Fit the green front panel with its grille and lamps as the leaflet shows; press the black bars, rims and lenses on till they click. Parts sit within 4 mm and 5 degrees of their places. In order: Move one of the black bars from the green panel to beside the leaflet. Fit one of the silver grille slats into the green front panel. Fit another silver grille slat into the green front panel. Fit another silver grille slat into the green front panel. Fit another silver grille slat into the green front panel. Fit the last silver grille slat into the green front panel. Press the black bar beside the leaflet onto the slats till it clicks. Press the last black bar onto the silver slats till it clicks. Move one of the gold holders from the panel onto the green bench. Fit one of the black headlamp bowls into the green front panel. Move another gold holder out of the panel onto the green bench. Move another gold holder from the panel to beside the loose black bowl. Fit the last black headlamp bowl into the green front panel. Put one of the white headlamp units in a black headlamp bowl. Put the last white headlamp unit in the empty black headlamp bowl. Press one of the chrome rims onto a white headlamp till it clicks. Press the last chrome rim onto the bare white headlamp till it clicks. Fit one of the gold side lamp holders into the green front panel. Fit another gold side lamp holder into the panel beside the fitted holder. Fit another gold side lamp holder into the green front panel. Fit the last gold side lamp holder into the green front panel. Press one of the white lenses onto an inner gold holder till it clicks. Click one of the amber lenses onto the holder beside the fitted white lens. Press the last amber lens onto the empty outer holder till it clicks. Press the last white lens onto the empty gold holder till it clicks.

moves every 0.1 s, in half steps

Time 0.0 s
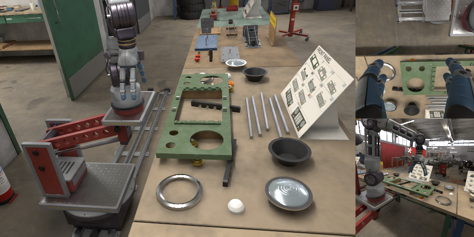C530 R450603485500600500513500599126t518426647i518574647m482574647r482426647e421516572

hold
B500505500
B500518500
B500532500
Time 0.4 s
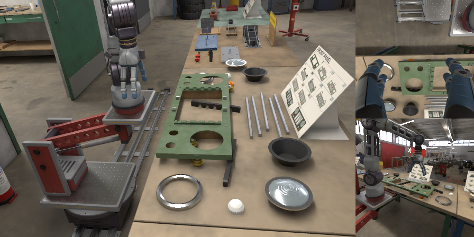C530 R451603489501600500513500599126t518426647i518574647m482574647r482426647e422516574

B500538500
B500531500
hold
hold
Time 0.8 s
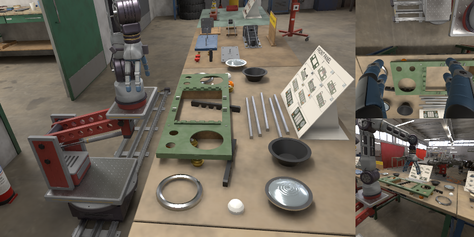C530 R452603500501600499513501599126t518426647i518574647m482574647r482426647e423516587

hold
hold
hold
hold
R510494510t500502500i500499500m500499500r500501500
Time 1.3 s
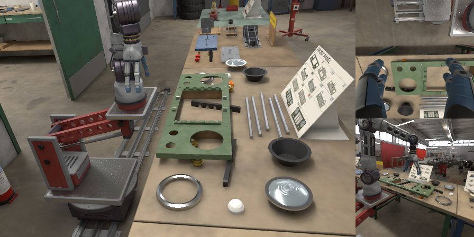C530 R452603499501600500513500599126t518426647i518574647m482574647r482426647e423516586

R523492522t500505500i500495500m500495500r500505500
R541508538500502500500t500508500i500492500m500492500r500508500
R556528551500506500500t500510500i500490500m500490500r500510500
R564540560500508500500t500510500i500490500m500490500r500510500
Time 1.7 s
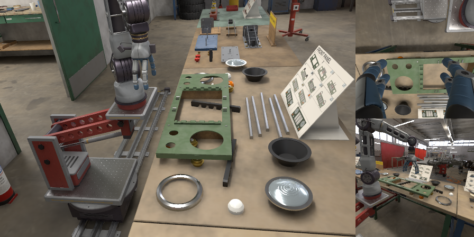C530 R459603505500600500514500599117t518433647i518567647m482567647r482433647e422516590

R566546562500508500500t500507500i500490500m500490500r500510500
R566550562500508500500t500505500i500490500m500490500r500511500
R567552563501508499500t500505500i500489500m500489500r500511500
R567552563501508499500t500506500i500489500m500489500r500511500
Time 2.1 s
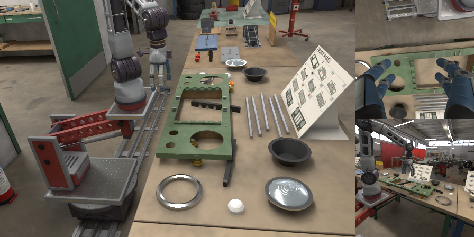C530 R474615520499600500521501598092t518444647i518552647m482552647r482448647e422516590

R566552562500508497500t500507500i500489500m500489500r500511500
R566552562500508497500t500508500i500489500m500489500r500511500
R567552563501508499500t500508500i500489500m500489500r500511500
R569552562501508499500t500508500i500489500m500489500r500511500
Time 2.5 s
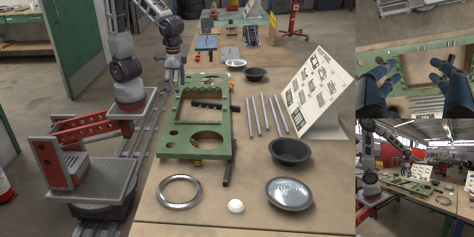C530 R488626534500600499526501596069t518453647i518539647m482539647r482461647e426516587

R566552562501508499500t500509500i500489500m500489500r500511500
R566550562501508499500t500509500i500489500m500489500r500507500
R569552562501508499500t500509500i500494500m500494500r500506500
R569552562501508499500t500510500i500496500m500496500r500505500
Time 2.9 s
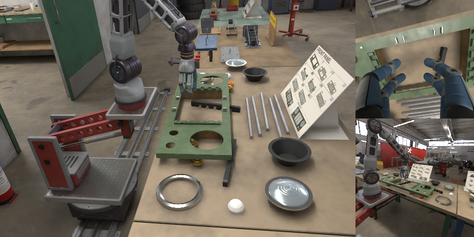C530 R502637548499600500532500595046t518465647i518527647m482527647r482471647e436518583

R567552560501508499500t500506500
R564552560500508497500t500506500
R562552557499508499500t500503499i500496499m500496499r500503499
R555548550500506500500t500507498i500490497m500490497r500510497
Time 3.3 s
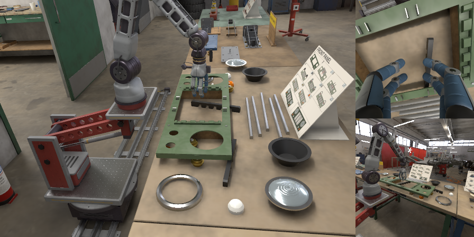C530 R516648561500600499538501593036t518473647i518525647m482525647r482475647e451521582

R547546541501504499500t500502500i500501500m500501500r500499500
R533538529i500503501m500503501
R521528516i500505501m500505501r500495501
R510516507
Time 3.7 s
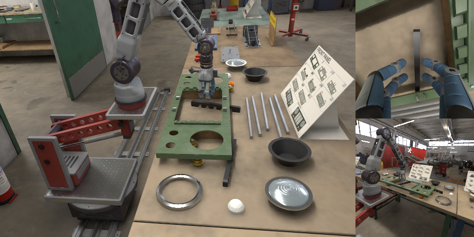C530 R523656568500600500540500592033t518475647i518524647m482524647r482476647e461524582

R503508503
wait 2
R500500500
hold
R500502500
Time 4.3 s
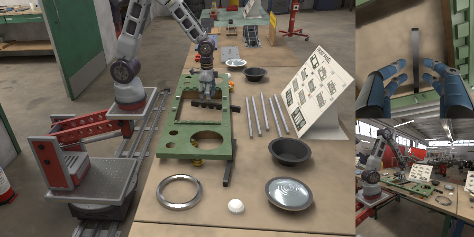C530 R524657568500600500539500592034t518475647i518525647m482525647r482475647e462525582

R500512500
R500524503501500499500
R500534503
R500538503
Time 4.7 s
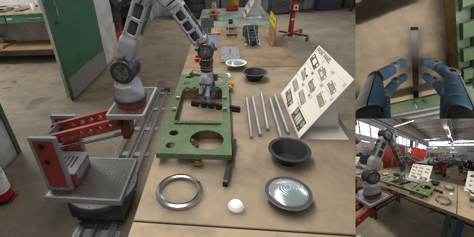C530 R524662568501600501539499592034t518475647i518525647m482525647r482475647e465526581

R501534501
R500524500
R500514500
hold
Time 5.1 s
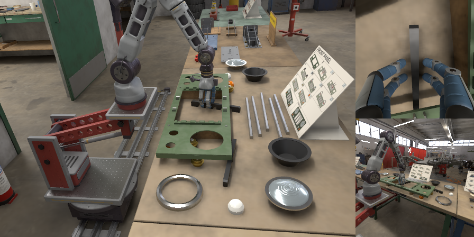C530 R524668568501600501539499592034t518475647i518525647m482525647r482475647e470528580

hold
hold
Rt500504500i500497500m500497500r500503500
Rt500505500i500495500m500495500r500505500
Rt500506500
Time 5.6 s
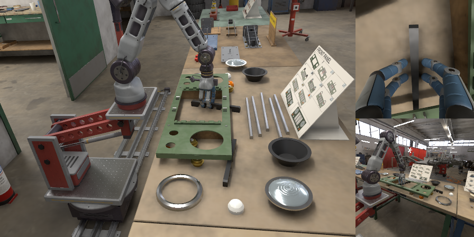C530 R524668569501600500539499592028t518478647i518522647m482522647r482478647e470528580

Rt500505500i500495500m500495500r500505500
Rt500505500i500495500m500495500r500505500
Rt500505500i500495500m500495500r500505500
Rt500505500i500495500m500495500r500505500
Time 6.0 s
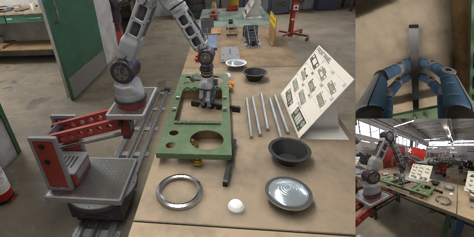C530 R524668569501600500539499592016t518485647i518517647m482517647r482483647e470528580

Rt500505500i500495500m500495500r500505500
Rt500500499i500499500m500499500r500505500
Rt500507497i500491497m500491497r500509497
Rt500520490i500473486m500473486r500526486
Rt500530483i500460474m500460474r500539474
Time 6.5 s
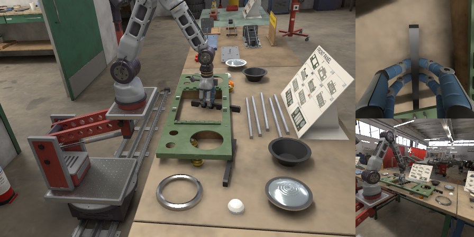C530 R524668568501600500539499592012t518487646i518514647m482514647r482487647e470528580

R496498501500504500500t500532480i500457469m500457469r500542469
R490494501500508500500t500531481r500541471
R482492501500516500500
R474494502500526500500m500458470
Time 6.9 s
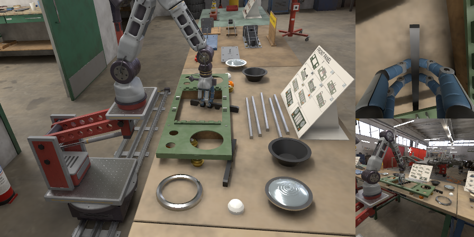C530 R522667569501600501545499589009t518489646i518514646m482513646r482488646e468527580

R470498503500532500500
R469498505500534500500
R467498503500536500500
R467498503500538500500
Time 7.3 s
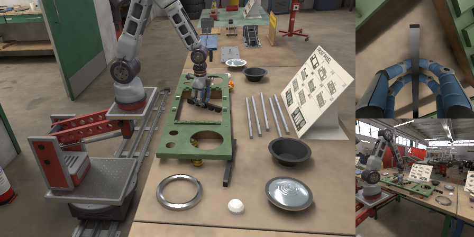C530 R515666569501600501566499575009t518489646i518514646m482513646r482488646e463525581

R467500503500538500500
R466498504500538500500
R467498503500536500500
R470496500500532500500
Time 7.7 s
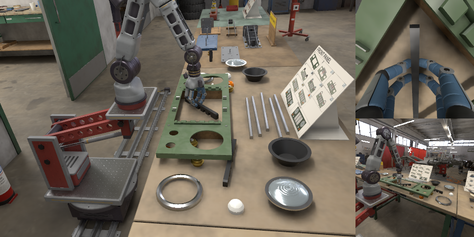C530 R508666570501600501584499554009t518489646i518514646m482513646r482488646e459523581

R483486491497526500500
R498470480493516498500
R509458472490510495500
R514454468489508494500
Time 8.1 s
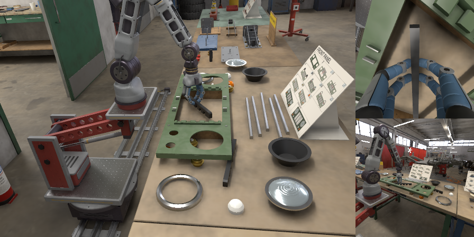C530 R506662567502600497591499542009t518489646i518514646m482513646r482488646e452521582

R511452468492510497500
R502450470497512500500
R494450479506514503500
R485450490513514505500
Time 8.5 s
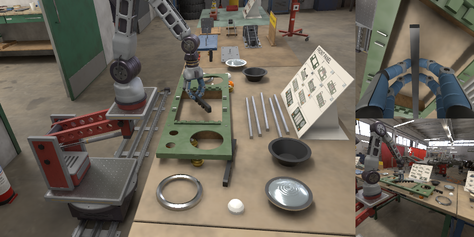C530 R508652561504600494594499535009t518489646i518514646m482513646r482488646e444519583

R503460506511510503500
R540474525507500502500
R572488539501488501500
R588496547500476500500
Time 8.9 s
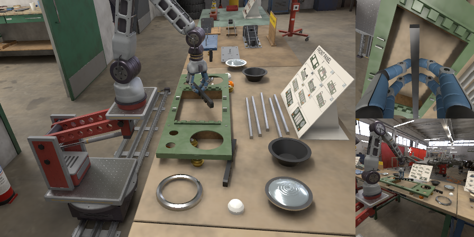C530 R514644565501600500594499533009t518489646i518514646m482513646r482488646e445519584

R595500549500468500500
R596500547500466500500
R596500547500466500500
R597500549501466499500
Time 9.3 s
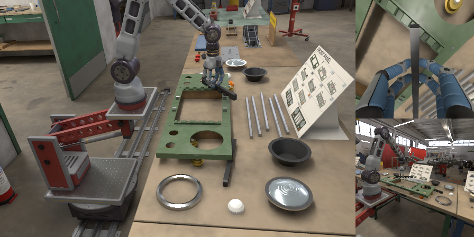C530 R534644575500600500584500555009t518489646i518514646m482513646r482488646e460524585

R597500549501466499500
R595500549500466497500
R595500549499466499500
R597500549500466500500
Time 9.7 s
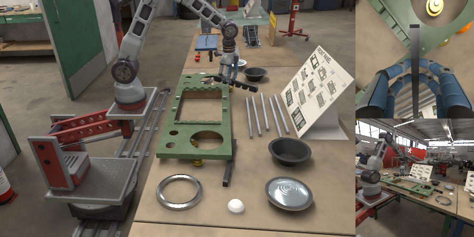C530 R555644586501600500567500574009t518489646i518514646m482513646r482488646e475530589

R597500549501466499500
R596500547500466497500
R597500549499466499500
R597502549500466500500
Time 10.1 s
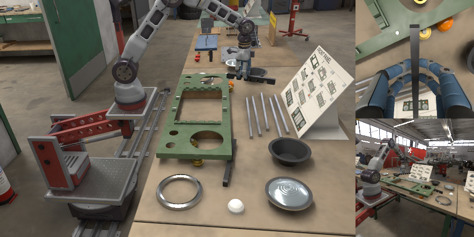C530 R576644597500600500546500589009t518489646i518514646m482513646r482488646e490541593

R596502547501466499500
R593504547500468497500
R590514547499468499500t500530482i500457469
R585528544500470500500
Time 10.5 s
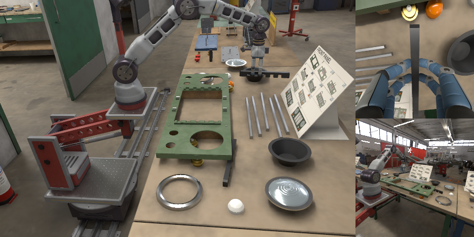C530 R595645607500600500523500597009t518489646i518514646m482513646r482488646e505557598

R571546535501478499500
R550560524
R531560515
R515548508
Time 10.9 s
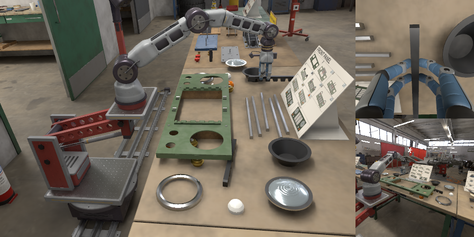C530 R607657613500600500513500599009t518489646i518513646m482513646r482488646e515573602

R506530503
R503516500
R500506500
hold
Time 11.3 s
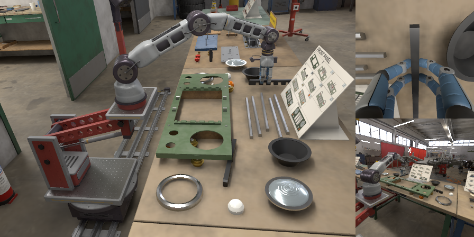C530 R608661614501600500514499599009t518489646i518513646m482513646r482488646e516575602

hold
hold
R501512501500498500500
R500526503501496499500
R500532503
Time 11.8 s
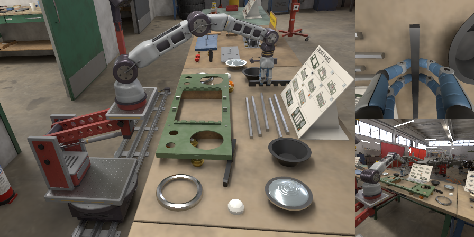C530 R608664614501600501512499599009t518489646i518513646m482513646r482488646e517576602

R500524500
R500516500
hold
hold
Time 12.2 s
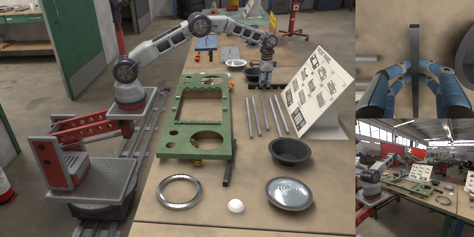C530 R608668614501600501512499599009t519489646i518513646m482513646r482488646e517577602

hold
Rt500523488i500465479m500466480r500533480
R500498500t500508497i500487495m500487495r500512495
R500496500t500499500i500500501m500500501r500500501
Ri500501500m500501500r500499500
R500496500t500500499
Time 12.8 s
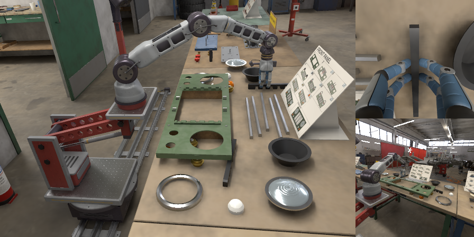C530 R608667614501600501512499599014t518486646i518516647m482516647r482485647e517577602

R501494499t500500499i500500499m500500499r500500499
R499482496t500498499i500502499m500502499r500498499
R497470491t500493500i500506499m500506499r500493499
R494462479500508500500t500493501i500507500m500507500r500493500
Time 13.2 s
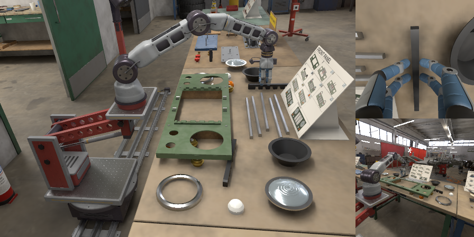C530 R607662613501600501513499599022t518481646i518519646m482519646r482482646e516575601

R490464466500520503500i500504501m500504501
R487470460500530503500r500498501
R489484461500534500500
R489492461500538500500
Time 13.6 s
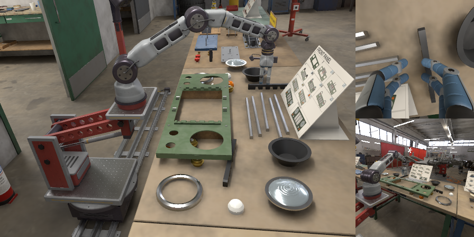C530 R605657605501600501534499594028t518478647i518522647m482522647r482478647e514570597

R489498461500538500500
R489500459500538500500
R489498461500538500500
R487500460499538501500
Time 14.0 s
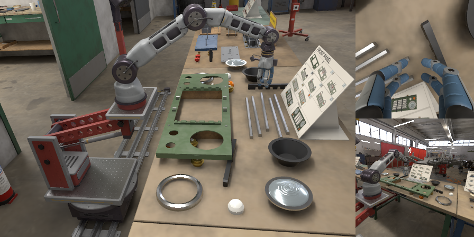C530 R603657596501600501559499580027t518478647i518522647m482522647r482478647e512566593

R487500460499538501500
R489500461500538500500
R489500461500538500500
R489500461500538500500
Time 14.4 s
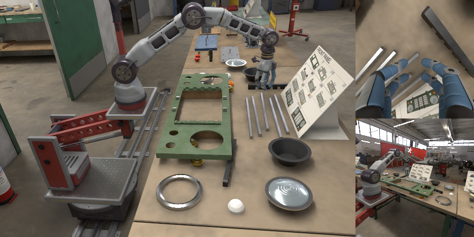C530 R600657589501600501577499563027t518478647i518522647m482522647r482478647e511564589

R489500461500538500500
R487500460500538500500
R487500460500538500500
R489500461500538500500
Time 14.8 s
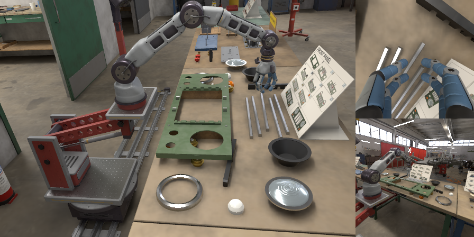C530 R598657580501600501592499539027t518478647i518522647m482522647r482478647e509562585

R489500461500538500500
R489500461500538500500
R489500459499538501500
R487502460499538501500
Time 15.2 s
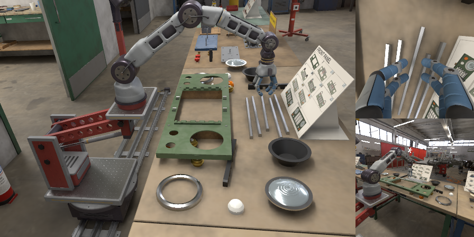C530 R595657570501600500600499508027t518478647i518522647m482522647r482478647e508560581

R487502463500536500500
R489504464500534500500
R491506467500532500500
R491512470500520500500
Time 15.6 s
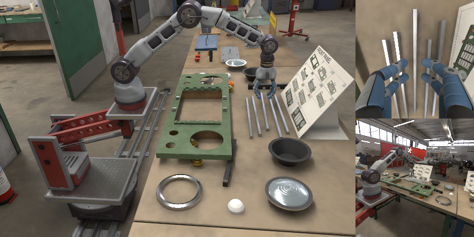C530 R593658563501600501599499484027t518478647i518522647m482522647r482478647e506560577

R491516473
R495514483
R499508493
hold
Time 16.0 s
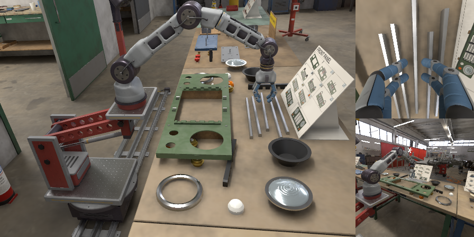C530 R592661560501600501599499483027t518478647i518522647m482522647r482478647e507560575

hold
hold
R500512500i500499500m500499500
R500526503t500506498i500491497m500491497r500509497
R500536503t500502500i500498500m500498500r500501500
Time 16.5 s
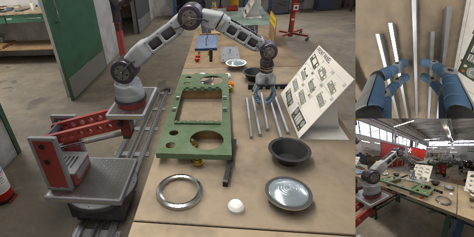C530 R592664560501600500599499483024t518480646i518520646m482519646r482480646e507561575

R500538500t500503499i500495499m500495499r500505499
R500534500499500499500t500510497i500486495m500486495r500514495
R500526500t500500501i500501501m500502501r500499501
Ri500506502
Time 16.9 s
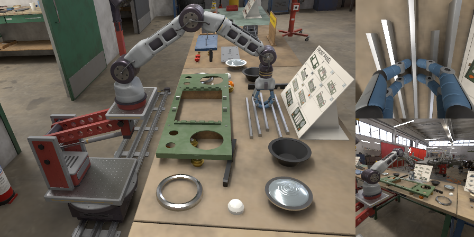C530 R592670560501600500599499483013t518484646i518514645m482514645r482485645e509564575

R500510500t500494502i500509503m500509503r500492503
Ri500504501m500504501r500496501
Rm500501500r500498500
Rt500501500i500499500m500499500r500501500
Rt500504500i500495500m500495500r500504500
hold
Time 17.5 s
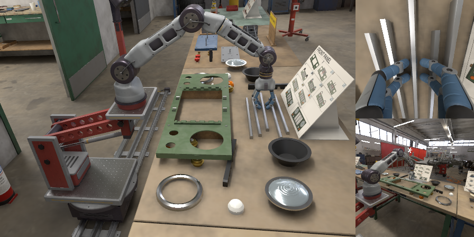C530 R592671560501600500599499483021t518482646i518519647m482519647r482482646e509564575

Rt500505500i500495500m500495500r500504500
Rt500505500i500495500m500495500r500504500
Ri500495500m500495500r500504500
Rt500499500i500500499m500499500r500502500
Rt500507497i500491496m500490496r500509496
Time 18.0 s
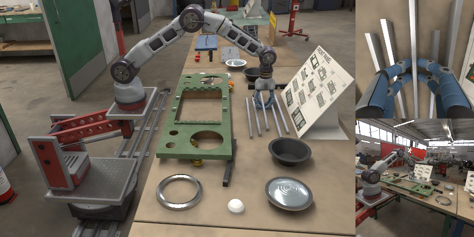C530 R592670560501600500599499483012t518486647i518513647m482513647r482486647e509564575

Rt500514494i500481491m500481491r500518491
Rt500519491i500474487m500474486r500525487
hold
hold
R500500500
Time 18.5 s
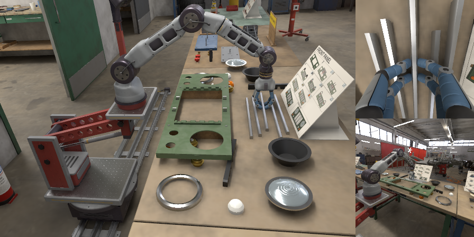C530 R592671560501600500599499483008t518488646i518512646m482512646r482488646e509564575

R500486500
R497468500
R489442500
R476424501
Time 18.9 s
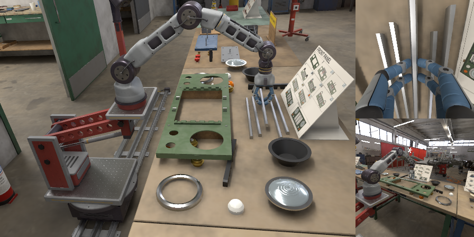C530 R591662560501600500599499483008t518488646i518512646m482512646r482488646e507560575

R455422501
R436434502
R418452503
R405470504500498503500
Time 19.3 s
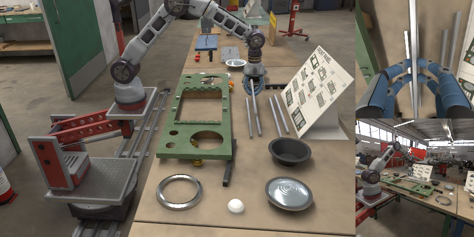C530 R576650561502600500599498483008t518488646i518512646m482512646r482488646e494546576

R398486505
R397496504
R397498504500498500500
R397498504
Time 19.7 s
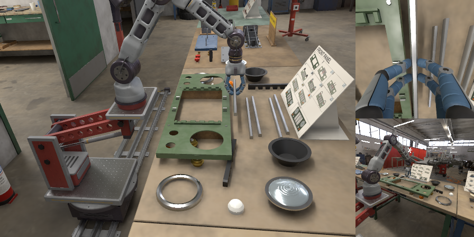C530 R554649561502600500599498485008t518488646i518512646m482512646r482488646e479534578

R397498504
R397500504
R395498505501498501500
R397498504
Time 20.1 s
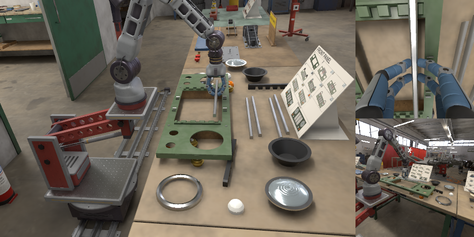C530 R534649561502600500599498485008t518488646i518512646m482512646r482488646e463525580

R399500504
R402502504
R411502504499498501500
R421504503
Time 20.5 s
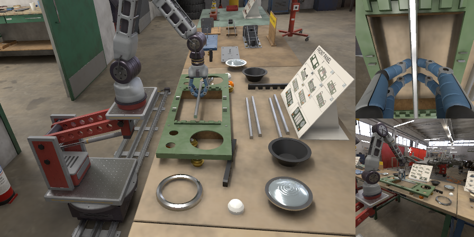C530 R511649562502600500599498486008t518488646i518512646m482512646r482488646e449520582

R442508502
R463508502
R483506499
R493504498
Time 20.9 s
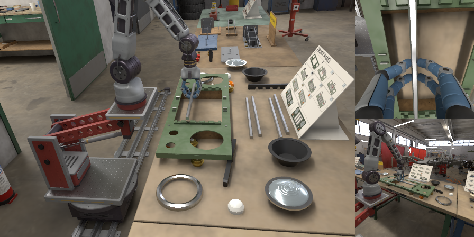C530 R504651562502600500599498486008t518488646i518512646m482512646r482488646e443519583

hold
hold
hold
R503508503501500501500
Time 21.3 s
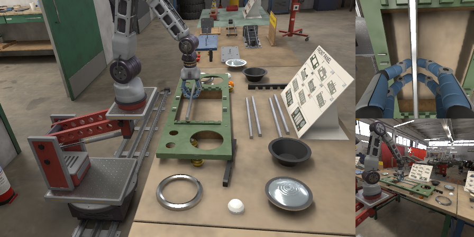C530 R504651562501600500599499486008t518488646i518512646m482512646r482488646e443519583

R506516503
R504520502501498501500
R500518500
hold
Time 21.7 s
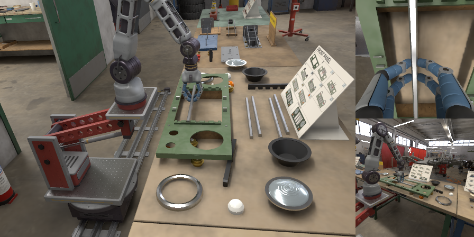C530 R505655562500600501599500487008t518488646i518512646m482512646r482488646e448520582

R500504500
hold
hold
R499500501
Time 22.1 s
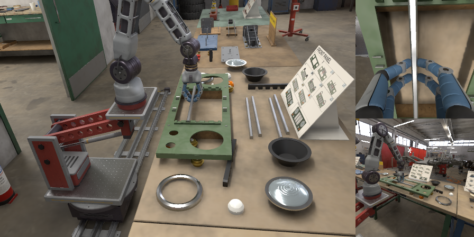C530 R505656562500600501599500487008t518488646i518512646m482512646r482488646e448520581

R499496501
hold
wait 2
R501498501t500509496i500487495m500487495r500513495
Rt500499500i500499500m500499500r500501500
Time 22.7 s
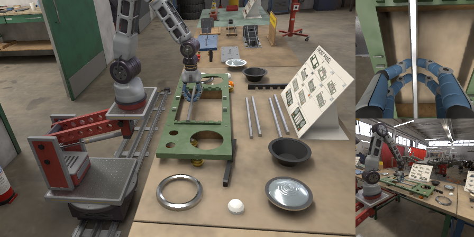C530 R505655562500600501599500487008t518487646i518512646m482512646r482487646e448520582

R500496500i500501500m500501500r500499500
hold
R500496500t500500499i500500499m500500499r500500499
R501494501t500499499i500500499m500500499r500500499
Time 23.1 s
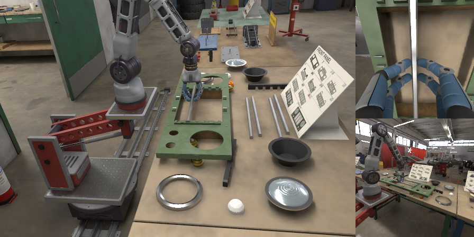C530 R505655562500600501599500487012t518485646i518514646m482514646r482485646e447520582

R506484497t500496500i500503500m500503500r500497500
R514476492t500497500
R538472476i500504500m500504500
R562474464t500499500i500503500m500503500r500498500
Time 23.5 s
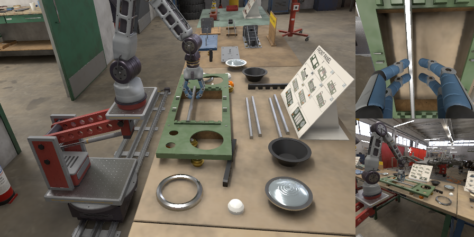C530 R509650560500600501599500487018t518482646i518517646m482517646r482483646e447520582

R578484455500502503500
R585496451500502506500t500499501
R588506448r500499501
R589508449500500503500
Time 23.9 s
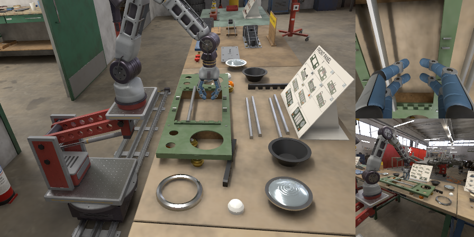C530 R526648550497600501599503486021t518481647i518519646m482518646r482482646e461525575

R589508449500500503500
R589510449500500503500
R588508448500500503500
R588508448500500503500
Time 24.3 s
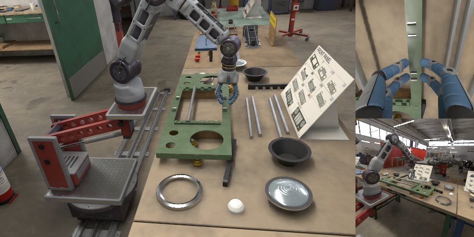C530 R543650541495600502599505486021t518481647i518519646m482518646r482481647e477534568

R589510449500500503500
R589512449500500503500
R587514449500500503500
R582516450499500501500
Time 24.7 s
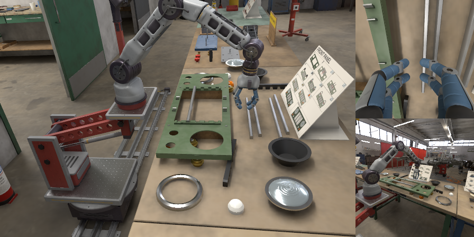C530 R565652529492600502599509486021t518481647i518519646m482518646r482481647e492548560

R572526457499500501500
R559532464
R538532476
R517526489
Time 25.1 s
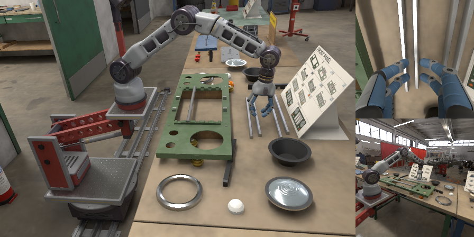C530 R577658521490600502599510486021t518481647i518519646m482518646r482481647e502562555

R506518497
R503510500
hold
hold
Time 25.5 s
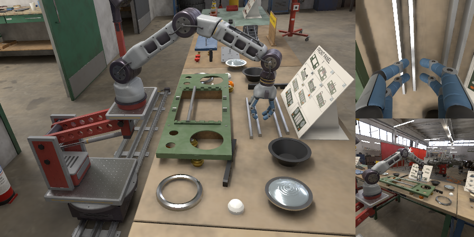C530 R578661521491600502599509486021t518481647i518519646m482518646r482481647e503564555

hold
R497512500
R496524501500498500500
R496534501
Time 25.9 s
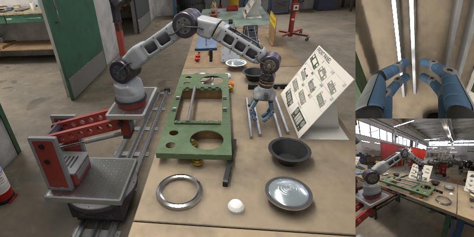C530 R577664521491600502599509487021t518481647i518519646m482518646r482481647e503565555

R496536501
R496534501
R496524501
R499514501
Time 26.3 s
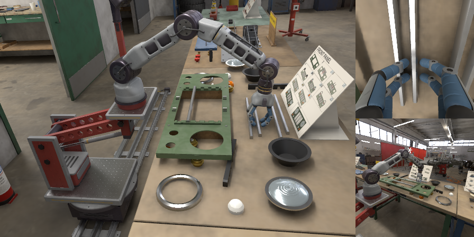C530 R577670521491600501599509487021t518481647i518518646m482518646r482481647e504566554

hold
R500502500i500501501m500501501
hold
Rt500502500i500500501m500500501r500503500
Rt500505500i500497501m500497501r500506500
Rt500505500i500496501m500496501
Rt500505500i500495500m500495500r500506500
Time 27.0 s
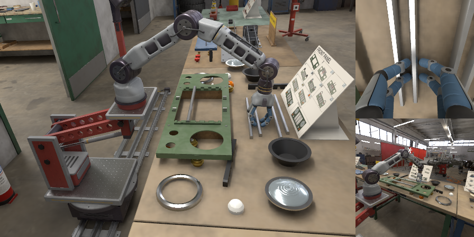C530 R577670521491600501599509487015t518485647i518516647m482516647r482485647e504566554

Rt500506500i500494500m500494500r500506500
Rt500501500i500497500m500499500r500501500
Rt500507497i500490496m500490496r500511495
Rt500514493i500480490m500480490r500520489
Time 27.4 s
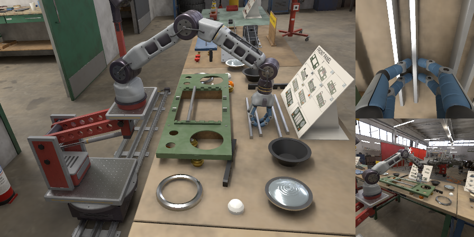C530 R577670521491600501599509487009t518488647i518513647m482513647r482488647e504566554

Rt500519490i500473486m500473486r500527485
Ri500474487r500526486
R500498500t500517491r500525487
R500484500
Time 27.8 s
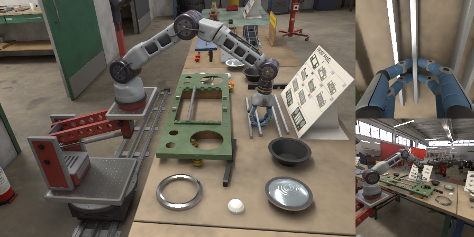C530 R577670521491600502599509487008t518489646i518513646m482513646r482489646e504567554

R497466500
R487440501
R474424505
R453422508
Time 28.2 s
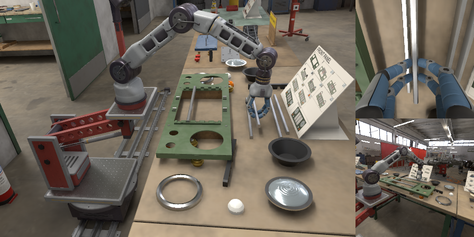C530 R574659522491600501599509487008t518489646i518513646m482513646r482489646e500560556

R433434510
R416454513
R406474517
R399488518
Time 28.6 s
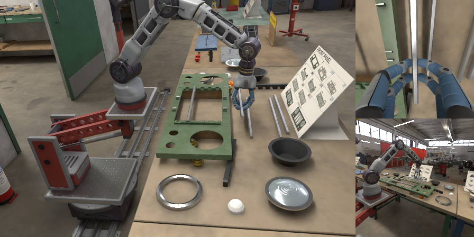C530 R554649525491600501599509487008t518489646i518513646m482513646r482489646e486544560

R398494516
R398500516
R398500516
R400500516
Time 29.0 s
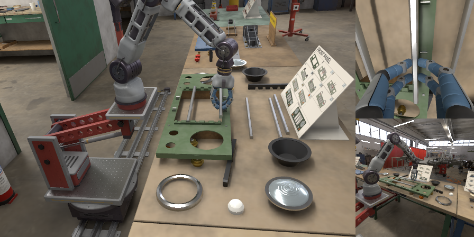C530 R532649528491600501599509487008t518489646i518513646m482513646r482489646e472533564

R405500515
R413502515501502501500
R425506513
R443508509
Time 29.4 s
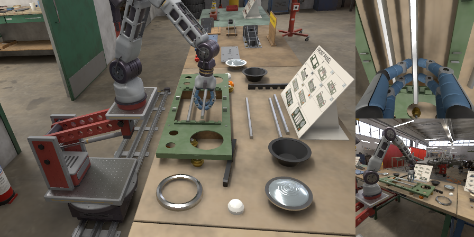C530 R516650530491600501599509486008t518489646i518513646m482513646r482489646e460526567

R464508506
R483506502
R494504500
R500502500
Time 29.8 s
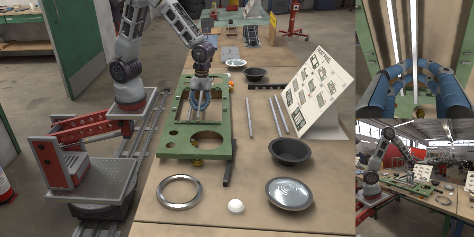C530 R511651531491600501599509486008t518489646i518513646m482513646r482489646e458525568

hold
hold
hold
R497502500502500496500
R496506501502498493500
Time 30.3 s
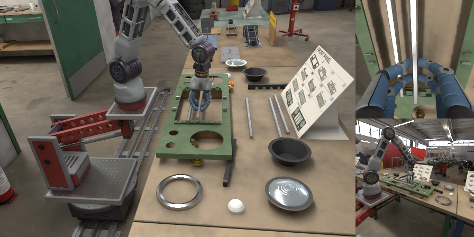C530 R511652531492600502599508486008t518489646i518513646m482513646r482489646e458525568

R496510501502498490500
R496512501502500490500
R497514500
R500516500
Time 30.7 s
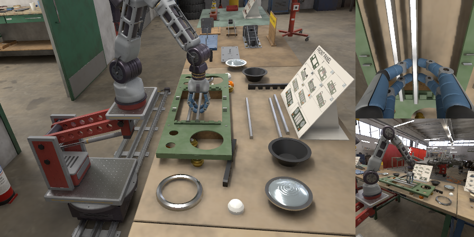C530 R511654531498600502599503487008t518489646i518513646m482513646r482489646e457525567

R500510500
hold
hold
Rt500516492i500474486r500524488
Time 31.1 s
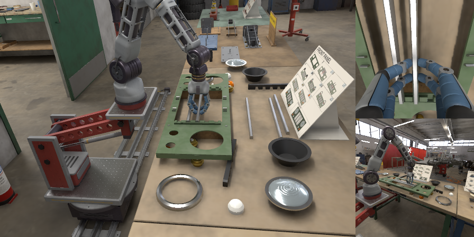C530 R510656531498600502599503487008t518489646i518513646m482513646r482489646e457525567

R500500500t500512494i500480490m500480491r500519491
Rt500504498i500493497m500493497r500507497
Rt500499500i500501500m500501500r500500501
Rr500499500
hold
Rt500499500i500500499m500500499
Rt500497500i500502500m500502500r500498500
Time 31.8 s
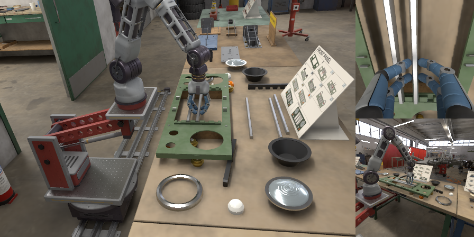C530 R510655531498600502599503487013t518486646i518515647m482515646r482487647e457525567

Ri500503500m500503500r500497500
Ri500502500
Rm500501500r500498500
R501498501t500499500
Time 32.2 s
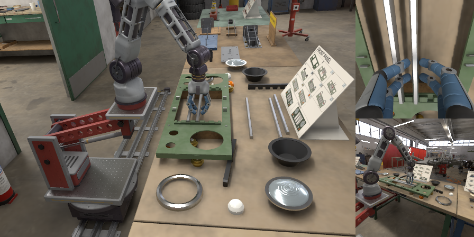C530 R510655531498600503599503487017t518484646i518517647m482518646r482484647e457525567

R506486503r500499500
R515472508
R539466521
R564472533
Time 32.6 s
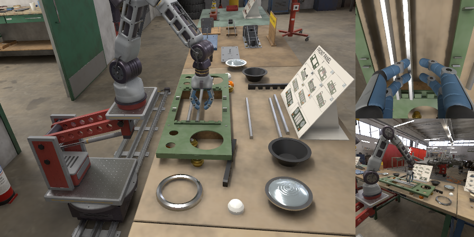C530 R516650534498600502599503487018t518483646i518517647m482518646r482483647e457525569

R579486544499500499500
R586496548
R589504551
R592508551500502497500
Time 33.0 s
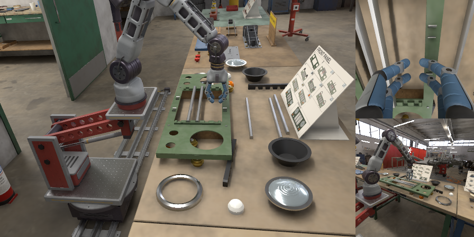C530 R532649544498600502599502487018t518483646i518517647m482518646r482483647e466528572

R590510553
R589510551
R589510551499502499500
R589510551497502497500
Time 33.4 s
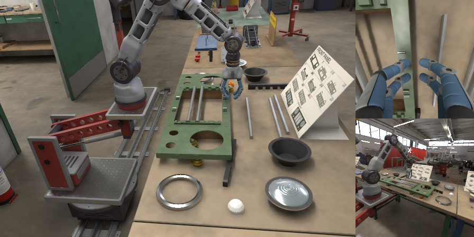C530 R551651555499600501599501485018t518483646i518517647m482518646r482483647e478534575

R587514550
R582518547500500497500
R575526542
R562532535
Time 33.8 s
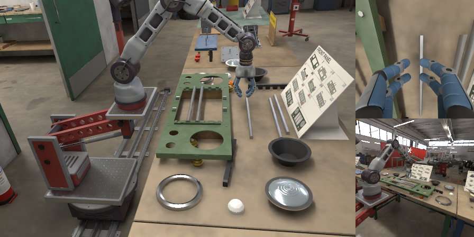C530 R569655565500600500599500485018t518483646i518517647m482518646r482483647e490542579

R540532523
R519526512
R506518503
R501510501
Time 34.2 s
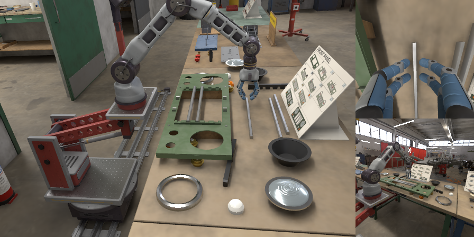C530 R574661569500600500599500485018t518483646i518517647m482518646r482483647e496547580

R500502500
hold
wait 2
R500512500t500498500i500502500m500502500r500498500
R500524500t500495500i500504500m500504500r500495500
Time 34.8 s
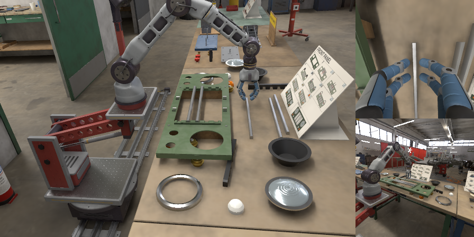C530 R575661569501600500599500485018t518483646i518518647m482518646r482483647e496547580

R500536500i500504500m500504500
R500538500499500499500
R500534500
R499524501
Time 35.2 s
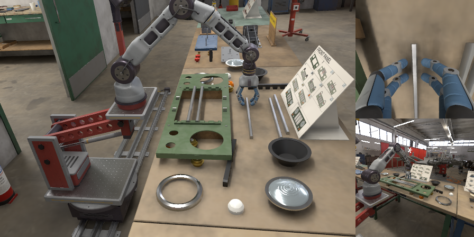C530 R575669569501600500599499485027t518478646i518522647m482522646r482478647e499550579

R500514500
hold
R500502500
hold
Rt500501500i500499500m500499500r500501500
Rt500504500i500496500m500495500r500504500
hold
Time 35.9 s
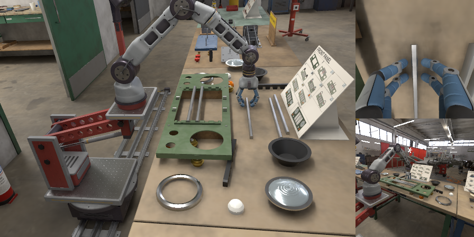C530 R575671569501600500599499485025t518480646i518521646m482520646r482479646e499551579

Rt500504500i500496500m500495500r500504500
Rt500504500i500496500m500495500r500504500
Rt500504500i500496500m500495500r500504500
Rt500504500i500496500m500495500r500504500
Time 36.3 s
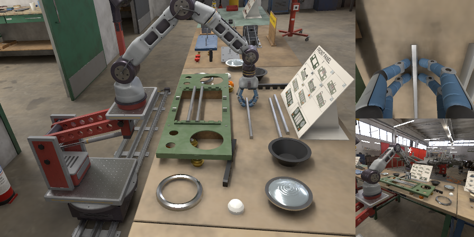C530 R575671569501600500599499485015t518485646i518516646m482514646r482484646e499551579

Rt500504500i500496500m500495500r500504500
Rt500499500i500496500m500501500r500504500
Rt500501500i500499500m500499500r500501500
Rt500512495i500484493m500482492r500516493
Rt500523488i500469482m500467481r500531482
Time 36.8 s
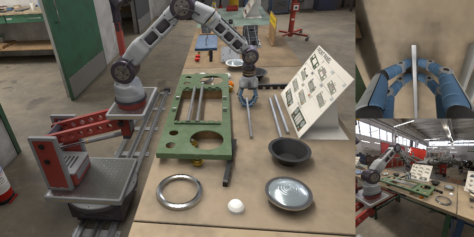C530 R575671569501600500599499485009t518487646i518512646m482512646r482487646e499551579

R500500500t500530482i500459472m500458471r500541472
R500482500i500461473m500460472r500540473
R500460500t500528483r500539474
R500434500
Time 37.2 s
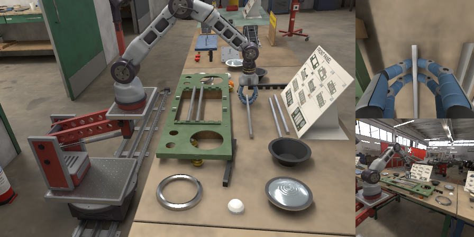C530 R574665569501600500599499485007t519488645i518512646m482511646r482488645e498549579

R501414499
R501402499
R500400500
R500400500
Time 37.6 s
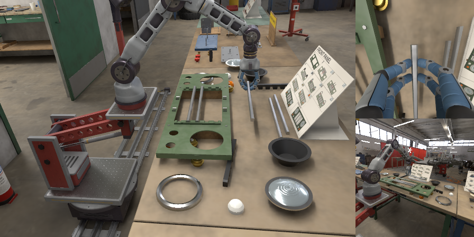C530 R574645569501600500599499485007t519489645i518512646m482511646r482488645e490542580

R500400500
R503400500
R504404502499502501500
R517426512499512499500
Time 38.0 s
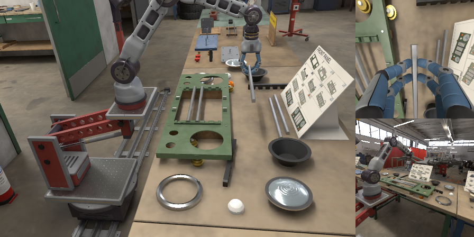C530 R575626569501600500599499485007t519489645i518512646m482511646r482488645e484537581

R532452522499522496500
R543478528499530493500
R544492530499534493500
R544500530500536492500
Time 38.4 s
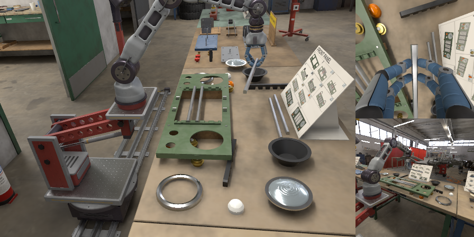C530 R584620575506600499592494462007t519489645i518512646m482511646r482488645e487539584

R544500530500536492500
R544502530500536492500
R544500530500536489500
R543498531500536489500
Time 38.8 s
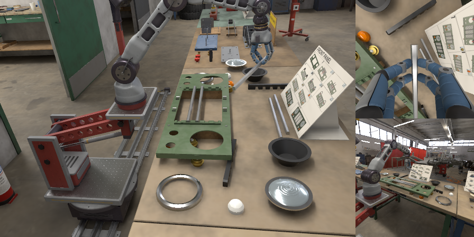C530 R593620582513599498578489439007t519489645i518512646m482511646r482488645e492543587

R543500528502536490500
R544502530505536490500
R544500530505536490500
R544498530505534490500
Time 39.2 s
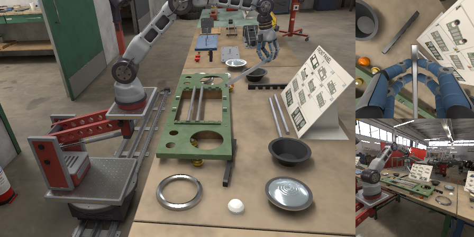C530 R603620588519598497558486420007t519489645i518512646m482511646r482488645e497547590

R543500531505534490500
R541500530506536489500
R543500528506536489500
R544500530506534489500
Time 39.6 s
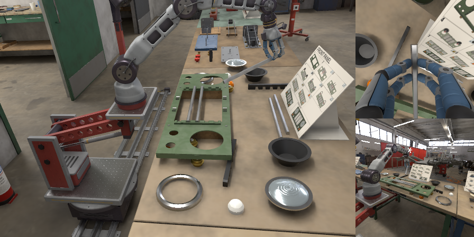C530 R612620595525597496534487407007t519489645i518512646m482511646r482488645e502552593

R544502530506534489500
R543500528507536490500
R543500531509534489500
R543500531509534489500
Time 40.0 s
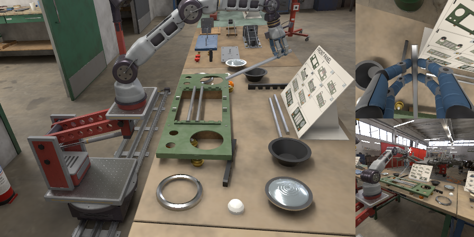C530 R622620601532595495508492401007t519489645i518512646m482511646r482488645e507559597

R543500528509534489500
R543506528512534489500
R540514528512532489500
R529538519507520493500
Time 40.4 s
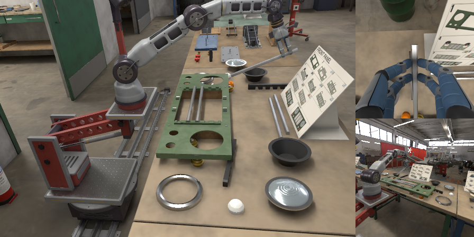C530 R630621607537593494486499401007t519489645i518512646m482511646r482488645e513568600

R517560512501508499500
R508556506
R503542503500500500500
R500522500
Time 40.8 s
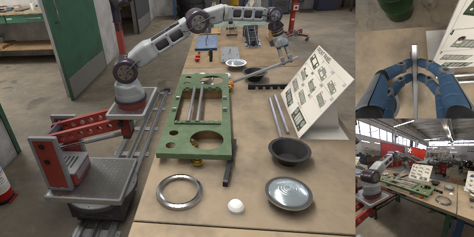C530 R632633608538592493482500402007t519489645i518512646m482511646r482488645e515572601

R500510500
R497504500t500527484m500459471
hold
R500498500
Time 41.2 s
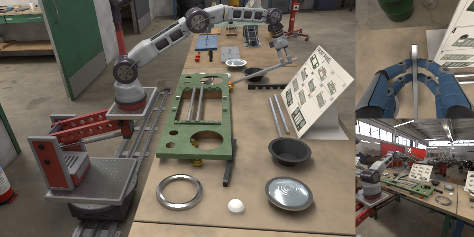C530 R632634608538592493482500402007t519489645i518512646m482511646r482488645e515572601

hold
hold
R497516500500498503500
R494530500501498504500
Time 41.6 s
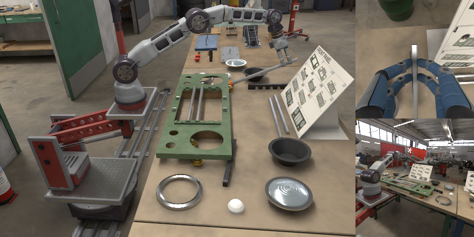C530 R632635608537593493483500401007t519489645i518512646m482511646r482488645e515572601

R479534504
R460526507
R459516508
R469512505
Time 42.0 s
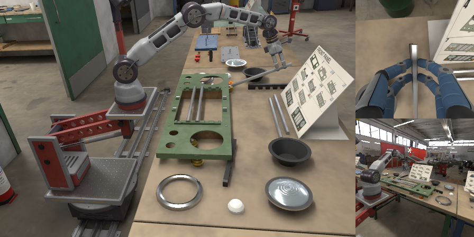C530 R625641609537593494483500401007t519488645i518512646m482511646r482488645e511565601

R480508499500502503500
R489506491500508503500
R495506480500518503500
R495502469500526503500
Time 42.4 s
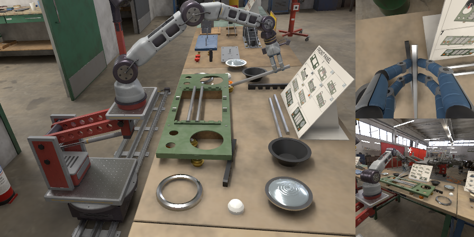C530 R623642606535593491474500403007t519488645i518512646m482511646r482488645e509563601

R493504463500532503500
R491506464501534504500
R498512474503534506500
R509518486504532507500
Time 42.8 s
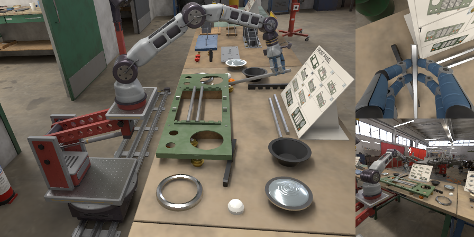C530 R622644600529594484452500412007t519488645i518512646m482511646r482488645e511566600

R513518496503526506500
R510514499503518506500
hold
R500500497501504501500
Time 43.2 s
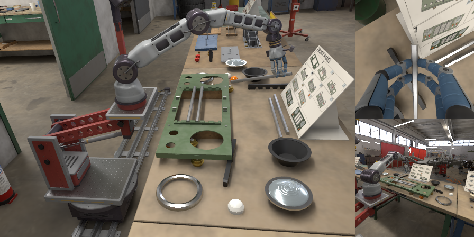C530 R624647600524596483442500418007t519488645i518512646m482511646r482488645e516573600

R499488496
R500482492500500500500
R500470494
R500468497
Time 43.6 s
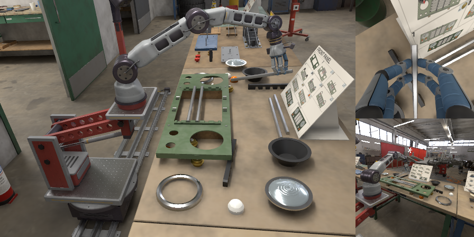C530 R624642598525595483442500419007t519488645i518512646m482511646r482488645e515572600

R500478500
R500492500
hold
hold
R500480500
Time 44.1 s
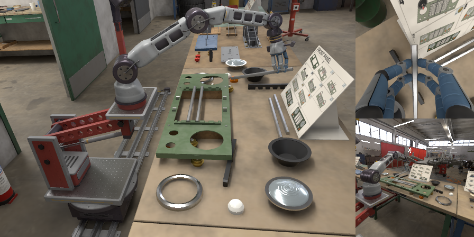C530 R624640598524595483442500418007t519488645i518512646m482511646r482488645e515572600

R499458499
R494432497
R489418494501502501500
R462424480503508500500
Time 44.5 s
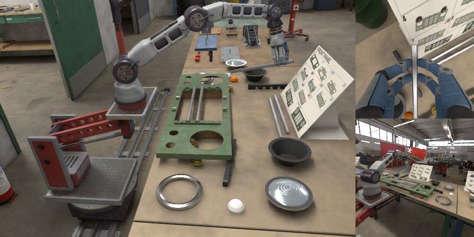C530 R622628598524595483442500419007t519488645i518512646m482511646r482488645e513569599

R435446465506514500500
R414472455507520499500
R407500453508524500500
R403508449508526500500
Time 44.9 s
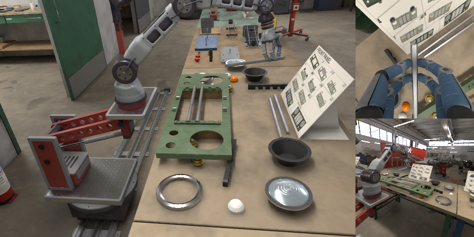C530 R606621589523596484431504428007t519488645i518512646m482511646r482488645e498549594

R403510449508528500500
R403510449508528500500
R404510450508528500500
R404508450508526500500
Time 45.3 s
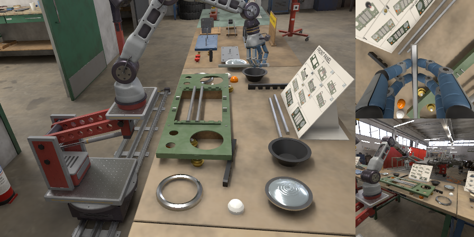C530 R588623579521597485420509441007t519488645i518512646m482511646r482488645e482535589

R404508450508526500500
R403510449507526502500
R403510449507528502500
R404510450507528502500
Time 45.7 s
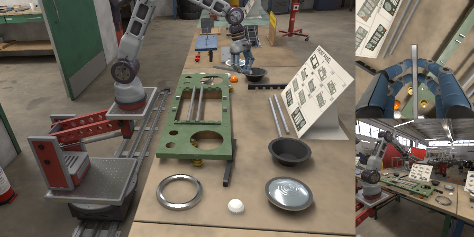C530 R565626566519597486409512461007t519488645i518512646m482511646r482488645e468527585

R404510450507528502500
R404510450507526502500
R404508450508526500500
R404510450507528502500
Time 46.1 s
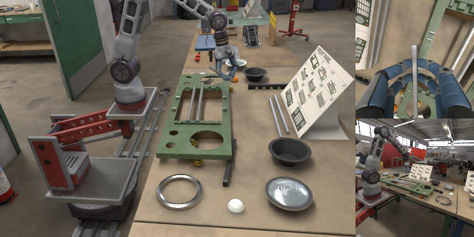C530 R545628555517598488403514481007t519488645i518512646m482511646r482488645e454522583

R403510449507528502500
R406510449507528502500t500527485m500459470
R406510449507528502500
R404510450506526503500
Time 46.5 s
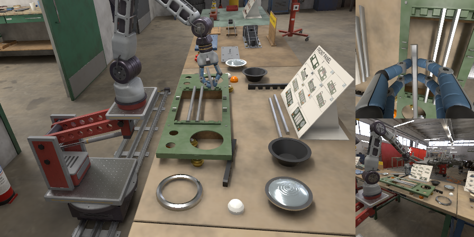C530 R527630545514598490401514499007t519488645i518512646m482511646r482488645e442519582

R403510449504526502500
R404510450504528502500
R404510450507528502500
R404510450507528502500
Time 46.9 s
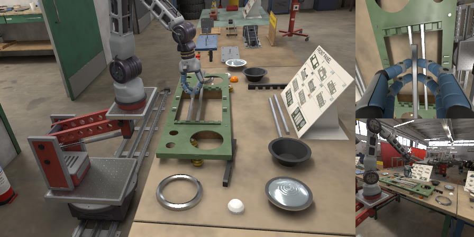C530 R504633533512599491403513522007t519488645i518511646m482511646r482488645e433517583

R404510450504528502500
R404510450504528502500
R406510449506526503500
R406510449504526504500
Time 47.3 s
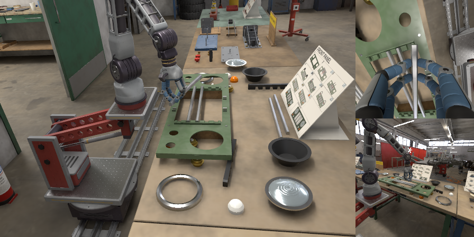C530 R486635523510599493409512540007t519488645i518512646m482511646r482488645e428517584

R404510450503528503500
R404510450504528502500
R404510447506528503500
R404510447504528504500
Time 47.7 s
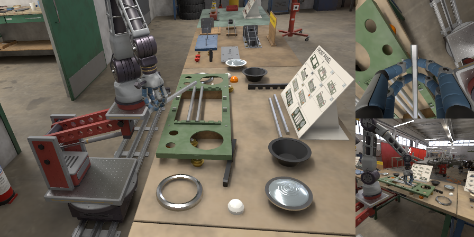C530 R463638511507600495420509560007t519488645i518512646m482511646r482488645e426517581

R404510447503528503500
R406510449503528503500
R404510447503528503500
R404510447503526503500
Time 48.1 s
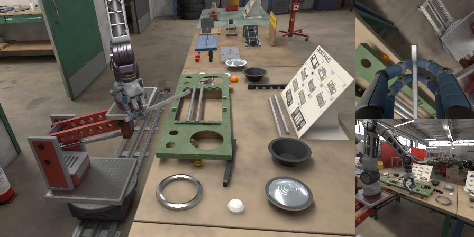C530 R442640500505600496434506575007t519488645i518512646m482511646r482488645e425518574

R404510447503526503500
R406510446503528506500
R404510447503528506500
R404512447503528503500
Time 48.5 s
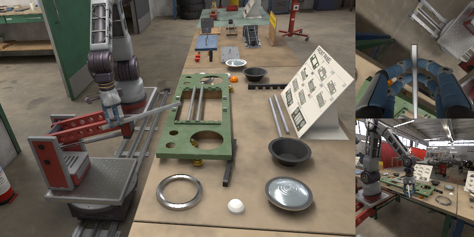C530 R422642489502600497451503587007t519488645i518512646m482511646r482488645e421520563

R404512447503528503500
R404512444501528504500
R406512446501526504500
R414526452501524504500
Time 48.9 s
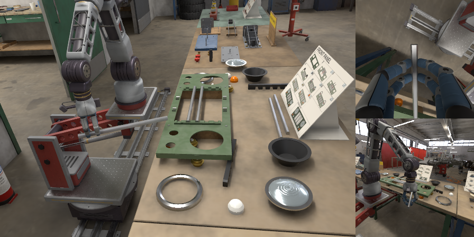C530 R401645477500600499470501595007t519488645i518512646m482511646r482488645e414524551

R428544458501520504500
R451564471501512501500
R475572485
R492562494
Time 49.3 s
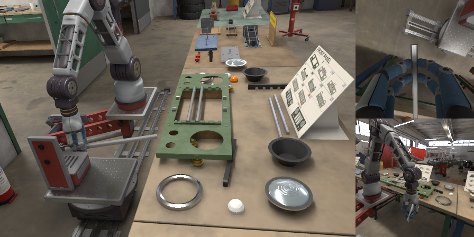C530 R390657471499600500479499598007t519488645i518512646m482511646r482488645e408531539

R499542499
R500522500
R500510500
hold
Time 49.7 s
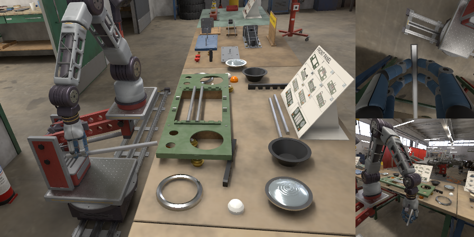C530 R390663471498600500479500598007t519488645i518512646m482511646r482488645e407533535

R501500499499500499500
hold
R500500500
R500502500
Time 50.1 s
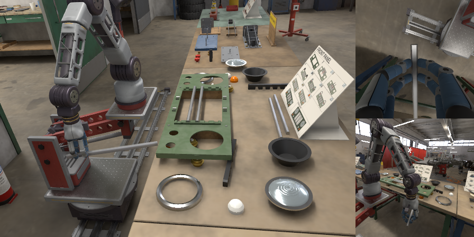C530 R390663471498600499479500598007t519488645i518512646m482511646r482488645e407533535

R500514500
R506526500
R528524504
R553510510
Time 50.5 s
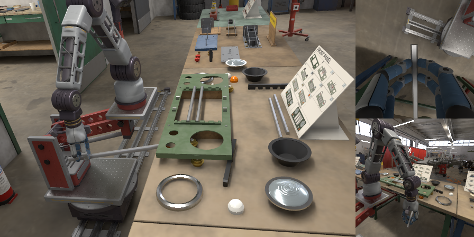C530 R392668471498600499479500598007t519488645i518512646m482511646r482488645e408535533

R565502514
R563500512
R551502510500500497500
R537500507
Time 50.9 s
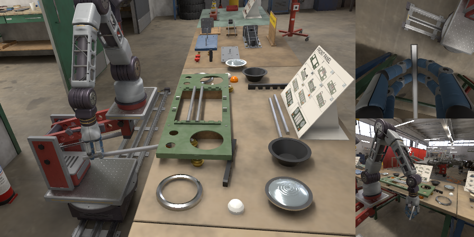C530 R405668474498600499479500598007t519488645i518512646m482511646r482488645e414533534

R524500499
R515500489
R502502473
R493502460500502497500
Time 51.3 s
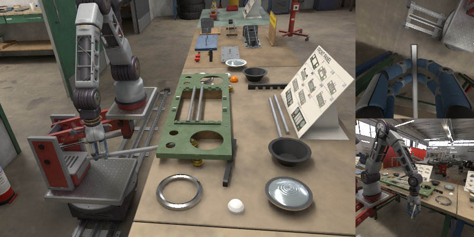C530 R408668471499600499479501598007t519488645i518512646m482511646r482488645e415534533

R489502453
R488502451
R489504453500502497500
R489502453
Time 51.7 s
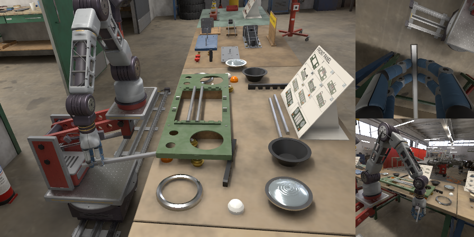C530 R406669463500600499480501598007t519488645i518511645m482511646r482488645e414538527

R490502452
R492504450
R492504450
R492504453500502497500
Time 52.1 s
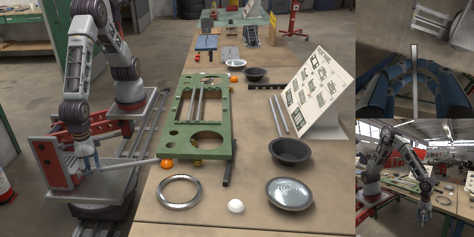C530 R404670451501600500481501598007t519488645i518511645m482511646r482488645e412543520

R493502454
R494504459
R495502474
R496500490
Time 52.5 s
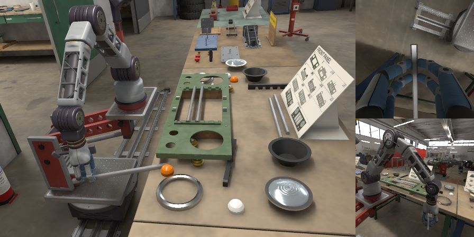C530 R403671443501600500481500598007t519488645i518511645m482511646r482488645e411548516

R493498501
R484498504
R469490502
R461482496
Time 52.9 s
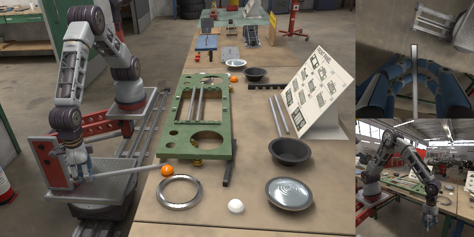C530 R401670443501600500481501598007t519488645i518511645m482511646r482488645e410548516

R470472495
R490468498
R500478500
R500492500
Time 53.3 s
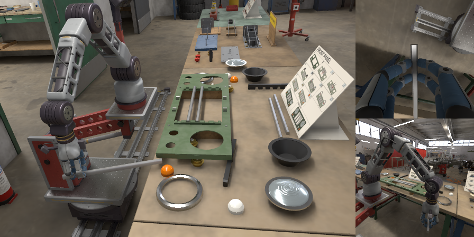C530 R396664442501600499481501598007t519488645i518511645m482511646r482488645e408546518

R500500500501500499500
hold
Ri501461474m501459469
R500496500
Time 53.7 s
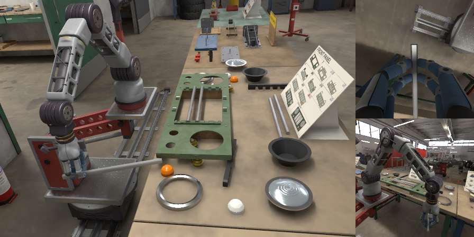C530 R396664442502600500481500598007t519488645i518511646m482511646r482488645e408546518

R500482500
R500464500
R500440500
R500420500
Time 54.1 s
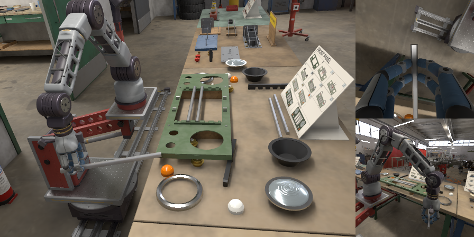C530 R396655442502600500481501598007t519488645i518511646m482511646r482488645e409544521

R503410497
R509410492500498500500
R532426476496490504500
R557446458493484510500
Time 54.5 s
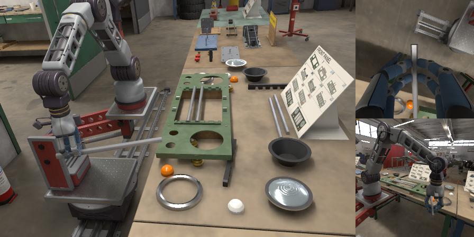C530 R400638439499600497477502597007t519488645i518511646m482511646r482488645e411538527

R575464446492480512500
R580472442491476514500
R583476442490476515500
R583476442490476515500
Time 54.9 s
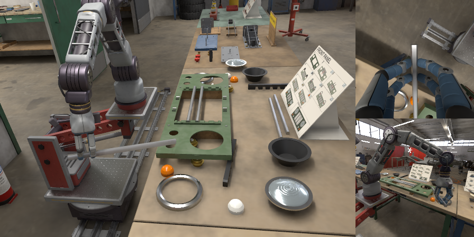C530 R415632428490599491462505593007t519488645i518511646m482511646r482488645e421540524

R581478441491476517500
R581476441491476517500
R581478441492476518500
R581478441492476518500
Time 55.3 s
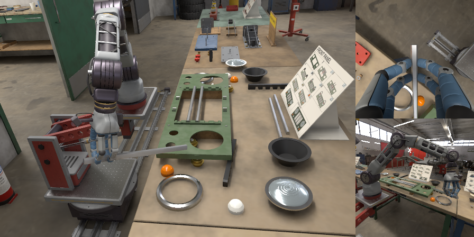C530 R435626414478596481444504583007t519488645i518511646m482511646r482488645e432546518

R581482441492478518500
R575488446494480517500
R554520461497486511500
R528548480
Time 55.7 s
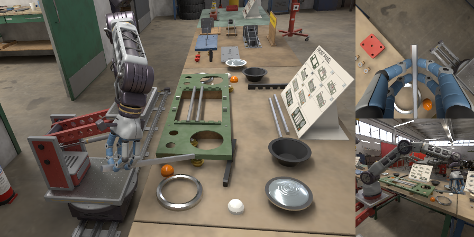C530 R447626405471592475434500576007t519488645i518511646m482511646r482488645e442555511

R512550492500498500500
R504536499
R500520500
R499510501
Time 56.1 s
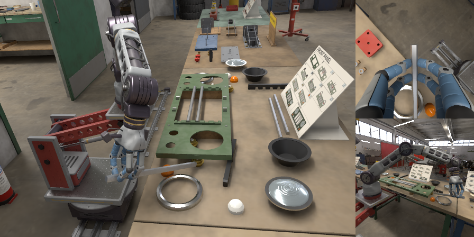C530 R449635404471592474434500575007t519488645i518511646m482511646r482488645e443558509

hold
hold
hold
R501514499500498500500
R506530497
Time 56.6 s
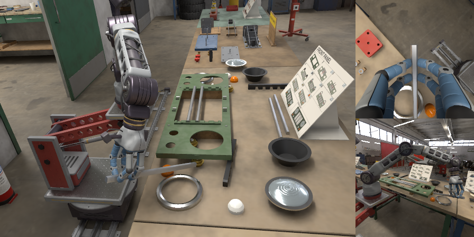C530 R449636403471592474433501575007t519488645i518511646m482511646r482488645e443558509

R516538496506494495500
R523538495510488490500
R526538492512486489500
R528536495510486488500
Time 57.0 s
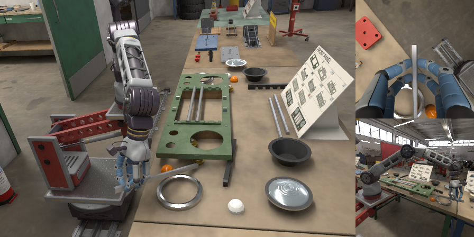C530 R453644402477595477428500570007t519488645i518511646m482511646r482488645e444563505

R528536498510486488500
R525534501512490489500
R512534516510498490500
R499530531510506490500
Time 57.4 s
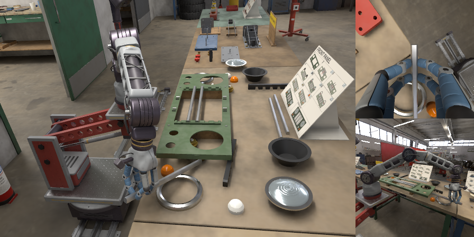C530 R459652404486598483424500565007t519488645i518511646m482511646r482488645e444567503

R493526539509510492500
R494528541509510492500
R493526542509510492500
R494526541509510492500
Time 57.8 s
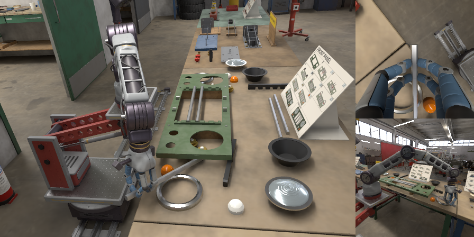C530 R457658412490599490429500570007t519488645i518511646m482511646r482488645e442563505

R496522534507508493500
R498514524504506493500
R495508510503504497500
R493502496501502499500
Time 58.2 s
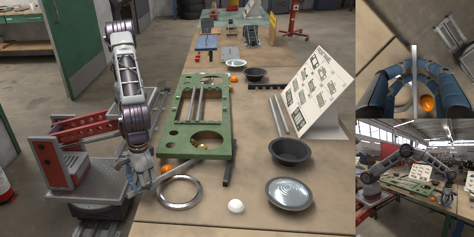C530 R456661417494600494432500574007t519488645i518511646m482511646r482488645e441561506

R481500482
R467496471
R455494460
R448492453
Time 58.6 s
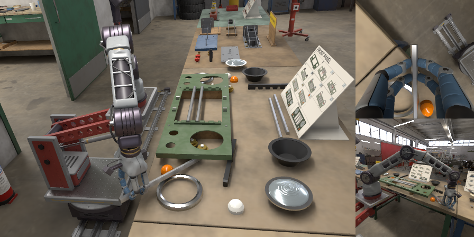C530 R450661412494600494433500574007t519488645i518511646m482511646r482488645e438565502

R444492451
R445490453
R450484459
R459478465
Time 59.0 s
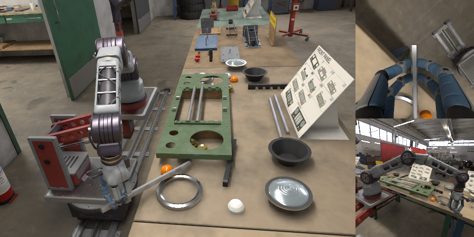C530 R439658402494600494433500574007t519488645i518511646m482511646r482488645e432574497

R477470478
R492468491
R500476500
hold
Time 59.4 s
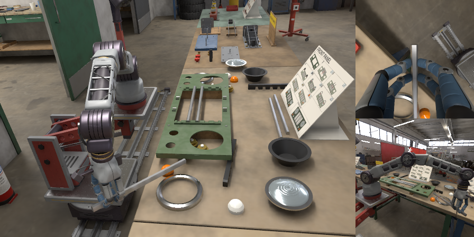C530 R436653399494600494433500574007t519488645i518511646m482511646r482488645e430576496

hold
hold
R493484498t499526485i501461473m501459469r501538474
R482470498501498499500
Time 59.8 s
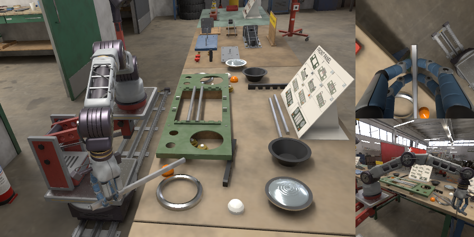C530 R435651399494600494432500574007t518488645i518511645m482511646r482488645e430576496

R452468496503492497500
R427480495506486495500
R411500493507480493500
R417524493507478493500
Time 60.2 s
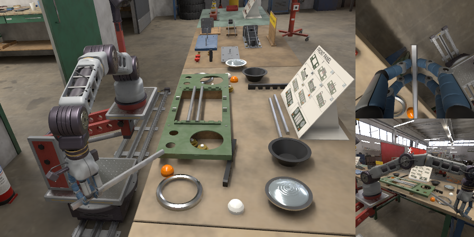C530 R422648398497600497426500567007t518488645i518511645m482511646r482488645e422578494

R439548494506486495500
R465562497
R486554500
R496534501
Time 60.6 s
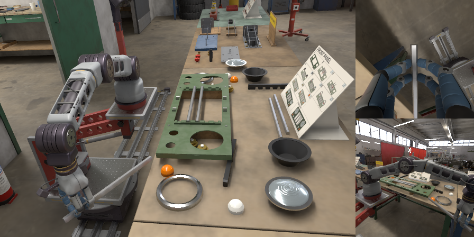C530 R413659397499600499422500562007t518488645i518511645m482511646r482488645e417585491

R500520500
R500510500
hold
hold
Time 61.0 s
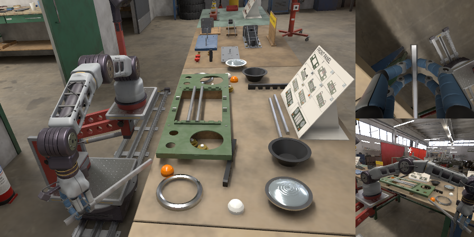C530 R413661397499600499422500562007t518488645i518511645m482511646r482488645e417586491

R507510507
R515522516
R527518532
R538506547
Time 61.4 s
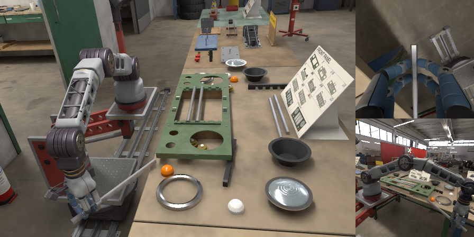C530 R416665400499600499422500562007t518488645i518511645m482511646r482488645e419581493

R545498554
R546502555
R546500555
R546500555
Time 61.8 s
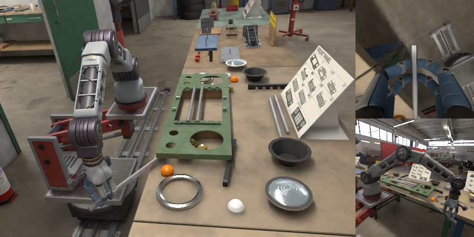C530 R426665413499600498422500562007t518488645i518511645m482511646r482488645e424567500

R546500555
R546502555
R546500555
R546500555
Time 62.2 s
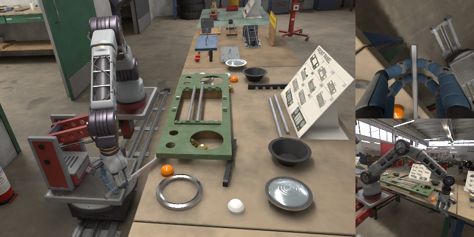C530 R436666425499600498422500562007t518488645i518511645m482511646r482488645e428557507

R545500554
R543502552
R535502544
R526500531
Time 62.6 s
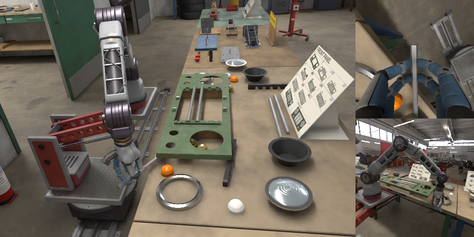C530 R444666436499600498422500562007t518488645i518511645m482511646r482488645e433551513

R521500519
R521500511
R524498494
R529498478500502500500
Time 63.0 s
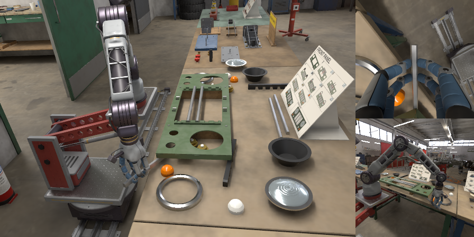C530 R449666436499600499422500562007t518488645i518511645m482511646r482488645e435550514

R526498487500508500500
R515500505500514500500t500527485i500462474
R505500517501516499500
R502500520501514499500
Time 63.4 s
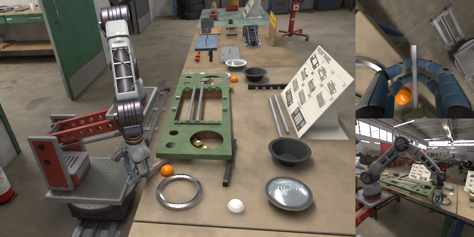C530 R452666437499600499428500570007t518488645i518511645m482511646r482488645e437550514

R501498516
R498498507500504500500
R489500497
R478500488
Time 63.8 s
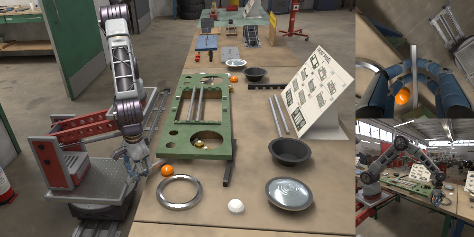C530 R451666438498600499430500571007t518488645i518511645m482511646r482488645e437549515

R463498472
R453496459
R449496452
R448498450
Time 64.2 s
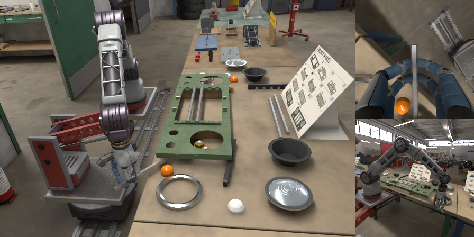C530 R443665431499600499430500572007t518488645i518511645m482511646r482488645e432553511

R446498451
R446498451
R446496451
R448498450
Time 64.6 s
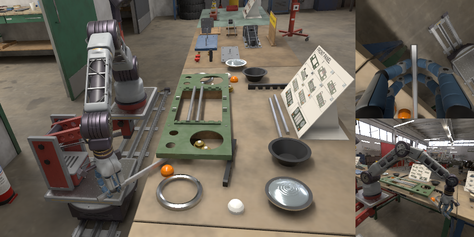C530 R431665420499600499430500571007t518488645i518511645m482511646r482488645e427560505

R448498450
R449498452
R446496451
R449496452
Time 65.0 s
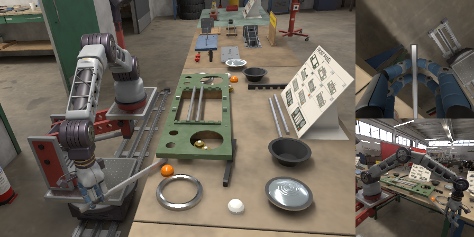C530 R419664408499600499430500571007t518488645i518511645m482511646r482488645e421569499

R455490457
R463480466
R475470479
R492468491
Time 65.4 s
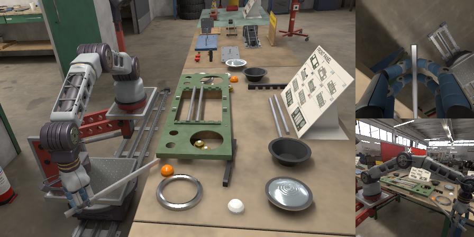C530 R412660402499600499430500571007t518488645i518511645m482511646r482488645e417577495

R501478499
hold
hold
hold
R501482501
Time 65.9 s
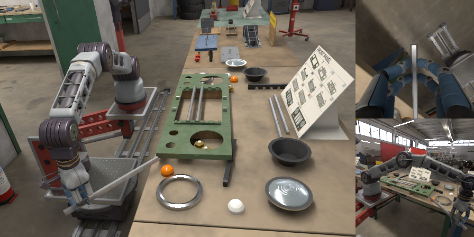C530 R412658402498600499430500571007t518488645i518511645m482511646r482488645e417576495

R504462507
R513444523501498499500
R528440542501494499500
R544454565501490499500
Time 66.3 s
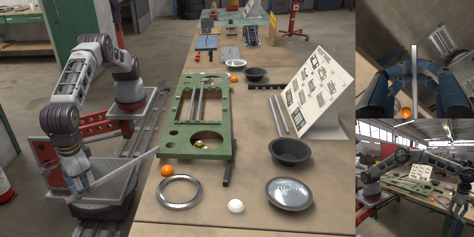C530 R415648406499600499429500570007t518488645i518511645m482511646r482488645e419567500

R554480581501488499500
R556494590501486499500
R558498591501484499500
R558498591501484499500
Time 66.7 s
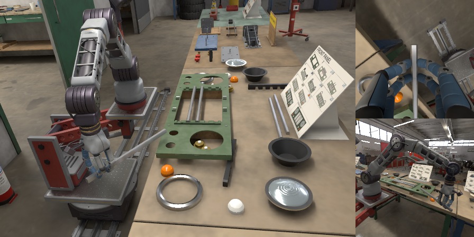C530 R427645425499600498422500562007t518488645i518511645m482511646r482488645e424549514

R559500590503486500500
R558498588503486500500
R558500588501486499500
R558498591503486497500
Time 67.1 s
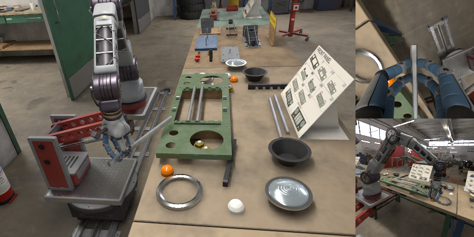C530 R439645444499600498416500554007t518488645i518511645m482511646r482488645e429538527

R559500590503484497500
R558500588501484499500
R559500590503486500500
R559498590504486499500
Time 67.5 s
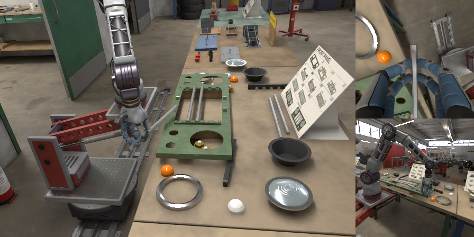C530 R452645464499600499410500544007t518488645i518511645m482511646r482488645e434530540

R558498588503484497500
R556500590501484499500
R558500591501486499500
R559500590501486499500
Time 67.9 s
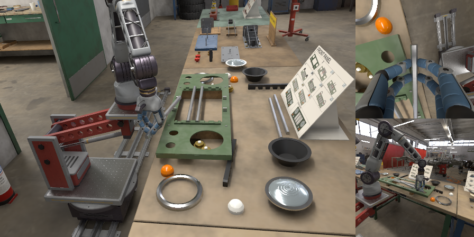C530 R462646481500600499406500535007t518488645i518511645m482511646r482488645e437524553

R558498588503484497500
R558500588504484499500
R558500588503486500500
R559500590501486499500
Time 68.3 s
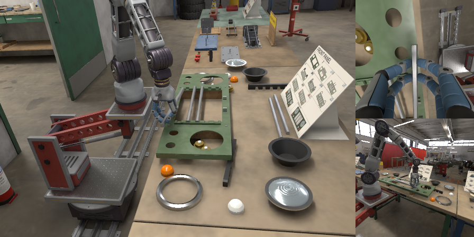C530 R476646502500600500403500523007t518488645i518511645m482511646r482488645e439521563

R556500587503486497500
R551510581503488497500
R546520570501490499500
R530526546503494500500
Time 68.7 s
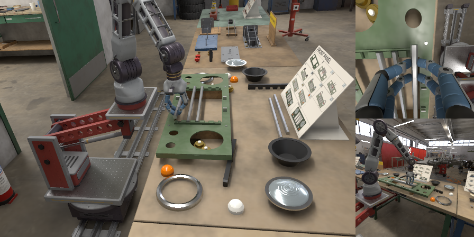C530 R487648520500600500401500514007t518488645i518511645m482511646r482488645e440520570

R515526522
R505518506
R503508503
hold
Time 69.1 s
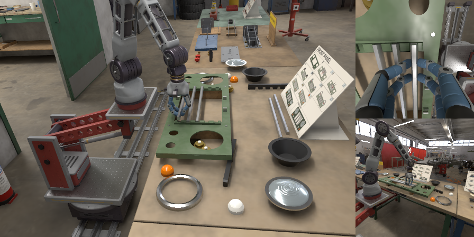C530 R489652523500600501401500513007t518488645i518511645m482511646r482488645e443521569

R500500500501500499500
hold
Rt501527485i499462475m499459469r499539474
R500502500
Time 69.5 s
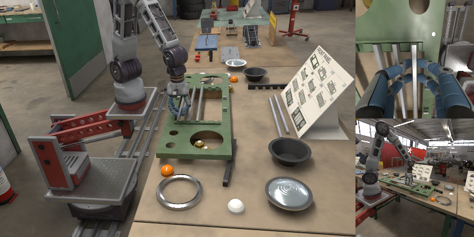C530 R489652523501600501401501513007t518488645i518511645m482511646r482488645e443521569

R500508500
R500516497503498500500
R500518497
R501516499
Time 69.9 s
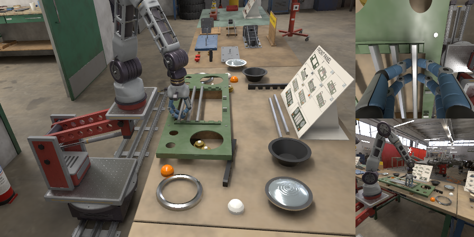C530 R489655523501600502401500512007t519488645i518511645m482511646r482488646e445522567

R500510500
hold
hold
R500500500500500500500t500521490i499470483m500467479r499531482
Rt500507497i500489496m500487495r500512496
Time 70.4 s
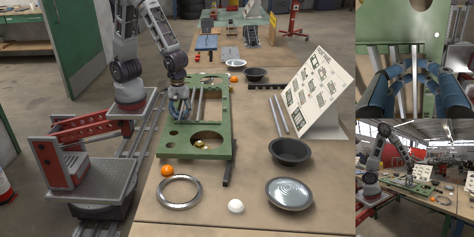C530 R489656522501600501401500512007t519488646i518511645m482511646r482488646e446522566

Rt500499500i500500501m500500501r500500501
Ri500501500m500501500r500500499
Rr500500499
Rt500500499i500500499m500500499r500500499
Rt500499499i500501499m500501499r500499499
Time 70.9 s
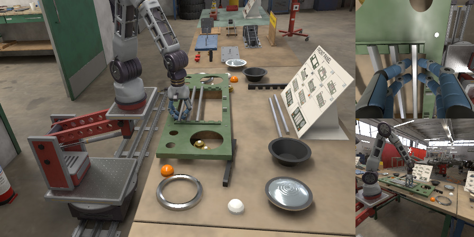C530 R489656522501600502401500512012t519486646i518514646m482514646r482485646e446522566

hold
R501498501t500499500r500499500
R507484499
R517470498
R534468496500492500500t500501500
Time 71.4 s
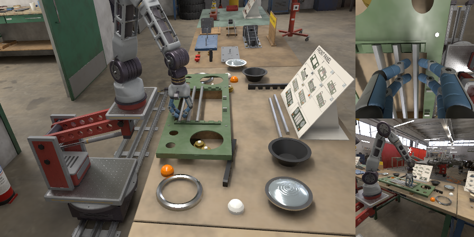C530 R491653522501600502401500512014t519485645i518515645m482515646r482484646e445521567

R548474496500482500500
R550484495500472500500t500499501i500501501m500502501
R544490494499466499500i500502501r500499501
R540496496500462497500t500498501m500502501
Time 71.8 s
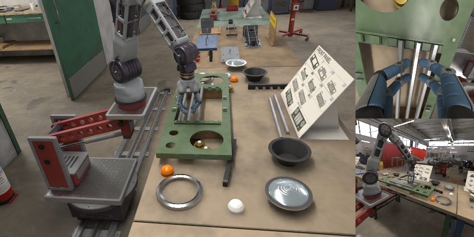C530 R501649521500600501400500493016t519484646i518516646m482516646r482484646e448522567

R538498497500462497500m500502500
R540500496499462499500
R540500496499462499500m500501500
R540500496500462497500
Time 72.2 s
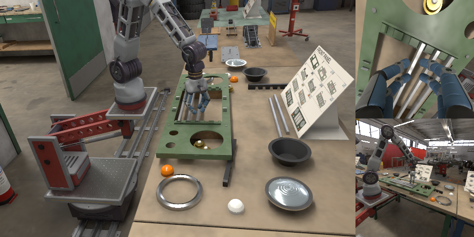C530 R509648521501600501406501465017t519483646i518517646m482517646r482483647e453524565

R538502494500462497500
R540504496499462499500
R541502497497462497500
R538502497499464496500
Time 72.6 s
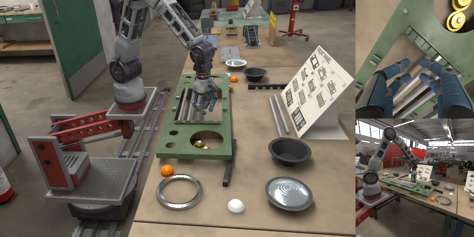C530 R518649520502600501420502440017t519483646i518517646m482517646r482483647e458526563

R538502494500464497500
R540504496499462499500
R541504497499462499500
R538500497499462499500
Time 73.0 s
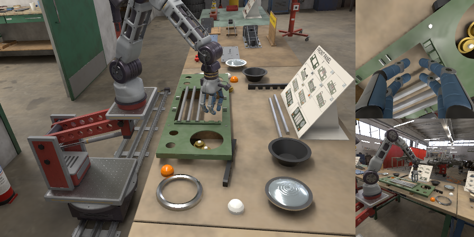C530 R526649519504600501439503421017t519483646i518517646m482517646r482483647e463529562

R538502497499462499500
R540502496497462497500
R540504496497462497500
R540502496499462499500
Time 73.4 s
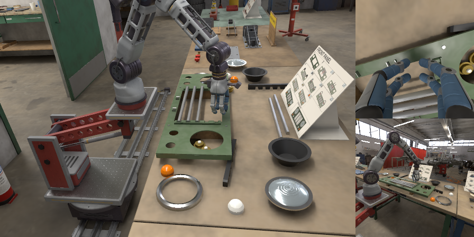C530 R535650519505600500464502407017t519483646i518517646m482517646r482483647e468532560

R540502496499462499500
R540502496499464499500
R540502496497464497500
R540504496497462497500
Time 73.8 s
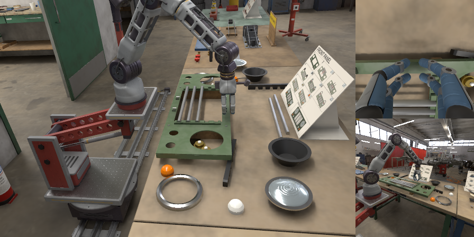C530 R543650518505600500491501400017t519483646i518517646m482517646r482483647e473535559

R538502497497462497500
R540502496497462500500
R540502496497462500500
R540504496499462499500
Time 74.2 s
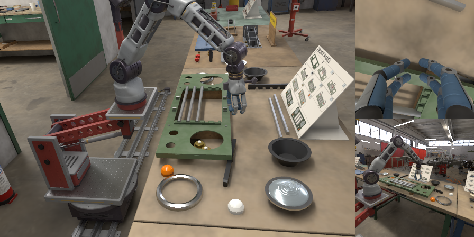C530 R551651517506600500516499401017t519483646i518517646m482517646r482483647e478539558

R538502497497462497500
R538502497496462498500
R540502496496464498500
R540504496499464499500
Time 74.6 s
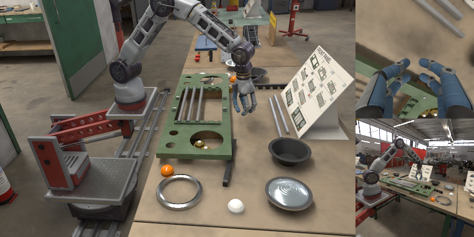C530 R560651516507600499546496411017t519483646i518517646m482517646r482483647e483543557

R540502496499462499500
R540502496496462498500
R540502496496462498500
R540504496496462498500
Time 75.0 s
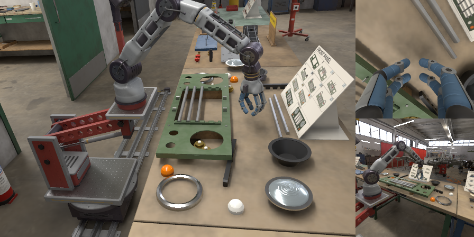C530 R569652516508600499569494428017t519483646i518517646m482517646r482483647e488548555

R540504496496462498500
R538504497497462500500
R538502497497464500500
R540504496496464498500
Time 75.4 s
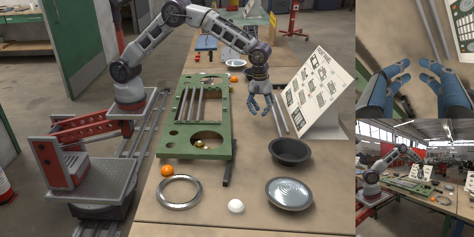C530 R576652515509600499584492447017t519483646i518517646m482517646r482483647e494553554

R540506496496462498500
R540510496496462498500
R540510496496464498500
R545516496497470500500
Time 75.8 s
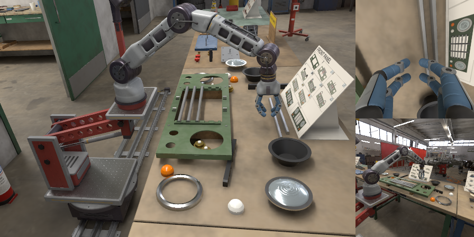C530 R585654514510599498596490472017t519483646i518517646m482517646r482483647e499560553

R548524496499478499500
R538528497
R524526497
R511520498500500500500
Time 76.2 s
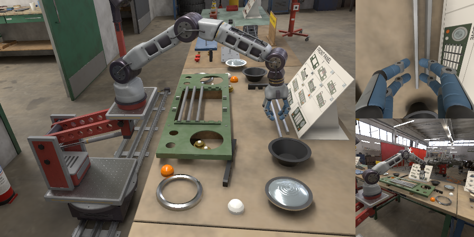C530 R594659514511599499598489485017t519483646i518517646m482517646r482483647e505569552

R504510499
hold
R500502500
hold
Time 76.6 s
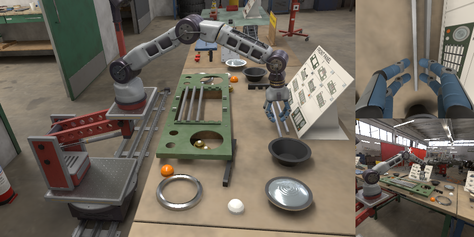C530 R594661513510599499598489485017t519483646i518517646m482517646r482483647e506570552

hold
R500512500t500498500i500502500m500502500r500498500
R501526499
R501536499m500501500
R504536499499500499500
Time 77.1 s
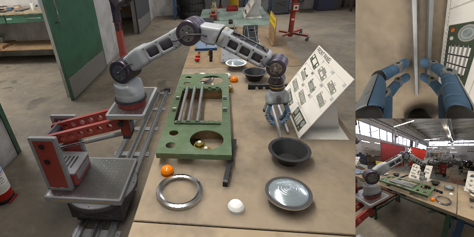C530 R595665513510599499598490485021t519481646i518518646m482519646r482481647e507572551

R503532500
R503526500
R501514499
hold
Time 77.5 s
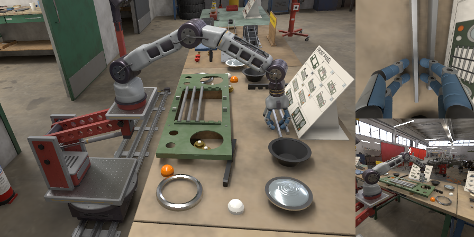C530 R595670513511599498598489485021t519482646i518518646m482519646r482482646e508575551

hold
Rt500502500i500497500m500497500r500503500
Rt500504500i500496500m500495500r500504500
Ri500496500r500504500
Rt500503500i500496500m500495500r500504500
Rt500503500i500496500m500495500r500504500
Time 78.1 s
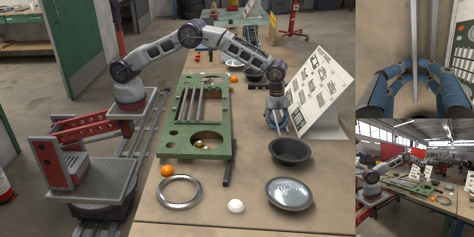C530 R595670513511599498598489485013t519486646i518515646m482515647r482486646e508575551

Rt500503501i500498500m500499500r500504500
Rt500502499i500495498m500494497r500505498
Rt500509496i500485493m500484493r500514494
Rt500515492i500476488m500475487r500523488
Rt500516492i500475487m500475487r500524487
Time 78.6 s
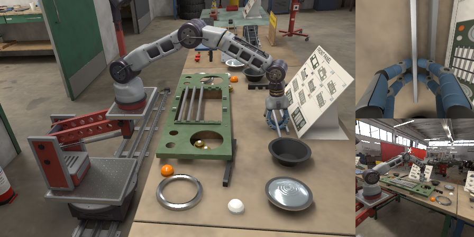C530 R595670513511599498598489485009t519488646i518512646m482512646r482488646e508575551

hold
Ri500477488m500476488
R500492500
R499476501
R491452503
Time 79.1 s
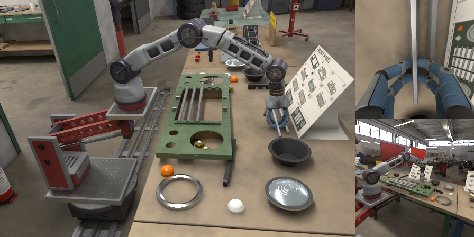C530 R595670513511599498598489485008t519488645i518512646m482512646r482488645e507574551

R483430505
R466420507
R446426512
R424444516
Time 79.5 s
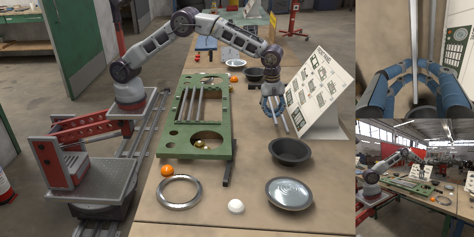C530 R588653515511599498598489485008t519488645i518512646m482512646r482488645e500560554

R410464521501498501500
R403480525
R400492525
R399498523
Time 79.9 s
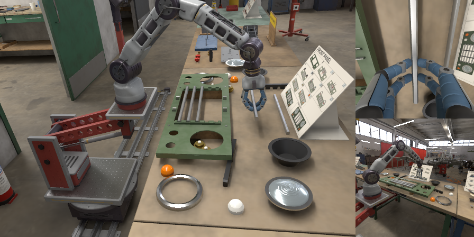C530 R571649519511599498598489486008t519488645i518512646m482512646r482488645e485544558

R399500523
R400500525
R399498523501498501500
R400498522
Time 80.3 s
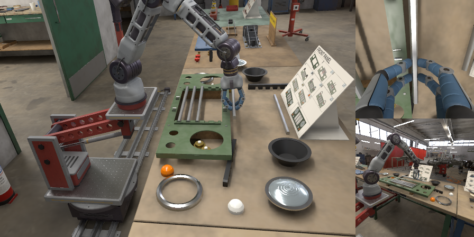C530 R549649524511599498598489486008t519488645i518512646m482512646r482488645e471533563

R404500524
R411502522
R419504518
R434508515
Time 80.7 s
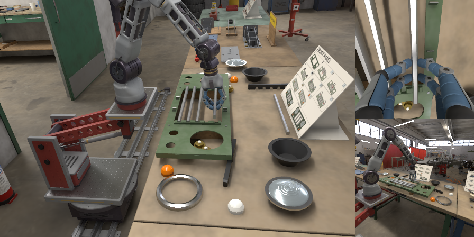C530 R529649528511599498598489487008t519488645i518512646m482512646r482488645e459526567

R456508511
R476508506
R489506502
hold
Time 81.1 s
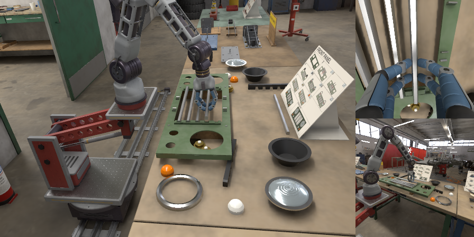C530 R520651530511599498599489487008t519488645i518512646m482512646r482488645e455524568

hold
R500500500
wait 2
R501508499504500504500
R503516497507500507500
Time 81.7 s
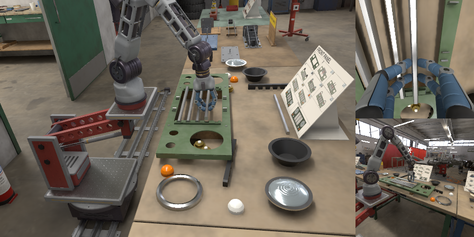C530 R520651530510599499599490487008t519488645i518512646m482512646r482488645e457525568

R503520497
R501518499
R500514500
hold
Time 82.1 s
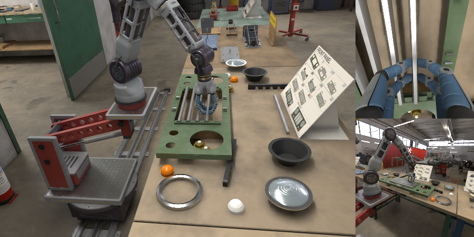C530 R521656529507600501599493486008t519488645i518512646m482512646r482488645e460527565

hold
R500500500501500501500
hold
hold
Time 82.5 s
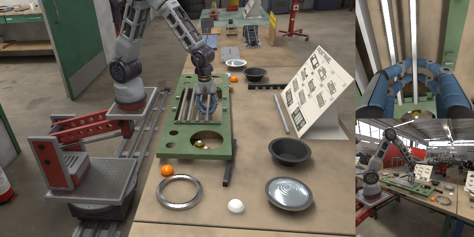C530 R520656529506600501599494487008t519488645i518512646m482512646r482488645e460527565

Rt500512495i500482492m500482492r500518492
Rt500504499i500494498m500494498r500506498
Rt500499500i500501500m500500501r500499500
Rm500501500
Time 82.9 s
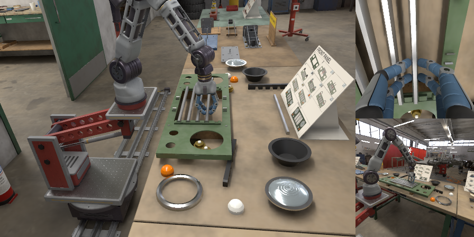C530 R520655529506600501599494486012t519486646i518514646m482514647r482487646e460527565

hold
Rt500499499i500500499m500500499r500499499
Rr500499500
Ri500500499m500500499r500498500
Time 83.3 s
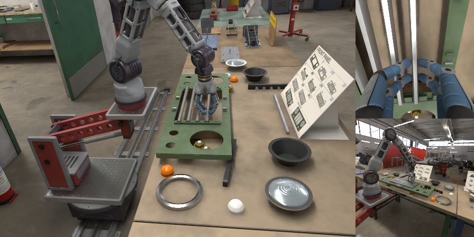C530 R521656529506600501599494486013t519485645i518515646m482515646r482487645e460527565

R500498500
R506484500t500501500
R518468502
R548462507
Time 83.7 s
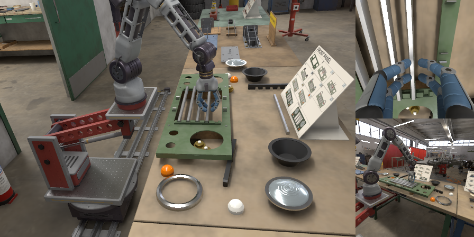C530 R523651530507600502599494486013t519486645i518515645m482515645r482485645e459526566

R577466510499500501500t500499501i500501501m500502501r500499501
R599478512t500498501i500502501
R606490514499500501500t500497501i500502501m500502501r500498501
R610498515500500503500
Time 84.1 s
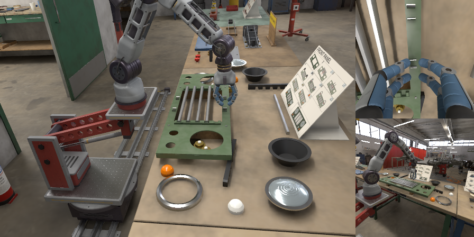C530 R541647532505600501599495486016t519484646i518516646m482516646r482484646e469530567

R610500515m500501500
R611500514
R610500512499500501500
R610502515i500501500
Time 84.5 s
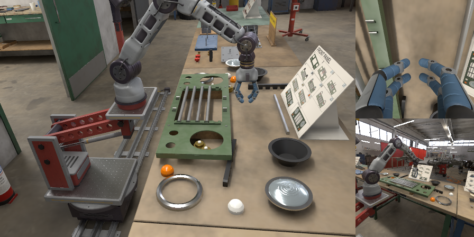C530 R568647536503600500599497486017t519483646i518517646m482517646r482483647e485541566

R610502515499500501500
R608500514
R608504514500500500500
R606512514500500500500
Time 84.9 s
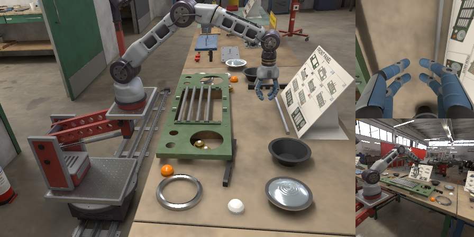C530 R591647540502600500599498486018t519483646i518517646m482517646r482483647e501556566

R599524512500500503500
R583540510
R565554508
R539550504
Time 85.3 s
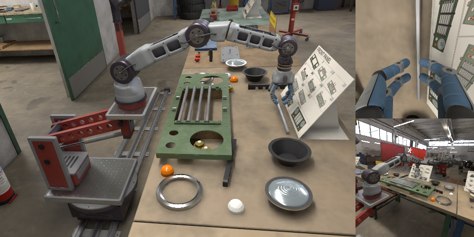C530 R606655542500600500599500486018t519483646i518517646m482517646r482483647e515579565

R518540502
R506522500
R501514501
hold
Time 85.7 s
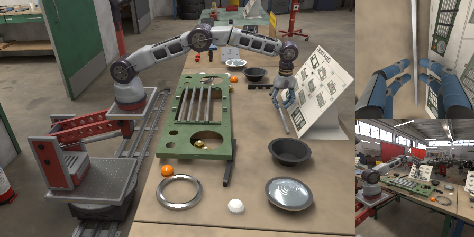C530 R608661542500600500599500487018t519483646i518517646m482517646r482483647e517583565

hold
hold
hold
R500510497t500498500i500502500m500502500r500498500
R499524496
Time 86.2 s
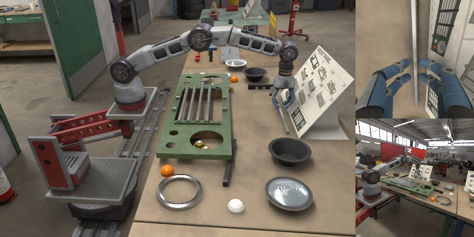C530 R608662542501600500599499487019t519482646i518518646m482517646r482483647e517584565

R497536497
R499536499
R500534500
R500526500
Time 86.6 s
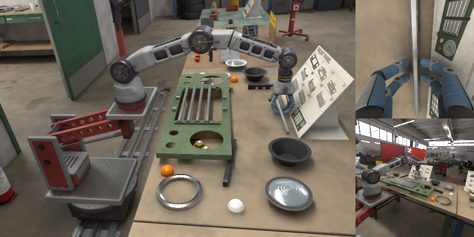C530 R608669542500600500599500487022t519481646i518519646m482519646r482481647e518586565

R500514500
hold
hold
Rt500503500i500498500m500497500r500503500
Rt500504500i500496500m500496500r500505500
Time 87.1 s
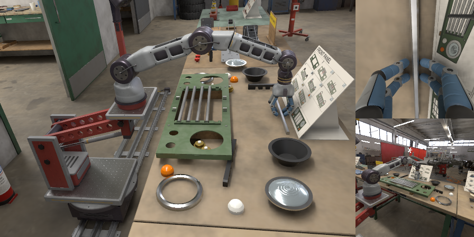C530 R608671542500600500599500487020t519483646i518518646m482518646r482482646e518587565

Rm500496500
Rt500504500i500496500m500496500r500504500
Rt500504500i500496500m500496500r500504500
Rt500504500i500496500m500496500r500504500
Rt499500500i500501500m500499500r500501500
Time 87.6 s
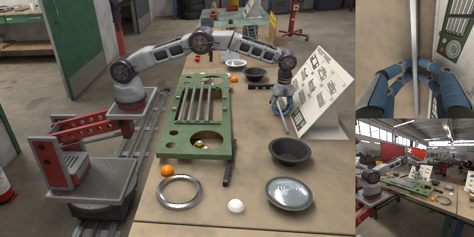C530 R608670542501600500599499487012t519487647i518515646m482515647r482486647e518586565

Rt500506497i500491496m500490496r500510496
Rt500513494i500481491m500481491r500519491
Rt500518492i500475488m500474487r500525487
hold
Rt500516492m500476488
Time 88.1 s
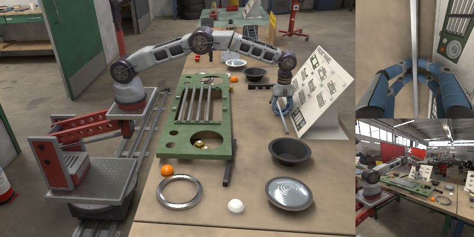C530 R608671542500600500599500487008t519489646i518513645m482513646r482488646e518587565

R499490501
R493474501
R476458503
R450450505
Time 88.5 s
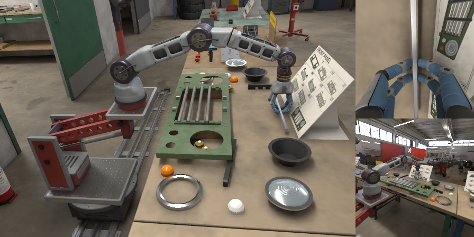C530 R606666542501600500599499487008t519489646i518513645m482513646r482488646e516581565

R428448507
R411456510
R401468511
R396474509
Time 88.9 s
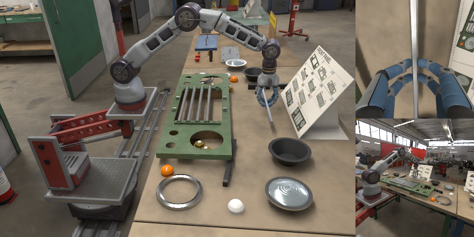C530 R588657544501600500599499487008t519489646i518513645m482513646r482488646e503558567

R396480509
R395480511
R396480512
R398478511
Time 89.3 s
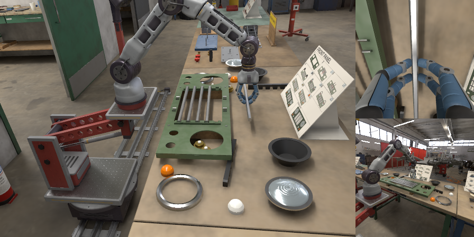C530 R568654545501600500599499487008t519489646i518513645m482513646r482488646e487542570

R399480509
R399482509
R405488509
R413492510
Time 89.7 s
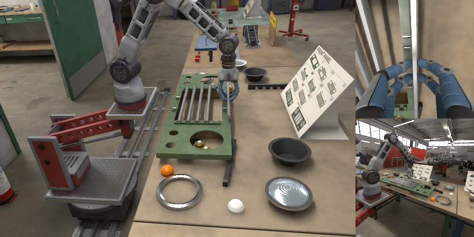C530 R544650547501600500599499486008t519489646i518513645m482513646r482488646e472531573

R430500508
R453506505
R476510503
R490508501
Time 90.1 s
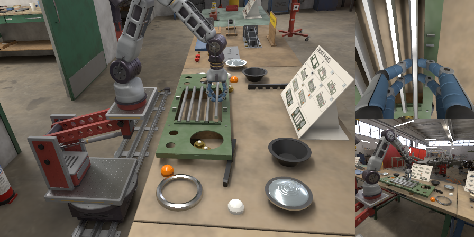C530 R533651548501600500599499486008t519489646i518513645m482513646r482488646e465527574

R497506500
hold
hold
hold
R502508496501498501500
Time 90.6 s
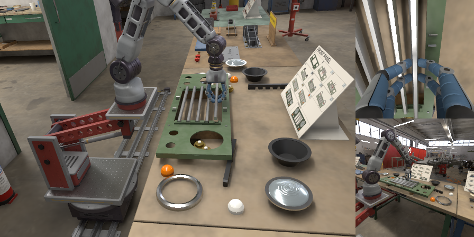C530 R533651548501600500599499486008t519489646i518513645m482513646r482488646e465527574

R503516494
R503520494
R501516499
R500512500
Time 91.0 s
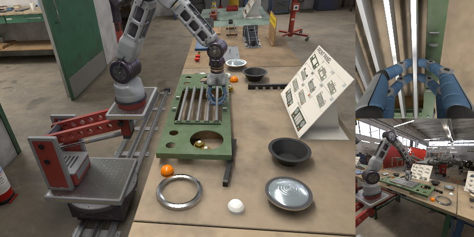C530 R533655547500600500599500487008t519489646i518513645m482512646r482488646e468529572

hold
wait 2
Rt500508496i500488495m500487495r500513494
R500498500t500499500i500499500m500499500r500501500
R500496500i500501500m500501500r500499500
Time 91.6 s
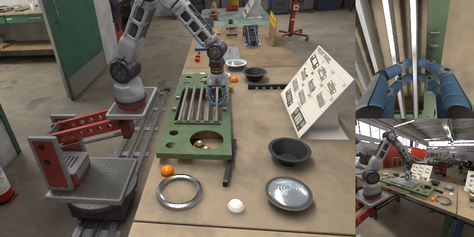C530 R533656547500600500599500487011t519487646i518514646m482514646r482487646e469529572

hold
R500496500t500500499i500500499m500500499r500500499
R501494501t500499500i500501500m500501500r500500499
R507484504t500498500r500499500
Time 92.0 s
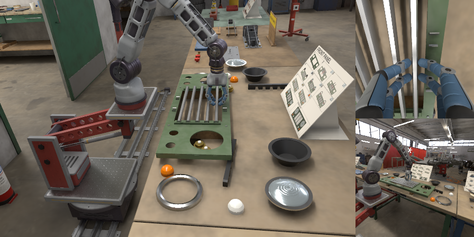C530 R533654548500600500599500487013t519486646i518515646m482515646r482486646e468529573

R514474512500498500500i500501500m500501500r500499500
R530470527500492500500
R548472540500482500500t500499500m500501500r500498500
R556482549500472500500t500499500i500501500m500501500
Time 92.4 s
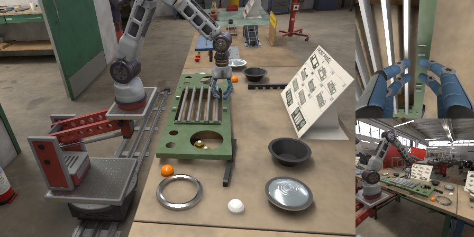C530 R541648554500600500600500497016t519484646i518516646m482516646r482485646e468528575

R558490550500466500500i500501501r500498501
R558498550500464500500t500499501i500501501m500501501
R556500549501462499500
R558502547501462499500m500501500
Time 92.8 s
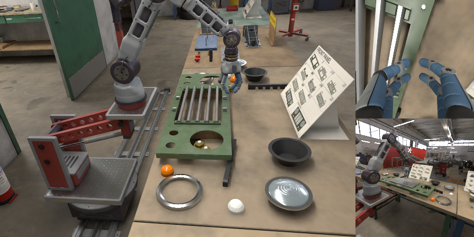C530 R553648565500600500597500524018t519483647i518517647m482517647r482483647e475531579

R558502547501462499500
R558504550500462500500
R558502550500462500500
R556502549500462500500
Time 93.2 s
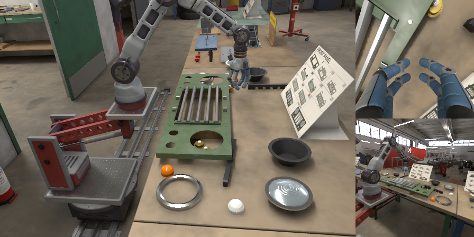C530 R565648576499600500587500550018t519483647i518517647m482517646r482483647e484536583

R556502549501462499500
R556504549501462499500
R558504547501462499500
R556502549500462500500
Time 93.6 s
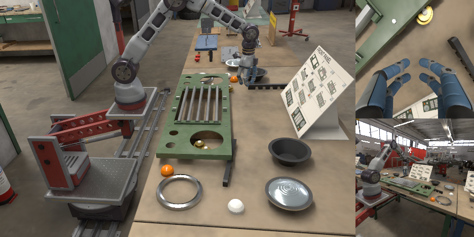C530 R576649585500600500572500570018t519483647i518517647m482517646r482483647e492543588

R558502550499464499500
R558502550500464497500
R556504549501462499500
R558504547500462500500
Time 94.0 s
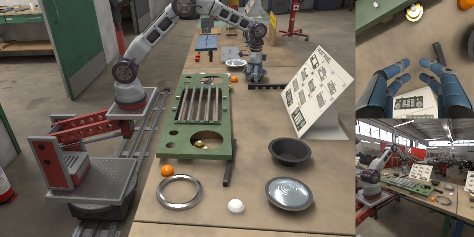C530 R589649597500600500547500588018t519483647i518517647m482517646r482483647e500551593

R556504549500462500500
R556506549500462500500
R556510549501464499500
R555518547500470497500
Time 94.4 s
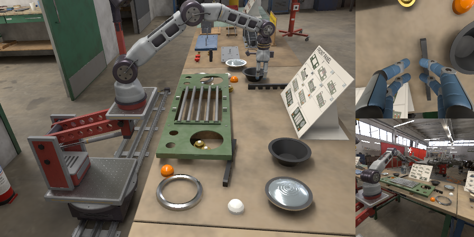C530 R601651608500600500521500598018t519483647i518517647m482517646r482483647e509562598

R549524544499478499500
R537530531500488500500
R522530518
R510518507
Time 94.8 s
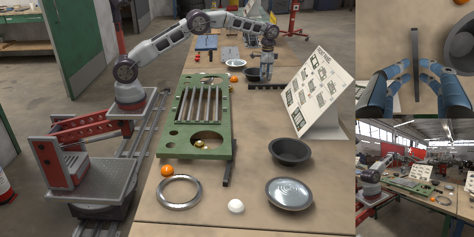C530 R608657614500600500513500599018t519483647i518517647m482517646r482483647e516574602

R503512503
hold
hold
hold
hold
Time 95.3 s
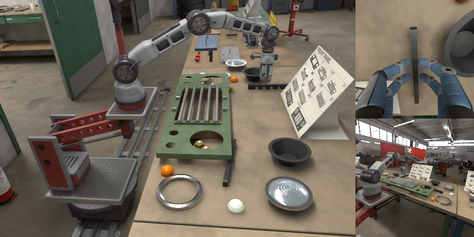C530 R608658614500600500514500599018t519483647i518517647m482517646r482483647e516575602

R499510501500498500500t500499500i500501500m500501500r500499500
R497524503t500495500i500505500m500504500r500495500
R499534501500498500500t500492500i500508500m500507500r500492500
R497536500
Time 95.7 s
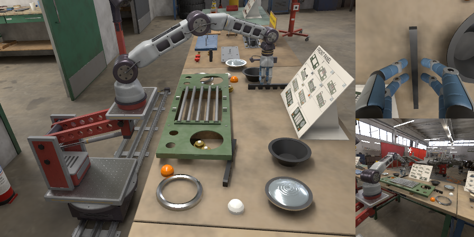C530 R608663614500600500512500599030t519477647i518522647m482522646r482477647e517576602

R499534499m500504500
R500526500
R500514500
hold
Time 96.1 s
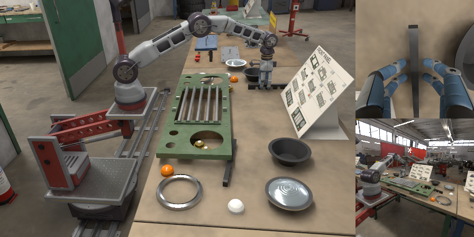C530 R607667614500600500512500599034t519475647i518525647m482525646r482475647e517577602

hold
Rt500503500i500498500m500499500r500503500
Rt500506500i500494500m500495500r500506500
Rt500506500
Rt500506500i500494500m500495500r500506500
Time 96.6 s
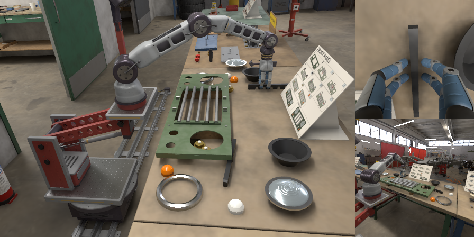C530 R607667614500600500512500599025t519480647i518521647m482521646r482479647e517577602

Rt500506500i500494500m500495500r500506500
Rt500506500i500494500m500495500r500506500
Rt500506500i500494500m500495500r500506500
Rt500501500i500497500m500495500r500506500
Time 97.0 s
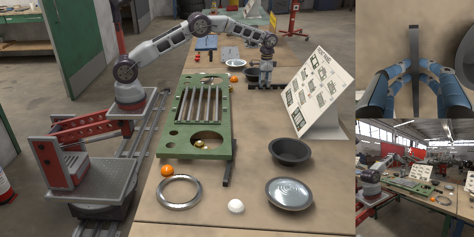C530 R607667614501600500512500599014t519486647i518516647m482516647r482485647e517577602

Rt500502499m500499500r500502499
Rt500514493i500480491m500483492r500519491
Rt500526486i500464479m500467481r500534479
Rt500533479i500455467m500457469r500544468
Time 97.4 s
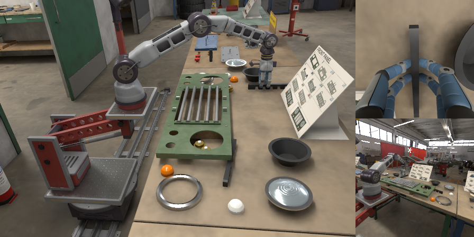C530 R607667614500600500512500599009t519488646i518514647m482514646r482488646e517577602

R500496500t500532480m500458470r500542469
R500480500i500456468m500458471r500542470
R499460499
R490434493
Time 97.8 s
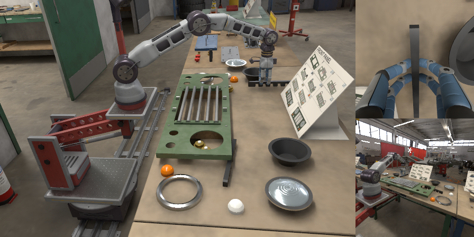C530 R607662614500600500512500599009t519489646i518514646m482514645r482489646e517575602

R479418484
R460414472
R441430460
R425452449
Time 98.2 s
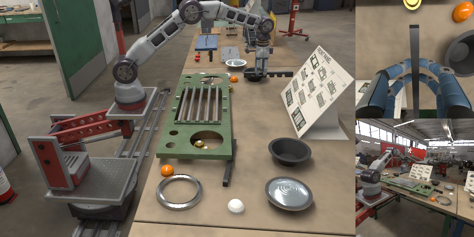C530 R597645607501600500512500599009t519489646i518514646m482514645r482489646e508560599

R417474441
R412490438
R410496436
R409500437
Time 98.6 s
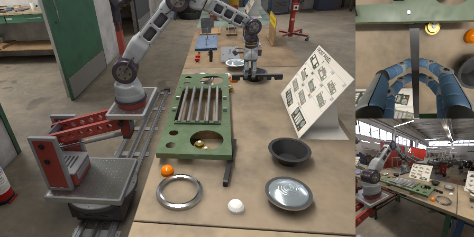C530 R579644593501600500512500599009t519489646i518514646m482514645r482489646e494544592

R409498437
R410498436
R410498436
R409500437
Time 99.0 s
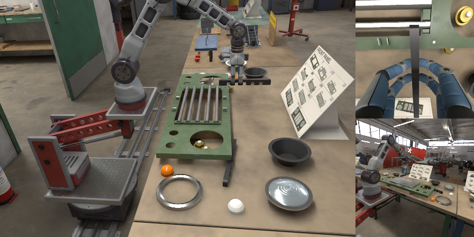C530 R562644581501600500512500599009t519489646i518514646m482514645r482489646e480534586

R409500437
R409498437
R410498436
R412500438
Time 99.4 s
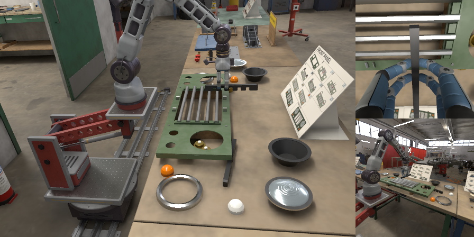C530 R543644567501600500512500599009t519489646i518514646m482514645r482489646e466526582

R410500439
R409498437
R410498436t500530481
R412500438
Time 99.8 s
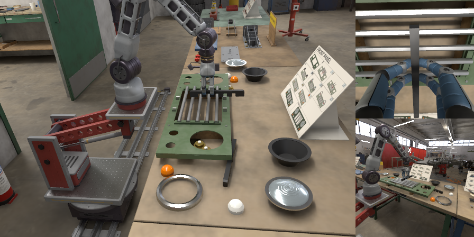C530 R523644553501600500512500599009t519489646i518514646m482514645r482489646e454522579

R414502440501502501500
R420504443
R428506449
R446506463
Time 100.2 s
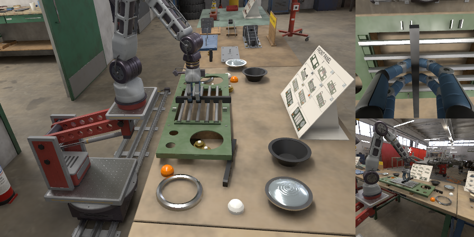C530 R505645540501600501513499599009t519489646i518514646m482514645r482489646e445520577

R465508478
R483508488
R493506496
R499502499
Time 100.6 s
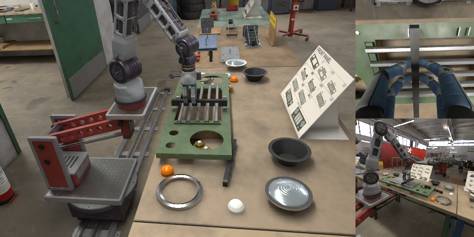C530 R501646537501600501513499599009t519489646i518514646m482514645r482489646e444520576

hold
hold
hold
R500512500
R500526497
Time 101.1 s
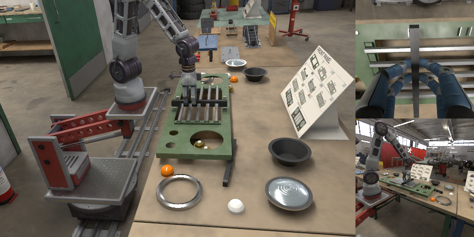C530 R502648537500600501513499599009t519489646i518514646m482514645r482489646e444520575

R499532499
R500532500500500497500
R501530501
R500526500
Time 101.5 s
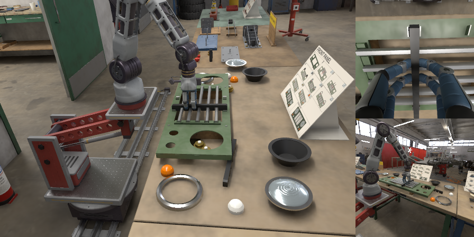C530 R502653537502600501513499599009t519489645i518514646m482514645r482489645e448521573

R500526500
R500520500
R501506501t499531481i500456470
R501494501
R501492501
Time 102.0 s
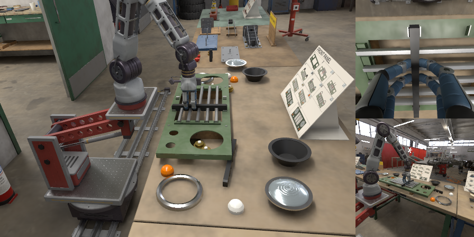C530 R501653537501600501513499599009t519489645i518514646m482514645r482489646e447521573

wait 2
Rt500517492i500475488m500476489r500524488
R500496500t500501500i500499500m500499500r500501500
Rt500499500i500501500m500501500r500499500
R501500501
Rt500500499i500500499m500500499
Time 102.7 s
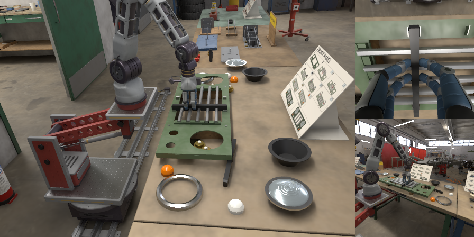C530 R501652537501600501513499599014t518486646i518516647m482516646r482486647e447521573

R501496499t500500499r500500499
R502480496t500496500i500504500m500504500r500496500
R502464487t500492500i500507500m500508500r500492499
R507460466500510500500t500493500i500507500m500508500r500493500
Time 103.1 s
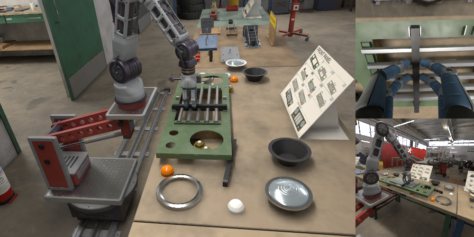C530 R502650537501600501513499599019t518483646i518518646m482518646r482484646e445520574

R515468445501522501500i500503500m500504500
R519482433500530503500t500499501m500500501
R518496428499534501500i500499500m500498501
R518504428500538500500
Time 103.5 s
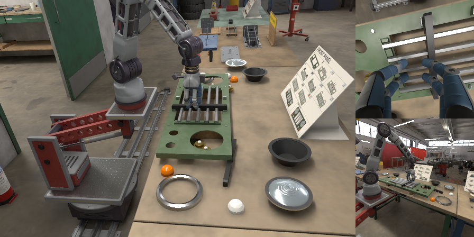C530 R505644523501600501533499595029t518478647i518523646m482523647r482478646e448522569

R518506428500538500500
R519506427500538500500
R519504427499538501500
R519504427499538501500
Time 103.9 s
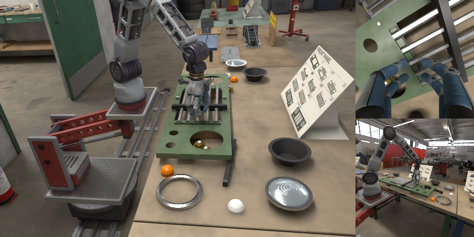C530 R510645507501600501558499581028t518478647i518522646m482522647r482478646e454526559

R519506430499538499500
R518506428499538499500
R518504428499538501500
R519506427499536501500
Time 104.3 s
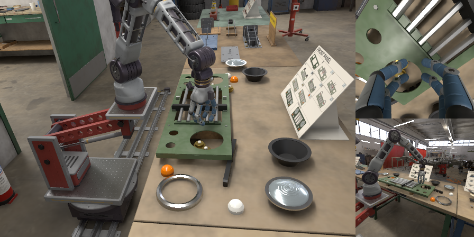C530 R514646492500600501579499562028t518478647i518522646m482522647r482478646e459532550

R521506429500536500500
R519506430500538500500
R518504428499538499500
R519504427499538499500
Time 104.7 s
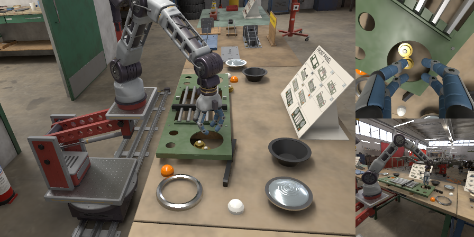C530 R518647477501600501592499538028t518478647i518522646m482522647r482478646e464539540

R518506428500538500500
R518506428499538501500
R519506427497538500500
R519506427499536499500
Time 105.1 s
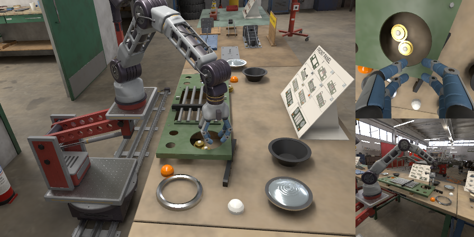C530 R522648461500600500599499510028t518478647i518522646m482522647r482478646e469549530

R518506428500536500500
R519506430500538500500
R519510430499538501500
R516518433499532501500
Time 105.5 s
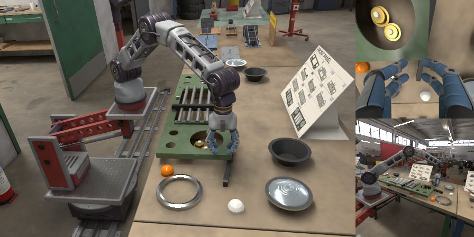C530 R527650446500600501599500483028t518478647i518522646m482522647r482478646e473562520

R516528441499524499500
R510534461499514499500
R506532480
R503520492
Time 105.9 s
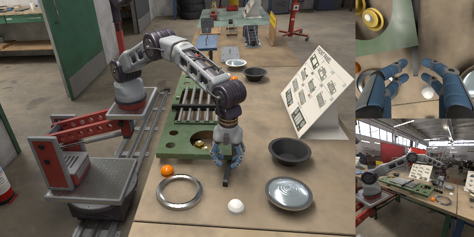C530 R529656437500600500596500471028t518478647i518522646m482522647r482478646e476574513

R500512497
hold
hold
hold
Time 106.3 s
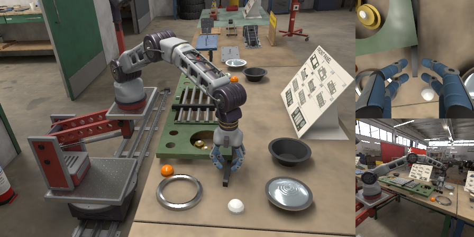C530 R529657437500600500596500471028t518478647i518522646m482522647r482478646e476575513

hold
R500512500t500502500i500499500m500499500r500501501
R500524500t500504499i500497499m500496499r500502500
R500534500t500507498i500491498m500490497r500508498
R500536500t500499500i500499500m500499500r500501500
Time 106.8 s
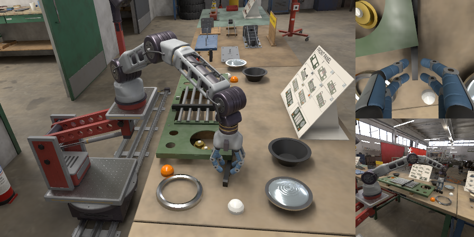C530 R529661437500600500596500472023t518481646i518520646m482520646r482480646e476576512

R500534500t500497501m500503501
R500524500
R500512500t500499500
Rr500499500
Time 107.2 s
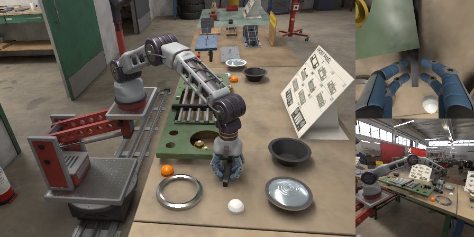C530 R529667437500600500596500472024t518479647i518520646m482520647r482480646e477578511

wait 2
Rt500503500i500498500m500496500r500504500
Rt500505500i500496500m500495500r500505500
Rt500505500m500495500
Rt500505500i500496500m500495500r500505500
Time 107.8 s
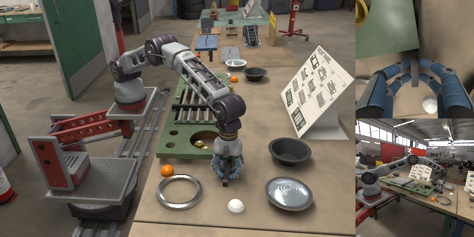C530 R529667437500600500596500472018t518483647i518517646m482517647r482483647e477578511

Rt500505500i500496500m500495500r500505500
R500502500t500501500i500496500m500498500r500505500
Rt500506498i500493498m500491497r500508497
Rt500518491i500476488m500473486r500525487
Rt500529483i500462475m500460473r500539474
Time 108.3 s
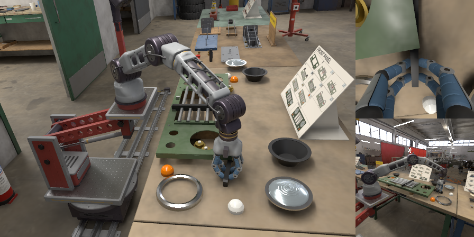C530 R529667437500600500596500472011t518487646i518514646m482514647r482487647e477578511

Rt500531480i500458470m500456468r500543469
R503500494i500459471m500457469r500542470
R508498485t500530482i500459472m500457470
R512498475500502500500
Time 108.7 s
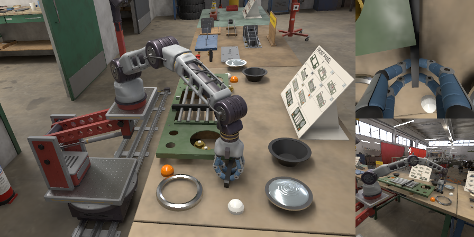C530 R530667435500600500596500471009t519488645i518513645m482513646r482488646e477580510

R518498467
R518500467
R515502472
R508500482
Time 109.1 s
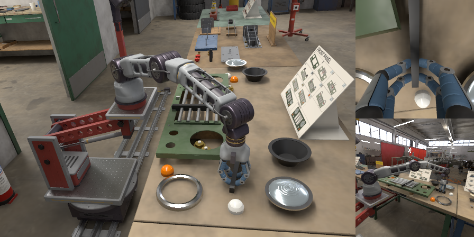C530 R533667429500600500596500471009t519488645i518513645m482513646r482488646e479593506

hold
hold
hold
Rt500516492i500476488m500476488r500524488
R500502500t500499500i500499500m500499500r500501500
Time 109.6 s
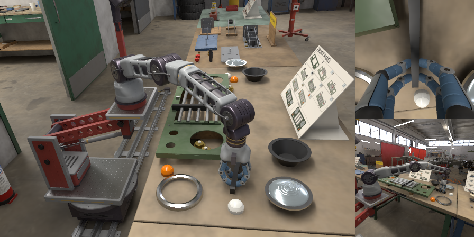C530 R534667428500600500596500471009t519488645i518513646m482513646r482488646e480596506

Ri500501500m500501500r500499500
R500502500
Rt500500499
R501500501i500500499m500500499r500500499
R501482504t500496500i500504500m500504500r500496500
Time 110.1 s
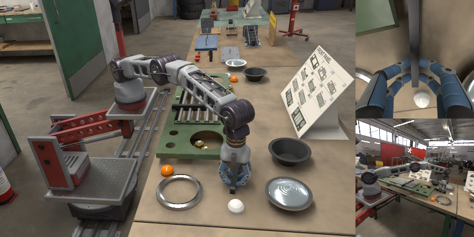C530 R534667428501600500596499471014t519485646i518516646m482515646r482485646e480596506

R505462512t500490500i500510500m500510500r500490500
R509446530t500490501i500510501m500510500r500489500
R513448546500502500500t500494501i500506501m500506501r500493501
R511464544
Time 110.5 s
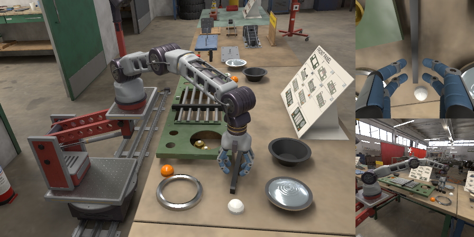C530 R535658434501600500595499470033t519475646i518525646m482525646r482475646e480584510

R512492533
R505504517
R501504507
R500504500
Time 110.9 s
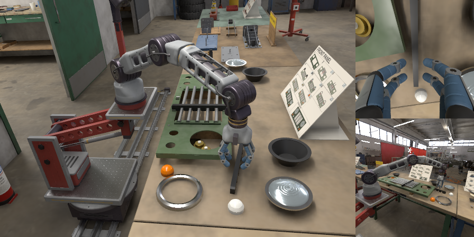C530 R537657439501600500595499470034t519475647i518525647m482525647r482474647e480579513

hold
hold
hold
R501512499
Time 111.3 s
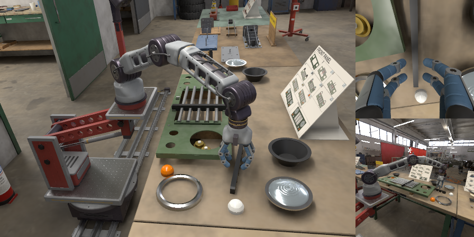C530 R537657438501600500595499470034t519475647i518525647m482525647r482474647e480579513

R501526499
R501536499
R500536500
R500534500
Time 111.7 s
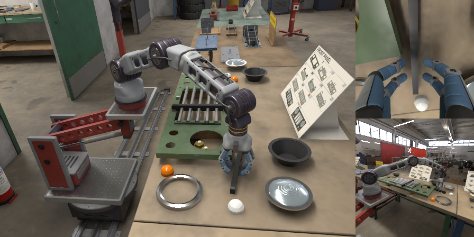C530 R537664438501600500595499470034t519475647i518525647m482525647r482474647e481582512

R500526500
R500514500
hold
R500500500
hold
Rt500502500i500498500m500497500r500503500
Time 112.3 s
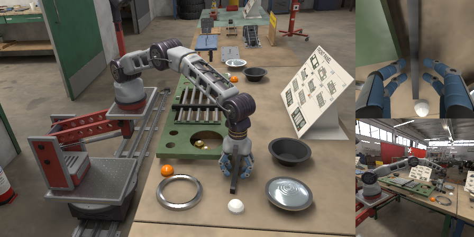C530 R537667438501600500595499470034t519475647i518525647m482525647r482474647e481583512

Rt500505500i500495500m500493500r500506500
Rt500505500i500495500
Rt500505500i500495500m500493499r500506499
Rt500505500i500495500m500493499r500506499
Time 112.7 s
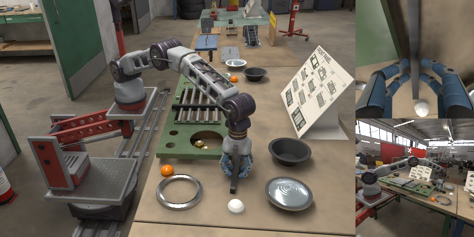C530 R537667438501600500595499470022t519481647i518520647m482517647r482481647e481583512

Rt500505500i500495500m500494500r500506500
Rt500505500i500495500m500495500
Rt500505500i500495500m500499500r500505500
Rt500500499i500495500r500500499
Rt500502499i500498499m500496499r500503499
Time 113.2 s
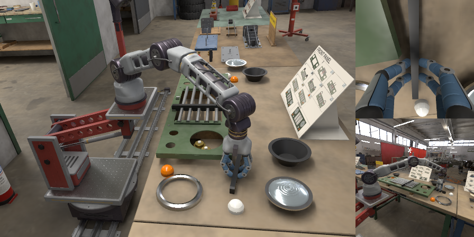C530 R537667438501600500595499470013t519485647i518515647m482515647r482485647e481583512

Rt500514494i500481491m500478490r500520491
Rt500526487i500466480m500464479r500536480
R500496500t500533480i500457470m500456468r500544469
R500482500
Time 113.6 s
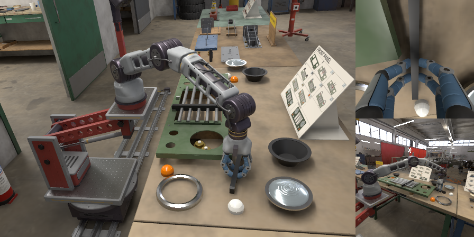C530 R537667438501600500595499470009t519488646i518513646m482513646r482487646e481583512

R500462500t500531481r500542470
R500434506t500530481
R498416513
R495408530500502500500
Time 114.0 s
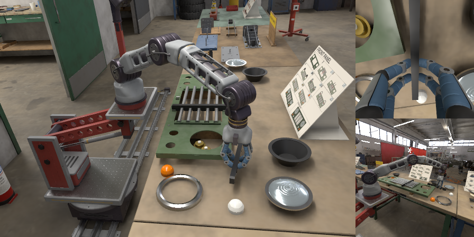C530 R537655440501600499595499470009t519488646i518513646m482513646r482488646e480577514

R488418549500508500500
R483436573500518500500
R479458588503528500500
R477476598503534500500
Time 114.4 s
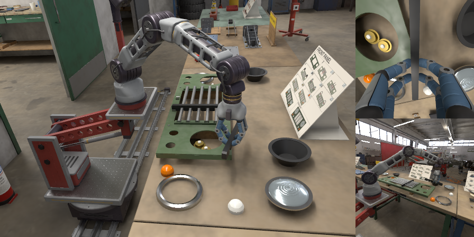C530 R533641454501600500591499458009t519488646i518513646m482513646r482488646e474557525

R477490604501536501500
R477498607501536501500
R475498605500536500500
R475498605500536500500
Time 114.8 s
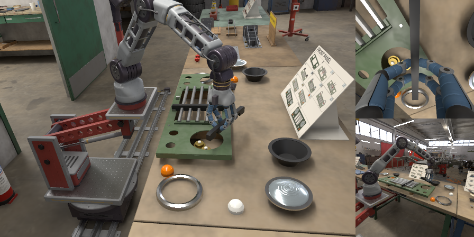C530 R528640476501600499577499436009t519488646i518513646m482513646r482488646e468541540

R475498605503534500500
R477500604503534500500
R477498604500536500500
R475498605500536500500
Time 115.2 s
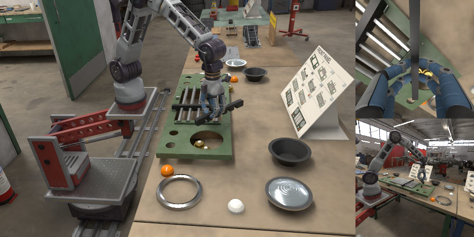C530 R522640498501600499557499418009t519488646i518513646m482513646r482488646e461531554

R475498605503534500500
R477500604503534500500
R477500604501536501500
R475498605500536500500
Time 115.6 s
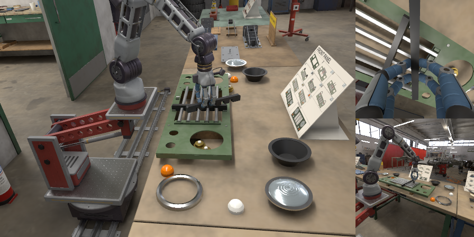C530 R518640518501600500537499407009t519488646i518513646m482513646r482488646e454524567

R475500605501534499500
R475498605503534500500
R477500604501536501500t500529482i500457469m500456468r500542471
R477502604500536500500
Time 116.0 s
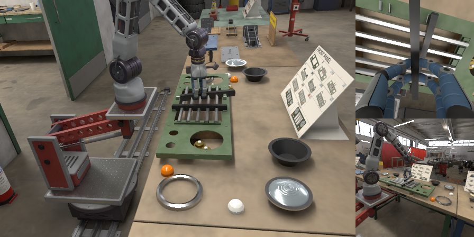C530 R511640543500600500509500400009t519488646i518513646m482513646r482488646e445520578

R478506600501534499500
R478510591503526500500
R480518579501520501500
R488522555
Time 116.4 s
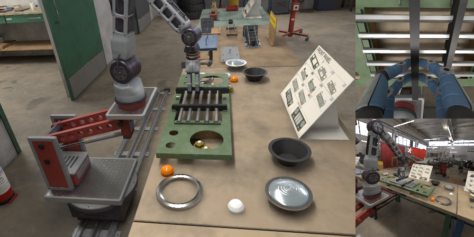C530 R506643563500600500488500401009t519488646i518513646m482513646r482488646e439518585

R493522531
R497516514501500499500
R498508504
R500504500
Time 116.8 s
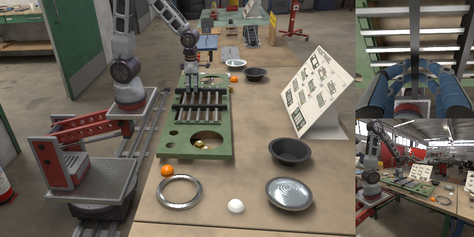C530 R505646567500600500487500401009t519488646i518513646m482513646r482488646e440518586

hold
hold
hold
R500512500499498499500
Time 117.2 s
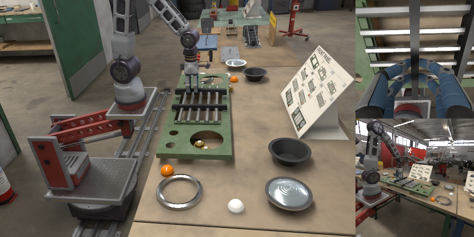C530 R506647567501600500487500401009t519488646i518513646m482513646r482488646e440518586

R500524500
R500530500499498499500
R500530500
R500530500
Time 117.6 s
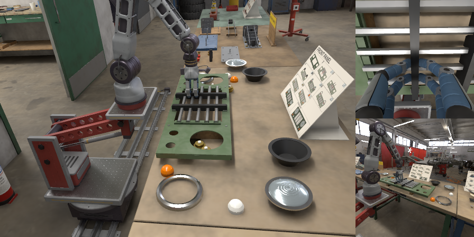C530 R506653567501600499488499401009t519488645i518513646m482512646r482488646e445519584

R500526500
R500524500t500530481i500458471m500457469
R500520500
R500506500
R500492500
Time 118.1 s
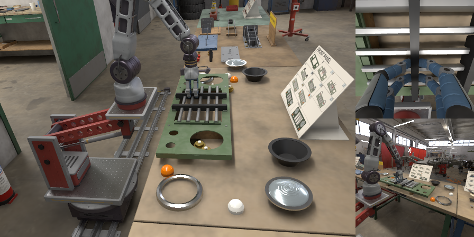C530 R506653567501600499488499401009t519488645i518513645m482512646r482488645e445519584

R500490500
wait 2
R500494500500500500500t500524487i500466480m500465479r500534480
Rt500508497i500487495m500487495r500513495
R500496500t500499500i500500501m500499500r500500501
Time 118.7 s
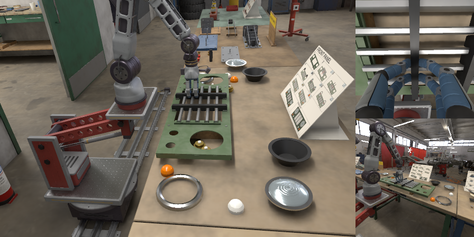C530 R506652567501600499488499401011t519487646i518514646m482513647r482487646e445519584

R500498500i500500499m500500499r500500499
Rt500500499i500500499m500500499r500500499
R500498500t500500499i500500499m500500499r500500499
R503482506t500498500i500502500m500502500r500498500
R508466514t500493500i500506500m500507500r500493500
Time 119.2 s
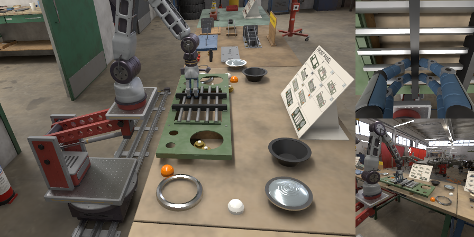C530 R506652567501600499488499401015t519485646i518516646m482515646r482485646e444519585

R521464538500502500500t500489500i500511499m500512499r500490500
R536472562500504500500t500491501i500510500m500511500r500490501
R545484578500506500500i500506500m500506500r500494500
R549496585500510500500
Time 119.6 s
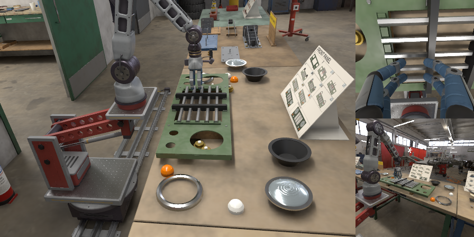C530 R512645579501600499486499401037t519474646i518527646m482527646r482474647e443518588

R551506589501512501500t500499500
R551508589503512500500
R552510588503510500500
R552510588503510500500
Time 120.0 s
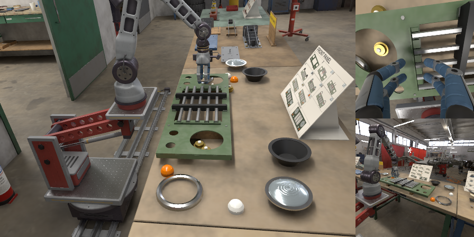C530 R523646599500600499477499403038t519473646i518527646m482527646r482473646e453521593

R551514587501510499500
R547518582501510499500
R541526574501508499500
R535532561503506500500
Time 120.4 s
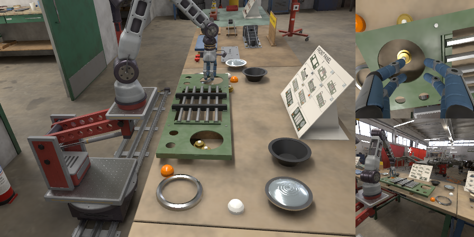C530 R533650616500600499470499404038t519473646i518527646m482527646r482473646e464525600

R523532539
R512526519501500499500
R503516506
R501510501
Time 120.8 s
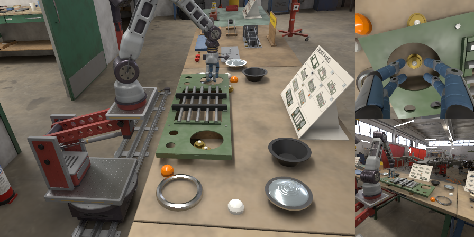C530 R536656622500600500470500405038t519473646i518527646m482527646r482473646e469528604

R500504500
hold
hold
hold
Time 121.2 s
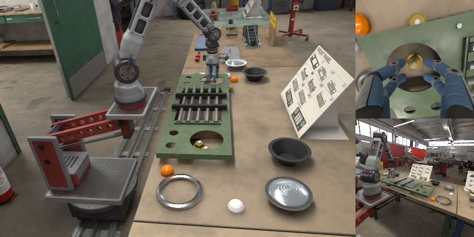C530 R536656622501600500470500405038t519473646i518527646m482527646r482473646e470528604

R499514501
R499528501
R499538501
R499540501
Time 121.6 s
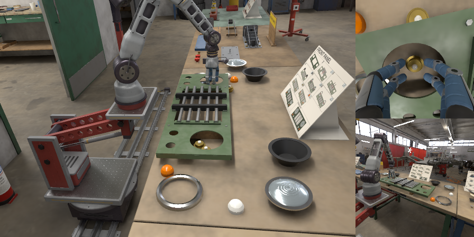C530 R536661622501600500470500405038t519473646i518527646m482527646r482473646e473530605

R499536501
R500528500
R500516500
hold
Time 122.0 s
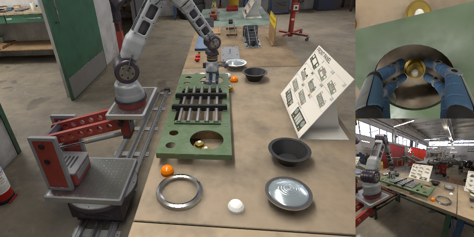C530 R536667622500600500470500405038t519473646i518527646m482527646r482473646e477533606

hold
Rt500501500i500499500m500499500r500501500
Rt500505500i500496500m500495500r500505500
Rt500508500i500492500m500492500r500508500
Rt500505500i500490500m500490500r500504500
Rt500499500i500501500m500499500r500504500
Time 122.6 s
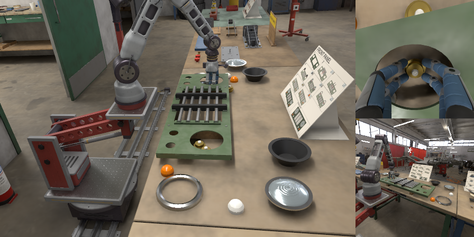C530 R536667622501600500470500405027t519479647i518522647m482522647r482479647e476533606

Rt500504499i500495499m500495499r500505499
Rt500509498i500491497m500490497r500511497
Rt500510497i500489496m500489496r500512496
R500500500i500488496m500488496r500513496
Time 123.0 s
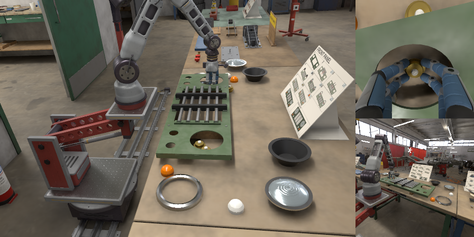C530 R536667622501600500470500405023t519482646i518521646m482520646r482480646e476532606

R501486499t499508497i500487495m500487495r500514495
R503468497t499509497i500485495m500486495r500515495
R510444490t499510496i500484494m500485494r500516494
R518428481
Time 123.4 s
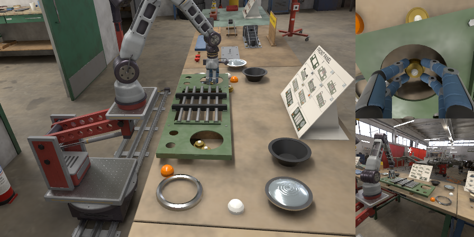C530 R537661622501600500470500405023t519482646i518521646m482520646r482480646e473530604

R534428466
R550440451
R560460438
R565478431
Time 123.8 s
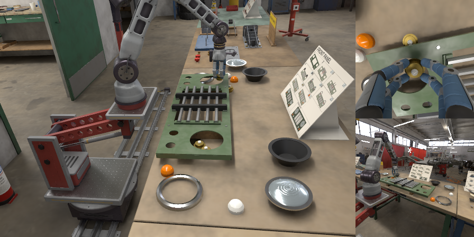C530 R545648614501600500470501405023t519482646i518521646m482520646r482480646e471529599

R570494429
R569504430
R566516433
R560528438t500511496i500483494m500484494r500517493
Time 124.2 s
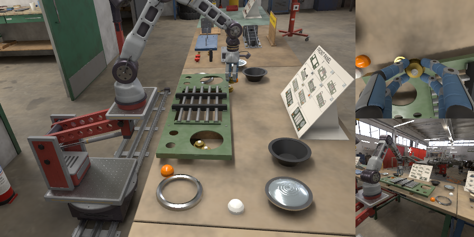C530 R561648597500600501470501405023t519482646i518521646m482520646r482480646e481534593

R547544451t500510496i500484494m500485494r500516494
R532552464t499511496i500483494m500484494r500517494
R518544481
R507532493t499510496i500484494m500485494r500516494
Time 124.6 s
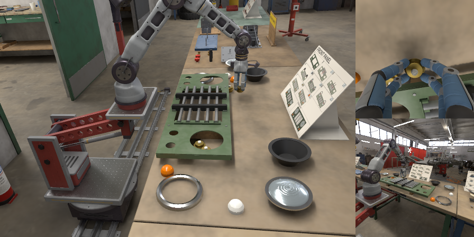C530 R569658589500600500470500405022t519482646i518520646m482520646r482480646e491542590

R501518499
R500510500
R500502500
hold
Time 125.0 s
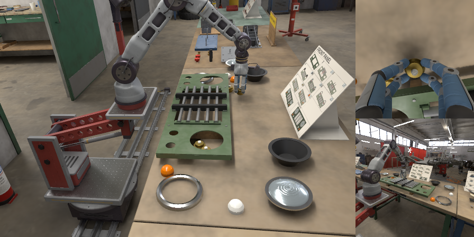C530 R569660589501600500470500405022t519482646i518520646m482519646r482480646e492543590

hold
hold
R499508501499500499500
R497518500
R500524500500500497500
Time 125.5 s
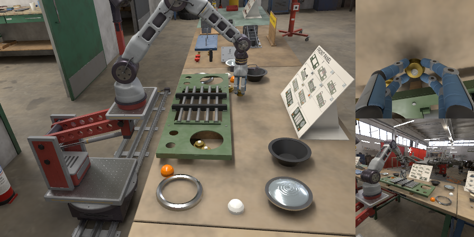C530 R569663589501600500470500405022t519482646i518520646m482519646r482480646e492543590

R500522500
R500520500
R500518500
R500512500
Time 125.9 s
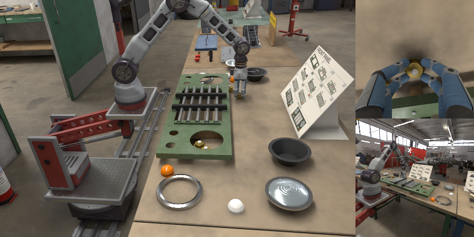C530 R569667589502600500470501405022t519482646i518521646m482520646r482480646e494545590

hold
Rt499511496i500483494m500484494r500517494
Rt499512495i500481493m500481493r500520492
hold
Rt499498502i500496500m500496500r500504500
R500500500t499468506i500528506m500529506r500472506
Rt499447501i500551501m500552501r500449501
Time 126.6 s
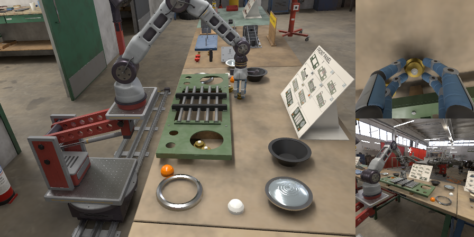C530 R569667589502600500470501405054t518463652i518534651m482533651r482467651e494545590

R500500500t500450497i500550498m500552498r500448498
Rt500474494m500530494r500470494
R500494500t500492497
R503484506
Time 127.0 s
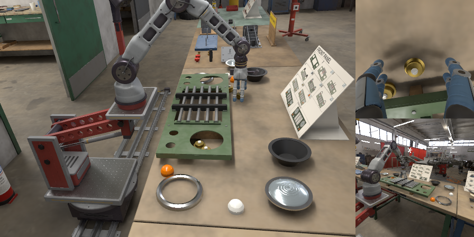C530 R569666589502600500470501405126t518426646i518574647m482574647r482427647e494544590

R508470514i500501499
R523460539499492501500
R536456562499484501500
R545462581500474500500
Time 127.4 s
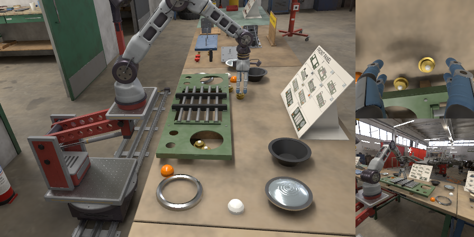C530 R574657599502600499477500403126t518426646i518574646m482574646r482426646e493544594

R551470587500468500500
R553478592500464503500
R555480594501462501500
R555482594501462501500
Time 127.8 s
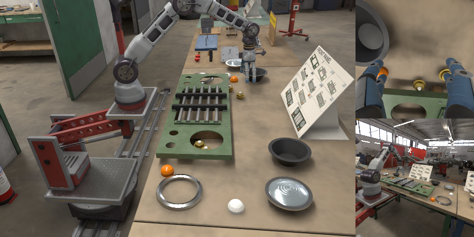C530 R584653616501600500501500400126t518426646i518574646m482574646r482426646e499550603

R555482594500464500500
R553486592500464500500
R551486589500464500500
R550494582500470500500
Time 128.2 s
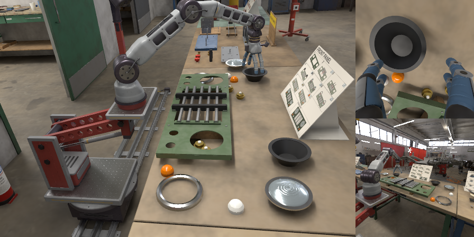C530 R596649639500600499530499405126t518426646i518574646m482574646r482426646e507562613

R544502574501478499500
R531512553503488500500
R519516532
R509514516500500500500
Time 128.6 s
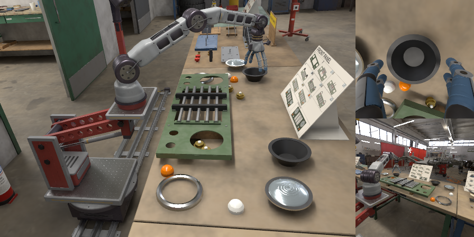C530 R602652648500600500538500407126t518426646i518574646m482574646r482426646e513575619

R503508506
hold
hold
R500500500
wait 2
Rt500496498i500504498m500504498r500495498
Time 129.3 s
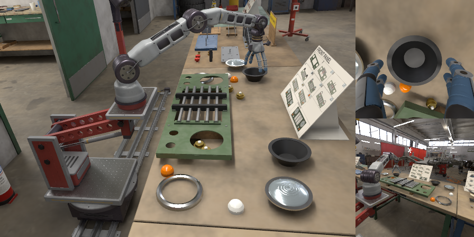C530 R602652649500600500538500407126t518426646i518574646m482574646r482426646e513576620

Rt500486492i500514493m500514493r500486493
Rt500478486i500522487m500522487r500477487
Rt500479484i500523485m500523485r500477485
Ri500516488r500485488
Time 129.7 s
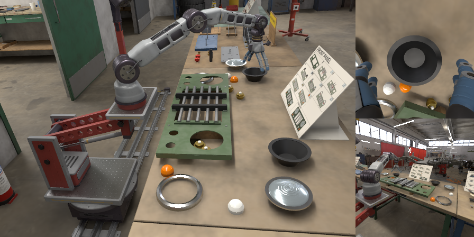C530 R602652649500600500538500407126t518405633i518594635m482594635r482405635e513576620

hold
Rt500498498i500503497m500503497r500497497
hold
R500502500t500502501i500498501m500499500r500502501
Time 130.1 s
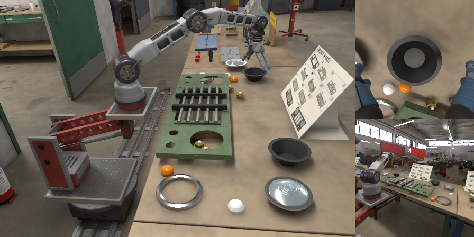C530 R602652649500600500538500407126t518399627i518602629m482602629r482399629e513576620

R499512501t500505504i500494504m500494504r500506504
R497524500i500494503m500494503
R497534500t500505504i500494503m500494503r500506503
R499538501t500502502i500498501m500498501r500501501
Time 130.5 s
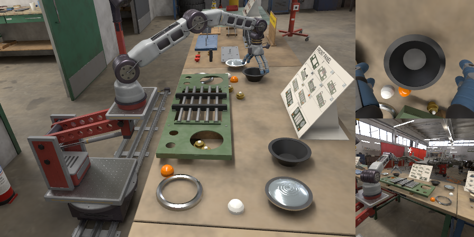C530 R602658649500600500538500407126t518405632i518593634m482593634r482406634e513577620

R499534501t500504503i500495503m500495503r500506503
R500524500t500500501i500499501m500499501r500501501
R500514500t500501500i500498501m500498501r500501500
Rt500501501i500500499m500501499
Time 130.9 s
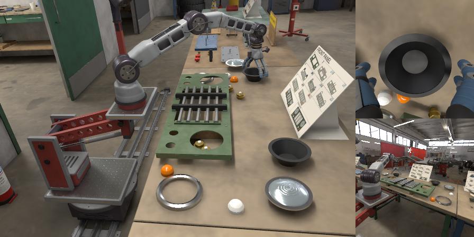C530 R602662649500600500538500407126t518407633i518591635m482591635r482408635e514578620

R500500500
hold
Rt500501501i500500501m500498501r500502501
Rt500504503i500497503m500495504r500505504
Rt500505504r500505504
Rt500505504i500495503m500496503r500504503
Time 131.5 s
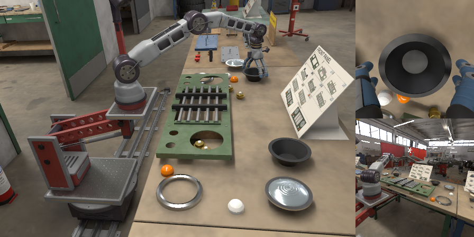C530 R602662649500600500538500407126t518411637i518588637m482589637r482411637e514578620

Rt500505503i500496503m500495503r500505503
Rt500505503i500496503m500495503r500505503
Rt500504503m500496503r500504503
Rt500503503i500496503m500497503r500503503
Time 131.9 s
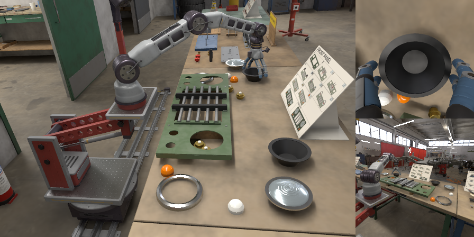C530 R602662649500600500538500407126t518417641i518584640m482584641r482416641e514578620

Rt500503502i500496503m500497502r500503502
Rt500504502i500495503m500495503r500505503
Rt500504502i500494503m500494503r500506503
Rt500503502i500497501m500498501r500505503
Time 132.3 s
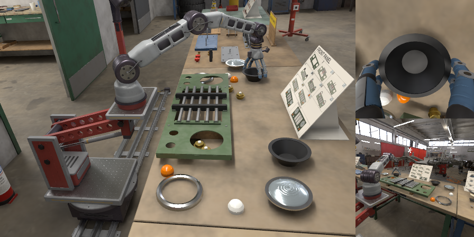C530 R602662649500600500538500407126t518420643i518580643m482581643r482420643e514578620

Rt500499499r500501500
Rt500506502i500488505m500488505r500511504
Rt500515505i500475508m500474508r500524507
Rt500521506i500466508m500466508r500533508
hold
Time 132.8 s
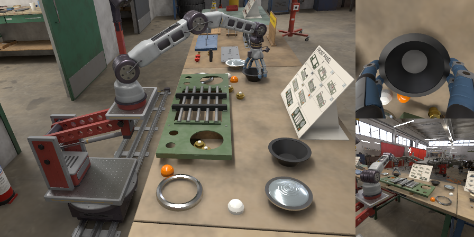C530 R602662649500600500537500407126t519422644i518577645m482577644r482423645e514578620

Rm500469507
Ri500469507
R500500500
R500498500
R500484500
R500462500
R492432497
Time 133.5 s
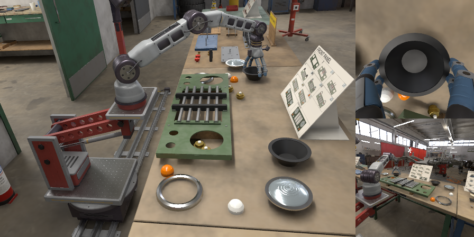C530 R601658649500600500538500407126t519422644i518577645m482577644r482423645e513577620

R479416492
R450426481
R423452470
R404474464
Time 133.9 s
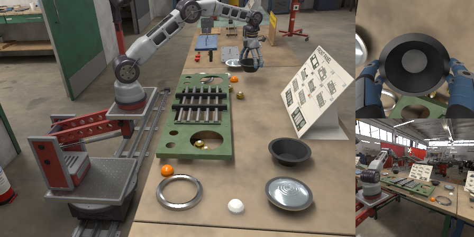C530 R592644645501600500538500407126t519422644i518577645m482576644r482423645e504560617

R397490462
R395496461
R395498461
R395500461t499521506m500471507
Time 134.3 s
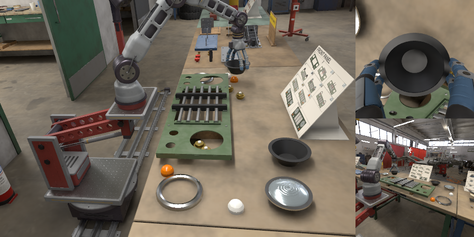C530 R570643637501600500537500407126t519422644i518577645m482577644r482423645e487541611

R395498461
R397498462
R397500462
R404508464
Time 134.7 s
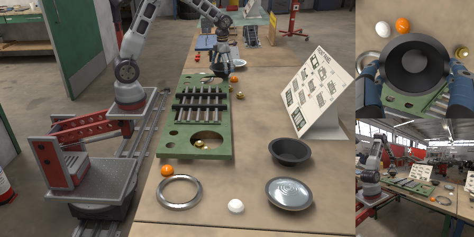C530 R548643628501600500537500407126t519422644i518577645m482577644r482424645e471529605

R416516469501498501500
R444522478
R471524489
R489520497
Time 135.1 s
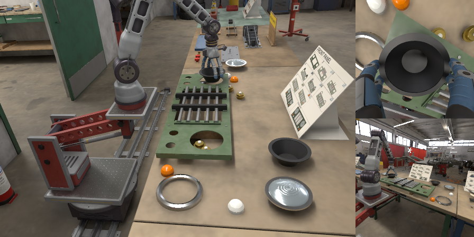C530 R535648623501600501538500408126t519422644i518577645m482577644r482424645e464526603

R497510500499500501500
R500504500
hold
Ri501470507m501471507r501531507
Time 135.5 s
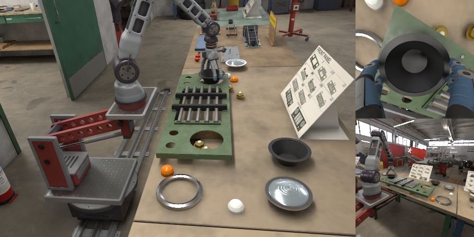C530 R534650623500600500538500408126t519422644i518577645m482577644r482424645e465526603

hold
R500500500
R500512500
R499526499
R499530499
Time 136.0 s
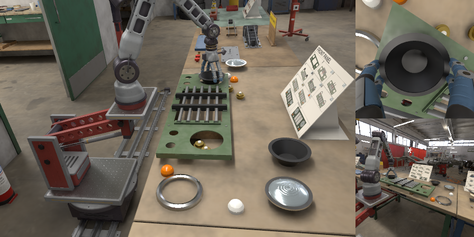C530 R534652623500600500538500408126t519422644i518577645m482577644r482424645e466527603

R499528499
R500516500
R500504500t499522506i501470507m501472507r501531507
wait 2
R500500500t499511504i501485505m501486505r501515505
Rt500499500i500499500m500499500r500500501
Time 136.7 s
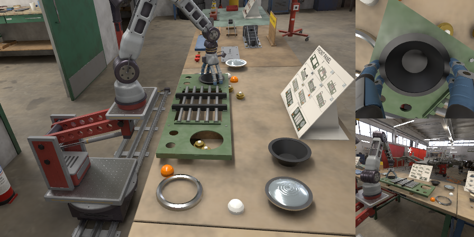C530 R534656623500600500538500408126t518422644i518577644m482578644r482423645e469528604

Ri500501500m500500499r500499500
Rt500500499
Rt500500499i500500499m500501500r500500499
Rt500497498i500502498m500503499r500498498
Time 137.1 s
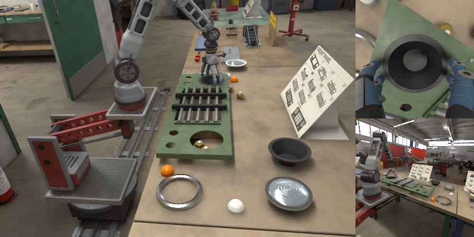C530 R534656623500600500538500408126t519421643i518578644m482578643r482422644e469528604

Rt500493496i500507495m500507496r500493495
Ri500507496m500506496
Rt500497498i500504498
Rm500502500r500498499
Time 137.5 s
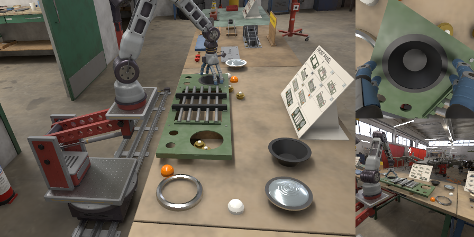C530 R534656623500600500538500408126t519415639i518584640m482585639r482416640e469528604

R500494500i500501500
R500482500
R500468500m500499500
R500456500t500500501
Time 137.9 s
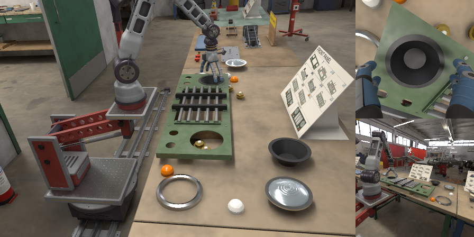C530 R534652623500600500538500408126t519415639i518585640m482585640r482415640e466527603

R500456500
R500466500
R500480500
hold
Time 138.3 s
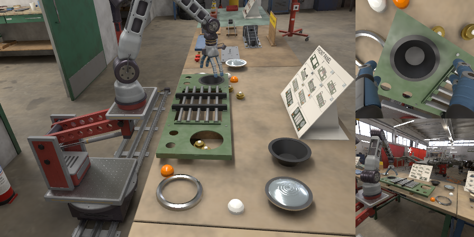C530 R534645623500600500538500408126t519415640i518585640m482585640r482415640e462525602

hold
R500500500
hold
B500497500
B500490500
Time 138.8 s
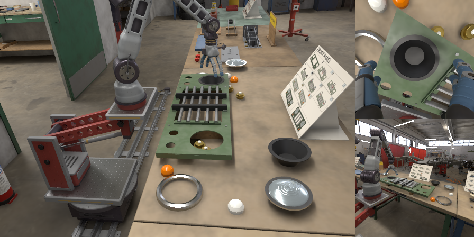C530 R534645622500600500538500408126t519415640i518585640m482585640r482415640e462525602

B500480500
B500470500
B500460500
B500451500
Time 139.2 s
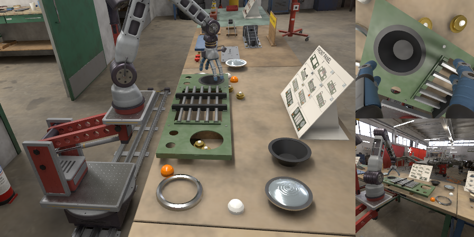C530 R532645608500600500538500408126t519415640i518585640m482585640r482415640e461525590

B500444500
B500438501
B499434501
B499432500
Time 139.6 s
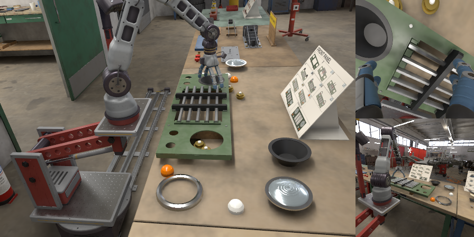C530 R528645582500600500538500408126t519415640i518585640m482585640r482415640e457525565

B500432500
B500433500
B499435501
B500439500
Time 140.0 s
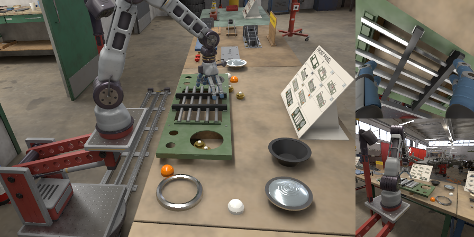C530 R524645554500600500538500408126t519415640i518585640m482585640r482415640e453525536

B500445500
B499452500
B500461501
B500470500
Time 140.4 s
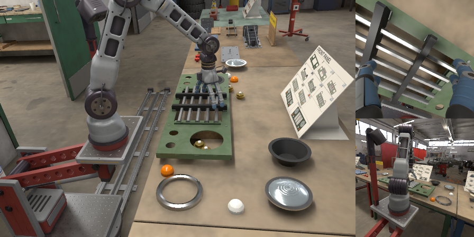C530 R522645535500600500538500408126t519415640i518585640m482585640r482415640e450525515

B499481500
B500491500
hold
hold
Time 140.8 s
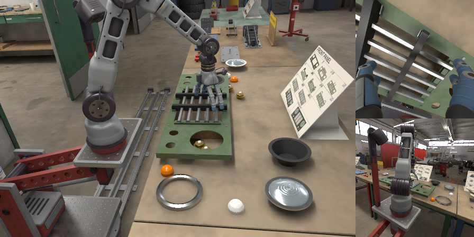C530 R521645531500600500538500408126t519415640i518585640m482585640r482415640e449525510

hold
hold
R498490486t500502501i500499501r500499500
R495484469500498500500t500506503i500495503m500496502r500503502
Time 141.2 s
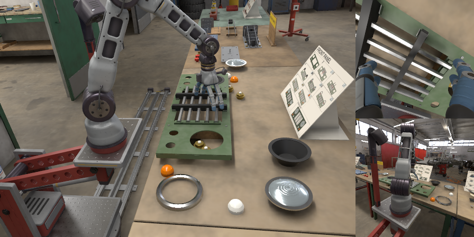C530 R521644529500600500539500408126t519416641i518585640m482585640r482415640e449525510

R493488454500488500500t500509505i500492505m500493505r500506504
R493498446497478500500t500511505i500490506m500490506r500510506
R493504443496468501500t500509503i500489504m500490505r500511505
R492508445496464501500t500506502i500488503m500489503r500511504
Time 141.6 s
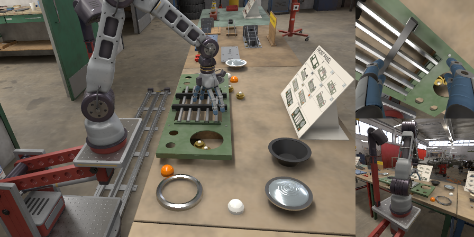C530 R520643519500600499552499414126t519427646i518575646m482575645r482424645e446523506

R492512445496462501500t500503501i500489501m500490501r500510502
R491512446496462501500t500503500i500490500m500490500r500510500
R492512447497462503500t500505500i500490500m500490500r500510500
R492512447497462503500t500507500i500490500m500490500r500510500
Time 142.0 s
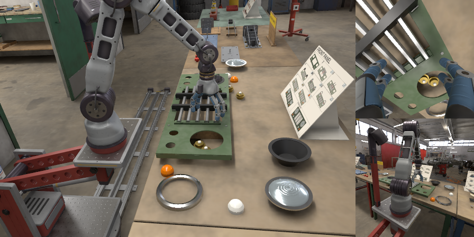C530 R518646508500600496574498432112t519433647i518560647m482562647r482438647e446523503

R493514446497462503500t500509500i500490500m500489500r500510500
R492514447496462501500t500509500i500489500m500489500r500511500
R493512449494462503500t500509500i500489500m500489500r500511500
R492512447496462504500t500508500i500489500m500489500r500511500
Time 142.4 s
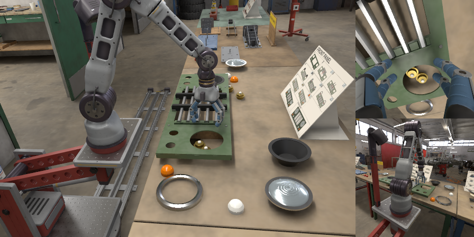C530 R517649495499600493591498459084t519446647i518546647m482547647r482452647e447523499

R492516447496464504500t500508500i500489500m500488500r500511500
R492516447497464503500t500509500i500489500m500488500r500511500
R495518447497468503500t500509500i500495500m500495500r500511500
R493520446497476503500t500509500i500495500m500495500r500505500
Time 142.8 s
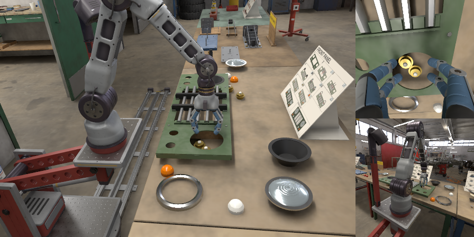C530 R515653483499600491599499483063t519457647i518536647m482536647r482465647e448524496

R494522456499486501500t500509500i500496500m500496500r500505500
R494520470t500509500
R496516484t500505500r500502500
R499508493t500502499i500497499m500496499r500503499
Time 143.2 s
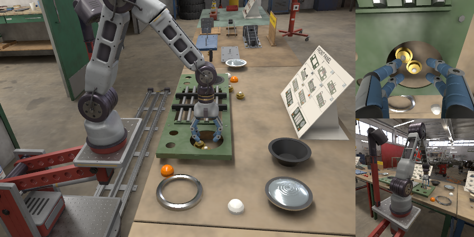C530 R514656478499600491599500487050t518466647i518532647m482532647r482468647e451525493

R500504497t500502500i500500499m500499500r500501500
Rt500502500
Ri500501500m500501500r500499500
hold
Rt500499500i500494501m500501500r500499500
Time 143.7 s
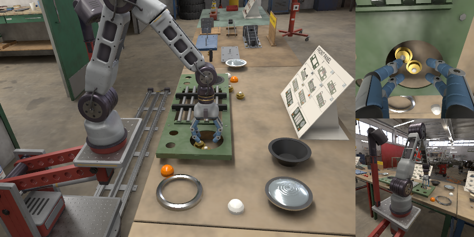C530 R514657477499600490599500487048t518468647i518532646m482532646r482468646e451525493

Rr500499500
Ri500489498m500501500
Ri500489497
Ri500489497
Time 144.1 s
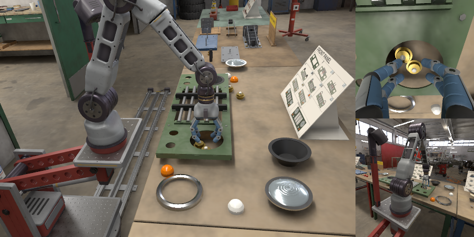C530 R514657477499600490599500487036t518467647i518520645m482532647r482468646e451525493

Ri500490497
Ri500490496
Ri500490496
Ri500490496
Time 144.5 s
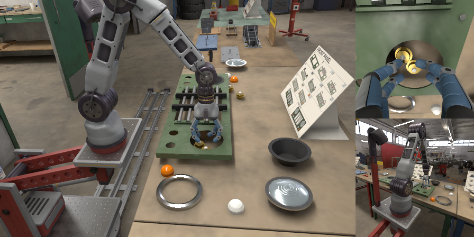C530 R514657477499600490599500487026t518467647i518509641m482533647r482468646e451525493

Ri500490495
Ri500491495
Ri500491494
Ri500491494
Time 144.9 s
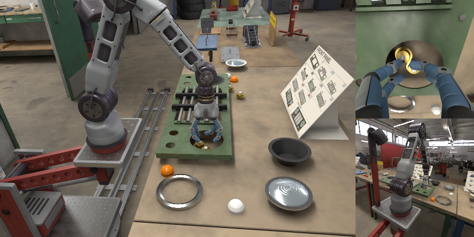C530 R514657477499600490599500487013t518467647i518496634m482533647r482468646e451525493

Ri500492494
Ri500492494
Ri500492493
Ri500493493
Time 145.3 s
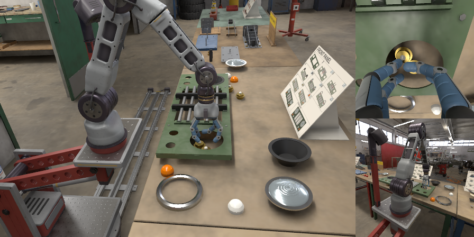C530 R514657477499600490599500487003t518467647i518486626m482533647r482468646e451525493

Ri500493493
Ri500493493
Ri500494493
Ri500496494
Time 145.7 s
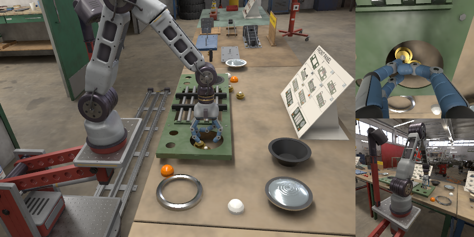C530 R514657477499600490599500487000t518467647i518479618m482533647r482468646e451525493

Ri500498496
Ri500499496
Ri500500497
Ri500500497
Ri500500497
Ri500500497
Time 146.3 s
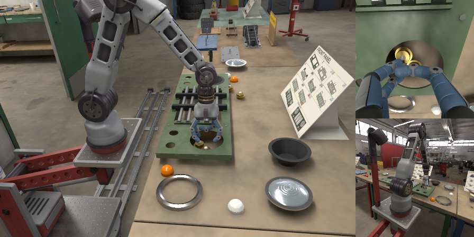C530 R514657477499600490599500487000t518467647i518477611m482533647r482468646e451525493

Ri500500496
Rt500502499i500500496
Rt500504498i500500496
Rt500504498i500500496
Rt500493498i500500496
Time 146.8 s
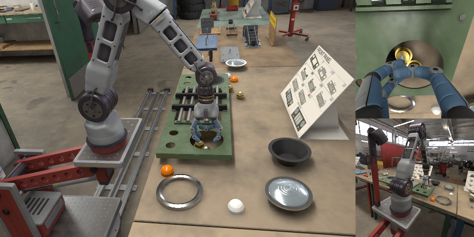C530 R514657477499600490599500487000t518470645i518477605m482533647r482468646e451525493

Rt500511497i500500496
Rt500514499i500500497
Rt500517497i500501497
Rt500516495i500501496
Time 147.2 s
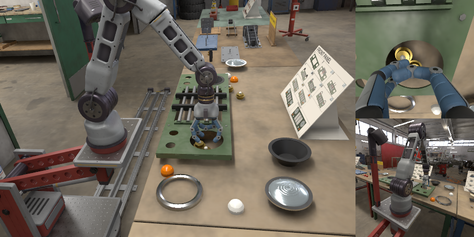C530 R514657477499600490599500487000t518484642i518478600m482533647r482468646e451525493

Rt500516495
Rt500516494i500500498
Rt500515493i500500499
Rt500514492
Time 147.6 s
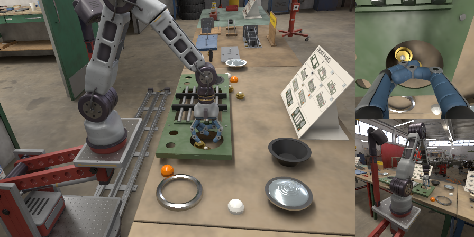C530 R514657477499600490599500487000t518504634i518479598m482533647r482468646e451525493

Rt500510493
Rt500507494
Rt500505496
hold
R500502500t500504498
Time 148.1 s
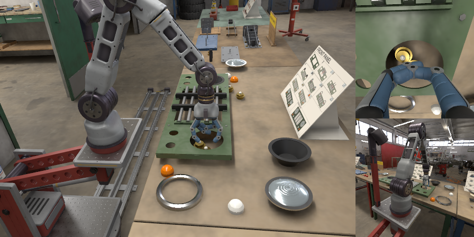C530 R514657477499600490599500487000t518509630i518480598m482533647r482468646e451525493

R499512501
R497526503499500501500t500504498
R496538501
R497542497
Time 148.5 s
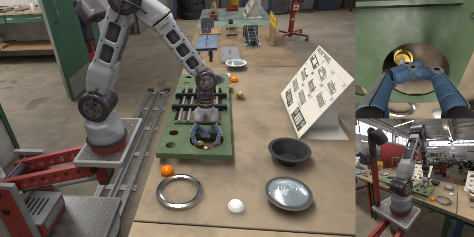C530 R514663477499599490599500487000t518509630i518481598m482533647r482468646e455527492

R499538496
R499530499
hold
R500504500
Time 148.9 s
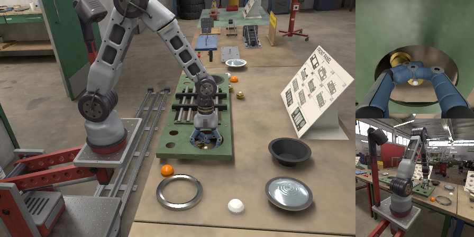C530 R514668477498599490599500487000t518509630i518481598m482533647r482468646e459529491

hold
hold
Rm500494501r500506501
hold
Rm500493500r500506500
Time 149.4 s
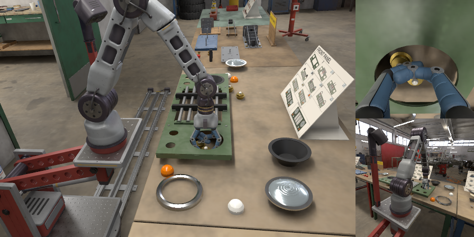C530 R514668477499599490599500487000t518509630i518481598m482530647r482471647e459529491

Rm500492500r500508500
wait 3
Rt500504498
hold
hold
R499490493
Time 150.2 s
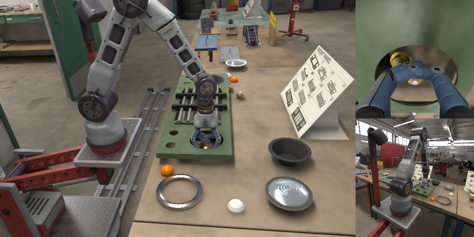C530 R514667477499599490599500487000t518509631i518481598m482528648r482472648e459529491

R499476487
R499464490
R500460497m500496499
R500458503
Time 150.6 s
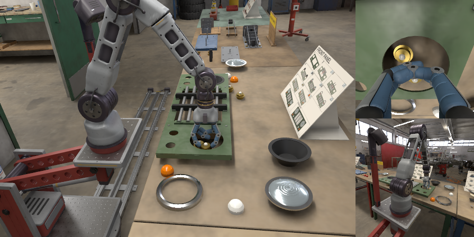C530 R514661475499599490599500487000t518509631i518481598m482525648r482475648e454526491

R501458504r500504499
R501458504
R503460500
R506466486
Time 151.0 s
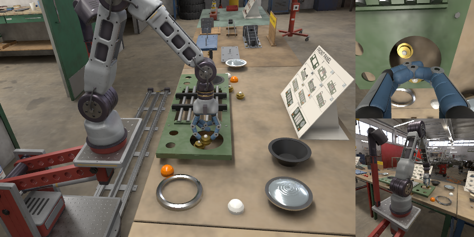C530 R514651476499599490599500487000t518509631i518481598m482525648r482475648e448524493

R514472465
R525484436
R534494411
R536504398
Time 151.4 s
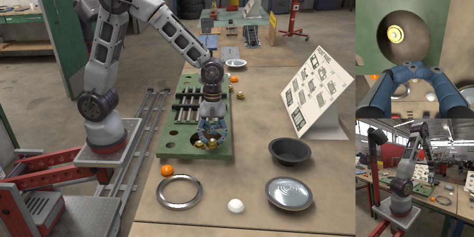C530 R520648461498600490599500487000t518509631i518481598m482525648r482475648e450525488

R536510398
R534528408499500499500
R530546420
R520566443
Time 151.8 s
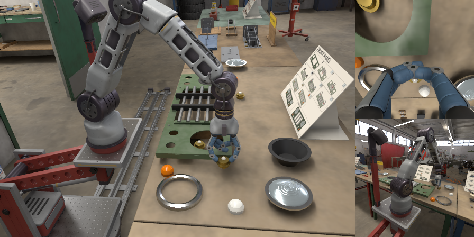C530 R527655442499600490599500487000t518509631i518481598m482525648r482475648e459531478

R513574464
R508564482
R502544493
R500522500
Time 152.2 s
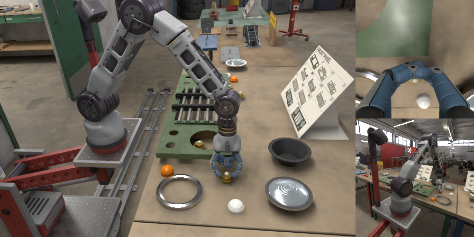C530 R528667438499599490599500487000t518509631i518481598m482525648r482475648e467538472

R500508500
hold
hold
Rm500508500r500492500
hold
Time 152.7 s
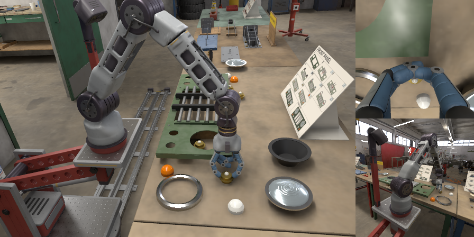C530 R528667438499599489599499487000t518509631i518481598m482527647r482473647e468538472

Rm500509501r500491501
Rm500510501r500489501
Rm500506500r500494500
Rm500502499r500498499
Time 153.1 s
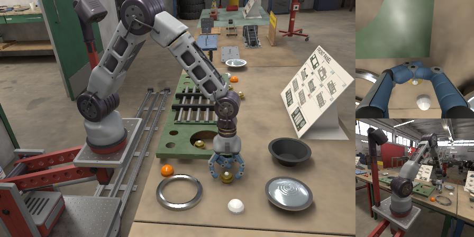C530 R528668438499599490599500487000t518509631i518481598m482537648r482463648e468538472

Rr500501499
Rm500499499
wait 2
R501490501
R500478503
R500464503
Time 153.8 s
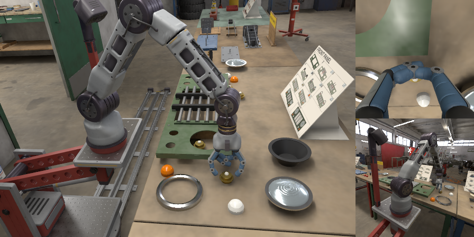C530 R528665439499599490599499487000t518509631i518481598m482536647r482464647e467537473

R501460504
R501464504
R500476503
R500488500
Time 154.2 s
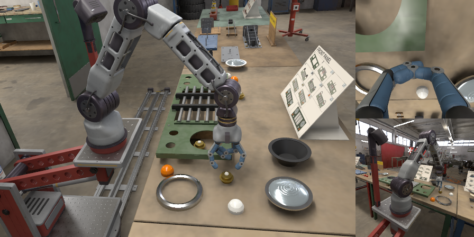C530 R528658439499599490599499487000t518509631i518481598m482536647r482464647e463534475

R500496500
hold
hold
hold
R500484508t500491508i500505522m500484500r500517500
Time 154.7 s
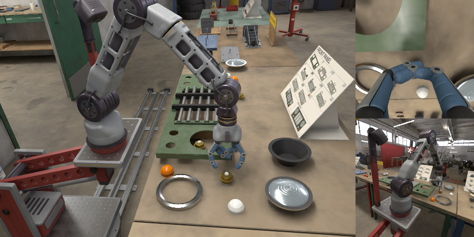C530 R528658440499599490599500487000t518509631i518481598m482535647r482464647e463534475

R497468517501498501500t500470516i500538548m500487500r500513500
R493462528504492504500t500468513i500540545m500494500r500507499
R493470537507484507500t500476505i500541533m500504500r500496499
R492480538511474509500t500484501i500530509m500509500r500491500
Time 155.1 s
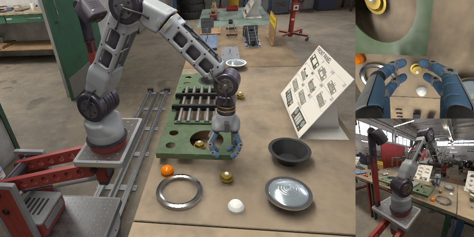C530 R527651445497600492600502493024t518476646i518515643m482526647r482474647e459531478

R492490532512468510500t500488500i500522503m500511499r500489500
R493494528514466512500t500492499r500491500
R493496528517466512500t500495500m500505500
R493498528518466511500t500498500
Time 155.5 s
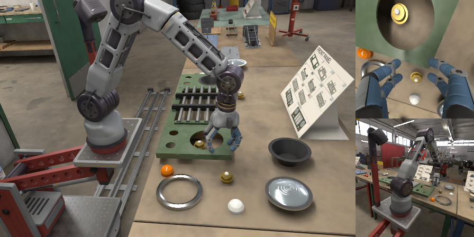C530 R525649453489599502597510521058t518463647i518537646m482537647r482463647e460531479

R493498528517466509500t500499500r500499500
R493500528517468509500
R491500528518468508500
R492502529518466508500
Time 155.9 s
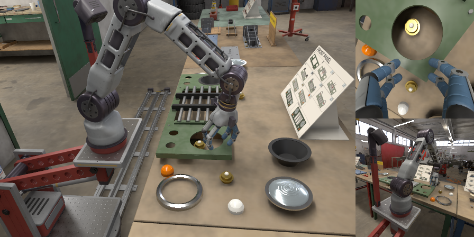C530 R523649459481598510588512546058t518463647i518537646m482538647r482463647e462533479

R492502529520466506500
R493504528520468506500
R492504527521468505500
R492506529521468505500
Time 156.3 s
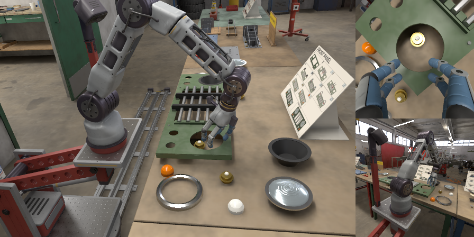C530 R521650465474595519574507567058t518463647i518537646m482538647r482463647e465534479

R491508528521470505500
R488514534518476502500
R483520538514482500500
R483524535507490502500
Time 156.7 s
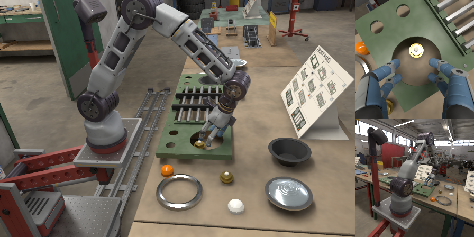C530 R518653473469592525561500579058t518463647i518537646m482538647r482463647e467536479

R486526524
R492518512
R494510505
hold
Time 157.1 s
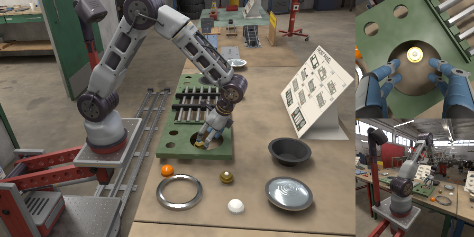C530 R516656475468591525561500579058t518463647i518537646m482538647r482463647e469536480

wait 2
Rt500508500i500493501m500493501r500507501
Rm500494501r500505501
Ri500493500m500494501r500506501
Ri500497500m500493501r500506501
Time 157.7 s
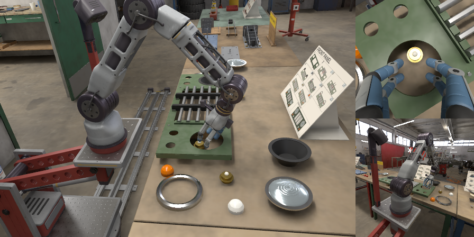C530 R516656475468591525561500579045t518470647i518531647m482532648r482468648e469536480

Rm500493500r500507500
Rm500492500r500507500
Rm500492499r500508500
Rm500492499r500508500
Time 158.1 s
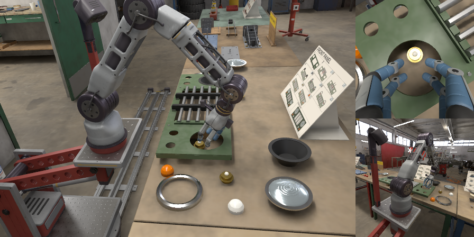C530 R516656475468591525561500579043t518470647i518530647m482523648r482476648e469536480

Rm500492499r500508499
Rm500492499r500508499
Rr500506499
hold
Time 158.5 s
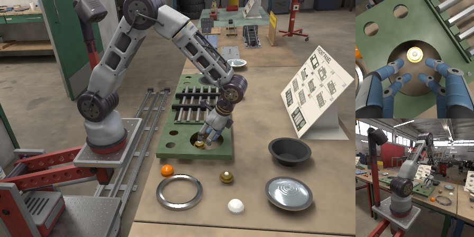C530 R516656475468591525561500579043t518470647i518530647m482514647r482485647e469536480

R500502500
R496516504501500499500
R491532508
R487544512
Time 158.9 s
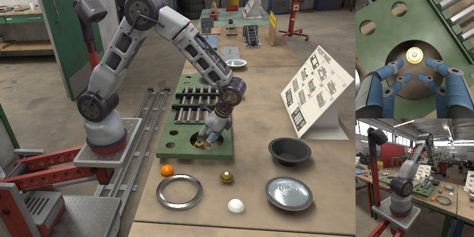C530 R515659476468591525561499579043t518470647i518530647m482513647r482487647e470537480

R484548515
R484542512
R488532508
R494518505
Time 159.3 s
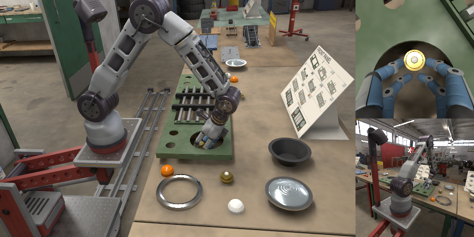C530 R512668478468591525561499579043t518470647i518530647m482513647r482487647e473540480

hold
Rm500501501
hold
Rt500510500i500493500m500502501
Rt500511500m500503501
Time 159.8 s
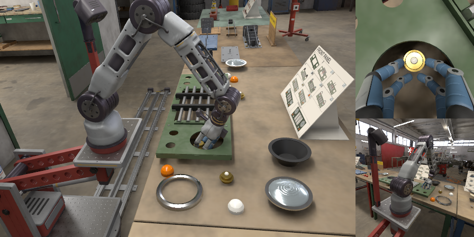C530 R512669479469592525561499579043t518471647i518530647m482512646r482487646e473540480

Rt500511500i500493500m500504502
Rt500512499i500493500
Rt500513498
Rt499515496
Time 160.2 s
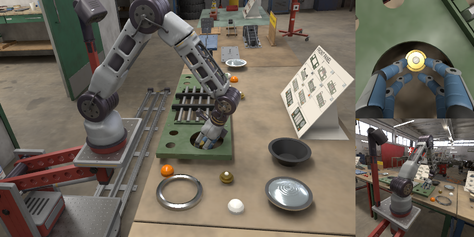C530 R512669479468591525561499579032t519480648i518528648m482514647r482487647e473540480

Rt499517494m500501500
hold
hold
Rt501497499m500498499
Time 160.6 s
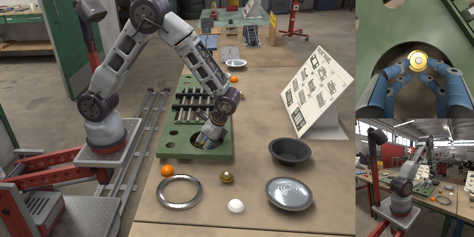C530 R512669479468591526561499579031t518484647i518532649m482515647r482487647e473540480

Rt501495499
Rt501493499
Rt501497499
R497504500t500502500i500495500
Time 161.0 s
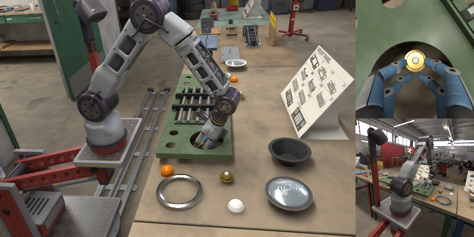C530 R512669479468591526561499579033t519476646i518526648m482513647r482487647e473540480

R499492499t499508501i500498500r500499501
R500478497
R504468496i500496499
R510464493t500504499i500493498
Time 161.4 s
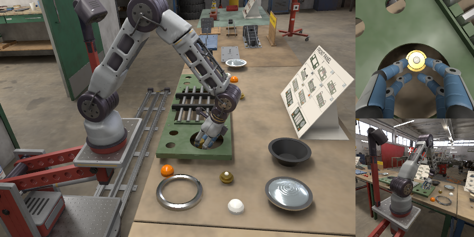C530 R512665478469591525561499579033t518480648i518529649m482513647r482486647e471538480

R512462492i500492498
R513462491
R513464491
R512464489
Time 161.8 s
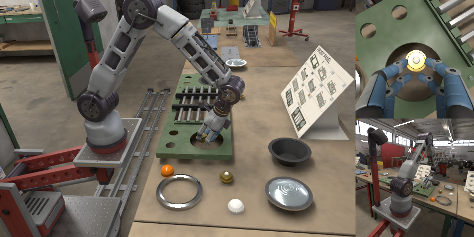C530 R515658477468592525561499579033t518479648i518528648m482513647r482486648e468536481

R513464488
R517464489
R543476493
R570488492
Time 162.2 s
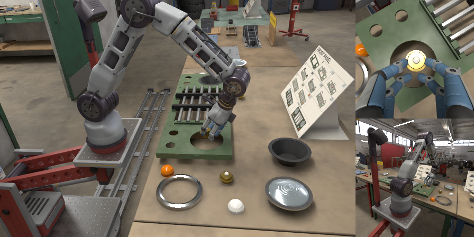C530 R520650475469592525561499579033t518479648i518528648m482513647r482486648e468536481

R591498492
R598500491
R601508491
R596516492
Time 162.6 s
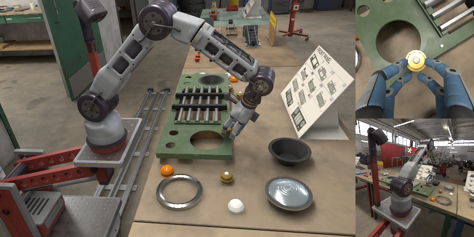C530 R540650473468591525561500579033t518479648i518528648m482513647r482486648e481547479

R587534493
R571552494
R550566495
R531570498
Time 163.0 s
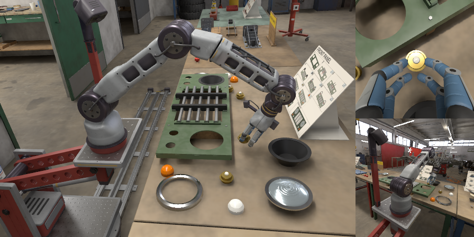C530 R556660472468591525561500579033t518479648i518528648m482513647r482486648e493562477

R516558499
R506540500
R500518500
hold
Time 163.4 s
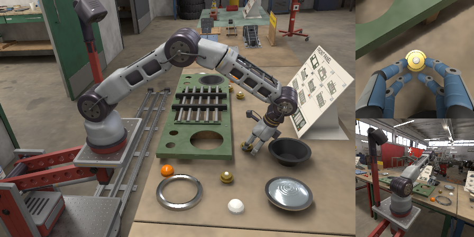C530 R558668472468591526561499579033t518479648i518528648m482513647r482486648e497567476

R499506499
hold
Rt500489500i500504500
Rt500490499i500507500
Rt500491499i500509500
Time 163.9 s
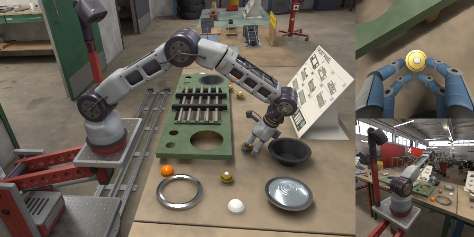C530 R558668472468591526561499579045t518470647i518532648m482513647r482487647e497567476

Rt500489499i500509500
Rt500493500i500501500
Rt500497500i500497500
Ri500495500
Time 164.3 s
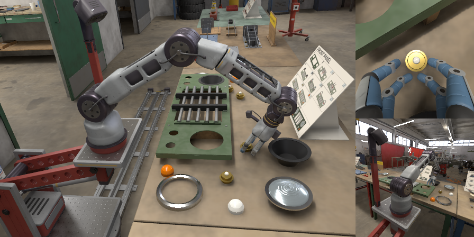C530 R558669472468591525561499579056t518463647i518535648m482513647r482487647e497567476

Ri500496500
hold
hold
R503494497
R507484496500500500500i500499500
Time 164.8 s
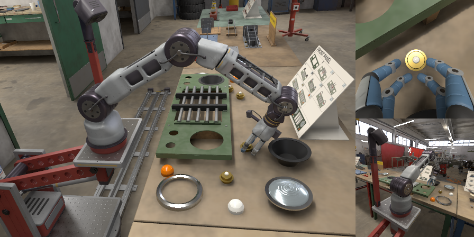C530 R558668471468591525561499579052t518464647i518532648m482513647r482486647e497567476

R512470492t500501500
R512462489t500502500i500500499
R512466489t500503500i500501499
R509476495
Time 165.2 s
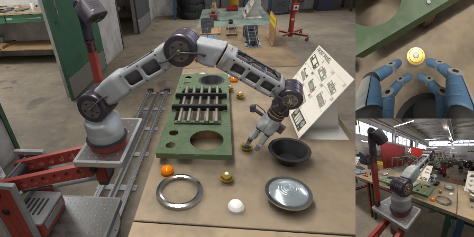C530 R560661469469592525561499579050t518465647i518531647m482513647r482486647e496566476

hold
R501496499
hold
R500500500
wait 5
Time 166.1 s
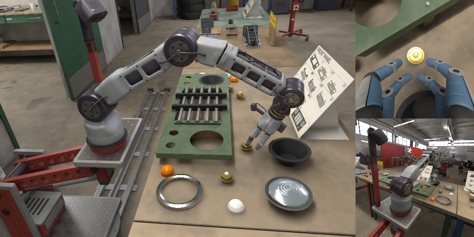C530 R561660469468591525561499579050t518467647i518532647m482513647r482486647e496566475

R507484496t500504499i500497499m500516500r500485499
R517468489t500501499i500500499m500520500r500481499
R533456480496502496500t500496500i500504500m500521500r500480499
R548456475490506493500t500491500i500509500m500516500r500485500
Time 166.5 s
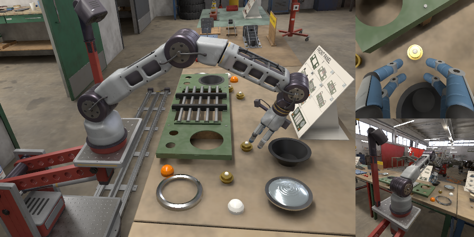C530 R564655468469592525561499579047t518468646i518531646m482527647r482472647e497568475

R553464475484510485500t500490500i500511500m500513500r500487500
R552480476478512479500t500489500i500512500m500512500r500488500
R549488479475512474500t500489500i500512500m500512500r500488500
R552498479475514474500t500489500i500511500m500511500r500488500
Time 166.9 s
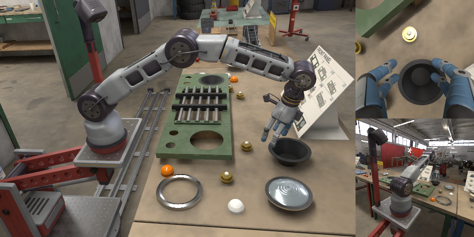C530 R575649462482597515567501574073t518455647i518544647m482544647r482456647e497567476

R549502482477514475500t500489500i500511500m500511500r500489500
R544508483481512477500t500489500i500511500m500511500r500489500
R536512486488508484500t500489500i500512500m500512500r500489500
R527518488t500490500i500512500m500512500r500489500
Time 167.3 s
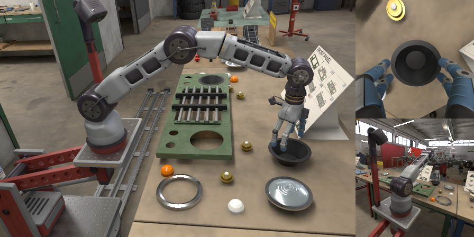C530 R586650458500600500574500567105t518439647i518560647m482560647r482440647e497566478

R516516493t500491500i500511499m500511499r500489499
R506508497t500493500i500511499m500511499r500489499
Rt500490498i500511497m500510497r500489497
Rt500488496i500511496m500511496r500489496
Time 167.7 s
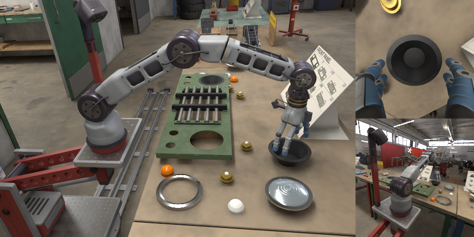C530 R588653457501600500574500567126t519427646i518575646m482575646r482426646e498569478

R500500500t500487494i500510494m500511494r500489494
Rt500487492i500511493m500511493r500489493
Rt500489492i500511492m500511492r500488492
Rt500489491i500512492m500512492r500488492
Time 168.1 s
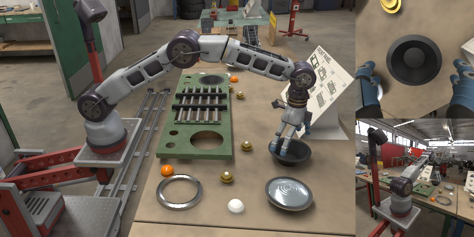C530 R588653457501600500574499567126t519411637i518587638m482587638r482413638e498569478

Rt500490491i500513492m500513492r500487492
Rt500491492i500511493m500511493r500489493
Rm500507495r500493495
hold
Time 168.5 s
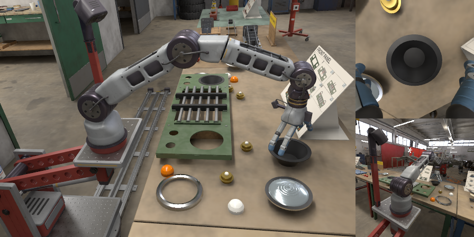C530 R588653457501600500574499567126t519399627i518601629m482601630r482399630e498569478

hold
Ri500501499
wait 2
R499512499t500501501i500499501m500499501r500501501
R499524499t500505504i500495503m500495503r500505503
R499534499i500494504m500494504r500506504
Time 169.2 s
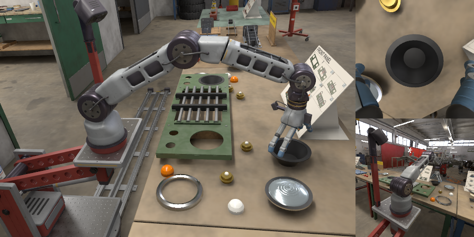C530 R588654457501600500574499567126t519399628i518601630m482602629r482398629e499569477

R499536499t500504503i500495503m500495503r500505503
R499534499t500505504i500495503m500495503r500506503
R499524501t500502502i500498502m500498502r500503502
R500512500t500507504i500489506m500489506r500510506
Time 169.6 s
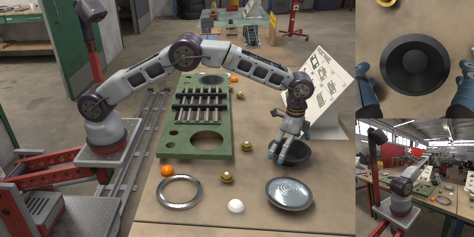C530 R588662457501600500574500567126t519406633i518593634m482594634r482406634e500571477

R500504500t500502502i500498501m500498501r500502501
Rt500505504i500495503m500495503r500508504
Rt500499500i500504497m500503498r500497498
Rt500500501i500499501m500498501r500500501
Rt500503502i500495503m500495503r500502502
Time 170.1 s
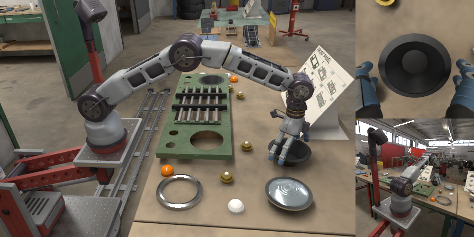C530 R588662457501600500574499567126t519409636i518590636m482590636r482410636e500571477

Rt500506504i500495504r500505504
Rt500506504i500495503m500496503r500506504
Rt500504503i500496503m500497503r500505504
Rt500504503i500495504m500497503r500506504
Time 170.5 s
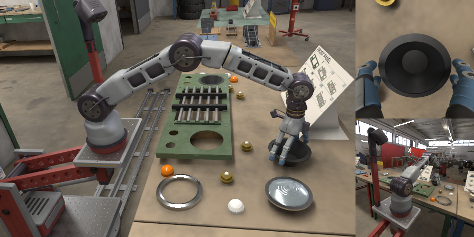C530 R588662457501600500574499567126t519416640i518584641m482585640r482416641e500571477

Rt500504503i500496503m500495504r500506504
Rt500504503i500494504m500493504r500507504
Rt500504502i500493504m500492504r500507503
Rt500504502i500498501m500497502r500502501
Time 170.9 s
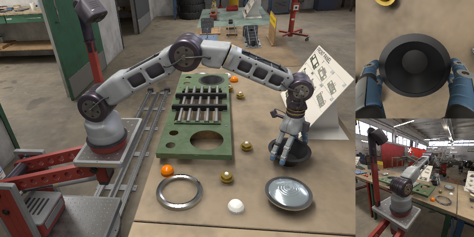C530 R588662457501600500574499567126t519421644i518580644m482580644r482421644e500571477

Rt500500499i500494502m500496501r500504501
Rt500507502i500483506m500485505r500516506
Rt500515505i500470509m500472508r500529509
Rt500521507i500463509m500465508r500539509
hold
Rt499520506
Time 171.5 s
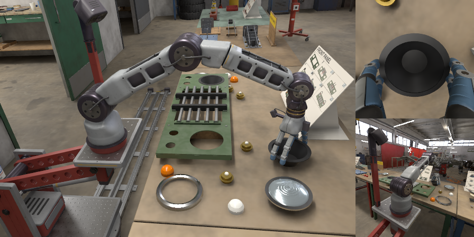C530 R588662457501600500574499567126t520423644i518577645m482576645r482422645e500571477

Rr500537508
R500502500
R500500500
R500486500
R499466501
R496438501
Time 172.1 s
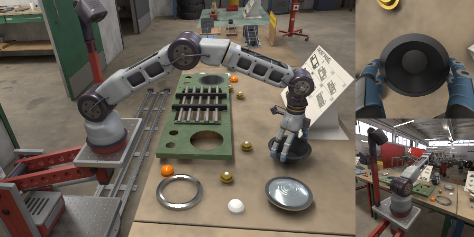C530 R588657457501600500574499567126t520423645i518577645m482576645r482423645e499570477

R484422504
R459426511
R431444520
R413470527
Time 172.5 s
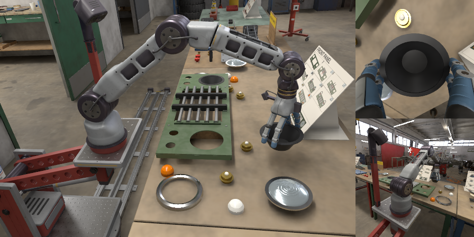C530 R580644459501600500574499567126t520423645i518577645m482576645r482423645e490557479

R401488529
R399498529
R399498529
R399500529
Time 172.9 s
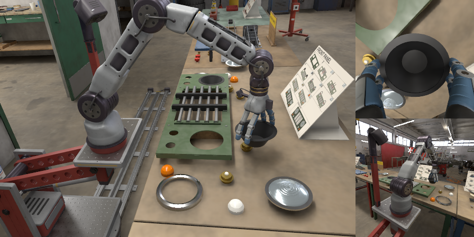C530 R556643465501600500574499567126t520423645i518577645m482576645r482423645e474540484

R399498529t498520505i501465508m501467507r501537508
R401498529
R401498529501498501500i501465508m501467508r501538508
R399500529i501465508m501467508r501538508
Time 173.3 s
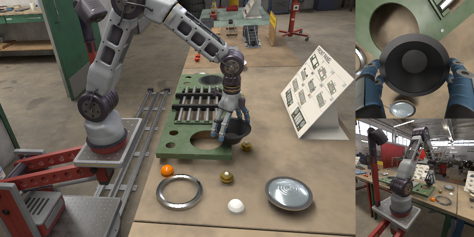C530 R534644471501600500574499568126t519423644i518577645m482576645r482423645e459529488

R400500528t498520506i501465508m501467508r501538508
R411508525i501465508m501467507r501538508
R426520523i502465508m502467507r502538508
R451526515i502465508m502467507r502538508
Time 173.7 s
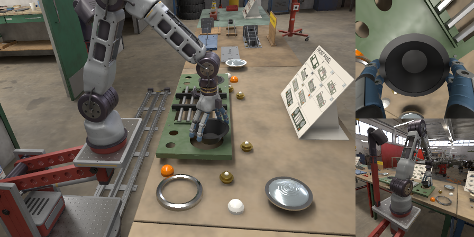C530 R518646476501600500574499568126t519423644i518577645m482576645r482423645e446523491

R476524506i502465508m502468507r502538508
R493516501i502465508m502468507r502538508
R497508500t497521506i502465508m502468507r502538508
Ri502465508m502468507r502538508
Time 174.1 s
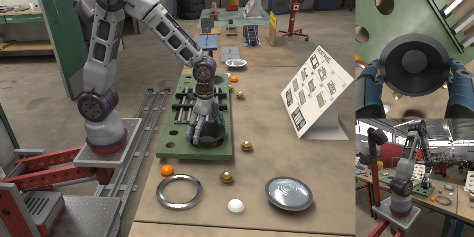C530 R514650477501600500574499568126t519423644i518577645m482576645r482423645e446523491

Ri502465508m502468507r502538508
Ri502466508m502468507r502538508
Ri502466508m502468507r502538508
R500500500i502466508m502468507r502538508
R500512500i502466508m502468507r502538508
R501524499i502466508m502468507r502538508
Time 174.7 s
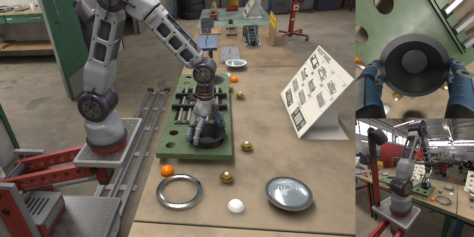C530 R514652477501600500574499568126t518423644i518577645m482576645r482423645e447523491

R501530499i502466508m502468507r502538508
R500526500i502466508m502468507r502538508
R500516500i502466508m502468507r502538508
Ri502466508m502468507r502538508
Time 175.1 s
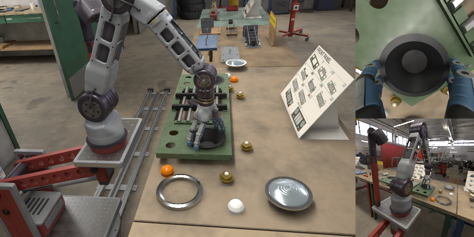C530 R515656477501600500574499568126t518423644i518577645m482576645r482423645e451525490

Ri502466508m502468507r502538508
Ri502466508m502468507r502538508
Rt499516505i501475507m501476507r501529508
Rt500505502i500492503m500492503r500509504
Rt500499500i500501500m500501500r500499500
hold
Rt500500499i500500499m500500499r500500499
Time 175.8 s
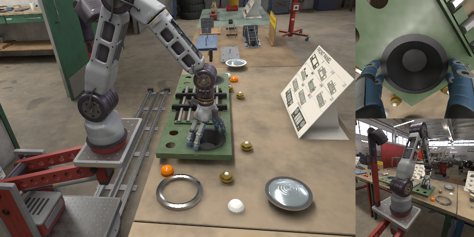C530 R515656477501600500574499568126t519421644i518579644m482578645r482421644e450525490

Rt500499499i500500499m500500499
Rt500496497i500504497m500504497r500497497
Rt500494496i500507496m500508495r500493496
Rm500507496
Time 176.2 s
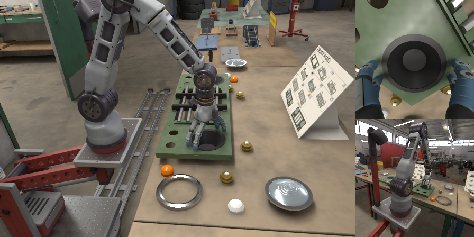C530 R515656477501600500574499568126t519416640i518583641m482582641r482417641e450525490

Rm500504498r500496498
Rt500499500r500499499
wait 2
R506490492
R516478479
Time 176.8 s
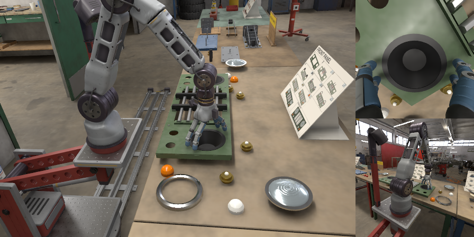C530 R515655476501600500574499568126t519415640i518585640m482585640r482415640e450525490

R533474459499502501500
R549480441499504501500
R559488426500506500500
R562492420500506500500
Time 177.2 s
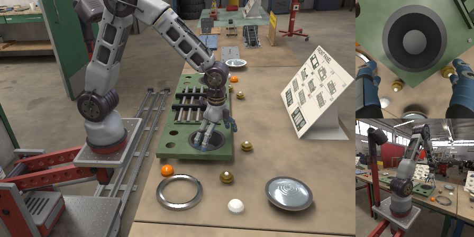C530 R524651464500600500576500566126t519415640i518585640m482585640r482415640e455528485

R564494419500506500500
R566496419499506499500
R566498419499506499500
R565498420500508500500
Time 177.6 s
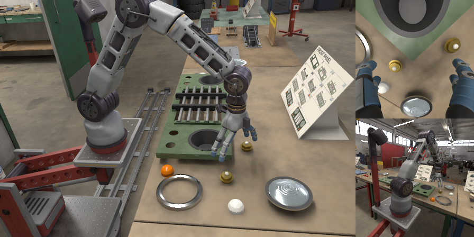C530 R539650447500600500578500562126t519415640i518585640m482585640r482415640e465535476

R564496419500508500500
R565496417499506499500
R565496417499506499500
R564498419499508499500
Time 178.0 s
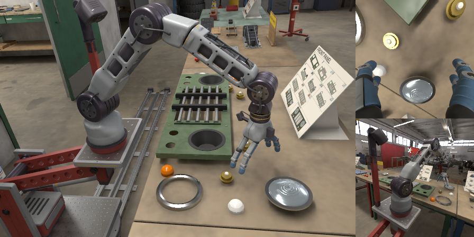C530 R553649430500600500581500558126t519415640i518585640m482585640r482415640e476546466

R564498422499508499500
R561500424499506499500
R556504431499504499500
R549508441
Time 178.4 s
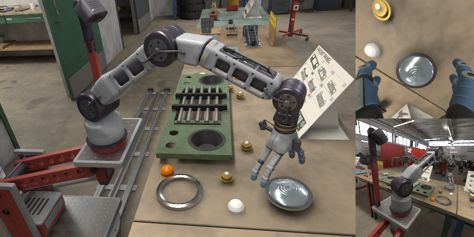C530 R564649416500600500584500554126t519415640i518585640m482585640r482415640e485561457

R534512457500502500500
R521514472
R510512488
R504508496
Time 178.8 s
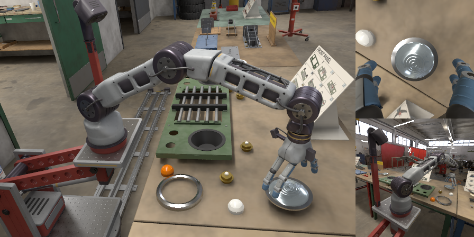C530 R571651407500600500584500553126t519415640i518585640m482585640r482415640e490571453

hold
hold
hold
R497514500499500499500t500502501i500498501m500498501r500501501
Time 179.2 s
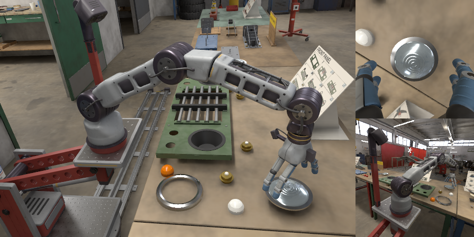C530 R571652407500600500584500553126t519415640i518585640m482585640r482415640e490572453

R497530500t500503502i500496502m500496502r500503502
R499540499t500508504i500489505m500489505r500510505
R500544500t500501500i500499500m500499500r500502500
R500538500i500503499r500498499
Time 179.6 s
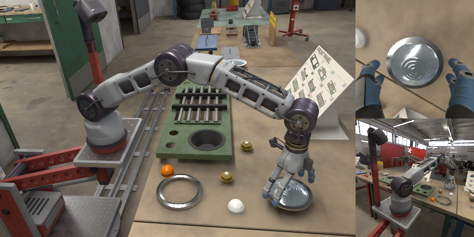C530 R571660407501600500585500553126t519419642i518579643m482579643r482421642e491573452

R500532500t500497499i500505498m500505498r500496498
R500518500
hold
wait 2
Rt500505503i500498501m500499501
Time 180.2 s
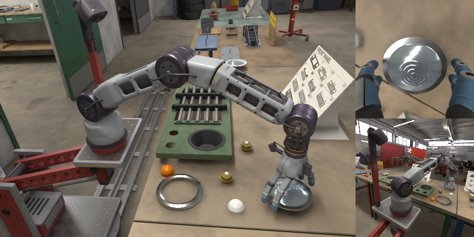C530 R571664407501600500585500553126t519417642i518583642m482583641r482417641e491574452

Rt500508504i500495503m500495503r500503502
hold
Rt500503502i500496503m500495504r500503503
Ri500495503m500495503r500504503
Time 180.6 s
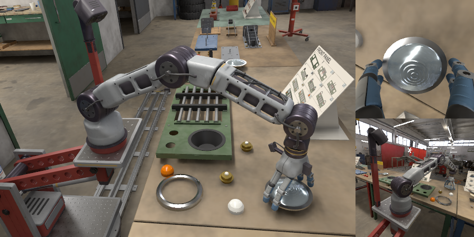C530 R571663407501600500585500553126t519425646i518578644m482579644r482420643e491574452

Ri500495502m500494502r500505503
Rt500502501i500493502m500492502r500508503
Rt500503501i500495501m500495501r500507502
Rt500503500i500499500m500499500
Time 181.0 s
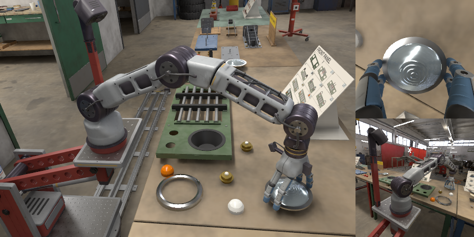C530 R571663407501600500585499553126t519425646i518573646m482573646r482426646e491574452

Rt500503501i500493503m500493503r500507503
Rt500510503i500480505m500480505r500518505
Rt500518505i500468506m500467506r500530506
Rt500520505i500466505m500466505r500533506
Ri500468505
R499498501m500468505
R497482503
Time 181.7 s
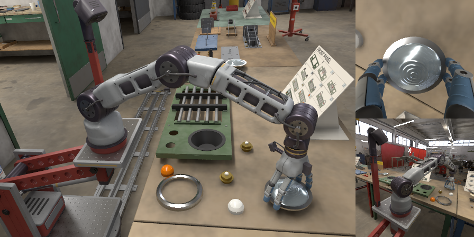C530 R571663407501600500585500553126t519427647i518570647m482570647r482428647e491574452

R493462507
R481442523
R466434546
R450442566
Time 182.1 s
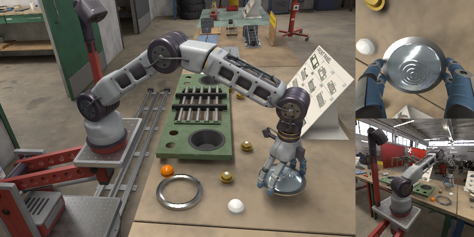C530 R565652414501600499585499553126t519427647i518570647m482570647r482428647e486564456

R439460576
R434476581
R432484585
R432488588
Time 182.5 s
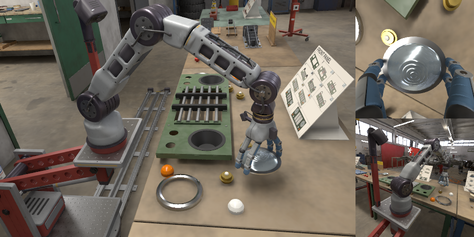C530 R551648432501600499585499553126t519427647i518570647m482570647r482428647e475545467

R432488585
R432490585
R432490585
R432490585
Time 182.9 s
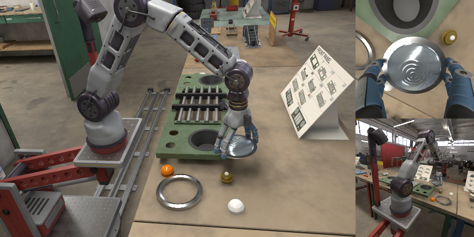C530 R536646450501600499585499553126t519427647i518570647m482570647r482428647e463533477

R432488585
R432490585
R435494583
R439502579
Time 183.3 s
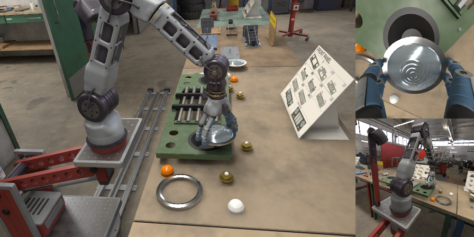C530 R522645468501600499585499553126t519427647i518570647m482570647r482428647e450525487

R447510569
R462516547
R478518526
R490514512
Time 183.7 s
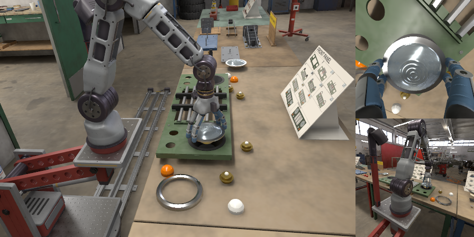C530 R514649477501600499585500553126t519427647i518570647m482570647r482428647e445523491

R496508504501500501500t498520504i501468505m501469505r501533506
R500502500
hold
hold
hold
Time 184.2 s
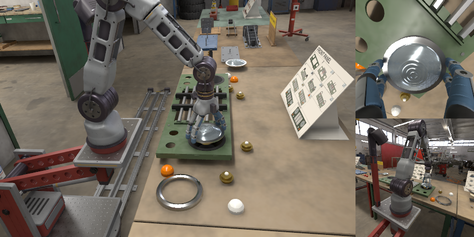C530 R514650477500600500585500553126t519428647i518570647m482570647r482428647e446523491

R501508499
R501520499501500499500
R501524499
R500518500
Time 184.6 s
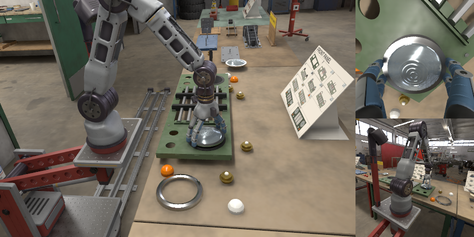C530 R515654477501600501585499553126t519428647i518570647m482570647r482428647e449524490

R500512500
hold
hold
hold
R499500501t499510503i500484504m500484504r500516504
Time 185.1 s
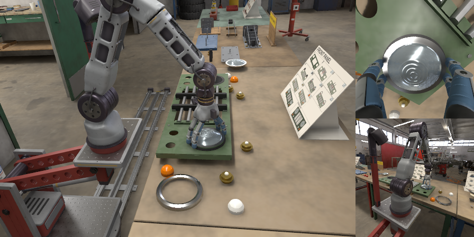C530 R515655477501600501585499553126t519427647i518571647m482570647r482428647e450525490

Rt500501500i500500501m500500501r500500501
R500498500t500499500i500501500m500501500r500499500
hold
Rt500499500i500501500m500501500r500499499
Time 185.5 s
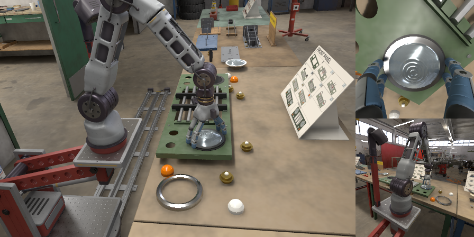C530 R515655477501600500585499553126t519425646i518573647m482573647r482426646e450525490

Rt500499500
Rt500495498i500505498m500505498r500495498
Rt500494497i500506497m500506497r500494497
Rm500506497
hold
Ri500502499
Ri500501499m500501499
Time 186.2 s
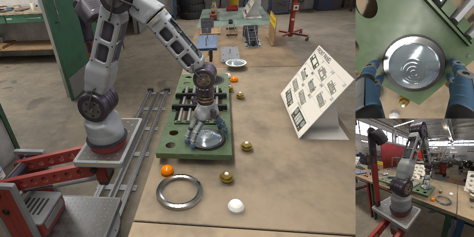C530 R515655477501600501585499553126t519419643i518579644m482579644r482420643e450525490

Rt500501500
hold
R500494500
R500484500
R500470500
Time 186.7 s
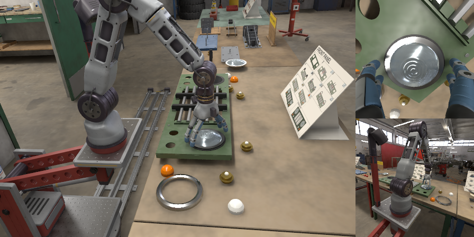C530 R515654477501600501585499553126t519420643i518580643m482580643r482420643e449524490

R500460500
R500460500
R501470499
R501482499
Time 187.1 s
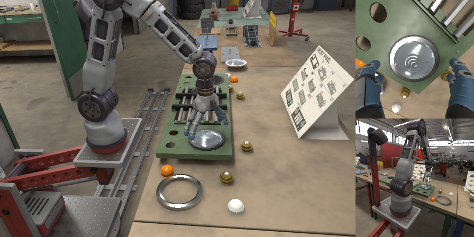C530 R515646477501600500585499553126t519420643i518580643m482580643r482420643e444522491

R500492500
hold
hold
B500503500
B500509500
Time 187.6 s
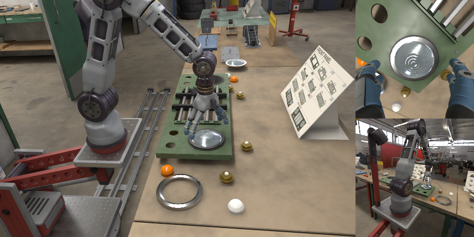C530 R515645477501600501585499553126t519420643i518580643m482580643r482420643e443522492

B500518500
B500528500
B500538500
B501546500
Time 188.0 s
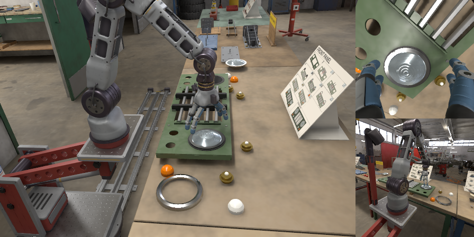C530 R516645488501600501585499553126t519420643i518580643m482580643r482420643e444522503

B501553501
B500559501
B500564500
B501567500
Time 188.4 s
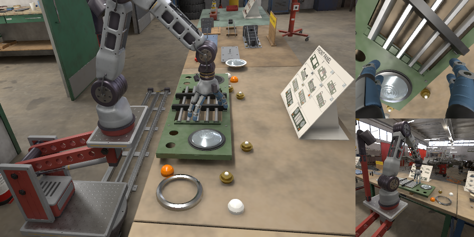C530 R520645512501600501584499553126t519420643i518580643m482580643r482420643e448522527

B501569500
B501570501
B501570500
B500568500
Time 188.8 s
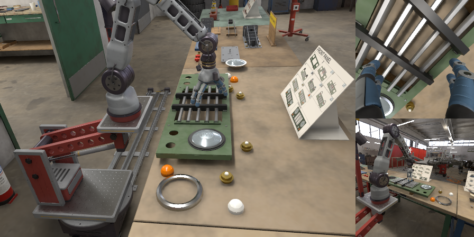C530 R524645542501600501584499554126t519420643i518580643m482580643r482420643e452522557

B500564500
B501559501
B501553501
B500546500
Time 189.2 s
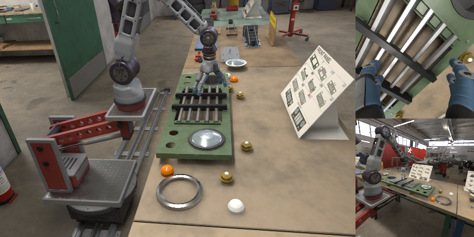C530 R527645568501600500584499554126t519420643i518580643m482580643r482420643e456522582

B500538500
B501530500
B501520500
B500510500
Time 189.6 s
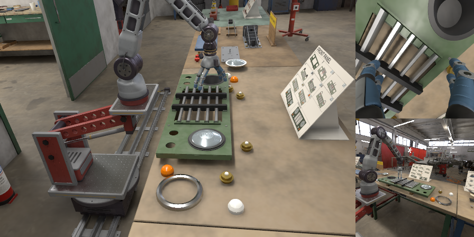C530 R529645581501600500584499554126t519420643i518580643m482580643r482420643e458522596

hold
hold
hold
hold
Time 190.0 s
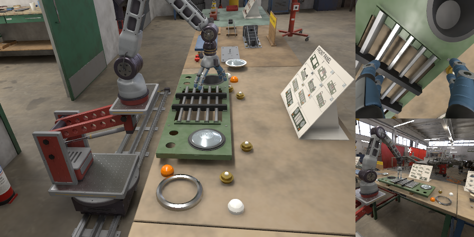C530 R529645582501600501584499554126t519420643i518580643m482580643r482420643e458522596

R501498501t500499500
R505488512t500497498i500503498m500503498r500497498
R512480527
R525480553
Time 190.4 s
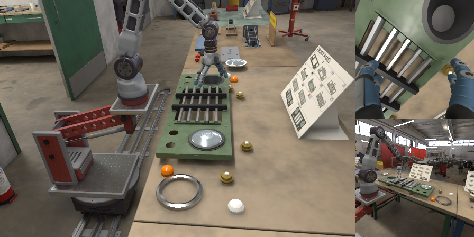C530 R531642586501600500584499554126t519418642i518582642m482582642r482418642e457522597

R537488578
R542496592
R545502598
R548504598
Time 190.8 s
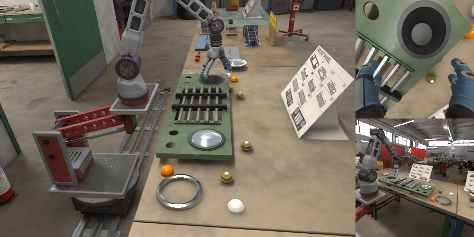C530 R539641603501600500584499554126t519417641i518583641m482583641r482417641e462523603

R546506599
R546506599
R546508599
R546508599
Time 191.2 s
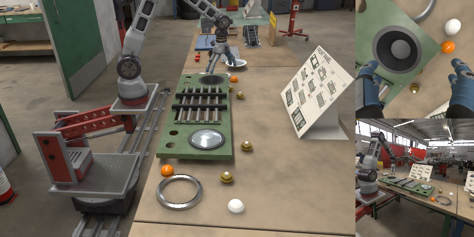C530 R549643624501600500584499554126t519417641i518583641m482583641r482417641e471528611

R546506599500500500500
R548506598
R548508598
R546508599
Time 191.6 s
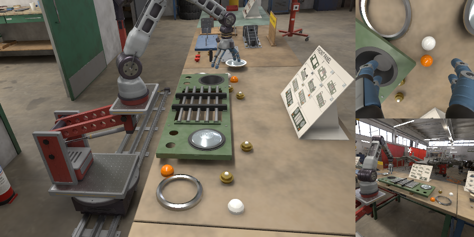C530 R558644646500600500584500554126t519417641i518583641m482583641r482417641e480534621

R546506599
R546506599
R546506599
R546508599
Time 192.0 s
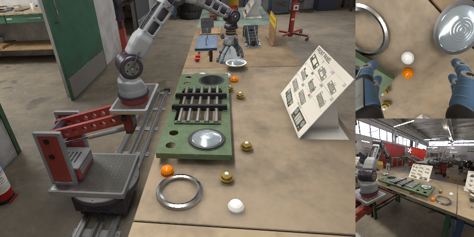C530 R568645667500600500584500554126t519417641i518583641m482583641r482417641e489544632

R546508596
R545508595
R543508593
R541512588
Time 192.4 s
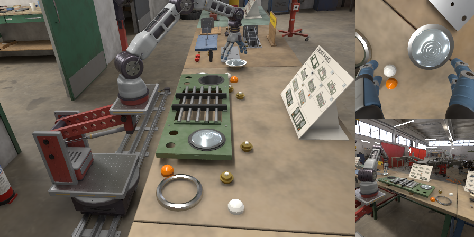C530 R578647690500600500584500554126t519417641i518583641m482583641r482417641e498558644

R536516576
R526518555
R516518535
R508512517
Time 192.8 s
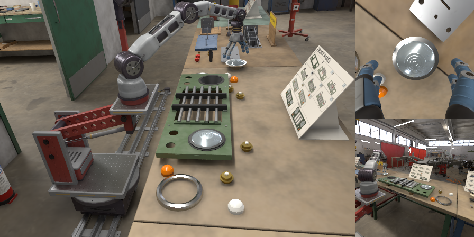C530 R583651701500600500584500554126t519417641i518583641m482583641r482417641e503571652

R504508507
hold
R500500500500502500500
hold
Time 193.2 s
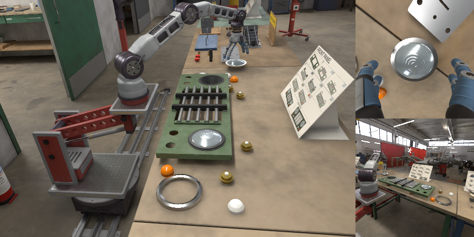C530 R583651701500600500585500553126t519417641i518583641m482583641r482417641e504572652

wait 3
R500500497
hold
R500500497
hold
hold
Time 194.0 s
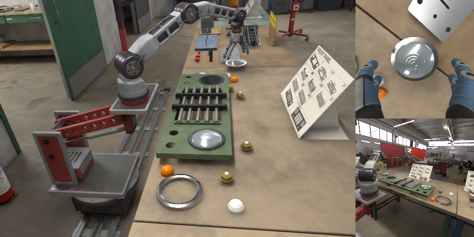C530 R583651701500600500585500553126t519417641i518583641m482583641r482417641e504572652

hold
R499516499
R499532499
R500542497
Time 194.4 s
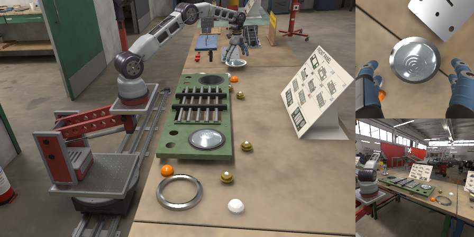C530 R583656701500600500585500553126t519417641i518583641m482583641r482417641e504572652

R500542500
R500540500
R500532500
R500518500
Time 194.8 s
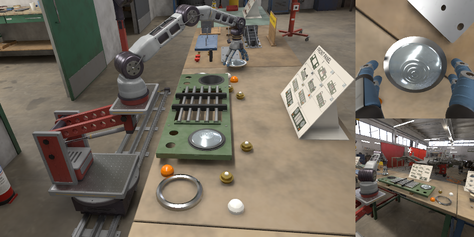C530 R583663701500600500585500553126t519417641i518583641m482583641r482417641e505575653

hold
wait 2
Rt500505503i500497502m500497502r500504502
Rt500506504i500496503m500496503r500505503
Ri500496503m500496503
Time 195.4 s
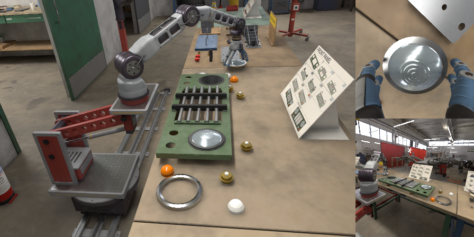C530 R583663701500600500585500553126t519421644i518581643m482581643r482420643e505575653

Rt500503502i500495503m500495503r500504503
Rt500502501i500494503m500494503r500504503
Rt500502501i500493502m500494502r500505502
Rt500502501i500494501m500494501r500507501
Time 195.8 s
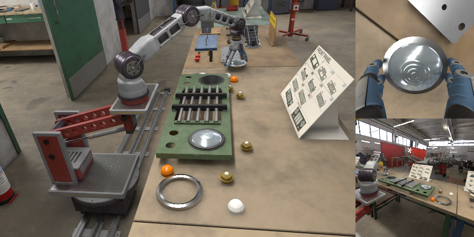C530 R583663701500600500585500553126t519425646i518574646m482574646r482426646e505575653

Rt500503501i500501500m500501500r500507501
Rt500503501r500500501
Rt499500500i500495502m500496502r500503502
Rt500506502i500483505m500483505r500515504
Rt500515504i500472506m500472506r500527505
Rt500521505i500466505m500466505r500535505
hold
Rm500468505
R500500500i500468505
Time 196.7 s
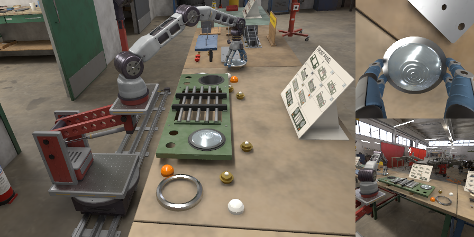C530 R583663701500600500585500553126t519428647i518571647m482571647r482429647e505575653

R499490499
R499472496
R489450483
R474434461
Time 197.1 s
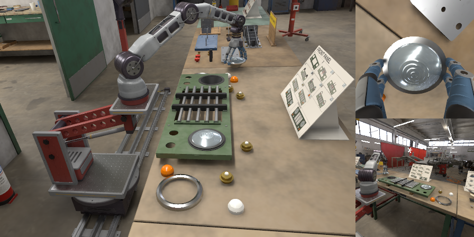C530 R581657698500600500585500553126t519428647i518571647m482571647r482429647e504571652

R460434439
R449450422
R444470413
R441482407
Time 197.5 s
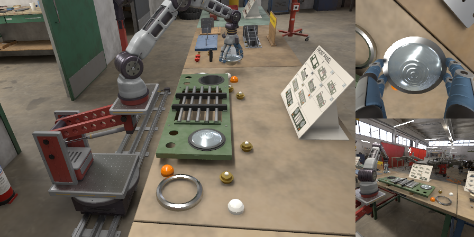C530 R572649683501600500585499553126t519428647i518571647m482571647r482429647e494552641

R440488406
R438488404
R438488407
R439488409
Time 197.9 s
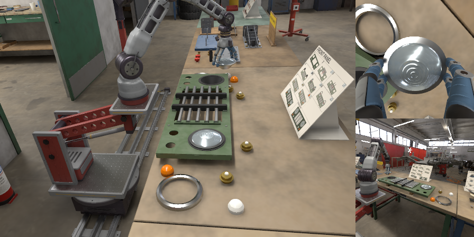C530 R558646661501600501585499553126t519428647i518571647m482571647r482429647e483538629

R440490406
R440490406
R438490407
R439490409
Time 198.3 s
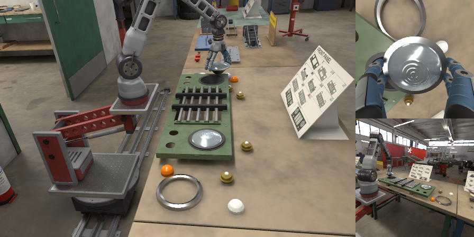C530 R545645640501600501585499553126t519428647i518571647m482571647r482429647e472529619

R444496413
R448504418
R458512435
R472518458
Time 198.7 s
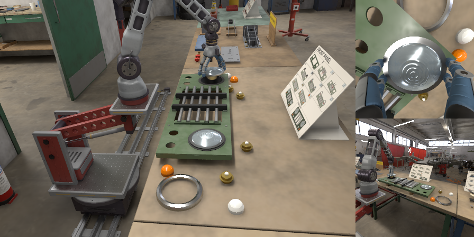C530 R535647625501600500585499553126t519428647i518571647m482571647r482429647e463524611

R487520480
R495512491
R499504499t499521505i500469505m500470505r500535505
hold
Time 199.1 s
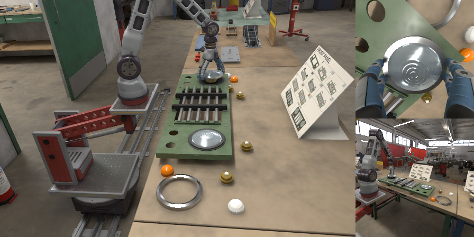C530 R534650623501600500585500553126t519428647i518571647m482571647r482429647e464524611

R500498500500498500500
hold
hold
R503508500501500501500
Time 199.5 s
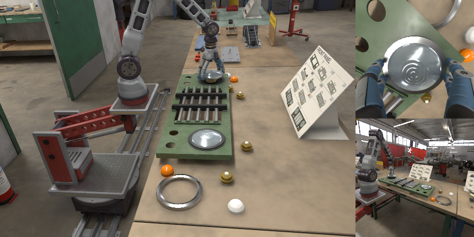C530 R534650623500600500584499554126t519428647i518571647m482571647r482429647e464524610

R504520499
R504524499501500501500
R500520500
R500512500
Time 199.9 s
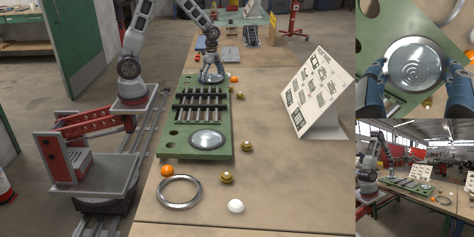C530 R535655623499600501584500554126t519428647i518571647m482571647r482429647e468526611

hold
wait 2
R499500501t499510503i500485504m500485504r500518504
Rt500499500i500500501m500500501r500500501
Ri500501500m500501500r500499500
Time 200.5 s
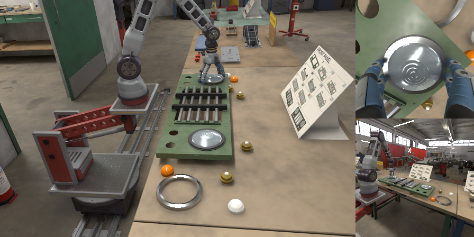C530 R535655623500600501584500554126t519427647i518573646m482572647r482428647e468526611

hold
Rt500499500i500501500r500499500
Rt500498499m500501500
Rt500495498i500505498m500505498r500495498
Rt500492495i500508495m500509495r500492495
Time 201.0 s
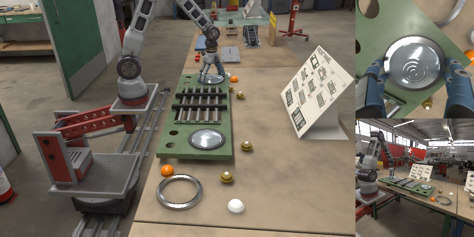C530 R535655623500600501584500554126t519425646i518575646m482574647r482426647e468526611

Rt500489493i500511493m500511493r500489493
Rt500488492i500512492m500512492r500488492
Rt500488491i500512491m500513491r500487491
Rt500493494i500509494
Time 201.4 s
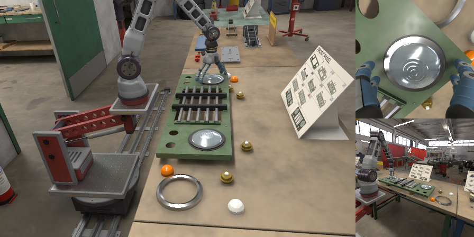C530 R535655623500600501584500554126t519410637i518588638m482588638r482412638e468526611

hold
hold
hold
hold
R500492503
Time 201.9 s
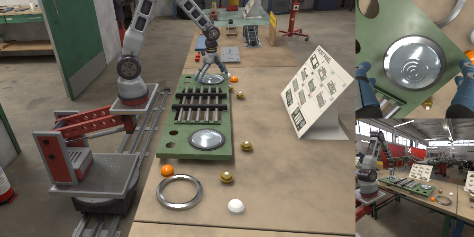C530 R534655623499600501584500554126t519407634i518593634m482593634r482407634e468526611

R497480511
R492476529500506500500
R484480553500518500500
R479486571500528500500
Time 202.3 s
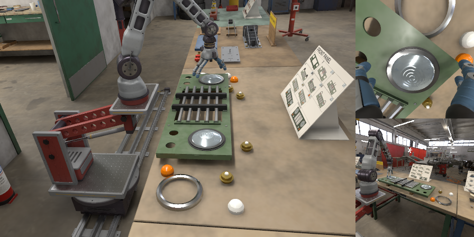C530 R532650631500600501589500546126t519407634i518593634m482593634r482407634e465525613

R477492581500532500500
R477500584500534500500
R474502584500534500500
R474504584500534500500
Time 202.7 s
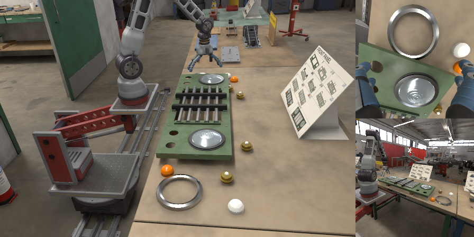C530 R527650647500600500597500526126t519407634i518593634m482593634r482407634e462525619

R476510583500536500500
R481526570500530500500
R485546552501518499500
R489552532501508499500
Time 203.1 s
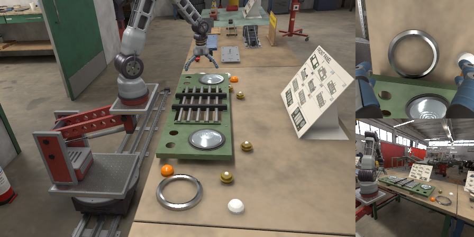C530 R523656661500600500600500505126t519407634i518593634m482593634r482407634e464527627

R495540515
R498526504
R500514500
R500506500
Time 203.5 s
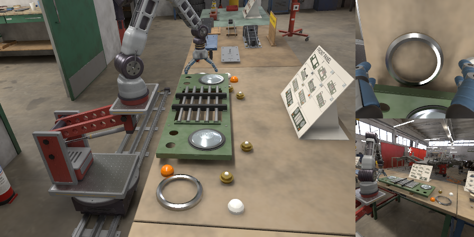C530 R522662663501600500600499504126t519407634i518593634m482593634r482407634e468529630

hold
hold
hold
R499512499
R499526499
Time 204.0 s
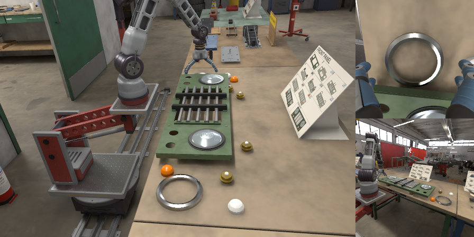C530 R522663663501600500600499504126t519407634i518593634m482593634r482407634e468530631

R499538499501500501500
R500542500
R500538500
R500528500
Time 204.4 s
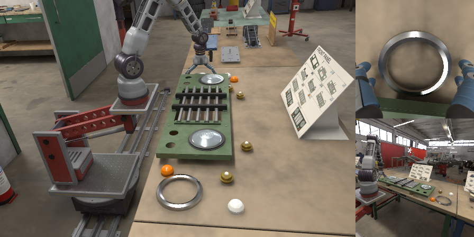C530 R522671663500600501600500504126t519407634i518593634m482593634r482407634e473533633

R500514500
hold
hold
hold
Rt500504503i500497502m500496503r500504503
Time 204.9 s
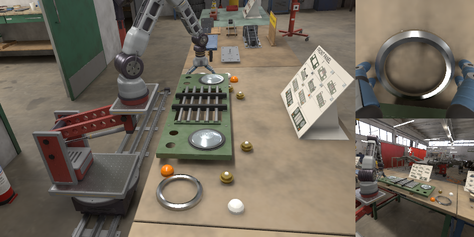C530 R522673663500600501600500504126t519407634i518593634m482593634r482407634e474534634

Rt500505504i500496503m500494504r500505504
Rt500505504
Rt500504503i500496503m500495504r500506504
Rt500504503i500493504m500496503r500506504
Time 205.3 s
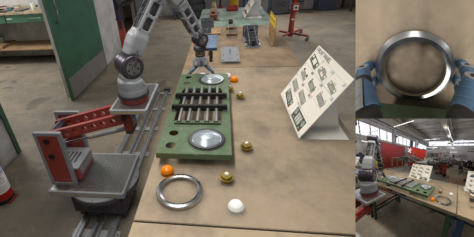C530 R522673663500600501600500504126t519413639i518588638m482587638r482413639e474534634

Rt500504503i500493504m500496503r500506504
Rt500504503i500494504m500494504r500505504
Rt500505503i500499501m500494504r500506504
Rt500505503i500501499m500494504r500508504
Rt500501500m500493504r500505502
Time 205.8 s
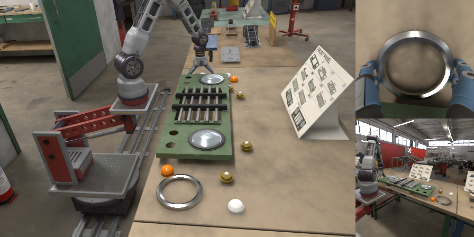C530 R522673663500600501600500504126t519416641i518586639m482585641r482416641e474534634

Rt500505502i500490505m500489505r500511505
Rt500515506i500475510m500474509r500526509
Rt500525508i500461511m500459510r500542510
Rt500528508i500458510m500456510r500547510
Ri500459510
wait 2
R500504500
R504502507
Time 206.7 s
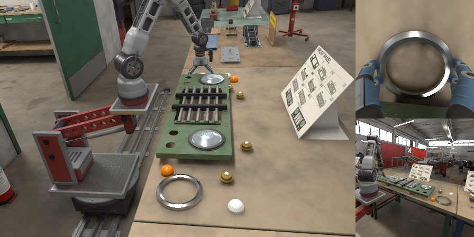C530 R522672663500600501600500504126t519419642i518583641m482582642r482418642e474534634

R509498519
R513490529
R516480532
R515464527
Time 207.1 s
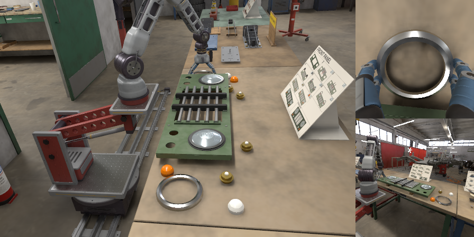C530 R525670669500600501600500504126t519419642i518583641m482582642r482418642e474535636

R507452513
R501444501
R501442499
R502440496
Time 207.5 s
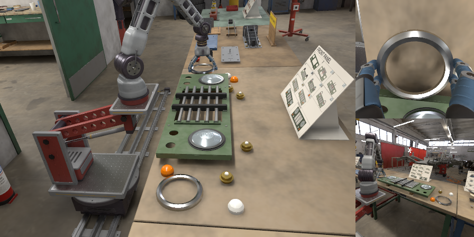C530 R525659670500600501600500504126t519419642i518583641m482582642r482418642e469531632

R503438486
R507450461
R512470428
R517488404
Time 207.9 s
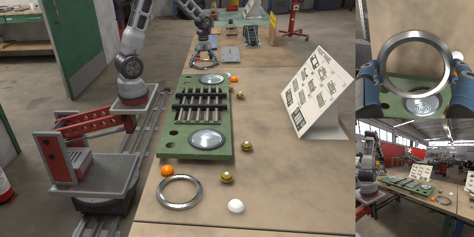C530 R527649659500600501600500504126t519419642i518583641m482582642r482418642e463526625

R518494396
R518498396t498527508i501460510
R518500399
R517502404
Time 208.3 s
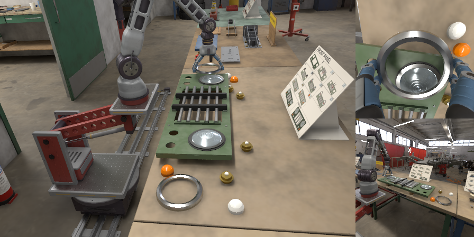C530 R532649637500600501600500504126t519419642i518583641m482582642r482418642e463524616

R514504413497500500500
R512506431
R509508451
R507508472
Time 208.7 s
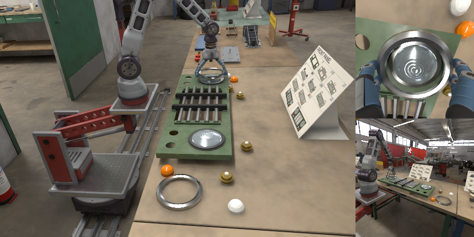C530 R534650624500600501600500504126t519419642i518583641m482582642r482418642e464525611

R502506487
R500504497
hold
hold
Ri501461510m501456510
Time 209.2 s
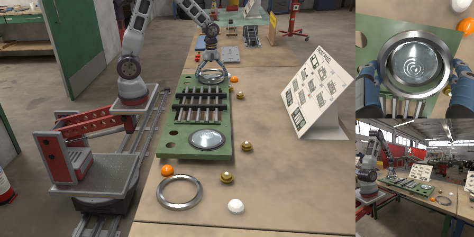C530 R534651623500600500600500504126t519419642i518583641m482582642r482418642e465525611

hold
R500504500
R500514500503500500500
R500522500
R499524499
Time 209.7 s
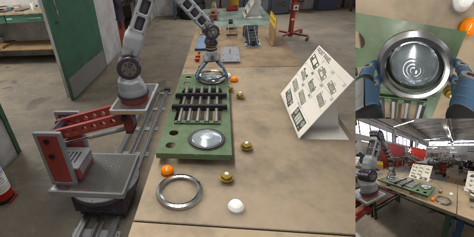C530 R534653623500600501600500504126t519419642i518583641m482582642r482418642e467526611

R500524500
R500524500
R500524500
R500524500
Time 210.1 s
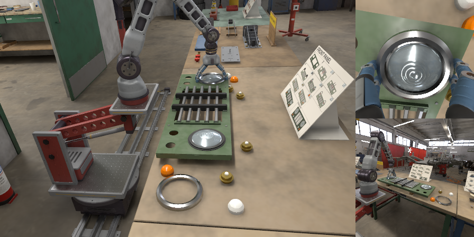C530 R534657623501600501600499504126t519419642i518583641m482582642r482418642e470527611

R500528500t500527508i500457510
hold
R500516500
R499498501
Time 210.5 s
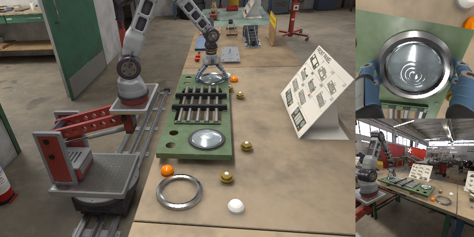C530 R534657623500600501600500504126t519418642i518583641m482582642r482418642e470527611

R499490501
hold
R500492500
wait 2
R501494501t500513505i500479508m500478508r500522508
Rt500501500i500501500m500500501r500500501
R500496500t500499500m500501500r500499500
R500498500t500500499i500501499m500500499r500500499
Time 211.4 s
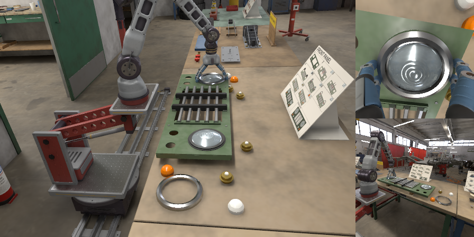C530 R534657623500600501600500504126t519417642i518584641m482584642r482416642e469527611

Rt500500499m500500499r500500499
R500498500t500499499i500501499m500501499r500499499
R500486500t500495496i500505496m500505496r500496496
R500472500t499492495i500507495m500507495r500494495
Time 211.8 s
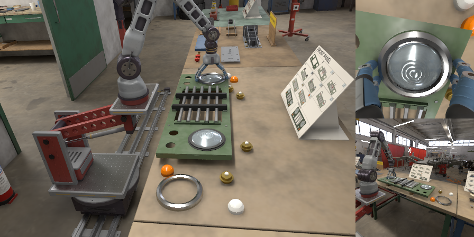C530 R534656623500600501600500504126t519415640i518586639m482585640r482415640e468526611

R500460500t499494496i500505496m500505496
R500454500
R499460499i500500501
R499474499i500499501
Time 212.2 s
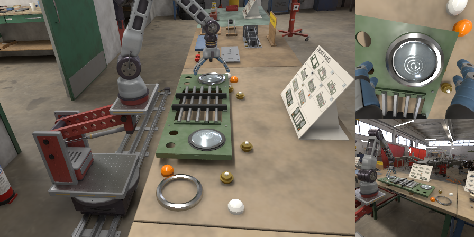C530 R534647623500600501600500504126t518409636i518591636m482590636r482410636e462524610

R500488500
hold
hold
R500500500
B500499500
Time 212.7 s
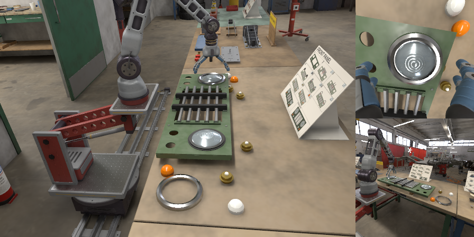C530 R534645623500600501600500504126t518409636i518590637m482590636r482410636e461523610

B500492500
B500479500
B499465500
B499453500
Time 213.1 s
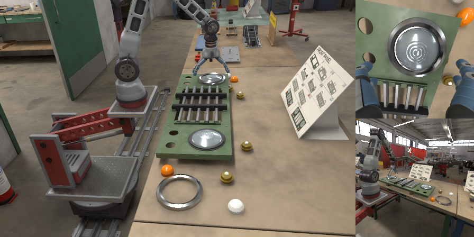C530 R533645612500600501600500504126t518409636i518590637m482590636r482410636e460523602

B500444501
B499439501
B499438501
B500442500
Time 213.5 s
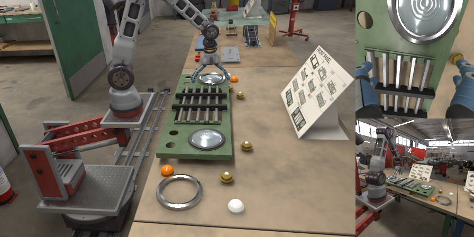C530 R529645587500600501600500504126t518409636i518590637m482590636r482410636e457523577

B499449500
B499459501
B500471501
B500486500
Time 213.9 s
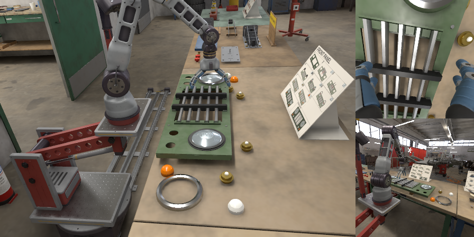C530 R527645571500600502600500505126t518409636i518590637m482590636r482410636e454523559

hold
hold
hold
hold
hold
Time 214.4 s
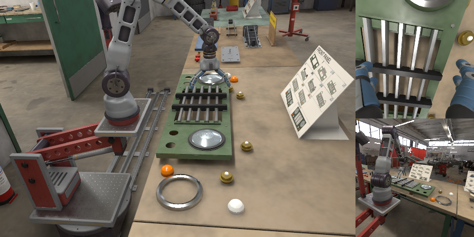C530 R527645572500600501600500505126t518409636i518590637m482590636r482410636e454523559

R496488487t500498498i500504497m500503498r500497498
R491476470
R484476441i500503498
R477484417500502500500
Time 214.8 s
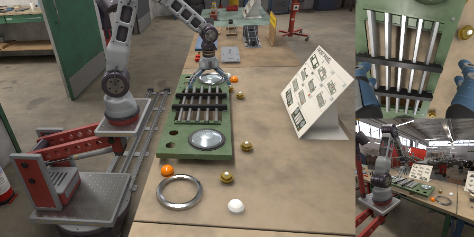C530 R525642565500600502600500505126t518407634i518593634m482593634r482408634e450522556

R472490403500504500500
R470494397499504501500
R470498394499504501500
R470500394499504501500
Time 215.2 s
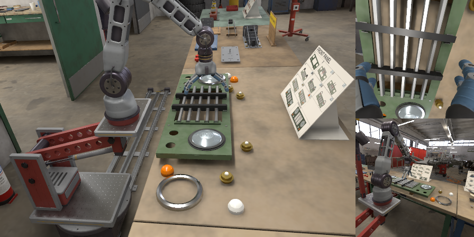C530 R519640543500600502600500502126t518407634i518593634m482593634r482408634e445520549

R471500393497504500500
R471500393497504500500
R468500393500504500500
R470500394499504501500
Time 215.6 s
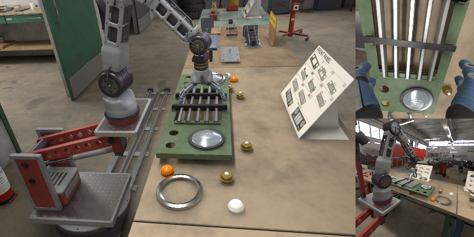C530 R513640520501600502600499499126t518407634i518593634m482593634r482408634e442520543

R470500394497504500500
R470500394497504500500
R471500393499504501500
R471500393499504501500
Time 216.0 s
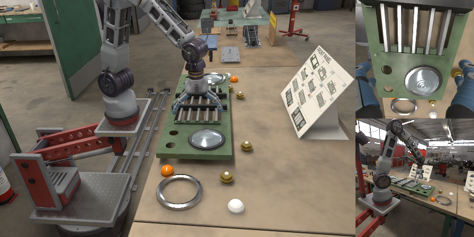C530 R507640497501600502600500496126t518407634i518593634m482593634r482408634e442521536

R471500393497504500500
R470500394497504500500
R471500393499504501500
R471502393499504501500
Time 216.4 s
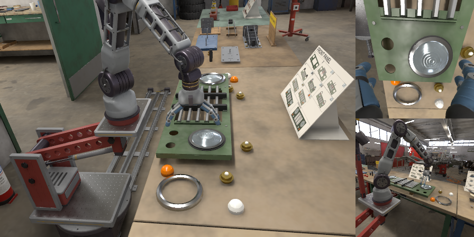C530 R501640474501600501600499493126t518407634i518593634m482593634r482408634e444523526

R471502393497504500500
R470500394497504500500
R470500394499504501500
R470502394500504500500
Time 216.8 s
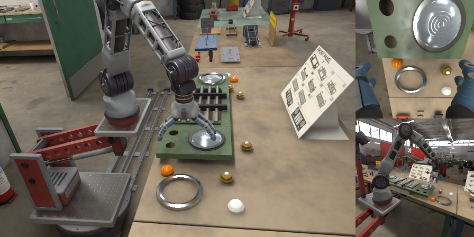C530 R496640454501600501600499491126t518407634i518593634m482593634r482408634e445528514

R471508396500504500500
R474518401497504500500
R476538413497504500500
R478556427
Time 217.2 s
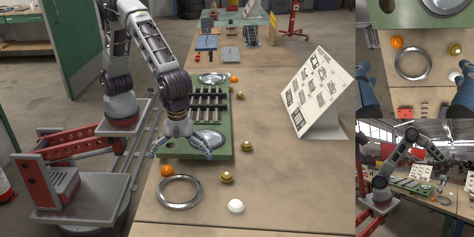C530 R489644430501600501599499487126t518407634i518593634m482593634r482408634e447535501

R485570449
R491574470
R496562484
R499544493
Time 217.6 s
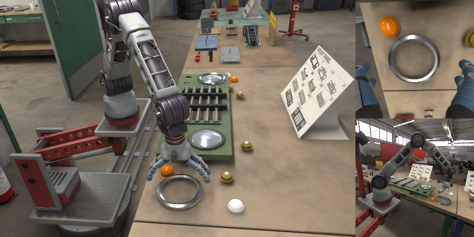C530 R487659422501600501599499487126t518407634i518593634m482593634r482408634e449543491

R499524499
R500514500
hold
hold
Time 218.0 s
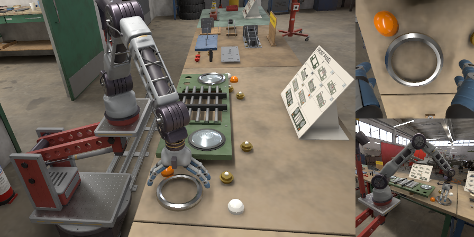C530 R487662422501600500599499487126t518407634i518593634m482593634r482408634e450544489

hold
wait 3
R500500503
hold
hold
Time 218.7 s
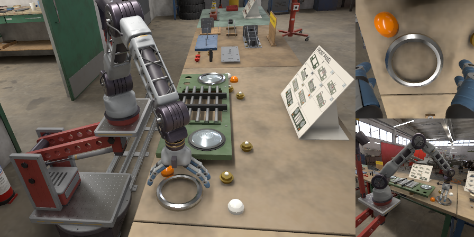C530 R487662422501600500599499487126t518407634i518593634m482593634r482408634e450544489

hold
R500512500
R500526500
R497538500
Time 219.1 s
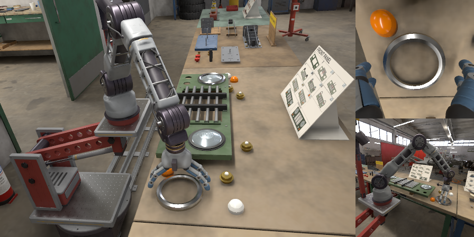C530 R487666422501600500599499487126t518407634i518593634m482593634r482408634e451545488

R497540500
R499536499
R500528500
R500514500
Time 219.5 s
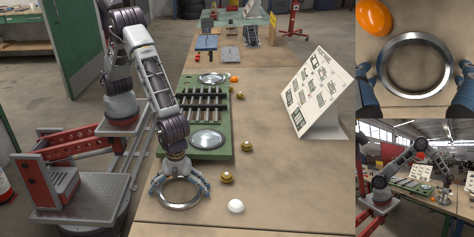C530 R487673422501600500599499487126t518407634i518593634m482593634r482408634e452548485

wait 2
Rt500501501i500498501m500498501r500502502
Rt500504504i500495504m500495504r500505505
Rr500505504
Rt500505504i500495504m500495504r500506504
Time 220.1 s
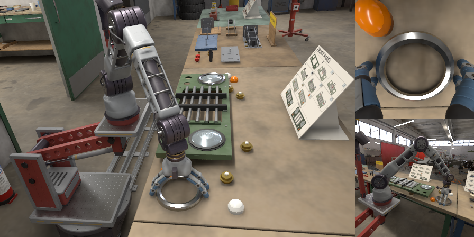C530 R487673422501600500599499487126t518410637i518590637m482589637r482411638e452548485

Rt500506504i500493504m500494504r500507504
Rt500506504i500493504m500494504r500507504
Rt500505503i500494504m500494504r500506504
Rt500505503m500494504r500506504
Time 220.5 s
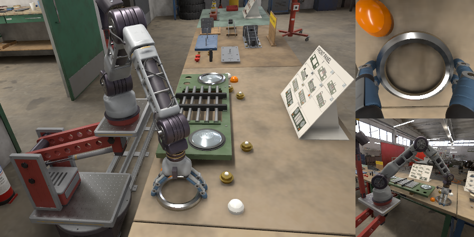C530 R487673422501600500599499487126t518416641i518584640m482585641r482416641e452548485

Ri500501500m500498501r500506504
Rt500500499i500498501m500496502r500504502
Rt500509504i500483507m500482507r500517507
Rt500519506i500467510m500466510r500533509
Rt500527508i500456510m500454510r500546510
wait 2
R500504500r500545509
R500502500
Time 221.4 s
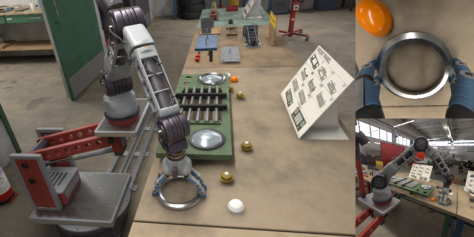C530 R487672422501600500599499487126t519419642i518581642m482582642r482418642e452548485

R500488500
R501470501
R504442507
R508424514
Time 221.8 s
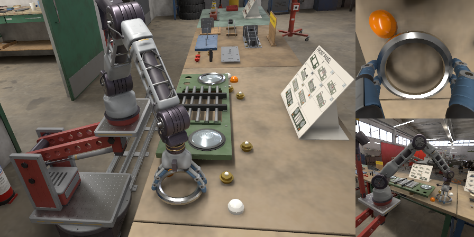C530 R487664423501600500599499487126t519419642i518581642m482582642r482419642e451545488

R516418529
R527426546
R535444566
R540464578
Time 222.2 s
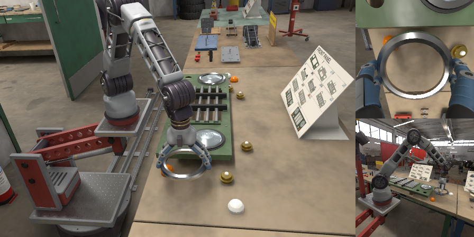C530 R493650435501600500599499487126t519419642i518581642m482582642r482419642e449536499

R547480585
R548492587
R548498589
R548500589
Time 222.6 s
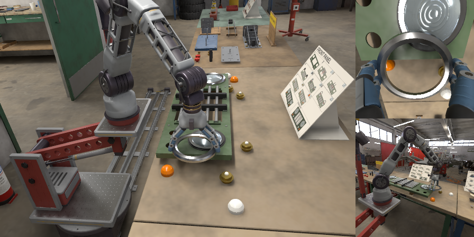C530 R503648454501600500599499487126t519419642i518581642m482582642r482419642e451531510

R546500588
R544502582
R540504575
R536506565
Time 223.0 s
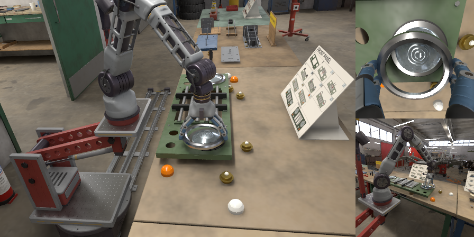C530 R511649469501600500599499487126t519419642i518581642m482582642r482419642e454529519

R525506548
R516508529
R507506513
R503506506
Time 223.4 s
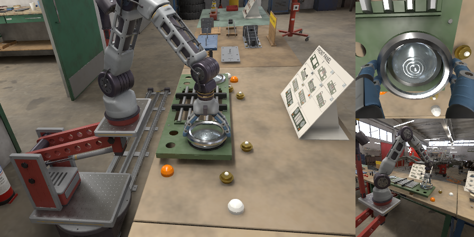C530 R515651476501600500599499487126t519419642i518581642m482582642r482419642e456529521

hold
Rt499525507i501458509m501456509r501546509
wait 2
R499508499
R497520497501500501500
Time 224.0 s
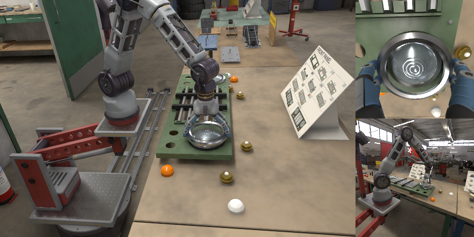C530 R515651477501600500599499487126t519419642i518581642m482582642r482419642e456529521

R499524499
R500524500
R500524500
R500524500
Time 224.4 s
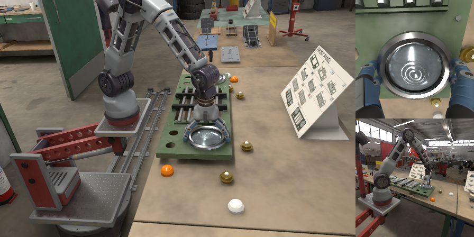C530 R514657476500600501599500487126t519419642i518581642m482582642r482419642e459531519

R500522500t498525507i501458509m501455509r501546509
R500528500i501458509m501456509r501546509
R499528501t500526507i500457509m500456509r500545509
R497524500
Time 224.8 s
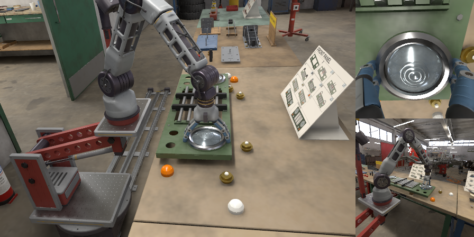C530 R515658476501600500599499487126t519418641i518581642m482581642r482417642e459531519

R497508500
R497492500
R497490500
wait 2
R499494499t500513505i500479507m500478507r500522508
Rt500500499i500500501m500500501r500500501
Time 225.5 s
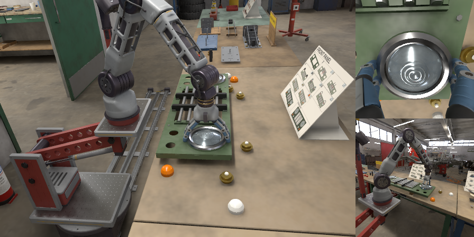C530 R515657476501600501599499487126t519418642i518581642m482581642r482418642e459531519

R499496499i500501500m500501500r500499500
Rt500499499i500500499r500499499
Rt500499500i500500499m500500499
R500498500t500499500r500499499
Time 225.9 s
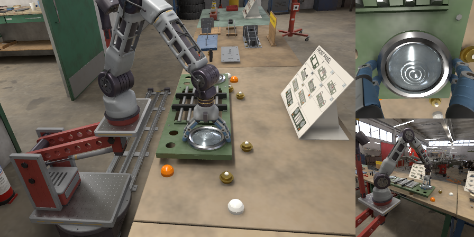C530 R514657476500600501599500487126t520417640i518583641m482583641r482416641e459531519

R500488500t500495497i500504497m500504496r500495496
R500476500t499492495i500508495m500508494r500493495
R500464500t499494496i500506495m500507495
R500462500i500503498m500503498r500497498
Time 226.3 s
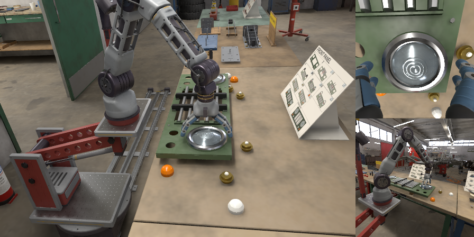C530 R514651476500600501599500487126t519410636i518589636m482590636r482410637e457529521

R500466500
R500478500
R500488500
R500496500
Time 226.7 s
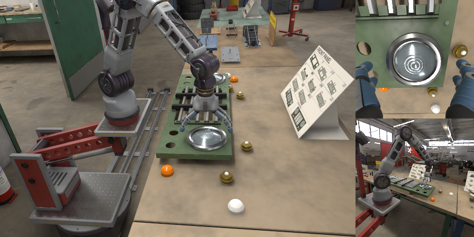C530 R514647476500600501599500487126t519409636i518590636m482590636r482410636e454528522

hold
Rt500501501
R500498497i500498502m500499501r500503502
R505490487t500505504i500495504m500496503r500506504
R508484471t500508506i500491506m500493506r500509507
R515492445t500510507i500489507m500490507r500511507
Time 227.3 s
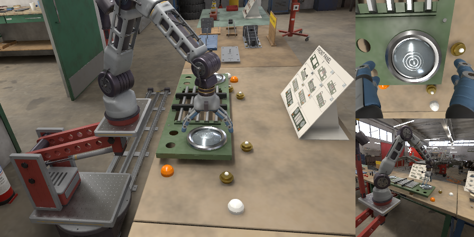C530 R515645473500600501599500487126t519414640i518585640m482587639r482415640e455528521

R523502422t500510506i500488506m500489507r500512506
R526514407t500511504i500488504m500488505r500512504
R526520402499500499500t500509502i500489502m500488503r500512502
R527524403t500506501i500491501m500489501r500510501
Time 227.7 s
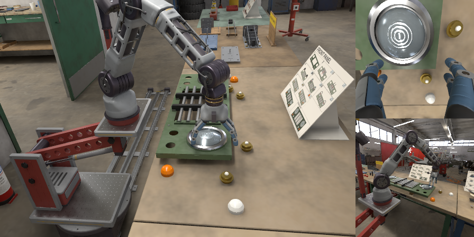C530 R520646458500600501599500487126t519427646i518572646m482574646r482428646e461536510

R527524409i500491500m500491500r500509500
R524528417t500503500i500491500m500491500r500509500
R521528429t500506500i500490500m500491500r500510500
R515526448t500509500i500490500m500490500r500510500
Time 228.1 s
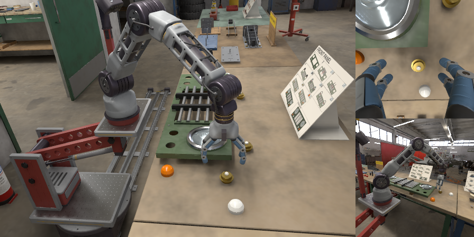C530 R526652437501600501599500487109t519434646i518559646m482560646r482442647e468547498

R510522469t500510500i500489500m500489500r500511500
R503514486t500510500i500489500m500489500r500511500
R500508494t500509500i500489500m500489500r500511500
Rt500509500i500488500m500489500r500511500
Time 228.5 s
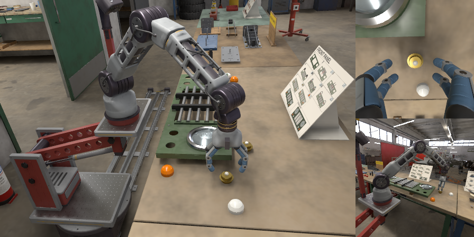C530 R527656433501600501599499487083t519446647i518545646m482547646r482455646e469551494

Rt500509500i500488500m500488500r500512500
Rt500509500i500488500m500488500r500511500
Rt500509500i500495500m500494500r500505500
Rt500509500i500495500m500495500r500504500
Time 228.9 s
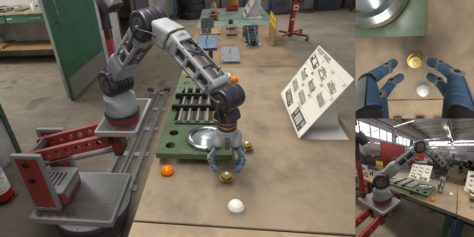C530 R527656433501600500599499487060t519457647i518533646m482535646r482467647e469551494

Rt500510500m500496500
R500504500t500501500i500498500m500498500
R501516501499502501500t500507498i500487497m500487497r500514497
R503530503t500502500i500499500m500499500r500501500
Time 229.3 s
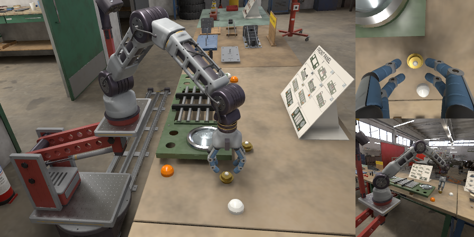C530 R527657433501600500599499486046t519465646i518528646m482529646r482472646e470551494

R504540502t500504501i500502501
R500540500t500502501
R500534500
R500526500
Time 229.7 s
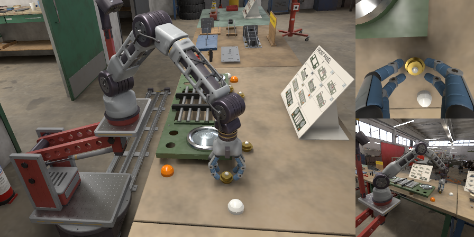C530 R528664433500600500599500486043t519469647i518529647m482530646r482471647e472554492

R500514500
R500504500
hold
hold
Rt500503500i500497500m500498500r500502500
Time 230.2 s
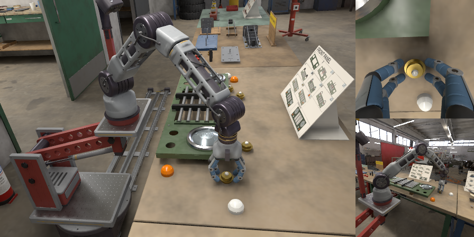C530 R528667433500600500599500486043t519470647i518529647m482530646r482470647e472555492

Rt500506500i500493500m500495500r500506500
Rt500509500i500490500m500491500r500509500
Rt500510500i500493500m500489500r500511500
Rt500505500i500494500m500494500r500505500
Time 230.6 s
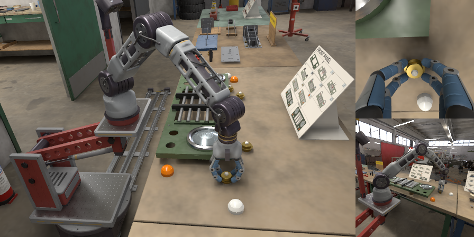C530 R528667433500600500599500486026t519479647i518522647m482521647r482478647e472555492

Rt500501499i500496499m500499500r500502499
Rt500507497i500488496m500491497r500511496
Rt500509497i500487495m500489496r500512496
R500502500t500508498i500487496m500488496r500513496
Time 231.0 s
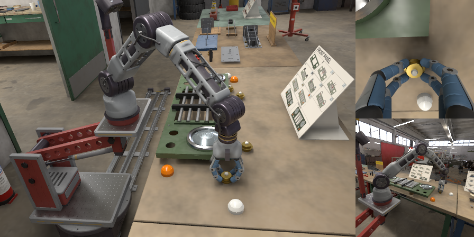C530 R528667433500600500599500486022t519482646i518519646m482520646r482479646e472555492

Rt500509497i500485495m500487495r500515495
R500496500i500484495m500486495r500516495
R499480501t500510497i500483494m500485495r500517494
R496458504t499511496i500482493m500483494r500519493
R484432512t499512496i500480493m500482494r500520493
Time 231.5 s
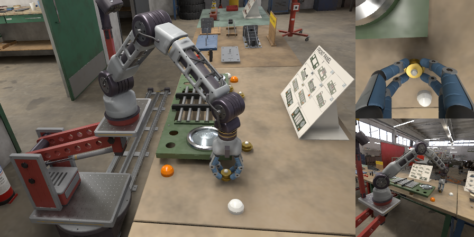C530 R527662433500600500599500486021t519482646i518519647m482520646r482479647e471553493

R468422524t499513495i500479492m500481493r500522492
R449430539t499514495i500478491m500480492r500523491
R433450551t499515494i500477490m500478491r500524490
R423470561i500476489r500525489
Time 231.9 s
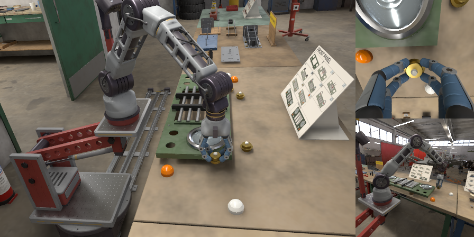C530 R517648441501600499599499486021t519482646i518519647m482520646r482479647e461540503

R419486565
R416496568
R414498566
R416500565
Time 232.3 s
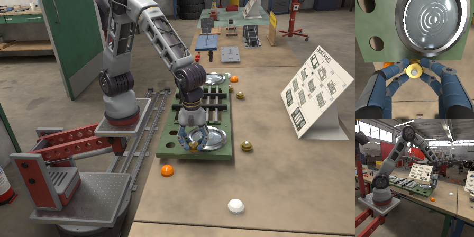C530 R499647455501600499599499486021t519482646i518519647m482520646r482479647e449529514

R419500562503498500500
R426504558
R437506550
R455508537
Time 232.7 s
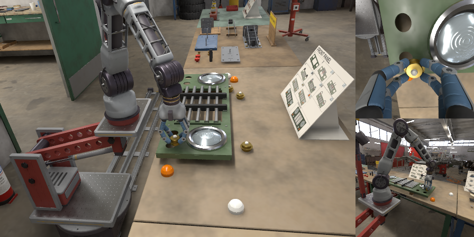C530 R483648467501600500599499487021t519482646i518519647m482520646r482479647e439523523

R471508522
R485508511
R496506504
hold
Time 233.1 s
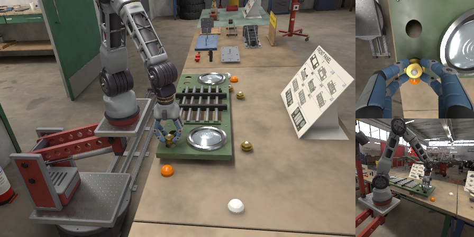C530 R479649470501600500599499487021t519482646i518519647m482520646r482479647e437522525

R500500500
hold
hold
R501508499503500500500
R501518499504500502500
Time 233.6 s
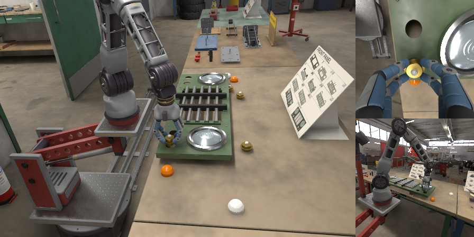C530 R479650470501600502599500487021t519482646i518519647m482520646r482479647e437522524

R501522499504500502500
R501520499
R500520500
R500518500
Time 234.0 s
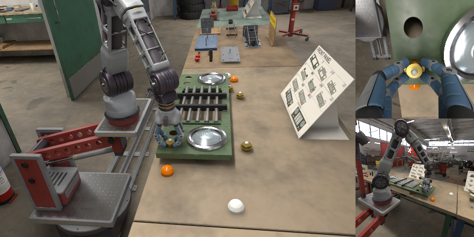C530 R479654470500600503599500487021t519482646i518519647m482520646r482479647e440524521

R500510500
R500504500
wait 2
Rt499513495i500479491m500480492r500522491
R500500500t499503498i500491496m500492497r500510496
Rt499492500i500506499m500505500r500496499
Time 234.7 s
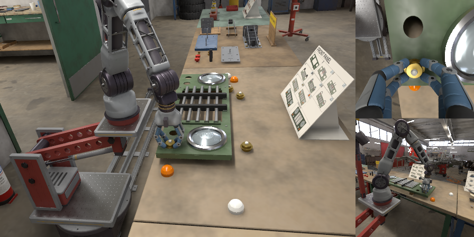C530 R479656470500600503599500487021t519482646i518519647m482520646r482479647e440524520

R500496500t499488501i500511500m500510501r500491500
R500482500t499487501i500513500m500513501r500490500
R507468499500502500500t500494500m500508500r500493500
R535462500500510500500i500503500m500503500r500498500
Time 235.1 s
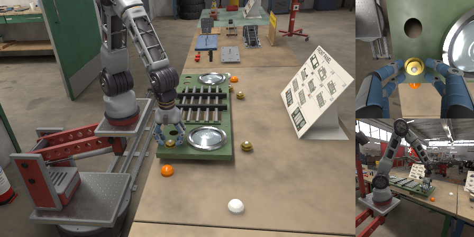C530 R480652470500600503599500486045t518469647i518530646m482530647r482470646e439523522

R568464502500520500500
R592478505499530501500
R602494506499536501500
R609500508499538499500
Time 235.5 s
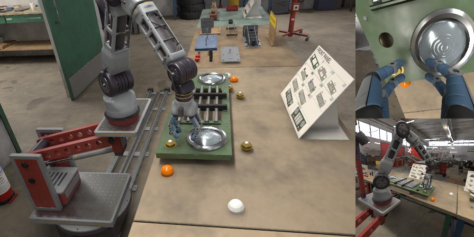C530 R497647471500600502594501467045t518470646i518530646m482531647r482470646e446525522

R609500508499538499500
R607500507499538499500
R607502507499538499500
R607500507499538499500
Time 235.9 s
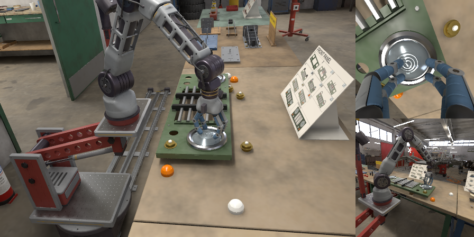C530 R518647473500600501583501445045t518470646i518530646m482531647r482470646e459531520

R607502507499538499500
R607500507499538499500
R604504506499536499500
R593518506499530499500
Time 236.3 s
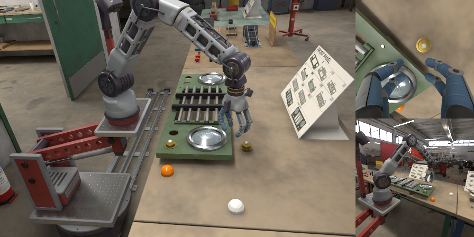C530 R543647475500600500562500422045t518470646i518530646m482531647r482470646e473539518

R573534505499522499500
R541538503500512500500
R514534500
R501522499
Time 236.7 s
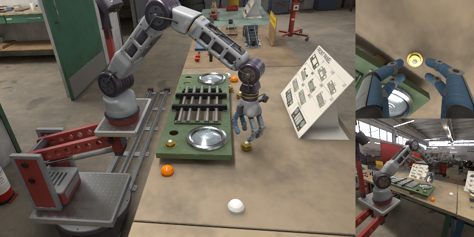C530 R554654476500600500554500416045t518470646i518530646m482531647r482470646e481546516

R500512500
hold
hold
hold
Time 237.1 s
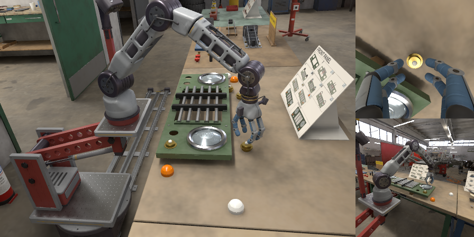C530 R554656476500600500554500416045t518470646i518530646m482531647r482470646e482547516

R500514500
R499530501499502499500
R499540501
R500540500500500500500
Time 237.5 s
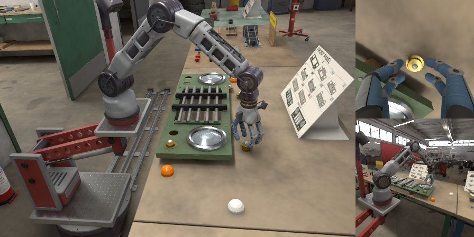C530 R554662476501600500553499415045t518470646i518530646m482531647r482470646e483548515

R500538500
R500528500
R500514500
hold
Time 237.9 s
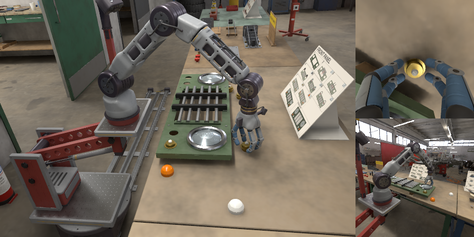C530 R554667476501600500553499415045t518470646i518530646m482531647r482470646e485551514

R500502500
hold
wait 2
Rt500503500i500497500m500496500r500503500
Rt500506500i500493500m500493500r500506500
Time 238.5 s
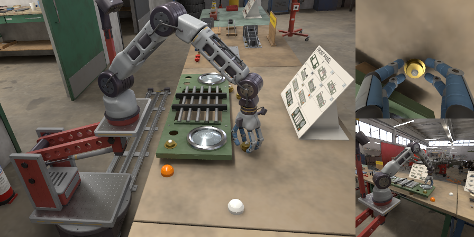C530 R554667476501600500553499415044t518470646i518530646m482530647r482470646e485551514

Rt500509500i500491500m500490500r500509500
Rt500510500i500489500m500489500r500511500
Rt500501500i500499500m500495500r500504500
Rt500502499i500496499m500495498r500503499
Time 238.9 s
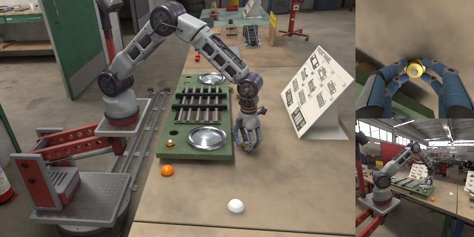C530 R554667476501600500553499415028t518478647i518522647m482522647r482479647e485551514

Rt500505498i500492497m500491496r500507497
Rm500492497
Rt500506499i500492498m500491498r500508498
Rt500505498i500490497m500490497r500510497
R499492501t500506499i500489497m500489497r500511497
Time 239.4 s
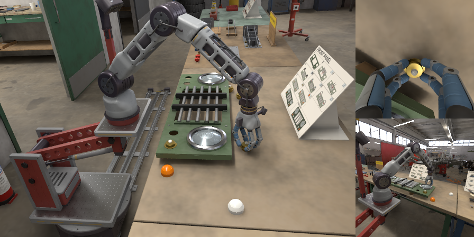C530 R554667476501600500553499415024t519480646i518520646m482519646r482480646e485551514

R499478501t500507498i500488496m500487496r500513496
R496452501t500508497i500486495m500486495r500514495
R489430502t500509497i500485495m500485495r500516495
R473418506
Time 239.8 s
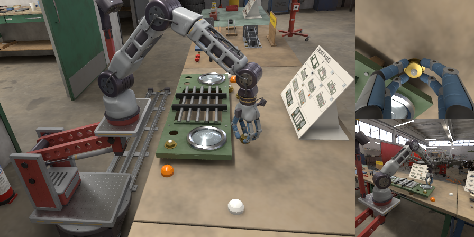C530 R552658476501600500553499415023t519480646i518520646m482518646r482479646e481546516

R453422511
R432436515r500516494
R416456518
R406476522
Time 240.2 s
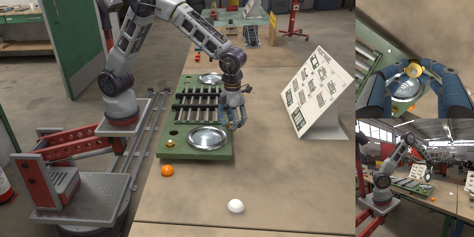C530 R536644479501600500553499415023t519480646i518520646m482518646r482479647e468535521

R402490523t500511496i500483494m500483493r500518493
R402496523t500513495i500481492m500481492r500520492
R400498525t499514494i500479491m500479490r500523490
R399500523t499513495i500481492m500481492r500520492
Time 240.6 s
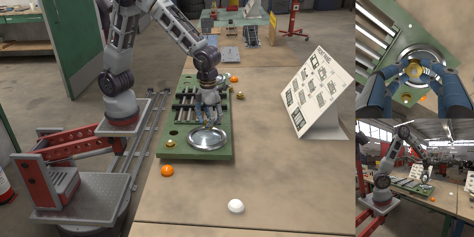C530 R515643484501600500553499415023t519481646i518520646m482518646r482479646e453526527

R399500523t499510497i500485495m500485494r500517494
R402500523t499512496i500482493m500482493r500519493
R403502522t499512495i500481492m500481492r500520492
R409510522t499511496i500483494m500483493r500518493
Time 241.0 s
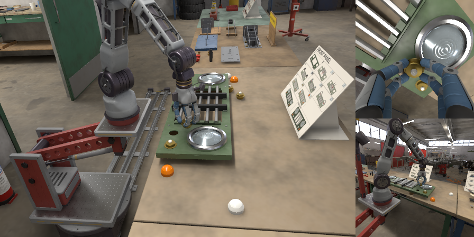C530 R494644489501600499553499415023t519481646i518520646m482518646r482479646e439520534

R417518520501500501500t499512495i500481492m500481492r500520492
R439522516t499514494i500479491m500479490r500523490
R464522509t499509496i500486494m500486494r500516494
R483518502t499510496i500485494m500485494r500517494
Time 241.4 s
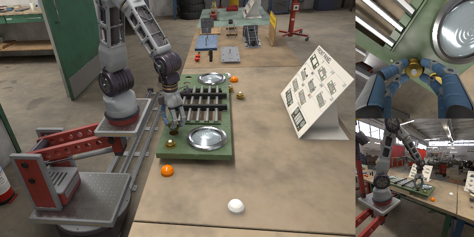C530 R482648491501600500553500415023t519480646i518520646m482518646r482479646e433519537

R493512501
hold
R500502500
hold
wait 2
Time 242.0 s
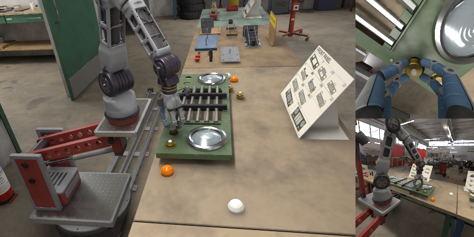C530 R482649491501600500553500415023t519480646i518520646m482518646r482479646e434519536

R501508499501500501500
R503518497
R503522497
R500520500
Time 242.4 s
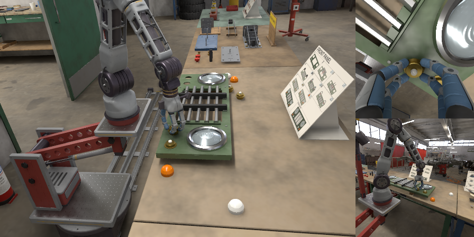C530 R482653491500600501553501415023t519480646i518520646m482518646r482479646e436520534

R500520500
R500518500
R500510500
hold
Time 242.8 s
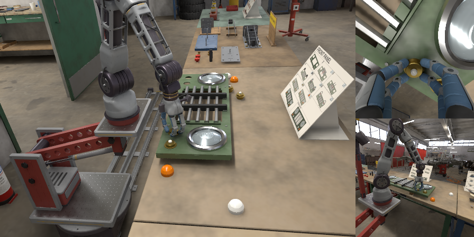C530 R482656491500600501553501415023t519480646i518519646m482518646r482479646e438521532

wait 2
Rt499505498i500491497m500491496r500511496
R500498500t499496500i500502499m500503499r500499499
R500494500t499490501i500510501m500511501r500492500
R503482503t500489501i500511501m500513501r500490500
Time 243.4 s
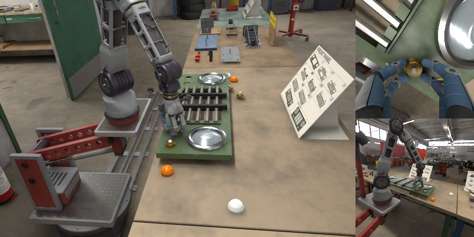C530 R482655491500600501553501415034t518474646i518525646m482524646r482476646e438520532

R508470509t500493501i500510501
R525456526i500504500m500504500
R541450544i500501500r500499500
R557460561500502500500
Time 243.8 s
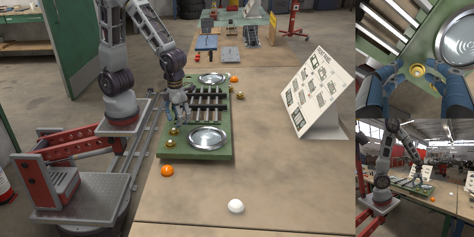C530 R487647496500600500553500415045t518470647i518531646m482530647r482470646e434519539

R567478572500504500500
R572492577500504500500
R572498580501504499500
R572502580503504500500
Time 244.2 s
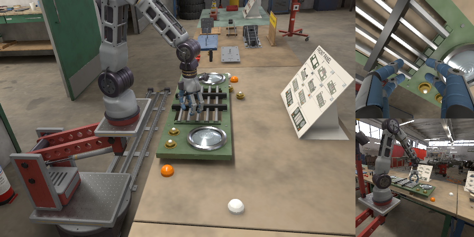C530 R502644513500600500551500414045t518470647i518531646m482530647r482470646e437519543

R574502579501506499500
R574502579501506499500
R572502580501504499500
R572502580501504499500
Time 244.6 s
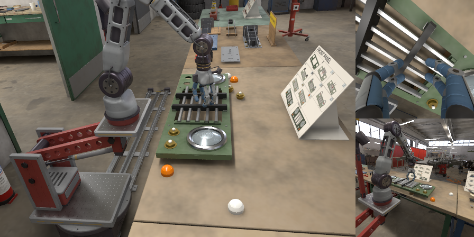C530 R519644532500600500548500412045t518470647i518531646m482530647r482470646e446521546

R572502580501504499500
R574502579501504499500
R574502579501506499500
R571502579
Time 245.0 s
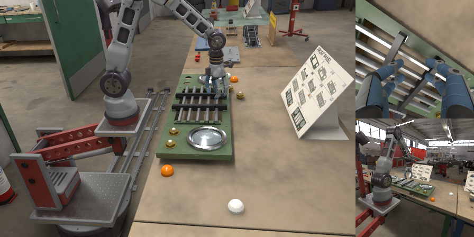C530 R534644550500600500544500410045t518470647i518531646m482530647r482470646e457524550

R571502579501504499500
R574500579499504499500
R574500579499506499500
R572502580
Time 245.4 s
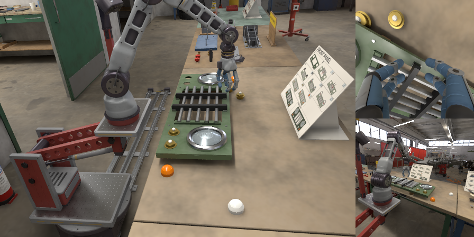C530 R549644567500600500541500409045t518470647i518531646m482530647r482470646e469530557

R571504579501504499500
R569508577501504499500
R567516572501504499500
R559532563501504499500
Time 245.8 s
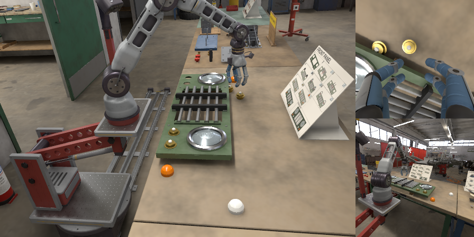C530 R562646581500600500539500408045t518470647i518531646m482530647r482470646e480538565

R545544551
R529542531
R514534515
R504522504
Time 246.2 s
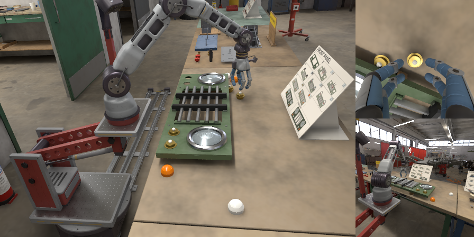C530 R569655589500600500538500407045t518470647i518531646m482530647r482470646e488546569

R500512500
hold
hold
hold
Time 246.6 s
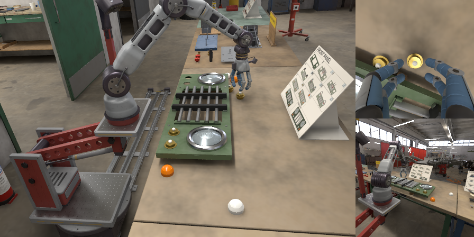C530 R569656589501600500538500407045t518470647i518531646m482530647r482470646e489546569

R500514500
R500528500
R500540500
R500540500
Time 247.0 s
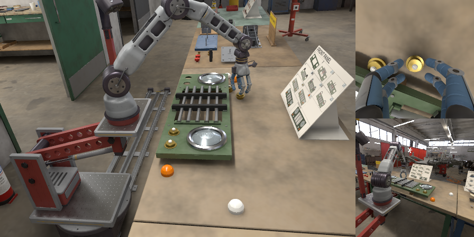C530 R569662589501600500538500407045t518470647i518531646m482530647r482470646e491548570

R500538500
R500530500
R499516499
hold
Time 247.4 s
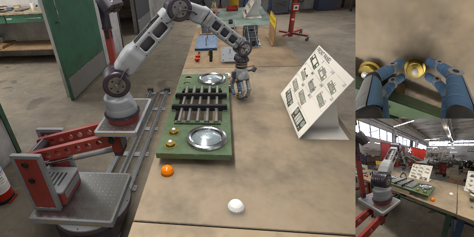C530 R569667589501600500538500407045t518470647i518531646m482530647r482470646e493551570

R500500500
hold
Rt500502500i500498500m500498500r500501500
Rt500506500i500495500m500495500r500505500
Rt500509500i500492500m500492500r500508500
Rt500510500i500490500m500490500r500510500
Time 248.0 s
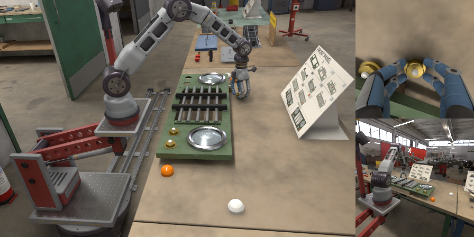C530 R569667589501600500538500407032t518477647i518525647m482525647r482475646e493551570

Rt500506500i500490500m500494500r500510500
Rt500500499i500501500m500501500r500504500
Rr500505500
Rt500507498i500490497m500491497r500508497
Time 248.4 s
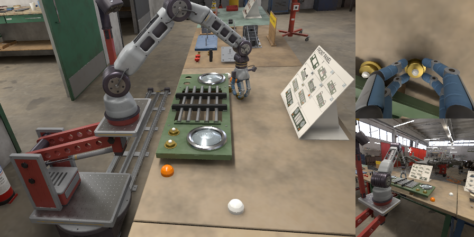C530 R569667589501600501538500407029t518478646i518523647m482523647r482481647e493551570

Rt500514496i500481494m500481494r500516494
Rt500518493i500474490m500475490r500522490
Rt500516494
hold
R500500500
R500486500
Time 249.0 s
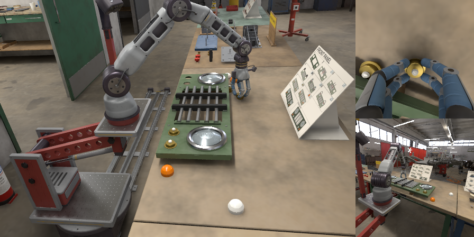C530 R569667589501600501538500407022t519482646i518521646m482521646r482481646e493550570

R499466501
R491438503
R481420506
R463418516
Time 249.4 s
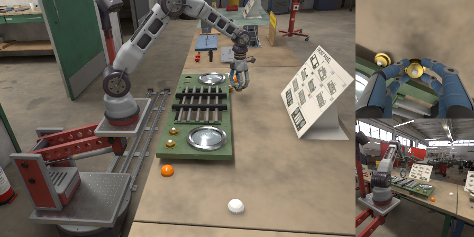C530 R566653590501600501538500407022t519482646i518521646m482521646r482481646e487545569

R444428525
R424448533
R412468535
R407484538
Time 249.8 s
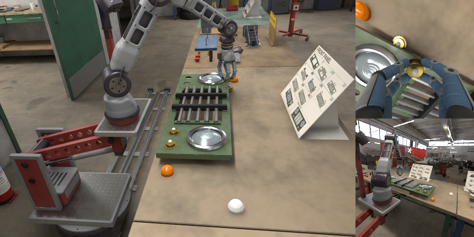C530 R549643597501600500538500407022t519482646i518521646m482521646r482481646e473534570

R404494541
R404500541
R402500539
R402498539
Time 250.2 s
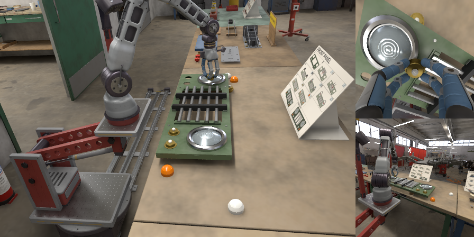C530 R528643605501600500538500407022t519482646i518521646m482520646r482481646e459527571

R404500541
R404502541
R408506539
R417512534
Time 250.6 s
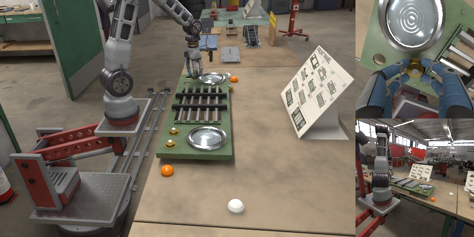C530 R508644613501600500538500407022t519482646i518521646m482520646r482481646e447523572

R428520529
R450522519
R473522512
R490516504
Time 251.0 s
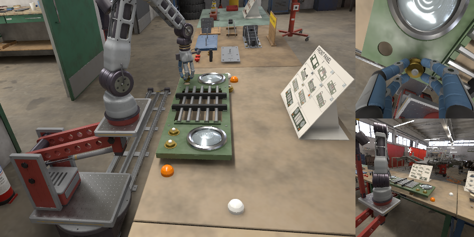C530 R499648617501600500538500407022t519482646i518521646m482520646r482481646e444522573

R496508501
hold
hold
hold
R501510501
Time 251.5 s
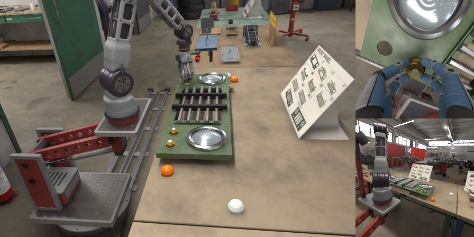C530 R498649617501600501538500407022t519482646i518521646m482520646r482481646e444522574

R501518501501500499500
R500522500
R499520499501500499500
R500522500
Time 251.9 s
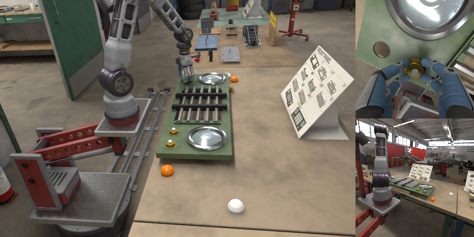C530 R499654617501600501538501407022t519482646i518521646m482520646r482481646e446523575

R500518500
R500510500
R500502500
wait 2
Rt499513495i500479492m500480492r500520492
R500500500t499502498i500491497m500492497r500507497
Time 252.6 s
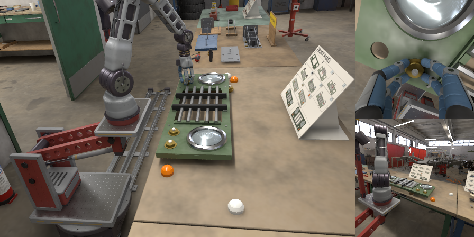C530 R499656617501600502538501407022t519482646i518521646m482521646r482481646e447524576

R500498500t499490500i500506500m500506500r500493500
R500496500t500486500i500511500m500512500r500488500
R506482500t500486501i500514500m500514501r500486500
R511468500500498500500t500493501i500508501m500508501r500492501
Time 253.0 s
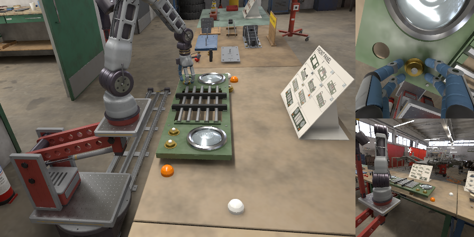C530 R499653617502600502538501408047t519468646i518531646m482531646r482469646e447523576

R523466498500488500500i500503500r500497500
R531472495500478503500t500501500
R537480496500470503500t500501500i500499500
R534488496500464503500
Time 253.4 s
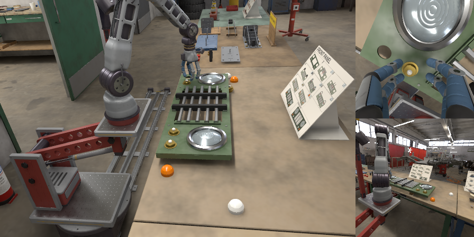C530 R505648617500600502551502414048t518468647i518532646m482533647r482468646e447523574

R533496497500462503500
R533498497501462504500
R534498498501462504500
R534500496501462504500
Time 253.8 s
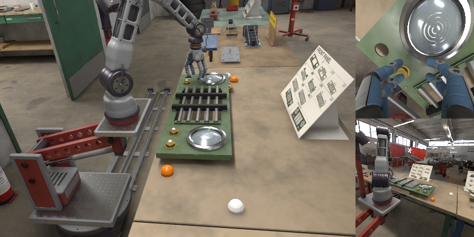C530 R513647616496600502575504434048t518468647i518532647m482533647r482468646e452525575

R534500496503462503500
R533500497503462503500
R533500497503462503500
R533500497503462503500
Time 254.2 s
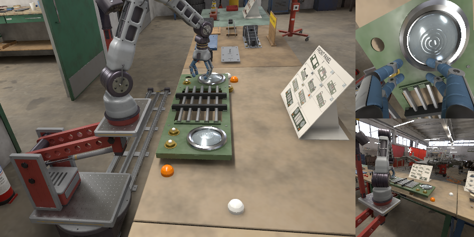C530 R519647615494600502589507455048t518468647i518532647m482533647r482468646e458527576

R534500498503462503500
R533500497503462503500
R533502497503462503500
R534500496506464503500
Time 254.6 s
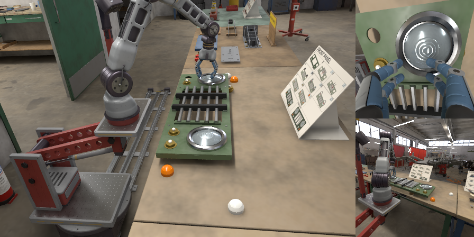C530 R527647615491600502598510485048t518468647i518532647m482533647r482468646e463530577

R535500497506464503500
R533500497504462502500
R533502497504462502500
R534500496506462503500
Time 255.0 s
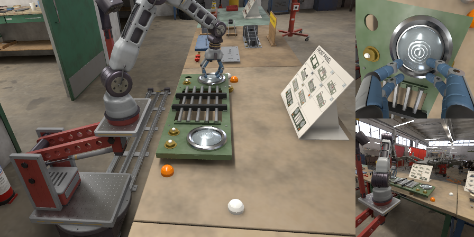C530 R534647614488599503598511513048t518468647i518532647m482533647r482468646e469534578

R535500497506462503500
R533500497506462503500
R533500497506462503500
R533500497506464503500
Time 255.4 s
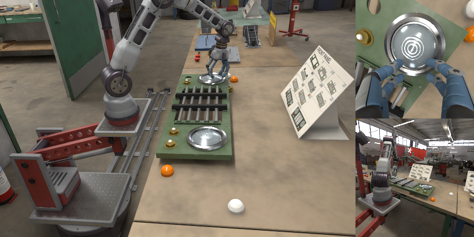C530 R540647613485599503592513538048t518468647i518532647m482533647r482468646e475538578

R533500497506464503500
R534500498506462503500
R534502498508462503500
R533502497508464503500
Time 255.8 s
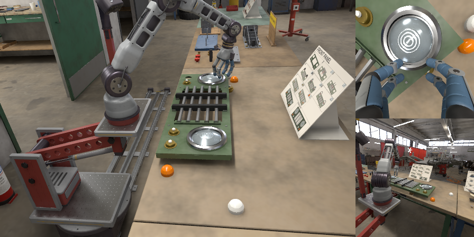C530 R547647613482598503577512562048t518468647i518532647m482533647r482468646e481542579

R533500494507464502500
R533500497507462502500
R533500497508462503500
R534500498508464503500
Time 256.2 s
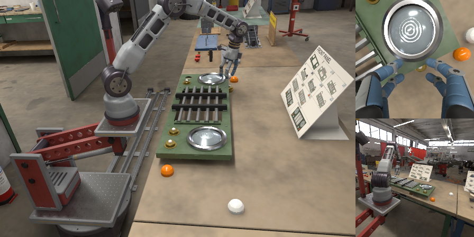C530 R555647612479598504554509584048t518468647i518532647m482533647r482468646e487547579

R534500496508464503500
R534502496508462503500
R533504497510462502500
R531508498510464502500
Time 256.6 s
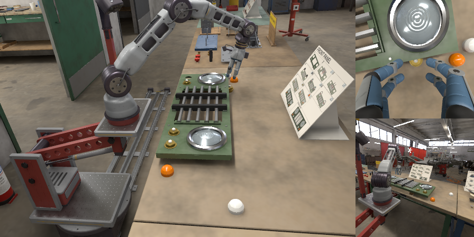C530 R562647612476597504529504596048t518468647i518532647m482533647r482468646e493554579

R533514497508468503500
R531522498507474502500
R520530498504484502500
R508532500
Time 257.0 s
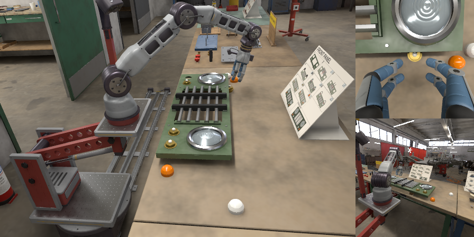C530 R567652611473596504513500599048t518468647i518532647m482533647r482468646e499561580

R503526500
R500514500
hold
hold
hold
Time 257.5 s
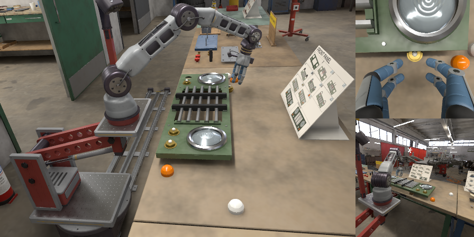C530 R568655611474596503513500599048t518468647i518532647m482533647r482468646e500563580

R496516501
R490534501501500499500
R486546502
R486548502
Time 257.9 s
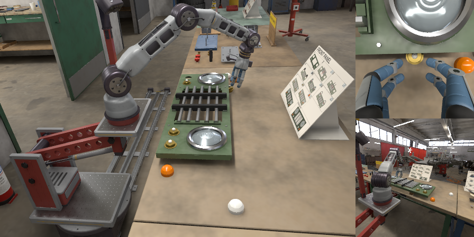C530 R566661612474597504513499599048t518468647i518532647m482533647r482468646e500563581

R489546502
R490536501
R494520500
hold
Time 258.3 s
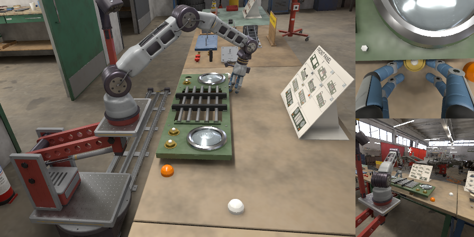C530 R564669612474597504513499599048t518468647i518532647m482533647r482468646e501565581

R500500500
hold
Rt500502500i500498500m500498500r500501500
Rt500505500i500495500m500495500r500505500
Rt500508500i500492500m500491500r500508500
Rt500500499i500497500m500489500r500511500
Rt500501500i500499500m500492500
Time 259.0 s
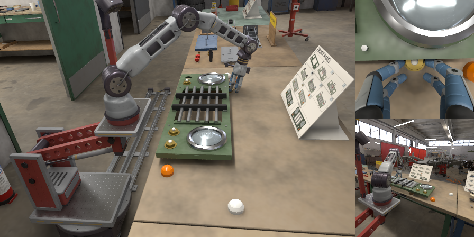C530 R564668612474597504513499599042t518471647i518529647m482525647r482475646e501565581

Rt500506499i500492498m500496499r500504499
R503500500t500508499i500490498m500497498r500503498
R516500499t500509498i500488497m500496498r500504498
R528502495t500508498i500489498m500496498r500504499
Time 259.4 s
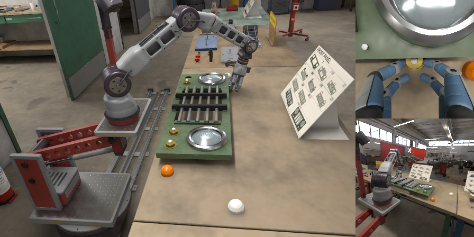C530 R564668612474596504513499599034t518475646i518525646m482519645r482480645e502566581

R536504494t500508498i500490498m500495499r500505499
R533504494t500509498i500488497m500495499r500505499
R521504496t500510498i500486497m500494499r500505499
R507504499t500511497i500484495m500494498r500506498
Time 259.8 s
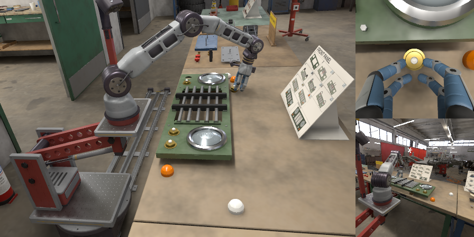C530 R571668611474596504513499599032t518476646i518525646m482513644r482486644e505571581

Rt500512497i500482495m500494498r500506498
Rt500514496i500480494m500494498r500506498
Rt500510497i500485496m500497499r500503499
Rt500503499i500495499m500501500r500499500
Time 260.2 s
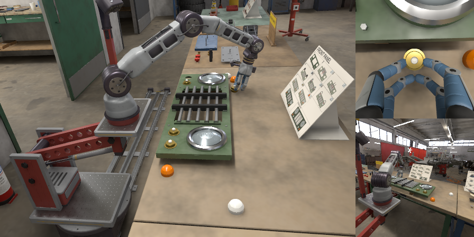C530 R571668611474596504513499599032t518477646i518525647m482507642r482492642e505571581

R500502500t500499500i500500499m500503501r500497501
Rt500499500i500501500m500504501r500496501
R501498501t500499500
R501482501t500498500i500502500m500503500r500497500
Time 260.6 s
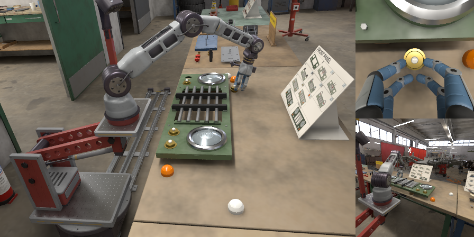C530 R571667611474596504513499599035t518475646i518526646m482511643r482489643e505571581

R500466500499500499500t500496500i500503500m500504500r500496500
R492454500498500486500t500493500i500507500m500511502r500489502
R483450502495500474500t500493500i500507500m500517503r500484503
R474446505495500469500t500496500i500504500m500515503r500485503
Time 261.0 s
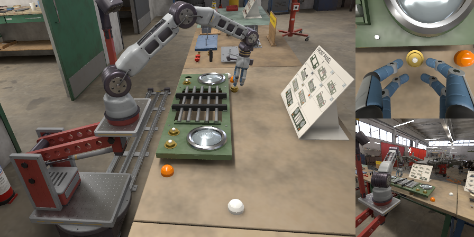C530 R569658611486599502513500599049t518468646i518532646m482524645r482476645e498561580

R473458503495502469500t500499500i500501500m500511502r500490502
R474472502498500477500t500501500i500499500
R480488502498500489500r500497500
R490502501499500496500r500498500
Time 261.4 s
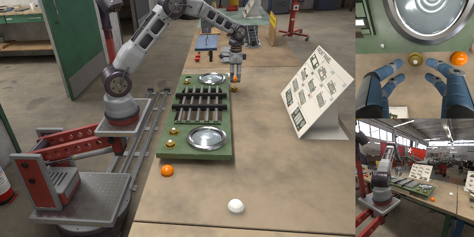C530 R565653611500600500514500599048t518468646i518532646m482531646r482469646e487548580

R496504501
Rm500501500
hold
hold
R501518501t500501500i500499500m500499500r500501500
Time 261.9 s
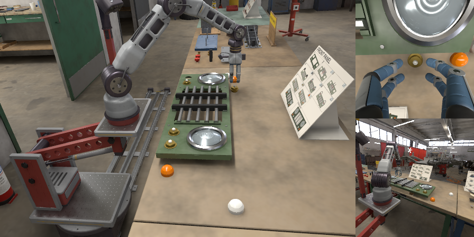C530 R565654611501600501513499599048t518468646i518532646m482532646r482468646e487547580

R503536503t500505499i500493499m500493499r500507499
R503548503t500501500i500499500m500499500r500501500
R501548501t500503500i500496500m500496500r500504500
R500546500t500499501i500502501m500502501r500498501
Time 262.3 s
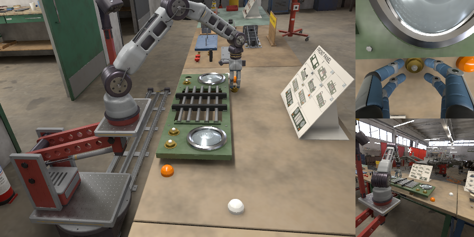C530 R565664612500600501513499599041t518471646i518528646m482528646r482472646e490551581

R499538499
R499520499
R500506500m500501500
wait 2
Rt500504500i500496500m500496500r500504500
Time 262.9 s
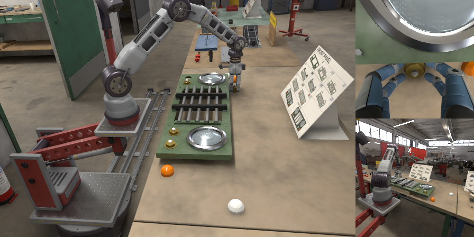C530 R565667612500600501513499599044t518470647i518530647m482530647r482470647e492553582

Rt500508500i500492500m500492500r500507500
Rt500510500i500489500m500490500r500510500
Rt500506500i500493500m500490500r500511500
Rt500502499i500497499m500498499r500502499
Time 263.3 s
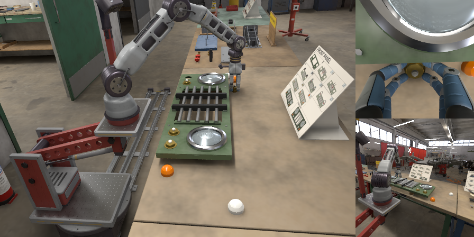C530 R565667612501600501513499599030t519477647i518524648m482523647r482477647e492553582

Rt500507497i500490496m500491496r500508496
R500502500
Ri500492498m500493498r500506498
R500494500t500504499i500492498m500492498r500508498
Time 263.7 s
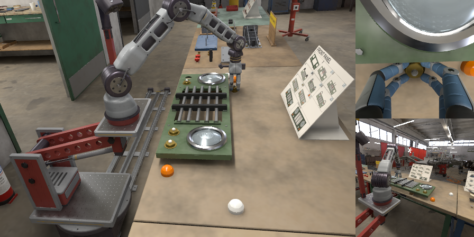C530 R565667612501600501513499599023t519481645i518520646m482520645r482479645e492553582

R500478500t500505499i500491498m500491498r500509498
R500452500t500506498i500490497m500490497r500511497
R500428500t500507498i500488496m500489497r500513496
R490416504t500508497i500487495m500487495r500514495
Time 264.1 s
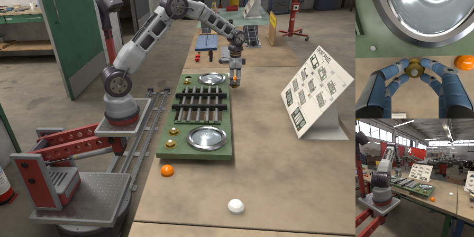C530 R565658612501600501513499599022t519481646i518520646m482520646r482479646e488549581

R474416510t500509497i500486495m500486495r500515495
R451432521
R428458531
R412482538
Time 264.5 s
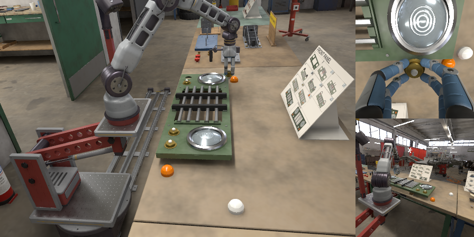C530 R555644616501600501513499599022t519481646i518520646m482519646r482479646e478540580

R407494541
R405498542
R405498542t499510496i500483494m500484494r500517494
R404500541t499509497i500486495m500486495r500515495
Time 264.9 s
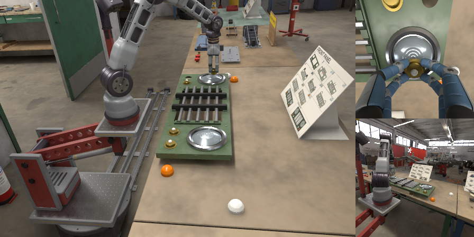C530 R535643625501600501513499599022t519482646i518519646m482519646r482479646e465533582

R404500541t499510496i500483494m500484494r500517494
R407500541t500509497i500486495m500486495r500515495
R407500541t500510496i500483494m500484494r500517494
R412506538t499512496i500481493m500482493r500520493
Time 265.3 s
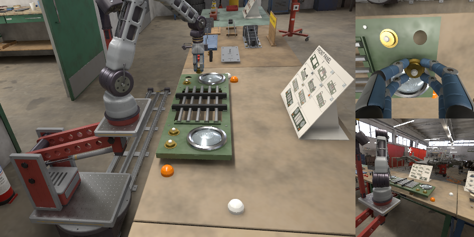C530 R515643633501600501514499599022t519482646i518519646m482519646r482479646e454528583

R421516533t499514494i500479491m500479491r500522491
R443524523
R467524514t499512495i500481492m500482493r500520492
R487520507t499514494i500479491m500479491r500522491
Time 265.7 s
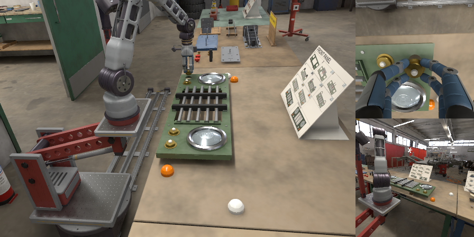C530 R502647638501600500513499599022t519482646i518519646m482519646r482479646e449527585

R496514501t499509497i500486495m500486495r500515495
hold
R500502500
hold
hold
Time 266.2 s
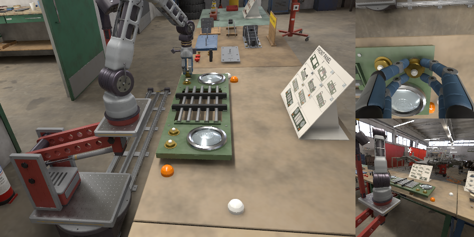C530 R501649638500600501513499599022t519482646i518519646m482519646r482479646e450527586

R501508501499500501500
R501518501498500504500
R501524501
R501522499
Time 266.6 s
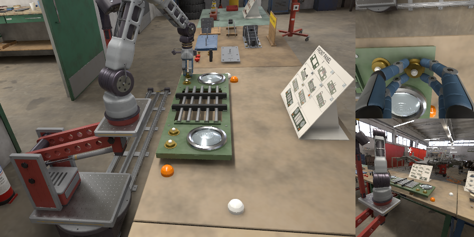C530 R501652639498600500514500599022t519482646i518519646m482519646r482479646e452529588

R501520499
R500516500
R500510500
hold
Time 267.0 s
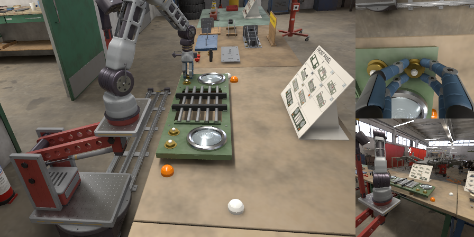C530 R502656639499600500514500599022t519482646i518519646m482519646r482479646e453530589

Rt499510496i500484494m500484494r500517494
Rt499512495i500481492m500482493r500520492
Rm500481492
R500502500t499506497i500489495m500489495r500512495
R500500500t499493500i500504499m500504500r500497499
Rt499484501i500515501m500515501r500486501
R500496500t500482501i500518501m500518501r500484501
R504482502t500488501m500517501
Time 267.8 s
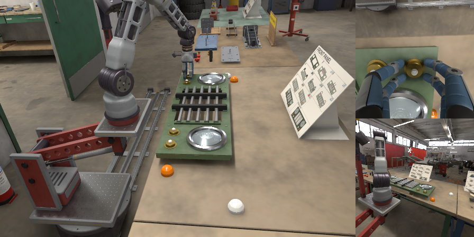C530 R502656639499600500514500599040t518471646i518527646m482526646r482472646e453530589

R513466505t500496500i500506500m500509500r500494500
R538454514500504500500m500502500r500499500
R564452525499510499500m500499500
R587466531499518499500m500498500
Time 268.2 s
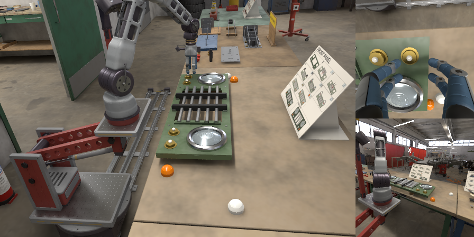C530 R509647642499600500517500599056t518464646i518536646m482538646r482464647e454530588

R598484535500526500500
R603498538500530500500
R605502539500532497500
R605506539500532497500
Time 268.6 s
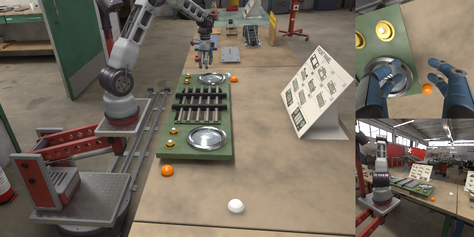C530 R531645650499600500537501593056t518464646i518536646m482536646r482464647e467539595

R603508538501530499500
R601512537501530499500
R598520535500528497500
R587534531500520497500
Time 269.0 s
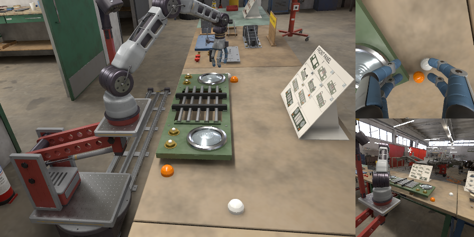C530 R552647658499600500556501583056t518464646i518536646m482536646r482464647e482555603

R570544528500512497500
R545544519501506499500
R521538508501502499500
R507524502
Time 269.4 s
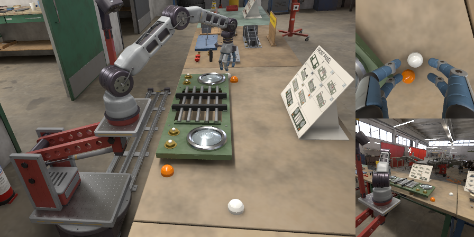C530 R563656662500600500561500579056t518464646i518536646m482536646r482464647e490568607

R503514500
hold
hold
hold
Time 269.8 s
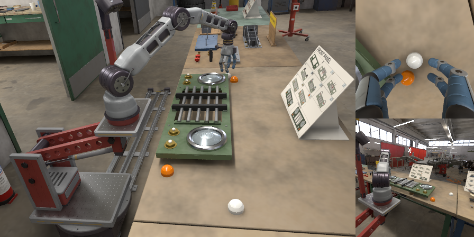C530 R563658662500600500561500579056t518464646i518536646m482536646r482464647e490569607

R497516500
R497532500
R499544501
R500546500501502499500
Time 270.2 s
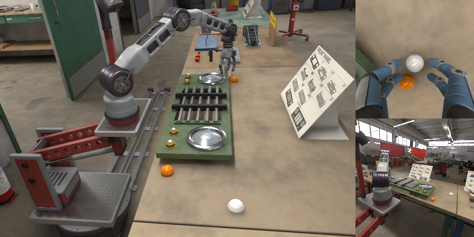C530 R563662662500600500561500579056t518464646i518536646m482536646r482464647e491571608

R500544500
R499532499500500500500
R500518500
R500508500
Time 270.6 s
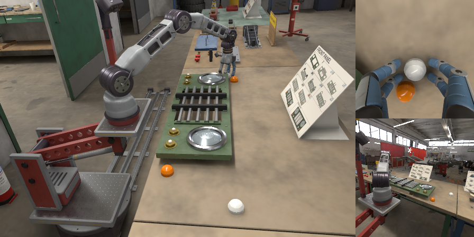C530 R562670662500600500562499579056t518464646i518536646m482536646r482464647e492573609

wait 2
Rt500503500i500497500m500497500r500503500
Rt500507500i500493500m500493500r500507500
Rt500510500i500490500m500490500r500510500
Rt500511500i500488500m500489500r500512500
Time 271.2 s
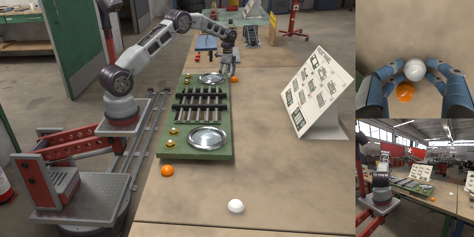C530 R563671662500600500561499579048t518469647i518533646m482532646r482467647e492573609

Rt500502500i500497500m500497500r500503500
Rt500509498i500486497m500487497r500514497
Rt500517494i500476491m500475491r500524491
Rt500523491i500469487m500468487r500531487
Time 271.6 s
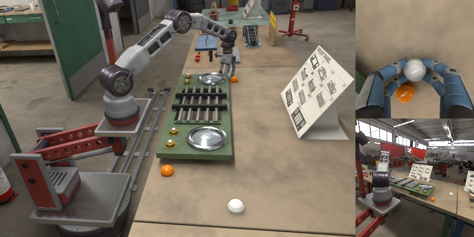C530 R563671662500600501561499579031t518476646i518524646m482524646r482477646e492573609

Rm500470487r500529487
Ri500472488r500528488
R500488500
R500472500
R496448498
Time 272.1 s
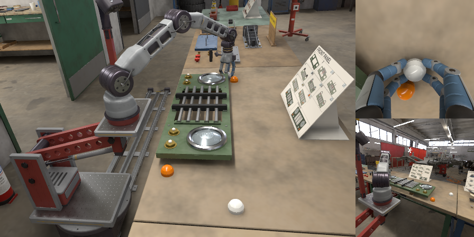C530 R563668662501600501561499579029t519477646i518522645m482522646r482478645e492572608

R490428493
R477414484
R459420470
R441434460
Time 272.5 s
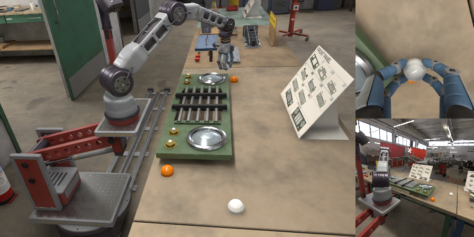C530 R559654659501600501561499579029t519477646i518522645m482522646r482478645e485560604

R427456451
R417476443
R411490440
R411498440
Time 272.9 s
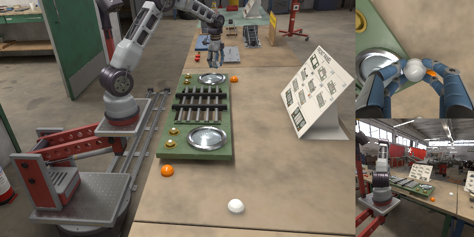C530 R541646647501600501562499579029t519477646i518522645m482522646r482478645e472542594

R411500440
R410500439
R410500439
R414500440
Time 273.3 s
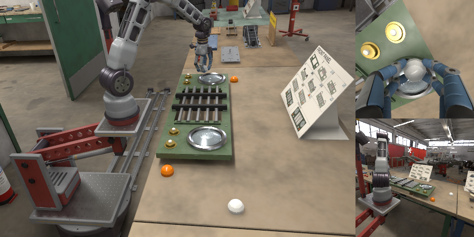C530 R522646633501600501562499579029t519477646i518522645m482522646r482478645e459531585

R416500442
R418502445
R425506449499498501500
R441508460
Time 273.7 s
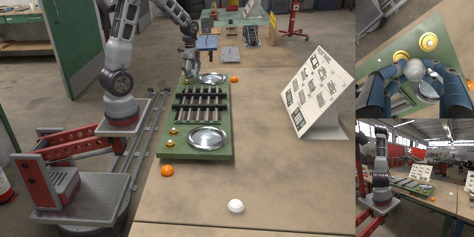C530 R505647621501600501561499579029t519477646i518522645m482522646r482478645e447524576

R458508473
R477508484
R490506493
R497504497
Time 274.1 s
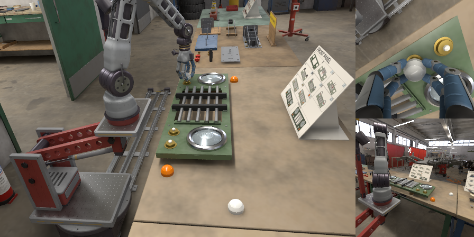C530 R499648617501600500561499579029t519477646i518522645m482522646r482478645e444522573

hold
hold
R500510500500500503500
R499522499
R499526499
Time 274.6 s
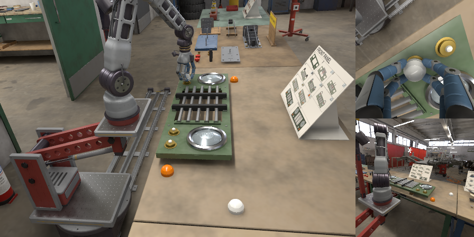C530 R499650617499600500561500579029t519477646i518522645m482522646r482478645e445523575

R500524500
R500526500
R500528500
R499524499
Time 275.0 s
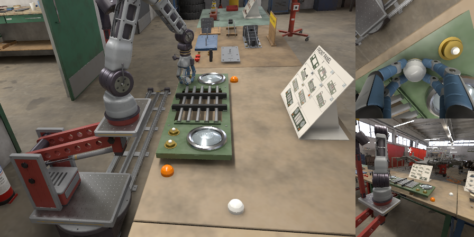C530 R499655617500600500561500579029t519477646i518522645m482522645r482478645e448524577

R499528499
R499528499
R499524499
R497510497
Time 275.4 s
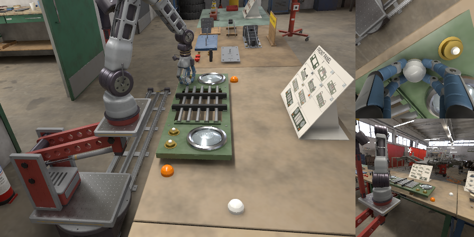C530 R499656617500600501561500579028t519477646i518522644m482522645r482478645e448524577

R497496497
R497494500
R497496500
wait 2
Rt500510497i500485495m500485495r500515495
R499498499t500499500i500499500m500499500r500501500
R499500499i500501500m500501500r500499500
R499498499
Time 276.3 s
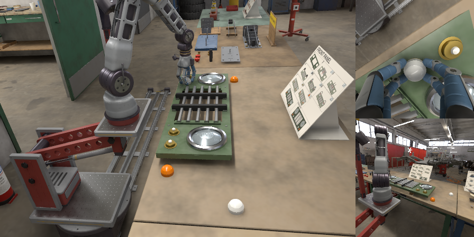C530 R499655617500600500561500579033t519476646i518524646m482525646r482477646e448524577

R501484501t500500499
R508464503t500499500i500500499m500499500r500499500
R529450514500498500500t500495500i500504500m500504500r500495500
R554450523500496500500t500491501i500509501m500509501r500490501
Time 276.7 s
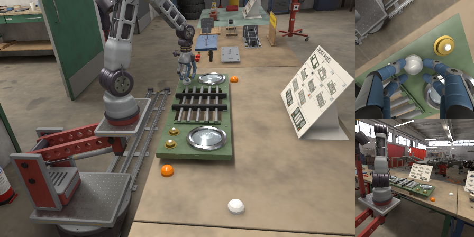C530 R501649618500600500560500580035t519474646i518525645m482525646r482475646e446523575

R575464531500488500500t499491501i500510501m500510501r500489501
R588480536500482500500t499494501
R593496539500478500500m500504500
R593502539500478500500t500498500
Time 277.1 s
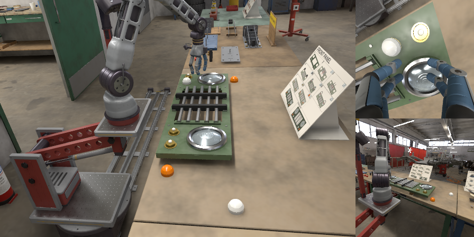C530 R519644626499600500551500586053t518465647i518535646m482535647r482465647e456528580

R595506540501478499500t500499500
R595506540500478497500
R595506540500478497500
R595506540501476499500
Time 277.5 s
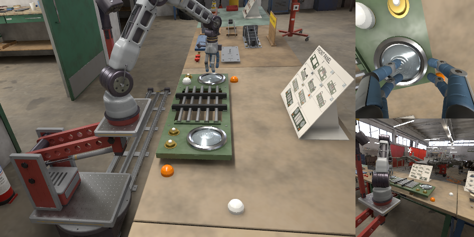C530 R536644633500600500538500593055t518464647i518535646m482536647r482465647e470538588

R596506539501478499500
R595508537501478499500
R589516537500478497500
R582526535500480497500
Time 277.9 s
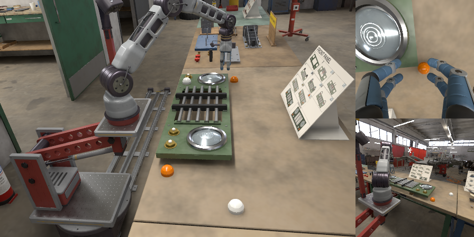C530 R559647643500600500520500598055t518464647i518535646m482536647r482465647e484552595

R570536531501488499500
R556546522501494499500
R534542512
R514532506
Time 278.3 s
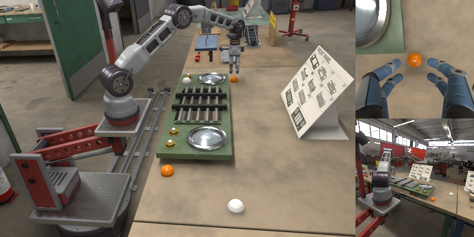C530 R571655648500600500513500599055t518464647i518535646m482536647r482465647e493566599

R504516502
R500510500
hold
hold
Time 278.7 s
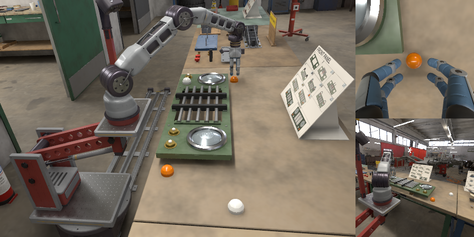C530 R571657648501600501513499599055t518464647i518535646m482536647r482465647e494567600

R500500500
hold
R500504500
R500518497
R499534496
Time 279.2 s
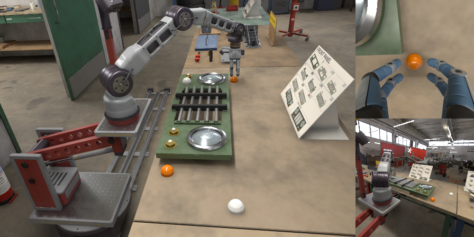C530 R571660648501600501513499599055t518464647i518535646m482536647r482465647e494567600

R499544496
R499546499
R500542500
R500534500
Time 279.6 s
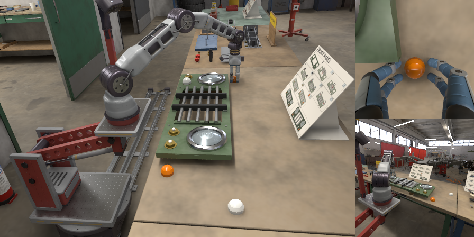C530 R571669647501600501513499599055t518464647i518535646m482536647r482465647e496571601

R500520500
hold
hold
Rt500504500i500497500m500497500r500503500
Rt500507500i500494500m500493500r500507500
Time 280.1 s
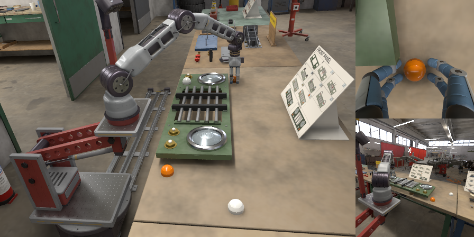C530 R571671647501600501513499599054t518465647i518535646m482536647r482465646e496571601

Rt500510500i500490500m500490500r500510500
Rt500511500i500489500m500488500r500512500
Rt500505499i500494499m500494499r500506499
Rt500514495i500482494m500481494r500519494
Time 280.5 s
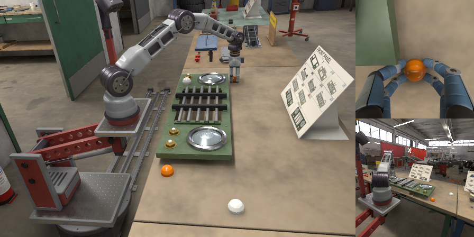C530 R571671647501600501513499599033t518475646i518525646m482525646r482476646e496572601

Rt500522491i500471488m500471488r500528488
Rt500523491i500470487m500470487r500530487
Rr500528488
hold
R500490500
R500474500
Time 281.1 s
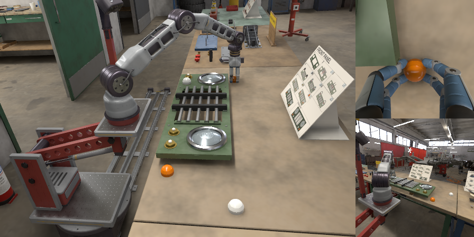C530 R571670647501600501513499599028t519478645i518523645m482523645r482478645e496571601

R500452500
R501430501
R492416500
R476412498
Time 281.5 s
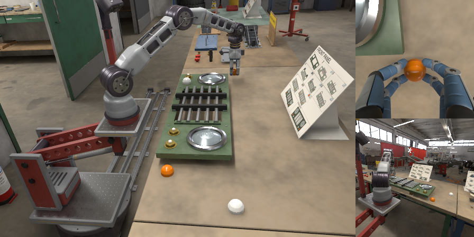C530 R571659647501600501513499599028t519478645i518523645m482523645r482478645e493565599

R451430494
R425456490499500501500
R406478490
R400492489
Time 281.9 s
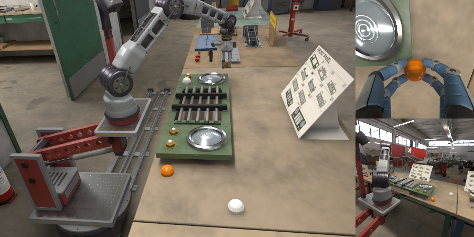C530 R556646645501600500514499599028t519478645i518523645m482523645r482478645e482551596

R399498488
R399500488
R399498488
R399500488
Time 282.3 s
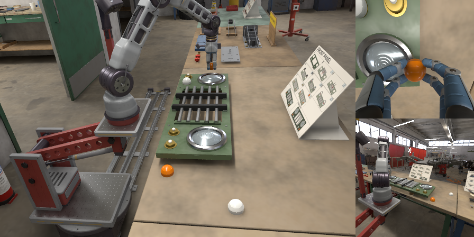C530 R537646643501600500514499599028t519478645i518523645m482523645r482478645e468538591

R397500487
R397500489
R403500490
R413504488
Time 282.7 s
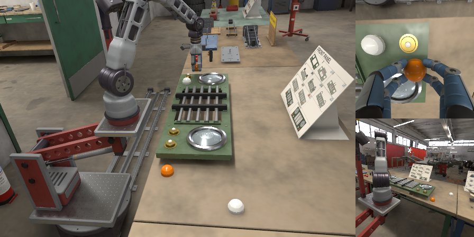C530 R512646640501600500514499599028t519478645i518523645m482523645r482478645e455530587

R432508492
R455510496
R477510496
R490508498
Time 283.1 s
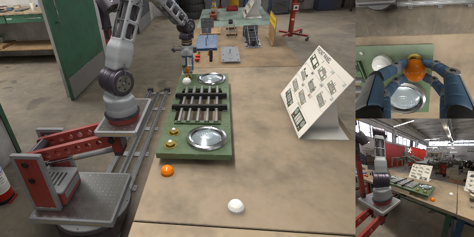C530 R502648638501600500514500599028t519478645i518523645m482523645r482478645e449527585

hold
hold
hold
R500510500
R500522500501500501500
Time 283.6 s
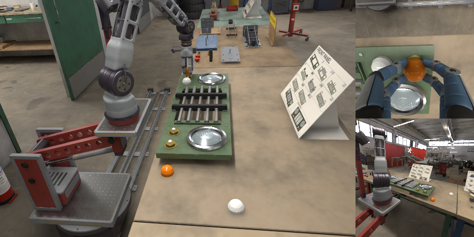C530 R501649638500600500514500599028t519478645i518523645m482523645r482478645e450527586

R499526501
R500526500
R500526500
R500526500
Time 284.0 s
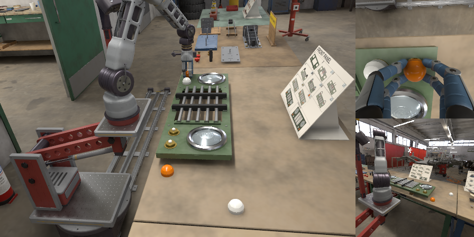C530 R501654638500600501514499599028t519478645i518523645m482523645r482478645e452529588

R499524501
R499528499
R499528499
R497524500
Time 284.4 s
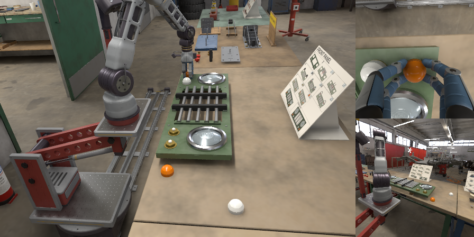C530 R502656638500600501514499599028t519478645i518522644m482522645r482478645e453529588

R497510500
R497496500
R497494500
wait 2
Rt500511496i500485495m500485495r500515495
R499498501t500499500i500499500m500499500r500501500
R499500501i500501500m500501500r500499500
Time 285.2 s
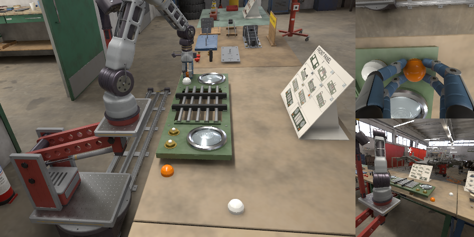C530 R502655638500600501514499599031t519476646i518524645m482523645r482476645e453529588

R497498500
R499480496t500500499
R496460487i500501500m500501500r500500499
R494446462500504500500t500495500i500504500m500503500r500496500
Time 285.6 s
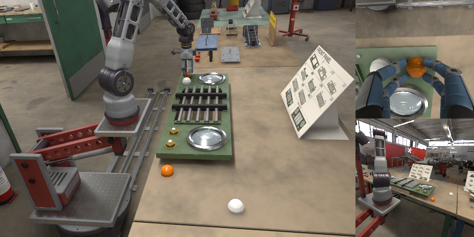C530 R501651637500600501514499599032t519476645i518525645m482525645r482476645e450527586

R491446435500508500500t500491501i500509501m500509501r500491501
R488460410500516500500t499490501i500509501m500510501r500490501
R485478399499524501500i500507501r500492501
R482490393499528501500
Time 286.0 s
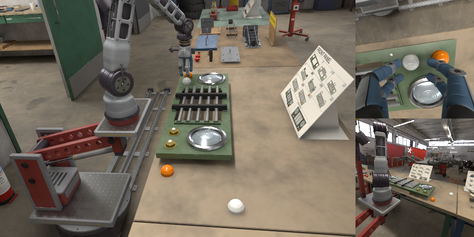C530 R498643617500600501527499596053t518465646i518534646m482535646r482466646e442521573

R484496392497528500500i500502500
R483500390497526500500m500501500
R483500390500526500500i500501500
R483500390500528500500
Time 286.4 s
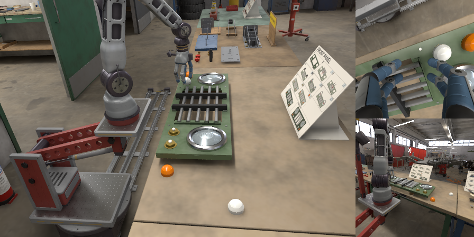C530 R495642593500600502546498589054t518465646i518535646m482535646r482465646e433518561

R485500391497528500500
R485500391497528500500
R484500389497528500500
R483500390497528500500
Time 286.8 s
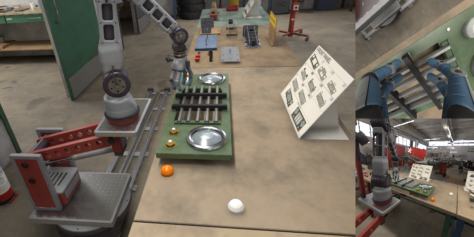C530 R492642570500600501563499577055t518465646i518536646m482536646r482464646e424517554

R484500392497528500500
R485498391497526500500
R484500389499526501500
R484500389499528501500
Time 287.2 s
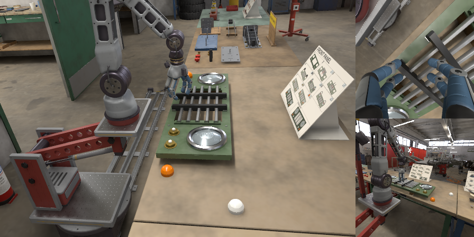C530 R489642549500600502576499565055t518465646i518536646m482536646r482464646e419516552

R485500391497528500500
R485500391497528500500
R484500389497528500500
R485500388497528500500
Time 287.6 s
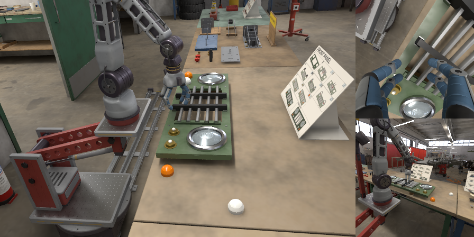C530 R485642523501600502589499546055t518465646i518536646m482536646r482464646e420516551

R487498389497528500500
R487500389497528503500
R485500388497526503500
R485500388497526500500
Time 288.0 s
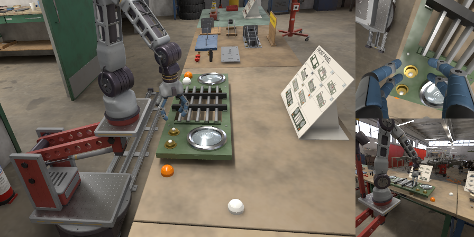C530 R482642499500600501596499527055t518465646i518536646m482536646r482464646e426517545

R485500388497528500500
R485500388499528501500
R485502388499528501500
R485502388497528500500
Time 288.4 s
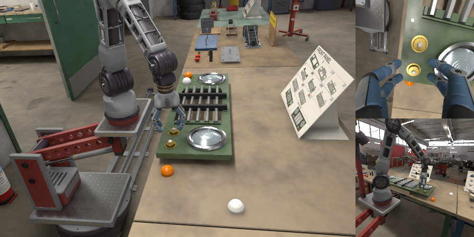C530 R479642476501600501600499506055t518465646i518536646m482536646r482464646e432519534

R487504389497526500500
R487514395499526501500
R486528403499524501500
R490546422499516501500
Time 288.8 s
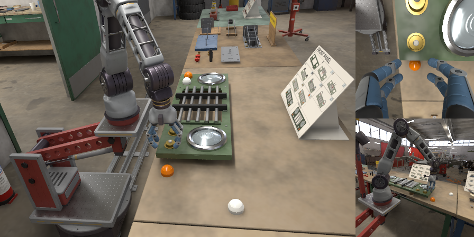C530 R476646454501600501599500488055t518465646i518536646m482536646r482464646e437524519

R492558442
R497556467497502500500
R498542486
R500524497
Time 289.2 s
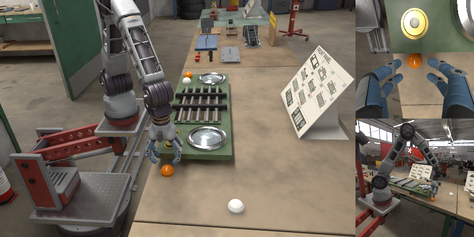C530 R475657448500600500599500487055t518465646i518536646m482536646r482464646e441529508

R501512499
hold
hold
hold
R500516500
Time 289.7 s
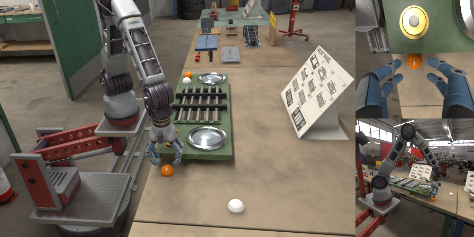C530 R476658448500600500599500487055t518465646i518536646m482536646r482464646e442530507

R500534497
R500546497
R500548500
R499544501
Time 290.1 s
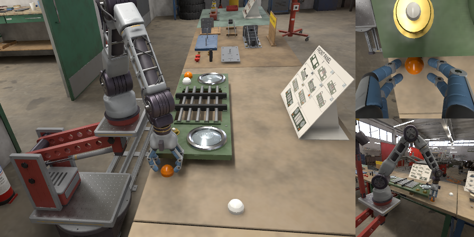C530 R476666447500600500599500487055t518465646i518536646m482536646r482464646e444533502

R499536501
R500520500
hold
hold
Rt500503500i500497500m500497500r500503500
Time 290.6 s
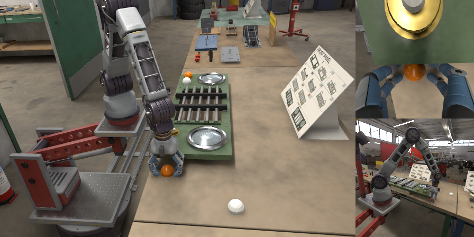C530 R476671448500600500599499487054t518465646i518535646m482535646r482464646e446535500

Rt500506500i500494500m500494500r500507500
Rt500509500i500490500m500490500r500510500
Rt500510500i500488500m500488500r500512500
Rt500501500i500497500m500497500r500503500
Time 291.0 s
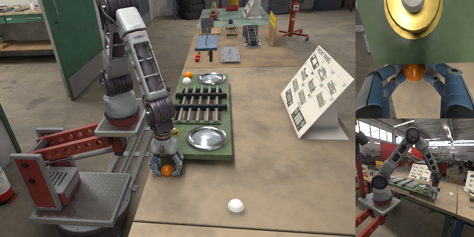C530 R476671448501600499599499487035t518475646i518526646m482526646r482474646e446535500

Rt500508498i500487497m500487497r500513497
Rt500516495i500477492m500477492r500522492
Rt500522492i500470487m500469487r500530487
Ri500472488r500528488
hold
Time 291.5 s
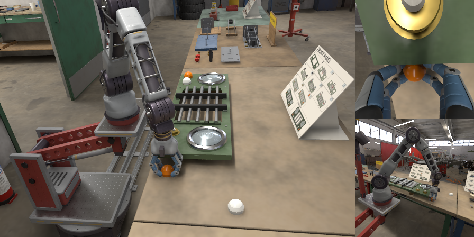C530 R476671448500600500599500487029t519477646i518522645m482522645r482478645e446535500

R500492500m500472488
R500478500
R500456500
R500434500
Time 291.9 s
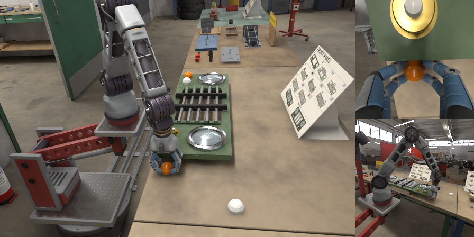C530 R476666448500600500599499487029t519477646i518522645m482522645r482478645e444533502

R500418506
R502414517
R507428540
R512452566
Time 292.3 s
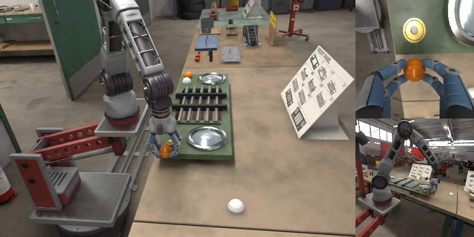C530 R476651450501600499599499487029t519477645i518522645m482522645r482478645e439526514

R513476578
R513494575
R511506561
R507510540
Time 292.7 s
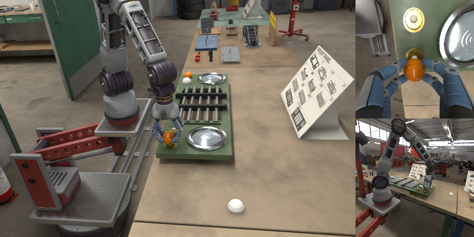C530 R479647467500600499599499487029t519477645i518522645m482522645r482478645e436522525

R504510521
hold
R500504503
hold
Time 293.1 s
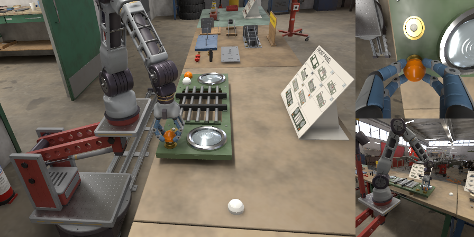C530 R479648470501600500599499487029t519477645i518522645m482522645r482478645e437522526

hold
hold
R500510500503500500500
R500520500
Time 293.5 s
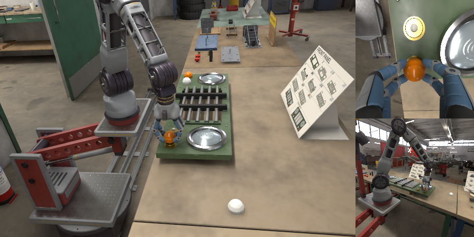C530 R479650470500600501599500487029t519477645i518522645m482522645r482478645e437522525

R501526499501500501500
R500524500
R500526500
R500526500
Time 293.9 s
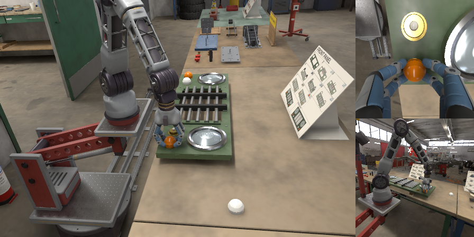C530 R479655470500600501599500487029t519477645i518522645m482522645r482478645e440524521

R500524500
R500526500
hold
hold
R500506500
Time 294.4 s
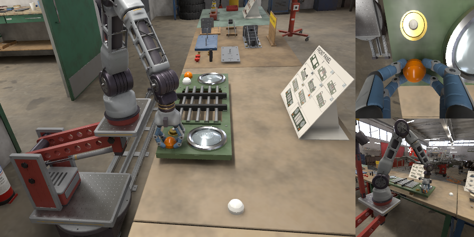C530 R479656470500600501599500487028t519477645i518522645m482522645r482478645e441524520

R500492500
R500492500
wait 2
Rt500510497i500486495m500485495r500515495
R500496500t500501500i500499500m500499500r500501500
Rt500499500i500501500m500501500r500499500
R500496500
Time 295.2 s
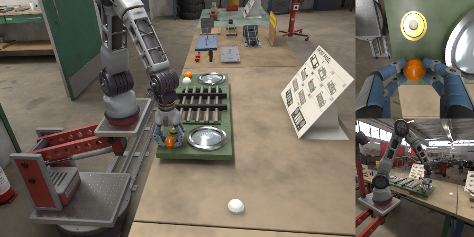C530 R479655470500600501599500487032t519475646i518524646m482524646r482476646e440524521

R503480497t500500499i500500499
R507460490t500500499m500500499r500500499
R521450470t500496500i500505500m500504500r500496500
R539452448t500491501i500510501m500510501r500490501
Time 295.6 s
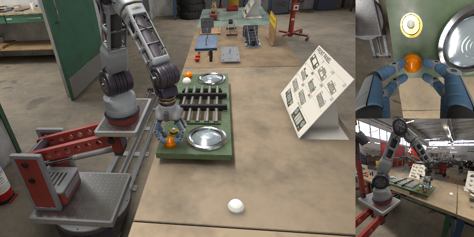C530 R481648467500600501599500487035t519474645i518524645m482525645r482475645e439523523

R552466430t499491501i500511501m500510501r500490501
R559482420i500508501m500508501r500493501
R562498414
R564504413t500499500r500498500
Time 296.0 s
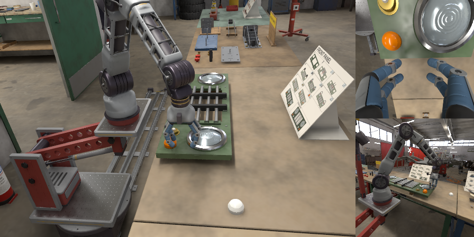C530 R493643451500600501599501487054t518465646i518535646m482535646r482465646e446528513

R562506412499500499500
R562506412r500499500
R564506413
R564506413
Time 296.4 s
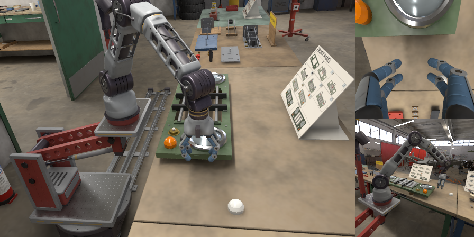C530 R507644432500600501599500487055t518465646i518536646m482536647r482464646e456540499

R564506413
R562508414
R561514416
R558522421496500498500
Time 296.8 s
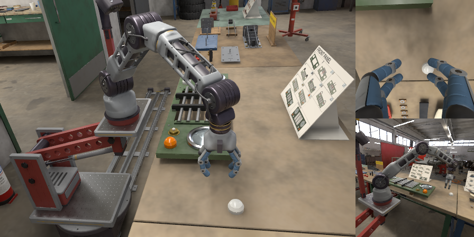C530 R521646414500600501599500487055t518465646i518536646m482536647r482464646e466556486

R550536431
R542544445
R525544465
R512534483
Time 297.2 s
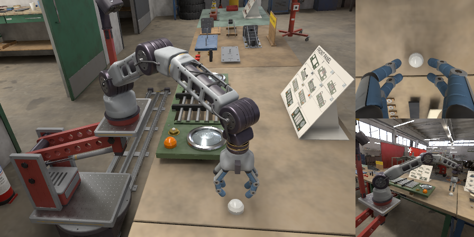C530 R530654403500600500599500487055t518465646i518536646m482536647r482464646e473574477

R503520494
R501512499
R500504500
hold
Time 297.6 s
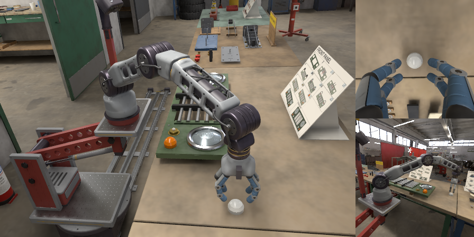C530 R530657402501600500599499487055t518465646i518536646m482536647r482464646e474576476

hold
hold
R500518500
R500534500
R500546500
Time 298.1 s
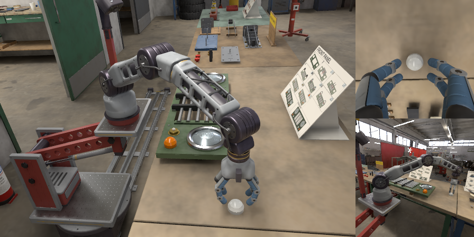C530 R530660402501600500599499487055t518465646i518536646m482536647r482464646e474577475

R500546500
R500544500
R500534500
R500520500
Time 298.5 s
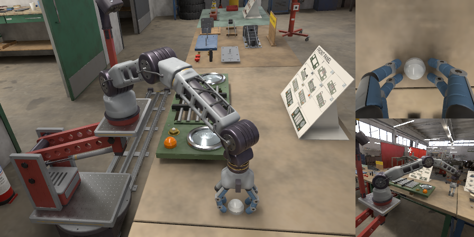C530 R530670402500600500599500487055t518465646i518536646m482536647r482464646e475580474

hold
hold
Rt500503500i500497500m500497500r500503500
Rt500506500i500493500m500493500r500507500
Rt500509500i500490500m500490500r500510500
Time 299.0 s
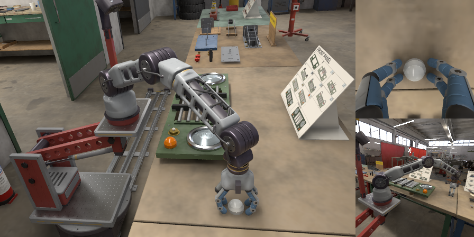C530 R530671402501600499599499487050t518467646i518533646m482533646r482466646e475580474

Rt500511500i500488500m500488500r500512500
Rt500502500i500497500m500497500r500503500
Rt500509497i500486496m500486496r500514496
Rt500517494i500476491m500476491r500524491
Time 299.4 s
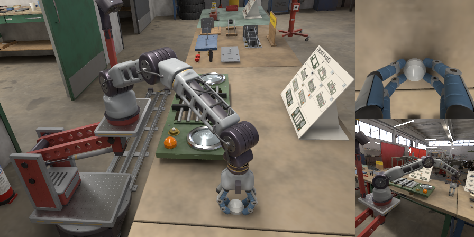C530 R530671402501600499599499487033t518475646i518524646m482524646r482476646e475580474

Rt500523491i500470487m500469487r500530487
Rm500471488r500528488
Ri500472488
R500488500t499520492
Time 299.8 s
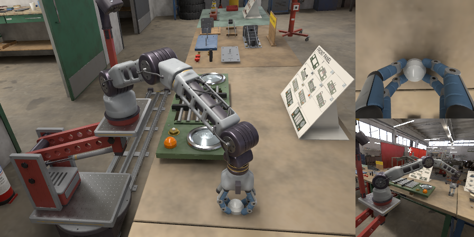C530 R530671402501600500599499487029t519477645i518522645m482522645r482478645e475581474

R500470500
R500446503
R497422506
R489408518
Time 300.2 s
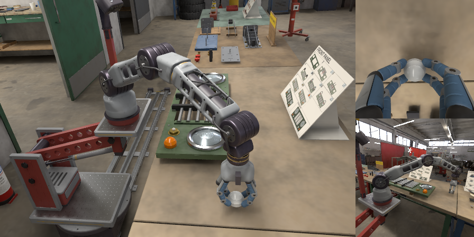C530 R530660403501600499599499487029t519477645i518522645m482522645r482479645e474576476

R480408535
R471424557
R462444577
R454466589
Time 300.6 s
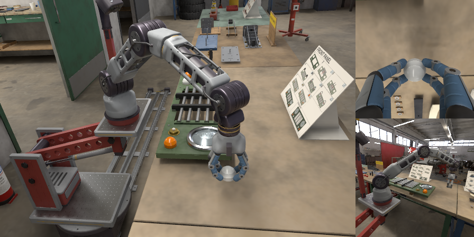C530 R524644414501600499599499487029t519477645i518522645m482522645r482479645e467557486

R450484596
R447496599
R448498600
R447500599
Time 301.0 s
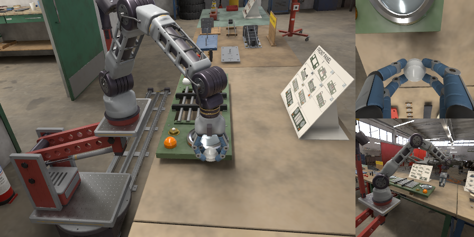C530 R513642434501600499599499487029t519477645i518522645m482522645r482479645e458539501

R449500597
R449500597
R450500599
R447500599
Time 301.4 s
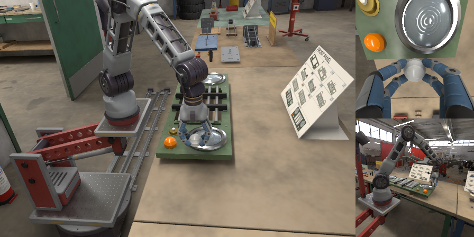C530 R501642455501600499599499487029t519477645i518522645m482522645r482479645e449528515

R447500599
R450500599
R450502596
R452506592
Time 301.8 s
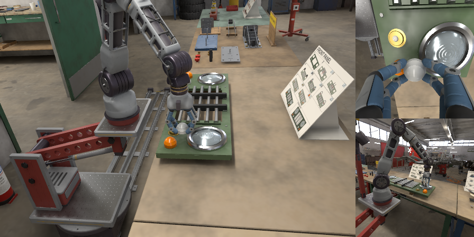C530 R490643476501600499599499487029t519477645i518522645m482522645r482479645e438521530

R456514585
R465520568
R477524543503500500500
R489522521
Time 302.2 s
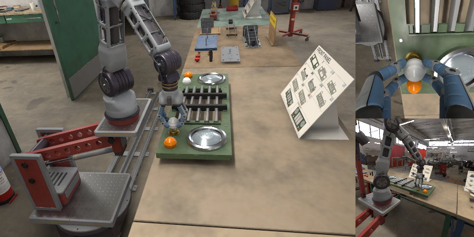C530 R482646490501600499599499487029t519477645i518522645m482522645r482479645e432518537

R496514507
R499506501
hold
hold
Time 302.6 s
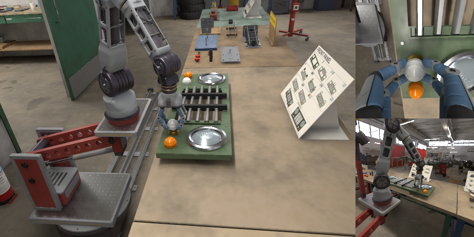C530 R482649491501600500599499487029t519477645i518522645m482522645r482479645e433519537

hold
R501510499
R501520499
R501526499
R500526500
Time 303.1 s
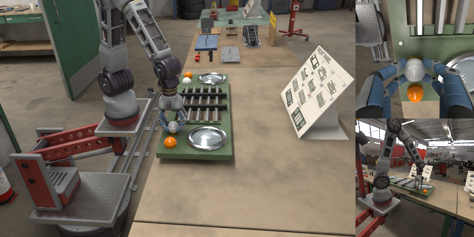C530 R482652491501600500599499487029t519477645i518522645m482522645r482479645e435519535

R500526500
R499524501
R500524500
R500526500i501472488m501472488r501526489
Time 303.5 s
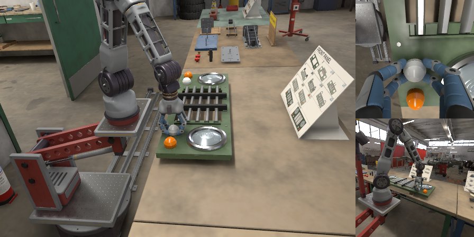C530 R482656491501600500599499487029t519477645i518522645m482522645r482479645e438520532

R500526500
R500522500
R500508500
R500494500
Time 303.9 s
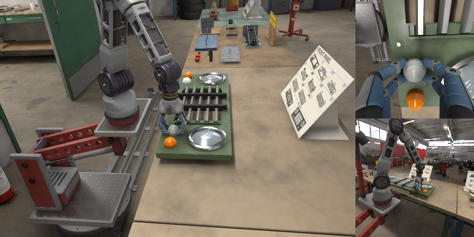C530 R482656491501600500599499486029t519477645i518522645m482521645r482478645e438520532

R500492500
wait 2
Rt499515495i500478492m500478492r500521492
R500496500t500505499i500492498m500492498r500508498
R500498500t500499500i500501500m500499500r500500501
R500496500m500500499r500499500
R500482500m500500499
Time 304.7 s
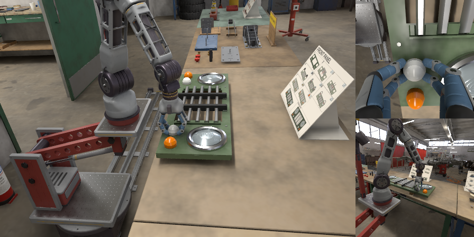C530 R482655491501600500599499487034t519474646i518524646m482524646r482476646e437520533

R500464500t500500499i500500499m500500499r500500499
R500442500t500498500i500502500m500502500r500498499
R499430501t500492501i500508501m500508501r500492501
R496420504t499489501i500512501m500512501r500488501
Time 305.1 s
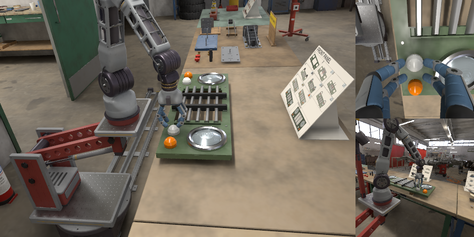C530 R482644491501600500599499487039t519472646i518526645m482526645r482474645e430518539

R494416505t499487501i500514501m500514501r500486501
R493414507i500511501m500512501r500489501
R490416510t500495500
R488418511499498501500t500498500
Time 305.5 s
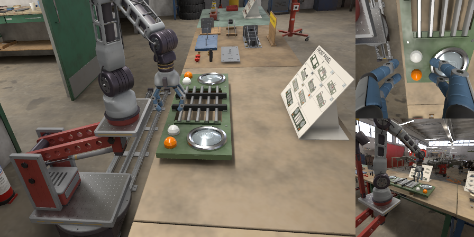C530 R480626493501600500599499487065t518459647i518540647m482541647r482460647e420516549

R490424510i500502500r500498500
R493442507
R496464504
R499484501
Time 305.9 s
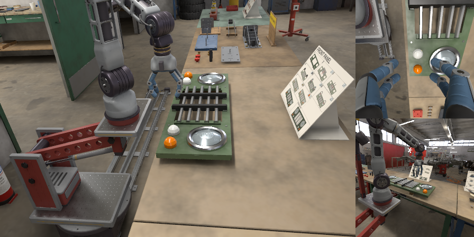C530 R478613495501600499599499488067t518458647i518542647m482542647r482458647e414516555

R500494500
hold
hold
hold
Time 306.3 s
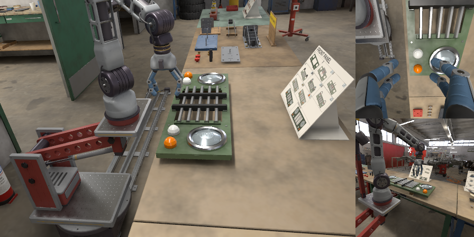C530 R478612495501600499599499488067t518458647i518542647m482542647r482458647e413516555

hold
hold
hold
hold
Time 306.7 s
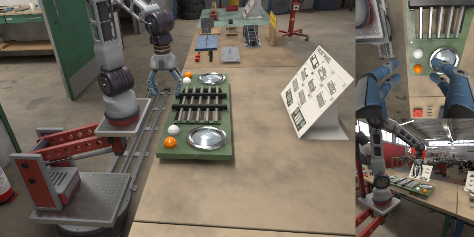C530 R478612495500600499599499488067t518458647i518542647m482542647r482458647e413516555

done
